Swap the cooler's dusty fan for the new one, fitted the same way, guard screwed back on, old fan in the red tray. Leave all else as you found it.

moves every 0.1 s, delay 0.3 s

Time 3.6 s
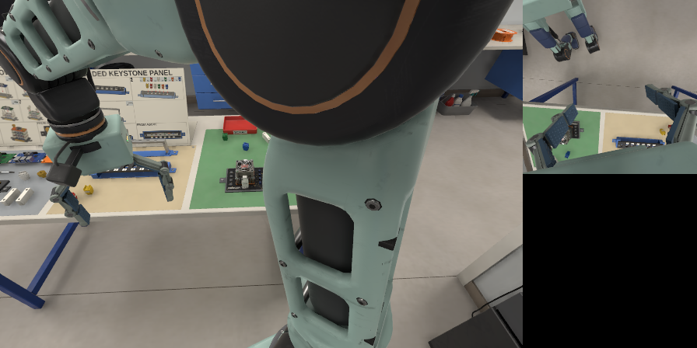C544 R437594325499600500408500462138e508503277

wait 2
B501502500
B503504500
B505507500
B507509500
B508511500
B509512500
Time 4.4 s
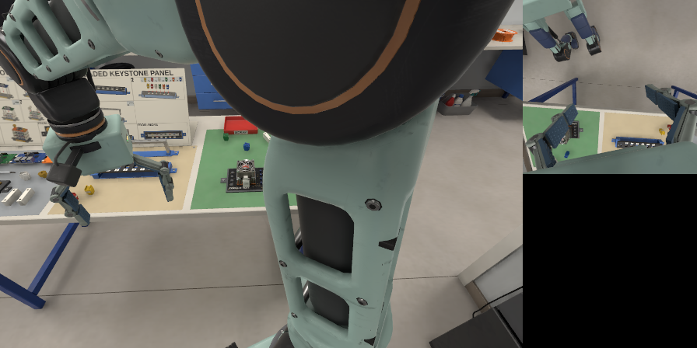C543 R437594325499600501408500462138e508503277

B510514500
B511516500
B513519500
B514520500
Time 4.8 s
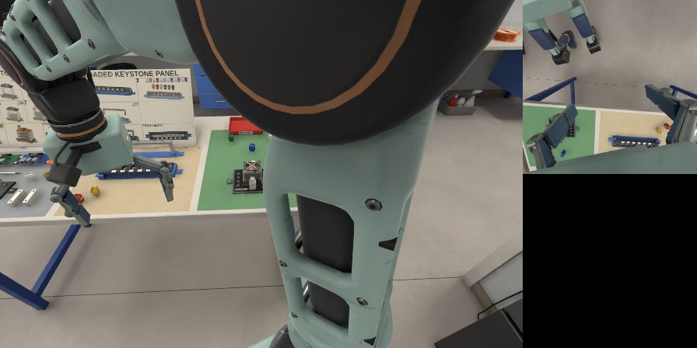C543 R437594325499600501408500462138e509503277

B516522500
B517524500
B518526500
B519527500
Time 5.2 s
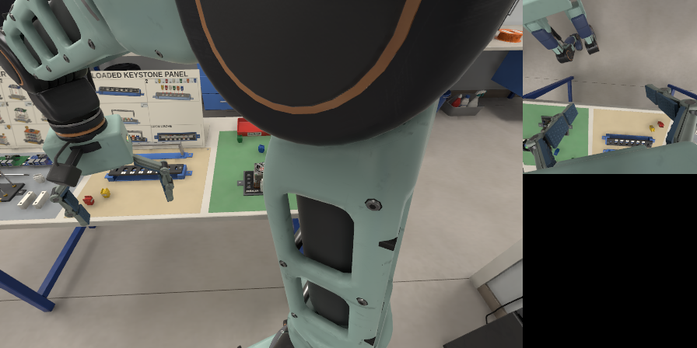C544 R437594325499600501408500462138e509503277

B521528500
B522530500
B522531500
B523533500
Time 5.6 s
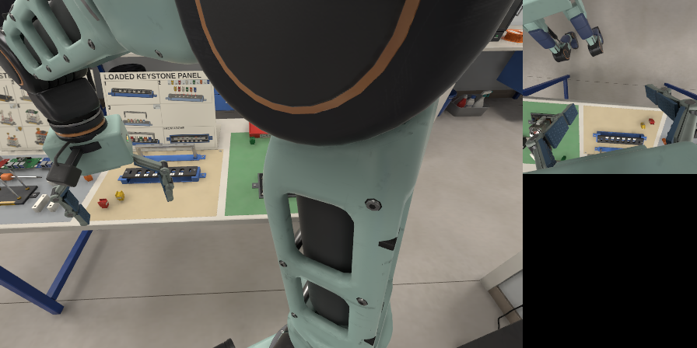C543 R437594325499600501408499462138e510503277

B524533500
B525535500
B526536500
B526537500
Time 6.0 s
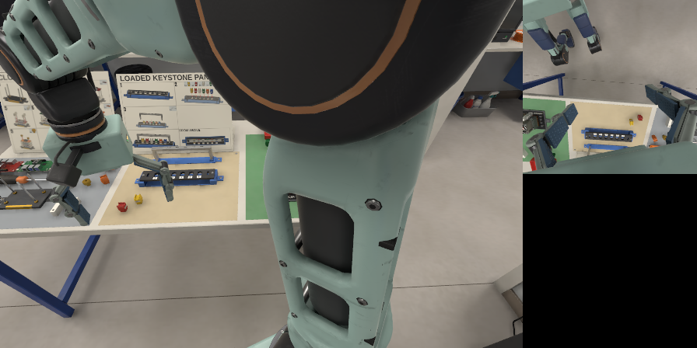C543 R437594325499600501408500462138e508503277

B526537500
B527538500
B528538500
B528539500
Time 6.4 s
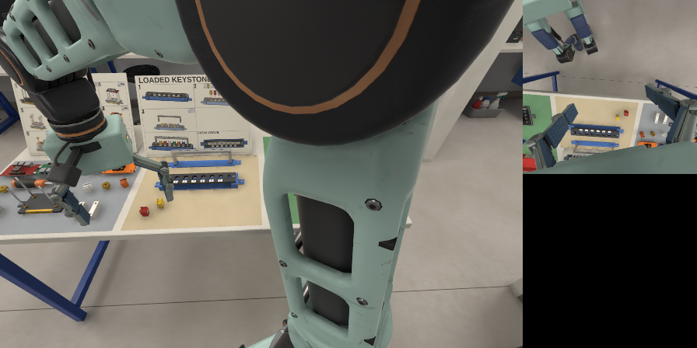C544 R437594325499600500408500462138e510503277

B528540500
B528540500
B529540500
B529540500
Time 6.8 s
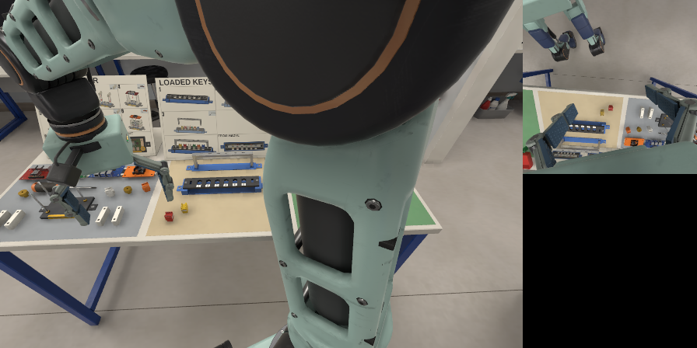C544 R437594325499600500408500462138e511503277

B528539500
B528540500
B528540500
B528539500
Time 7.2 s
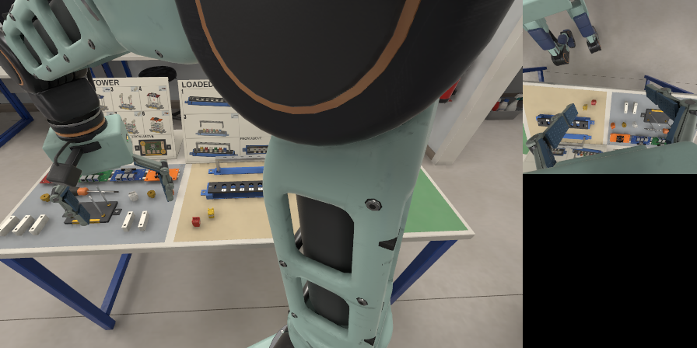C544 R437594325499600500408500462138e508503277

B528538500
B528539500
B527538500
B526536500
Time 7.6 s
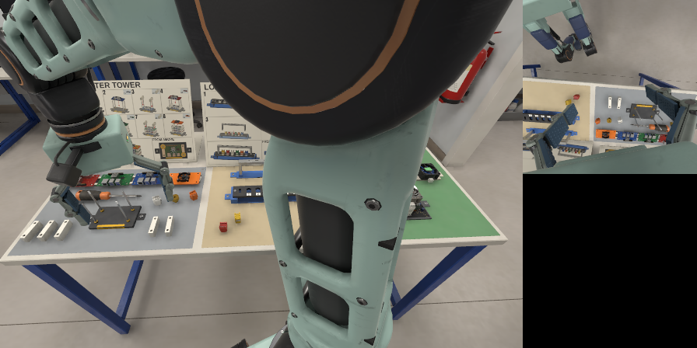C543 R437594325499600501408500462138e510503277

B525535500
B525535500
B524534500
B523532500
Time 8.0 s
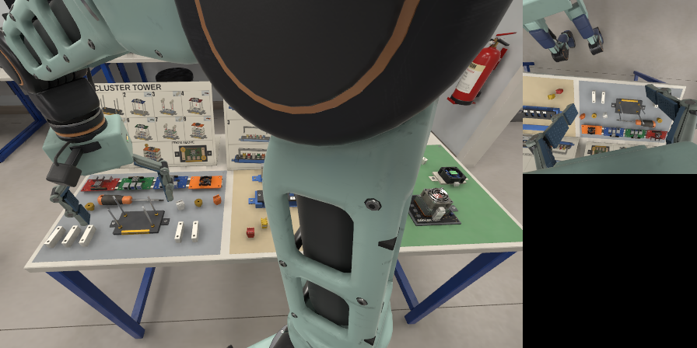C543 R437594325499600500408500462138e510503277

B522530500
B521530500
B520529500
B519527500
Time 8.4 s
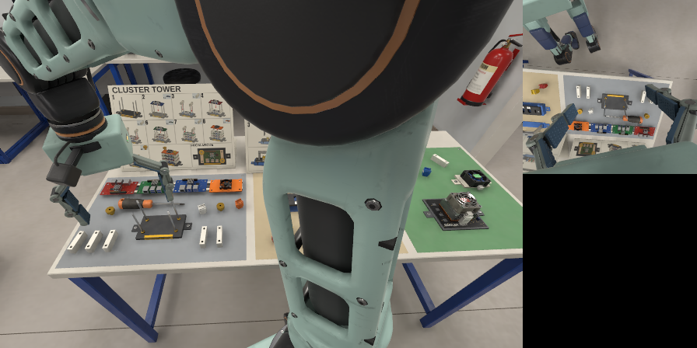C544 R437594325499600500408500462138e510503277

B518525500
B516523500
B516522500
B514520500
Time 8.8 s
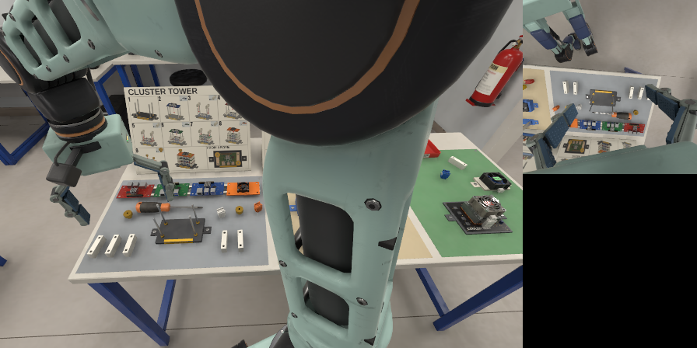C544 R437594325499600501408500462138e510503277

B513518500
B512516500
B510514500
B509512500
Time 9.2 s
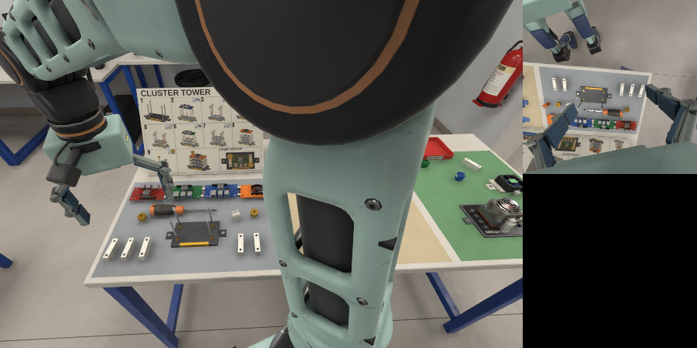C544 R437594325499600500408500462138e509503277

B507510500
B506508500
B504506500
B503504500
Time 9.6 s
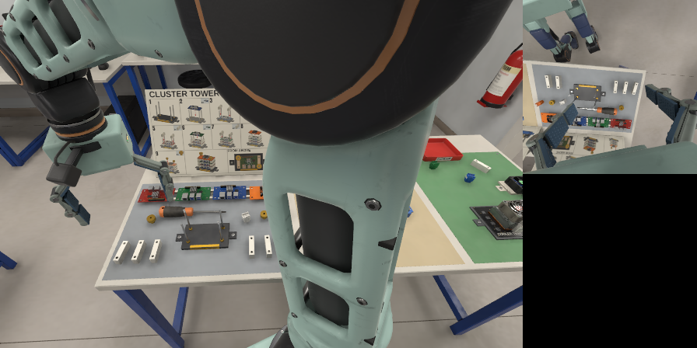C543 R437594325499600501408500462138e509503277

hold
hold
hold
R499504507497494499460
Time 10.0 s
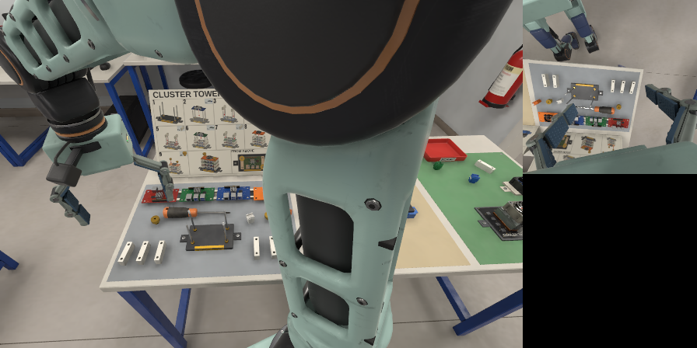C544 R437594325499600500408500462138e508503277

R498509516494487496460
R496517529489478492460
R494524540485469489460
R493529547484464485460
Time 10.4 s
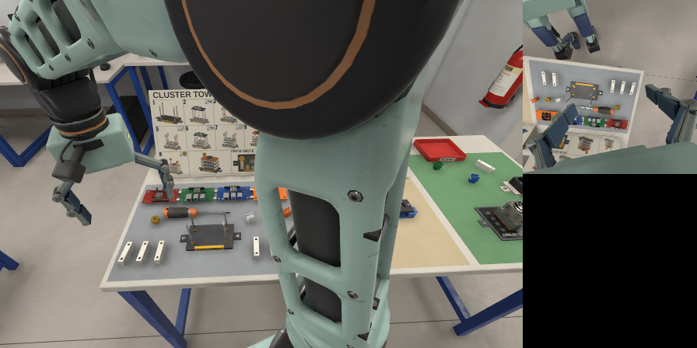C543 R437595328501600498410500456136e506504279

R493530547485462483460
R493533544488463482460
R494535540492467483468
R495536530496473486500
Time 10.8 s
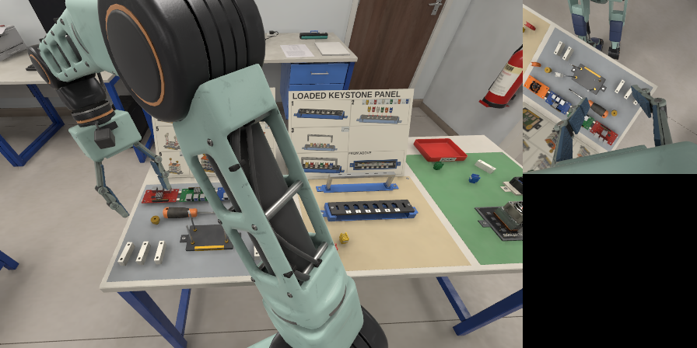C543 R434607347530594482447500415079e480522307

R496537523499479488500
R497537520500482490500
R497533517501485492500
R498524512501489494500
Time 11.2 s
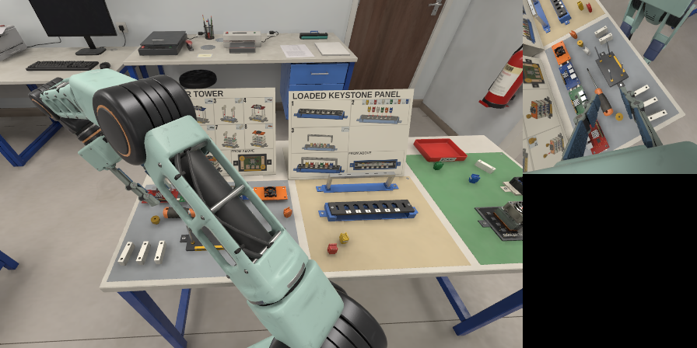C544 R432622361556582491485499401047e462546318

R498515507501493497500
R499508503501496499500
R499504500
hold
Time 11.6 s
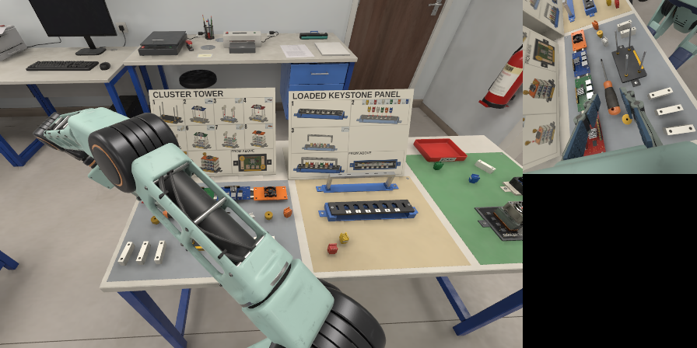C544 R431633367564577500501499400047e457555319

R500501501
hold
hold
hold
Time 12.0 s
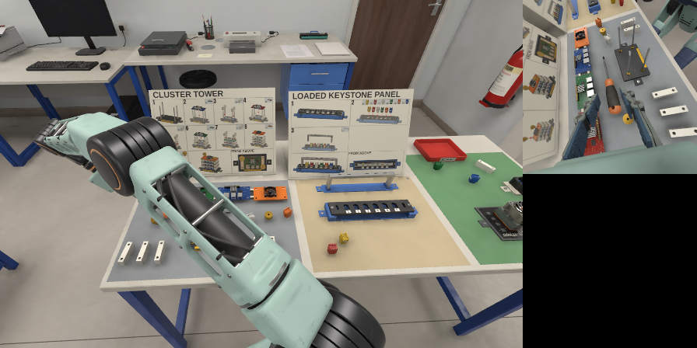C544 R431635367564577502504500400047e456557318

R504504500
R508510500
R510516500
R509521500
R506522500
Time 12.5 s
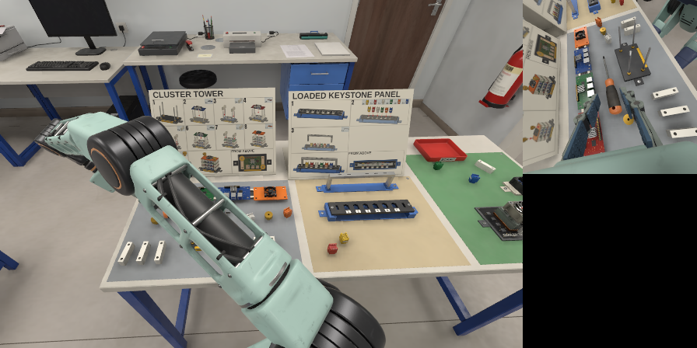C543 R432635367564577502504500400047e456556318

R503520500
R501516500
R500513500
R500508500
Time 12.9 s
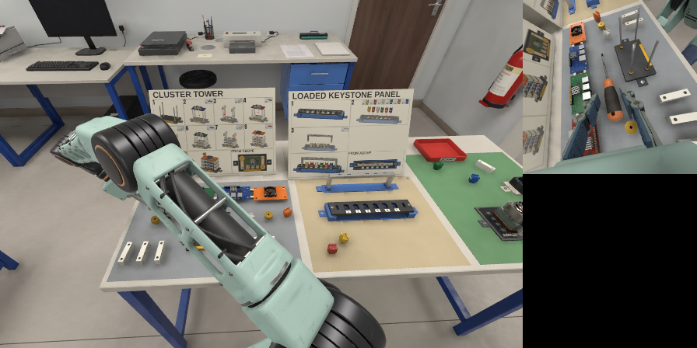C544 R435644367564577502503500400047e457556319

R500503500500500500460
R500501500500500500460
R500501500499500500460
R500501499499500500461
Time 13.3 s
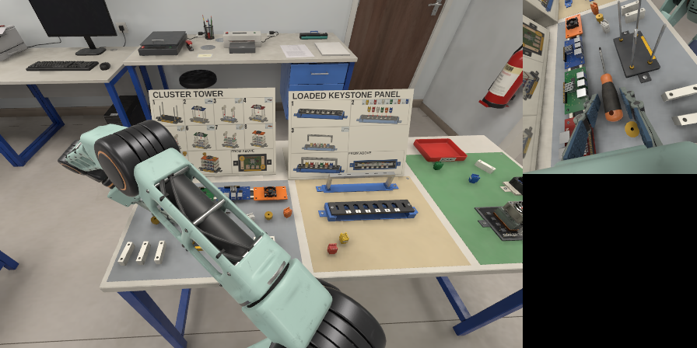C543 R436649367564576502503500400047e456559320

hold
hold
hold
hold
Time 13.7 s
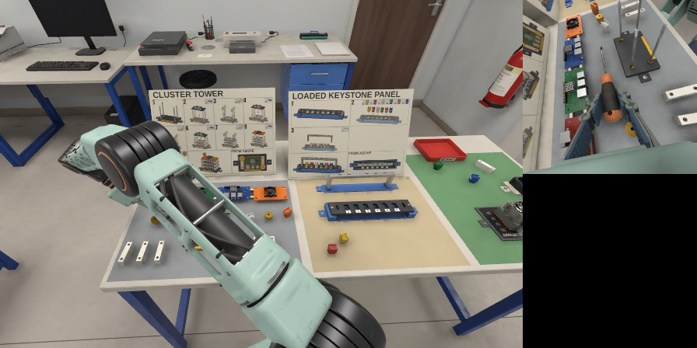C544 R435649368565576502503500400032e456560320

R500497499
R500493499
R500484500
R500477500
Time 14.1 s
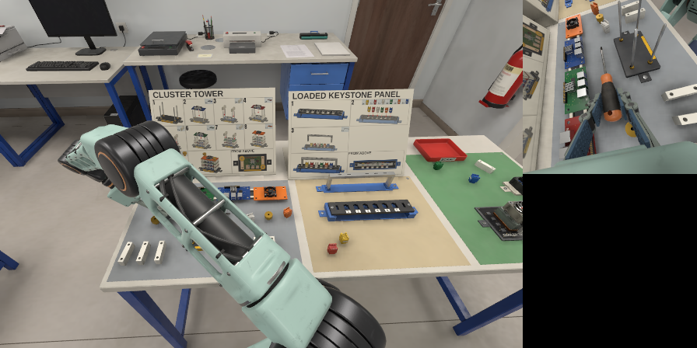C544 R435649367564576502503500400032e456559320

R500468500
R500461500
R500459500
R500461501
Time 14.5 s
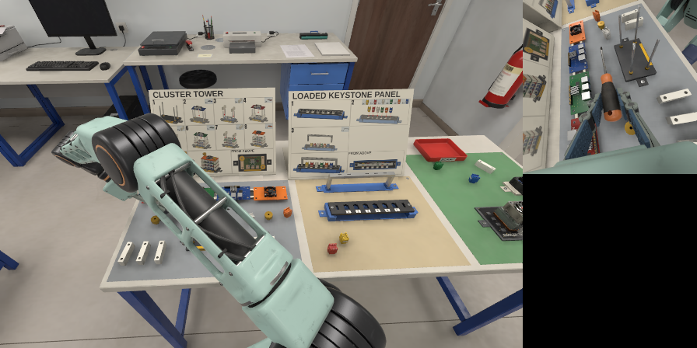C544 R436641367564577502503500400032e457556319

R500470501
R500481500
R500491500
hold
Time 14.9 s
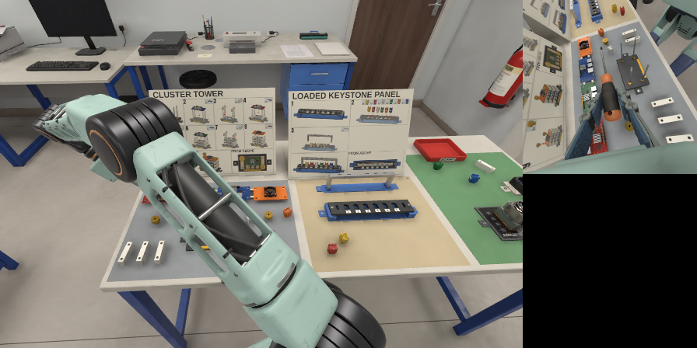C543 R435623367564577502503500400032e460548317

hold
hold
hold
B499498500
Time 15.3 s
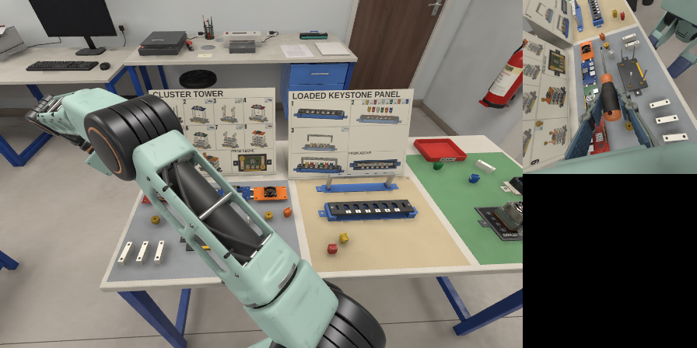C544 R435621367564577502503500400032e460547317

B498495500
B497492500
B496489500
B494485500
B493482500
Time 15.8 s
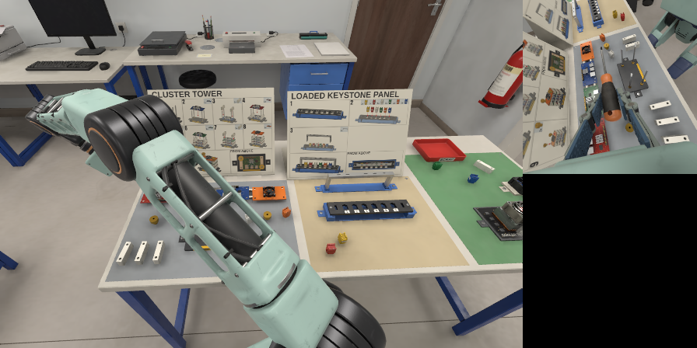C544 R435621367564577502503500400032e460548317

B492479500
B491476500
B489473500
B488471500
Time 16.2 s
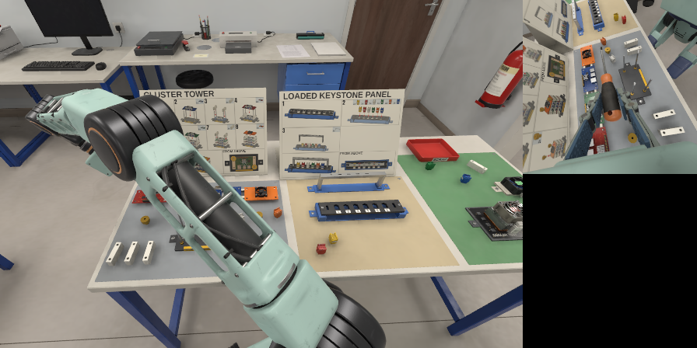C543 R436621367564577502503500400032e459548317

B488469500
B488467500
B487465500
B486464500
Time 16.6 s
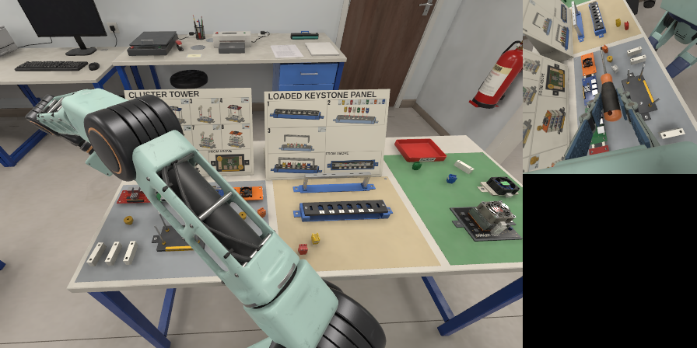C543 R436621367564577502503500400032e460547317

B485463500
B485463500
B485461500
B485461500
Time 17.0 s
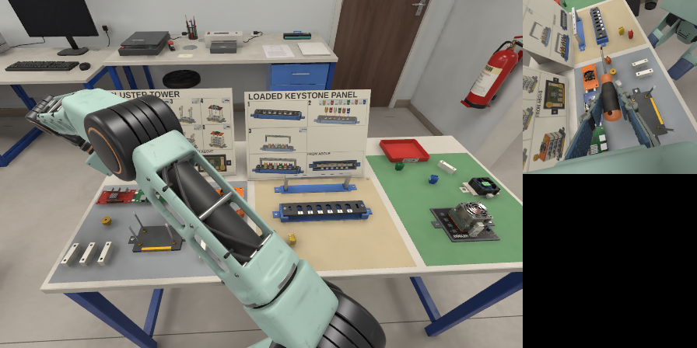C544 R435621367564577502503500400032e460547317

B485462500
B485463500
B485463500
B486463500
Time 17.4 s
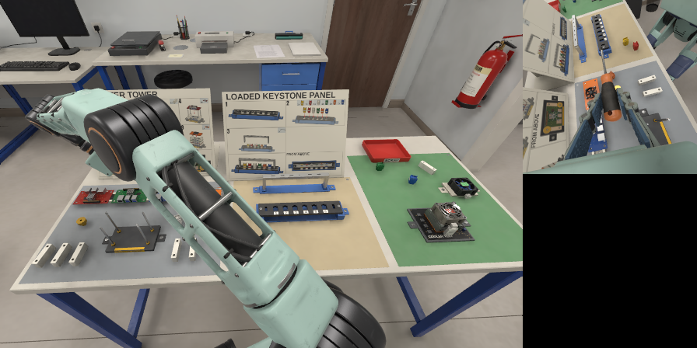C544 R435621367564577502503500400032e458548316

B486464500
B487466500
B488468500
B489471500
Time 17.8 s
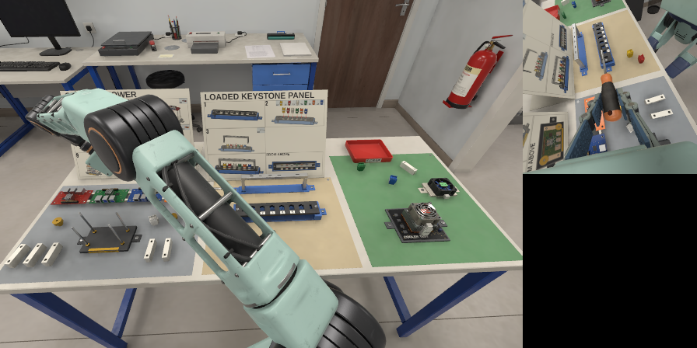C544 R435621367564577502503500400032e458548316

B489473500
B490475500
B491478500
B493481500
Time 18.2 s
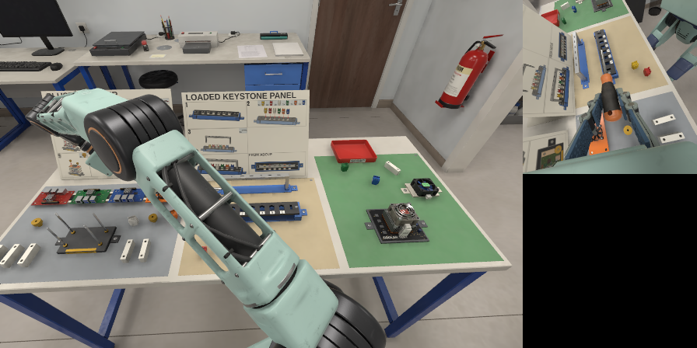C544 R436621367564577502503500400032e460547317

B494484500
B495487500
B496491500
B498494500
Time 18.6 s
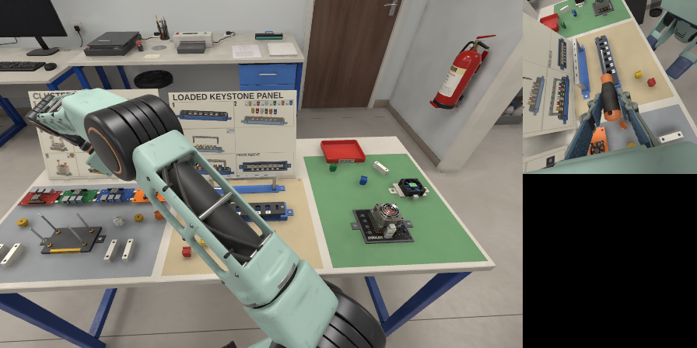C543 R435621367564577502503500400032e459547317

hold
hold
hold
hold
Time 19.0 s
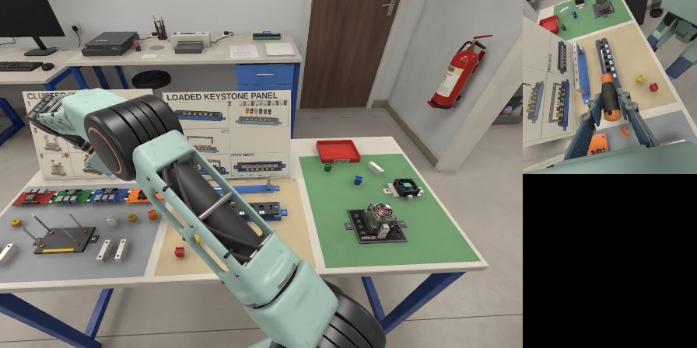C544 R435621367564577502503500400032e460547317

hold
R508495500500502503500
R519488501500504507500
R534477502501507513500
R546471502501510518500
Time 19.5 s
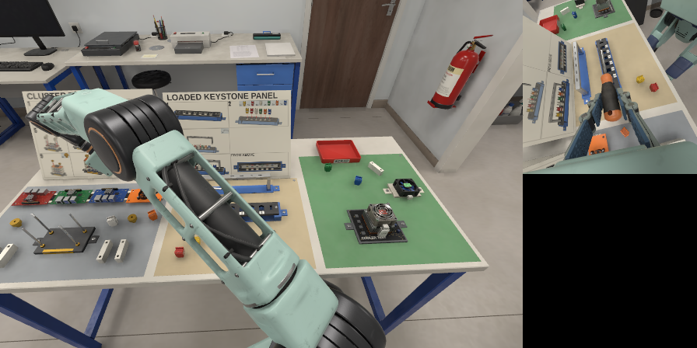C544 R436621367564577502503500400032e462545316

R554467501501511521500
R557467502502512521500
R559468502503513521500
R559471501503512521500
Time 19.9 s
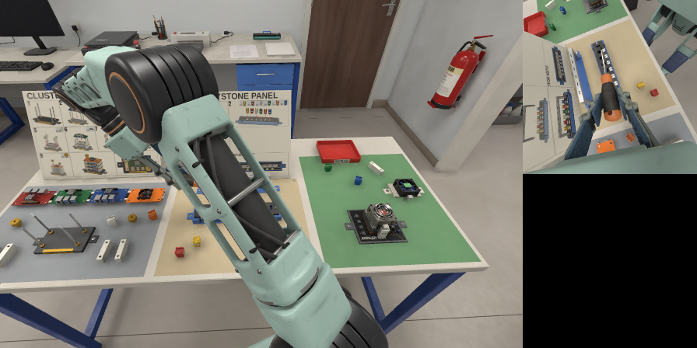C544 R452611368545589497491501400032e485522311

R560473501505512521500
R561475502506513521500
R562477502507513520500
R563479501508513520500
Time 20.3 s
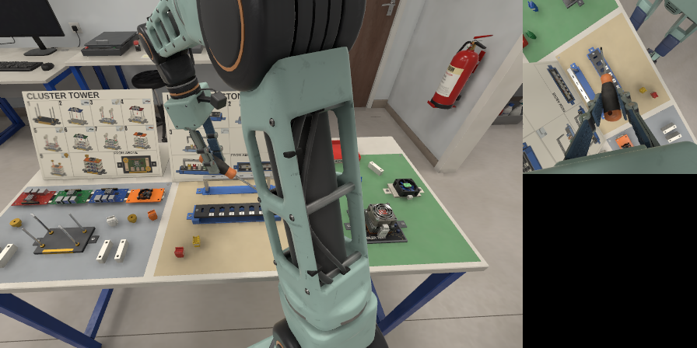C544 R475599369517599496475500403032e506509298

R563482500510513520500
R563484501511513520500
R564487501512514519500
R564491502513513519500
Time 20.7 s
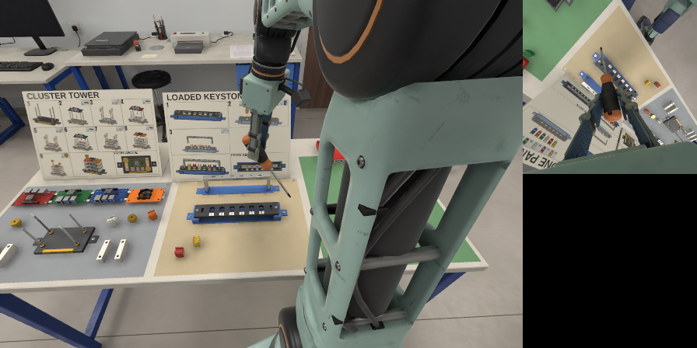C543 R506588369480598510455500411032e522502275

R563494504515513518500
R563497507515514518500
R561501510516514517500
R557506513516512514500
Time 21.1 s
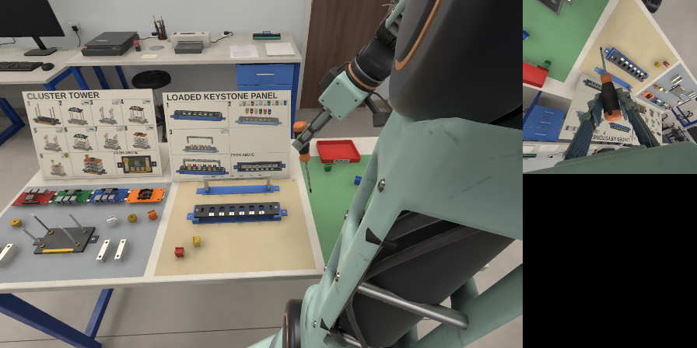C543 R531583369459586531440500420032e524502271

R547516511513510510500
R536525509508507507500
R525534507504504503500
R518540505
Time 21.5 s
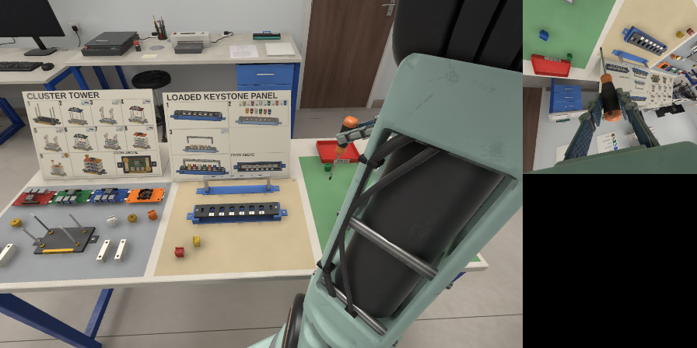C544 R561585373448560561424500435032e534505287

R514541504500500500500
R513539503
R510534503
R507525502
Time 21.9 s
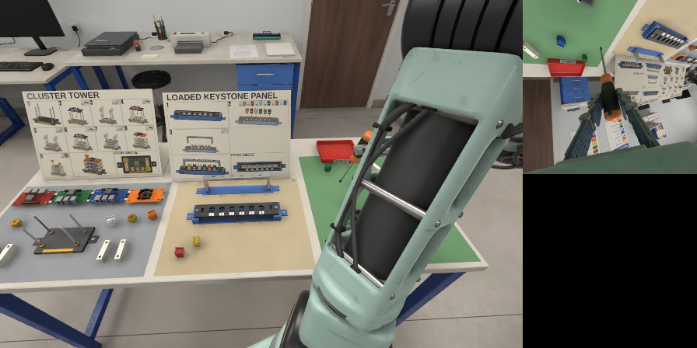C544 R570598376448554567421501438032e541510299

R503515500
R501507500
R500503500
hold
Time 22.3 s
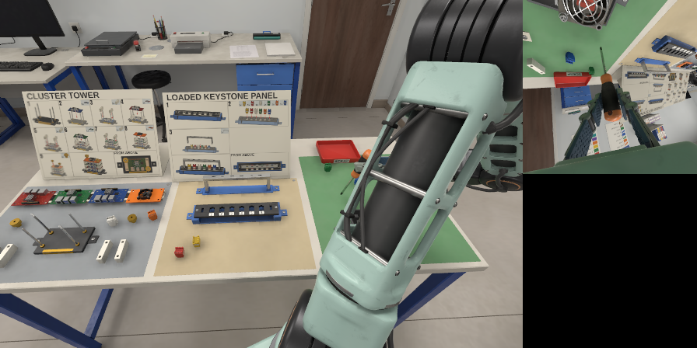C544 R575613377448554566422500438032e550517309

hold
hold
R500501500501500501500
R500503499
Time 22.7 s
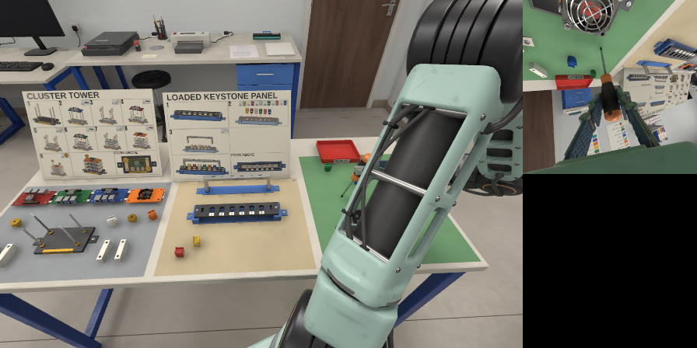C544 R576615377448554566421500438032e550518310

R500505499
R500500500
hold
hold
hold
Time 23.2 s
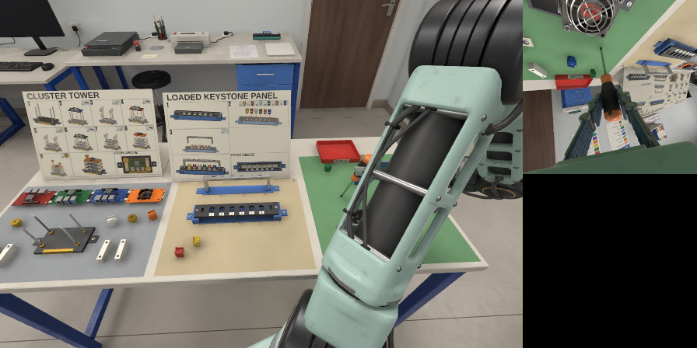C543 R576615377448552567421501438032e551519311

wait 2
R499500500
R499501500499500500500
R499502500496500498500
R499502500492500495500
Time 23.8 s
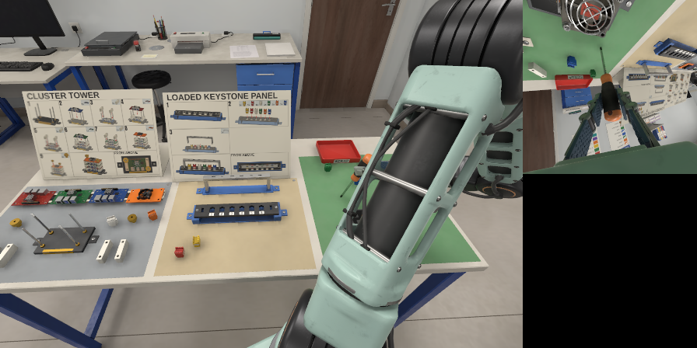C544 R576615377448553567421500438032e551519310

R498502500486499489500
R499502500480499485500
R499502501477500482500
R499502502477501481500
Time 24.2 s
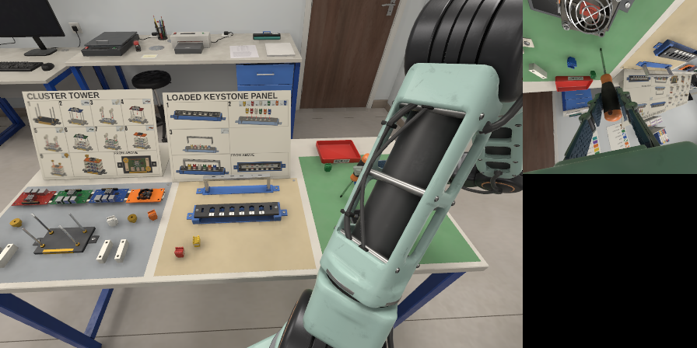C543 R575615378449557564421500438032e549517310

R499502502478500481500
R500502503479500482500
R501502502483500486500
R501502502489500490500
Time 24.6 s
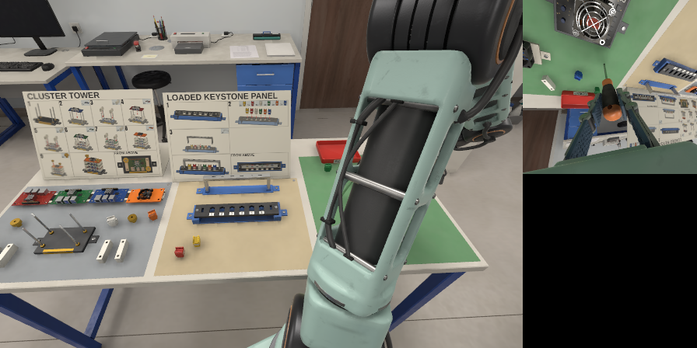C543 R574614378465584542421499438031e536512306

R501502500494500494500
hold
hold
hold
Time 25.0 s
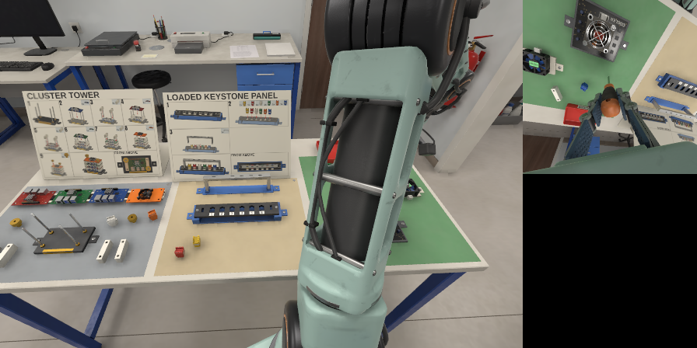C543 R574614379482596521421499438031e528512309

R501502500
hold
hold
R500495500
R499486500499502499500
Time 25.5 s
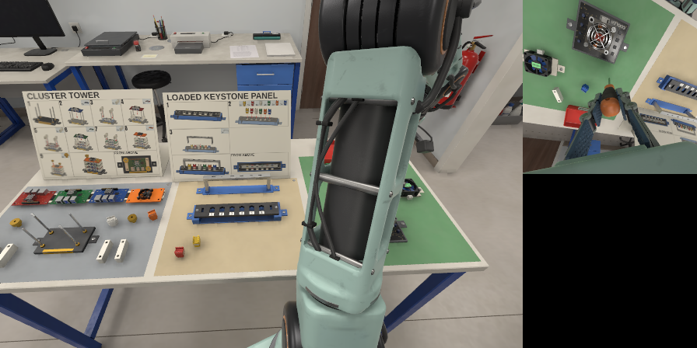C543 R574614379484597519421499438030e527512309

R497474499499509499500
R497467496499518499500
R497465493499531499500e486488473
R497467492498543499500
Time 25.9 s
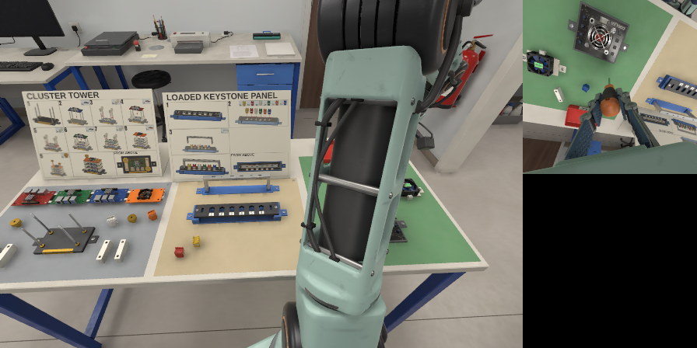C544 R573611379485597519421500439030e526511307

R497470493498549500500
R500472495497551500500
R502479497497553501500
R503488499497553501500
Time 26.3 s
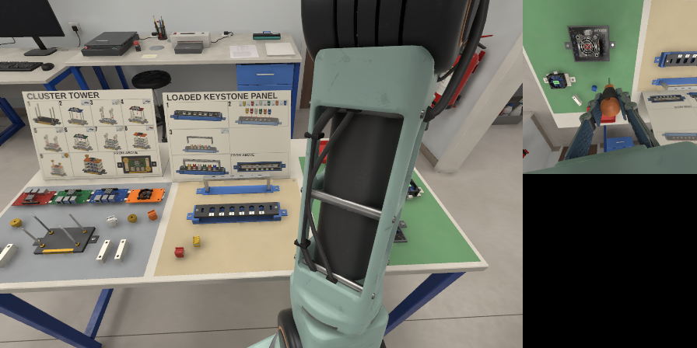C543 R572596377496598522402500480030e521506296

R505495500498552501500e481507520
R507498500499552501500e479512528
R509500500499552501500
R512500500499552502500
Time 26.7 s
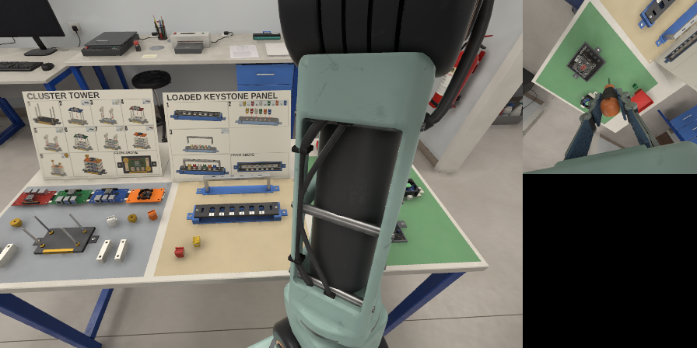C543 R573587375511598514423500563030e514507295

R514500499499552502500
R516500497500553502500
R516500496501552502500
R517500494501551502500
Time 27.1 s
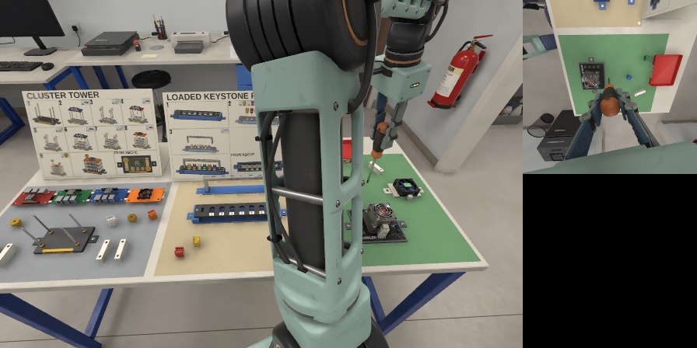C544 R577586375514599502491500600030e508514311

R517500492501552501500e507519528
R516500491501551501500e508517523
R515500490502551501500e510514518
R515501488502551500500e509513515
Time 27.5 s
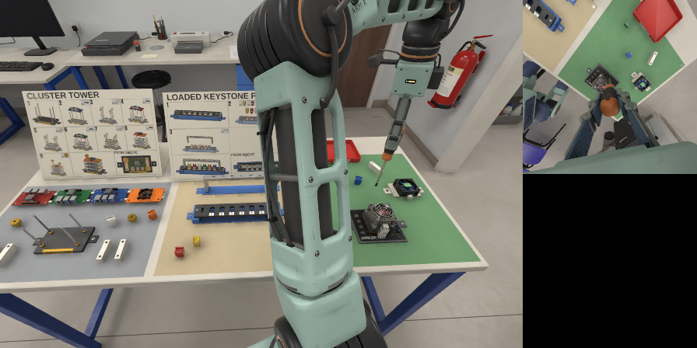C544 R584586372508599493565500576030e510523324

R512504489502547500500e506512513
R509507490501540500500
R506508493500526499500
R503507496500513499500
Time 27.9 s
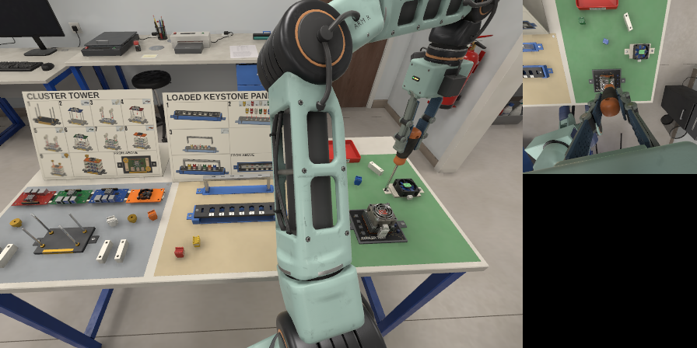C544 R590587368502600492598500519030e513527330

R500504499
R500502500500501500500
R500501500
R500501500
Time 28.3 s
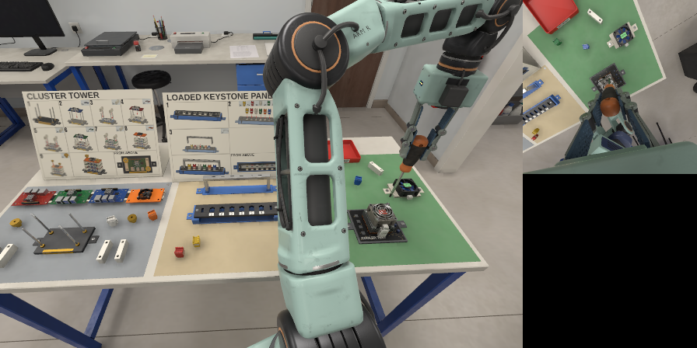C544 R593590365499600494597500476030e514531333

hold
hold
hold
R501502497501500500500
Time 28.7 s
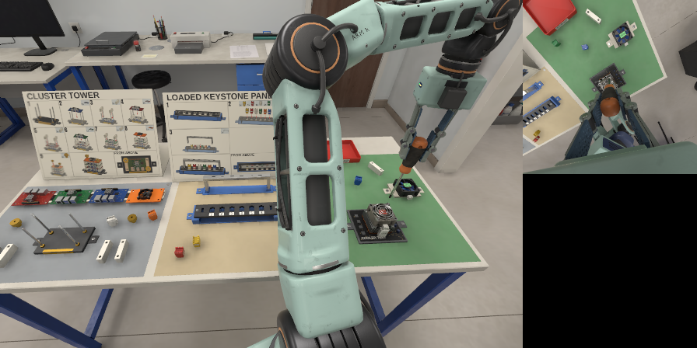C544 R593591365499600494597500475030e514531333

R502505495
R501505496501500500500
R500505498
R501505499
R501505499
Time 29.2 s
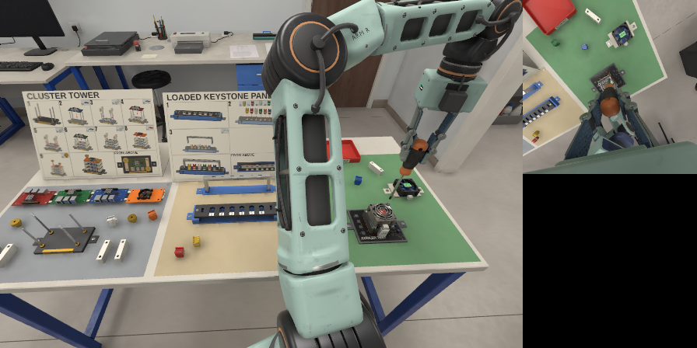C543 R593592364499600495597500475030e514531333

R500504500
R499504500
R500504500
R500504500
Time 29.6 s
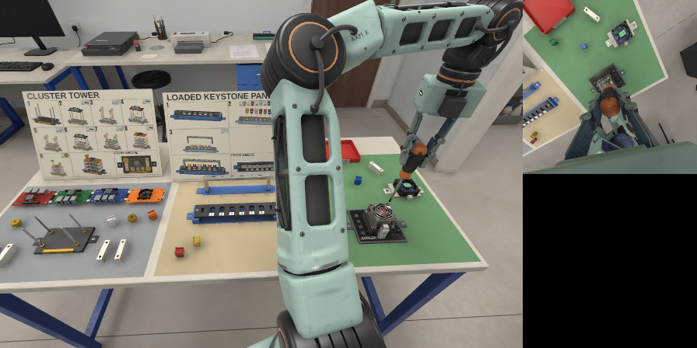C544 R593594364499600495597500475030e513531333

R500505500
hold
hold
R500504501500477500500
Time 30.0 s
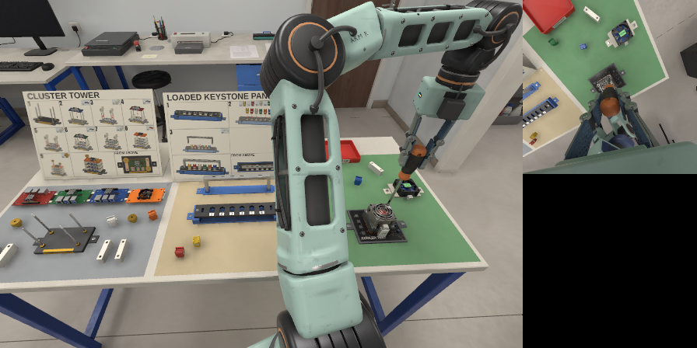C543 R594595364499600496597500475030e514531333

R500504501500454500500
R500504501500447500500e501485485
R500504501500446501500e502485483
R499504501500445501500e504483480
R499504500500445501500e505482478
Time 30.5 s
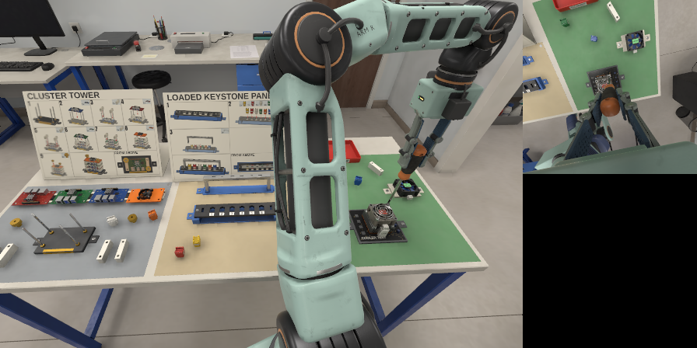C543 R593595364501600495598500518030e514527330

R499504500500445501500e506483478
R499504500500445501500e509484478
R499504499500446501500e511486478
R499504499500445501500e512487480
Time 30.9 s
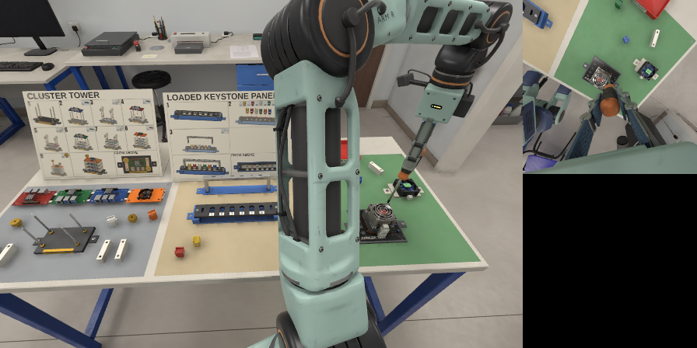C543 R593595364505600498544500590030e516518319

R500504499500445502500e514489482
R500504499499446502500e514492485
R499504499499445501500e513494487
R499504499499444501500e512495489
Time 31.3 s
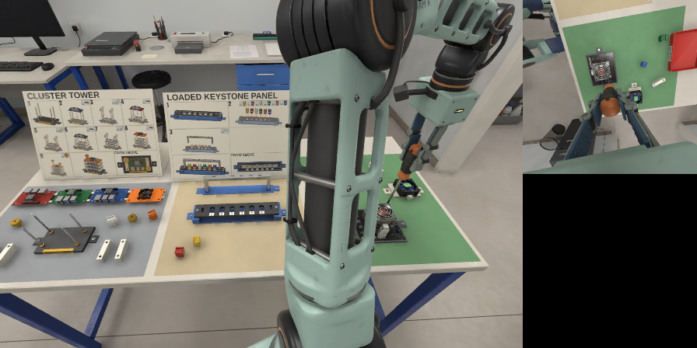C543 R593595364505600502464500593030e521512310

R500504499499446501500e512497493
R501504499499446501500e512498495
R500504499499445501500e511499497
R500504499499444500500e510500498
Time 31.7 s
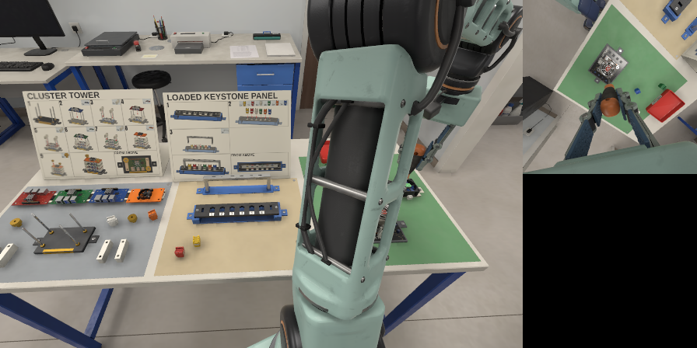C543 R593595364503600505411500547030e525510305

R501504499500445500500e509501499
R501504499500445500500
R501504500499446500500
R501504501499446500500
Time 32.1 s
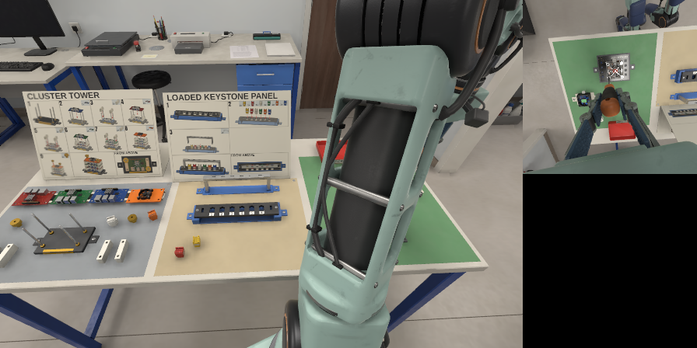C543 R593595363498600505410500457030e530510303

R501504501500445500500
R501504500501449500500
R500504500501468499500
R500504500500488499500
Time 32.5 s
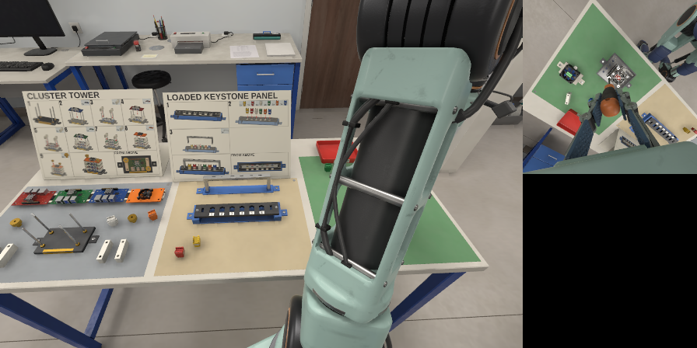C543 R594595364495600502460499408030e534510303

hold
R501504501
R501503501
R501499500500502500500
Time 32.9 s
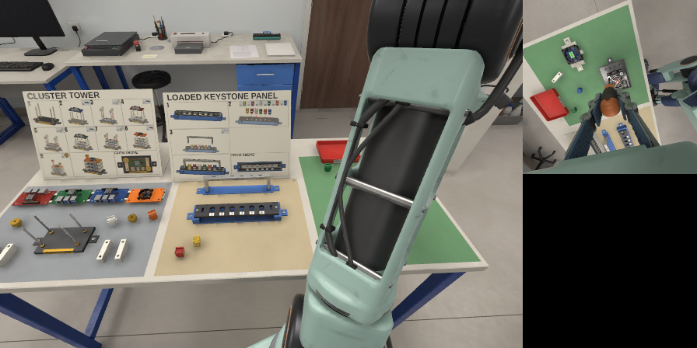C543 R594595364495600500498500400030e536510303

R502496499500508500500
R501495499500527500500
R499497500500547500500
R499500499500557500500
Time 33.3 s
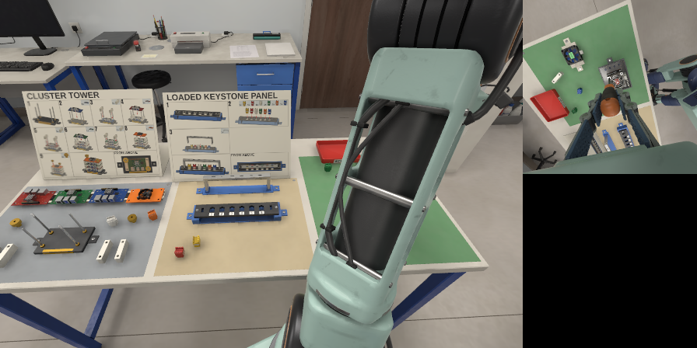C544 R594594363495600500492500400030e535510303

R499500499500558500500e488498498
R499499500500559499500
R498500500499558499500
R499500500499557500500
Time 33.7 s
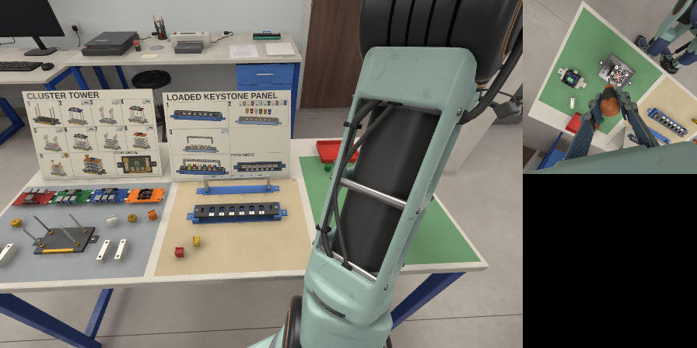C544 R594593363496600504431500428030e533510302

R499500500500558500500
R499500500500559500500
R499500500500559500500e487503509
R499500501499559500500
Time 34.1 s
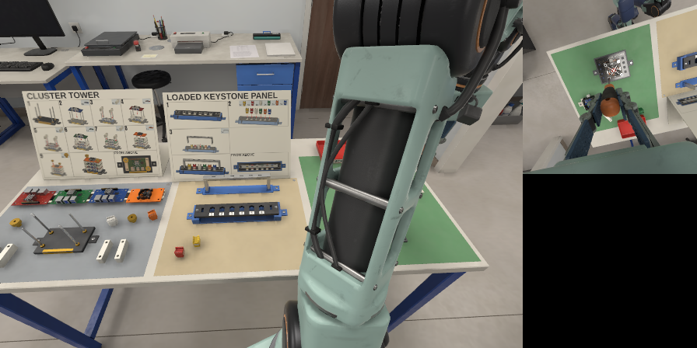C544 R593593363500600506400500507030e528509302

R499500501499558499500
R500500501499559499500
R500500501500559500500
R501500502500558500500e487514524
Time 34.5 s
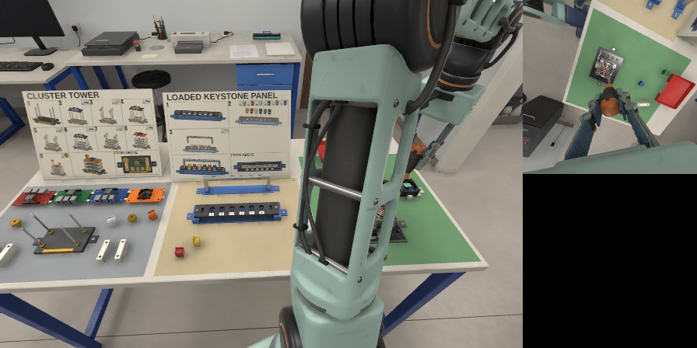C544 R593593363505600502452500588030e522511306

R501500501500559499500
R501500501499559499500
R501500500499558500500
R502500501500559500500
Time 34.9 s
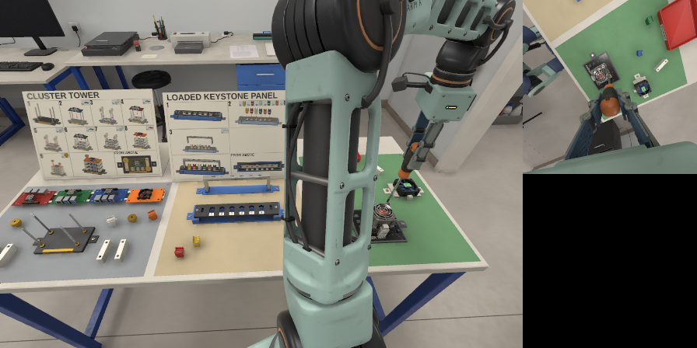C543 R593593364505600498529500596030e518515314

R502501500500559499500e496521525
R502500500500558499500
R501501500500554500500
R501504499499534500500
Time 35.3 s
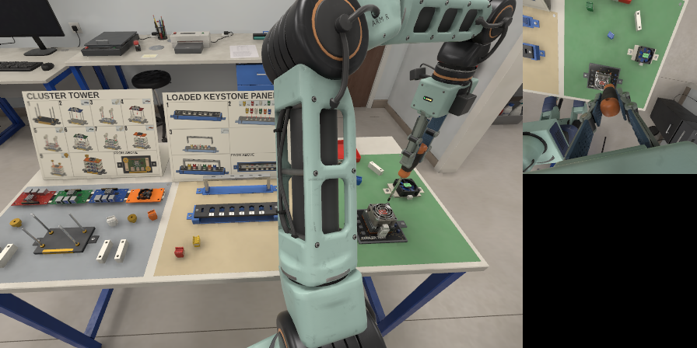C543 R593593364502600494596500527030e514525327

R500507499499506500500
R499505500500475500500
R498503500500452500500e498486485
R499503500500443501500
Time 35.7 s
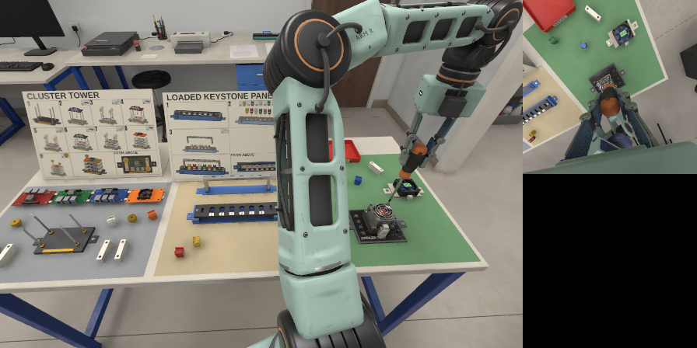C544 R594595364499600494598500479030e515530332

R499503500500440501500
R499503499500440501500
R498503499500441501500e506482477
R499503499500440502500
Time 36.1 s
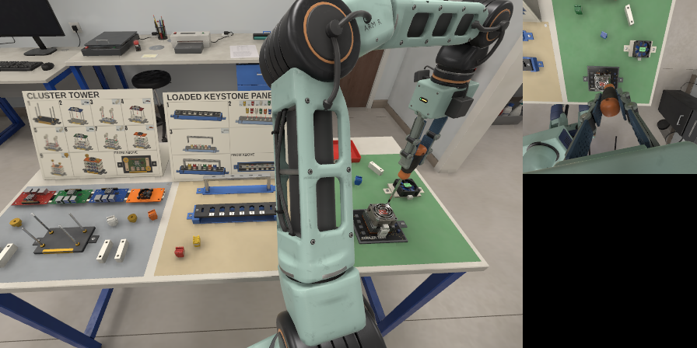C543 R593594364504600495584500555030e515522324

R499503499500440502500
R499503498500439502500
R499503498499439501500
R499503498499441501500
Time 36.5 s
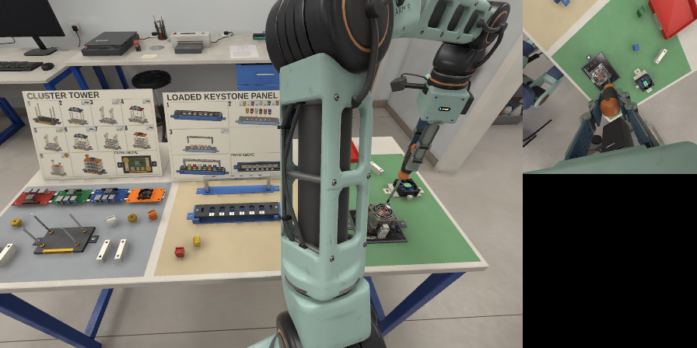C543 R593594364507600500510500599030e518514313

R500503498499441501500e512495489
R500503498499441501500
R500503499498439501500
R501503499499440501500
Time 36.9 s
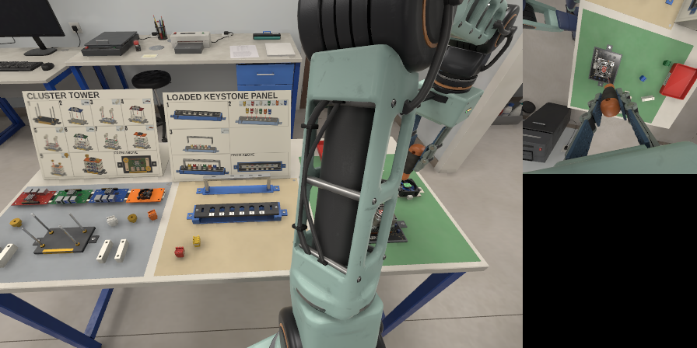C543 R593594363505600505437500578030e523510305

R501503498499439500500
R501503499499440500500
R501503500499441500500
R501503500499440500500
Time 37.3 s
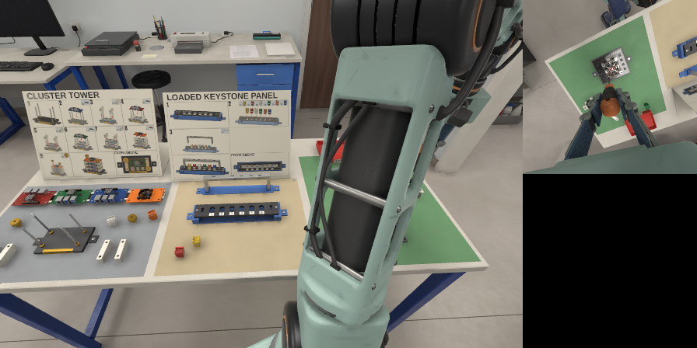C543 R593594363499600507401500488030e529509301

R501503500500439499500
R501503500500439500500
R501503501500445500500e505503504
R501503500500466500500
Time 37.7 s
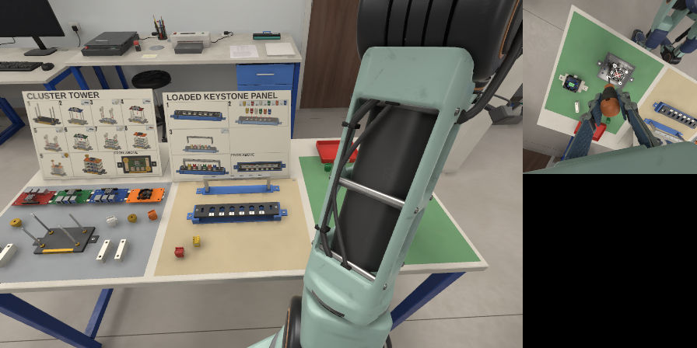C543 R594594363495600504438500421030e533510302

R500503500500487499500
hold
hold
R501499500500501500500
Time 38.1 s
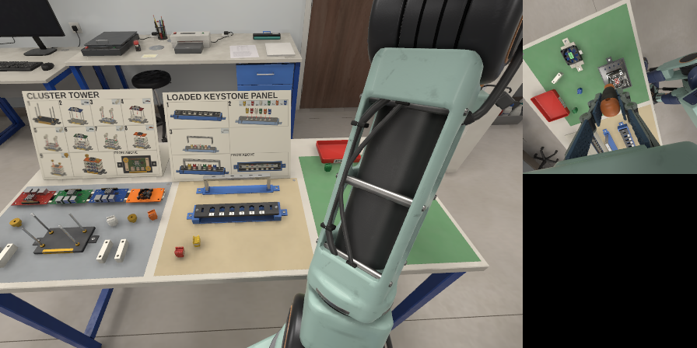C543 R594594363494600500497500400030e536511304

R502496500500507501500
R501495500500527500500
R499498499500547500500
R498500498500557499500
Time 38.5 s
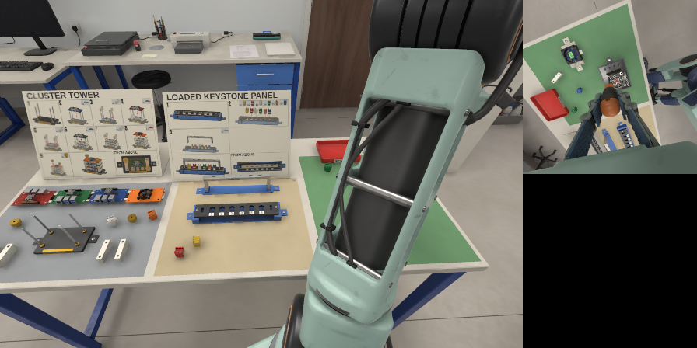C544 R594594363493600500493500400030e536511303

R499499499500558499500
R499499500499559500500
R499500499499558500500
R499500500500559500500e487498500
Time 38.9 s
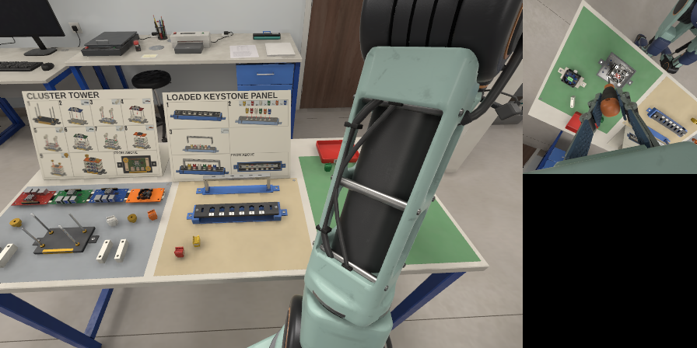C543 R594593363496600506424501435030e532509301

R498499500500558499500
R498500501499559499500
R498500500499559500500
R499500501500559500500
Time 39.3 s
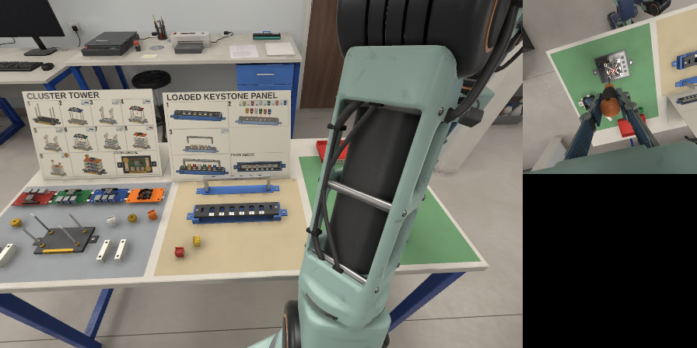C543 R593593363501600507402500518030e527508301

R499500502500558500500
R499500502500558499500e485509520
R500500501499558499500
R500500502500559499500
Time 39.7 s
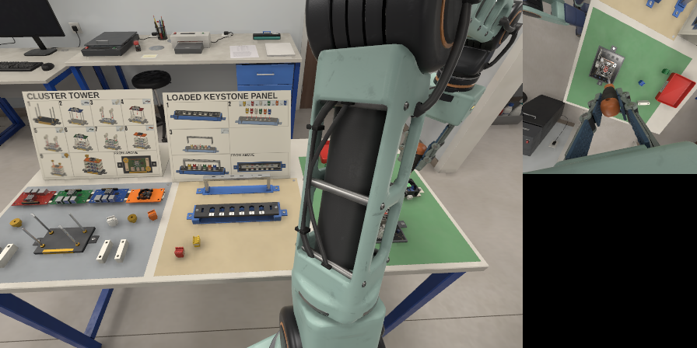C543 R593593363506600504444500583030e524509303

R502500502500559500500
R502500501500558500500
R502501501499558500500
R501500501499558499500e495521527
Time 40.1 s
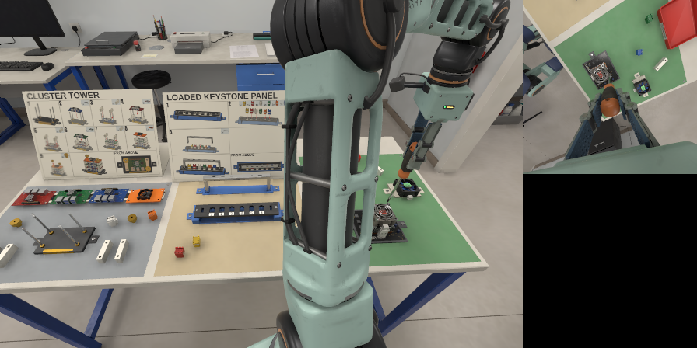C543 R593593364506600497540500592030e517516315

R502500500500559499500
R502500500500559499500
R502500499500555500500
R501501500500534500500e501513513
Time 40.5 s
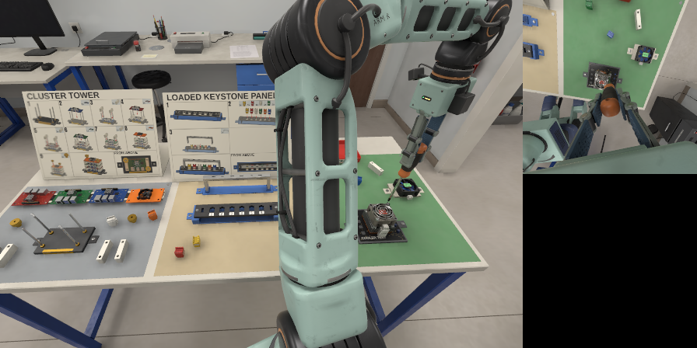C544 R593593364503600493592500538030e515522324

R500500500500512500500
hold
hold
R500504499500499500500
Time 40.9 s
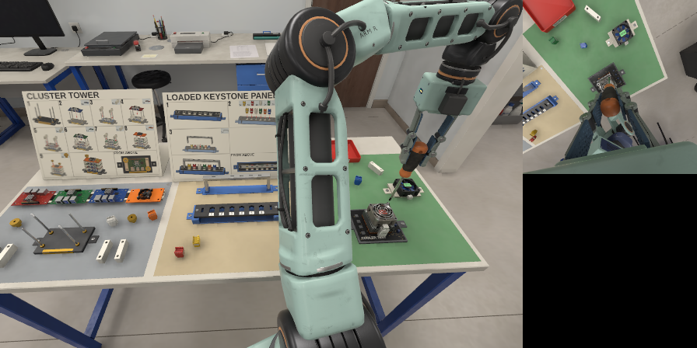C544 R594593364498600493597500476030e515529332

R500507499500494500500
R499505499500474500500
R499503500500452500500
R498503500500442500500
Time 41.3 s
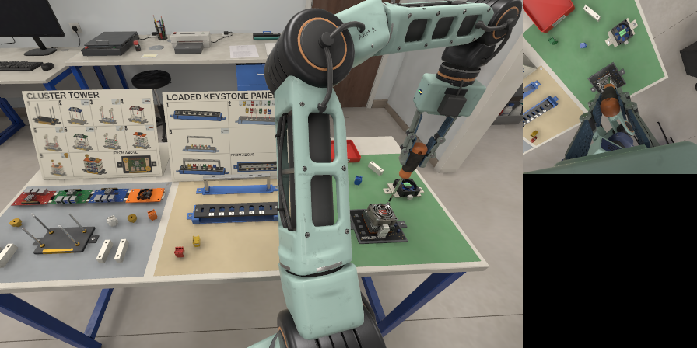C544 R594594364498600493597500477030e515529332

R498503499500441501500
R499503499500440501500e503481477
R499503499499440501500
R498503499499441501500
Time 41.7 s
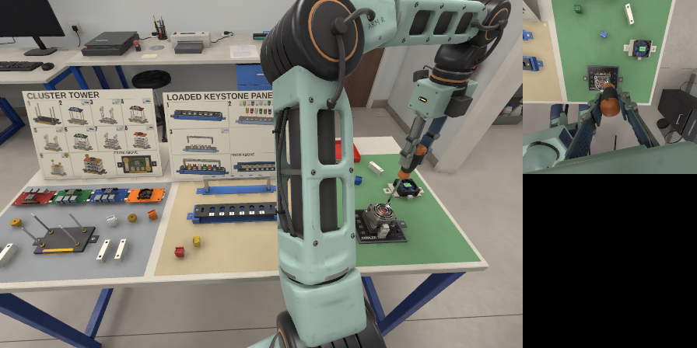C543 R593594364504600494590499544030e515523326

R499503498500440502500
R499503497499441502500
R499503498499441502500
R500503497499441501500
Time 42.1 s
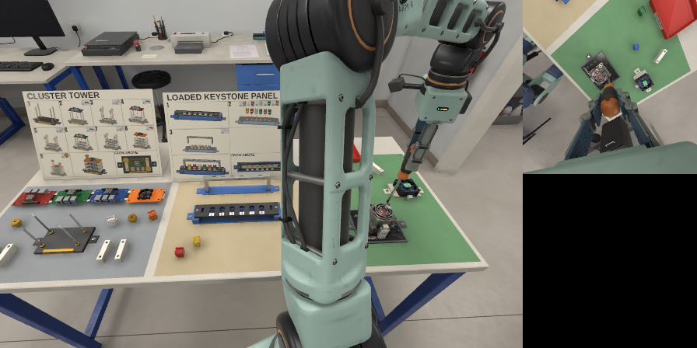C543 R593594364508600499521499598030e517515314

R500503497499440501500e513495489
R501503497498441501500
R501503499498440501500
R501503498499440501500
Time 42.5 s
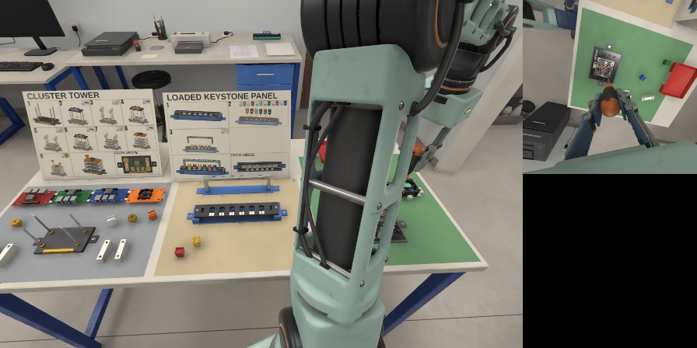C543 R593594363506600506429500570030e524509302

R501503498499440500500
R501503499499440500500
R501503500499441500500
R501501501500441500500
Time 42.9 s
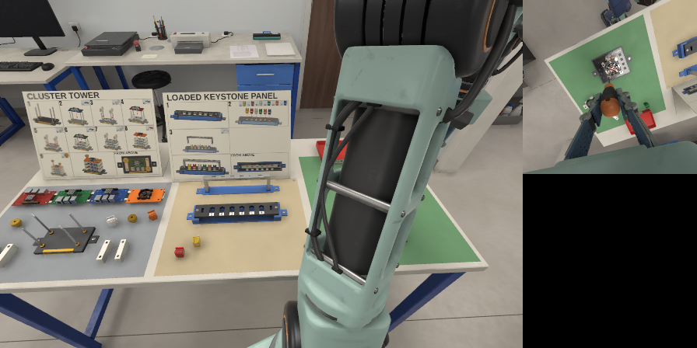C543 R593594363500600509400500499030e528508300

R501499501501441500500
R502500501501441500500
R501500501500446500500
R500499501500467500500
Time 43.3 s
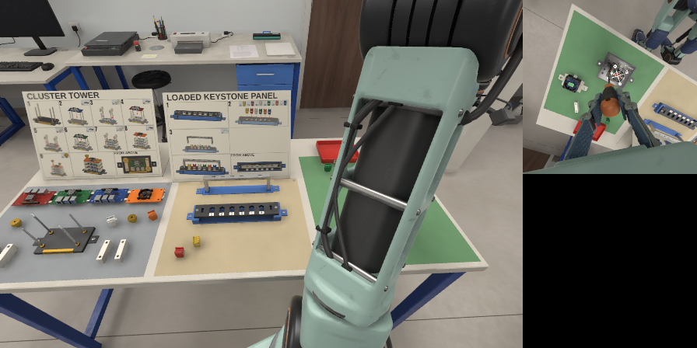C543 R594595363495600504439500421030e533509301

hold
R500500500501498500500
hold
hold
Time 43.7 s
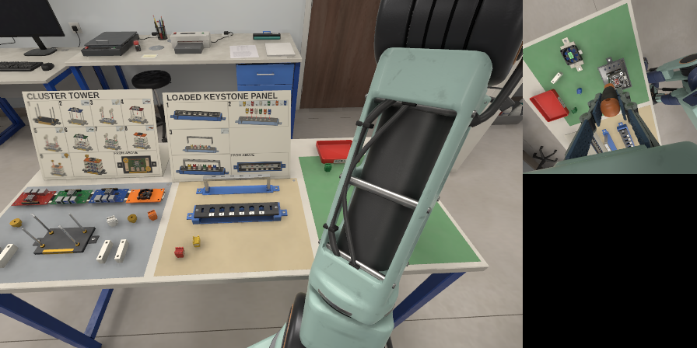C544 R594595363493600500497500400030e537511303

R500497500500501501500
R500495501500504501500
R500495501500516500500e495501503
R500495501499530500500e493500502
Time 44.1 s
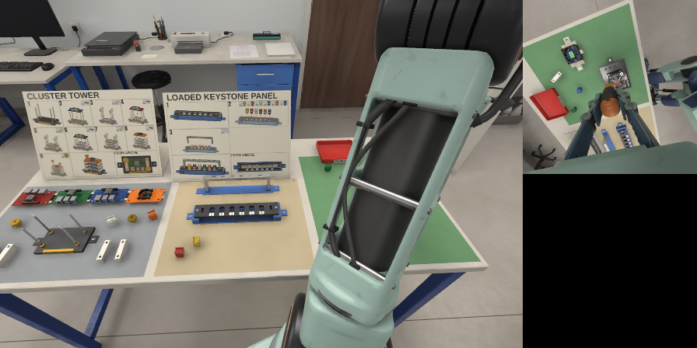C544 R594595363493600501498500400030e537510302

R499497501499542500500
R501499501500550500500
R501500500500553500500
R500500500500554500500
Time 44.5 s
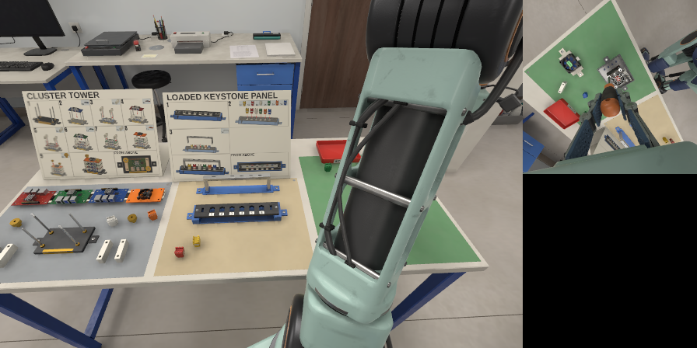C544 R594593363493600502465500406030e535511303

R500500501499553499500
R500500500499555499500
R500499500500555500500
R500499499500554500500e488500503
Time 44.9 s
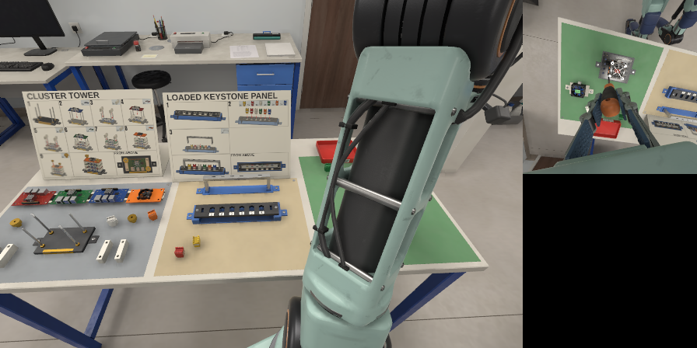C543 R594593364498600507405500469030e531509301

R500500500500554500500
R500500500500554499500
R500500499500554499500
R499500499500555499500e486507514
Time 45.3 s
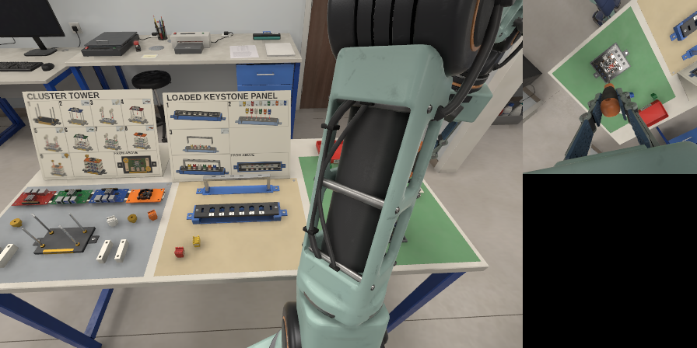C544 R594593364504600507413500550030e526509302

R499500500499554500500
R499500500500555500500
R500500500500555499500
R500500500499555499500
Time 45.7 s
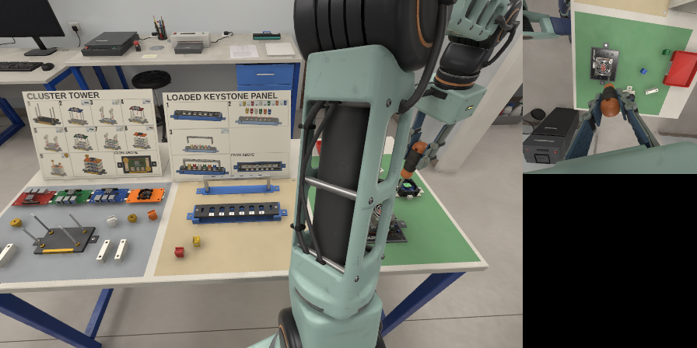C543 R594593363508600503468500595030e522510305

R499500501499554499500e490518528
R499500500500554499500
R499500500500555499500
R500501500499554500500
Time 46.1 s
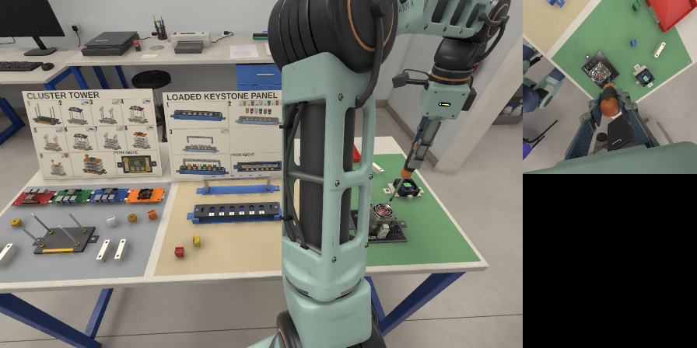C544 R594593363508600495548500588030e517516315

R501501501499554500500
R501500500500552500500e503519521
R500500500500541500500
R500500500500530500500
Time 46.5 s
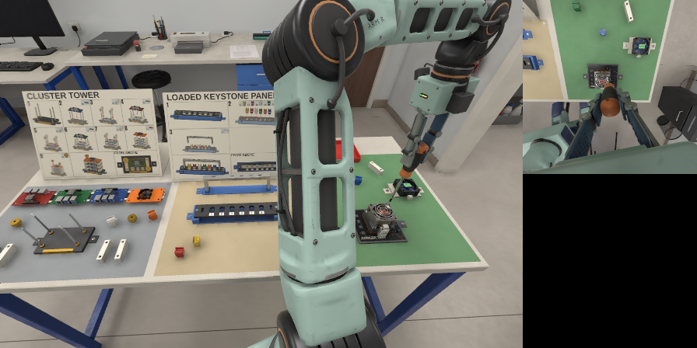C544 R593593364501600490599500513030e516526329

R500500500499516500500
R500501500500505500500
hold
hold
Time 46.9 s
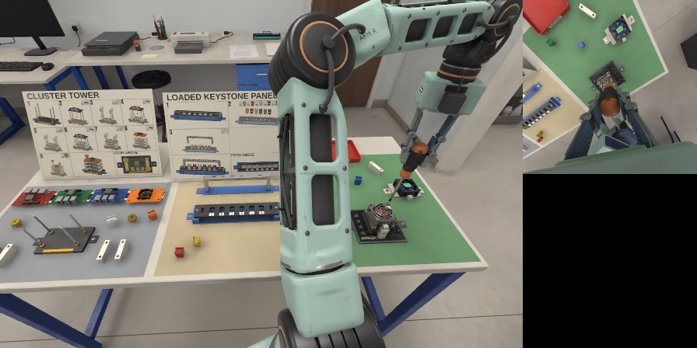C544 R594593364497600491595500467030e516531333

R500500499
hold
R500500500
hold
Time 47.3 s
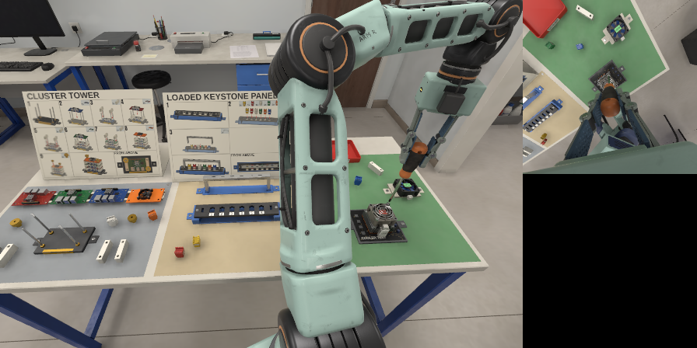C544 R593593364496600491594500466030e516531333

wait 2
R500501500
R500503500
R500504500
R500504500
R500504500
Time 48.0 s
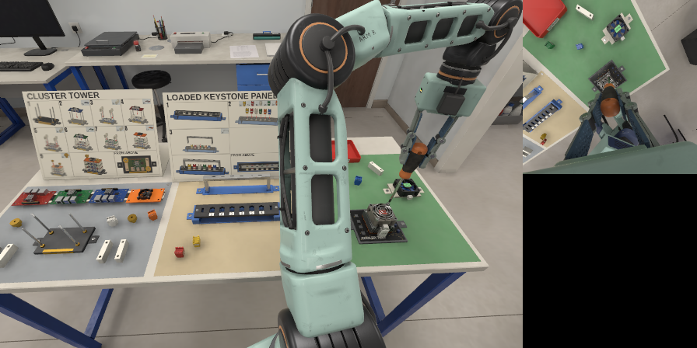C544 R593594364496600491594500466030e516531334

R500504500
hold
hold
hold
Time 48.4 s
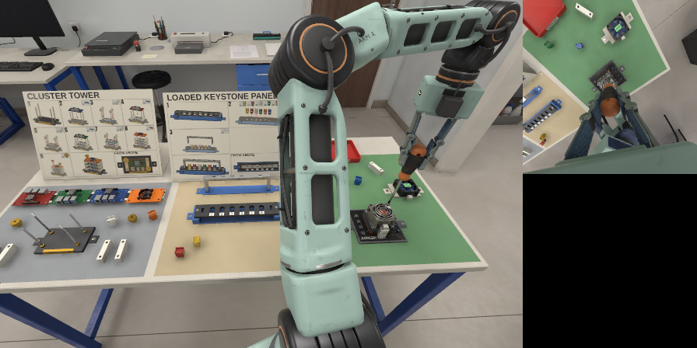C543 R594595364496600491594501466030e516531334

R500504500500477499500
R499504500500454500500
R499504500500445500500
R500504500500444500500e495482480
R500504500500444501500e498482478
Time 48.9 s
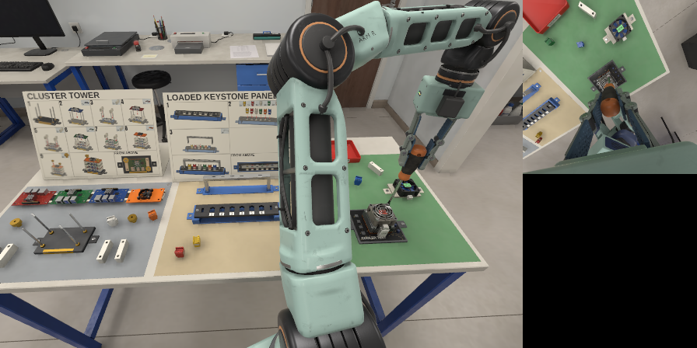C543 R593595364498600491598500479030e516530333

R500504500500444501500e502481475
R500504499500444501500e505480473
R499504499500444501500e508481472
R499503500500444502500e512482473
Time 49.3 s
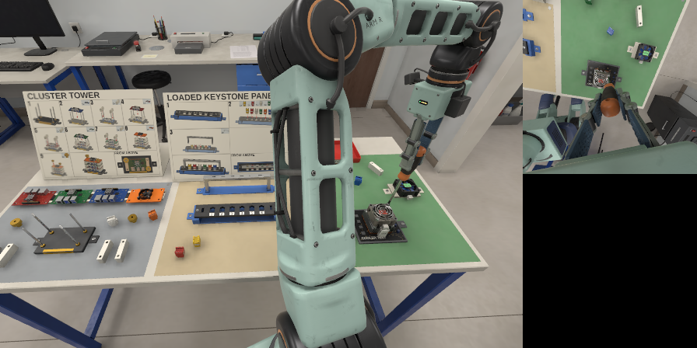C543 R593595364507599493575500566030e514520321

R499503500500444502500
R499503499500443502500
R499503499500444502500
R499503499499445502500
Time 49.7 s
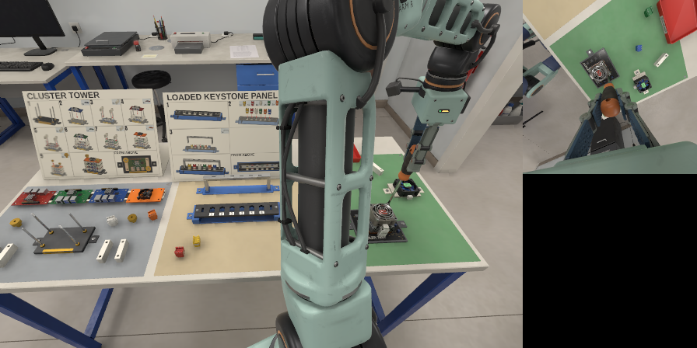C543 R593595364511599500499500600030e518512308

R499503499499444502500
R499503499499443501500
R500502499499444501500
R500503499499444501500
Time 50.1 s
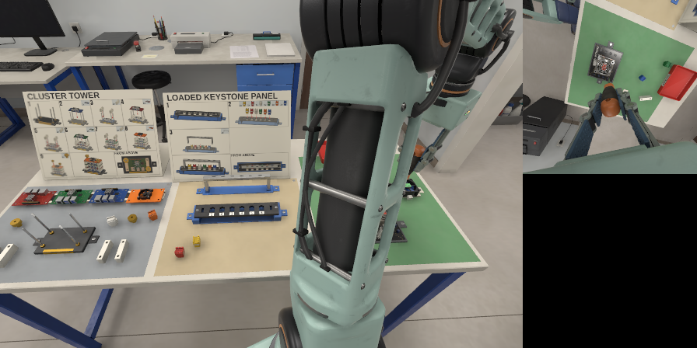C543 R593595364508599507433500574030e523509301

R500503499499444501500e511504507
R500502499499443500500
R500502499499444500500
R501502499499445500500
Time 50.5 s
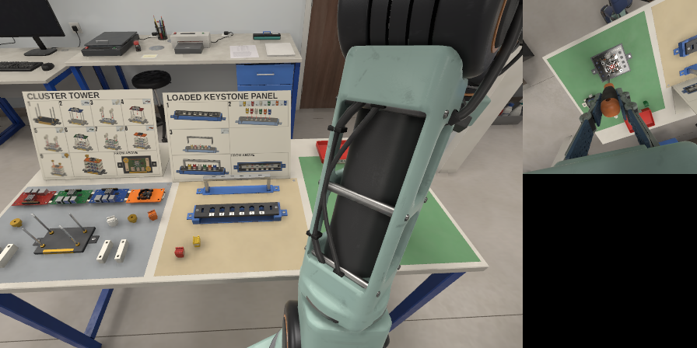C543 R593595363499599511401500488030e530508300

R501502500499445500500
R500502500500444500500
R500502499500448500500
R500502499500468500500
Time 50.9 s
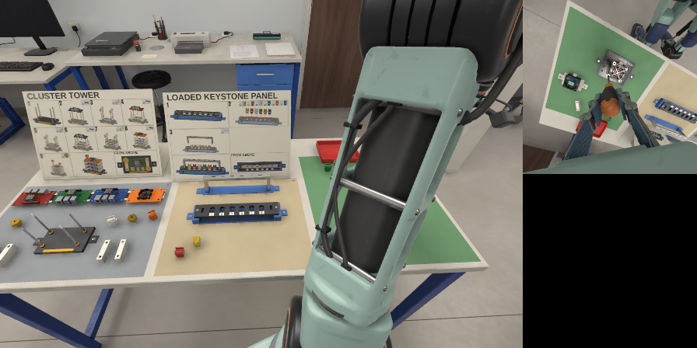C543 R593595364492599506443500418030e535510303

R501502500500489500500
hold
hold
R501499500500502500500
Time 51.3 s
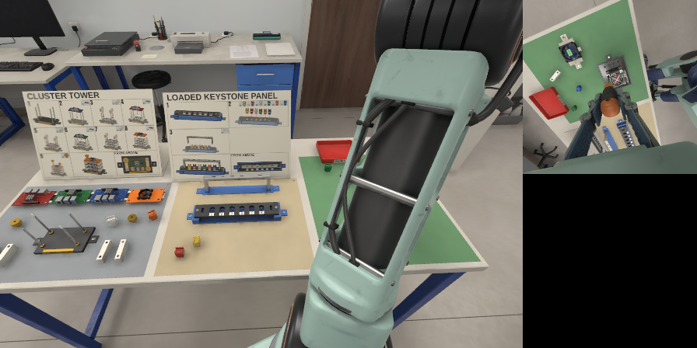C544 R593595363490599500498500400030e538511304

R501496499500507501500
R501495499500525500500
R500497499500544500500
R499499499500553500500e488495494
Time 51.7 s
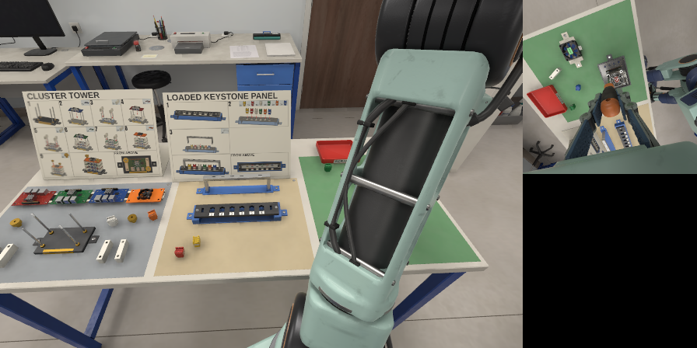C544 R593595363490599500499500400030e538511304

R499500499500553500500
R499500499499554499500
R500500499499554499500
R499500500499554500500
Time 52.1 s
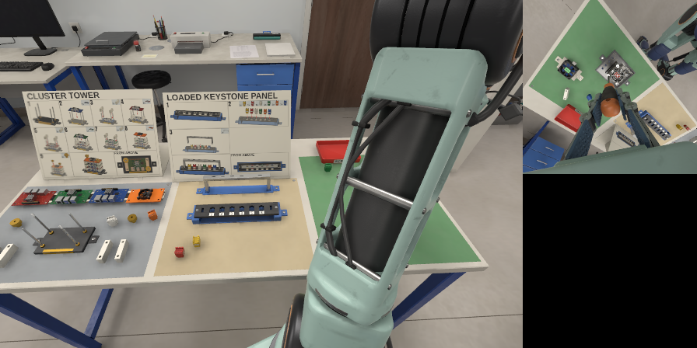C544 R593594363491599507437500422030e533509301

R499499500500554500500
R499500500500554499500
R499500500500553500500
R499500501500553500500e487502507
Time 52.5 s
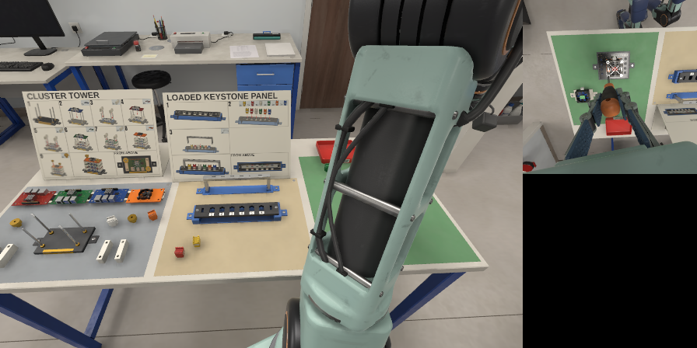C544 R593594363499599511400500493030e529507298

R500500501499554500500
R499499501499554500500
R500500500500554499500
R500500500500554499500
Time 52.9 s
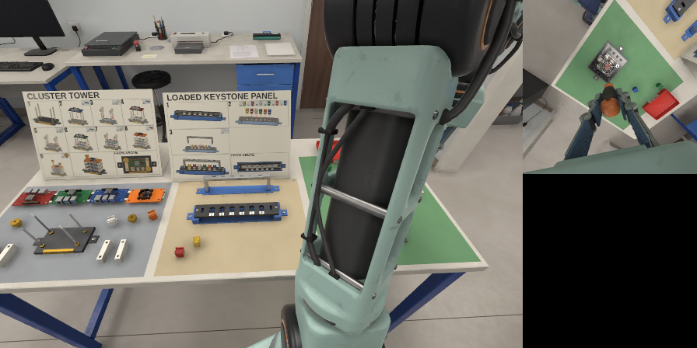C543 R593594363507599508426500568030e523508300

R500500501500553500500
R501500501500554500500e488517531
R501500501499555500500
R500500501499555499500
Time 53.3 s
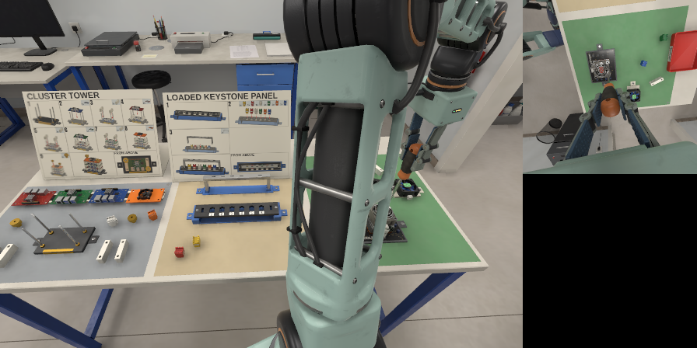C543 R593594363511599500499500600030e518512308

R501501500500554499500
R501500500500554500500
R502500500500550500500
R501501501500531500500
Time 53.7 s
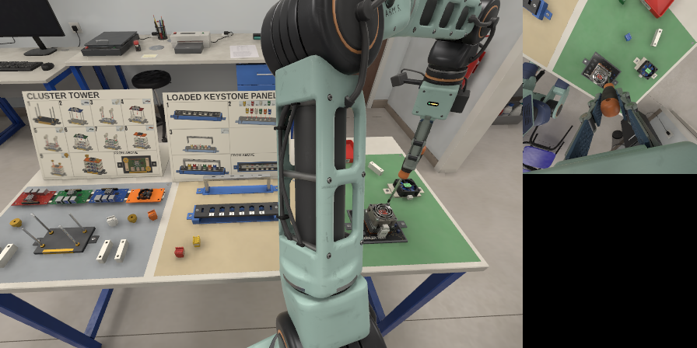C544 R593594364508599492574500568030e514520322

R500500500
hold
R500500500500500500500
R500500500
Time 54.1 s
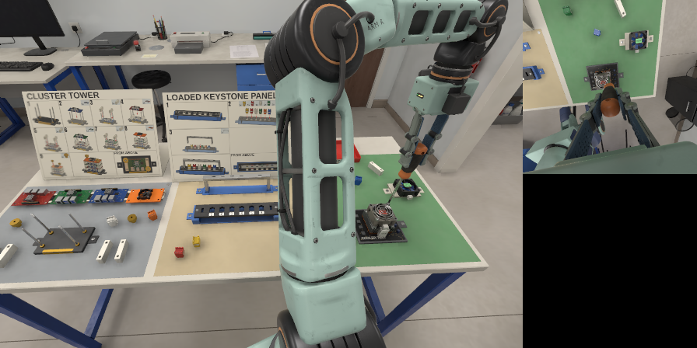C544 R593594364501599489599500516030e516525328

R500501500
R500504499
R500506499500495500500
R499505500500474500500
R499504500500452500500e496485482
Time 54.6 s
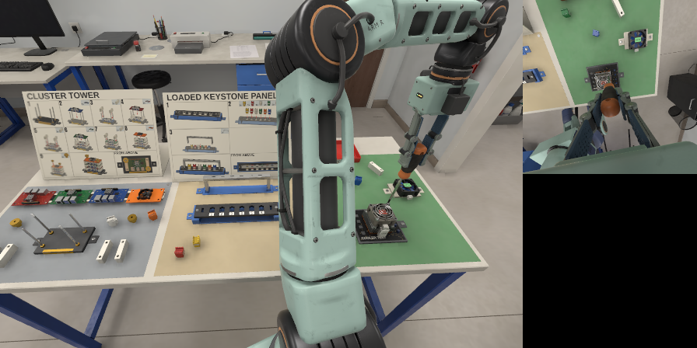C543 R593594364502599489599500516030e516525328

R499503500500443501500
R500503500500441501500
R500503499500440502500
R499503499500440502500
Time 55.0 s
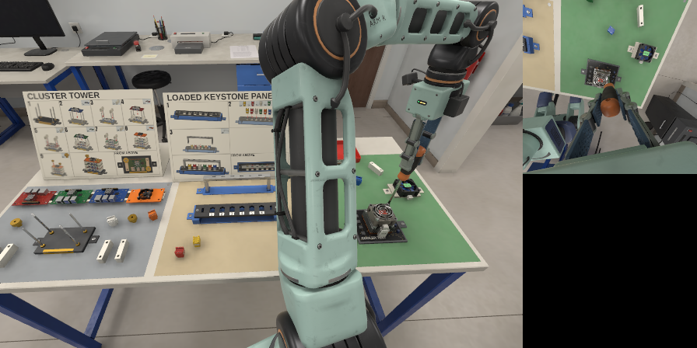C543 R593595364508599491580499560030e515522324

R499503499500440502500
R499503499500441502500
R500503499500440502500
R500503499499440502500
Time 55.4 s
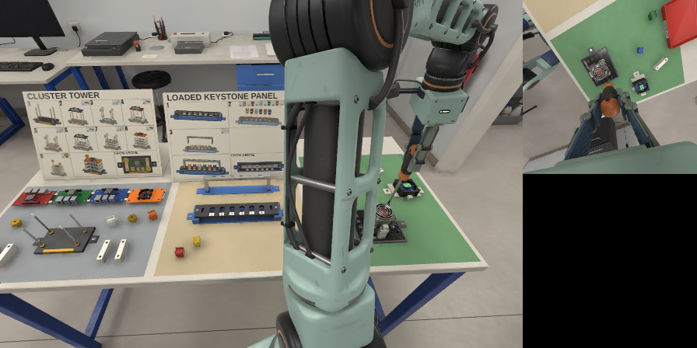C543 R593595364513599501492500600030e519511307

R500503499499441502500
R499503498499441501500e511500497
R499503498499441501500
R500503499499440501500
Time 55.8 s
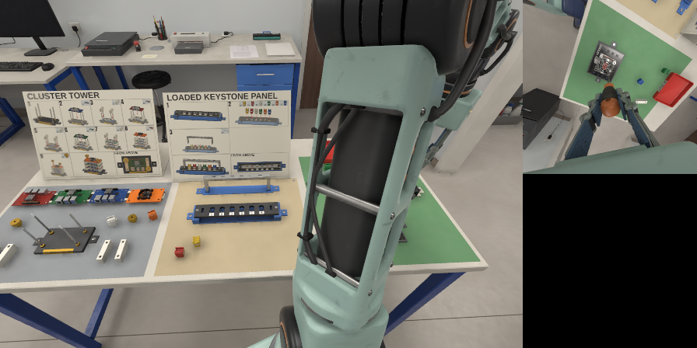C543 R593595363507599510416500555030e526507298

R501503499498440501500
R500503499499441500500
R500503499499441500500
R501503500499441500500
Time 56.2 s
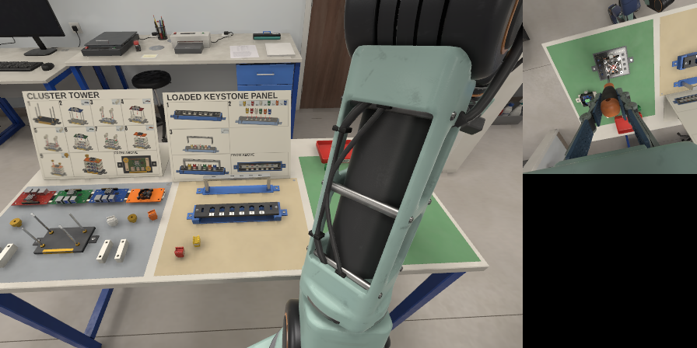C543 R593595363496599512405500470030e531508299

R501503500499441500500
R501503500500441500500
R501503500500440500500
R500503500500445500500
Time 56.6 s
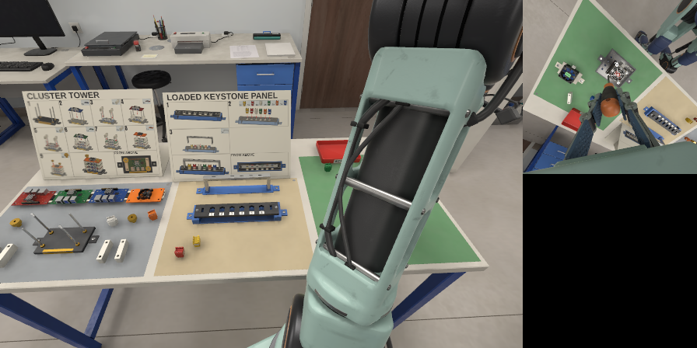C543 R593595363490599505453500411030e535510302

R500503500500466500500
hold
R501503500
hold
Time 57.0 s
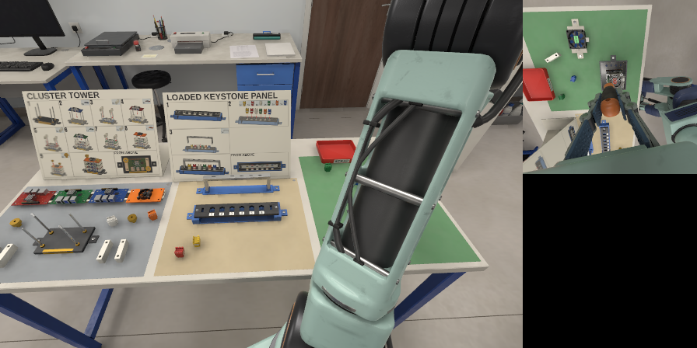C543 R593595364490599496533499406030e540512305

hold
R501499500500502500500
R501496500500507500500
R500495499500527500500e494498499
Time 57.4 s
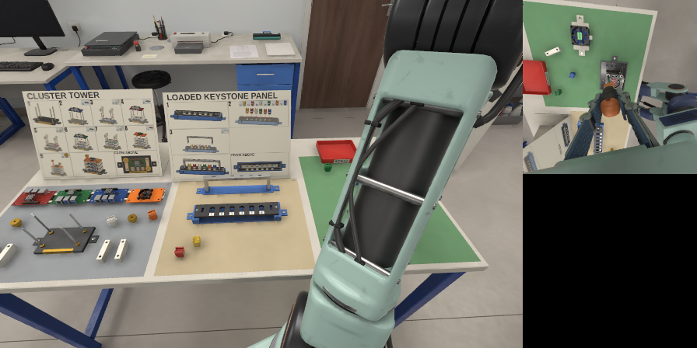C543 R594595364490599495537500407030e540512305

R500497499500548500500
R500500499500556500500
R500500499500557500500
R499499499500558499500
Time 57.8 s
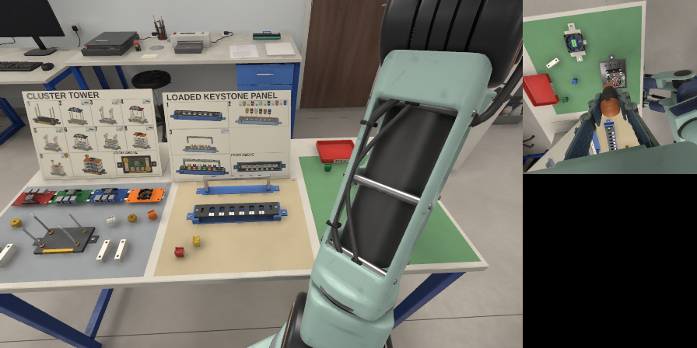C544 R594594363488599499508500400030e539512305

R499499499499558499500
R499500500499559500500
R499500500499558500500
R499500500499559500500
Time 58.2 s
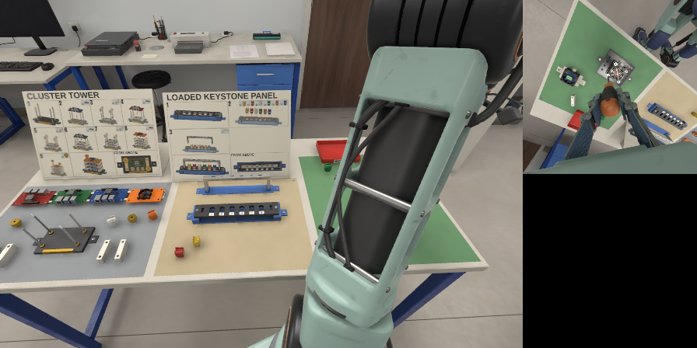C544 R593594363492599509429500430030e535509301

R499499500500559499500e485497497
R499499500500558499500
R499500501500559500500
R500501501499559500500
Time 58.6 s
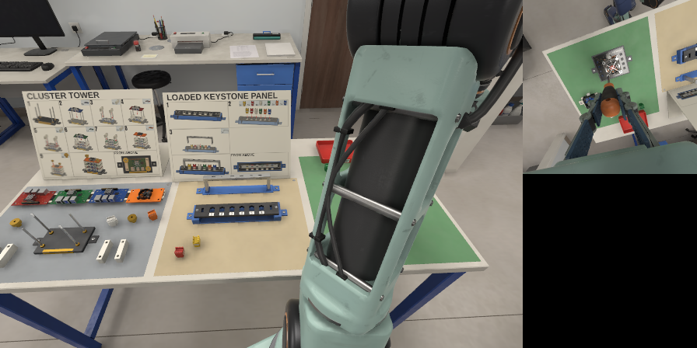C543 R593594363501599511401500511030e529507297

R500500501499558500500
R500500501500558499500
R500500501500559499500
R500500501500559500500e485516531
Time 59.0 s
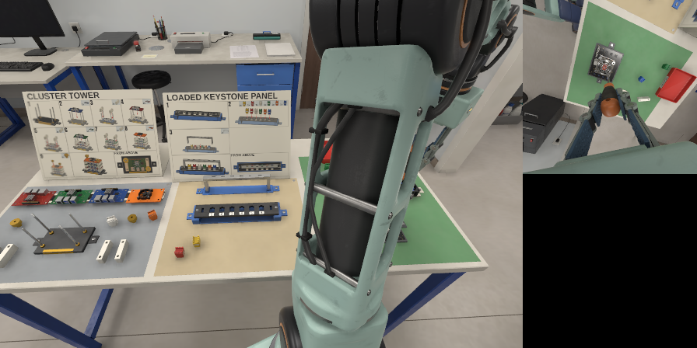C544 R593594363510599506446500584030e523508299

R500500501500558500500
R501500501499558499500
R502500500499559499500
R501501500500558500500
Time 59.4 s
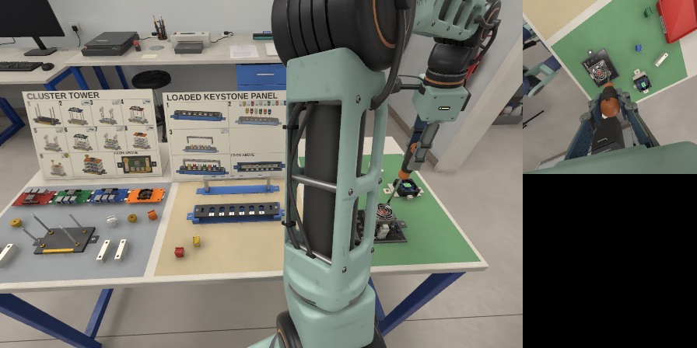C544 R593594363511599497532500595030e518513310

R501501500500554500500
R501504500500532500500
R500507500500506500500
R499505499500476500500
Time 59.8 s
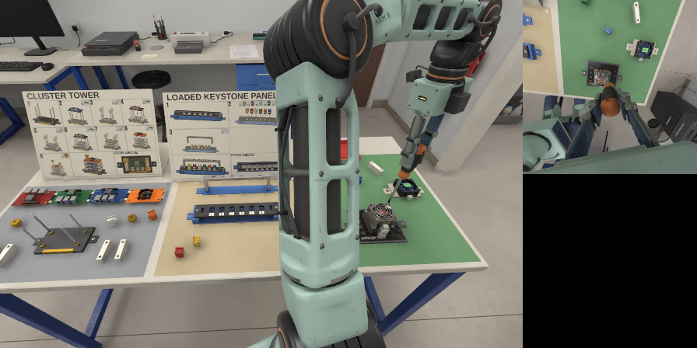C543 R593594364503599489596500526030e516524326

R499504500500452500500
R499504500500441501500
R498503499500440501500e502480471
R498503499500440501500
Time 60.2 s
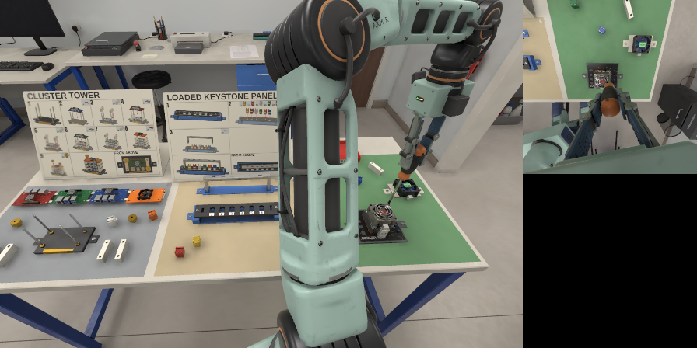C543 R593595364505599489591500541030e516523325

R499503499500441502500
R499503499500440502500
R499503499500439502500
R499503499500438501500
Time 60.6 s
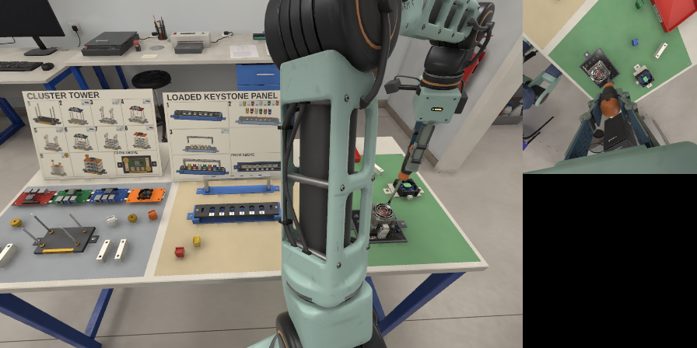C543 R593595364513599498515500599030e518512309

R499503499499440501500
R500503499499441501500
R500503499499441501500
R500503499499440501500
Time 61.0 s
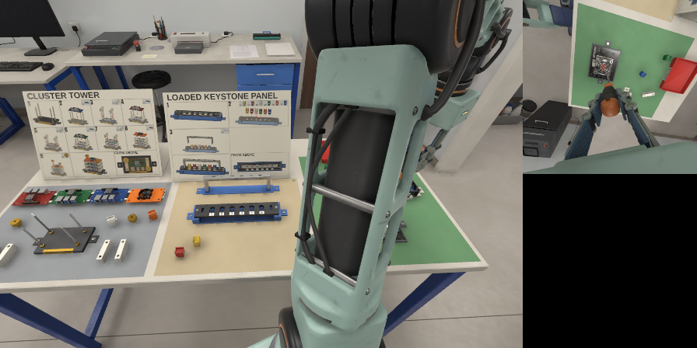C543 R593595363510599508439500580030e523508300

R500503499499440501500
R500503499499440500500
R500503499499440500500e511506512
R501503499499441500500
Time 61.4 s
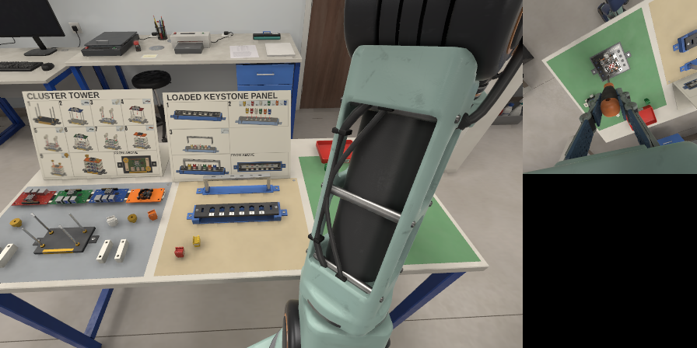C543 R593595363500599513400500503030e529507297

R501503500499440500500
R501503500500440500500
R500503500500440500500
R500503500500440500500
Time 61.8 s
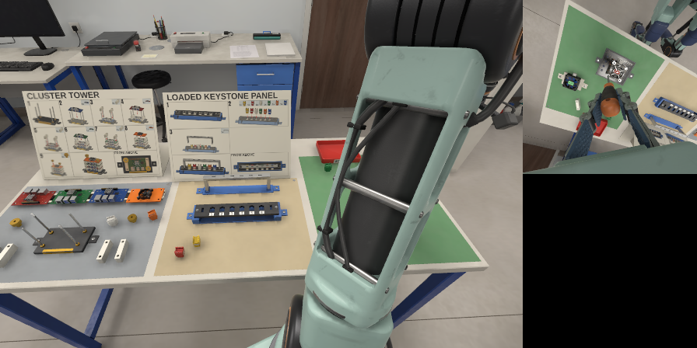C544 R594595363491599508435500424030e534509300

R500503501500444500500
R500503500500465500500
R500503500500487500500
hold
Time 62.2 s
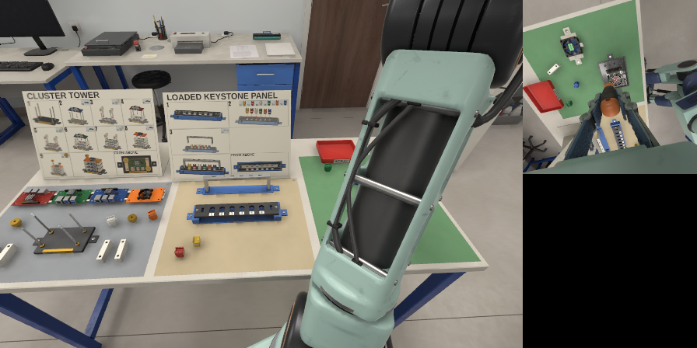C543 R594595363488599496527500404030e540512305

hold
R500499500500501500500
R500496500500507500500
R500495499500527500500
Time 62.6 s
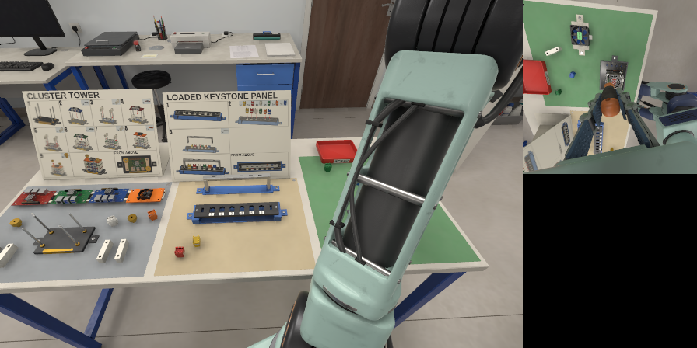C543 R594595363489599495537500407030e541512305

R500497499500547500500
R500499499500557500500e489494494
R500499499499559499500
R499500499499558499500
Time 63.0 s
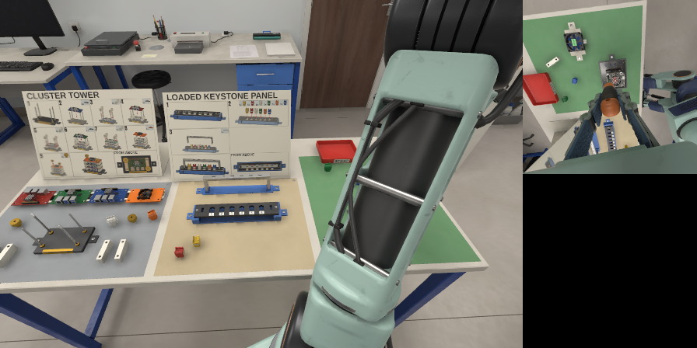C544 R594593363488599499510500401030e540512304

R499500499499558499500
R499499500500559500500
R499499500500558500500
R499500500500558500500
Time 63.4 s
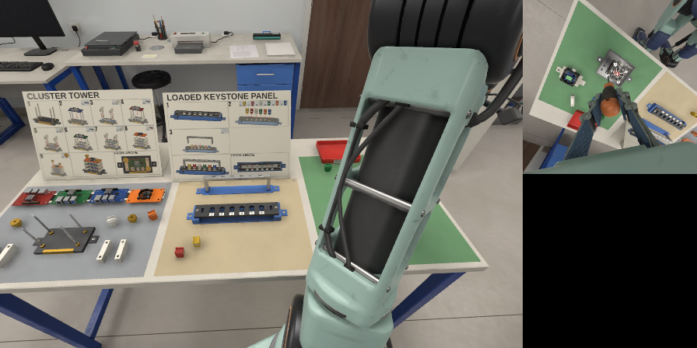C543 R593594363493599509421500438030e533509300

R499500501499558499500
R499500501499559499500
R499500501500559500500e486501505
R499500500500559500500
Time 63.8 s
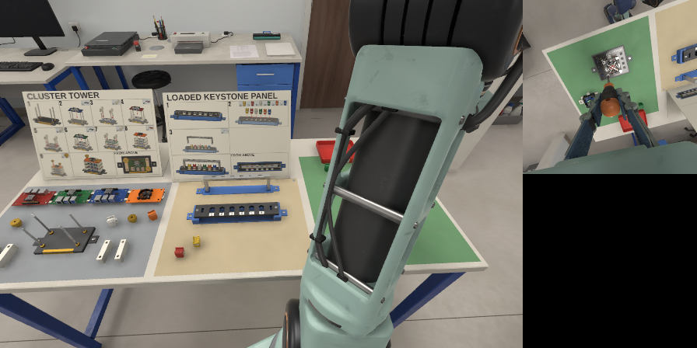C543 R593594363501599513401500510030e529507296

R499500501499559500500
R500500501499559499500
R500500501500559499500
R500500501500559499500
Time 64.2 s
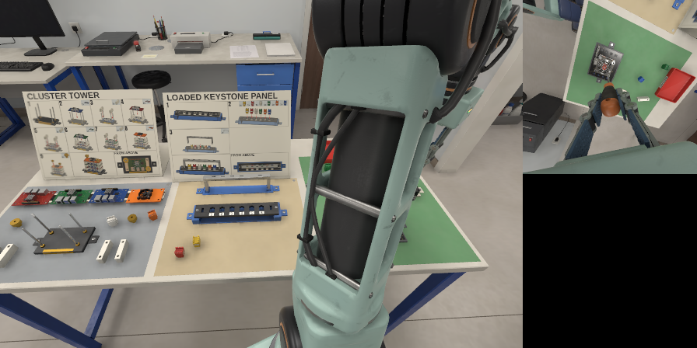C544 R593594363511599505455500589030e522508300

R501500501500559500500
R501500501500558500500
R502500500500559499500e494523534
R501500500499559499500
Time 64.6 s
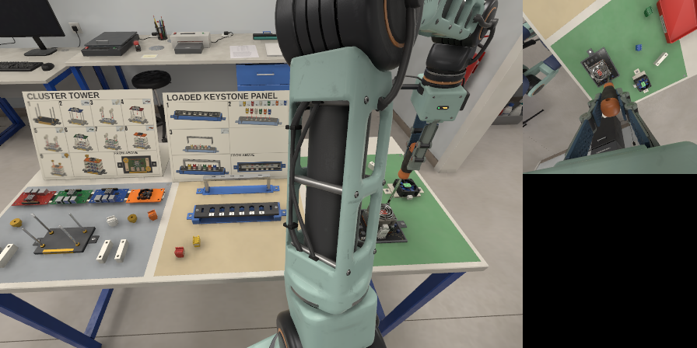C544 R593594363512599496532500595030e518512308

R501501501500554500500
R502504500500533500500
R500507499500505500500
R499505500500475500500
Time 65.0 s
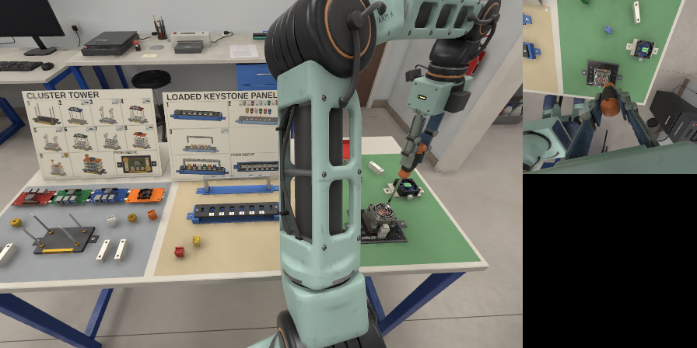C544 R593593364505599488594500535030e516521322

R498503500500452500500
R498503500500443501500
R498503499500440501500
R499503499500440502500
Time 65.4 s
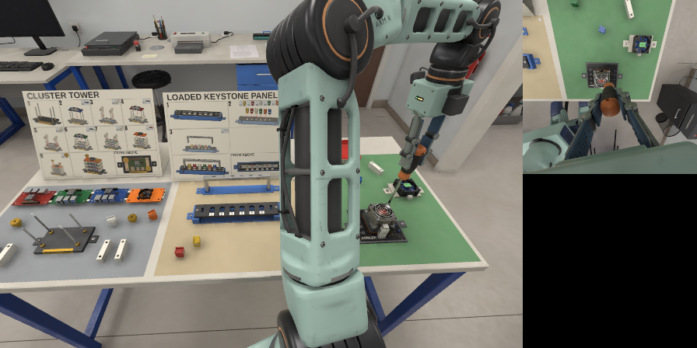C543 R593595364506599489591500542030e517522325

R499503499500440502500
R499503499500440502500
R498503499500439501500
R499503498499440501500
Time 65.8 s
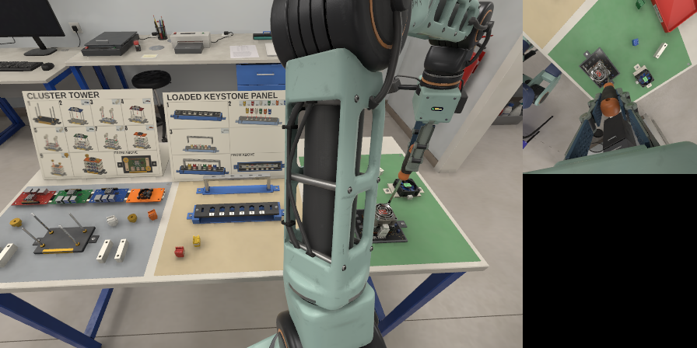C543 R593595364513599497525500597030e518513311

R499503498499441501500
R500503498499441502500
R500503499499440501500
R500503499499439501500
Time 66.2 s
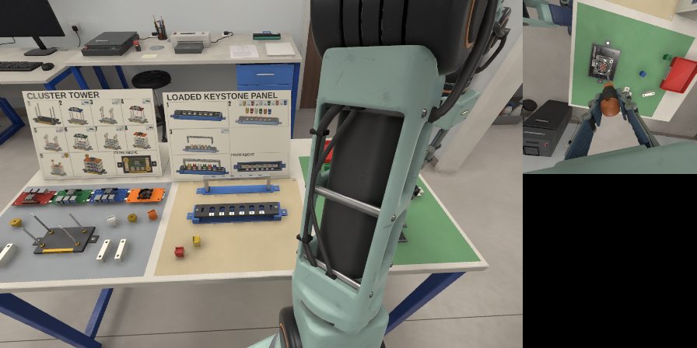C543 R593595363510599510431500573030e525507296

R500503499499440500500e510503509
R500503499499440500500
R500503499499441500500
R501503500499441500500
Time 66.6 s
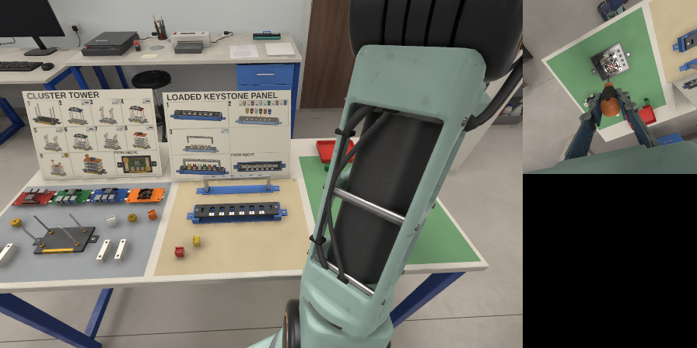C543 R593595363500599514400500503030e529507296

R501502500499439500500
R501502500499439500500
R500502500500441500500
R500502500500441500500
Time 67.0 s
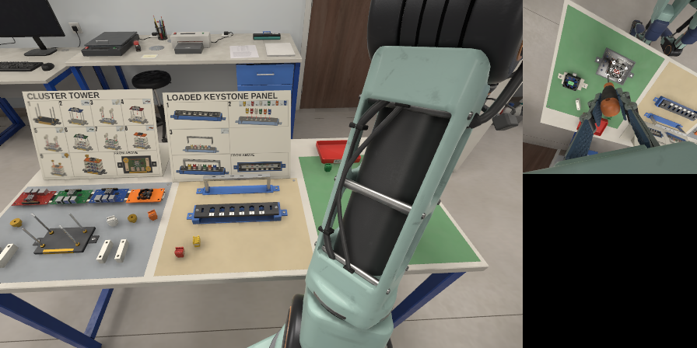C543 R594595363490599509435500424030e534509300

R500502500500444500500
R500502500500465500500
R500502500500487500500
hold
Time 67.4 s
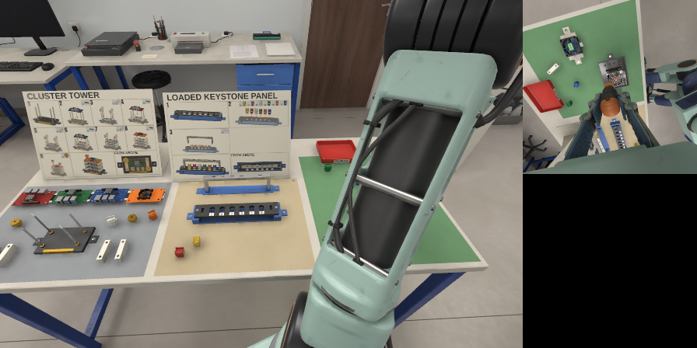C544 R594595363488599497518500402030e540512304

hold
R500499500500501500500
R500496499500507500500
R500495499500527500500
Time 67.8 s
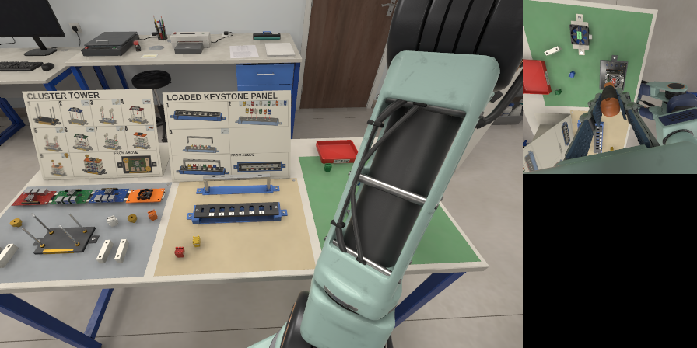C543 R594595363488599495537500407030e541513305

R500497499500547499500
R500499499500557499500e488495493
R499499499500558500500
R499500499499559500500
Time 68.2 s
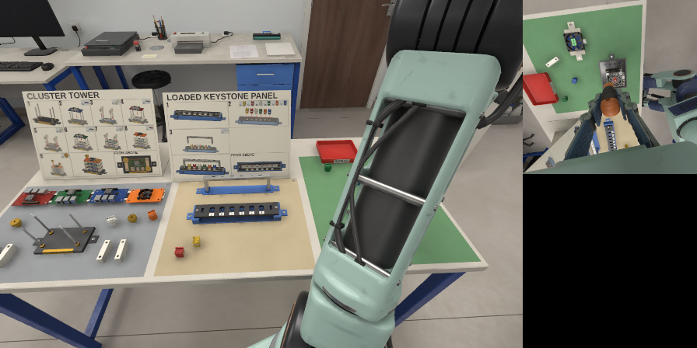C544 R594594363487599499509500400030e540512304

R500500499499558500500
R499500500499558499500
R498499500500558499500
R498499500500558499500
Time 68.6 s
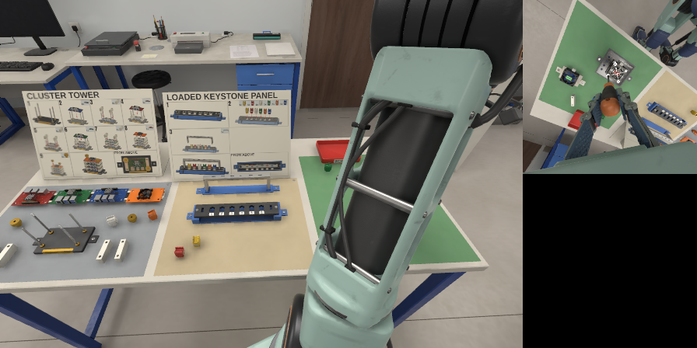C544 R593593363492599510421500438030e534509299

R499499500500559500500
R499500501499560500500
R499500501499560500500
R500500501500559500500e486502511
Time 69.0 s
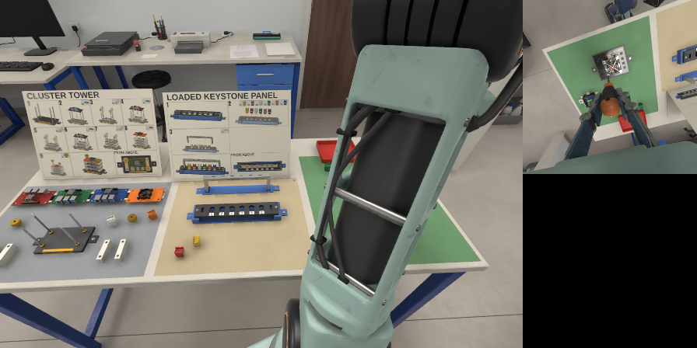C543 R593593363502599513401500510030e529507295

R500500501500558499500
R500500501499559499500
R500500501499559499500
R501500501500559500500
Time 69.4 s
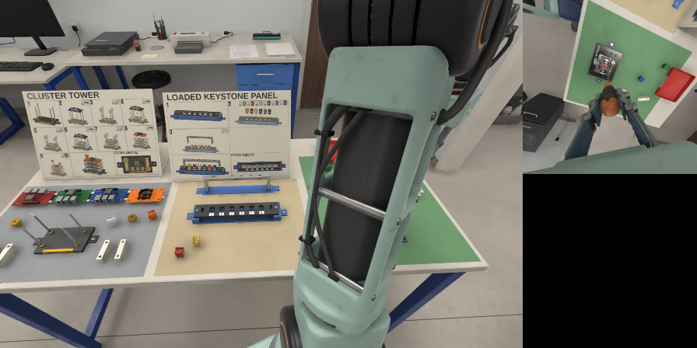C543 R593594363511599506456500590030e523508299

R501500501500558500500
R501500501500558499500
R501501501500558499500
R501500500500558499500
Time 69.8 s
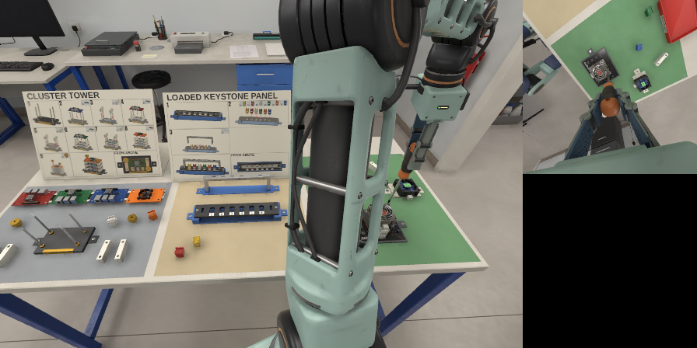C543 R593593363511599494543500590030e518513312

R502501500500554500500
R501504500500532500500
R501507500500506500500e498506506
R499505499500476500500
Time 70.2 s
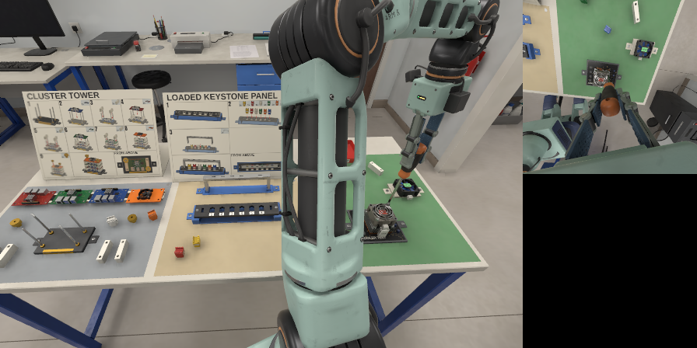C544 R593593364505599488594500535030e517520321

R498503500500452500500
R498503500500442500500
R498503500500440501500
R499503499500440502500
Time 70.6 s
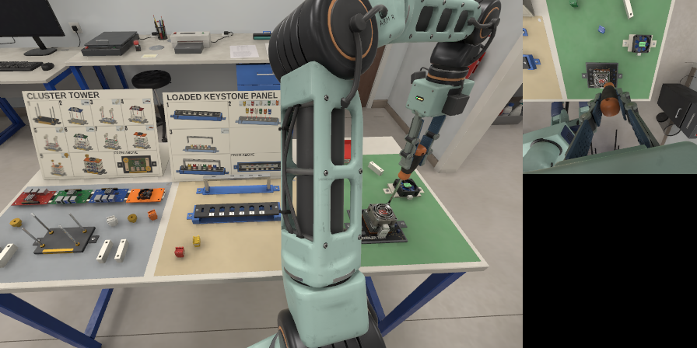C543 R593595364507599489586499551030e517520321

R499503499500440502500
R499503499500439502500
R499503498499440501500
R499503498499440501500
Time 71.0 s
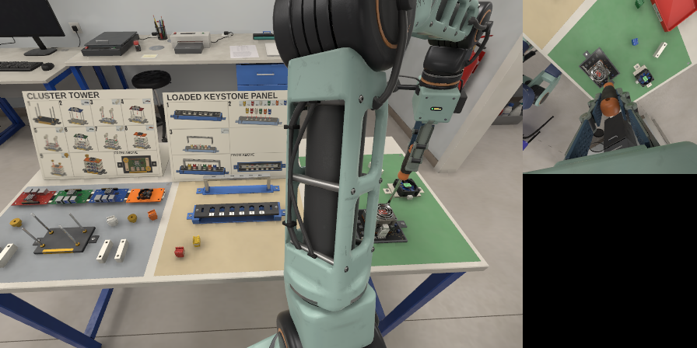C543 R593595364513599497525499597030e518513310

R499503498499440501500
R500503498499440501500
R500503498499439501500
R500503499499440501500
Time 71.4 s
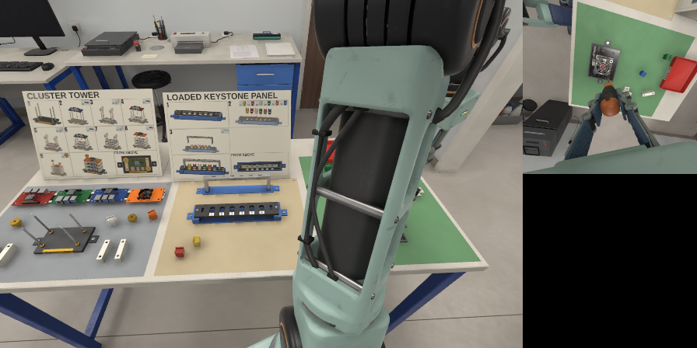C543 R593595363510599510432500573030e525507296

R500503499499440501500
R500503499499440500500
R500503499499440500500
R501503500499441500500e512507516
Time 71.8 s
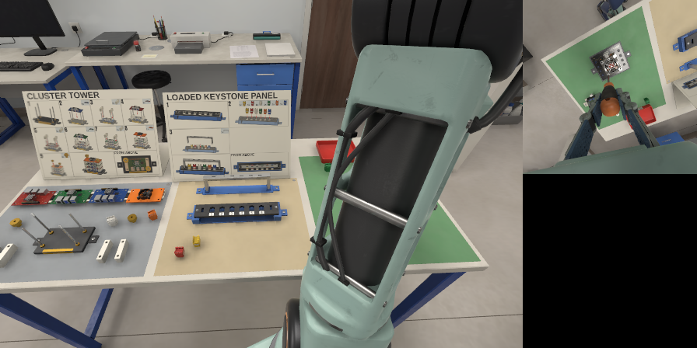C543 R593595363499599514400500492030e531507296

R501503500499441500500
R500502500499439500500
R500502500500440500500
R501502500500439500500
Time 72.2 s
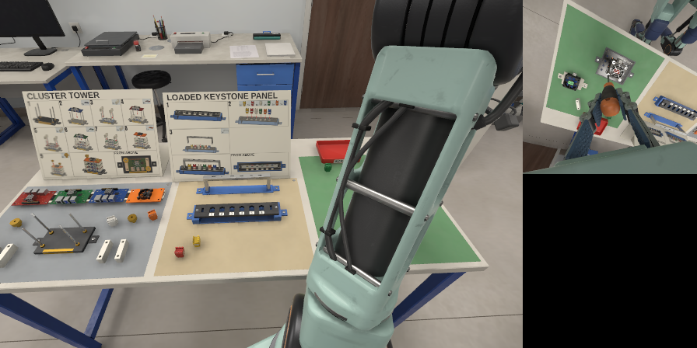C544 R594595363489599508444500417030e536510301

R501502500500445500500
R500502500500465500500
hold
R500502499500497499500
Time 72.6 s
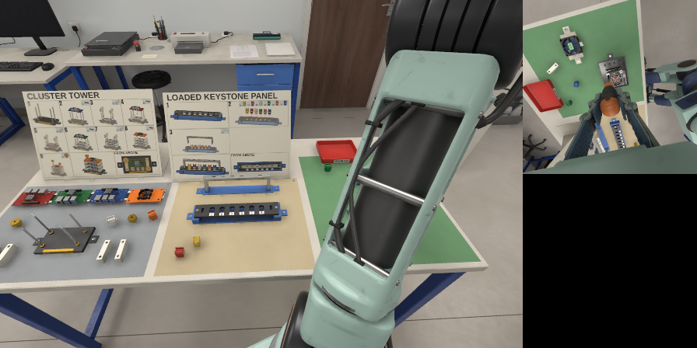C544 R594595363487599496527500404030e541513305

hold
R501502500500499500500
hold
hold
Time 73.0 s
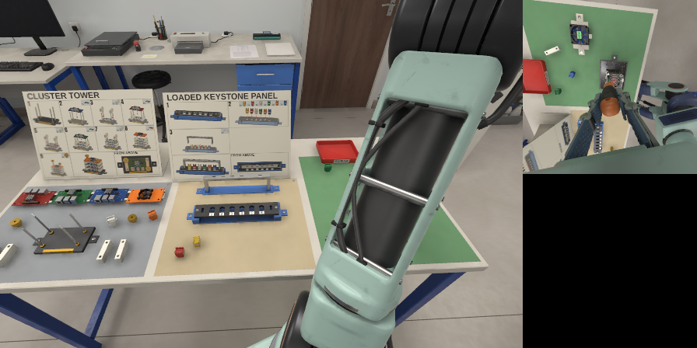C543 R594595363488599495538500407030e541513305

R500499500
R499496500500501499500
R499492499500506499500
R498489498500514499500
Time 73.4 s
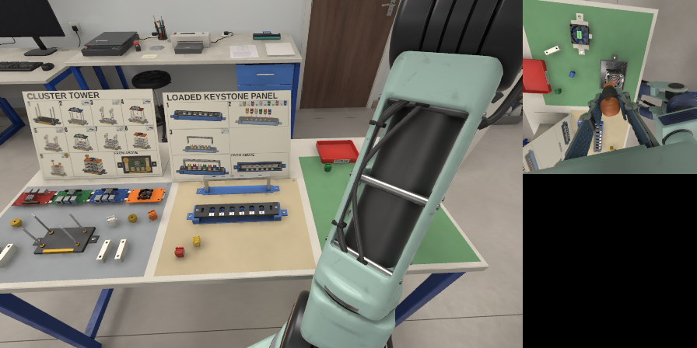C544 R594595363488599495538500407030e542513305

R497492497500529500500
R496497496500543500500
R496499495500551500500
R496499495499553500500
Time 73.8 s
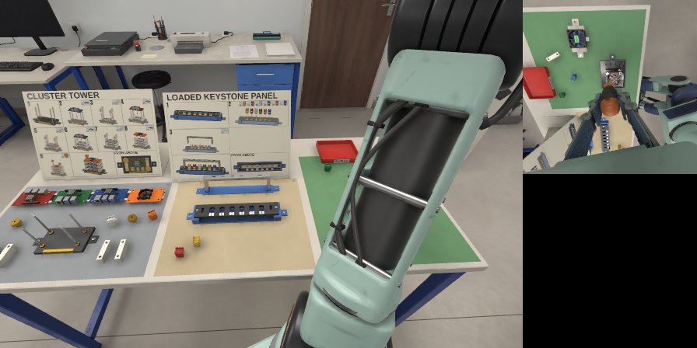C544 R593591363488599497522500402030e540512304

R495499495499554500500
R495500495499554500500
R495500495500553500500
R495500495500554500500
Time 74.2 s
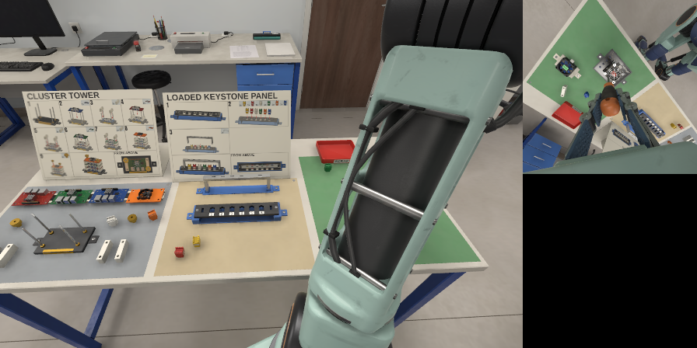C544 R591591361489599507447500415030e536509298

R495499495499554500500
R495500496499554500500
R495500496500554499500
R495500496500554499500
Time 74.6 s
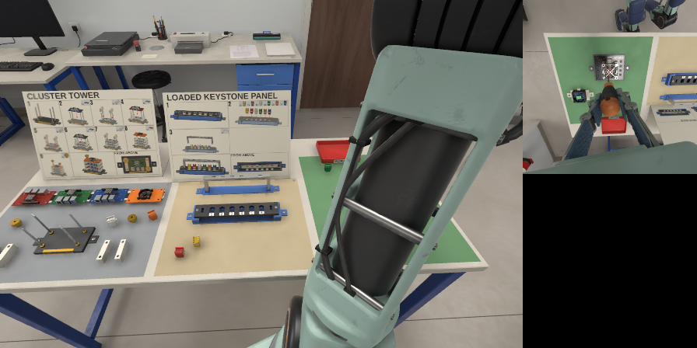C543 R589591358498599513400500490030e529505288

R496499496500554500500
R496500497500554500500
R495500497500555500500
R495500497500554500500
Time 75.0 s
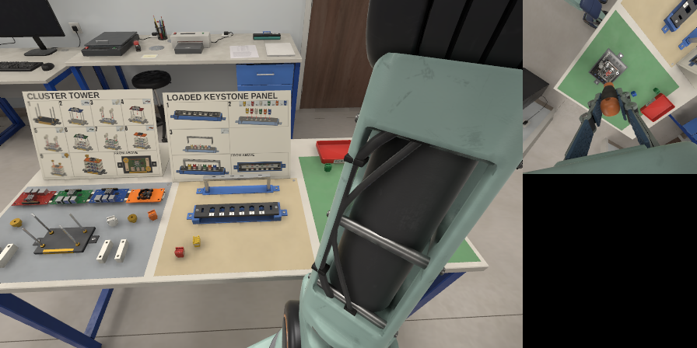C544 R587591356509599510425500566030e527503283

R496500497500554500500e494503513
R497500496499555500500
R496500496500555500500
R497500496500555499500
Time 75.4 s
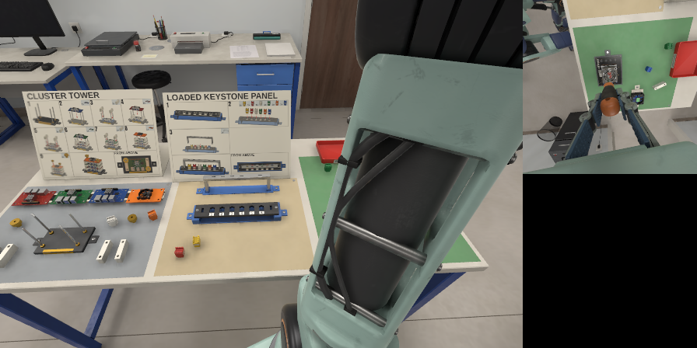C543 R585591355513599501498500600030e525504286

R497500496500554499500
R497500497500554499500
R497500496500554500500
R497500496499553500500
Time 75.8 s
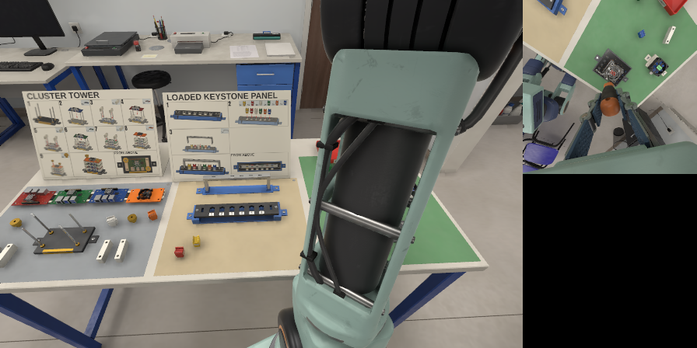C543 R584591354510599492565500576030e523505291

R498502496499549500500
R498503496500542499500
R498503497500528499500
R498504499500514500500
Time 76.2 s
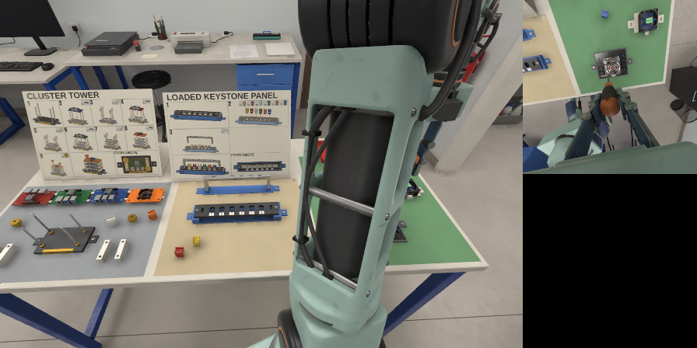C544 R582592352499599486600500497030e521508300

R500504500500505500500
hold
R500500500
R499501500
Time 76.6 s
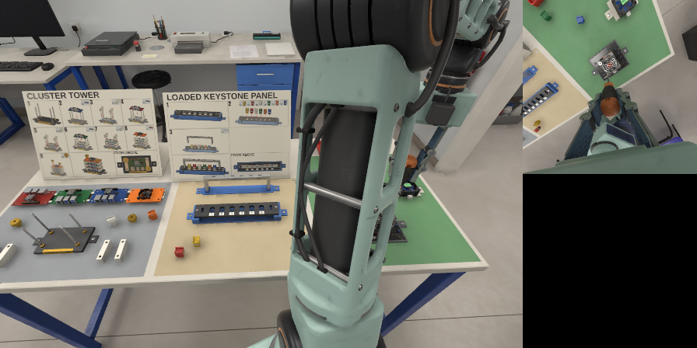C544 R582593351496599487595500470030e521509301

hold
R500500500
hold
hold
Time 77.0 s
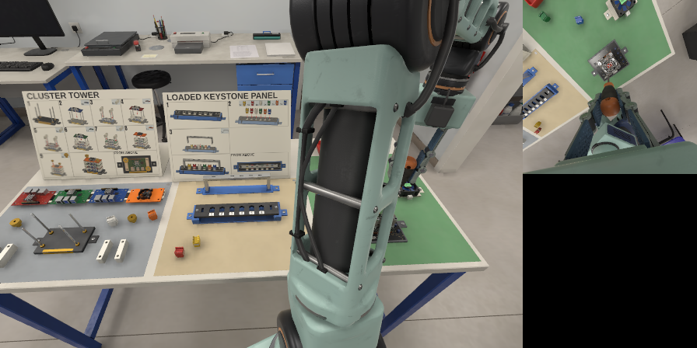C544 R582594351496599487595500469030e520509302

R500501499
hold
R500502499
R499504500
R499505500
R500504500
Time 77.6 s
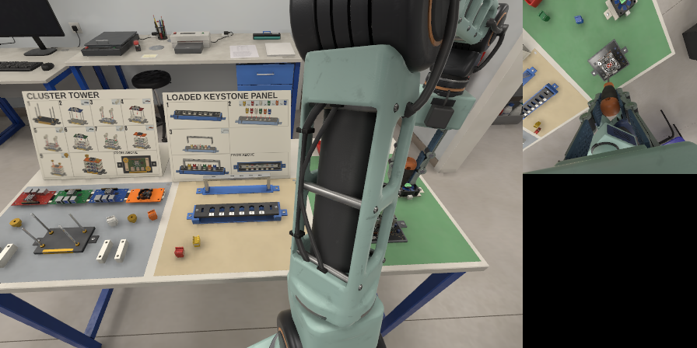C544 R582594351496599487595500469030e521509301

hold
hold
hold
R500503500500475500500
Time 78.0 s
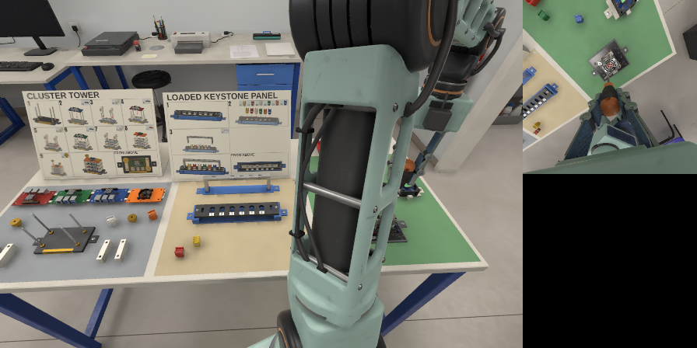C543 R582595351496599487595500469030e521509302

R499504500500450500500
R499504500500442500500
R499503500500441501500
R500503500500441501500
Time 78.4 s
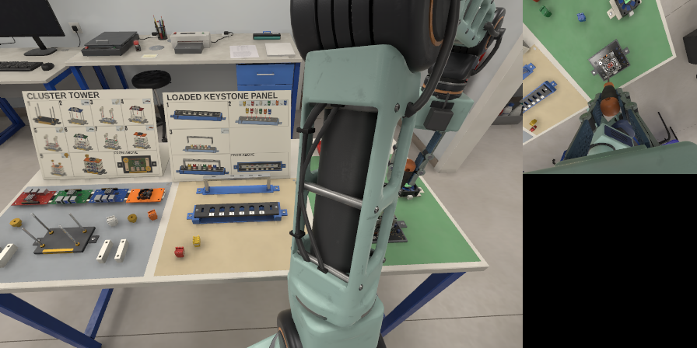C543 R581595351499599487600500494030e521507299

R500502499500441501500
R500502499500441502500
R500502499500440502500
R499502499500441501500
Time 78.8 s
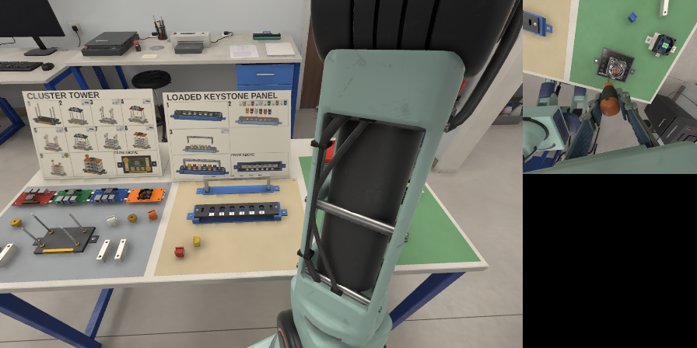C543 R581595351511599491568499574030e523504288

R499502499500441501500
R500502499499442502500
R500502499499441502500
R499502498499442501500
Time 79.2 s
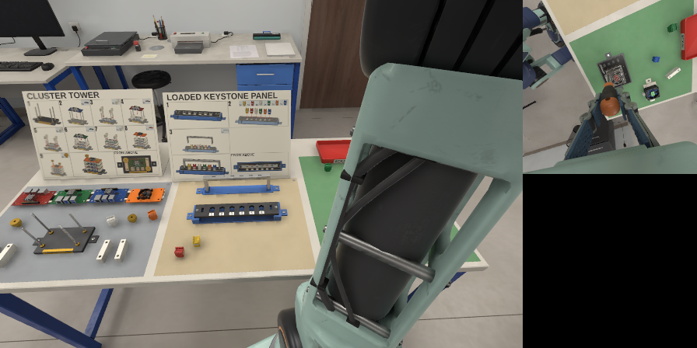C543 R581595351515599501495499600030e525503279

R499502498499443501500
R500502499499443501500
R500503499498444501500
R500503499498444500500
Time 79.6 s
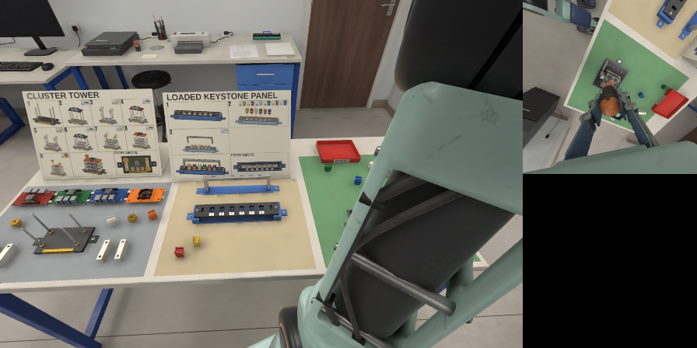C543 R581595350508599513414500551030e527502273

R500503499499444500500
R501503499499443501500
R501503500499442500500
R500503500499441500500
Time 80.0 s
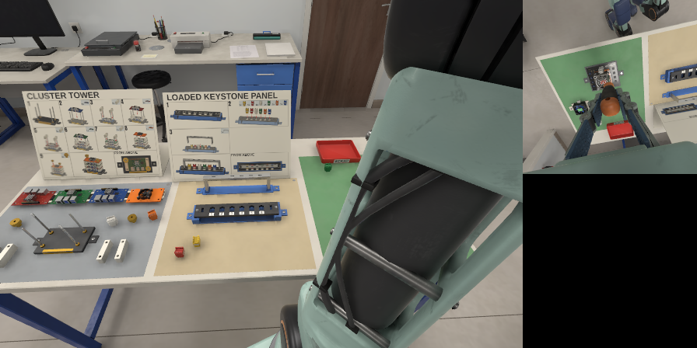C543 R581595350498599514402500479030e527503277

R500503500499441500500
R500503500499441500500
R500503499500442500500e501504516
R501503499500459500500
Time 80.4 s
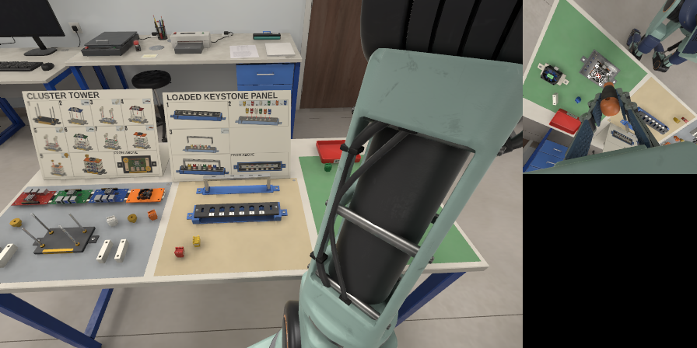C543 R582595350488599507453500412030e528504288

R500503500500482500500
hold
hold
R501499500499501500500
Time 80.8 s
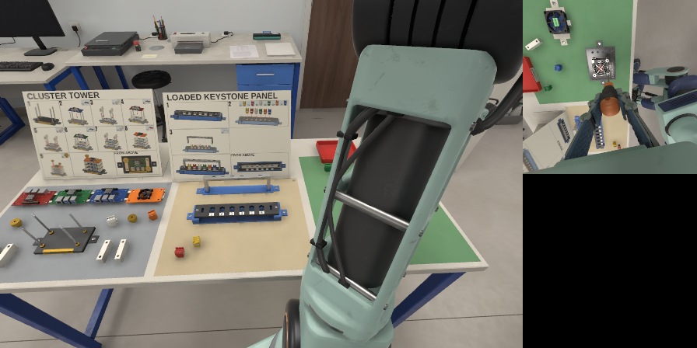C543 R582595350487599496530500405030e529506294

R501496500499507500500
R501495499500528500500
R500497499500548500500
R499499499500557500500
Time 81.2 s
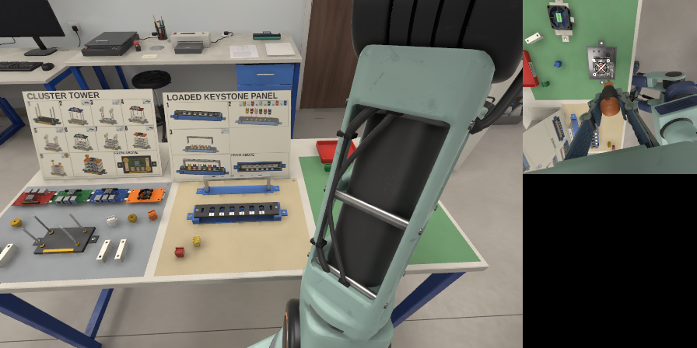C544 R582595350487599496532500405030e529506294

R499499499500558500500
R499499499500558500500
R499500499499558500500
R499500500499557500500
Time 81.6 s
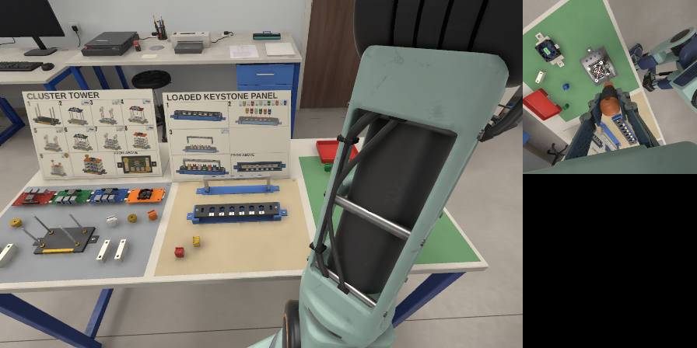C544 R582594350486599504471500404030e528505290

R499499500500556499500
R499499500500557499500
R499500500500556500500
R499500501500555500500
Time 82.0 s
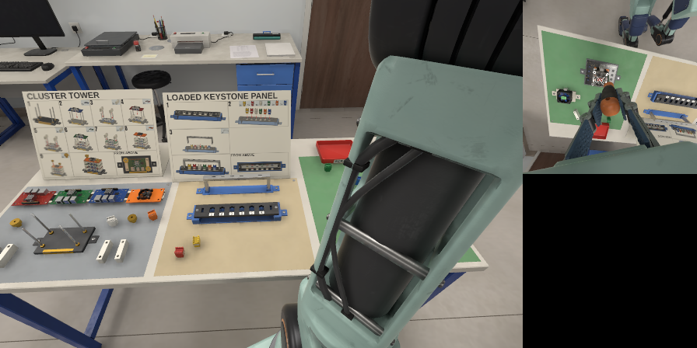C544 R581594350494599513408500460030e527503279

R499499501500556500500
R499500500500557500500
R499500501500559500500
R500500502500559500500
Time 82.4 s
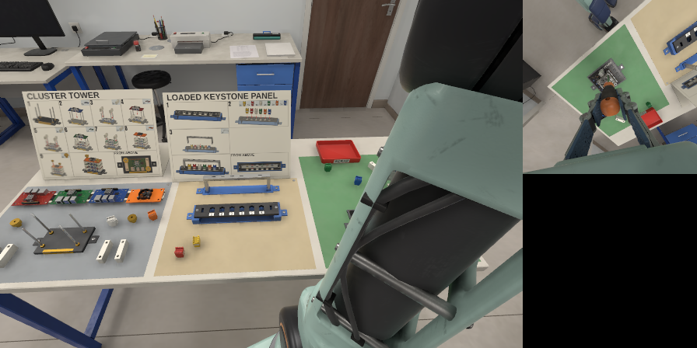C543 R581594350508599512415500552030e526502272

R500500501500559500500
R500500501500558500500
R501500501500559499500
R501500501500558499500
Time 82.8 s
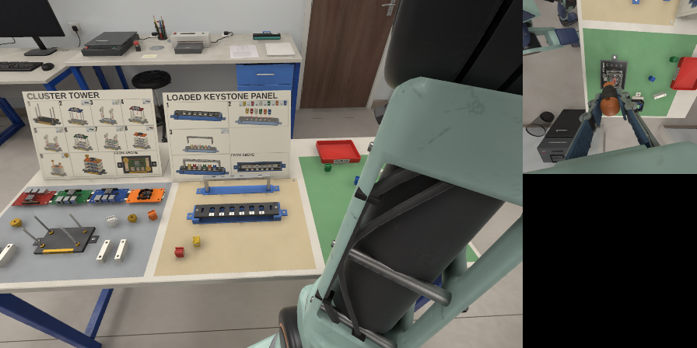C544 R581594350514599504476500597030e526502276

R501500501500559499500
R501500501500558500500e494508529
R501501500500559500500
R501503500500541499500
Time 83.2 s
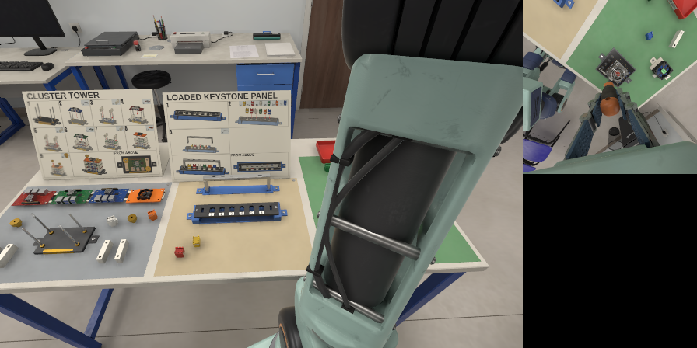C544 R581594351512599491560500580030e524504287

R501506500
R499506500500484500500
R499503500500457500500
R499503499501444501500
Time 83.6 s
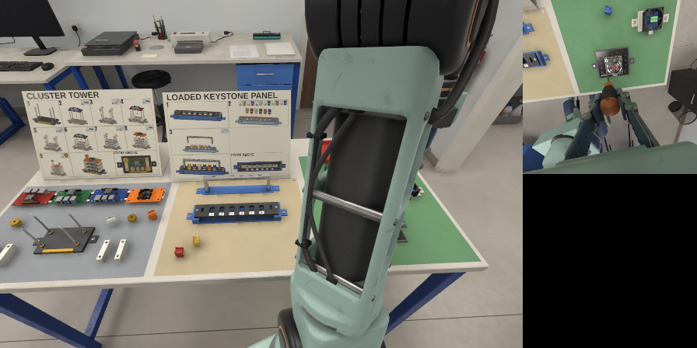C544 R581595351502599486599500514030e522507297

R499503499500441501500
R499503499500440501500
R499503499500440501500
R500503499500439502500
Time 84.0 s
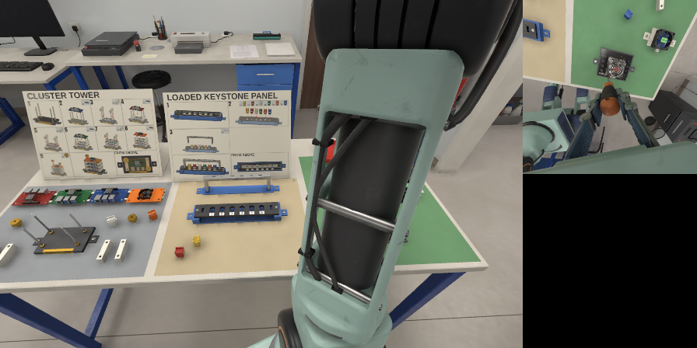C543 R581595351511599490573499568030e523504288

R500503499499440502500
R499503499499440501500
R499503498499440501500
R500503498499441501500
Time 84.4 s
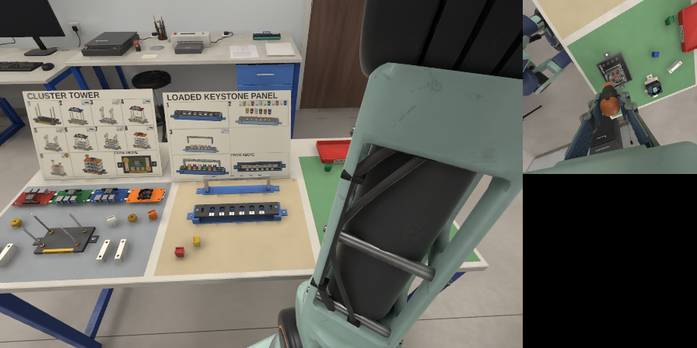C543 R581595351515599500504499600030e525503279

R500503499499441501500
R500503499499444501500
R500503499499445501500
R500503499499445500500
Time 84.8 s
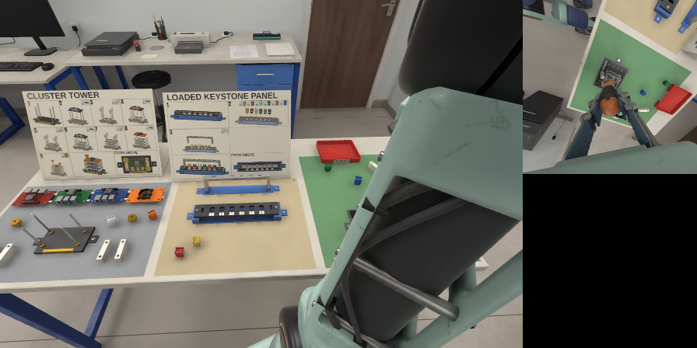C543 R581595350509599513417500556030e527502272

R500503499499445500500
R500503500499443500500
R500503500499442500500
R500503500499441500500
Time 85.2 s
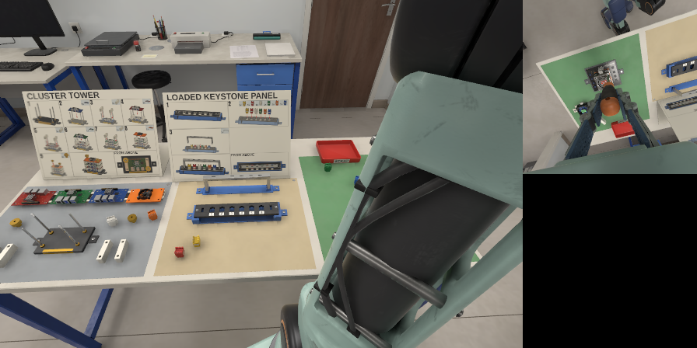C543 R581595350498599516401500488030e527502276

R500503500499441500500
R500503500500440500500
R500503500500440500500
R500503500500449500500
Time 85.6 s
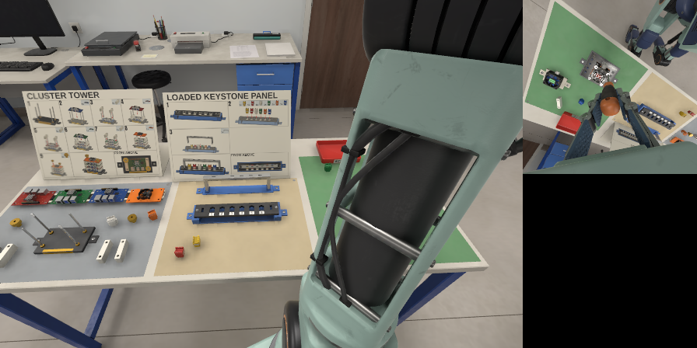C543 R582595350487599508445500416030e528504287

R500503500500473500500
R500503500500492500500
hold
R500503500
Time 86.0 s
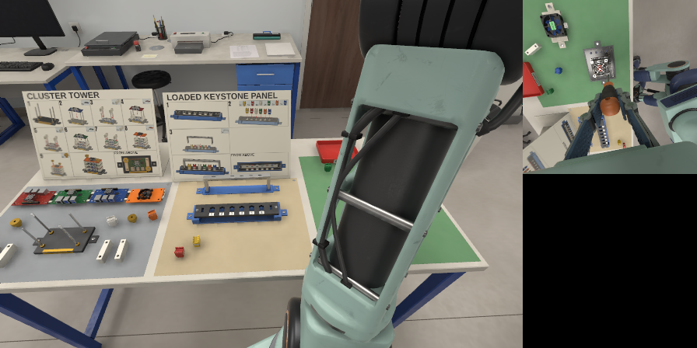C544 R582595350486599496526500403030e530506294

R500502500
R500498500500502500500
R500495499500512500500
R500496499500533500500
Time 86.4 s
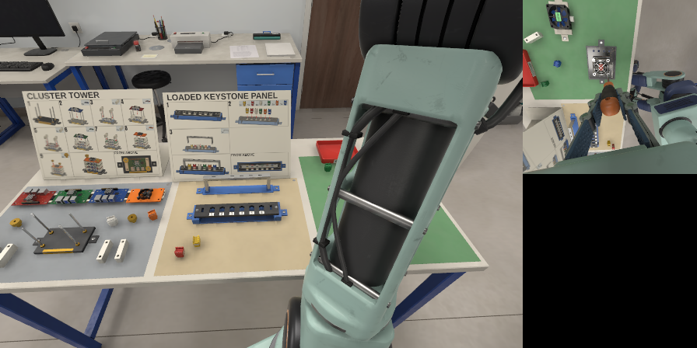C543 R582595351486599495532500405030e530506294

R500498499500551500500
R500499499500558500500
R499500498500559499500
R499500499499559499500
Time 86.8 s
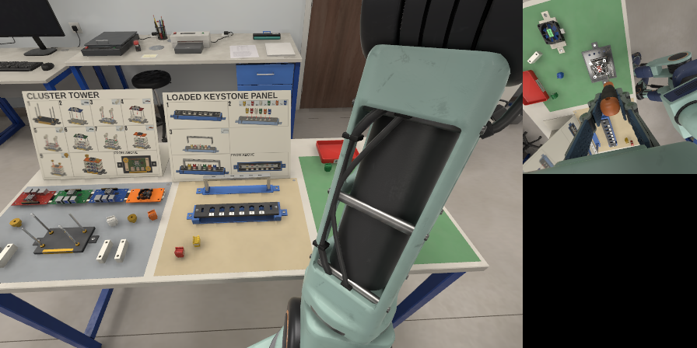C544 R582594350485599500498500400030e530506292

R498499499499558500500
R499499500500557500500
R499499500500556499500
R498500500500555500500
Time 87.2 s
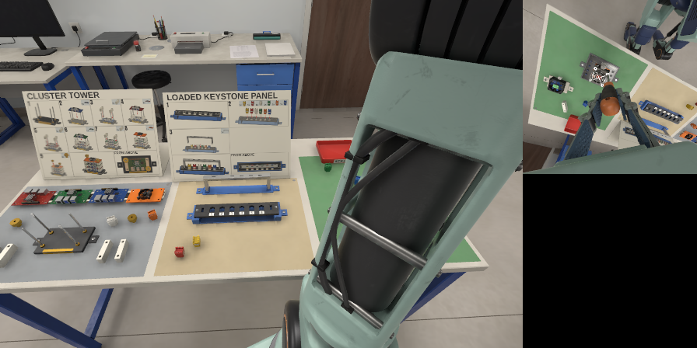C543 R582594350491599511421500439030e528503283

R498500500500556500500
R499500500500556500500
R499500501500556500500
R500500501500558500500
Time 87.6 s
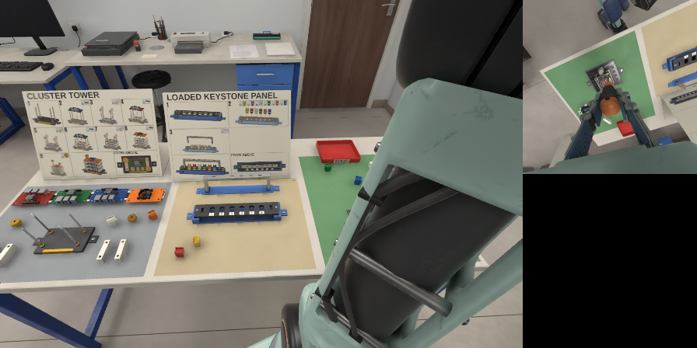C544 R581594350503599515402500519030e527502273

R500499501500558500500
R500500502500558500500
R500500502500559500500
R500500501500560499500
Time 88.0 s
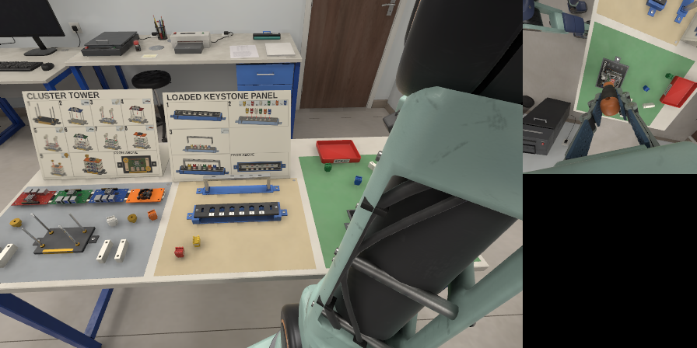C544 R581594350513599507451500587030e526502273

R501500501500558499500e495504527
R501500501500558500500
R501500501500558500500
R502500500500560499500
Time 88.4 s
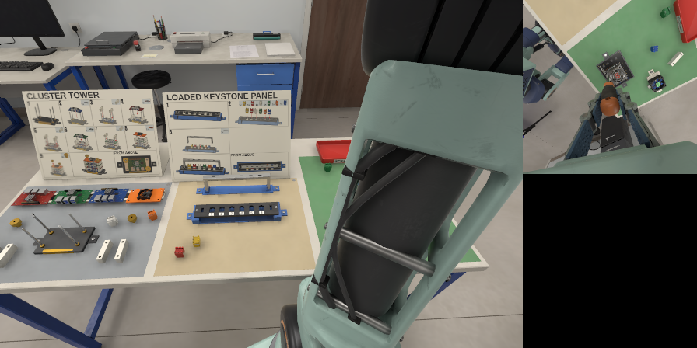C543 R581594351513599493547500588030e524504285

R501501500500554499500
R500504500500532500500
R500507500500506500500
R500505500500476500500
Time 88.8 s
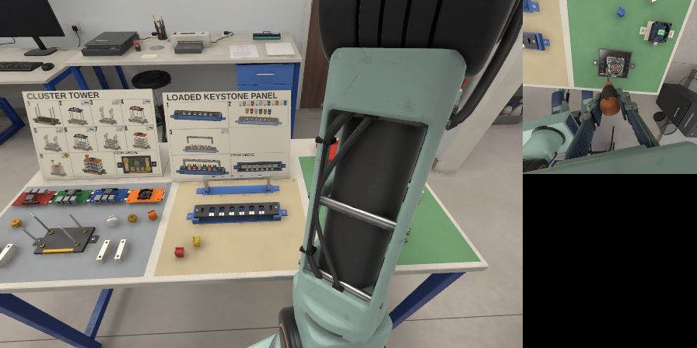C544 R581594351505599486595500530030e523506294

R498504500501452500500
R498503500501442501500
R499503500500439501500
R499503500500440502500
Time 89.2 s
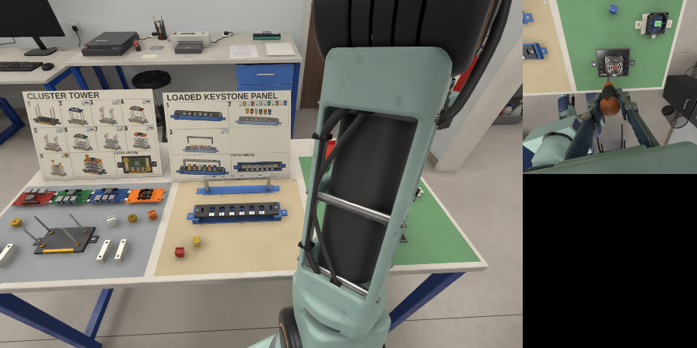C543 R581595351506599486593500536030e523507296

R499503499500441502500
R499503498500441502500
R499503499500440502500
R499503499499440501500
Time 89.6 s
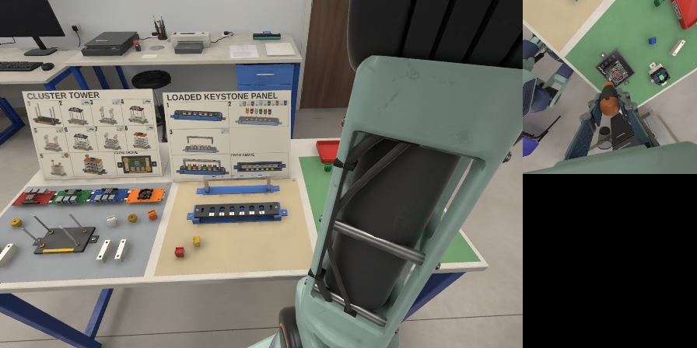C543 R581595351516599497519500598030e525503281

R499503499499439501500
R500503498499441502500
R500503498499443501500
R499503499499444501500
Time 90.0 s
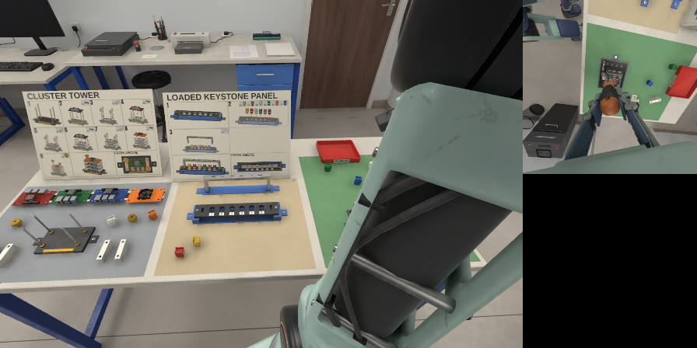C543 R581595350513599509444500583030e526502274

R500503499499445501500
R500503499498444500500
R500503499499444500500
R500503500499443500500
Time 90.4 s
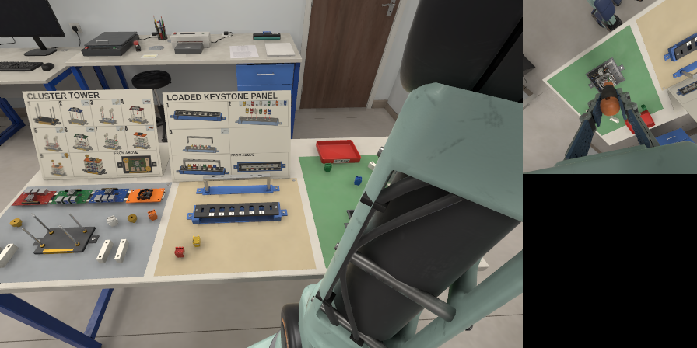C543 R581595350502599516401500513030e527502273

R501503500499441500500
R500503500499440500500
R500503500500440500500
R500503501500440499500
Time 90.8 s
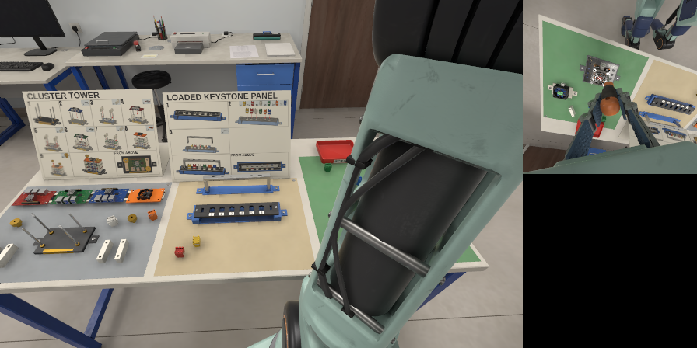C543 R582595350490599512425500434030e527503281

R500503501500441499500
R500503500500456500500
R501503500500479500500
hold
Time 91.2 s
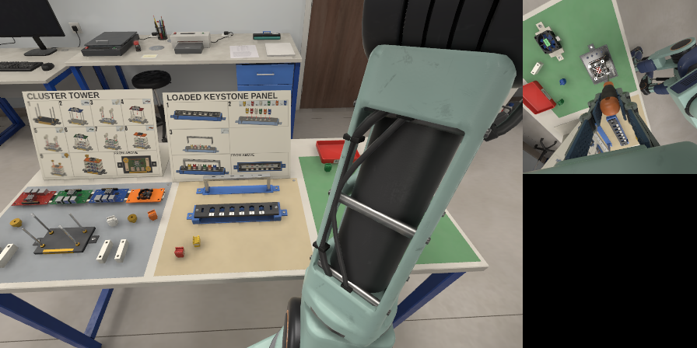C543 R582595350485599499504500400030e530506292

hold
R500499500500501500500
R500496500500507500500
R500495499500527500500e495498496
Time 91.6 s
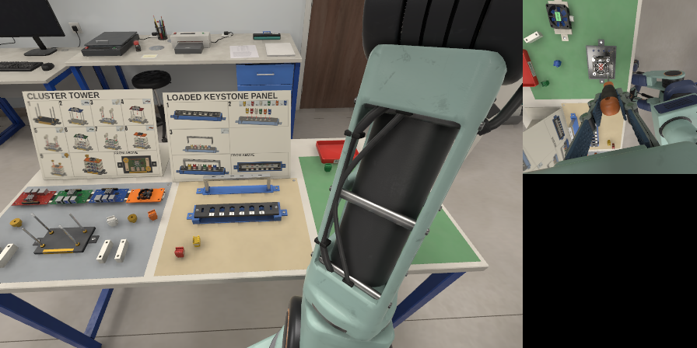C543 R582595351485599495532500405030e531506294

R500498498500547500500
R499500499500555499500
R500499499499559499500
R499499499500559500500
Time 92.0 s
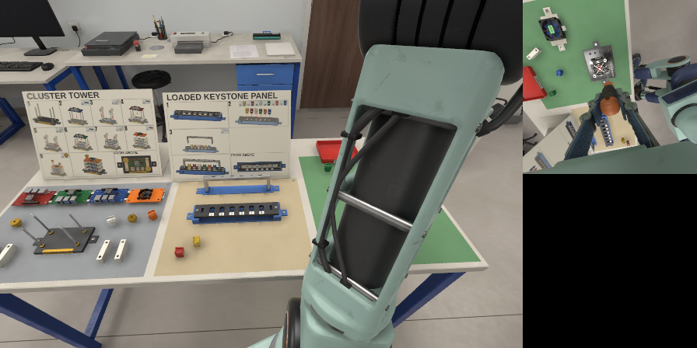C544 R582594350484599499504500400030e530506293

R499500499500558500500
R498499499500557500500
R498499500500556500500
R499500500500555500500
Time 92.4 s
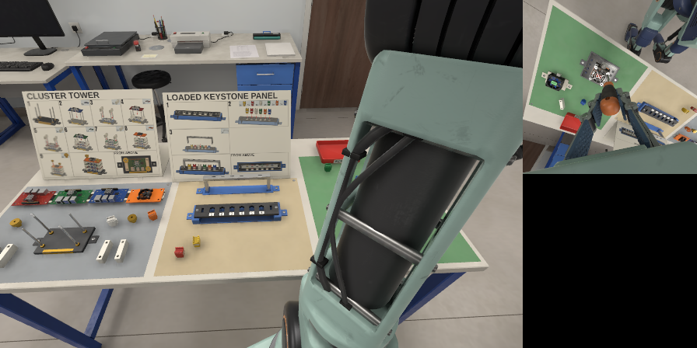C544 R582594350490599512425500434030e527504284

R499500500499553500500
R499499501499554500500
R499500501500555500500
R499500501500556500500
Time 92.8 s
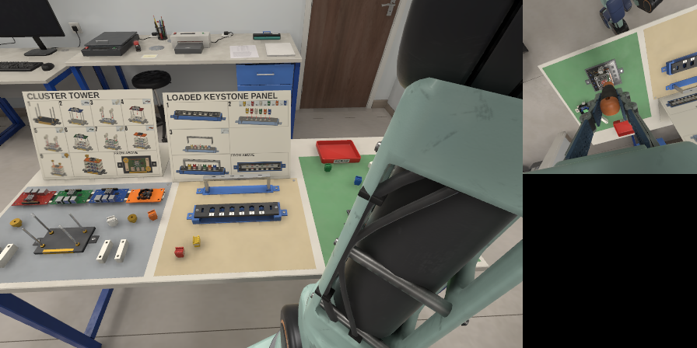C543 R581594350502599516401500512030e527502273

R499500501500557500500
R499500501500558499500
R500500501500559499500
R501499501500560500500
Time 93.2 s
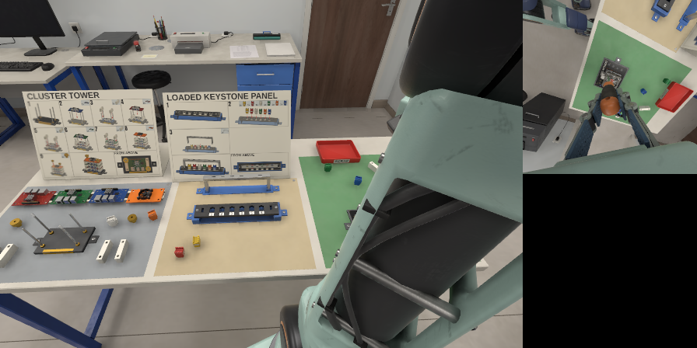C544 R581594350513599507452500588030e526502273

R501500502500559500500
R501500501500559499500
R501500501500558499500
R501500500500559500500
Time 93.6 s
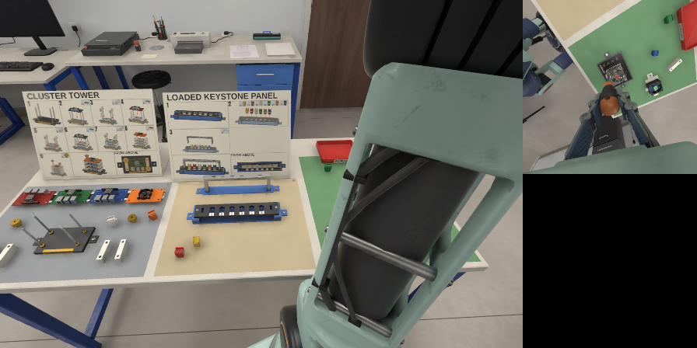C544 R581594351514599496529500596030e525503280

R501501500500558500500
R501503500500541499500
R500506500500518499500
R500505500500488500500
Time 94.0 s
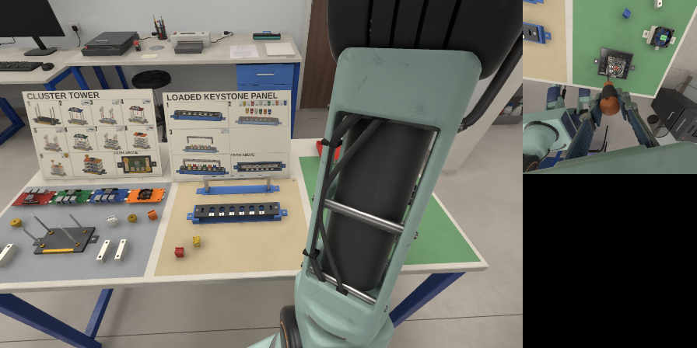C544 R581594351504599485596500528030e524506295

R499504500500460500500
R498503500500445501500
R499503499500440501500
R499503499500440502500
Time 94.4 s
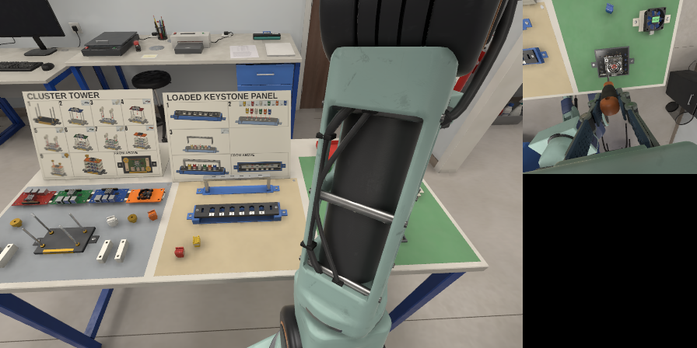C543 R581595351505599485596500529030e524507296

R499503499500439502500
R499503499500440501500
R499503498500439501500
R500503498500440502500
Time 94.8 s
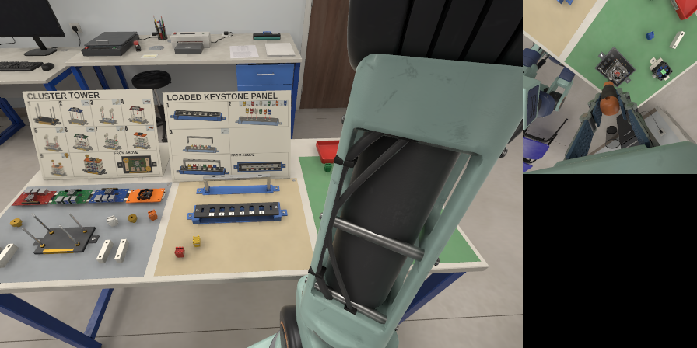C543 R581595351515599494539500592030e525504285

R500503499499442502500
R499503499499444501500
R499503499499444501500
R500503499499445501500
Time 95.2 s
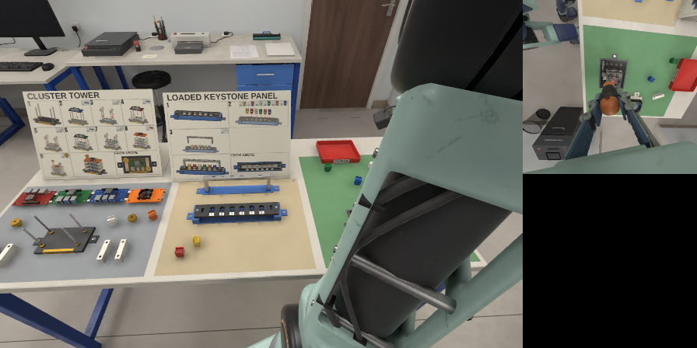C543 R581595350513599510444499583030e526502273

R500503499499446501500
R500503499499445500500
R500503499499444500500
R500503499499443500500
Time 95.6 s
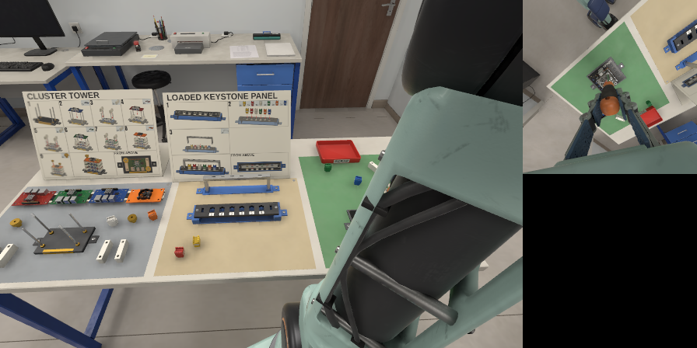C543 R581595350504599516403500525030e526502272

R500503500499442500500
R501503500499440500500
R500503501499440500500
R500503500500440500500
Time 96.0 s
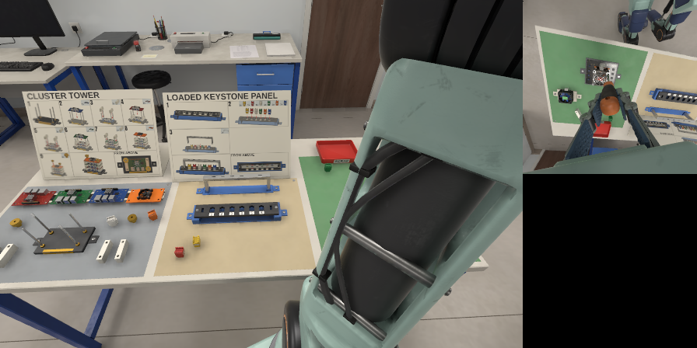C543 R582595350491599514417500444030e527503279

R500503500500440500500
R500503500500444500500e502505517
R500503501500465500500
R500503500500487499500
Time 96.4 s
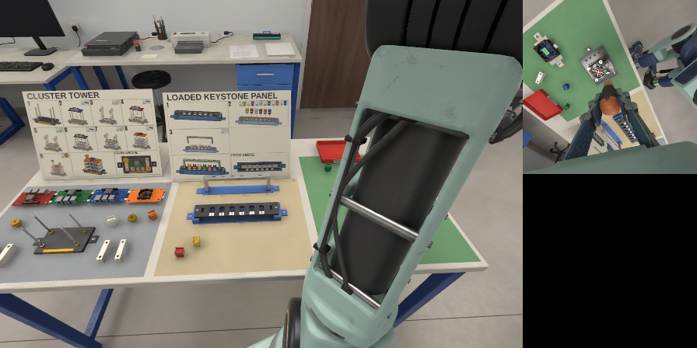C543 R582595350484599500502500400030e531506292

hold
hold
R500499500500501500500
R500496500500507500500
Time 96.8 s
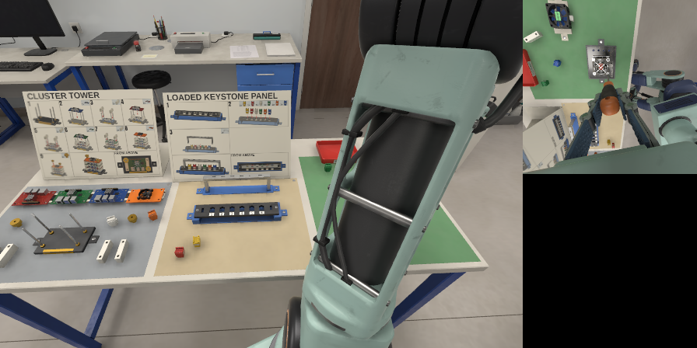C543 R582595351485599495533500405030e531507295

R500495499500527500500
R500497499500547500500
R500499499500557500500
R499499498499559500500
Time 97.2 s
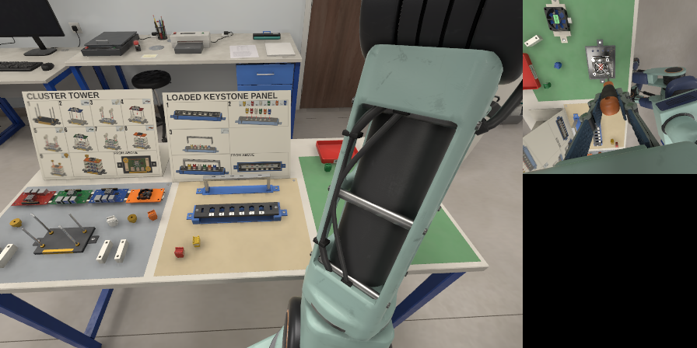C544 R582594350485599497523500403030e530506294

R499500498499557500500
R499500499500557499500
R499499500500557499500
R498499499500557500500
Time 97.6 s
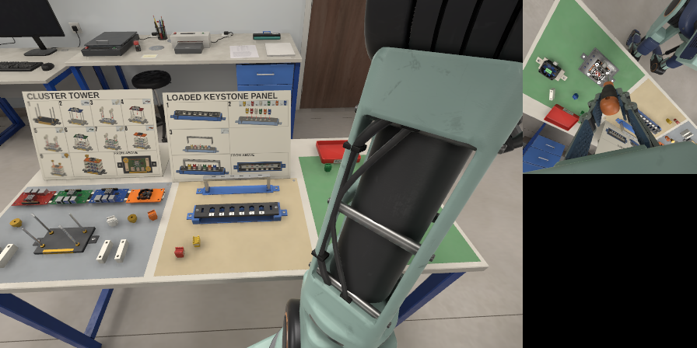C544 R582594350487599509441500419030e529504287

R499500500500555500500
R499500500500554500500
R498499501499553500500
R498500501500553500500
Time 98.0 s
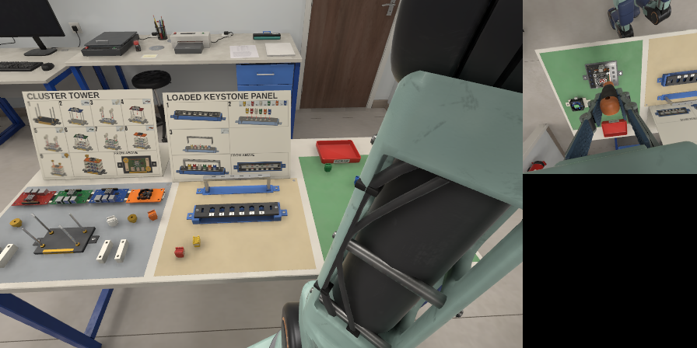C543 R581594350501599516400500502030e527502273

R499500501500554500500
R500500501500556500500
R500500502500559500500
R500500502500559500500
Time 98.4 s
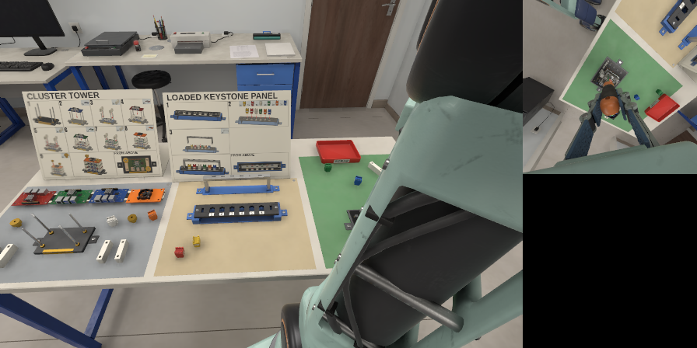C544 R580594350511599512425500567030e526502271

R500500501500559500500
R500500501500559499500
R501500501500559499500
R501500501500559500500
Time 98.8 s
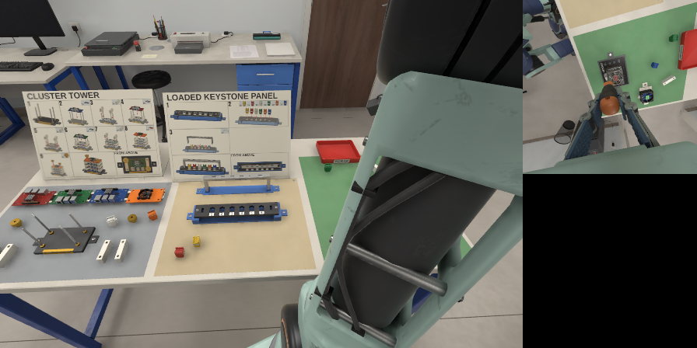C544 R581594351515599498515500599030e525503280

R501500501500559500500
R501500500500558499500
R501502500500546499500
R501506500500520500500
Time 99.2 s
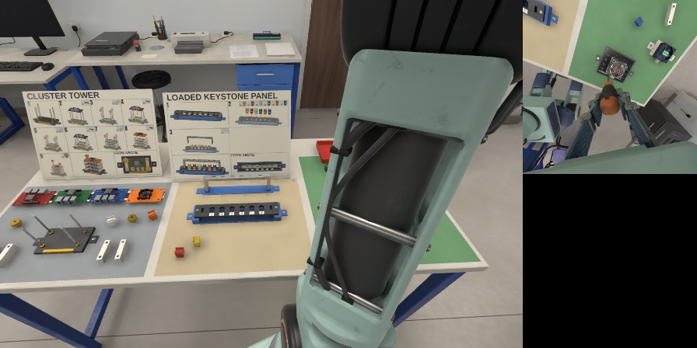C544 R581594351509599487580500560030e525505289

R500506500500490500500
R499504500500462500500
R498503500501446501500
R499503499501441501500
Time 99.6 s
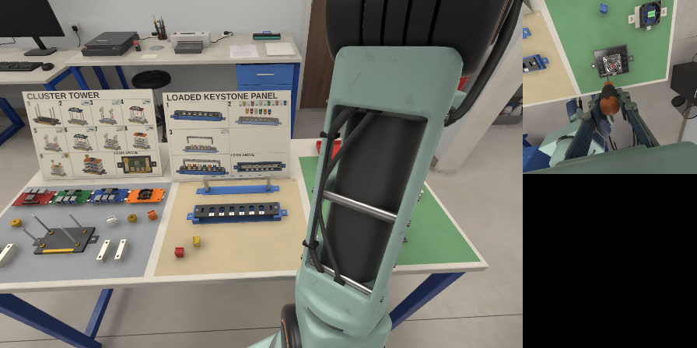C543 R581595351503599484599500515030e525507296

R499503499500440501500
R499503499500439501500
R499503499500440502500
R499503499500440502500
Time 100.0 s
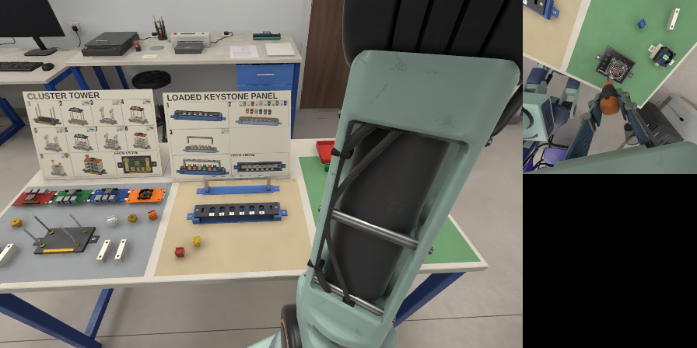C543 R581595351514599491560499580030e525504288

R499503499499440501500
R499503499499442501500
R500503498499443501500
R500503498499444501500
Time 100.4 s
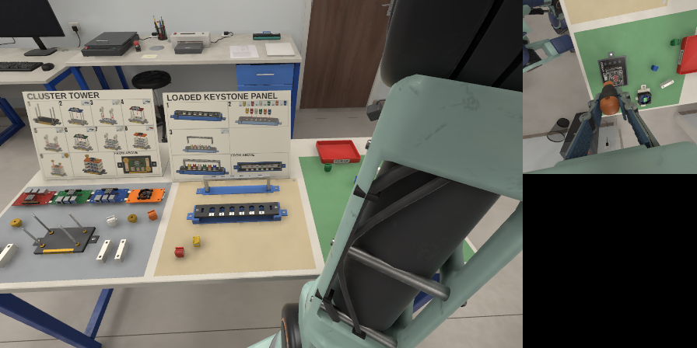C543 R581595350516599505475500597030e526502276

R500503498499445501500
R500503499499446501500
R500503499499446500500
R500503500499445500500
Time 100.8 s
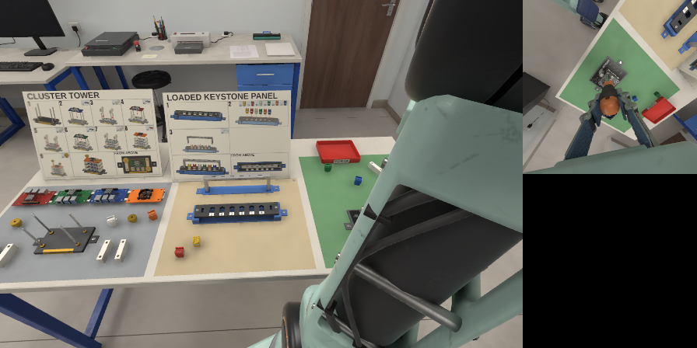C543 R581595350506598516407500536030e526502271

R501503500499443500500
R501503500499442500500
R501503500499441500500
R500503500499441500500
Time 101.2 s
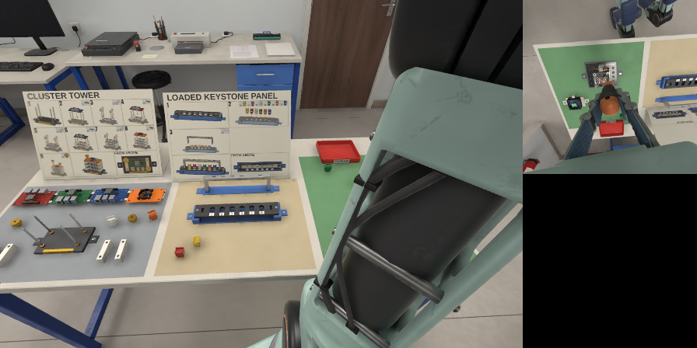C543 R582595350493599515410500456030e527503279

R500503501500439500500
R500503501500440500500e503507521
R500503501500444500500
R500503500500463500500
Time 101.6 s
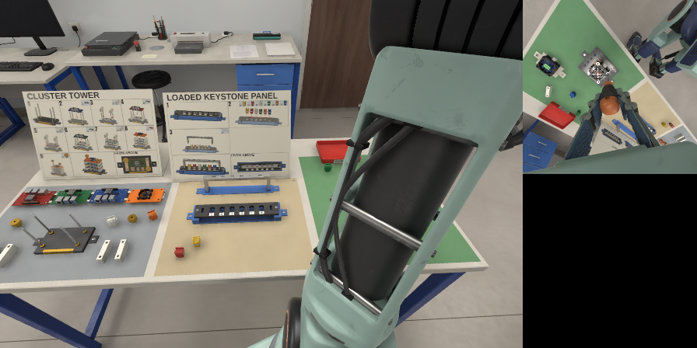C544 R582595350484599505467500405030e530505288

hold
R500503499501497500500
hold
R500502500
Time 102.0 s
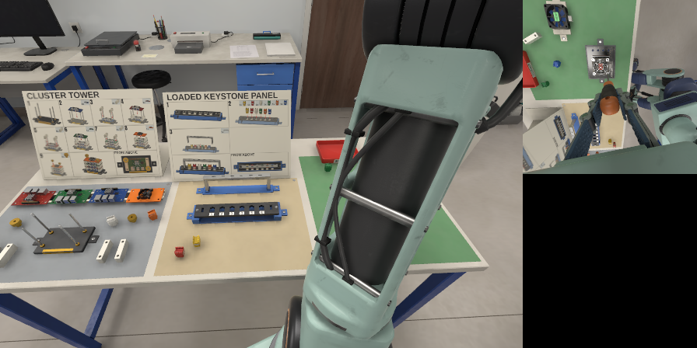C544 R582595351484599494532500405030e531507295

R500499501
R500494501500499499500
R496488505501501496500
R492486512503503491500
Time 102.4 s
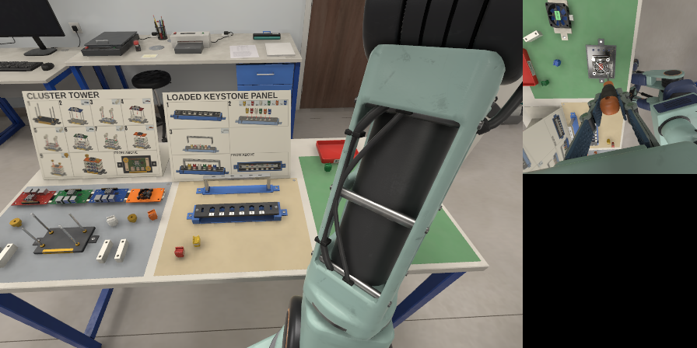C543 R582595350484599495533500405030e531507295

R484494524505506482500
R477504535506509473500
R472512543507511467500
R471517547508511466500
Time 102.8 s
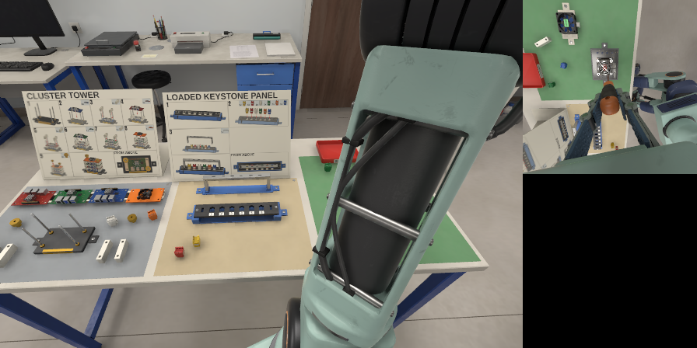C543 R580590354495600498529500404030e529505291

R474523543506509471500
R480528536504507477500
R488535527503506483500
R493538519502504488500
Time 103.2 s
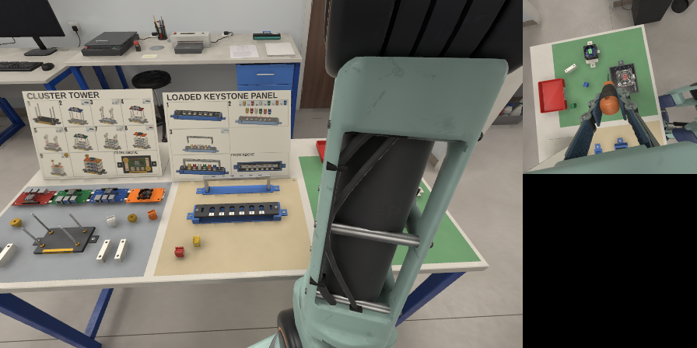C543 R568596373541591504512499401030e521504288

R497540512501502493500
R498542507500501496500
R498539503
R495537500e486515519
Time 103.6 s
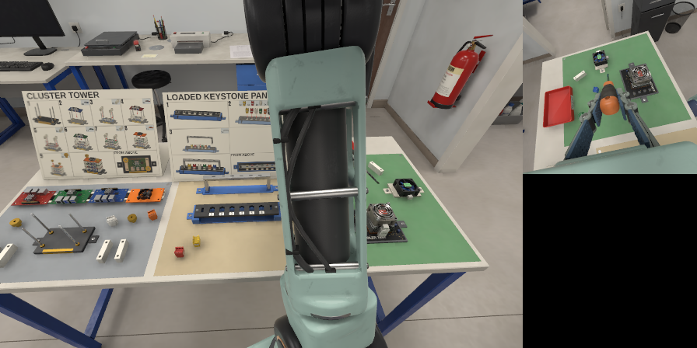C544 R563611384562578502504500400030e510511306

R491533499e485513516
R487530499e487513514
R486530499e490513513
R488529499e492513512
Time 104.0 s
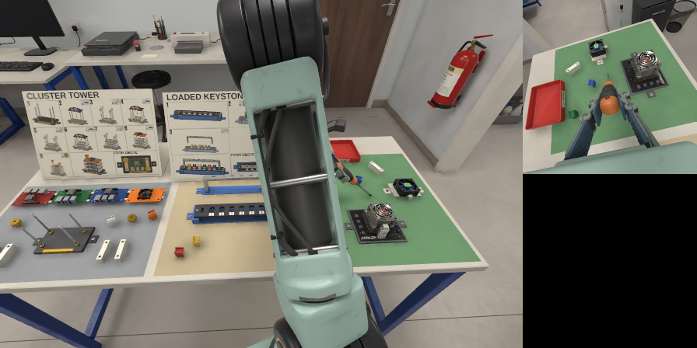C544 R561628386564577502503500400031e503519317

R491527499e493512512
R493524499e495511511
R495518499
R496512499
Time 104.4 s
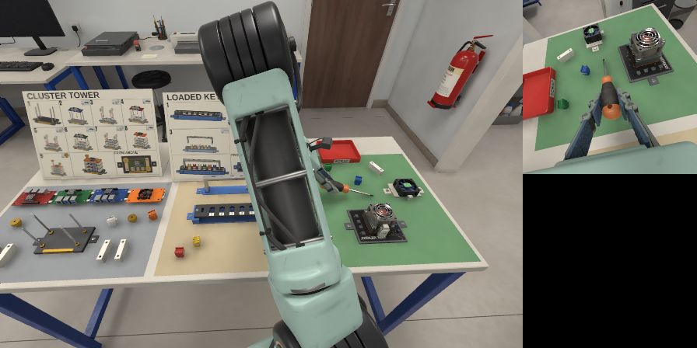C543 R555642385565576502503500400031e496527324

R498506500
R499503500
hold
hold
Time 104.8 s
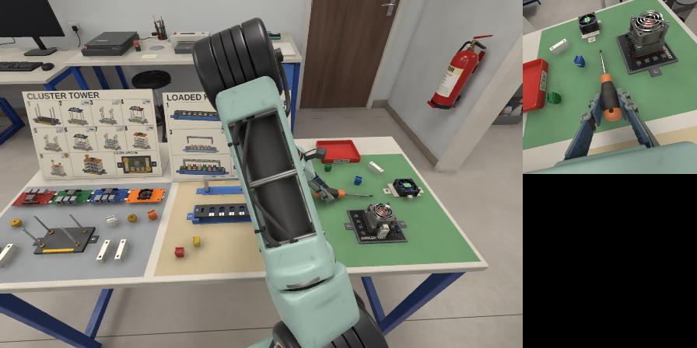C543 R554648385565576502504500400031e494529326

hold
R500502500
R500505500
R500506500500500501500
R500507500
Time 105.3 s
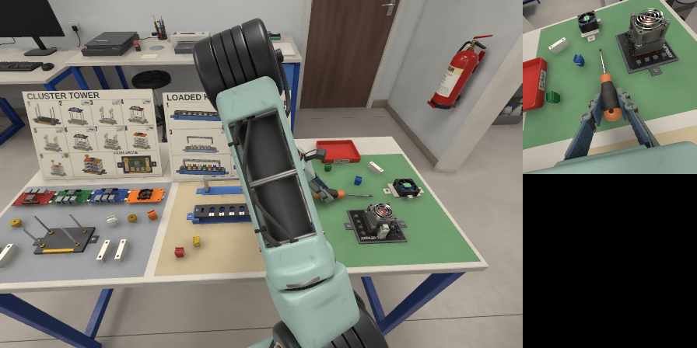C543 R553648385565576502504500400030e494530327

R500500500500500500500
hold
R500500500500500501500
R501500500
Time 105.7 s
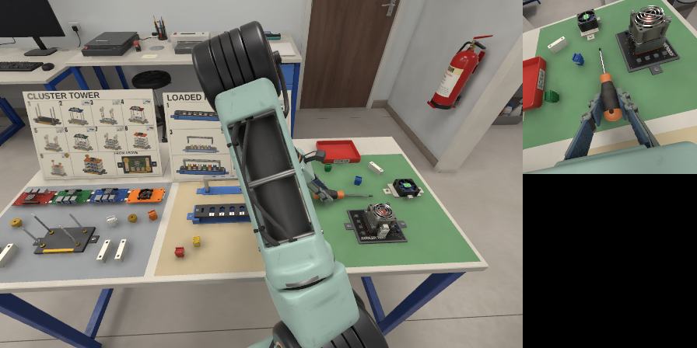C543 R553649385565576503504500400030e494531328

hold
hold
R500500500500500501515
hold
hold
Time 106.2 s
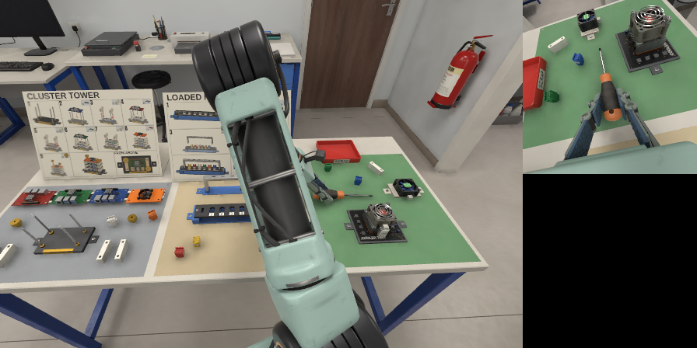C544 R553649385565576503504500400030e494530327

hold
hold
hold
R500499500
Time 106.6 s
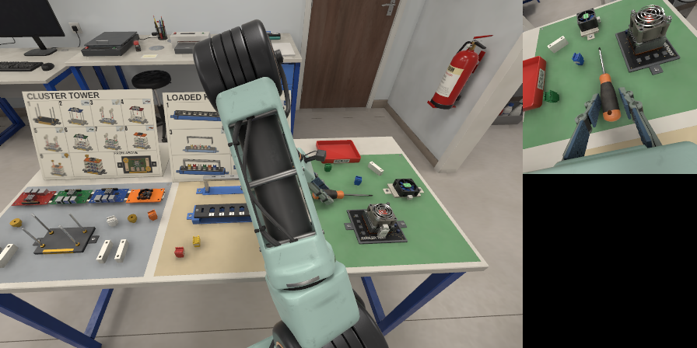C543 R553649385564577503504500400046e494530327

R500492500
R501483500500501500500
R503471498500504502500
R506461495500508504500
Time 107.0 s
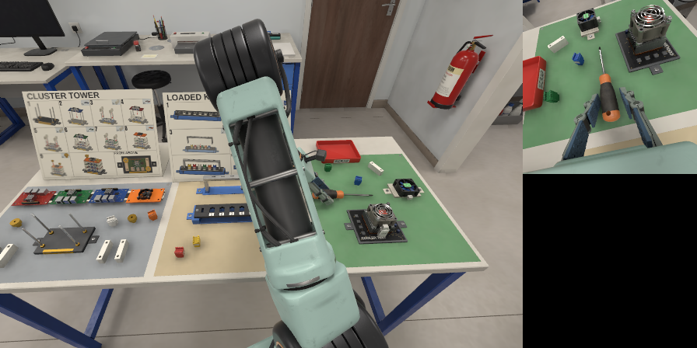C544 R553648385564577503504500400046e495529326

R512456490500516507500
R519458485501524510516
R525468480503532514500
R529479475505539516500
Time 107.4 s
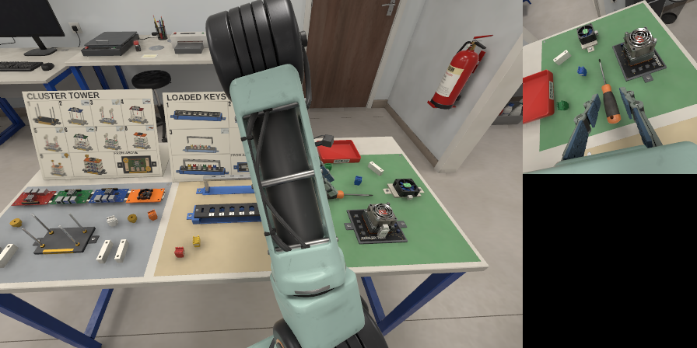C543 R555635383561579497495501400046e500523321

R532490473509543516500
R532498473512543515500
R533500473514544513500
R533501474515543511500
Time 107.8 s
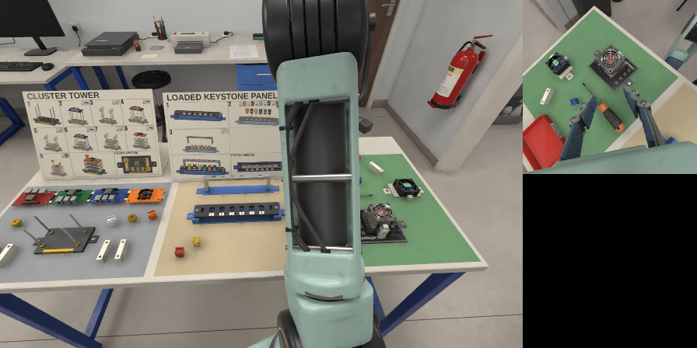C544 R566622374535591478446501416062e514517317

R529505477516538507500
R526509479515534504500
R517509487510523502500
R509509493505512501500
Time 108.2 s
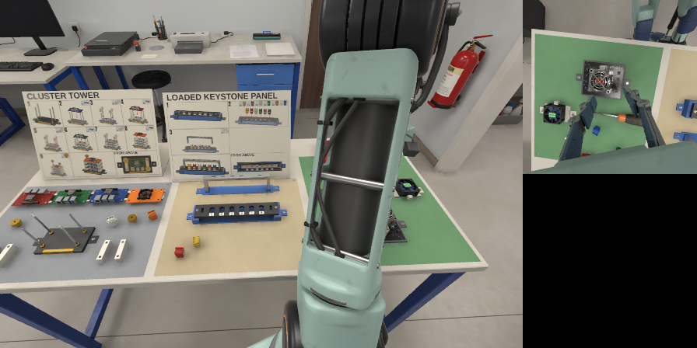C544 R581623362505599487406500466062e527514312

R504506497502505500500
R501503499
hold
R500501500
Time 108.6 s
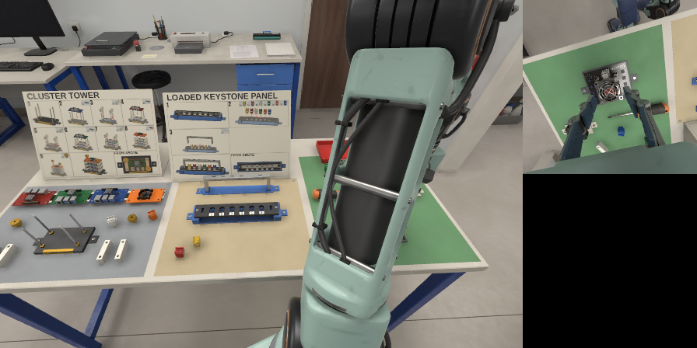C544 R587627357499600500400499496062e532511306

hold
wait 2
R500503500
R500507500
R501510500500499500500
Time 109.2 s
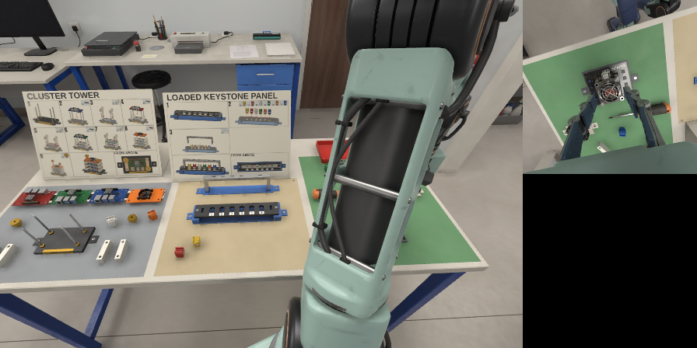C544 R587627357500600501400500496062e532511306

R501512500
R500510500
R499506500500500500481
hold
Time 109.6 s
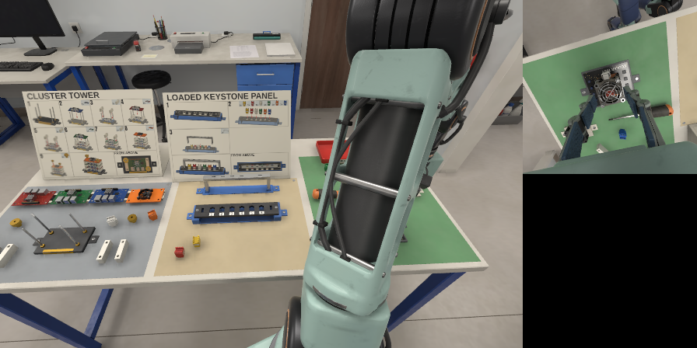C543 R588630357500600500400500495062e533512308

hold
hold
hold
hold
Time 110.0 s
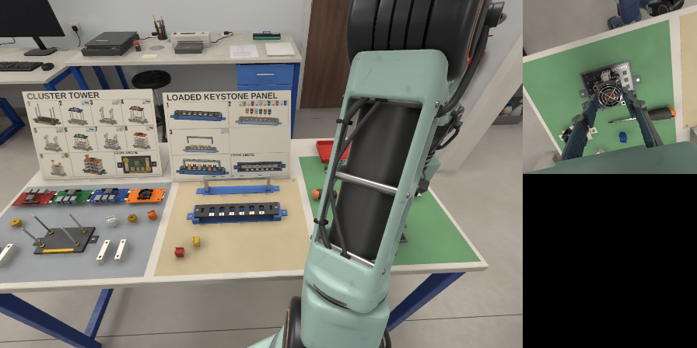C544 R587633357500600500400500495052e533513309

hold
R500499501
hold
R500498500
R500498500
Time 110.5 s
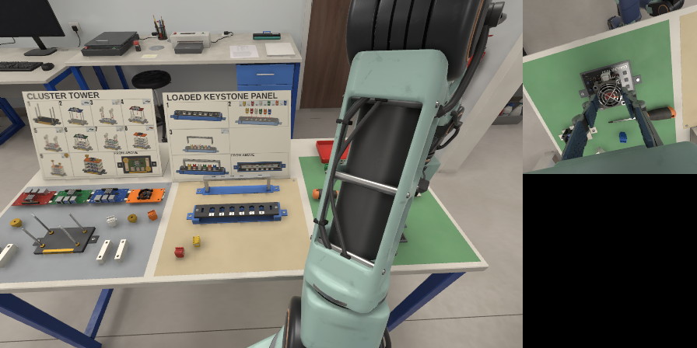C544 R587633357500600500400500495051e533513309

R500498500
hold
R500499500
hold
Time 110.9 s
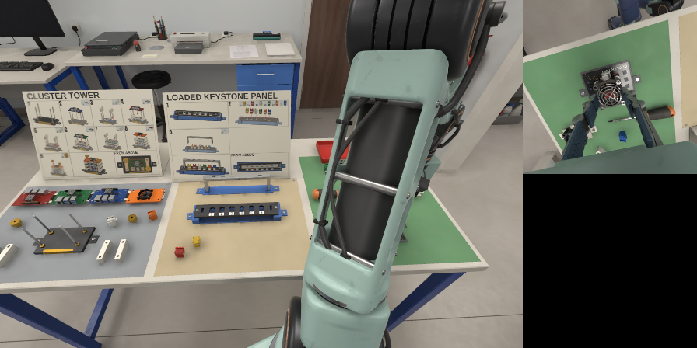C543 R587632357500600500400500495051e533513309

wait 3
R500497500
R500494500
R500490500
R501487500
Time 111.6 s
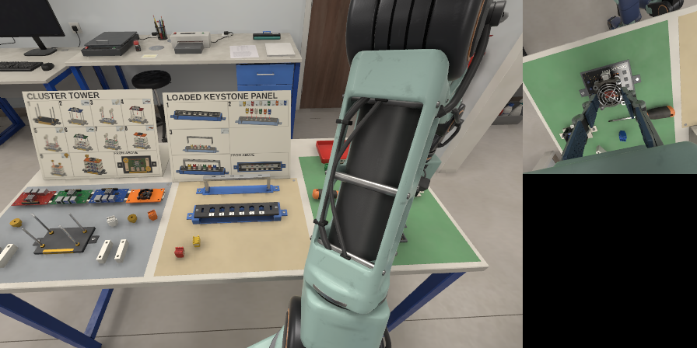C544 R587632357500600500400500495051e533513309

R502485501
R504485503
R511486511e500504508
R520489520
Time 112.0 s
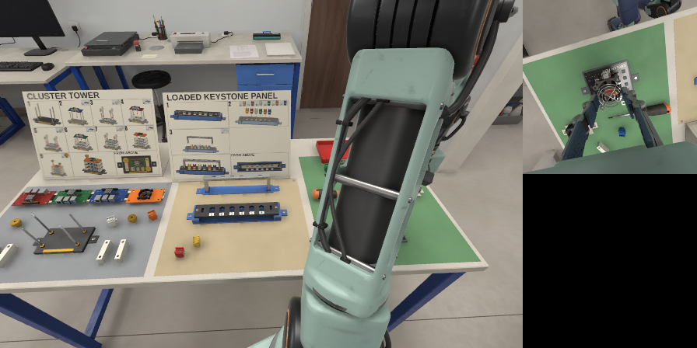C543 R588626357500600501400500495051e532511306

R530494531
R539498538
R542500540
R542502541
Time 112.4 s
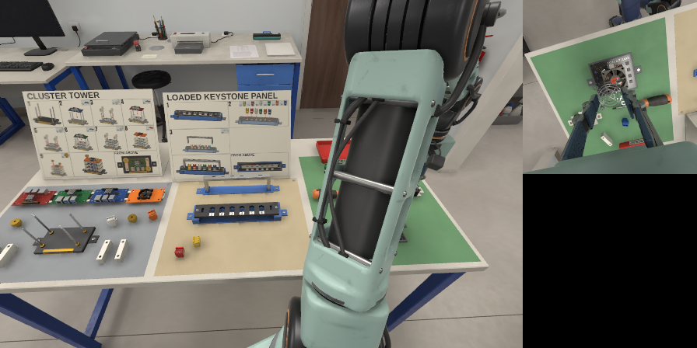C543 R594621364500600500400500495051e533513310

R539505539501501499500
R535510535
R528517527
R520522519
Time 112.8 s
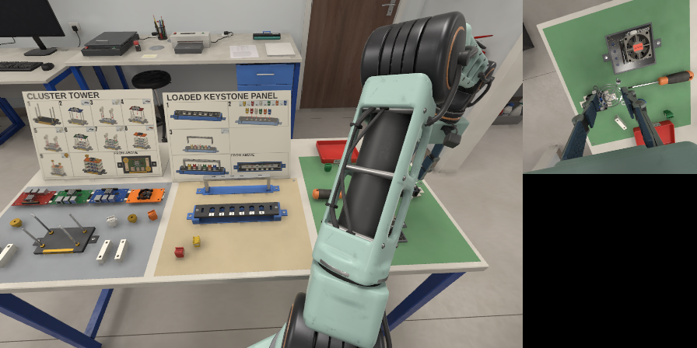C544 R614621383499600499400499495051e549532328

R513520513
R507514508
R503507503
hold
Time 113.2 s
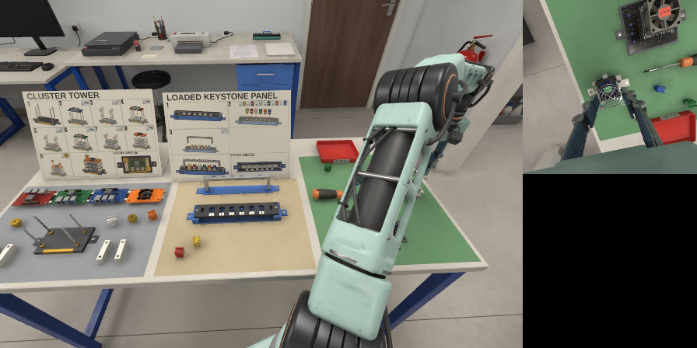C544 R623628391500600499400500495051e557543334

R500501500
R500501500
hold
hold
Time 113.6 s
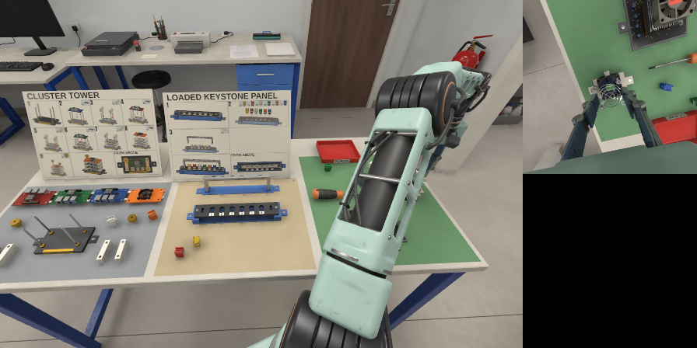C544 R624631393500600500400500496051e559547335

hold
R499502499
R499503498
R499503497
R499504497
R499505498
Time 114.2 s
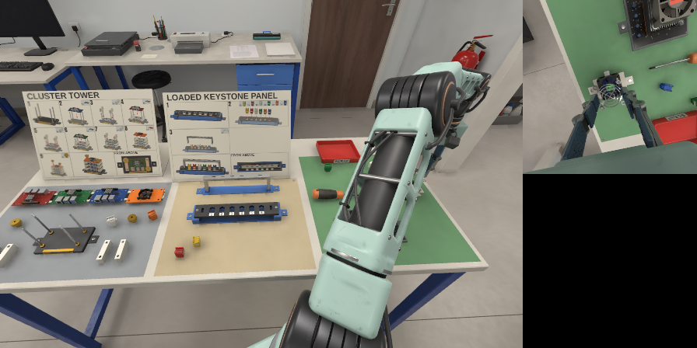C544 R624632393500600500400500495051e559546335

R499505500
R500504500
R500504500
R500503500
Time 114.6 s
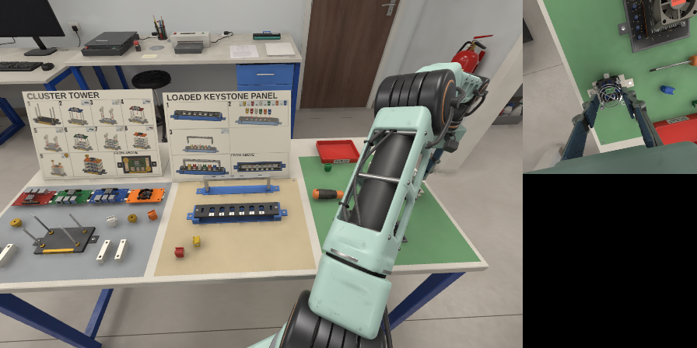C544 R624634391500600500400500496051e559546335

R500503500
hold
hold
hold
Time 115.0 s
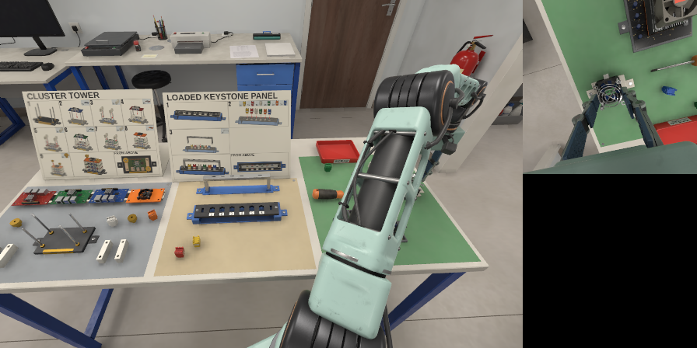C544 R623635392500600500400500495051e559546336

hold
R500501500
hold
hold
hold
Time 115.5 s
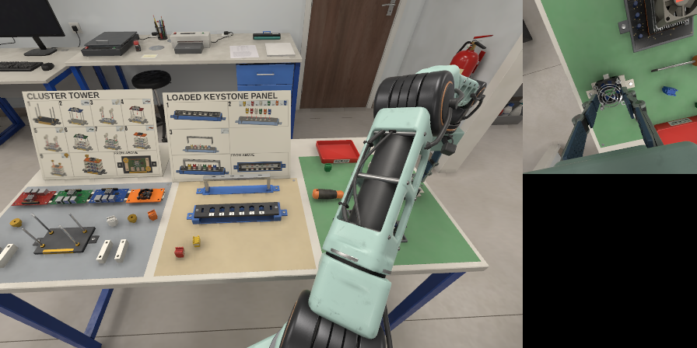C544 R624636392500600500400500495051e559546336

R500502500
R500505500
R500508500
R500510500
R500509500
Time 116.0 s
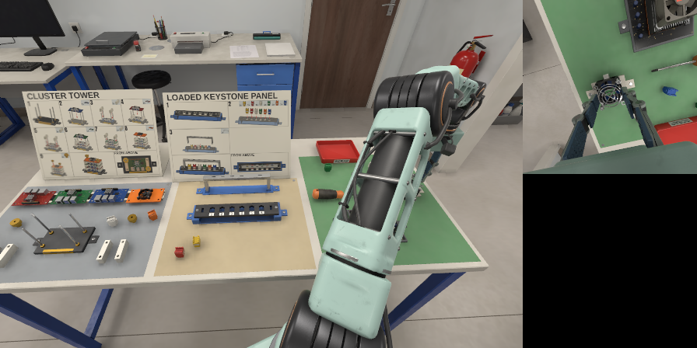C543 R623637392500600500400500495051e559547336

R500506500
hold
R500501500
hold
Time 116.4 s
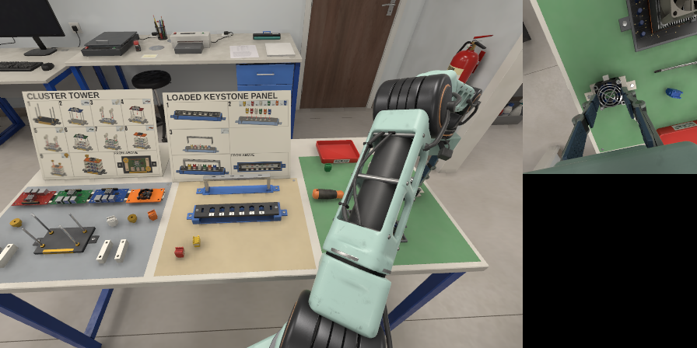C544 R623640392500600500400500495051e559548336

hold
R500500500500500500513
hold
hold
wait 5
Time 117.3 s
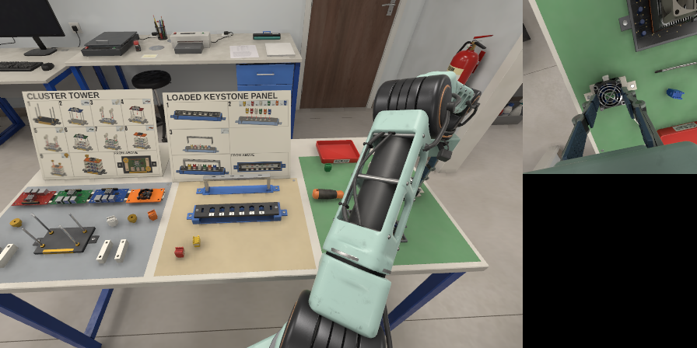C544 R623641392500600500400500495051e559548336

hold
R500499500
R499493499
R497483497
R492475491502500500500
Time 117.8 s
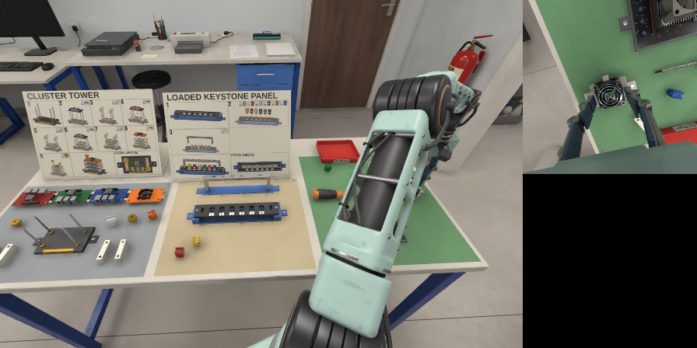C544 R623641392500600500400500495064e559548336

R483470484503500501500
R473471474505500501511e472455475
R465481466507499500500
R459491460507500500500
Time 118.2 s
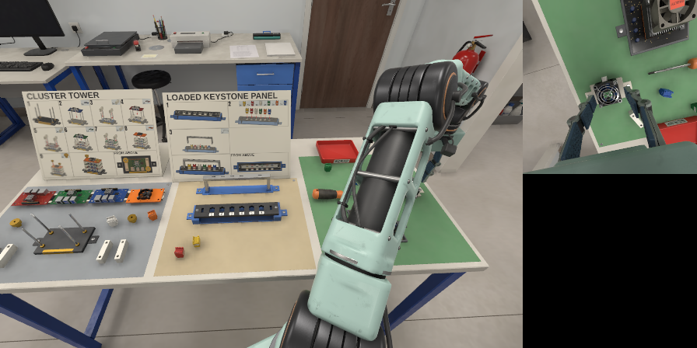C544 R621633389500600502400500495064e557543334

R457497458507500501500
R457501458507500501500
R459505459507500501500
R467511468505500502500
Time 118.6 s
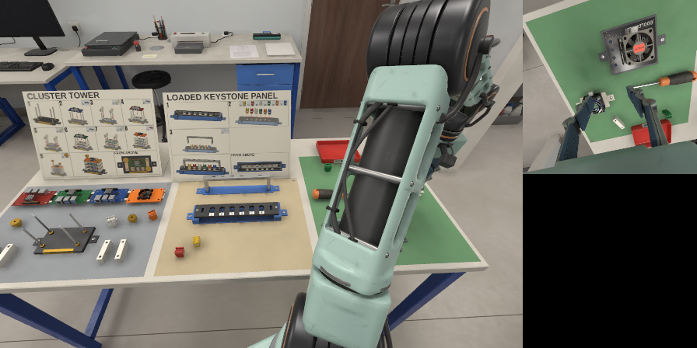C544 R603626371500599515400501495075e541517313

R479517478503500502500
R489520488501500501500
R495520496
R499517499
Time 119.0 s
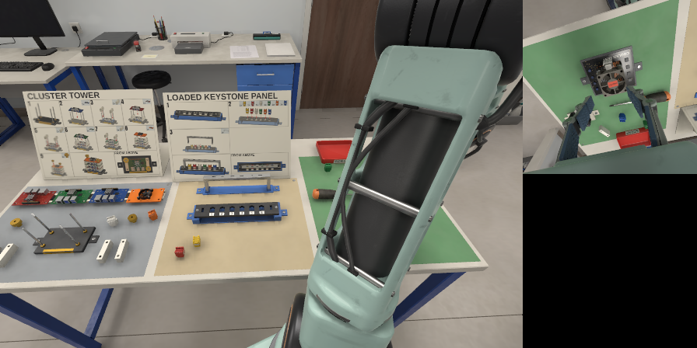C543 R589630357499597524400500496075e535508298

R501512500
R500508500500500500475
hold
hold
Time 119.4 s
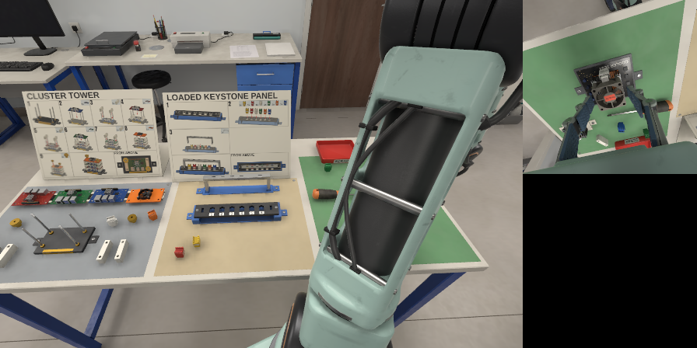C544 R588638356499597524400500495075e537510301

hold
hold
hold
hold
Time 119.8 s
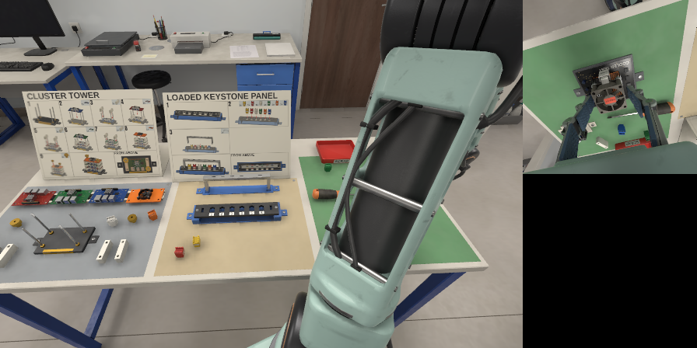C543 R588638356499597524400500495075e538510301

hold
hold
hold
hold
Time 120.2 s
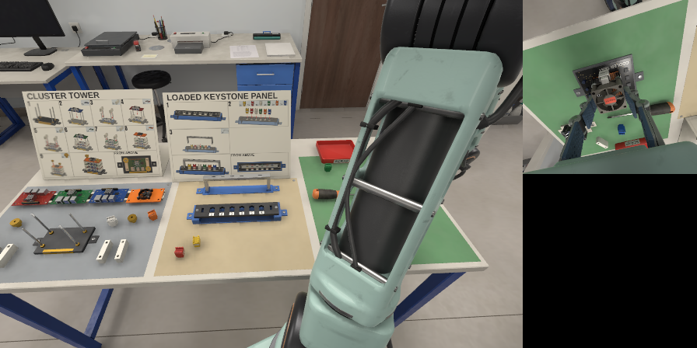C544 R588638356499597524400500495059e538510301

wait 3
R500497500
R500493500
R500486501
R499480503
R498473510500501500500
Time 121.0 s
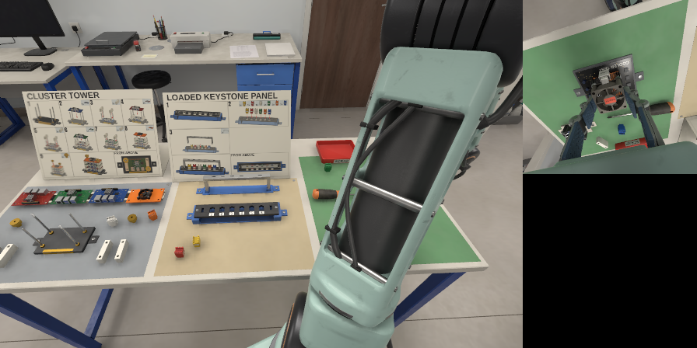C544 R588638356499597524400500495059e537510300

R498468519500502500500
R496471533500504501500
R495478545500505501500
R494489554500506500500
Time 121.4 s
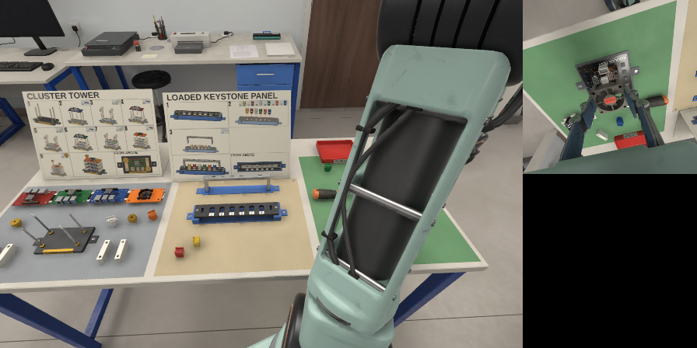C543 R587628359499597524400500497059e533508296

R493496559500507499500
R492500561501507500500
R492501562501507500500
R493501561501507500500e494526540
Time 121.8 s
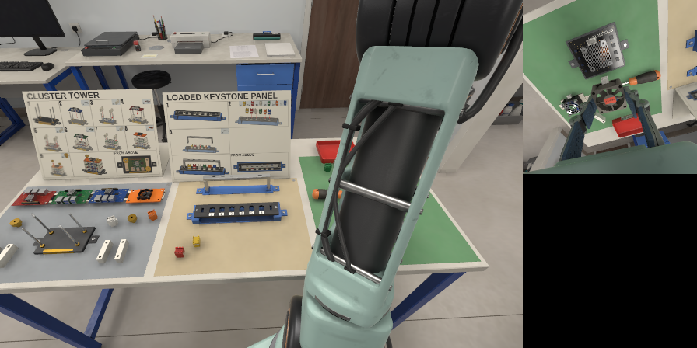C543 R585620376500597524400500503059e532510304

R493500560501508499500
R493500560502508499500
R493502559502507500500
R494507554501506500500
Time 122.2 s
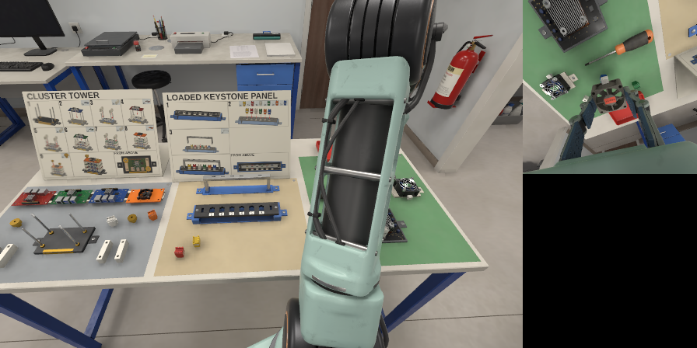C544 R582620407503597523401500516059e530524326

R496514546501505500500
R497521536502504500500
R498526526502503500500
R499522517502502500500
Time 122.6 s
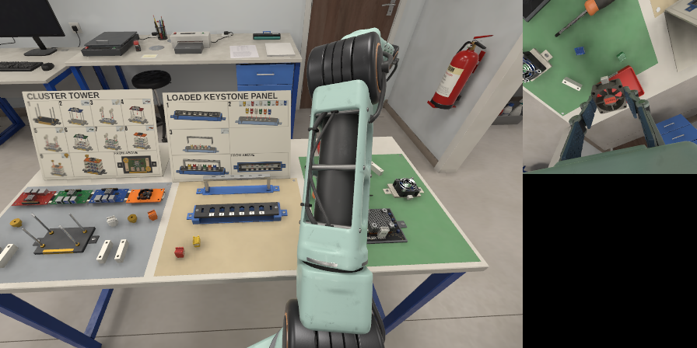C544 R579621428506597522403500525059e531537338

R500515510
R501506504501501500500
hold
hold
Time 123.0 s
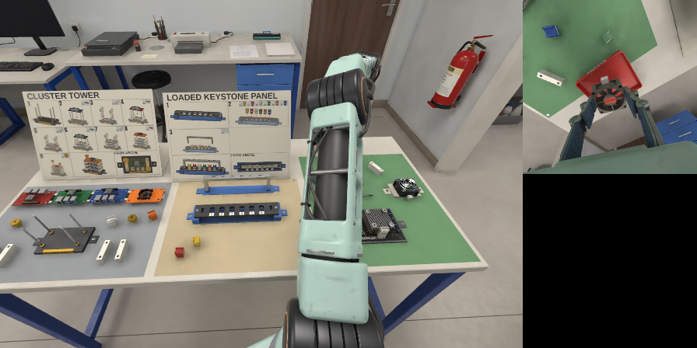C544 R577631441507597523405500530059e534552347

hold
R500508501
R501517503
R502525503
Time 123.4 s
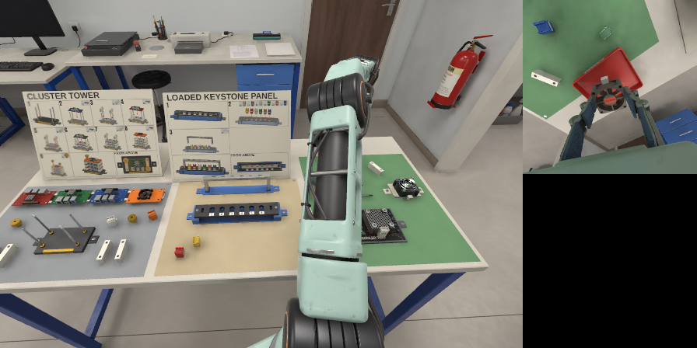C544 R577632442507597523405500531059e534553348

R501527502
R500521501
R500515500
R500507500
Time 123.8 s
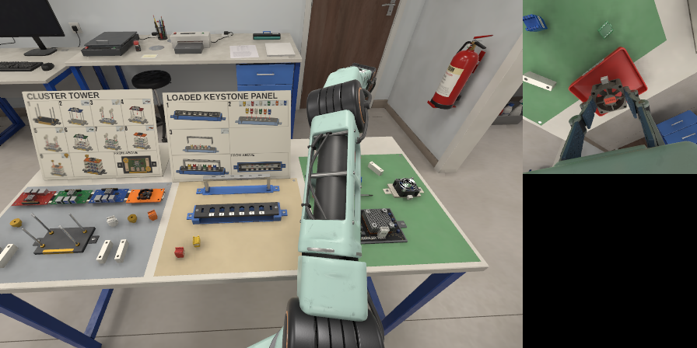C544 R578640443507597523405500531059e535556349

hold
hold
hold
R500500500
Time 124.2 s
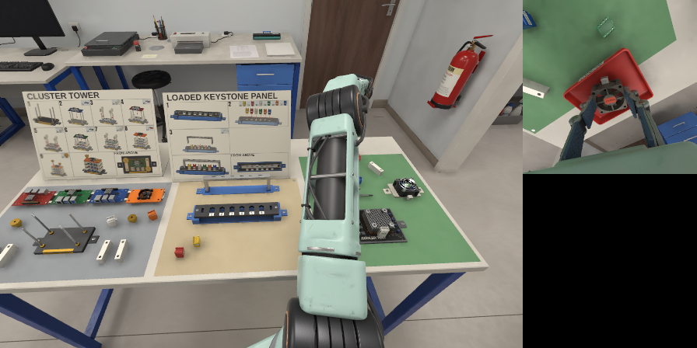C544 R578646443507597523405500531059e535559350

R500503500
R500505500
R500506500
R500500500
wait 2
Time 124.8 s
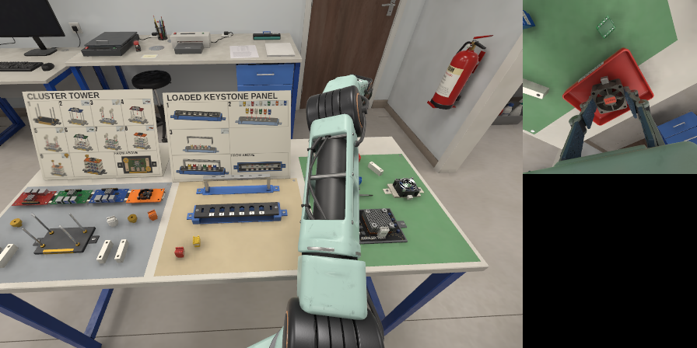C543 R578647444507597523405500531059e535559351

hold
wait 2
R500500500500500500516
R500501500
hold
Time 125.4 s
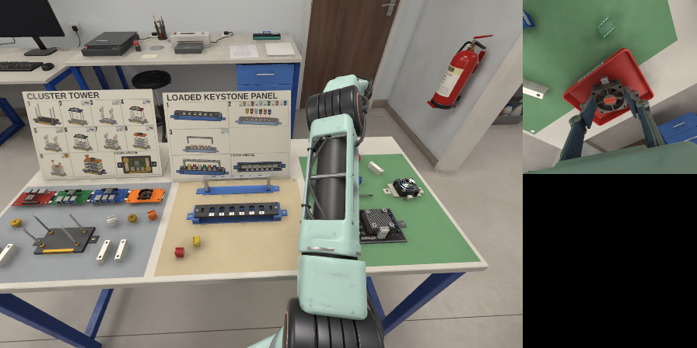C544 R578647443507597523405500531059e535559350

R500499500
R500491500
R501482499
R504469496499499500500
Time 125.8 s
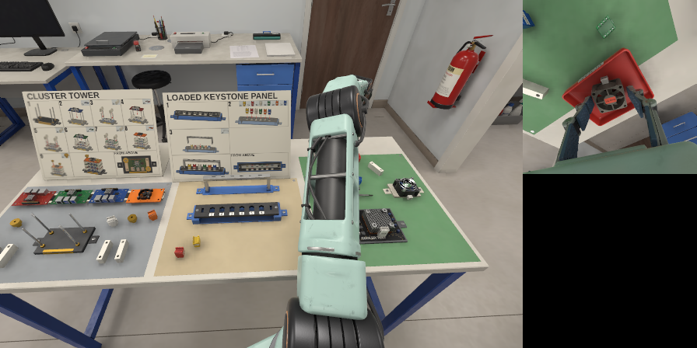C544 R578647443507597523405500531075e535559350

R508460491498498500500
R516459482498496501500
R524464474497495501500
R531477465495493501500
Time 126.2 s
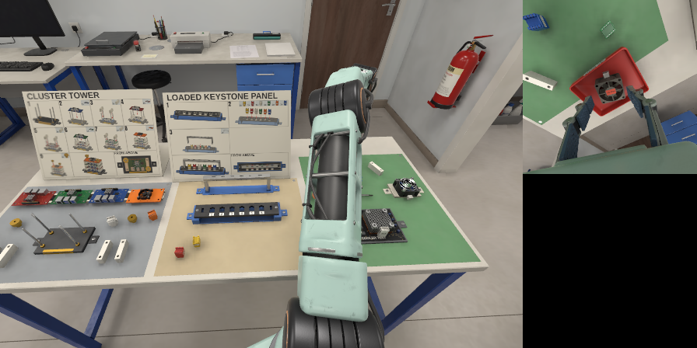C544 R579637442507597523404500530075e535556349

R536489459494491502500
R539496456493491502500
R540499455493491501500
R540501454493491501500
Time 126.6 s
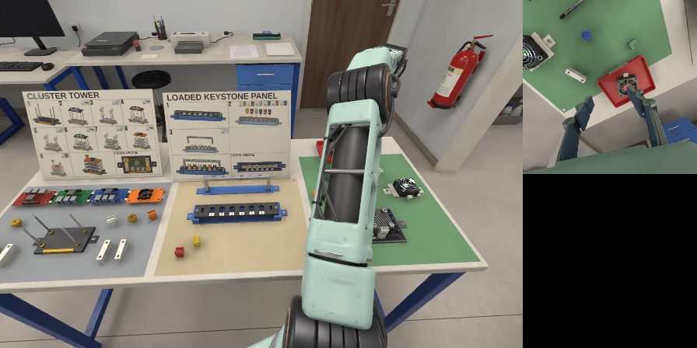C543 R593623427503599517402500519075e543545341

R540501454494491501500
R537506458494492500500
R532512464495493500500e514504496
R525522472495495500500
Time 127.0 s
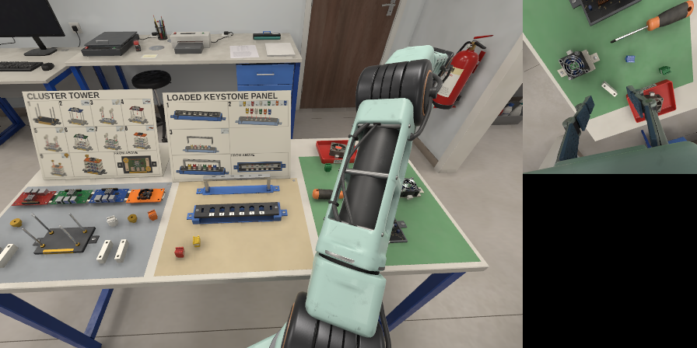C544 R610623406500600508400500505075e553542336

R518526480497496499500
R511523488498497499500
R506516492
R503508497
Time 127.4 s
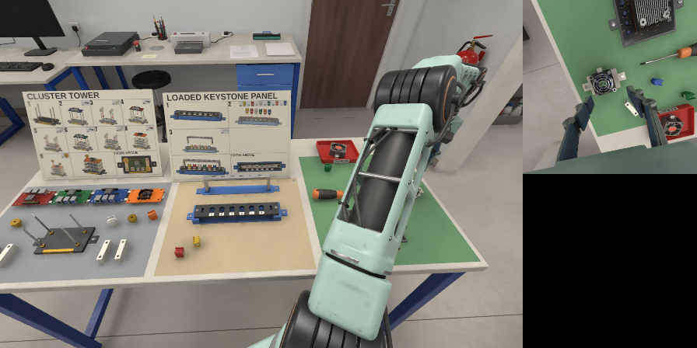C543 R621630394499600502400499497075e558544335

R501502499
R500501500
hold
hold
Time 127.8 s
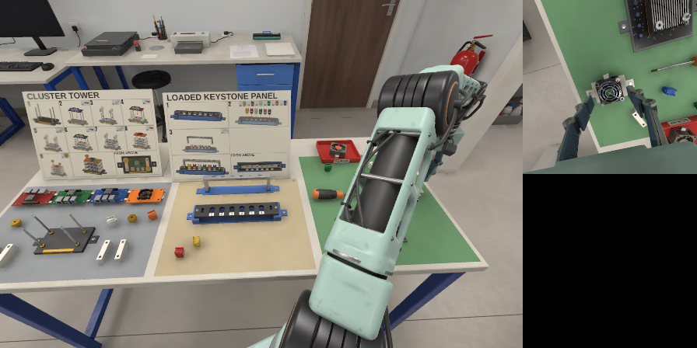C544 R623636392500600500400500495075e560546335

R500500500
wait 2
R500503500
R500507500
R500512500
R500515500
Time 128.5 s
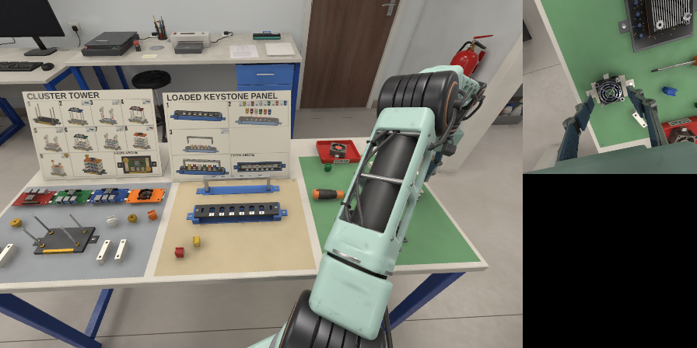C543 R624637392500600500400500495075e560546335

R500517500
R500516500
R500512500
R500508500500499500475
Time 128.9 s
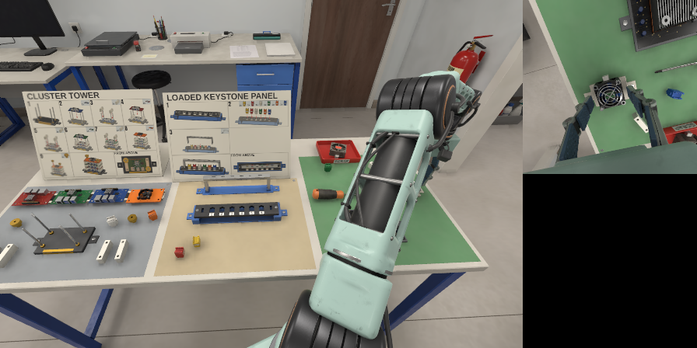C544 R624643392500600500400500495075e560548336

hold
R500501500
hold
hold
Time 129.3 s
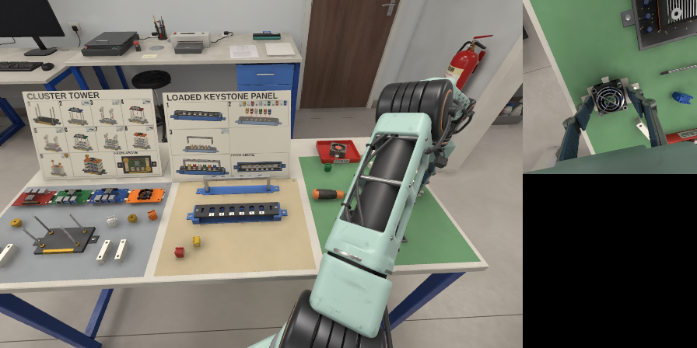C544 R624647392500600500400500494066e561550337

hold
hold
hold
hold
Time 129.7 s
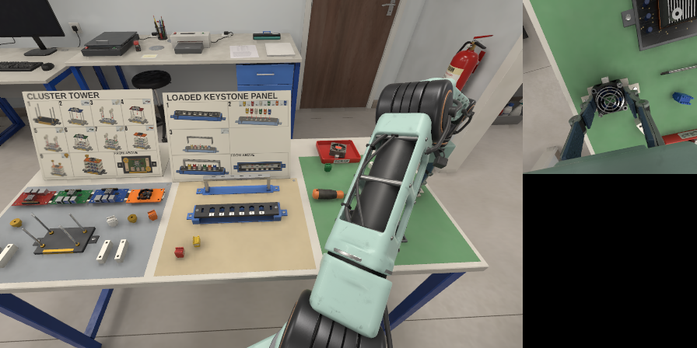C544 R624647392500600500400500494059e561550337

hold
R500495500
R499488500
R499476499
R496467497
R487466488
R477474477
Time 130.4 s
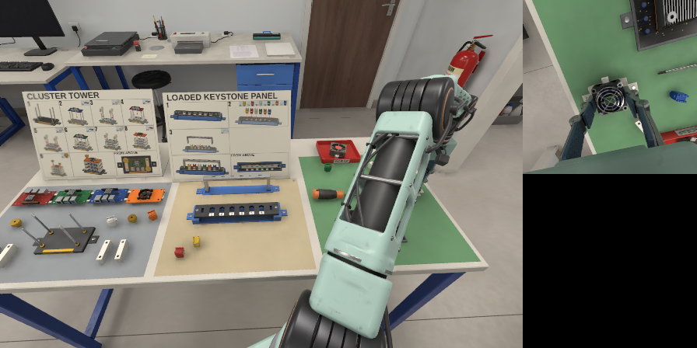C544 R623642391500600500400500494059e560547335

R466483467
R458492459
R454498456
R454500456498500501500
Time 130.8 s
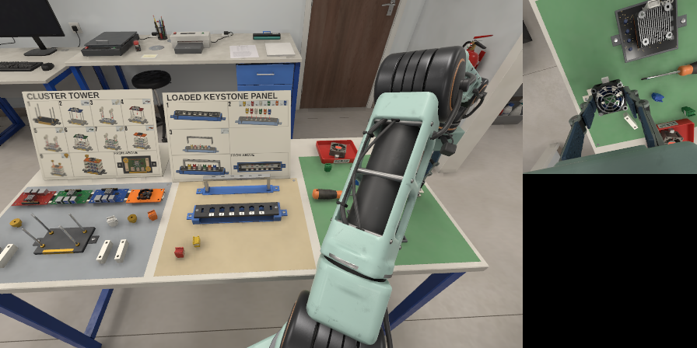C544 R614630382500600501400500494059e550531327

R459504461
R466508467
R477510477
R487509487
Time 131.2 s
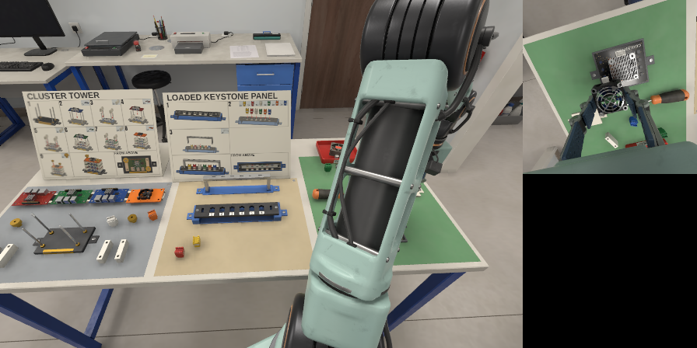C543 R596630366500600501400500494059e540519316

R495506495e496501503
R499503499e497502504
hold
R500501501
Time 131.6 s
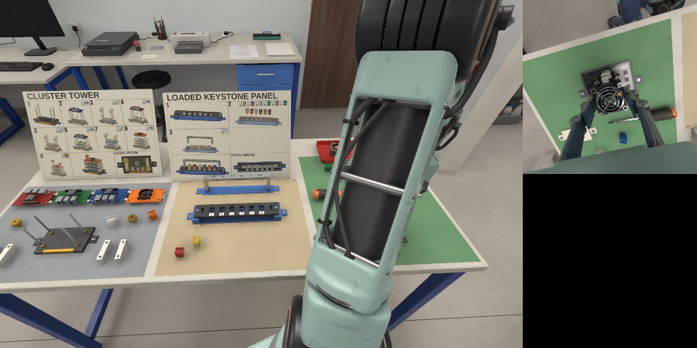C544 R587634357500600500400500494059e534513310

hold
R500500500
hold
hold
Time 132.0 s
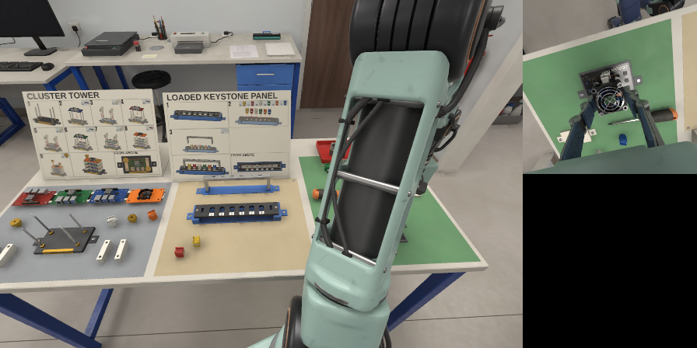C544 R587635357499600500400499495059e534514310

hold
R500501500
hold
R500503500
R500504500
R500504500
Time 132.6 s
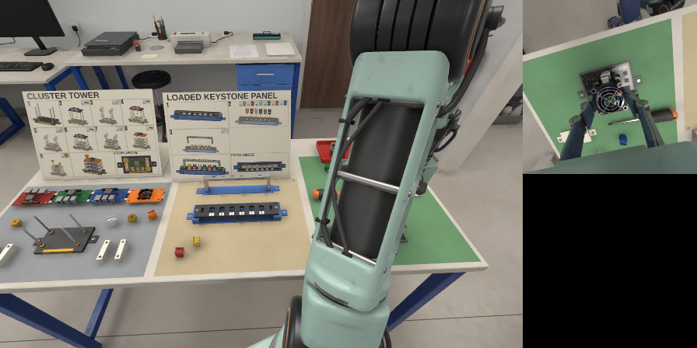C544 R587635357500600500400499495059e534514310

R500504500
hold
hold
hold
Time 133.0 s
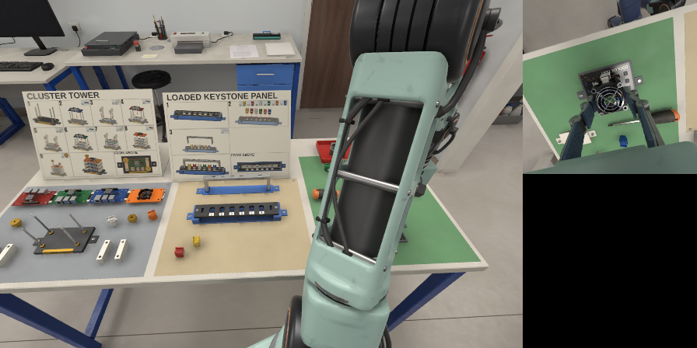C544 R587637357500600500400499495059e535514311

R500501500
R500503500
R500505499
R500505499500501499500
R500504500
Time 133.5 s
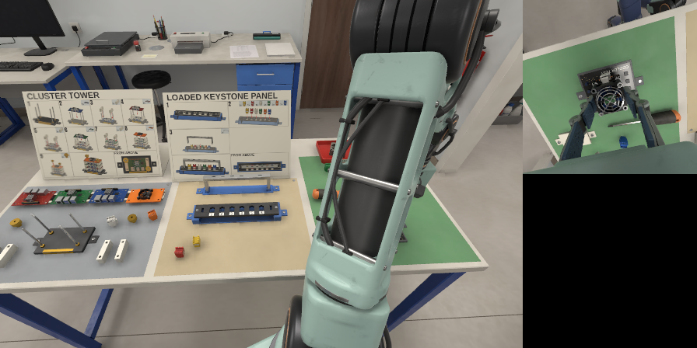C544 R587638357499600500400499495059e535515312

R500505500
R500500500500500500500
hold
hold
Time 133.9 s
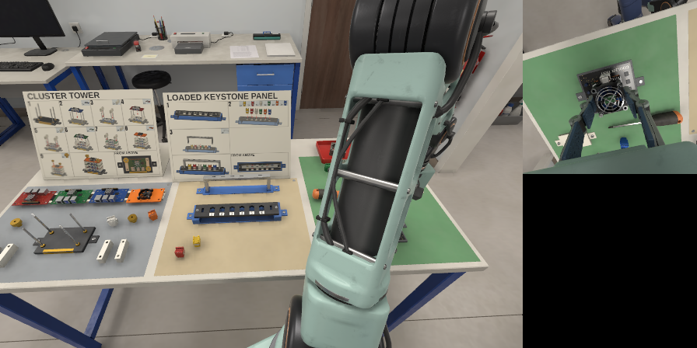C543 R588639357500600500400500495059e535515312

hold
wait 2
R500500500500500500516
hold
hold
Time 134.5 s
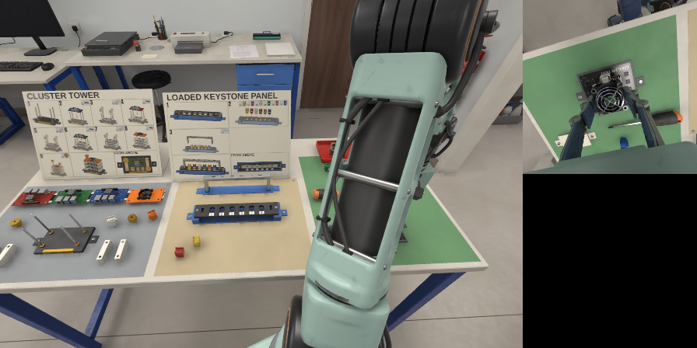C544 R587638357500600500400500495059e535515312

R500498500
R500492500
R500484501499499500500
R497473503498495499500
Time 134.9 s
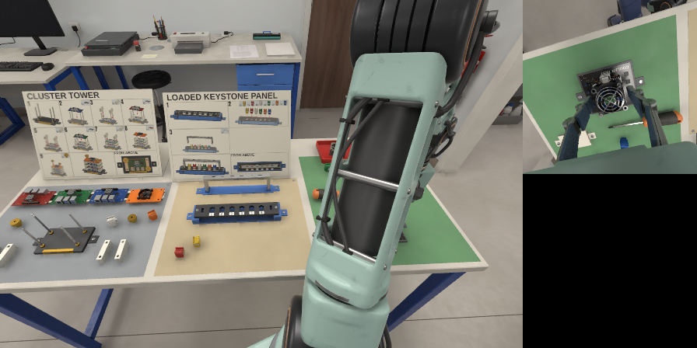C544 R587638357500600500400500495075e535515312

R492465508496490499500
R483466514491480498500
R474472522486469496472
R466484527483460493500
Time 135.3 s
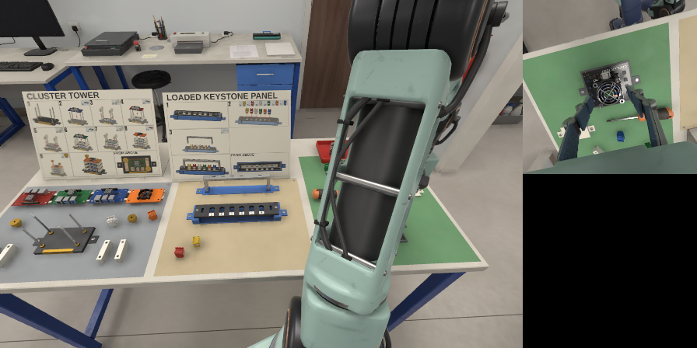C544 R586629358501600498401500490075e533513309

R462494529482456490500
R461500529484455486500
R461503528487455484500
R463510525490458484500
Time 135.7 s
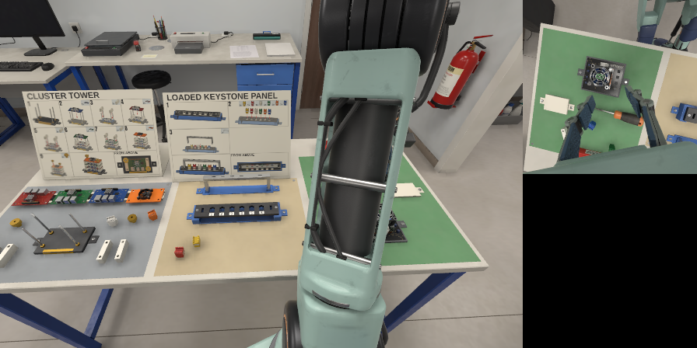C543 R572619369518596479423501436057e523515313

R467518522494463485500
R475527516497470487500
R479531513499476490500
R486526509500484493500
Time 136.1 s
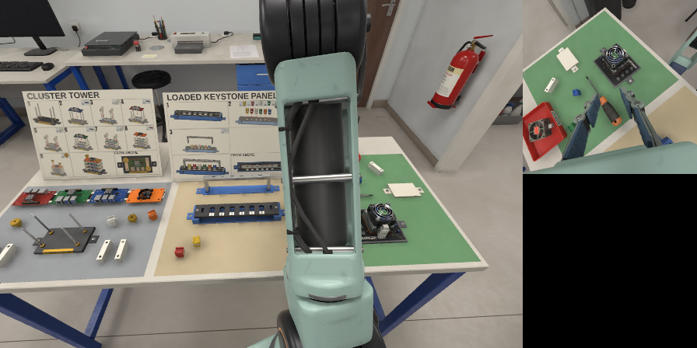C544 R557623380552584486475500403047e510517317

R492518505500490496500
R497509502500495498500
R499504500
hold
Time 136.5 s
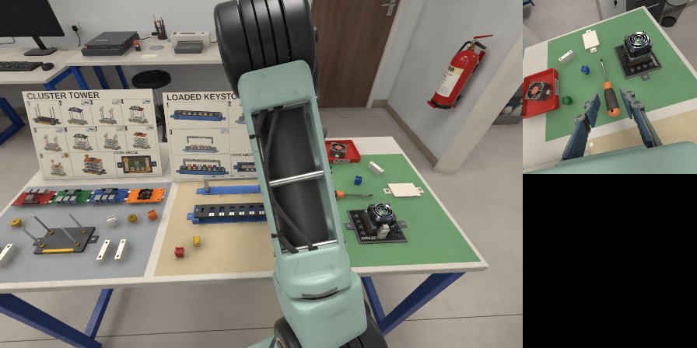C544 R550634385564577501502500400047e501521320

hold
hold
R500501500
hold
hold
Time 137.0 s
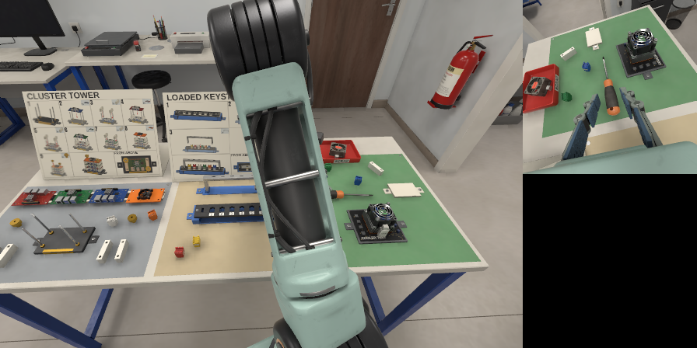C544 R549635385565576502503500400047e500522320

hold
R504504501
R507509502500501500500
R509516502
R508520502500501500500
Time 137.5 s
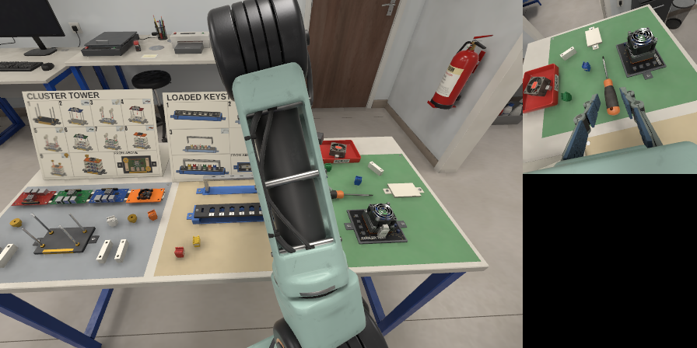C543 R549635385564576502503500400047e500522320

R505521501
R502520500
R500516500e493509508
R500512500500500500460e494507506
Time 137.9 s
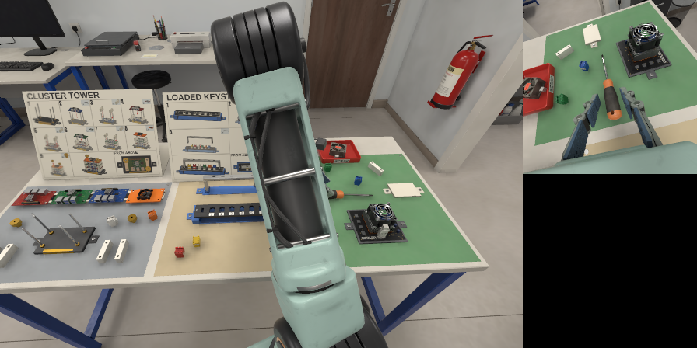C543 R553642386565576501502500400047e500526324

R500506500500500501460e498504503
R500502500501500501460e500501500
R500501499500500500461
hold
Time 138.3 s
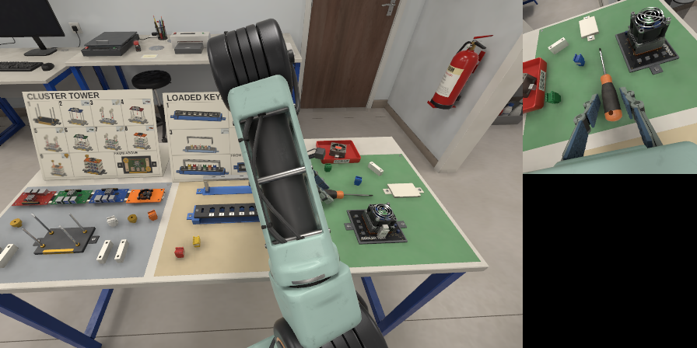C544 R553649386565576501502500400043e497530329

hold
hold
hold
hold
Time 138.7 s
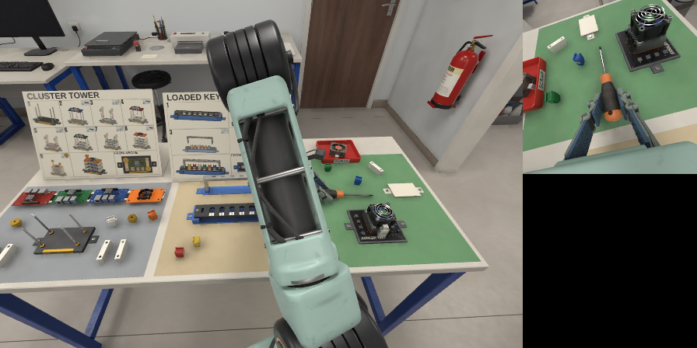C544 R553649386565576501502500400032e497530328

hold
R500497500
R500490500500501501500
R499479502500501505500
R499469503500502511500
R500461506500506521500
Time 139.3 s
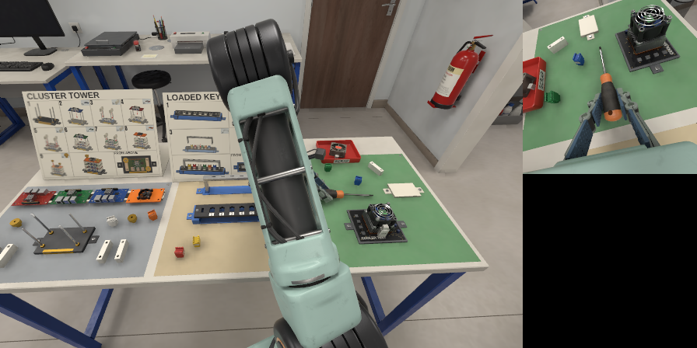C544 R553648386564577501501500400032e498529327

R502457508501508530500
R507456509502509537500
R512458507503509540500
R518463505505509541500
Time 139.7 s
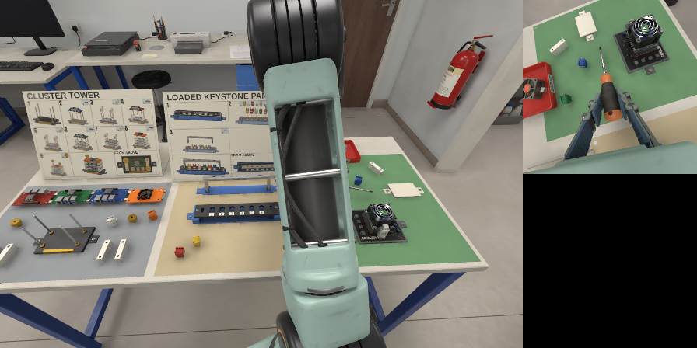C544 R553632388539592498494500400032e516518318

R522469502507509540500
R527476498509510540500
R532483493510510541500
R533492489511510539500
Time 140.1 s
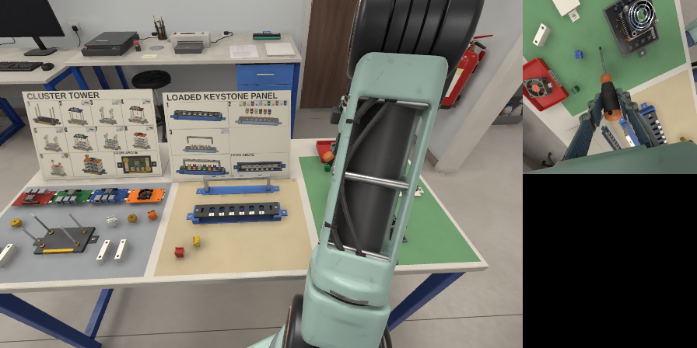C543 R560616390481598503481499402032e539517313

R531499487512509536500
R525504487511507529500
R519508490508506521500
R509508494504503511500
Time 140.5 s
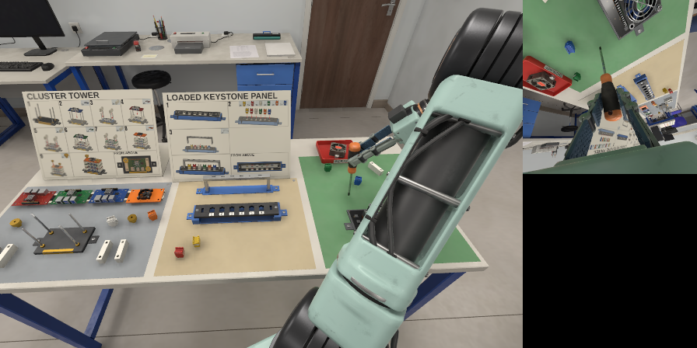C544 R572611386437575520469499405032e559523312

R503506498
hold
hold
hold
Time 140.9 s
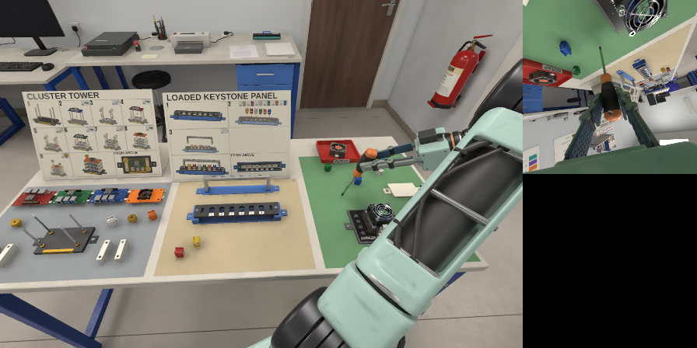C544 R579615382422553532463500407032e576534310

hold
R500502499500500501500
R500505499
R500506500
R500500500
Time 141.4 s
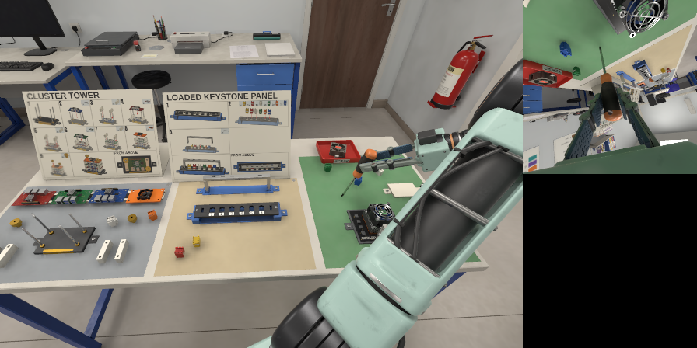C544 R579615382422554531463500407032e576534310

hold
hold
hold
hold
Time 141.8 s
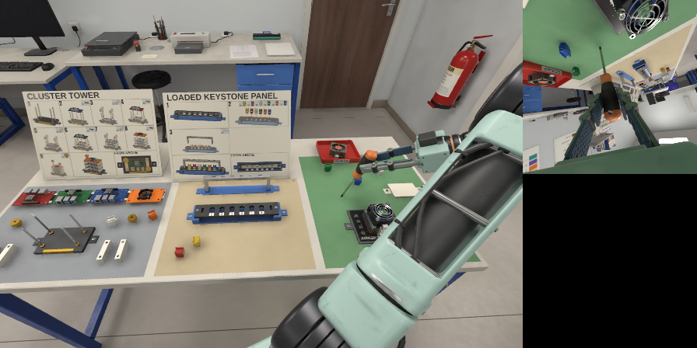C544 R579615382421553531463500407032e577535310

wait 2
R500501500499500499500
R500502500498500496500
R500502500496500491500
R500502500493500483500
R499502500491500477500
R499502501490500473500
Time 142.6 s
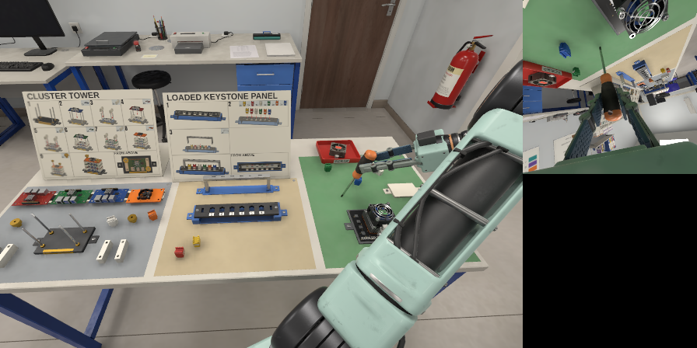C543 R579615382422555531463500407032e576534310

R498502501489500472500
R498503501489500473500
R498503502490500474500
R499503501493500480500
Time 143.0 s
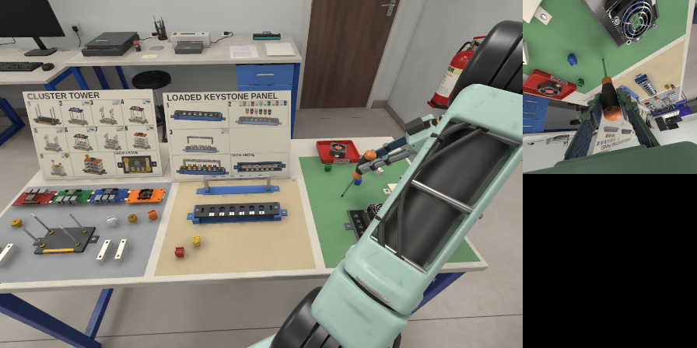C543 R578614383441578523463499407032e563524310

R500503501495500486500
R500503500497500492500
R500502500
hold
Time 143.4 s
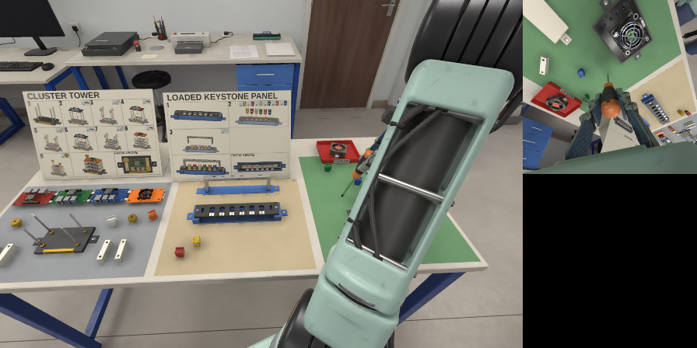C543 R577614383473596511463500407031e546516310

hold
hold
hold
hold
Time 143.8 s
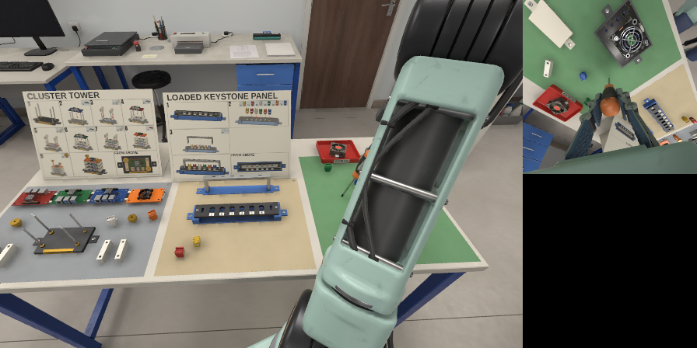C543 R577614383477597509463500407030e545516310

R500495500
R500486500
R501471499500497499500
R504460496500494499500
R509454492499489498500
R513454488499484497500
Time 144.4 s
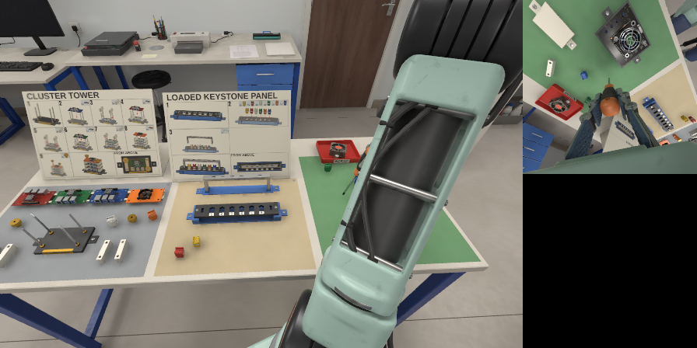C544 R577610383478597509463500407030e544515309

R519466482499477495500
R525480475499471493500
R526493470500468493500
R524502469501469493500
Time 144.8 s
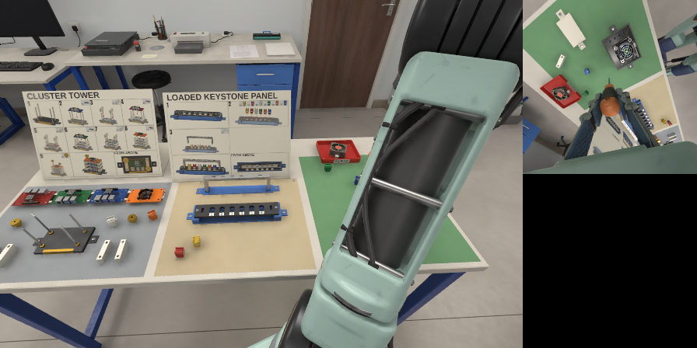C544 R581590378482598504483500402030e544513305

R518509476501477495500
R511512485500487497500
R505511494500494499500
R501508498
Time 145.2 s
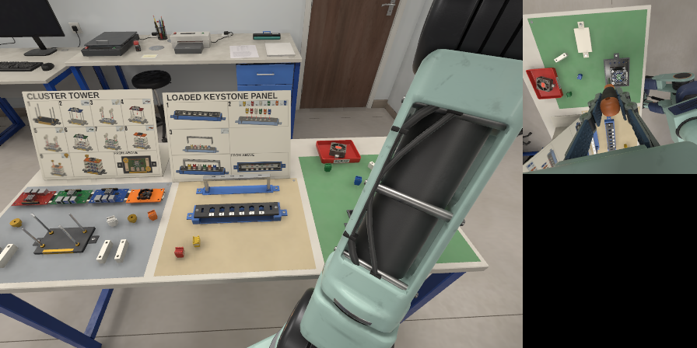C543 R592588366492600498528500404030e543511300

R500505500
hold
R499501500
hold
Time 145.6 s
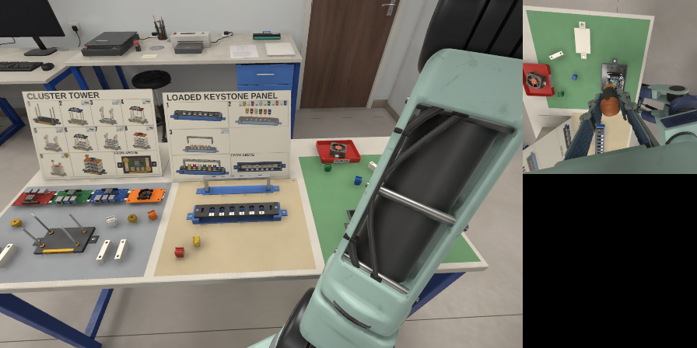C544 R594593363494600498536500407030e543510298

R500500500
hold
hold
R500500500
hold
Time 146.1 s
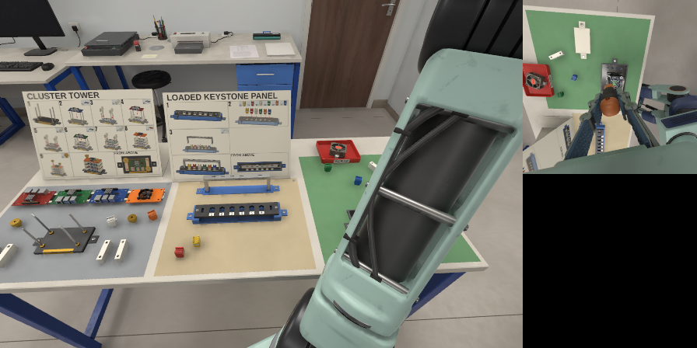C544 R594593363494600498536500407030e543510298

hold
R499501500
R499502500500500499500
R499503500
R500503500
R501504500
R500504500
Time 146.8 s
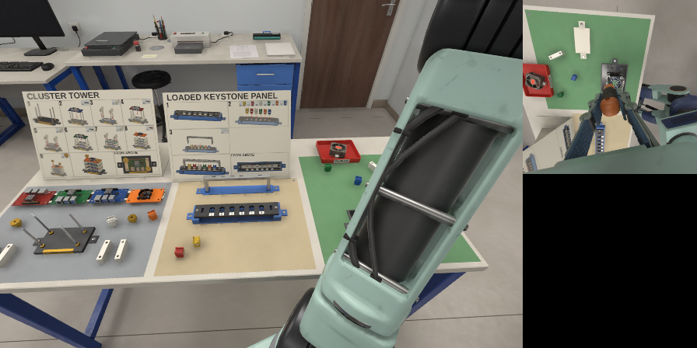C544 R594594363494600498536500407030e543510298

R500503499
hold
hold
R500503500500525500500
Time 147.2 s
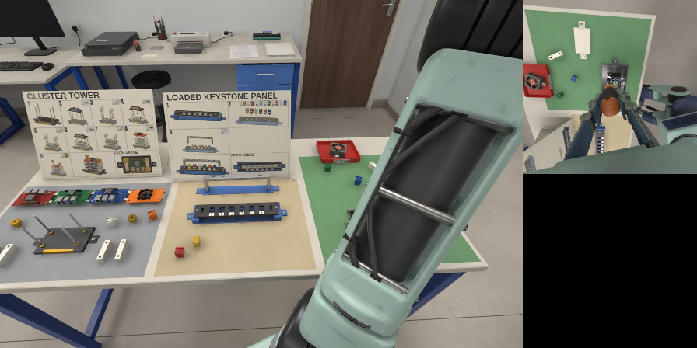C543 R594595363495600498536500407030e543510298

R500504500499550500500
R500504500499558500500
R500503500499559500500
R499503500499560499500
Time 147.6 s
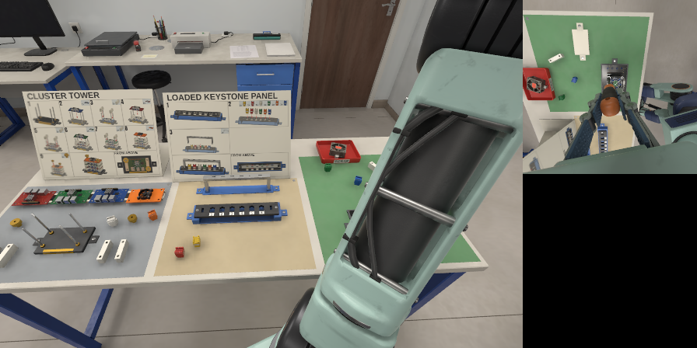C543 R594595363494600500511500401030e542510297

R499503500499560499500
R500503500499560500500
R500503499499560500500
R499503500499560500500
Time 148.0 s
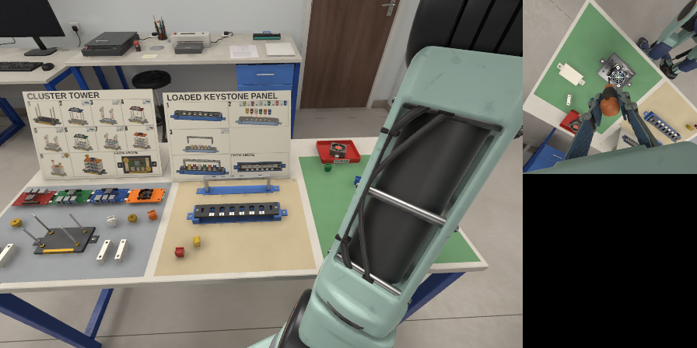C543 R593595363496600505430501428030e538508296

R499503500499559500500
R500503500499558500500
R500503500499559500500
R500503500499560500500
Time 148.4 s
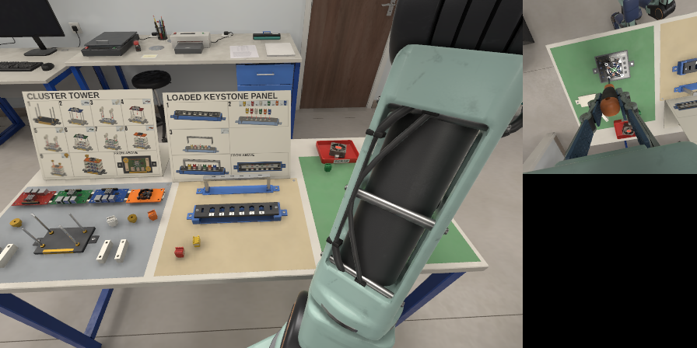C543 R593595363501600507401501510030e535507295

R500503500499560501500
R500503500500558500500
R499503500500559500500
R500503500499560500500
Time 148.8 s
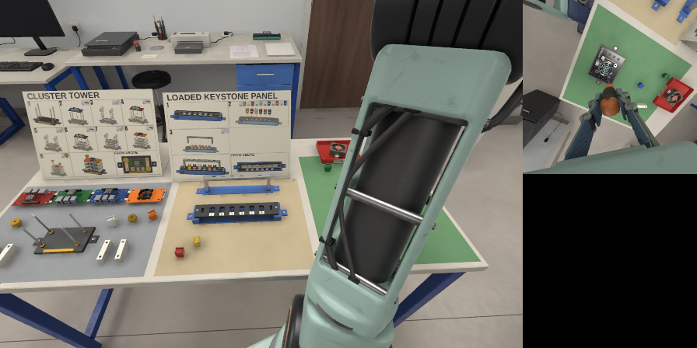C543 R593595364506600503446500584030e532508298

R500503500499560501500
R500503500500560500500
R499503500500559500500
R500503500499559500500
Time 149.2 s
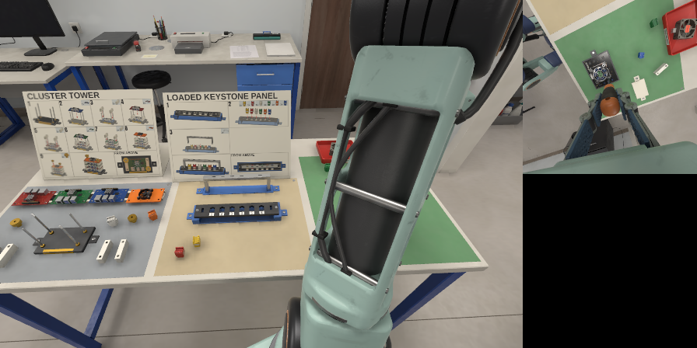C543 R593595364506600499520500598030e531509301

R500503500499559500500
R500503500499559499500
R500503500500555499500
R500503500500534500500
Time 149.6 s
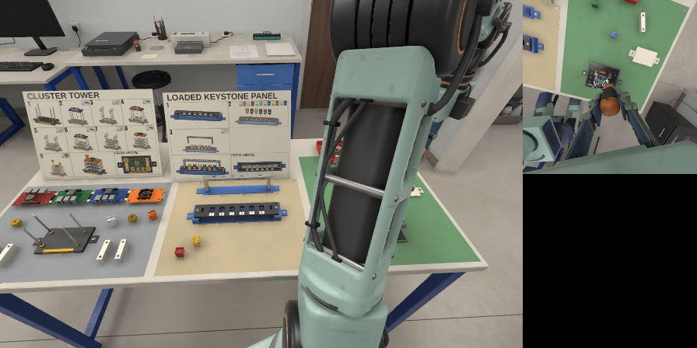C543 R594595364502600495589500545030e529512308

R500503500500512500500
hold
hold
R499499501500499500500
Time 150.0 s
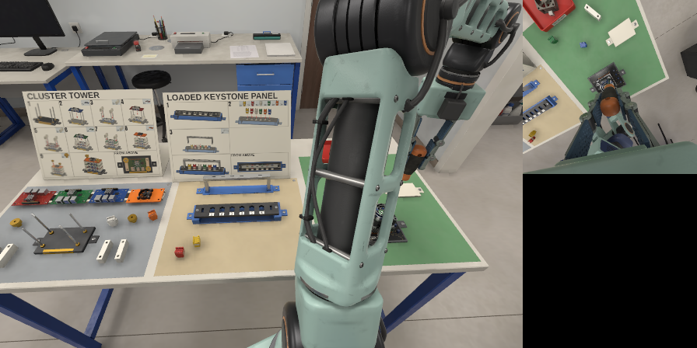C543 R594595363498600495596501473030e528514313

R499496500500493500500
R499495500500472500500
R500497500501452500500
R500500500501443500500
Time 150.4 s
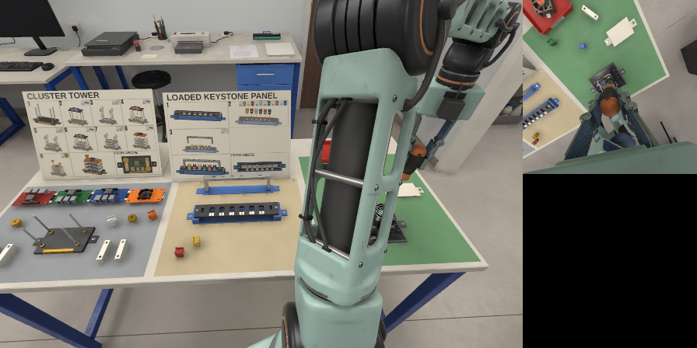C544 R593595363498600494597500474030e527514312

R500500500500443501500
R500499500500441501500
R500500500500441500500
R499499500501443500500
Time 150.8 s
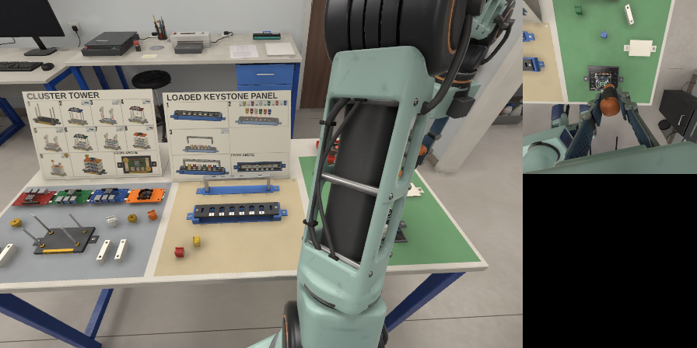C543 R593594363503600495590500543030e528512308

R499499500501442501500
R500500499500442501500
R500500500500442500500
R499500500500441500500
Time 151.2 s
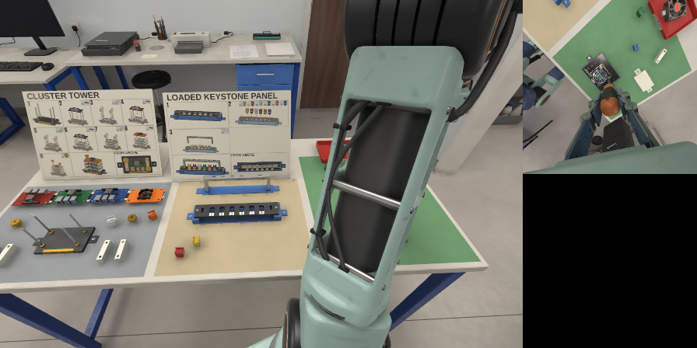C544 R593594363506600499522500597030e530509302

R500499499500441501500
R500499499500442501500
R500500500501441501500
R500500500501441500500
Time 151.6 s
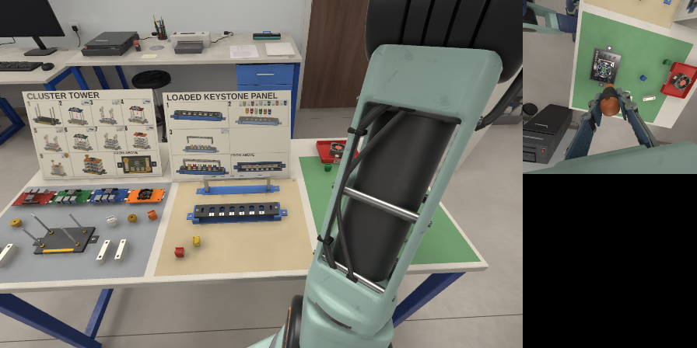C543 R593594363504600504431500572030e533507296

R501500500500441500500
R501500500500442500500
R500500500500441501500
R500500500500441500500
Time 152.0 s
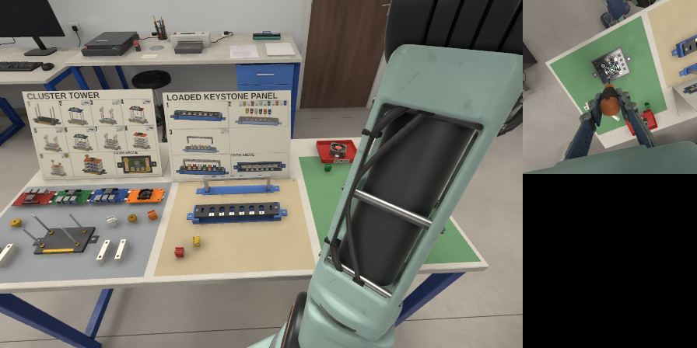C543 R593594363500600506400500491030e536508295

R501500500501442500500
R500500500501441500500
R500500500501445501500
R500499500500465500500
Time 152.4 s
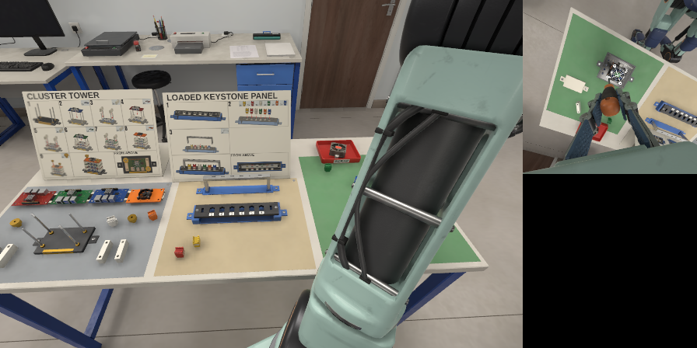C544 R593594363496600503436500424030e538508296

hold
R500499500500498500500
R500500500
hold
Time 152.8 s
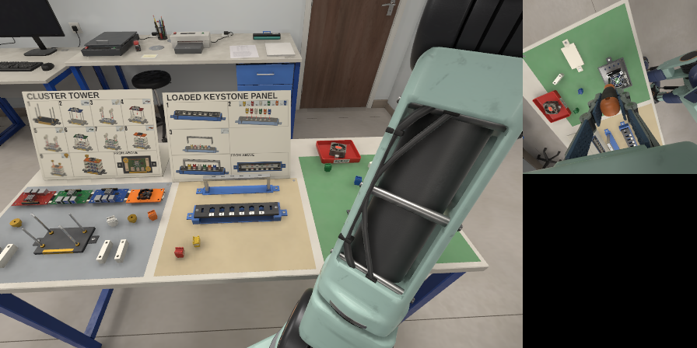C544 R593594363494600500494500400030e541509297

hold
R500504500500501500500
R499507500500506500500
R499505500500526500500
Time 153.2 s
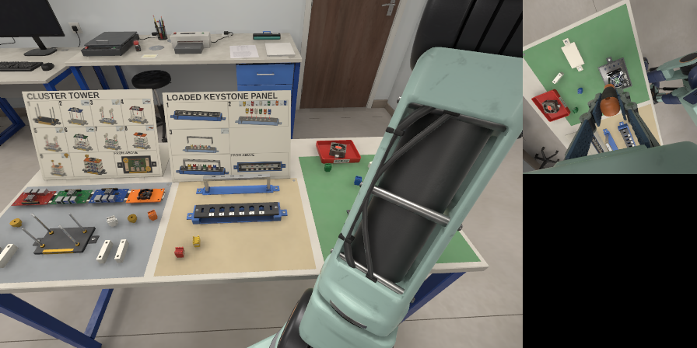C544 R593594363494600500495500400030e541509297

R500504500499547499500
R500503500499558500500
R500503500499559500500
R499503500499559500500
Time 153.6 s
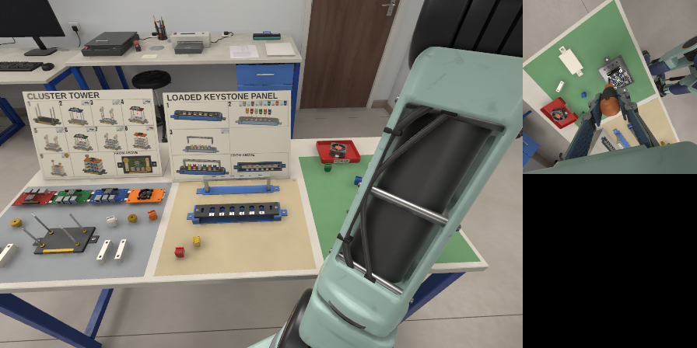C543 R593595363495600503458501409030e540509297

R499503500499560500500
R500503499499559500500
R500503500499560501500
R500503500499560501500
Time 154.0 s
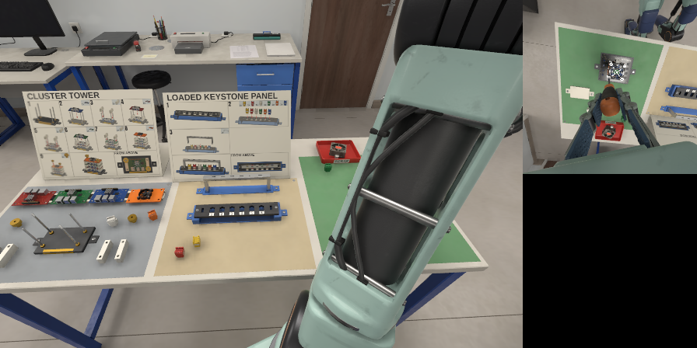C543 R593595363499600506406501465030e537508296

R499503500499559500500
R499503500499559500500
R500503500499560501500
R500503500499559501500
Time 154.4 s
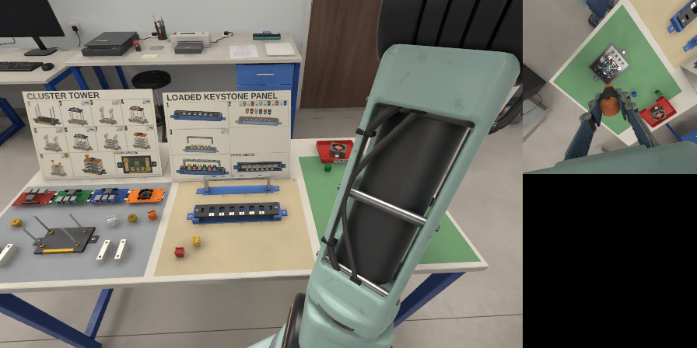C543 R593595364504600505420500561030e533507296

R499503500500559501500
R499503499500560500500
R499503500500560500500
R499503500499559501500
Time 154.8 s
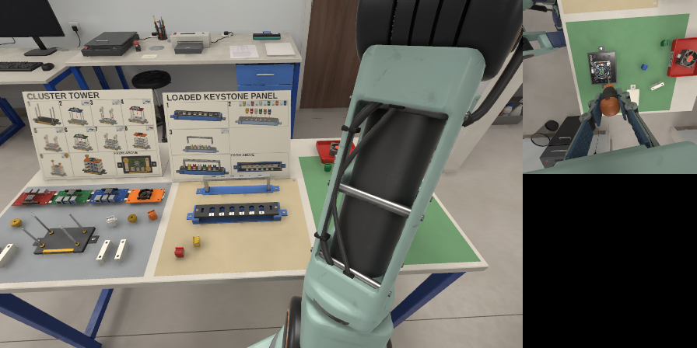C543 R593595364506600501486500599030e531508299

R500503500500559501500
R499503500500560500500
R499503500499560500500
R500503501499559500500
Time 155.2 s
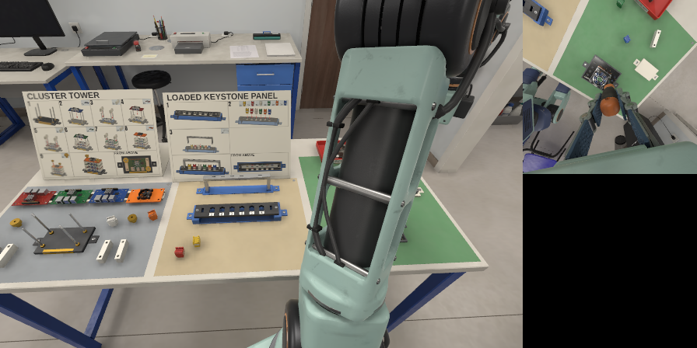C543 R594595363504600496576500564030e529511306

R500503500500555500500
R499503500500535499500
R499503501499512499500
hold
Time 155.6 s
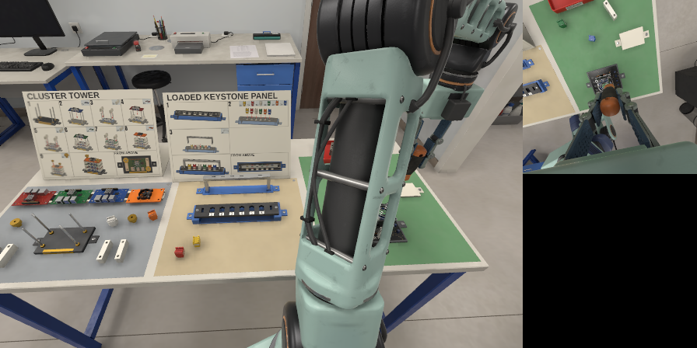C543 R594595363499600494600501493030e528513311

R501503500500501500500
hold
R500503500500500500500
R500499501500498500500
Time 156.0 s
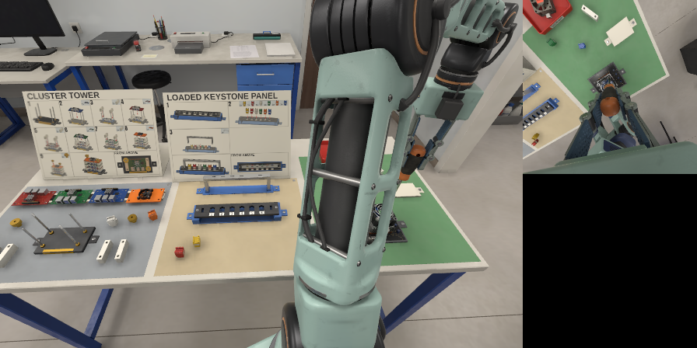C543 R593595364498600494596500472030e527514313

R500496501500492500500
R500495500500473500500
R500498499500453500500
R499500500500444501500
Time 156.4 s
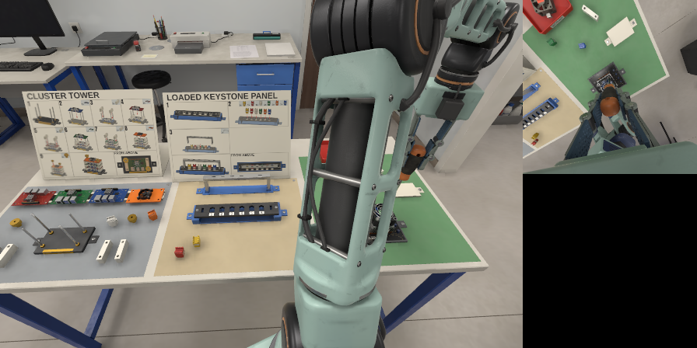C544 R593595363499600494597500475030e527514313

R499500500500442501500
R500499500501442501500
R499499500501441501500
R500499500501441500500
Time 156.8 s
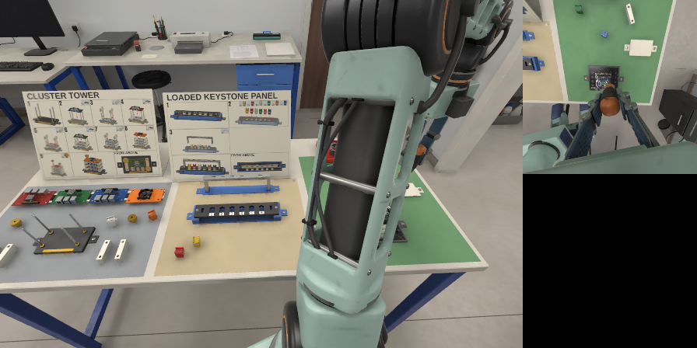C544 R593594363502600494590500543030e528512309

R500500499500441500500
R499500499500442501500
R499500500500442501500
R500500500500441500500
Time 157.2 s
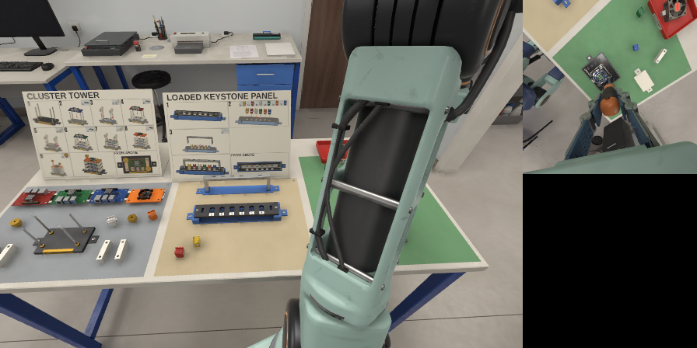C544 R593594363506600499522500597030e530509302

R501499500501442500500
R500499499500441501500
R500500499500441501500
R500500500500441500500
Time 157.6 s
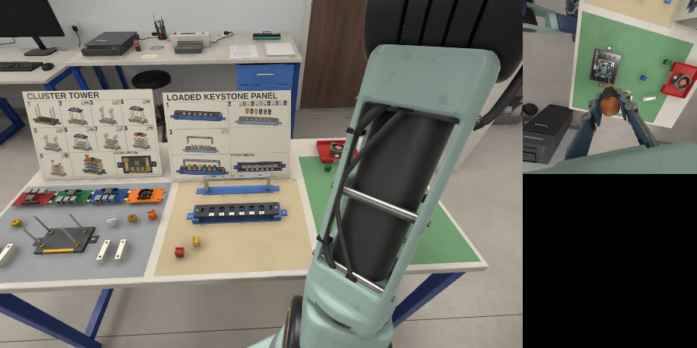C544 R593594363505600504439500579030e532508297

R501500500501441500500
R501500500500442500500
R501500500500441500500
R500500500500442501500
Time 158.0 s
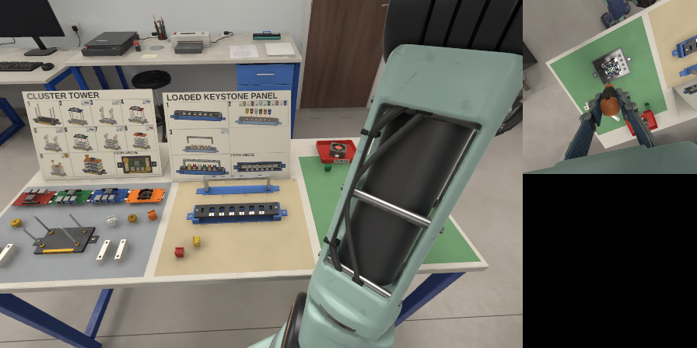C544 R593594363500600506400500491030e536507295

R500500500501442501500
R500500501501441500500
R500500501500445500500
R500499500500466500500
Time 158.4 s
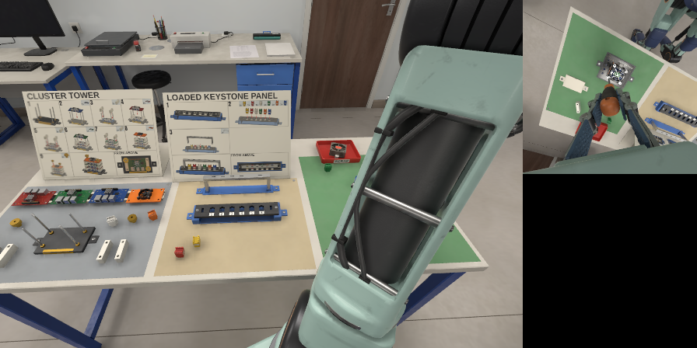C544 R593594363495600504436500423030e538508296

R501500500500489500500
hold
hold
R499503500
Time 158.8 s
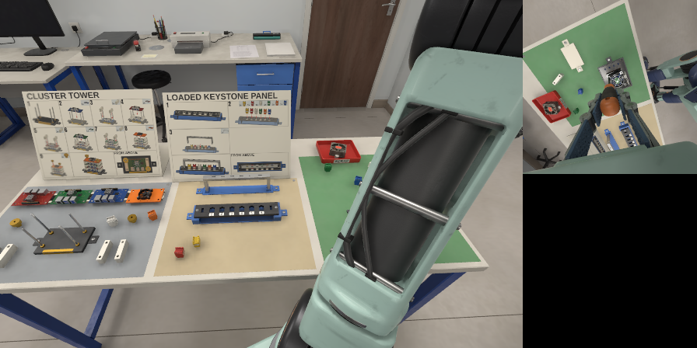C544 R593594363494600500494500400030e541509297

R499506500500505500500
R499505500500526500500
R500504499500548500500
R500503499500557500500
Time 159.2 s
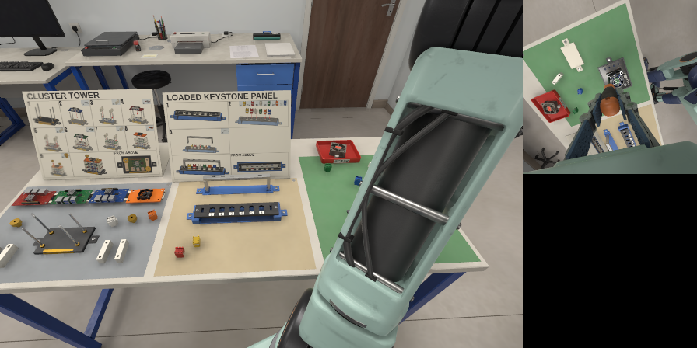C543 R593595363494600500493500400030e541510298

R500503500499558500500
R500503500499560500500
R500503500499561500500
R500503499499560500500
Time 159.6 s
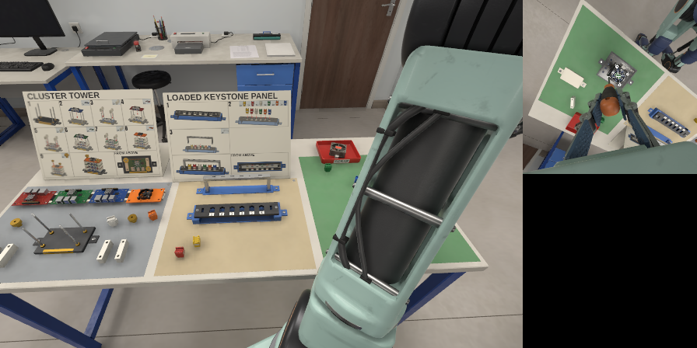C543 R593595363496600505424501436030e538508296

R500503500499560500500
R499503499499560500500
R499503499499560501500
R500503499499559501500
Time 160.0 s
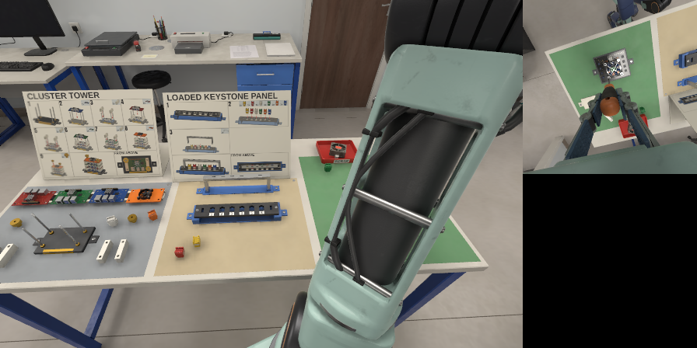C543 R593595363501600507400501509030e535507295

R500503500499560501500
R499503500499560501500
R499503500499559501500
R499503500500559501500
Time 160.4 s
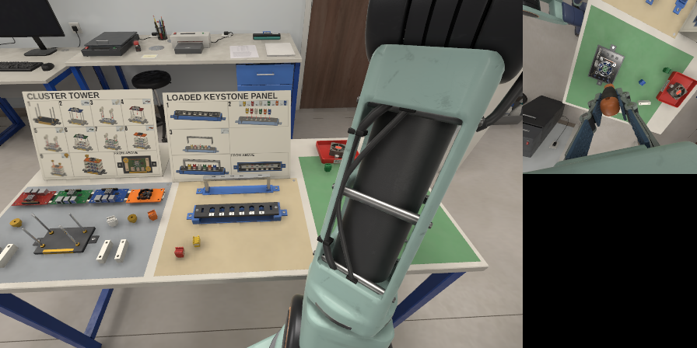C543 R593595363506600504445500583030e532507297

R499503500500560500500
R499503500499559500500
R499503500500559500500
R500503500500559500500
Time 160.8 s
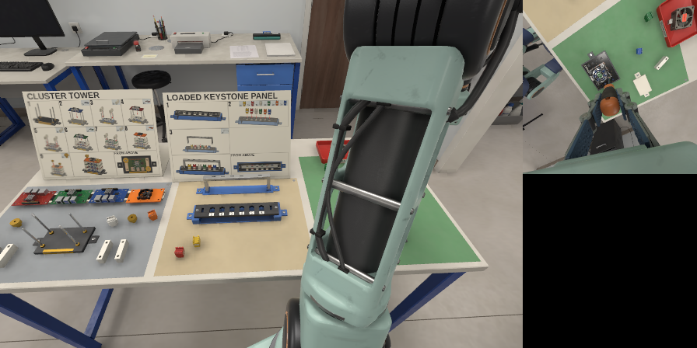C543 R593595364506600499531499595030e530509302

R500503500500560500500
R500503501499560500500
R500503500499555500500
R499503500500535500500
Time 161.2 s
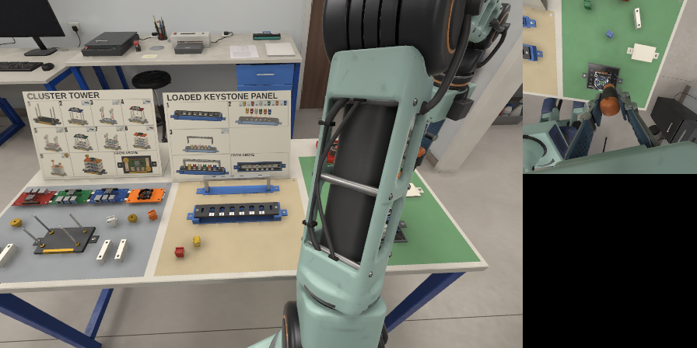C543 R593595363502600495593500536030e528512308

R499503500500513500500
hold
hold
R500499500500498500500
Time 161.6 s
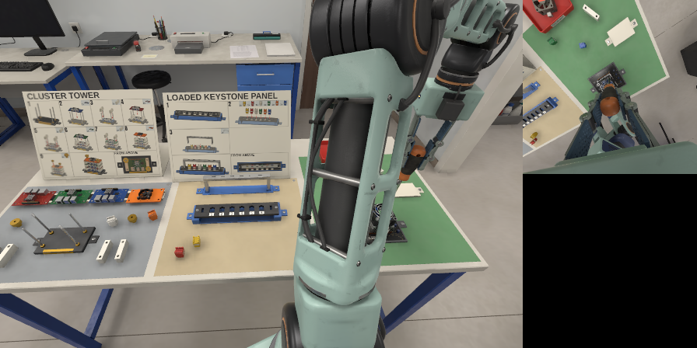C543 R593595363498600495596500473030e527514313

R500496501500492500500
R500495501500473501500
R500497500500453501500
R500499499501443500500
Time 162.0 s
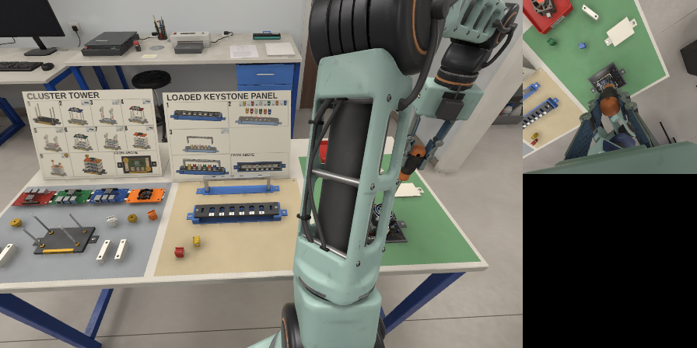C544 R593595364499600494597500478030e526514313

R499500499501442500500
R499500500500442500500
R499500500500442500500
R500499500500442501500
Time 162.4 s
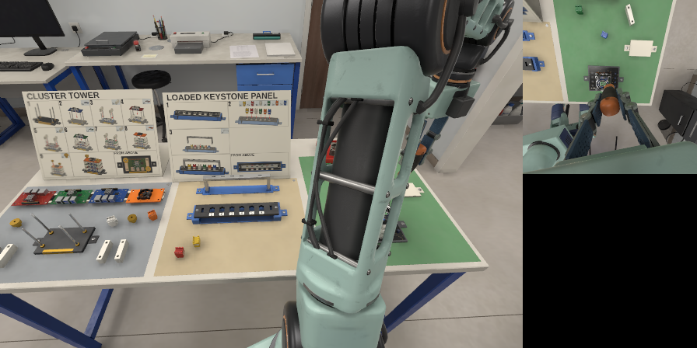C544 R593594363503600495590500544030e528512309

R500499499500441501500
R500500500501441501500
R500500500501441501500
R500500499500442500500
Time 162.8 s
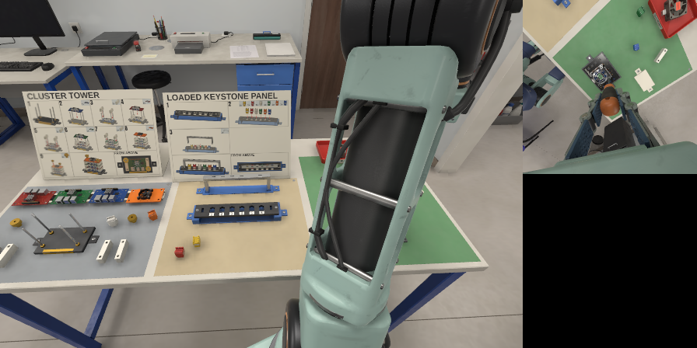C544 R593594363506600499512500599030e530509301

R500500500500441500500
R500499499500442501500
R500500500500441501500
R500500500501441500500
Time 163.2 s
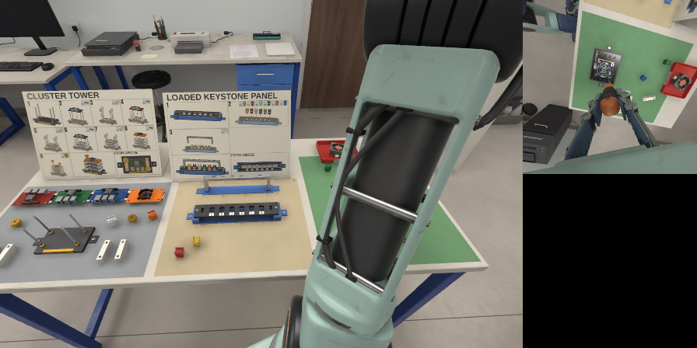C544 R593594363505600504439500579030e532508297

R500500500501441500500
R501499500500441500500
R501500500500441500500
R500500500500440501500
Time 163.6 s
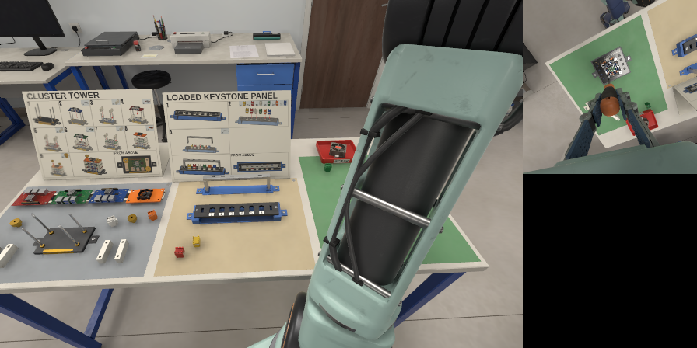C543 R593594363499600506400500491030e535507295

R500500500501440501500
R501500501501442500500
R500500501501446500500
R500499500500466500500
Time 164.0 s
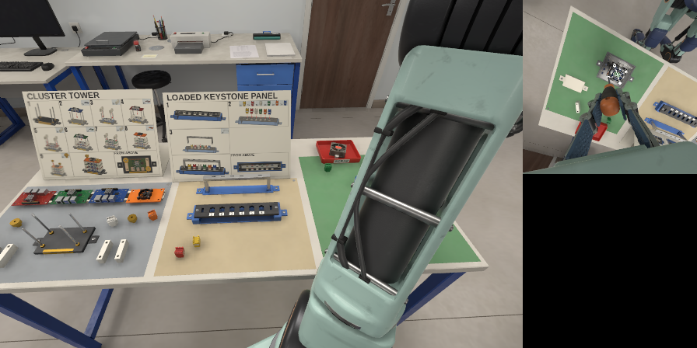C544 R593594363494600503445500416030e539509297

R500500500500488500500
R500500500
hold
R500500500
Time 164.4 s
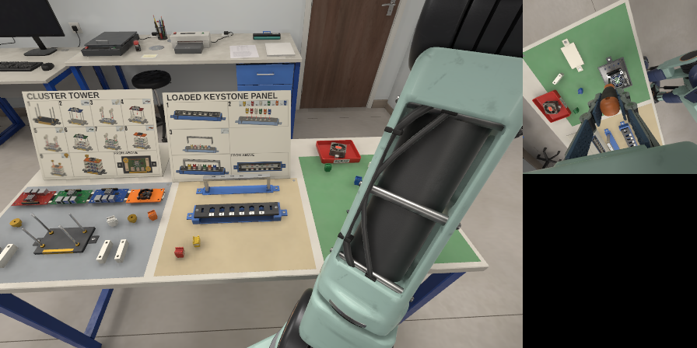C544 R593594363494600500494500400030e541509298

R500503500
R500506500500505500500
R500505500500526500500
R499504499500548499500
R499503499499557499500
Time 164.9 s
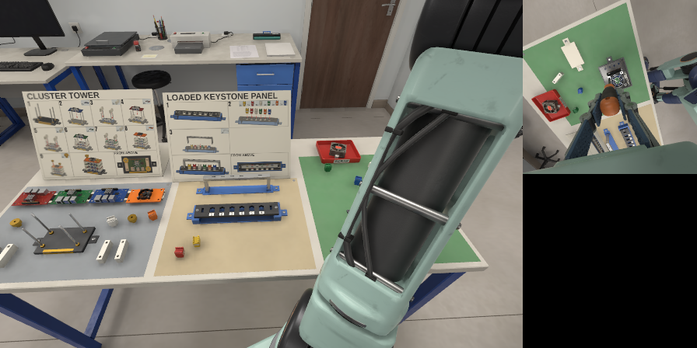C544 R593595363494600501493500400030e541510298

R500503500499559500500
R500503500499559501500
R500503499499560500500
R499503499499560500500
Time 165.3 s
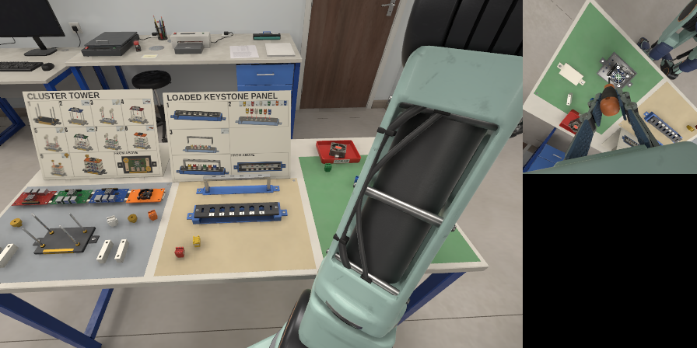C543 R593595363496600505431501428030e538508296

R499503499499559500500
R500503500499559501500
R500503500499559501500
R499503500499559501500
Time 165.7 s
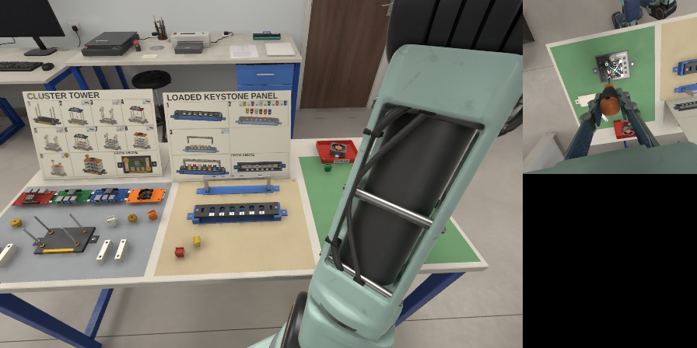C543 R593595363501600507400501498030e535507295

R499503500499560500500
R499503500499559501500
R499503500499559501500
R499503500500559500500
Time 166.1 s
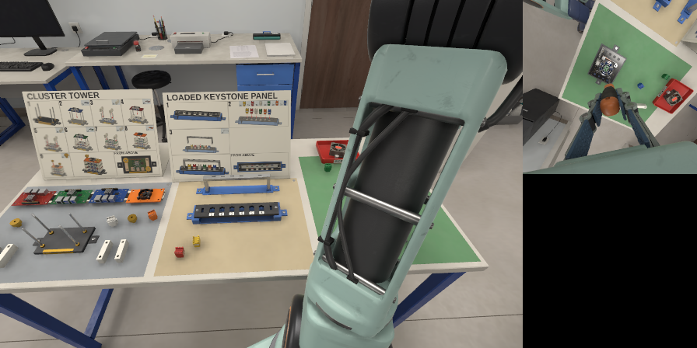C543 R593595363505600504436500577030e532507297

R499503500500560500500
R500503500500560501500
R500503500500560501500
R499503501499558500500
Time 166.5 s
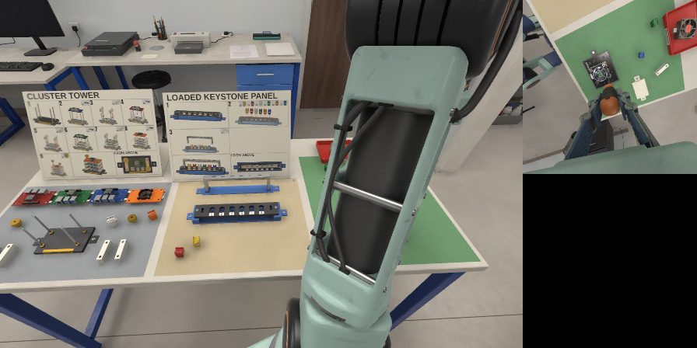C543 R593595364507600498530499595030e529510303

R499503501499559500500
R499503500499560500500
R499503500500555499500
R499503500500535499500
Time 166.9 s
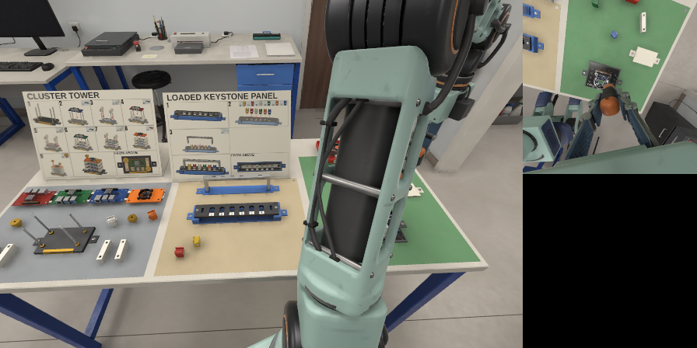C543 R593595364503600495589500546030e528512308

R500503501499513500500
hold
R500503500500500500500
hold
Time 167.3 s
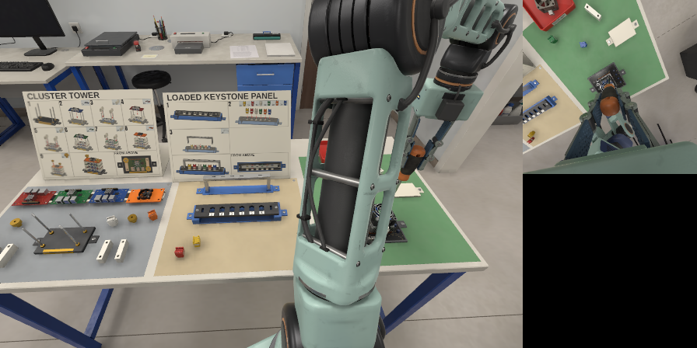C543 R593595363499600495596500473030e527515314

hold
R500499501499498500500
R500496501499492500500
R499495500500473500500
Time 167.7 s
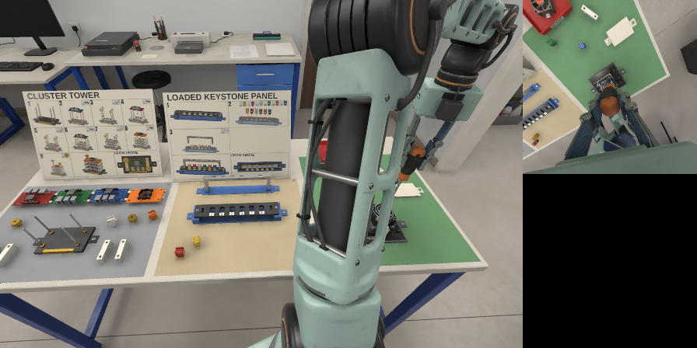C543 R593595364498600495596500472030e526515313

R499497499501453501500
R500499500501443501500
R500500500500441501500
R500500500500442500500
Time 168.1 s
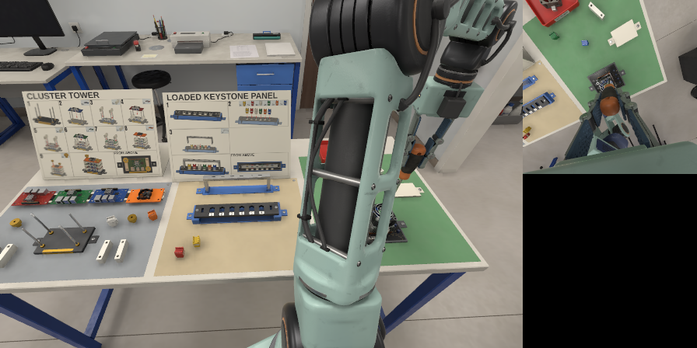C544 R593594364500600493600500491030e527514312

R499499500501441500500
R500499499501442501500
R500500499500442501500
R500500500500442500500
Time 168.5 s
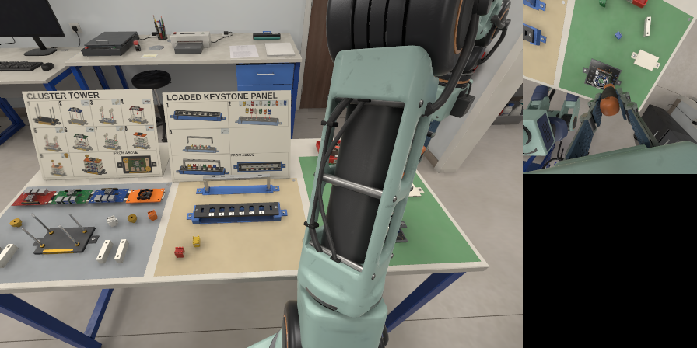C544 R593594363504600495570500571030e529511306

R500499500501442500500
R500500499501442501500
R500500499500442501500
R500500500500443500500
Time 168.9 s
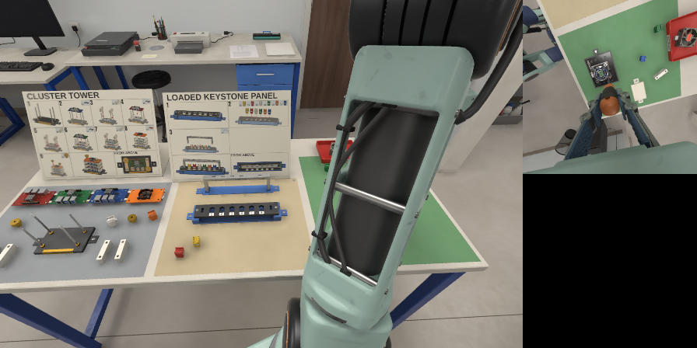C544 R593594363506600501478500597030e531508298

R500500500500442500500
R500500500500442500500
R501500500500441501500
R501500500500441501500
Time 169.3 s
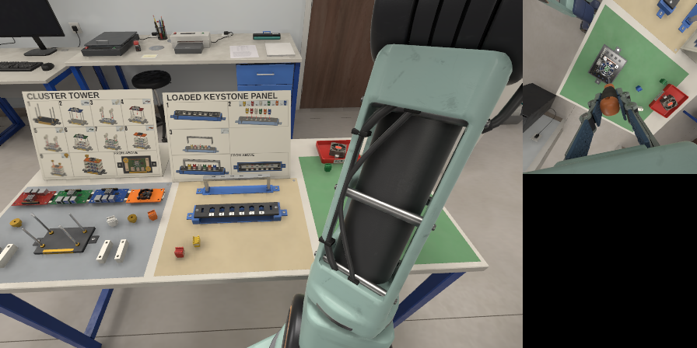C544 R593594363503600505416500554030e533507296

R501500501501441500500
R500499500501441500500
R500499500501442500500
R500500501500441500500
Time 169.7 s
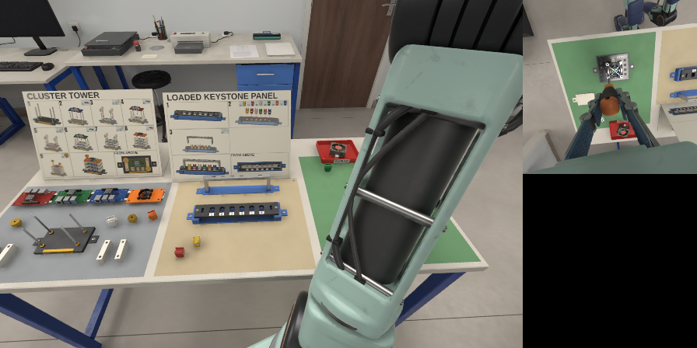C544 R593594363497600505409499458030e537508296

R500500501500446500500
R500500500500466500500
R500500500
hold
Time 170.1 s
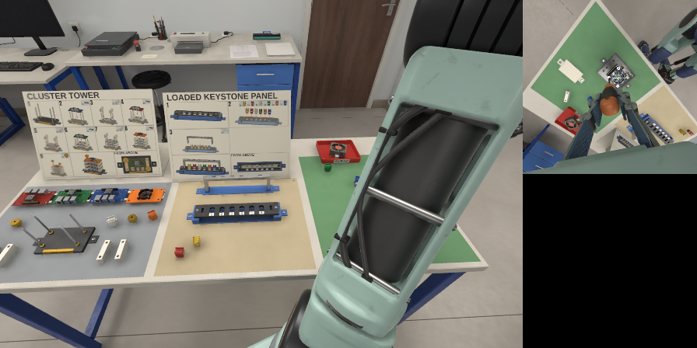C544 R593594363494600501475500403030e541509298

R500500500500500500500
hold
R500500500
R499503500
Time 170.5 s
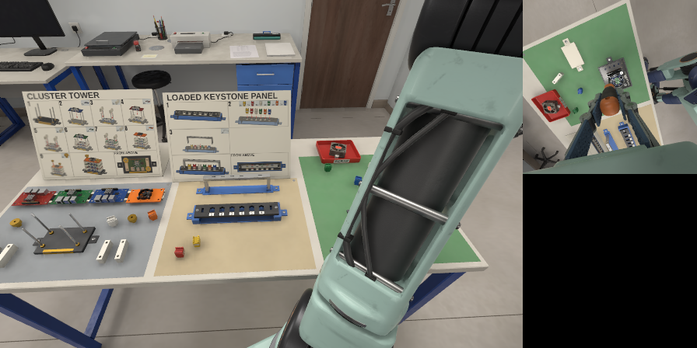C544 R593594363494600500494500400030e541510298

R499506500500506500500
R500505500500526500500
R500504499500547500500
R500503499500557500500
R500503500499559500500
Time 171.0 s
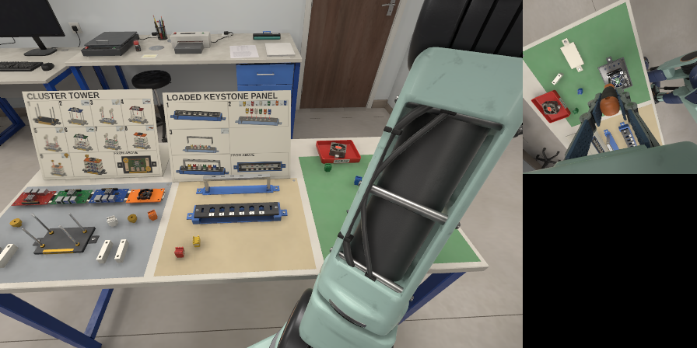C543 R593595364494600501486500401030e541509298

R500503500499559500500
R499503500499560500500
R499503499499559500500
R500503500499559500500
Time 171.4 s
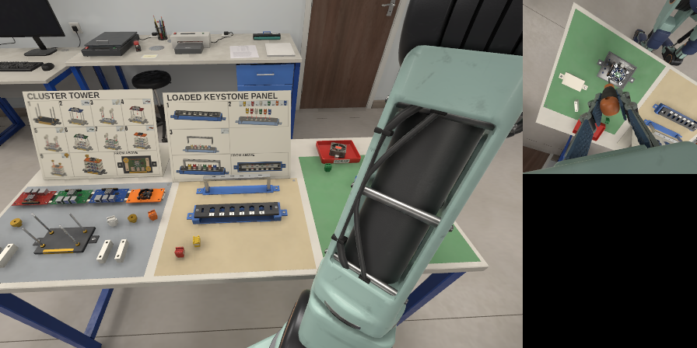C543 R593596363497600506416500445030e537508296

R500503500499559500500
R500503499499559500500
R499503499500559500500
R499503499499559500500
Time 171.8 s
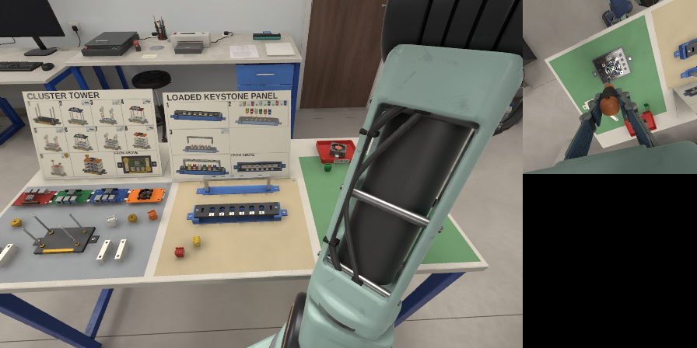C543 R593596363502600507402501520030e534507296

R500503500499560501500
R500503500499559501500
R499503500499560500500
R499503500499560500500
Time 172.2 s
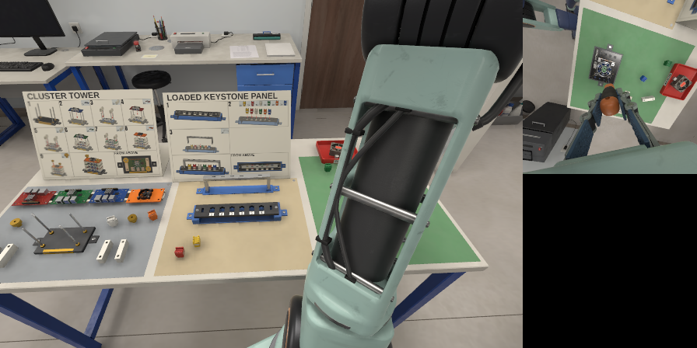C543 R593596363507600503455500589030e531508298

R499503500499560500500
R499503500500557500500
R500500500500498500500
hold
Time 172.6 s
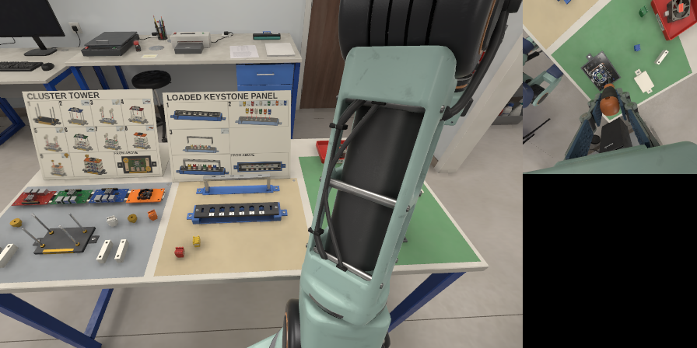C543 R593596364506600497541500591030e529510303

hold
hold
hold
R500501500500503500500
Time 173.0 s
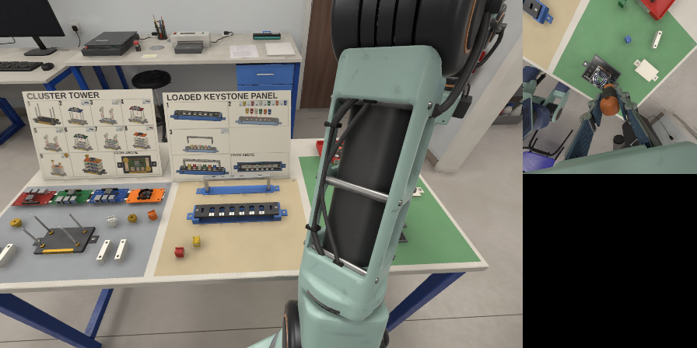C543 R593596364505600496558500582030e529510305

R500503500500510500500
R500503501500523500500
R500503501499531500500
R500503501499522500500
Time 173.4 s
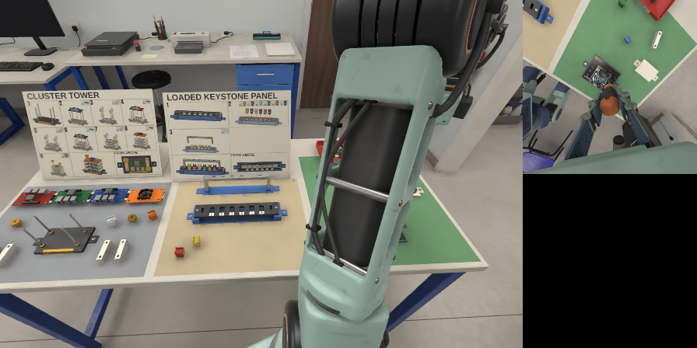C543 R593596364505600496559500581030e529510305

R499503500500510500500
hold
R500503500
R500503500500501500500
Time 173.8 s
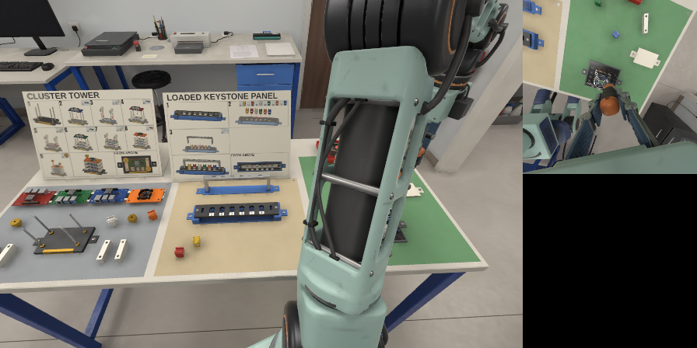C543 R593596364503600494582500557030e528512308

R500502500500500500500
R500501500500498500500
R500498500500496500500
R500494500500495500500
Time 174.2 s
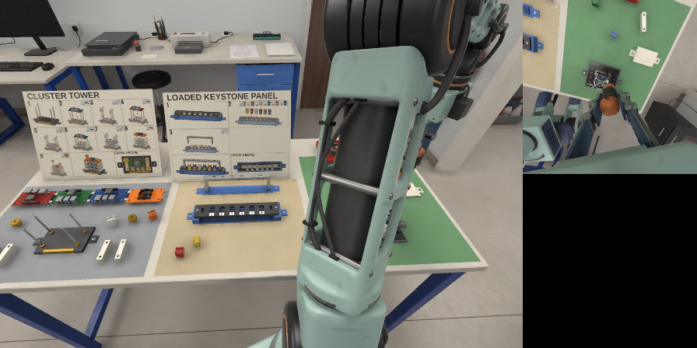C543 R593596364504600495583500556030e528512308

R499490500500491500500
R499489499500483500500
R497492496500469500500
R495496495500456501500
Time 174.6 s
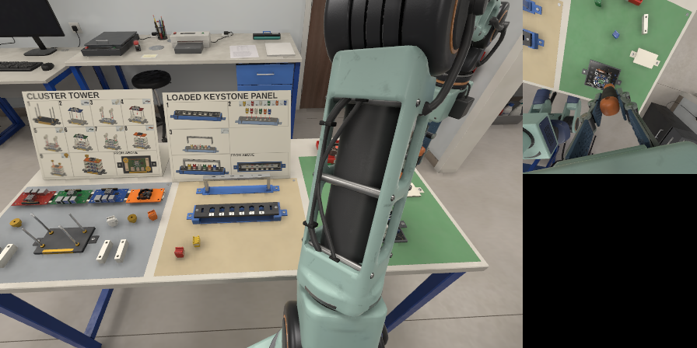C544 R593594364504600495580500560030e528511307

R495499494500449501500
R495500494500446501500
R495500494500445501500
R495500494500445500500
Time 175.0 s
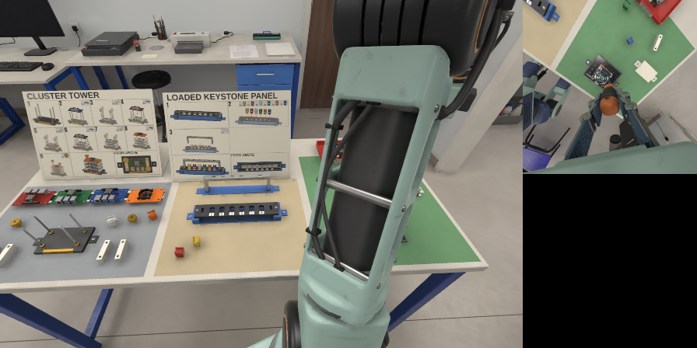C543 R592591362506600497546500589030e528509301

R495500494501445501500
R494499494500445501500
R495499494500444501500
R494500494500445500500
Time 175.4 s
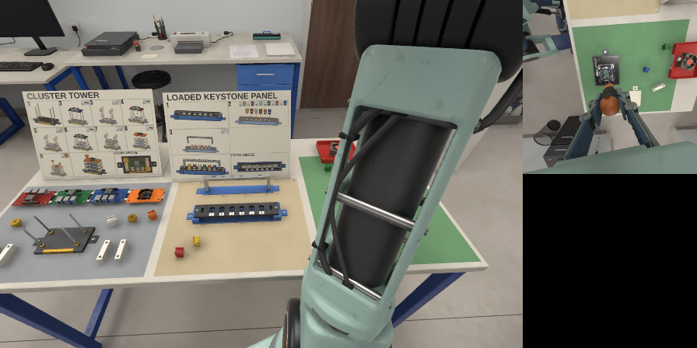C544 R589592359506600503456500590030e529505291

R495500494500444500500
R495500494500444501500
R495500494500445501500
R495500494500445500500
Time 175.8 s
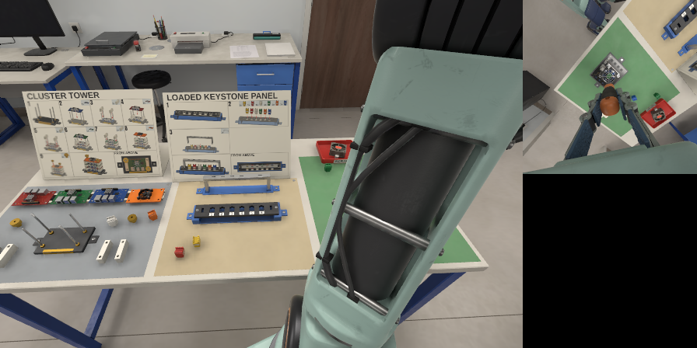C543 R587591357502600506404500528030e530504287

R494500494500443500500
R495500494500445501500
R495500495500444501500
R496500495500446500500
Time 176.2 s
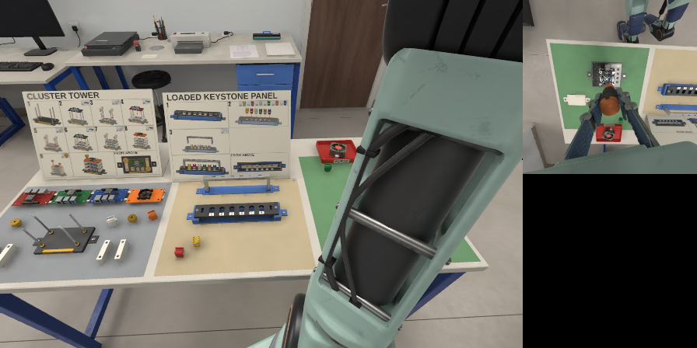C543 R585591354497600505415500447030e531504286

R495501494500447500500
R496501494501452501500
R497502497501466501500
R498502498500481500500
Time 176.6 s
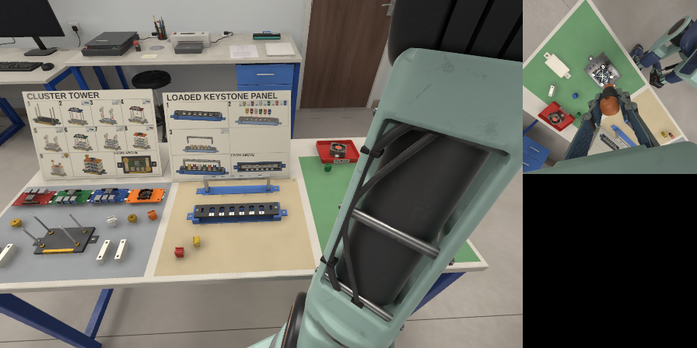C544 R583592352494600501473500404030e531504286

R499502499500492500500
R500502500500498500500
hold
R500501500
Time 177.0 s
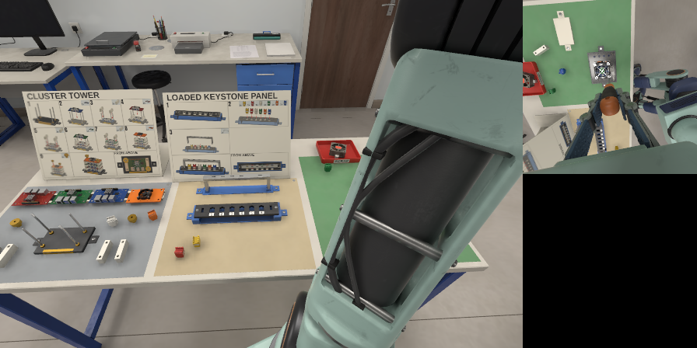C544 R581593350494600498527500404030e531504285

hold
hold
hold
R500501500
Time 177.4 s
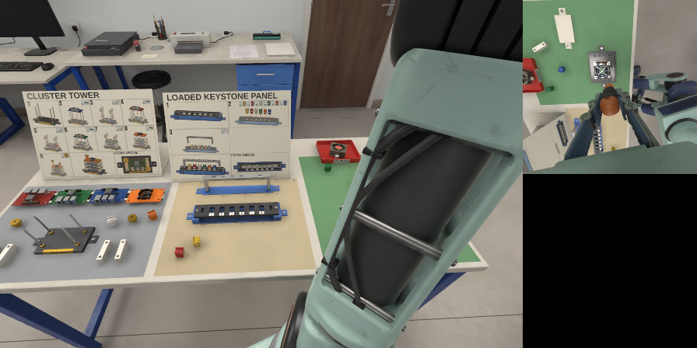C544 R581593350494600498528500404030e531504286

R499502500
R499503500
R500503500
R500504500
R500504499
hold
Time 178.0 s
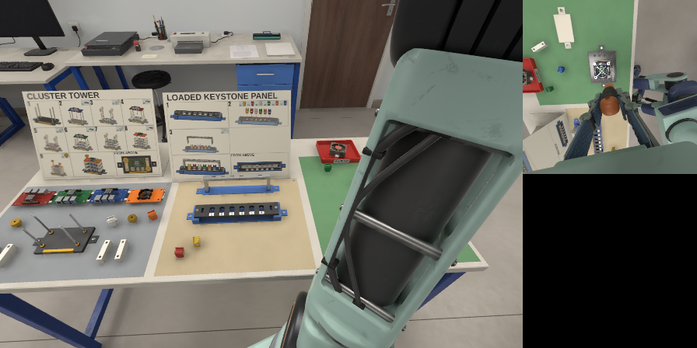C544 R581594350494600498528500404030e531504286

hold
R500503500499524500500
R500504501499549500500
R500504500499559500500
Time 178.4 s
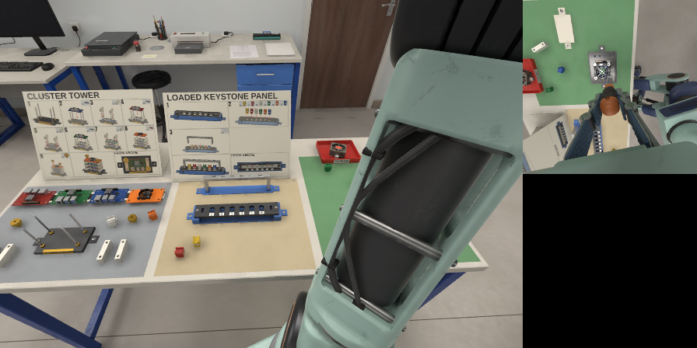C543 R581595350494600499528501404030e531504286

R500504500499560500500
R500504500499559500500
R500504500499558500500
R500504500499559500500
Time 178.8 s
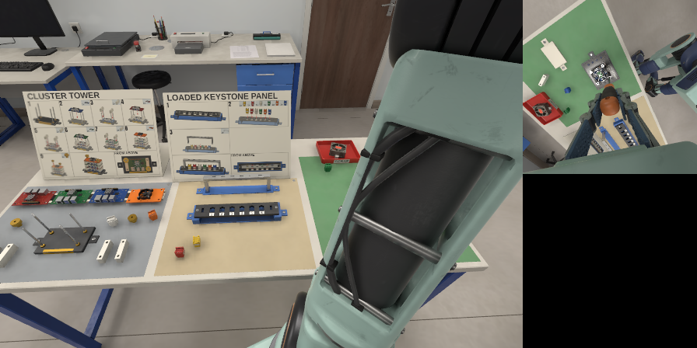C543 R581595351494600502471500404030e531504285

R500504499499559500500
R500504499499559500500
R499504500499559500500
R499504500499560500500
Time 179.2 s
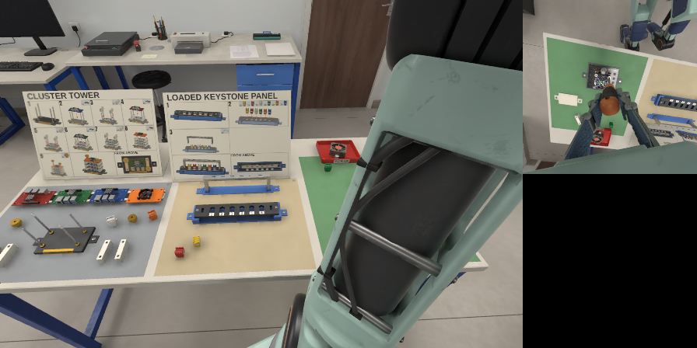C543 R582595351498600506407500463030e529503281

R500504499499559500500
R500504499500560500500
R500504499499559500500
R499504500499559500500
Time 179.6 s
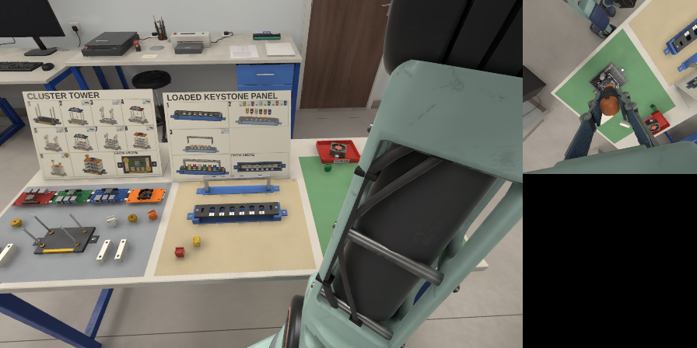C543 R581595351504600505419500558030e527503280

R499504500499560500500
R500504500500559500500
R500504500500559500500
R499504500500559500500
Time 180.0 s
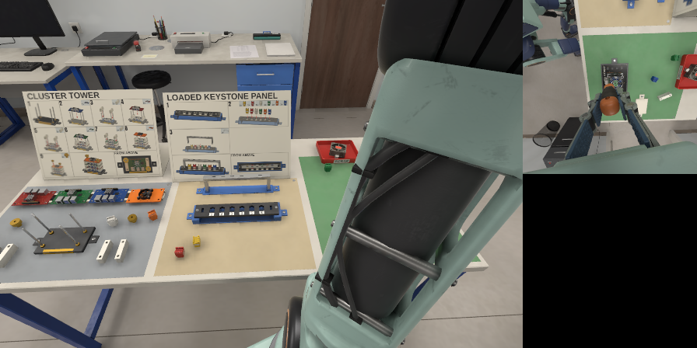C543 R581595351507600500494500600030e527503282

R499504500500559500500
R499504500500560500500
R500504500500560500500
R500504501500560500500
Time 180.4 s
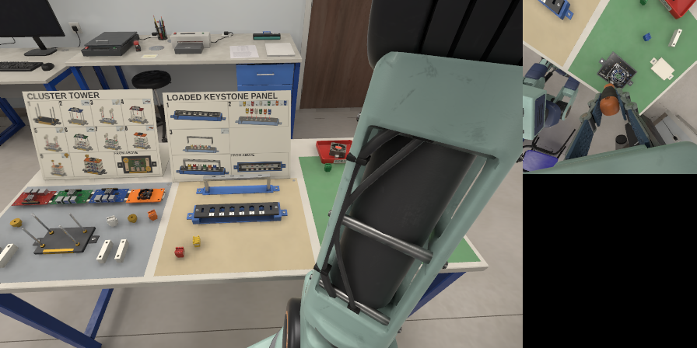C543 R581595351505600496566500575030e527504285

R500504501500555500500
R499504501500534500500
R499504500500513500500
hold
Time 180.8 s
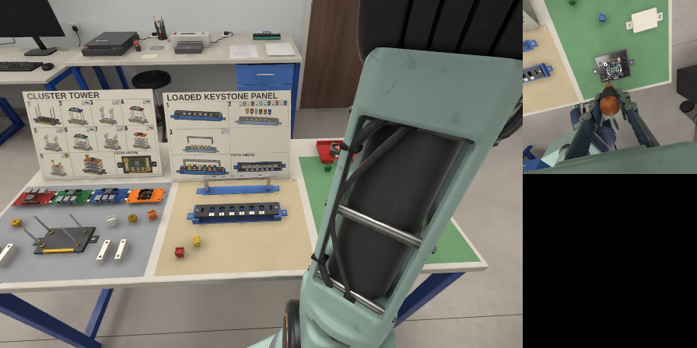C543 R582595351500600494600500495030e528505289

hold
R500500501500498500500
R500496501500493500500
R500495500500473500500
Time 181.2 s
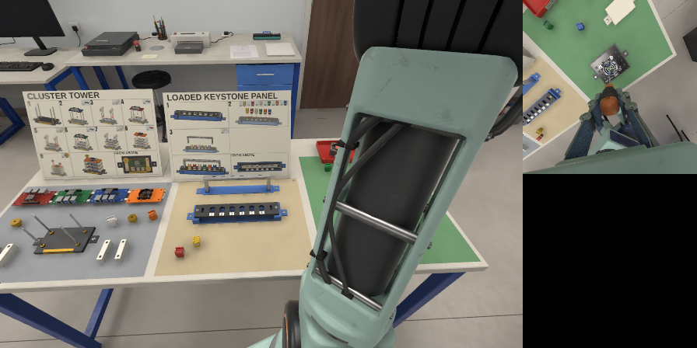C543 R581595351498600494594500466030e528505290

R500497499500452500500
R499500500500444501500
R500500500500443501500
R500500500501442501500
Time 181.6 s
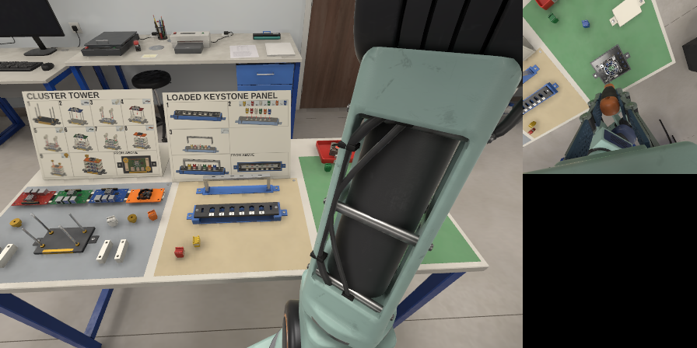C543 R581594350500600494600500495030e527505288

R500500500501442500500
R500499500500441500500
R500499500500442500500
R500500499500441501500
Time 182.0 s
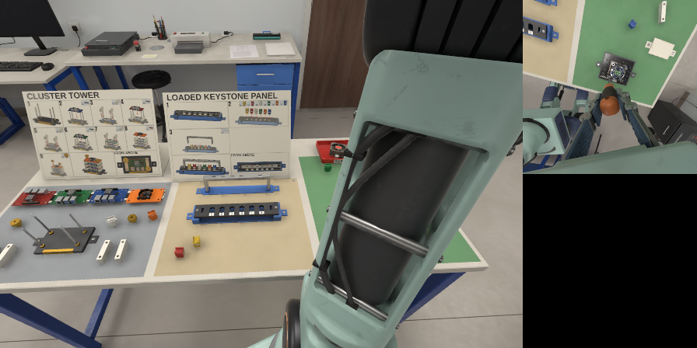C544 R581594350504600496568500574030e527504284

R500500500500441501500
R500500500500442500500
R500500500500442500500
R500499500500441501500
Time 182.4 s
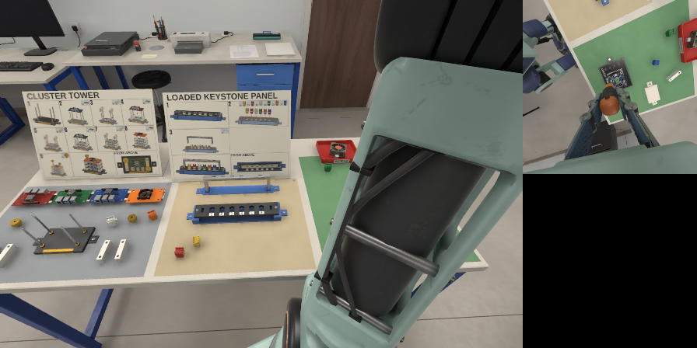C544 R581594350506600501496500600030e527503281

R500500500500442501500
R500500500500442500500
R500500500500442500500
R500500500500441500500
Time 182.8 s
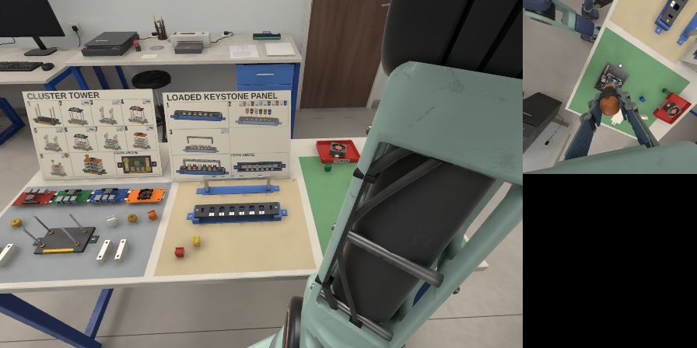C543 R581594350503600505420500560030e527503279

R501500500500441500500
R500500500500441501500
R500500501500441501500
R500500500500441500500
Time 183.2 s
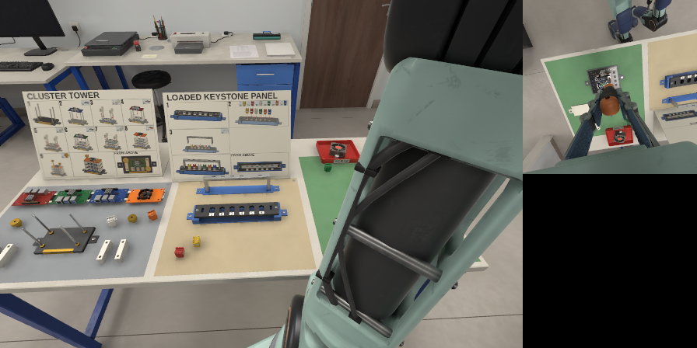C544 R581594350499600506403500476030e528503280

R500500500501445500500
R500504500501467500500
R500507500500494500500
R500505499500524500500
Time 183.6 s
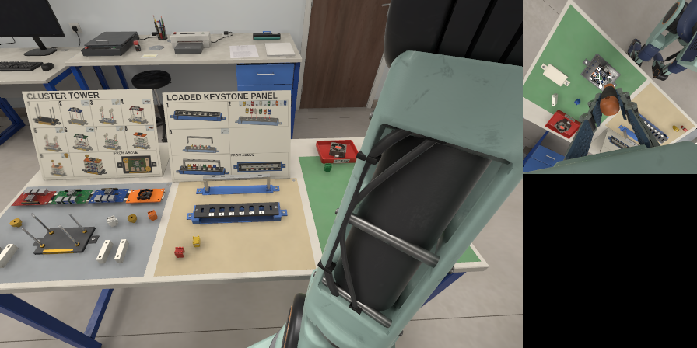C544 R581594350494600502468500405030e530504285

R500503499500548500500
R500503499499558500500
R500503500499559500500
R500503500499559500500
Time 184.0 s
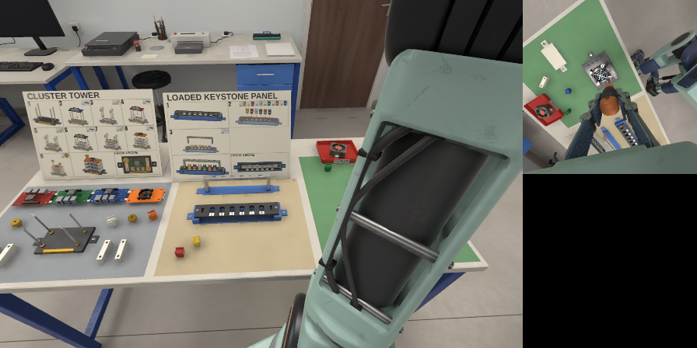C543 R581595351494600502471500404030e530504285

R500503499499560500500
R500503499499560500500
R499503499500560500500
R499503500499561500500
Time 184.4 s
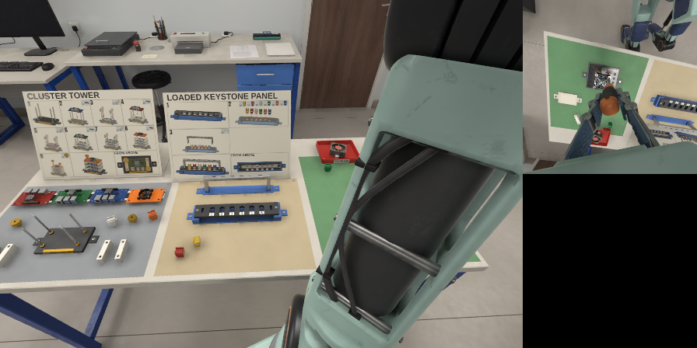C543 R581595351498600506408501461030e529503281

R500503500499560500500
R500503500500560500500
R500503499500560500500
R500503500500560500500
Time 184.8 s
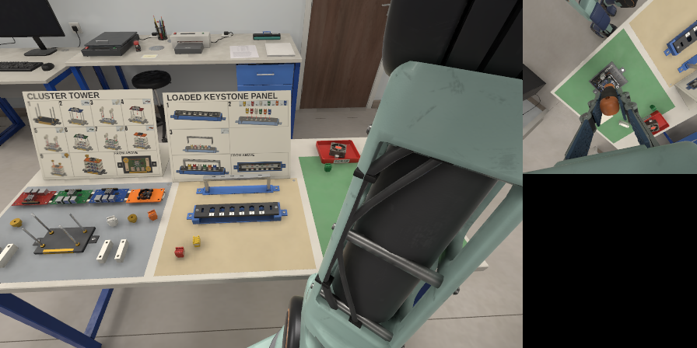C543 R581595351504600506412501548030e527503279

R500503500500560500500
R499503500500560500500
R500503500500560500500
R500503500500561500500
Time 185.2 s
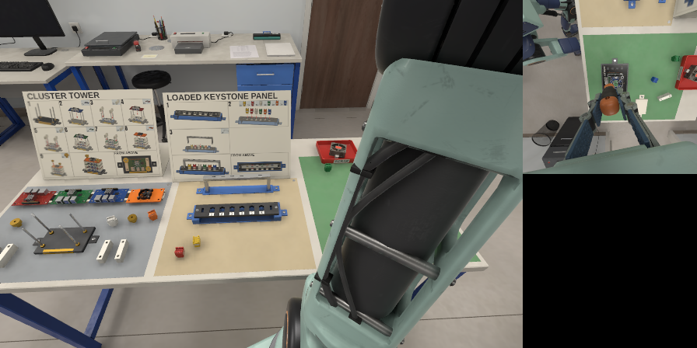C543 R581595350506600501482500598030e527503281

R500503500500560500500
R499503500500560499500
R499503500500560499500
R500503500500560499500
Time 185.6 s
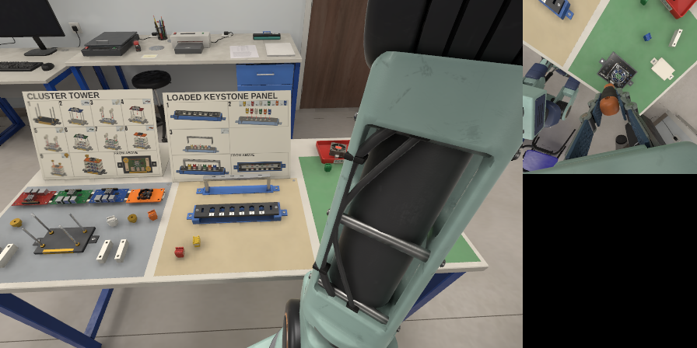C543 R581595350504600495574500568030e527504287

R500503500500556500500
R500503501500535500500
hold
hold
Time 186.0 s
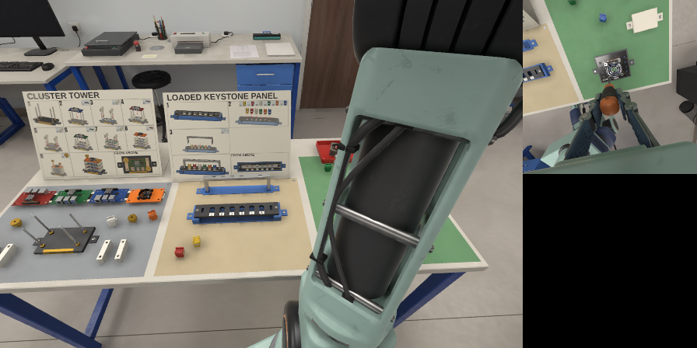C543 R581595350500600494600500496030e527505289

R500503500500501500500
hold
R500503500500500500500
R500499500500498500500
R500496501500493500500
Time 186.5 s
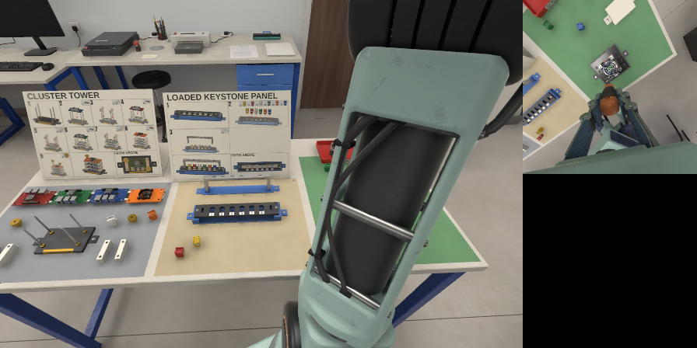C543 R581595351498600494594500466030e527505291

R500495501500473500500
R499498500500453500500
R499500499500443500500
R500500500500442501500
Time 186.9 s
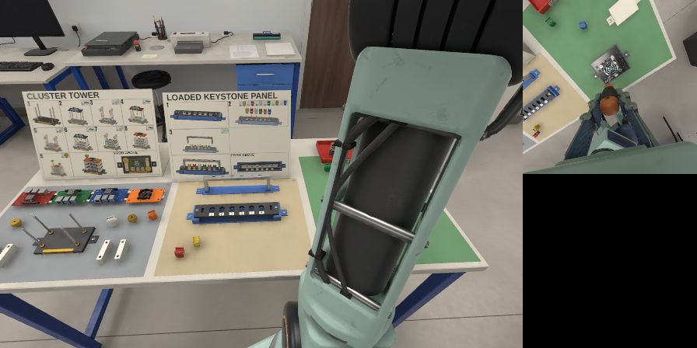C544 R581594351498600494597500475030e527505290

R500499500500441501500
R500500499500442501500
R500500499500442500500
R500499500501440500500
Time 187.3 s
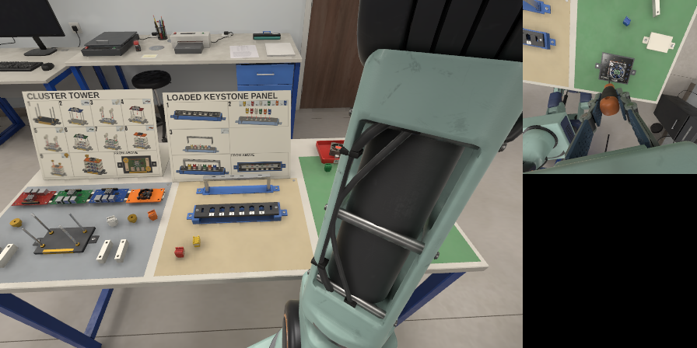C544 R581594351504600495575500566030e527504286

R500500499500442501500
R500500500500441501500
R500500500500441501500
R500499500500441500500
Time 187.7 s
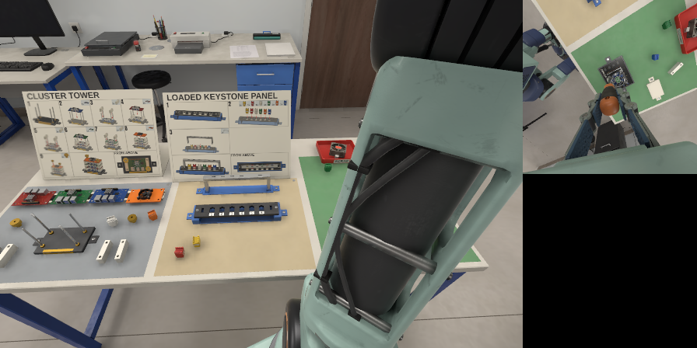C543 R581594350507600500497500600030e527503281

R500499500500442500500
R500500500500441500500
R501500500500442501500
R501500500500442501500
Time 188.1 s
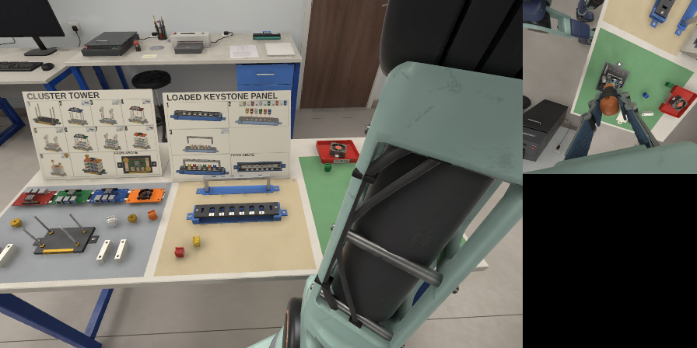C543 R581594350504600505420500560030e527503279

R501500500500441500500
R500500500500440500500
R500500500500441501500
R500500501501442501500
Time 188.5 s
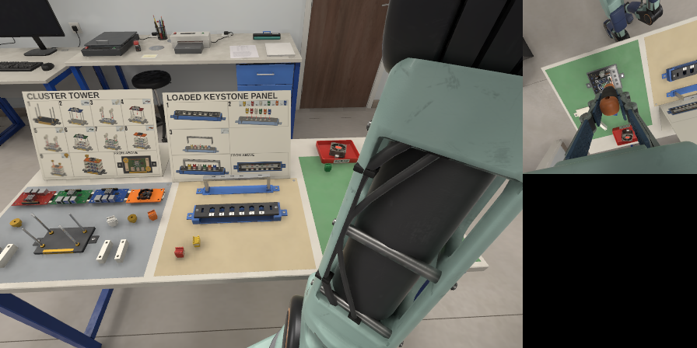C544 R581594350499600506401500487030e528503280

R500500500501441500500
R500500500500446500500
R500504500500467500500
R500507500500494500500
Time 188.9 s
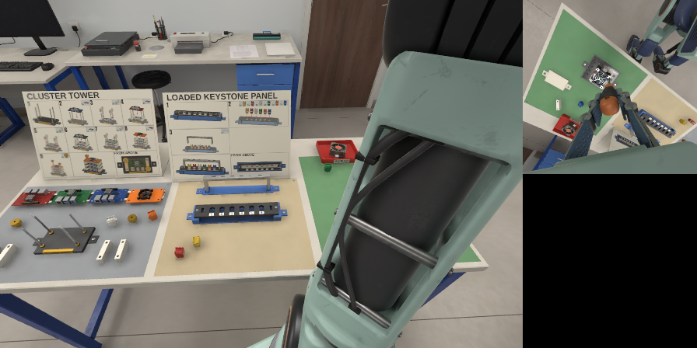C544 R581594350494600503458500409030e530504284

R500505499500524500500
R500504499500548500500
R500504500499558500500
R499503500499560500500
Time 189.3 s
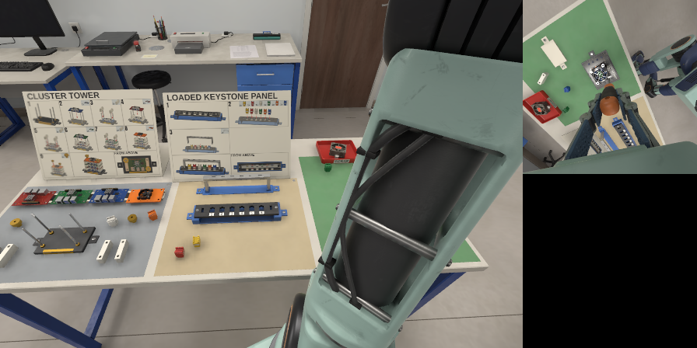C543 R582595351494600502471500404030e530504285

R499503500499559500500
R500503499500560500500
R500503499500559500500
R500503500499559500500
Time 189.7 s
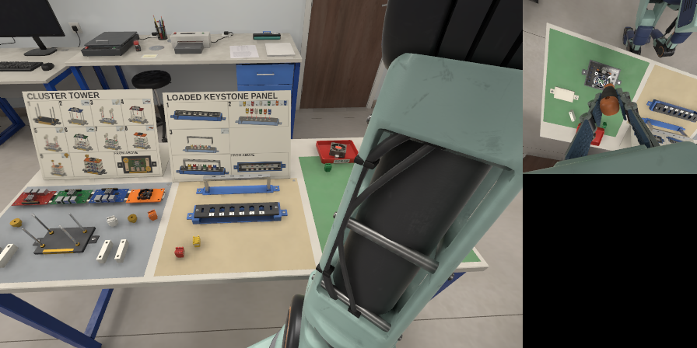C543 R581595351498600506408501462030e528503282

R499503500499560500500
R499503499500560500500
R499503499500560500500
R500503500500561500500
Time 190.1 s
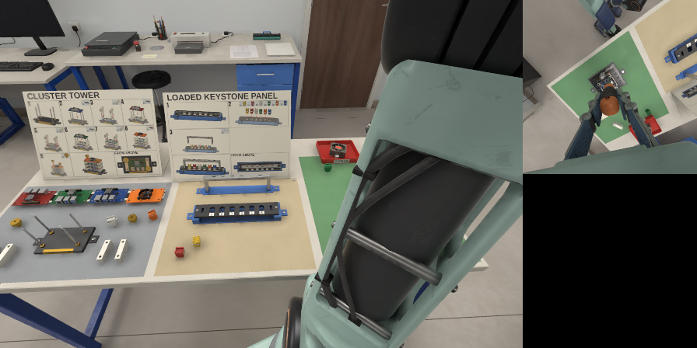C543 R581595351503600506407500537030e527503280

R500503500499560501500
R500503500500560500500
R499503500500560500500
R499503500500560500500
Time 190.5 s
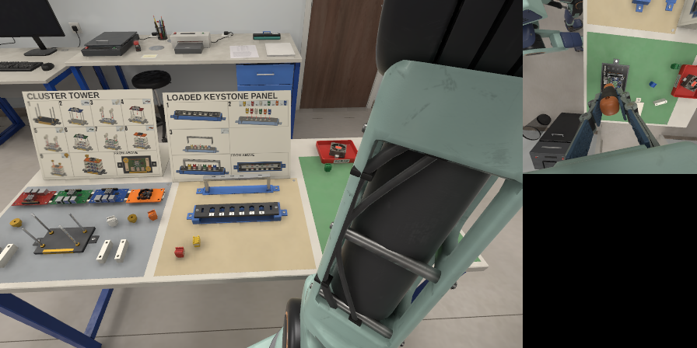C543 R581595350507600501482500598030e527503281

R500503500500560500500
R500503500500560500500
R499503501500560500500
R499503501500559499500
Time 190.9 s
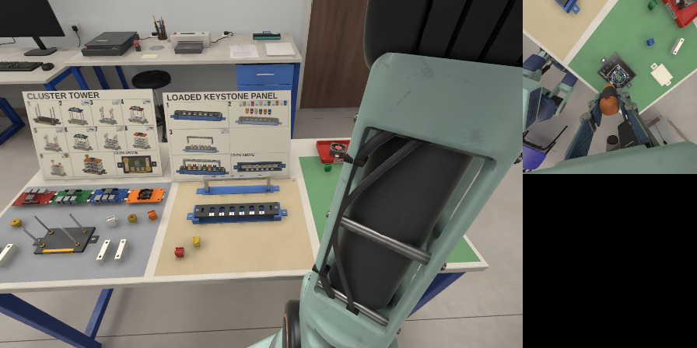C543 R581595351505600496566500575030e527504286

R500503501500559499500
R500503500500556500500
R500503500500535500500
hold
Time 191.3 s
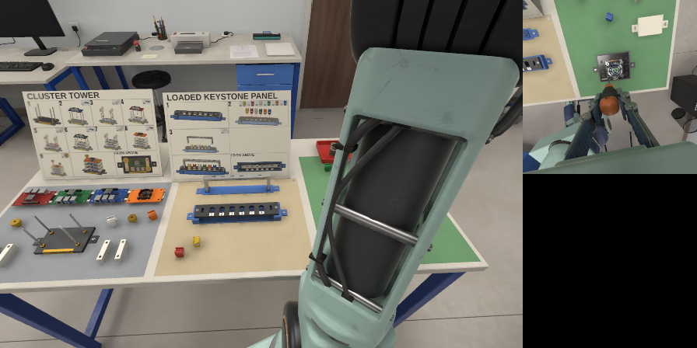C543 R581595351501600493600500507030e527505289

R499503500500503500500
R500503500500501500500
hold
R500499500500498500500
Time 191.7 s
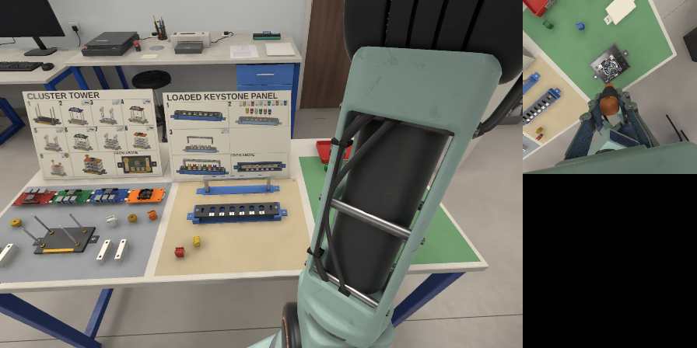C543 R581595351498600494594500466030e527505291

R500496501500493500500
R500496500500473500500
R499498500500452500500
R499499500500443500500
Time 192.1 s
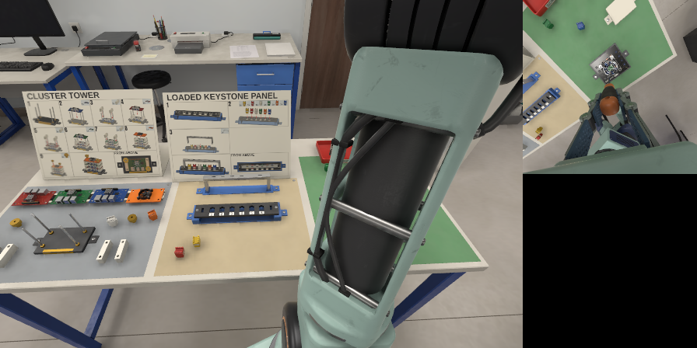C544 R581595350498600494595500468030e526505291

R500499500500443501500
R500500499500442501500
R500500499501441501500
R500500499500441501500
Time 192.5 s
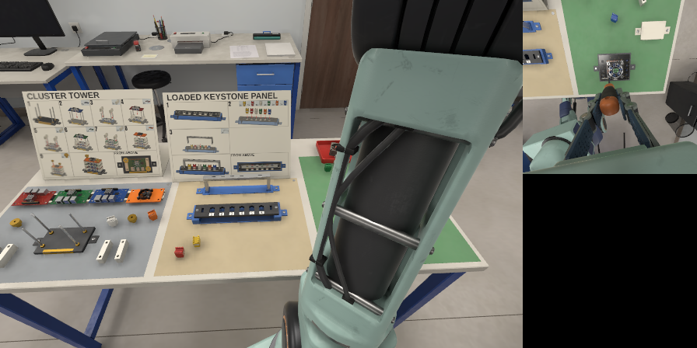C544 R581594351503600494593500537030e527504288

R500499500500441500500
R500500500500442500500
R500499500500442501500
R500500499500441501500
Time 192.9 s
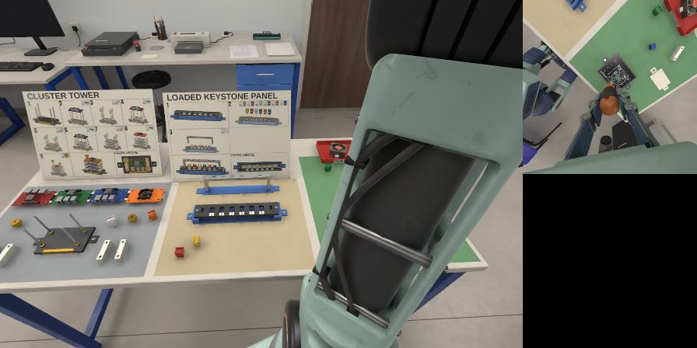C544 R581594350506600499518500598030e527503282

R500500500500441500500
R500500500500442500500
R500500500500441501500
R501500500500442501500
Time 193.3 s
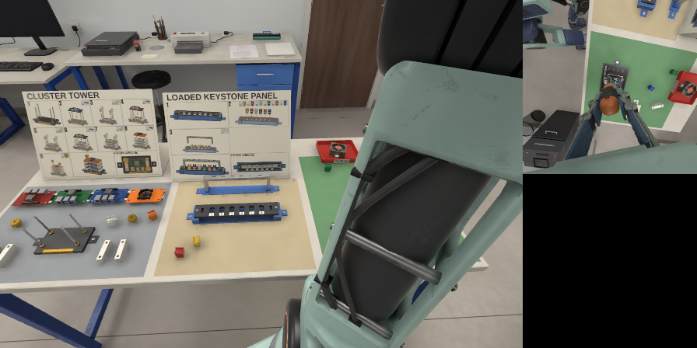C543 R581594350505600504435500576030e527503279

R501499500500442500500
R500500500500441500500
R500500500500440500500
R500500501500441501500
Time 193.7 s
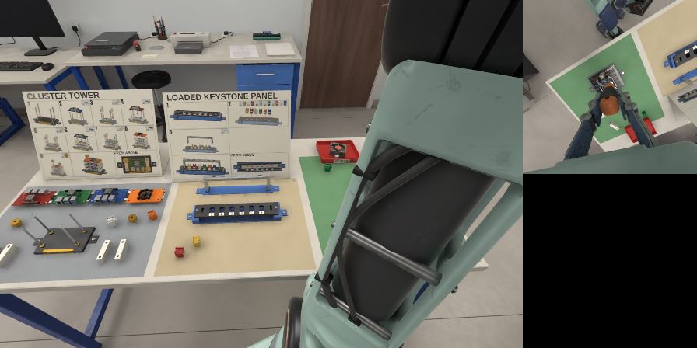C543 R581594350500600506400500510030e527503280

R501500501500442501500
R501500500500441500500
R500501500501446500500
R500503500501468500500
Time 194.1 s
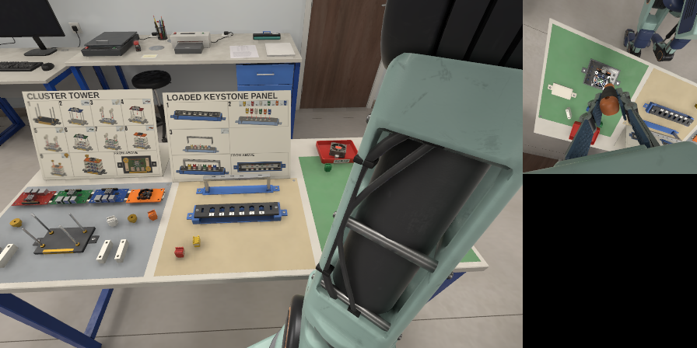C544 R581594350495600504431500428030e529503283

R500506500500493500500
R499505500500524500500
R500504499499547500500
R500504499499558500500
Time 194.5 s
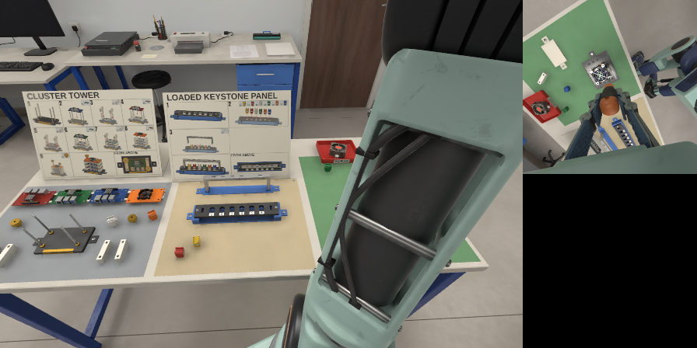C543 R582595351493600501484500401030e530504286

R500503499499560500500
R499503499499559499500
R500503499499559500500
R500503499499560500500
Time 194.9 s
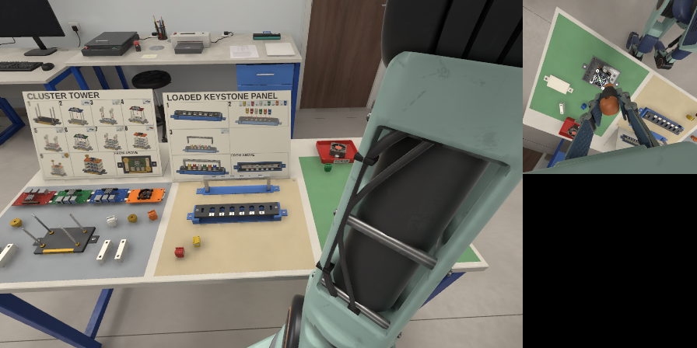C543 R582596350496600506418501443030e529503282

R500503500499560500500
R499503499499560500500
R500503499500560500500
R500503499500559501500
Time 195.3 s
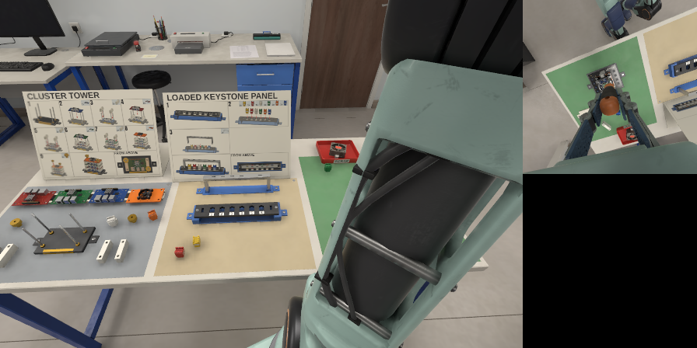C543 R581596351502600507401501516030e527503280

R499503500499560501500
R499503500499559500500
R499503500500559500500
R499503500500559500500
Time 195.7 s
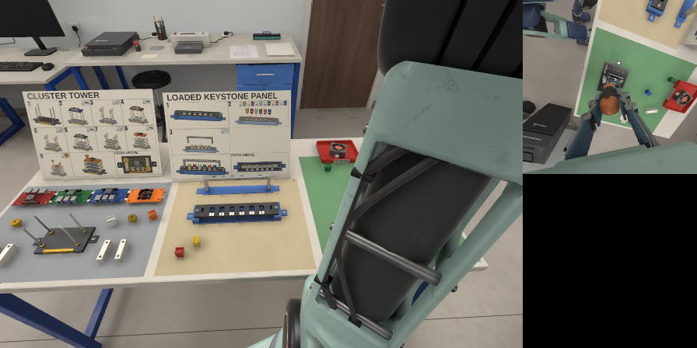C543 R581596350506600504451500587030e527503280

R499503500500559500500
R499503500500560500500
R500503500501561500500
R500503501500560500500
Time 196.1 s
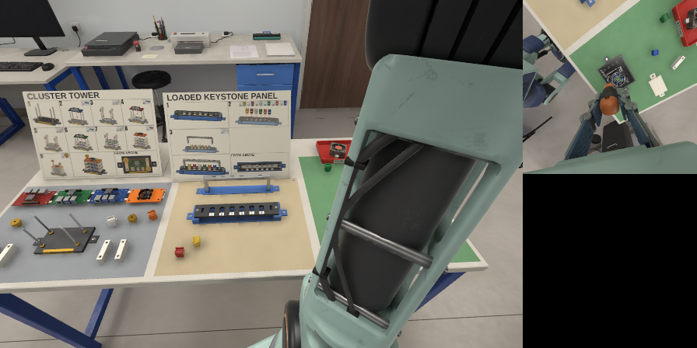C543 R581596351507600497537500593030e527503283

R500503501500559500500
R500503500500559500500
R500503500500556499500
R500503501500535499500
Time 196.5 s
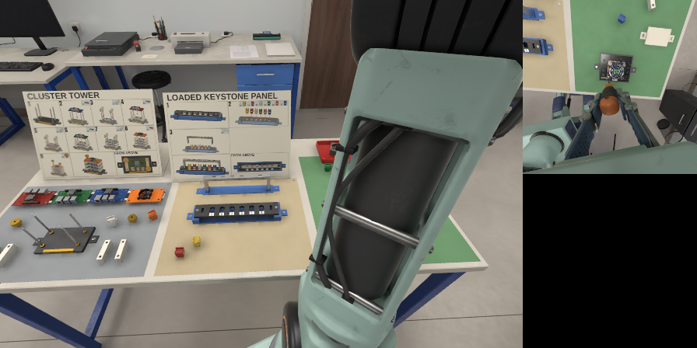C543 R581596351502600493596500529030e527505289

hold
R500503500500503500500
hold
hold
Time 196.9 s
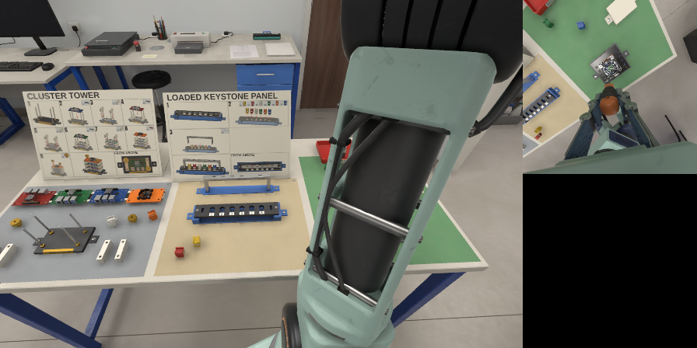C543 R581596351498600494594500466030e526505292

R500499500500498500500
R500496500500492500500
R500495500500473500500
R500497500500453500500
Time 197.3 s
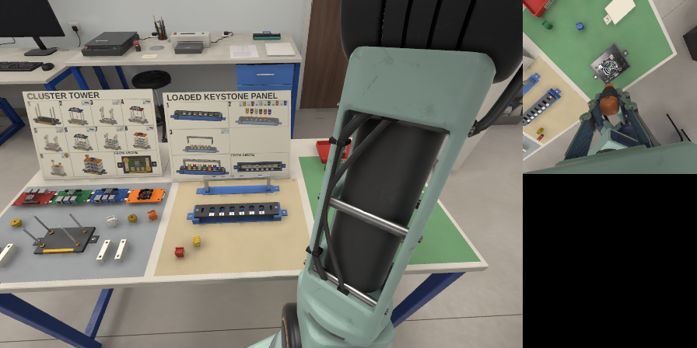C544 R581596351498600493594500466030e526505291

R499500500500443501500
R499500499500441501500
R500500499501441501500
R500499500501442501500
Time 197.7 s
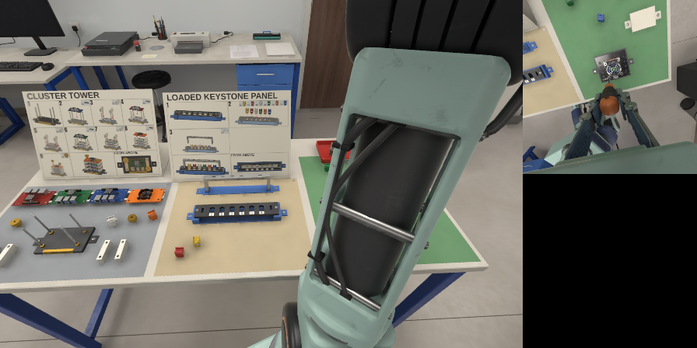C544 R581594351501600493599500516030e526505290

R500500500500442500500
R500500500500441500500
R500500499500442501500
R501499499500442501500
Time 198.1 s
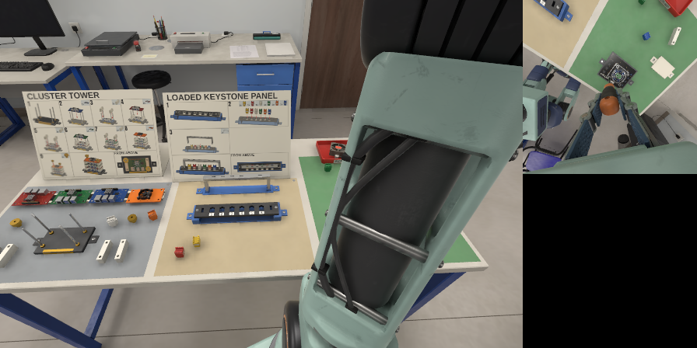C544 R581594350506600497550500587030e526504285

R500500499500441500500
R500500500500441500500
R500499500500441501500
R500500500500441501500
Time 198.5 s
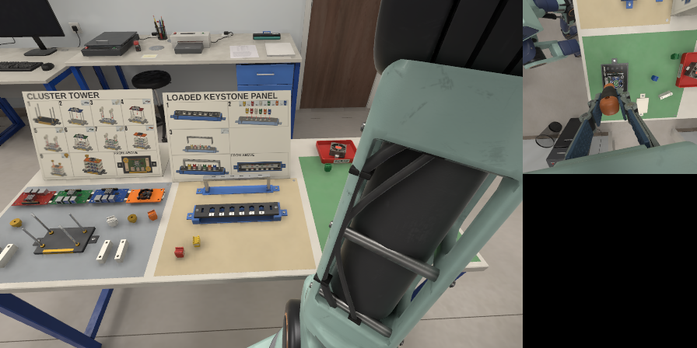C544 R581595350506600503454500589030e527503279

R501500500500441500500
R501500500500442500500
R500500501500442501500
R501500501500441500500
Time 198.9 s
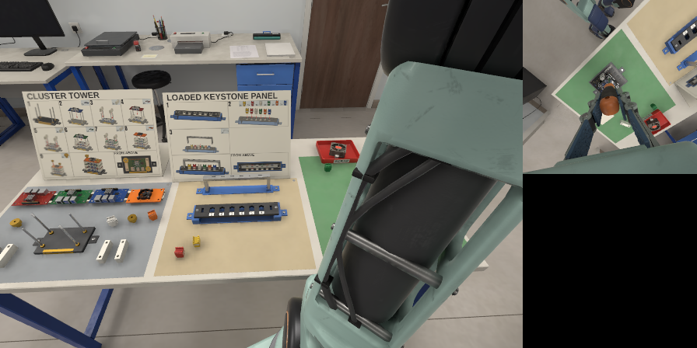C544 R581595350502600506405500530030e527503279

R500500500500441500500
R500499500501441500500
R500499500501441501500
R500500500500446501500
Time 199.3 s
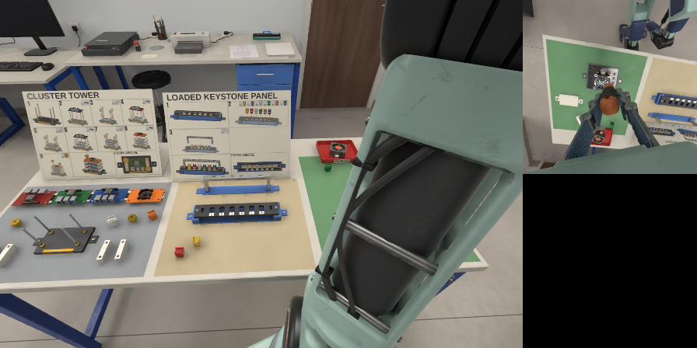C544 R581595350496600505423500437030e529503283

R500500501500465500500
hold
R500500500500498500500
hold
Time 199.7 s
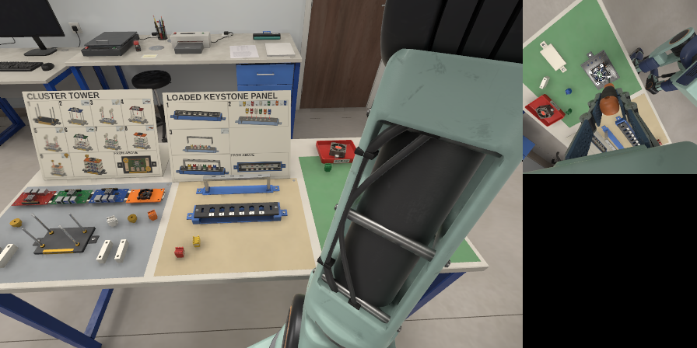C544 R581594350493600501486500401030e530504286

R500500500
R500500499
R500504500500501500500
R500507500500506500500
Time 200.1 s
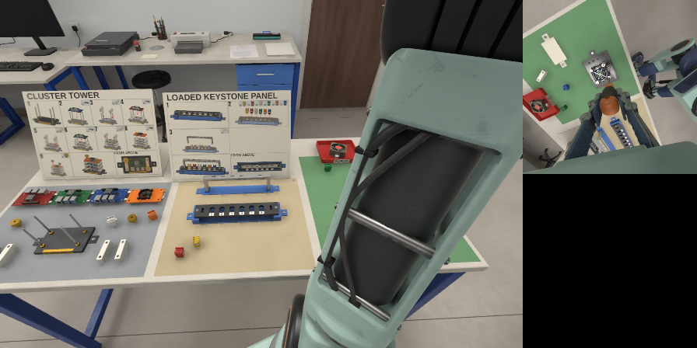C544 R581594351493600501488500401030e530504286

R500505500500526500500
R500504499500548499500
R500503499499557499500
R500503499499559500500
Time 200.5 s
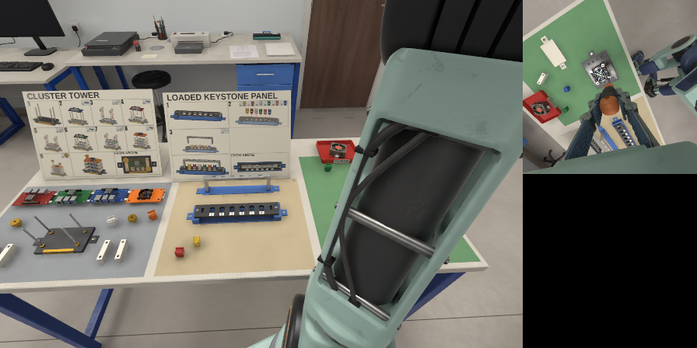C543 R582596351493600502470500404030e530504286

R500503499499559500500
R499503499499559500500
R499503499499558500500
R500503499499559500500
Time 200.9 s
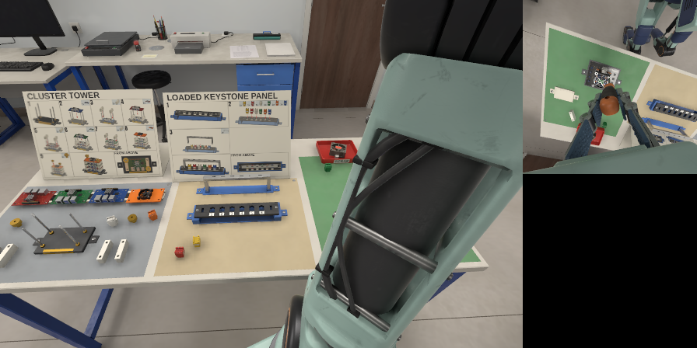C543 R582596350497600507412500452030e529503282

R500503499499559500500
R499503499499560500500
R499503499500560500500
R499503500500560501500
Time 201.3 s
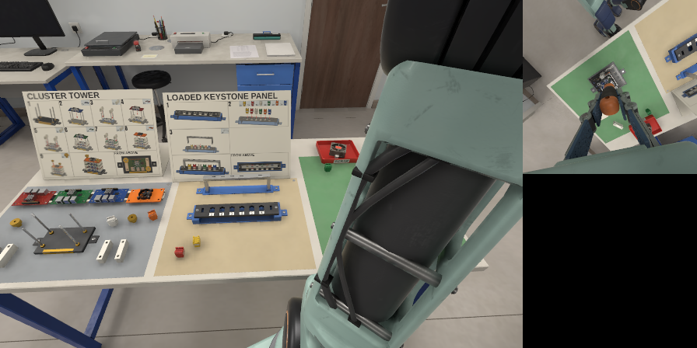C543 R581596350504600506412500548030e527503279

R500503500500560501500
R499503500499560501500
R499503500500559500500
R499503500500558500500
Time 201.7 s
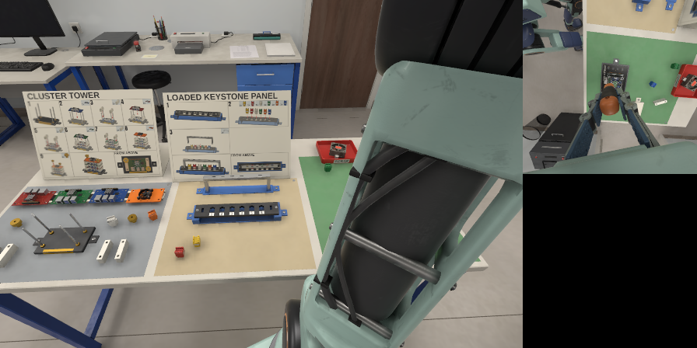C543 R581596350507600501483500598030e526503281

R500503500500545501500
R500500500500488500500
hold
hold
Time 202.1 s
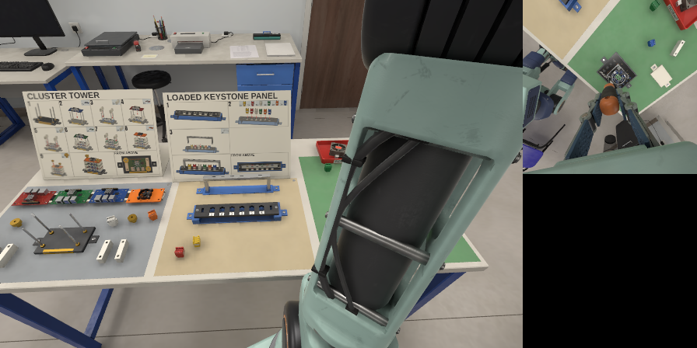C543 R581596350506600496557500582030e526504285

hold
hold
R500502500500504500500
R501503500500510501500
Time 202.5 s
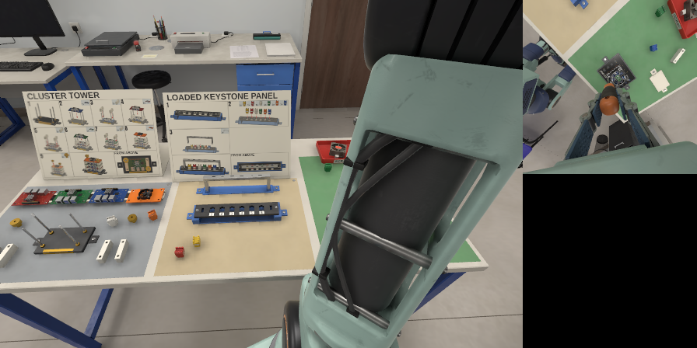C544 R581596350507600498535500594030e526503283

R500503501500523500500
R500503501500532500500
R500503500500522500500
R500503500500509500500
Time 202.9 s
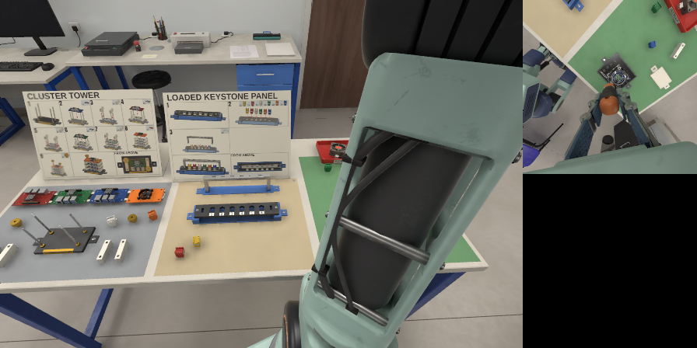C543 R581596350506600497546500589030e527504285

hold
R500503500500502500500
R500503500
R500503500500501500500
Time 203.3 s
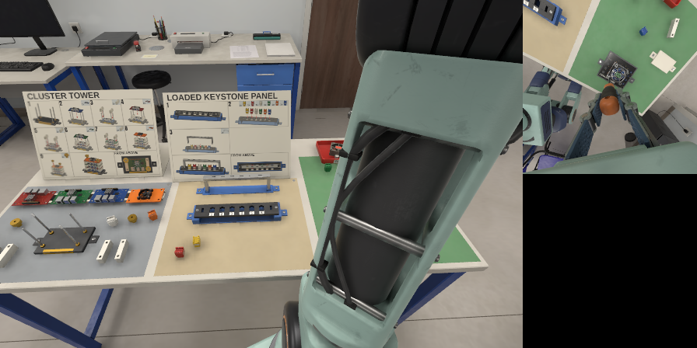C543 R581596351505600495566500575030e527504286

R500502500500499500500
R500499500500498500500
R500495500500496500500
R500485501
R500476501500498500500
R500472500
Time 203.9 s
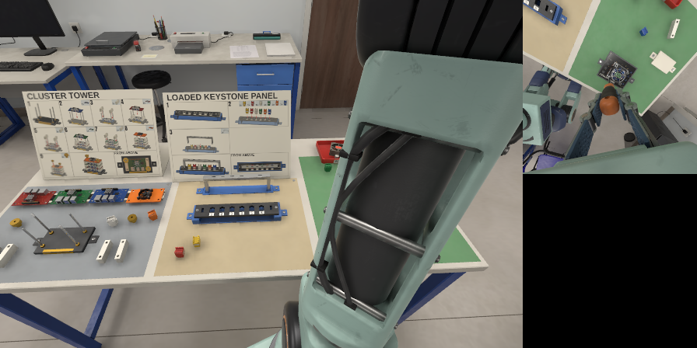C544 R581596350505600495565500576030e526504286

R500470500
R500476500
R500485500
R500493500
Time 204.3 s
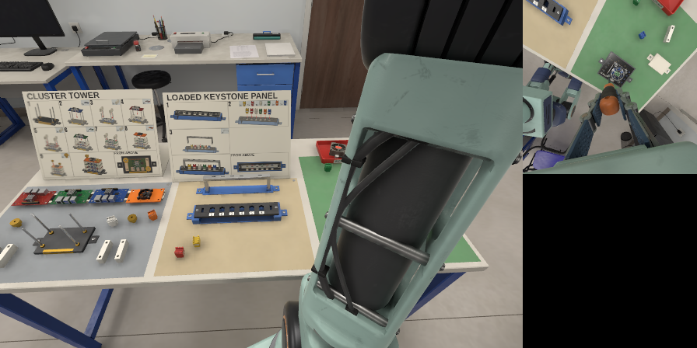C544 R581587351506600496563500578030e526504284

hold
R500500500
hold
hold
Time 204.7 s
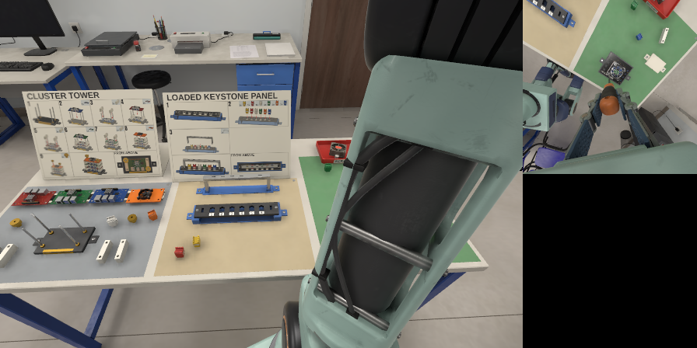C544 R581579351506600495563500578030e526503283

B501502500
B502505500
B503508500
B504512500
B506515500
B508518500
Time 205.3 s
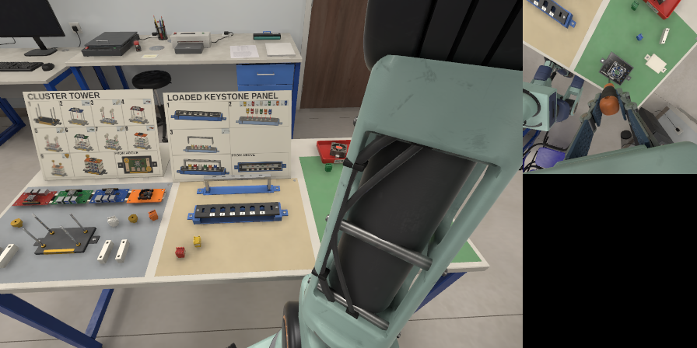C544 R581579351505600495563500578030e526503283

B509521500
B509524500
B510527500
B511529500
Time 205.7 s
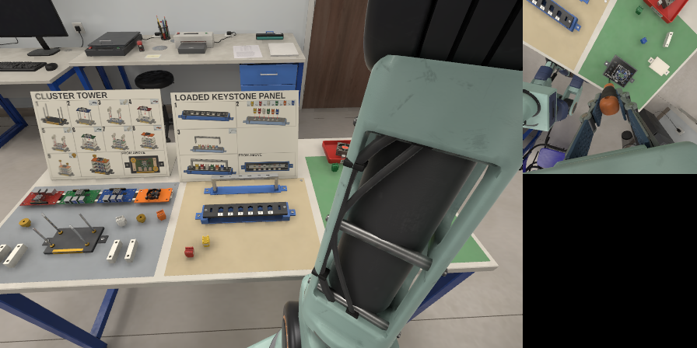C544 R581579351505600495563500578030e526503283

B512531500
B513533500
B514535500
B515537500
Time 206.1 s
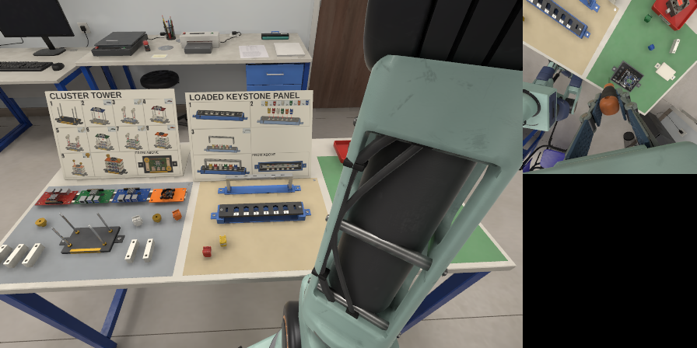C544 R581579351505600495563500578030e524503283

B515537500
B515538500
B515538500
B515539500
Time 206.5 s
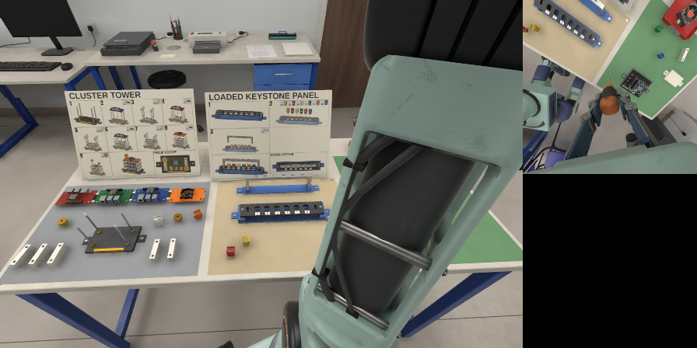C544 R581579351505600495563500578030e524503283

B515539501
B515538501
B515537500
B514536500
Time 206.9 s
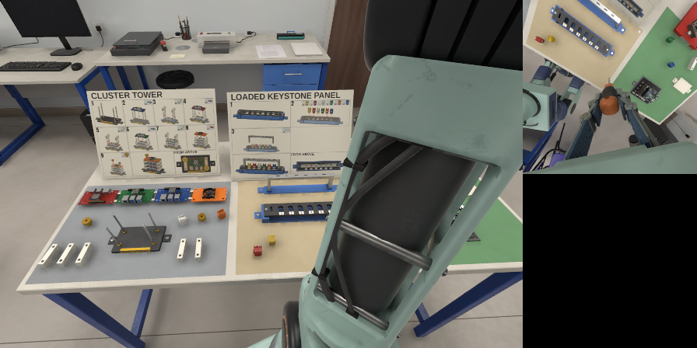C544 R581579351505600495563500578030e526503283

B514535500
B513533500
B512531500
B511529500
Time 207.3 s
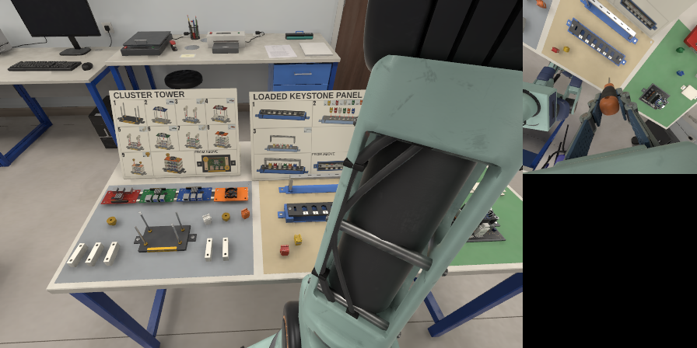C544 R581579351506600495563500578030e526503283

B511527500
B510524500
B508521500
B507518500
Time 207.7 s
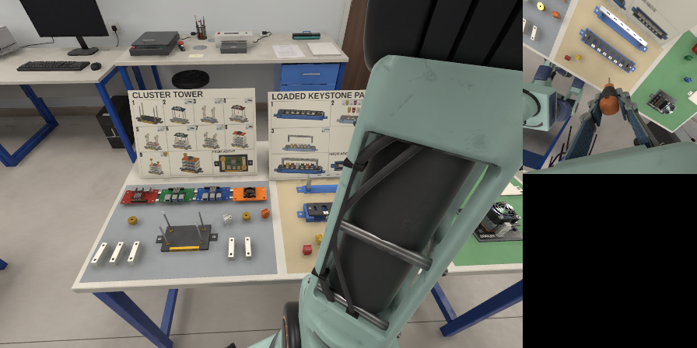C543 R581579351506600495563500578030e526503283

B506515500
B505512500
B503508500
B502505500
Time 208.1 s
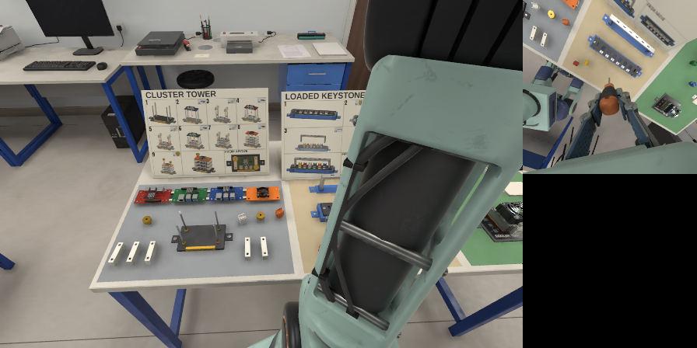C543 R581579351506600495563500578030e526503283

hold
hold
hold
R492500501501492501500
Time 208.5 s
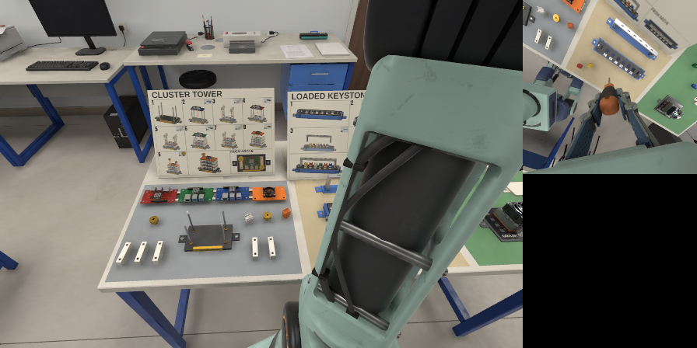C543 R581579351506600495563500578030e526503283

R481500503501483502500
R466501506502470503500
R454502509502458505500
R447501510501451506500
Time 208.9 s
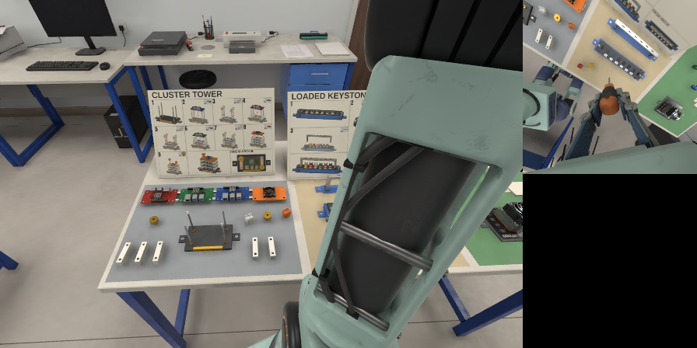C544 R580579351505600496559500581030e526503282

R444501511500448507500
R443502511498447507500
R443503511497446506500
R443503512497447506500
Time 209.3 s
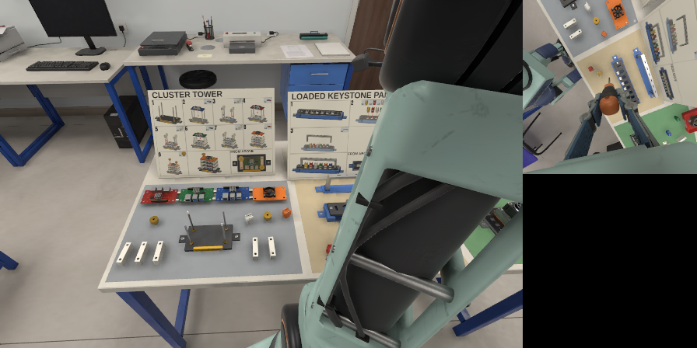C543 R558580355499600500494500600030e524502275

R443502512496447506500
R443502512494447504500
R441502512494447503500
R441503512494448502500
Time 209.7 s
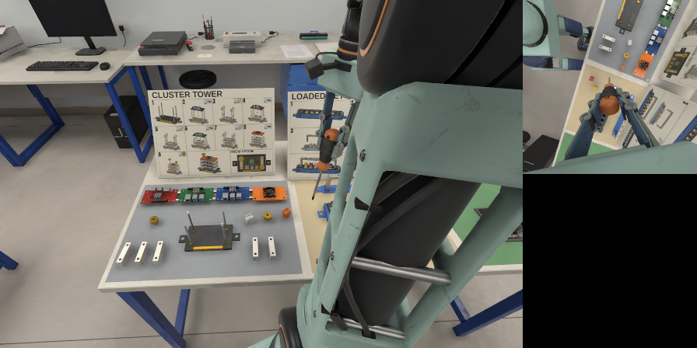C544 R533581360494600492423501564030e521503281

R442502511494447501500
R441503511494447499500
R441503511494447498500
R442504510495448498500
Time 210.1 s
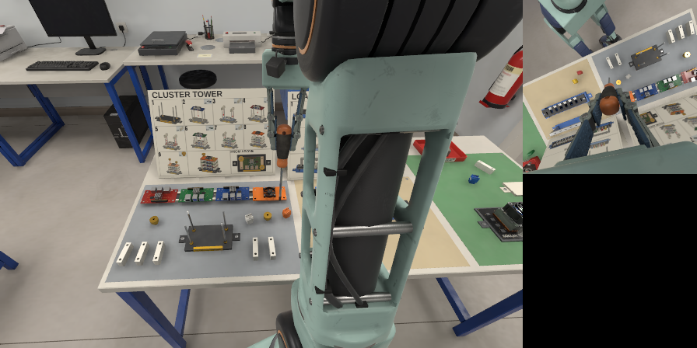C543 R507582366503598480401501488030e513506294

R445506508496451497500
R451513504497458495500
R458520500498467494500
R465527496498474494500
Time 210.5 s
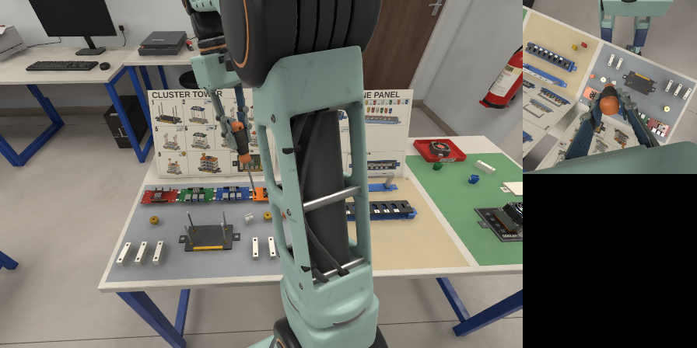C544 R485583370521596481432500426030e505511303

R470532493498480494500
R472535492499483493500
R474536493500486492500
R480538495500490492500
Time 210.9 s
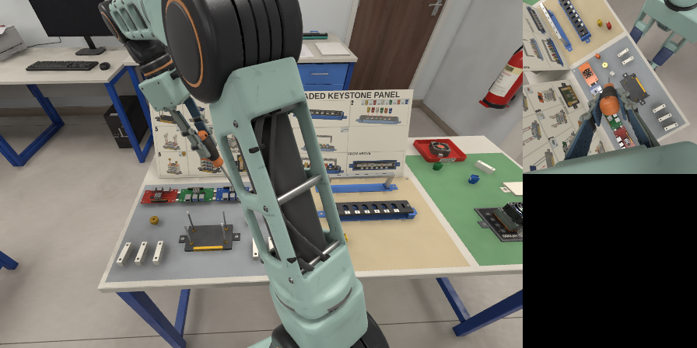C544 R466591370537592493480500402030e493516307

R485540497500494492500
R487540498500498493500
R486538499500499494500
R485534499500500495500
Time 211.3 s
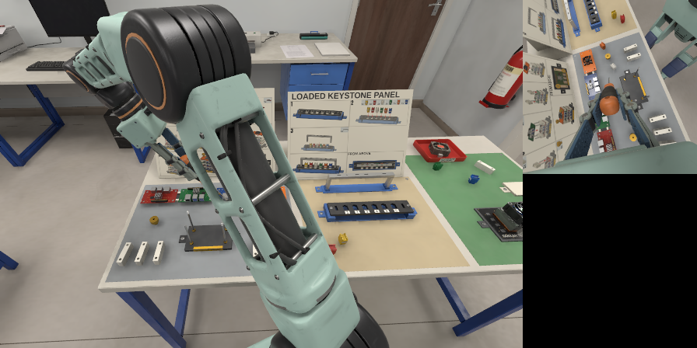C543 R454610367551586501502500400030e479526312

R483531499501500497500
R481529499501500498500
R482528499500500499500
R484529499500500500500
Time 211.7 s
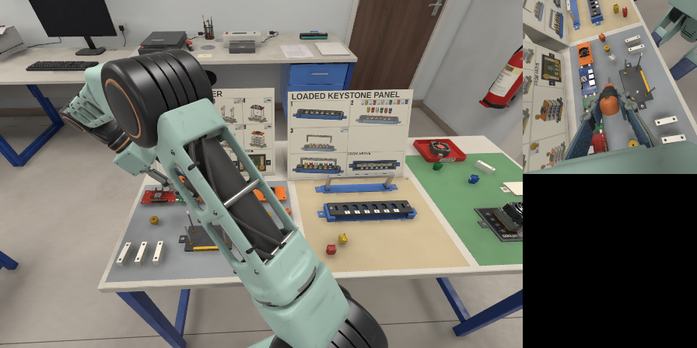C544 R448624367559581501503499400031e471535315

R487529500500500500500
R490527500500500499500
R492525500500500499500
R494519500
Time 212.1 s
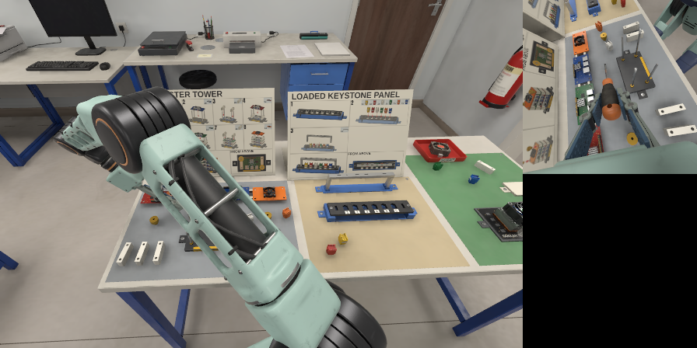C544 R440636367562578502503500400031e462547318

R496512500500500501500
R498506500
hold
hold
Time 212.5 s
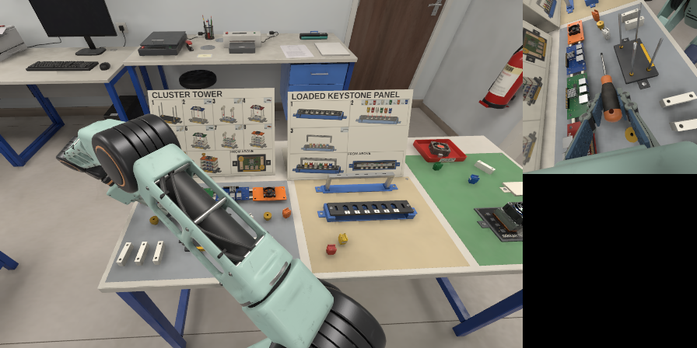C543 R437647367565576502503500400031e456558320

hold
R499502500500500501500
R499504500
R499506500
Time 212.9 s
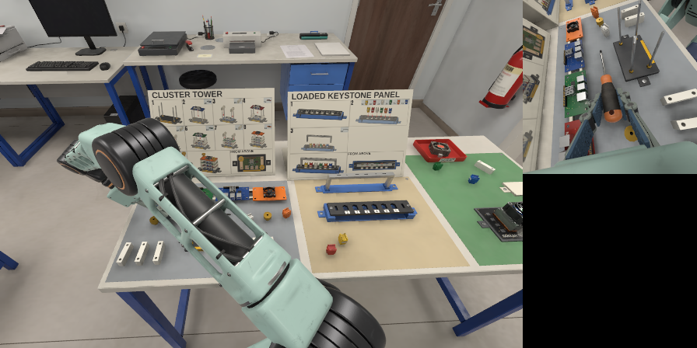C543 R436648367565576502503500400030e456558320

R500506501
R500500500500500500500
R500500500500500501500
hold
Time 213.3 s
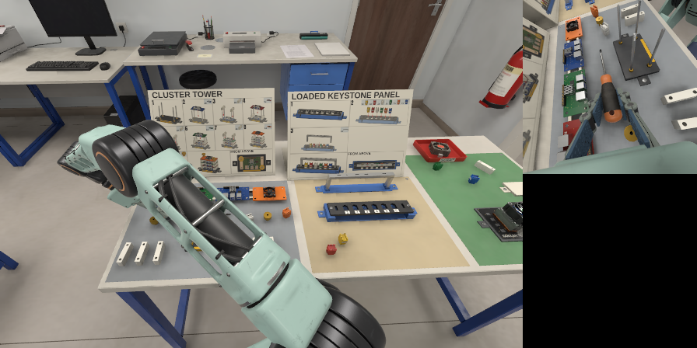C543 R436649366565576502503500400030e455559320

hold
hold
hold
R500500501500500501515
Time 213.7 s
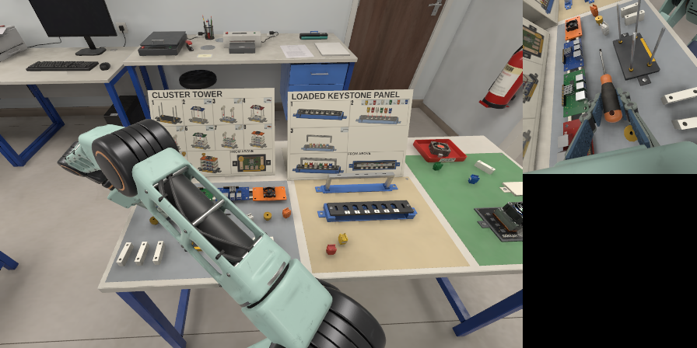C543 R436649366565576502503500400030e456559320

hold
hold
hold
R500497500
R500489500
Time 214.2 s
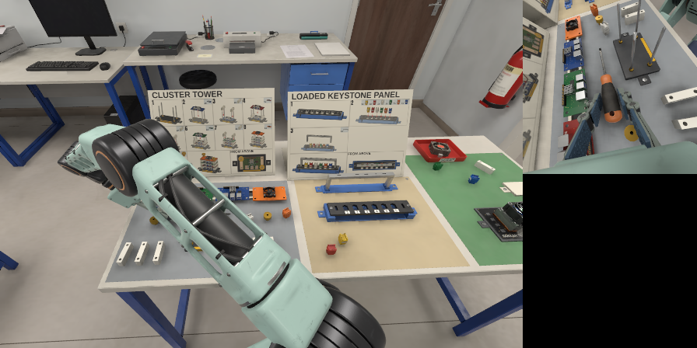C543 R436649367565576502503500400046e456558320

R500478500
R500464500
R500453500
R500445500
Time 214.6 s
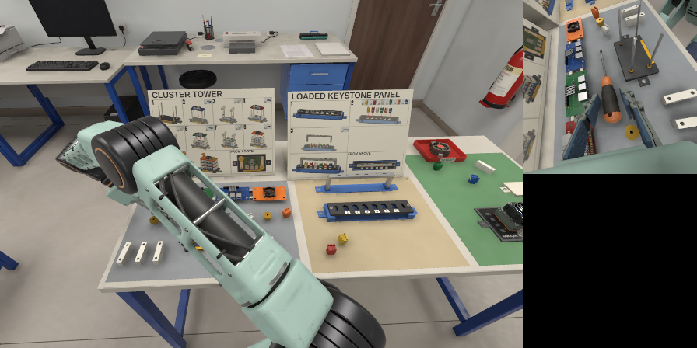C544 R436644367564576502503500400046e457555319

R500445501500500500534
R500457501
R500473500500500499500
R500488500
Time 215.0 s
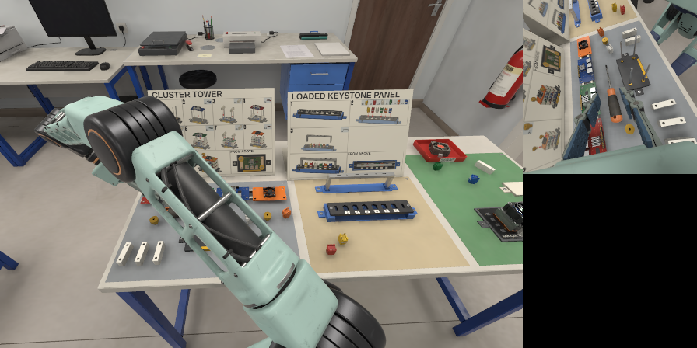C543 R436622367564577503503500400047e461546316

hold
hold
hold
hold
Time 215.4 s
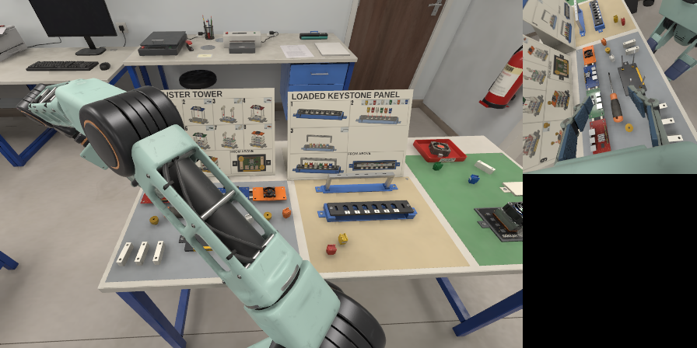C543 R436614367564577503504500400080e462544315

hold
hold
hold
hold
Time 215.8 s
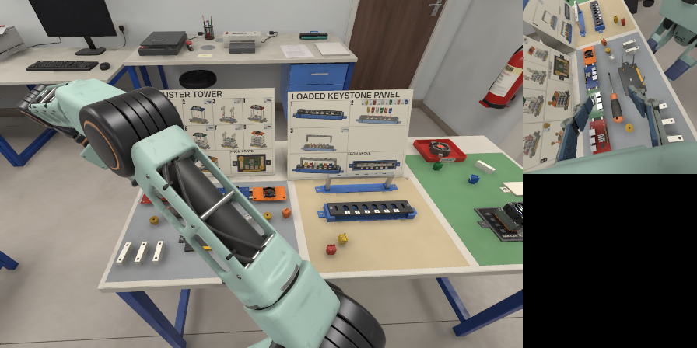C544 R436614367564577503503500400080e461544315

hold
hold
hold
hold
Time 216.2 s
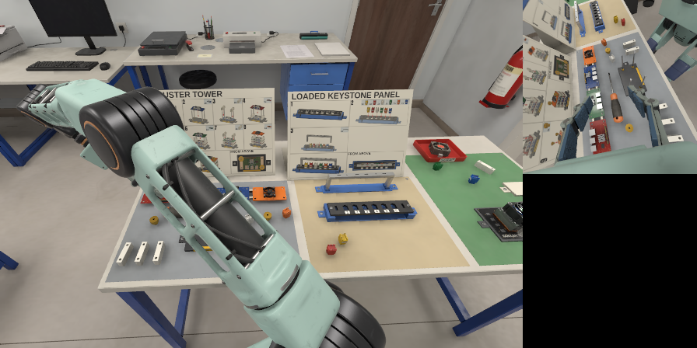C544 R436615367564576503503500400080e461544315

done
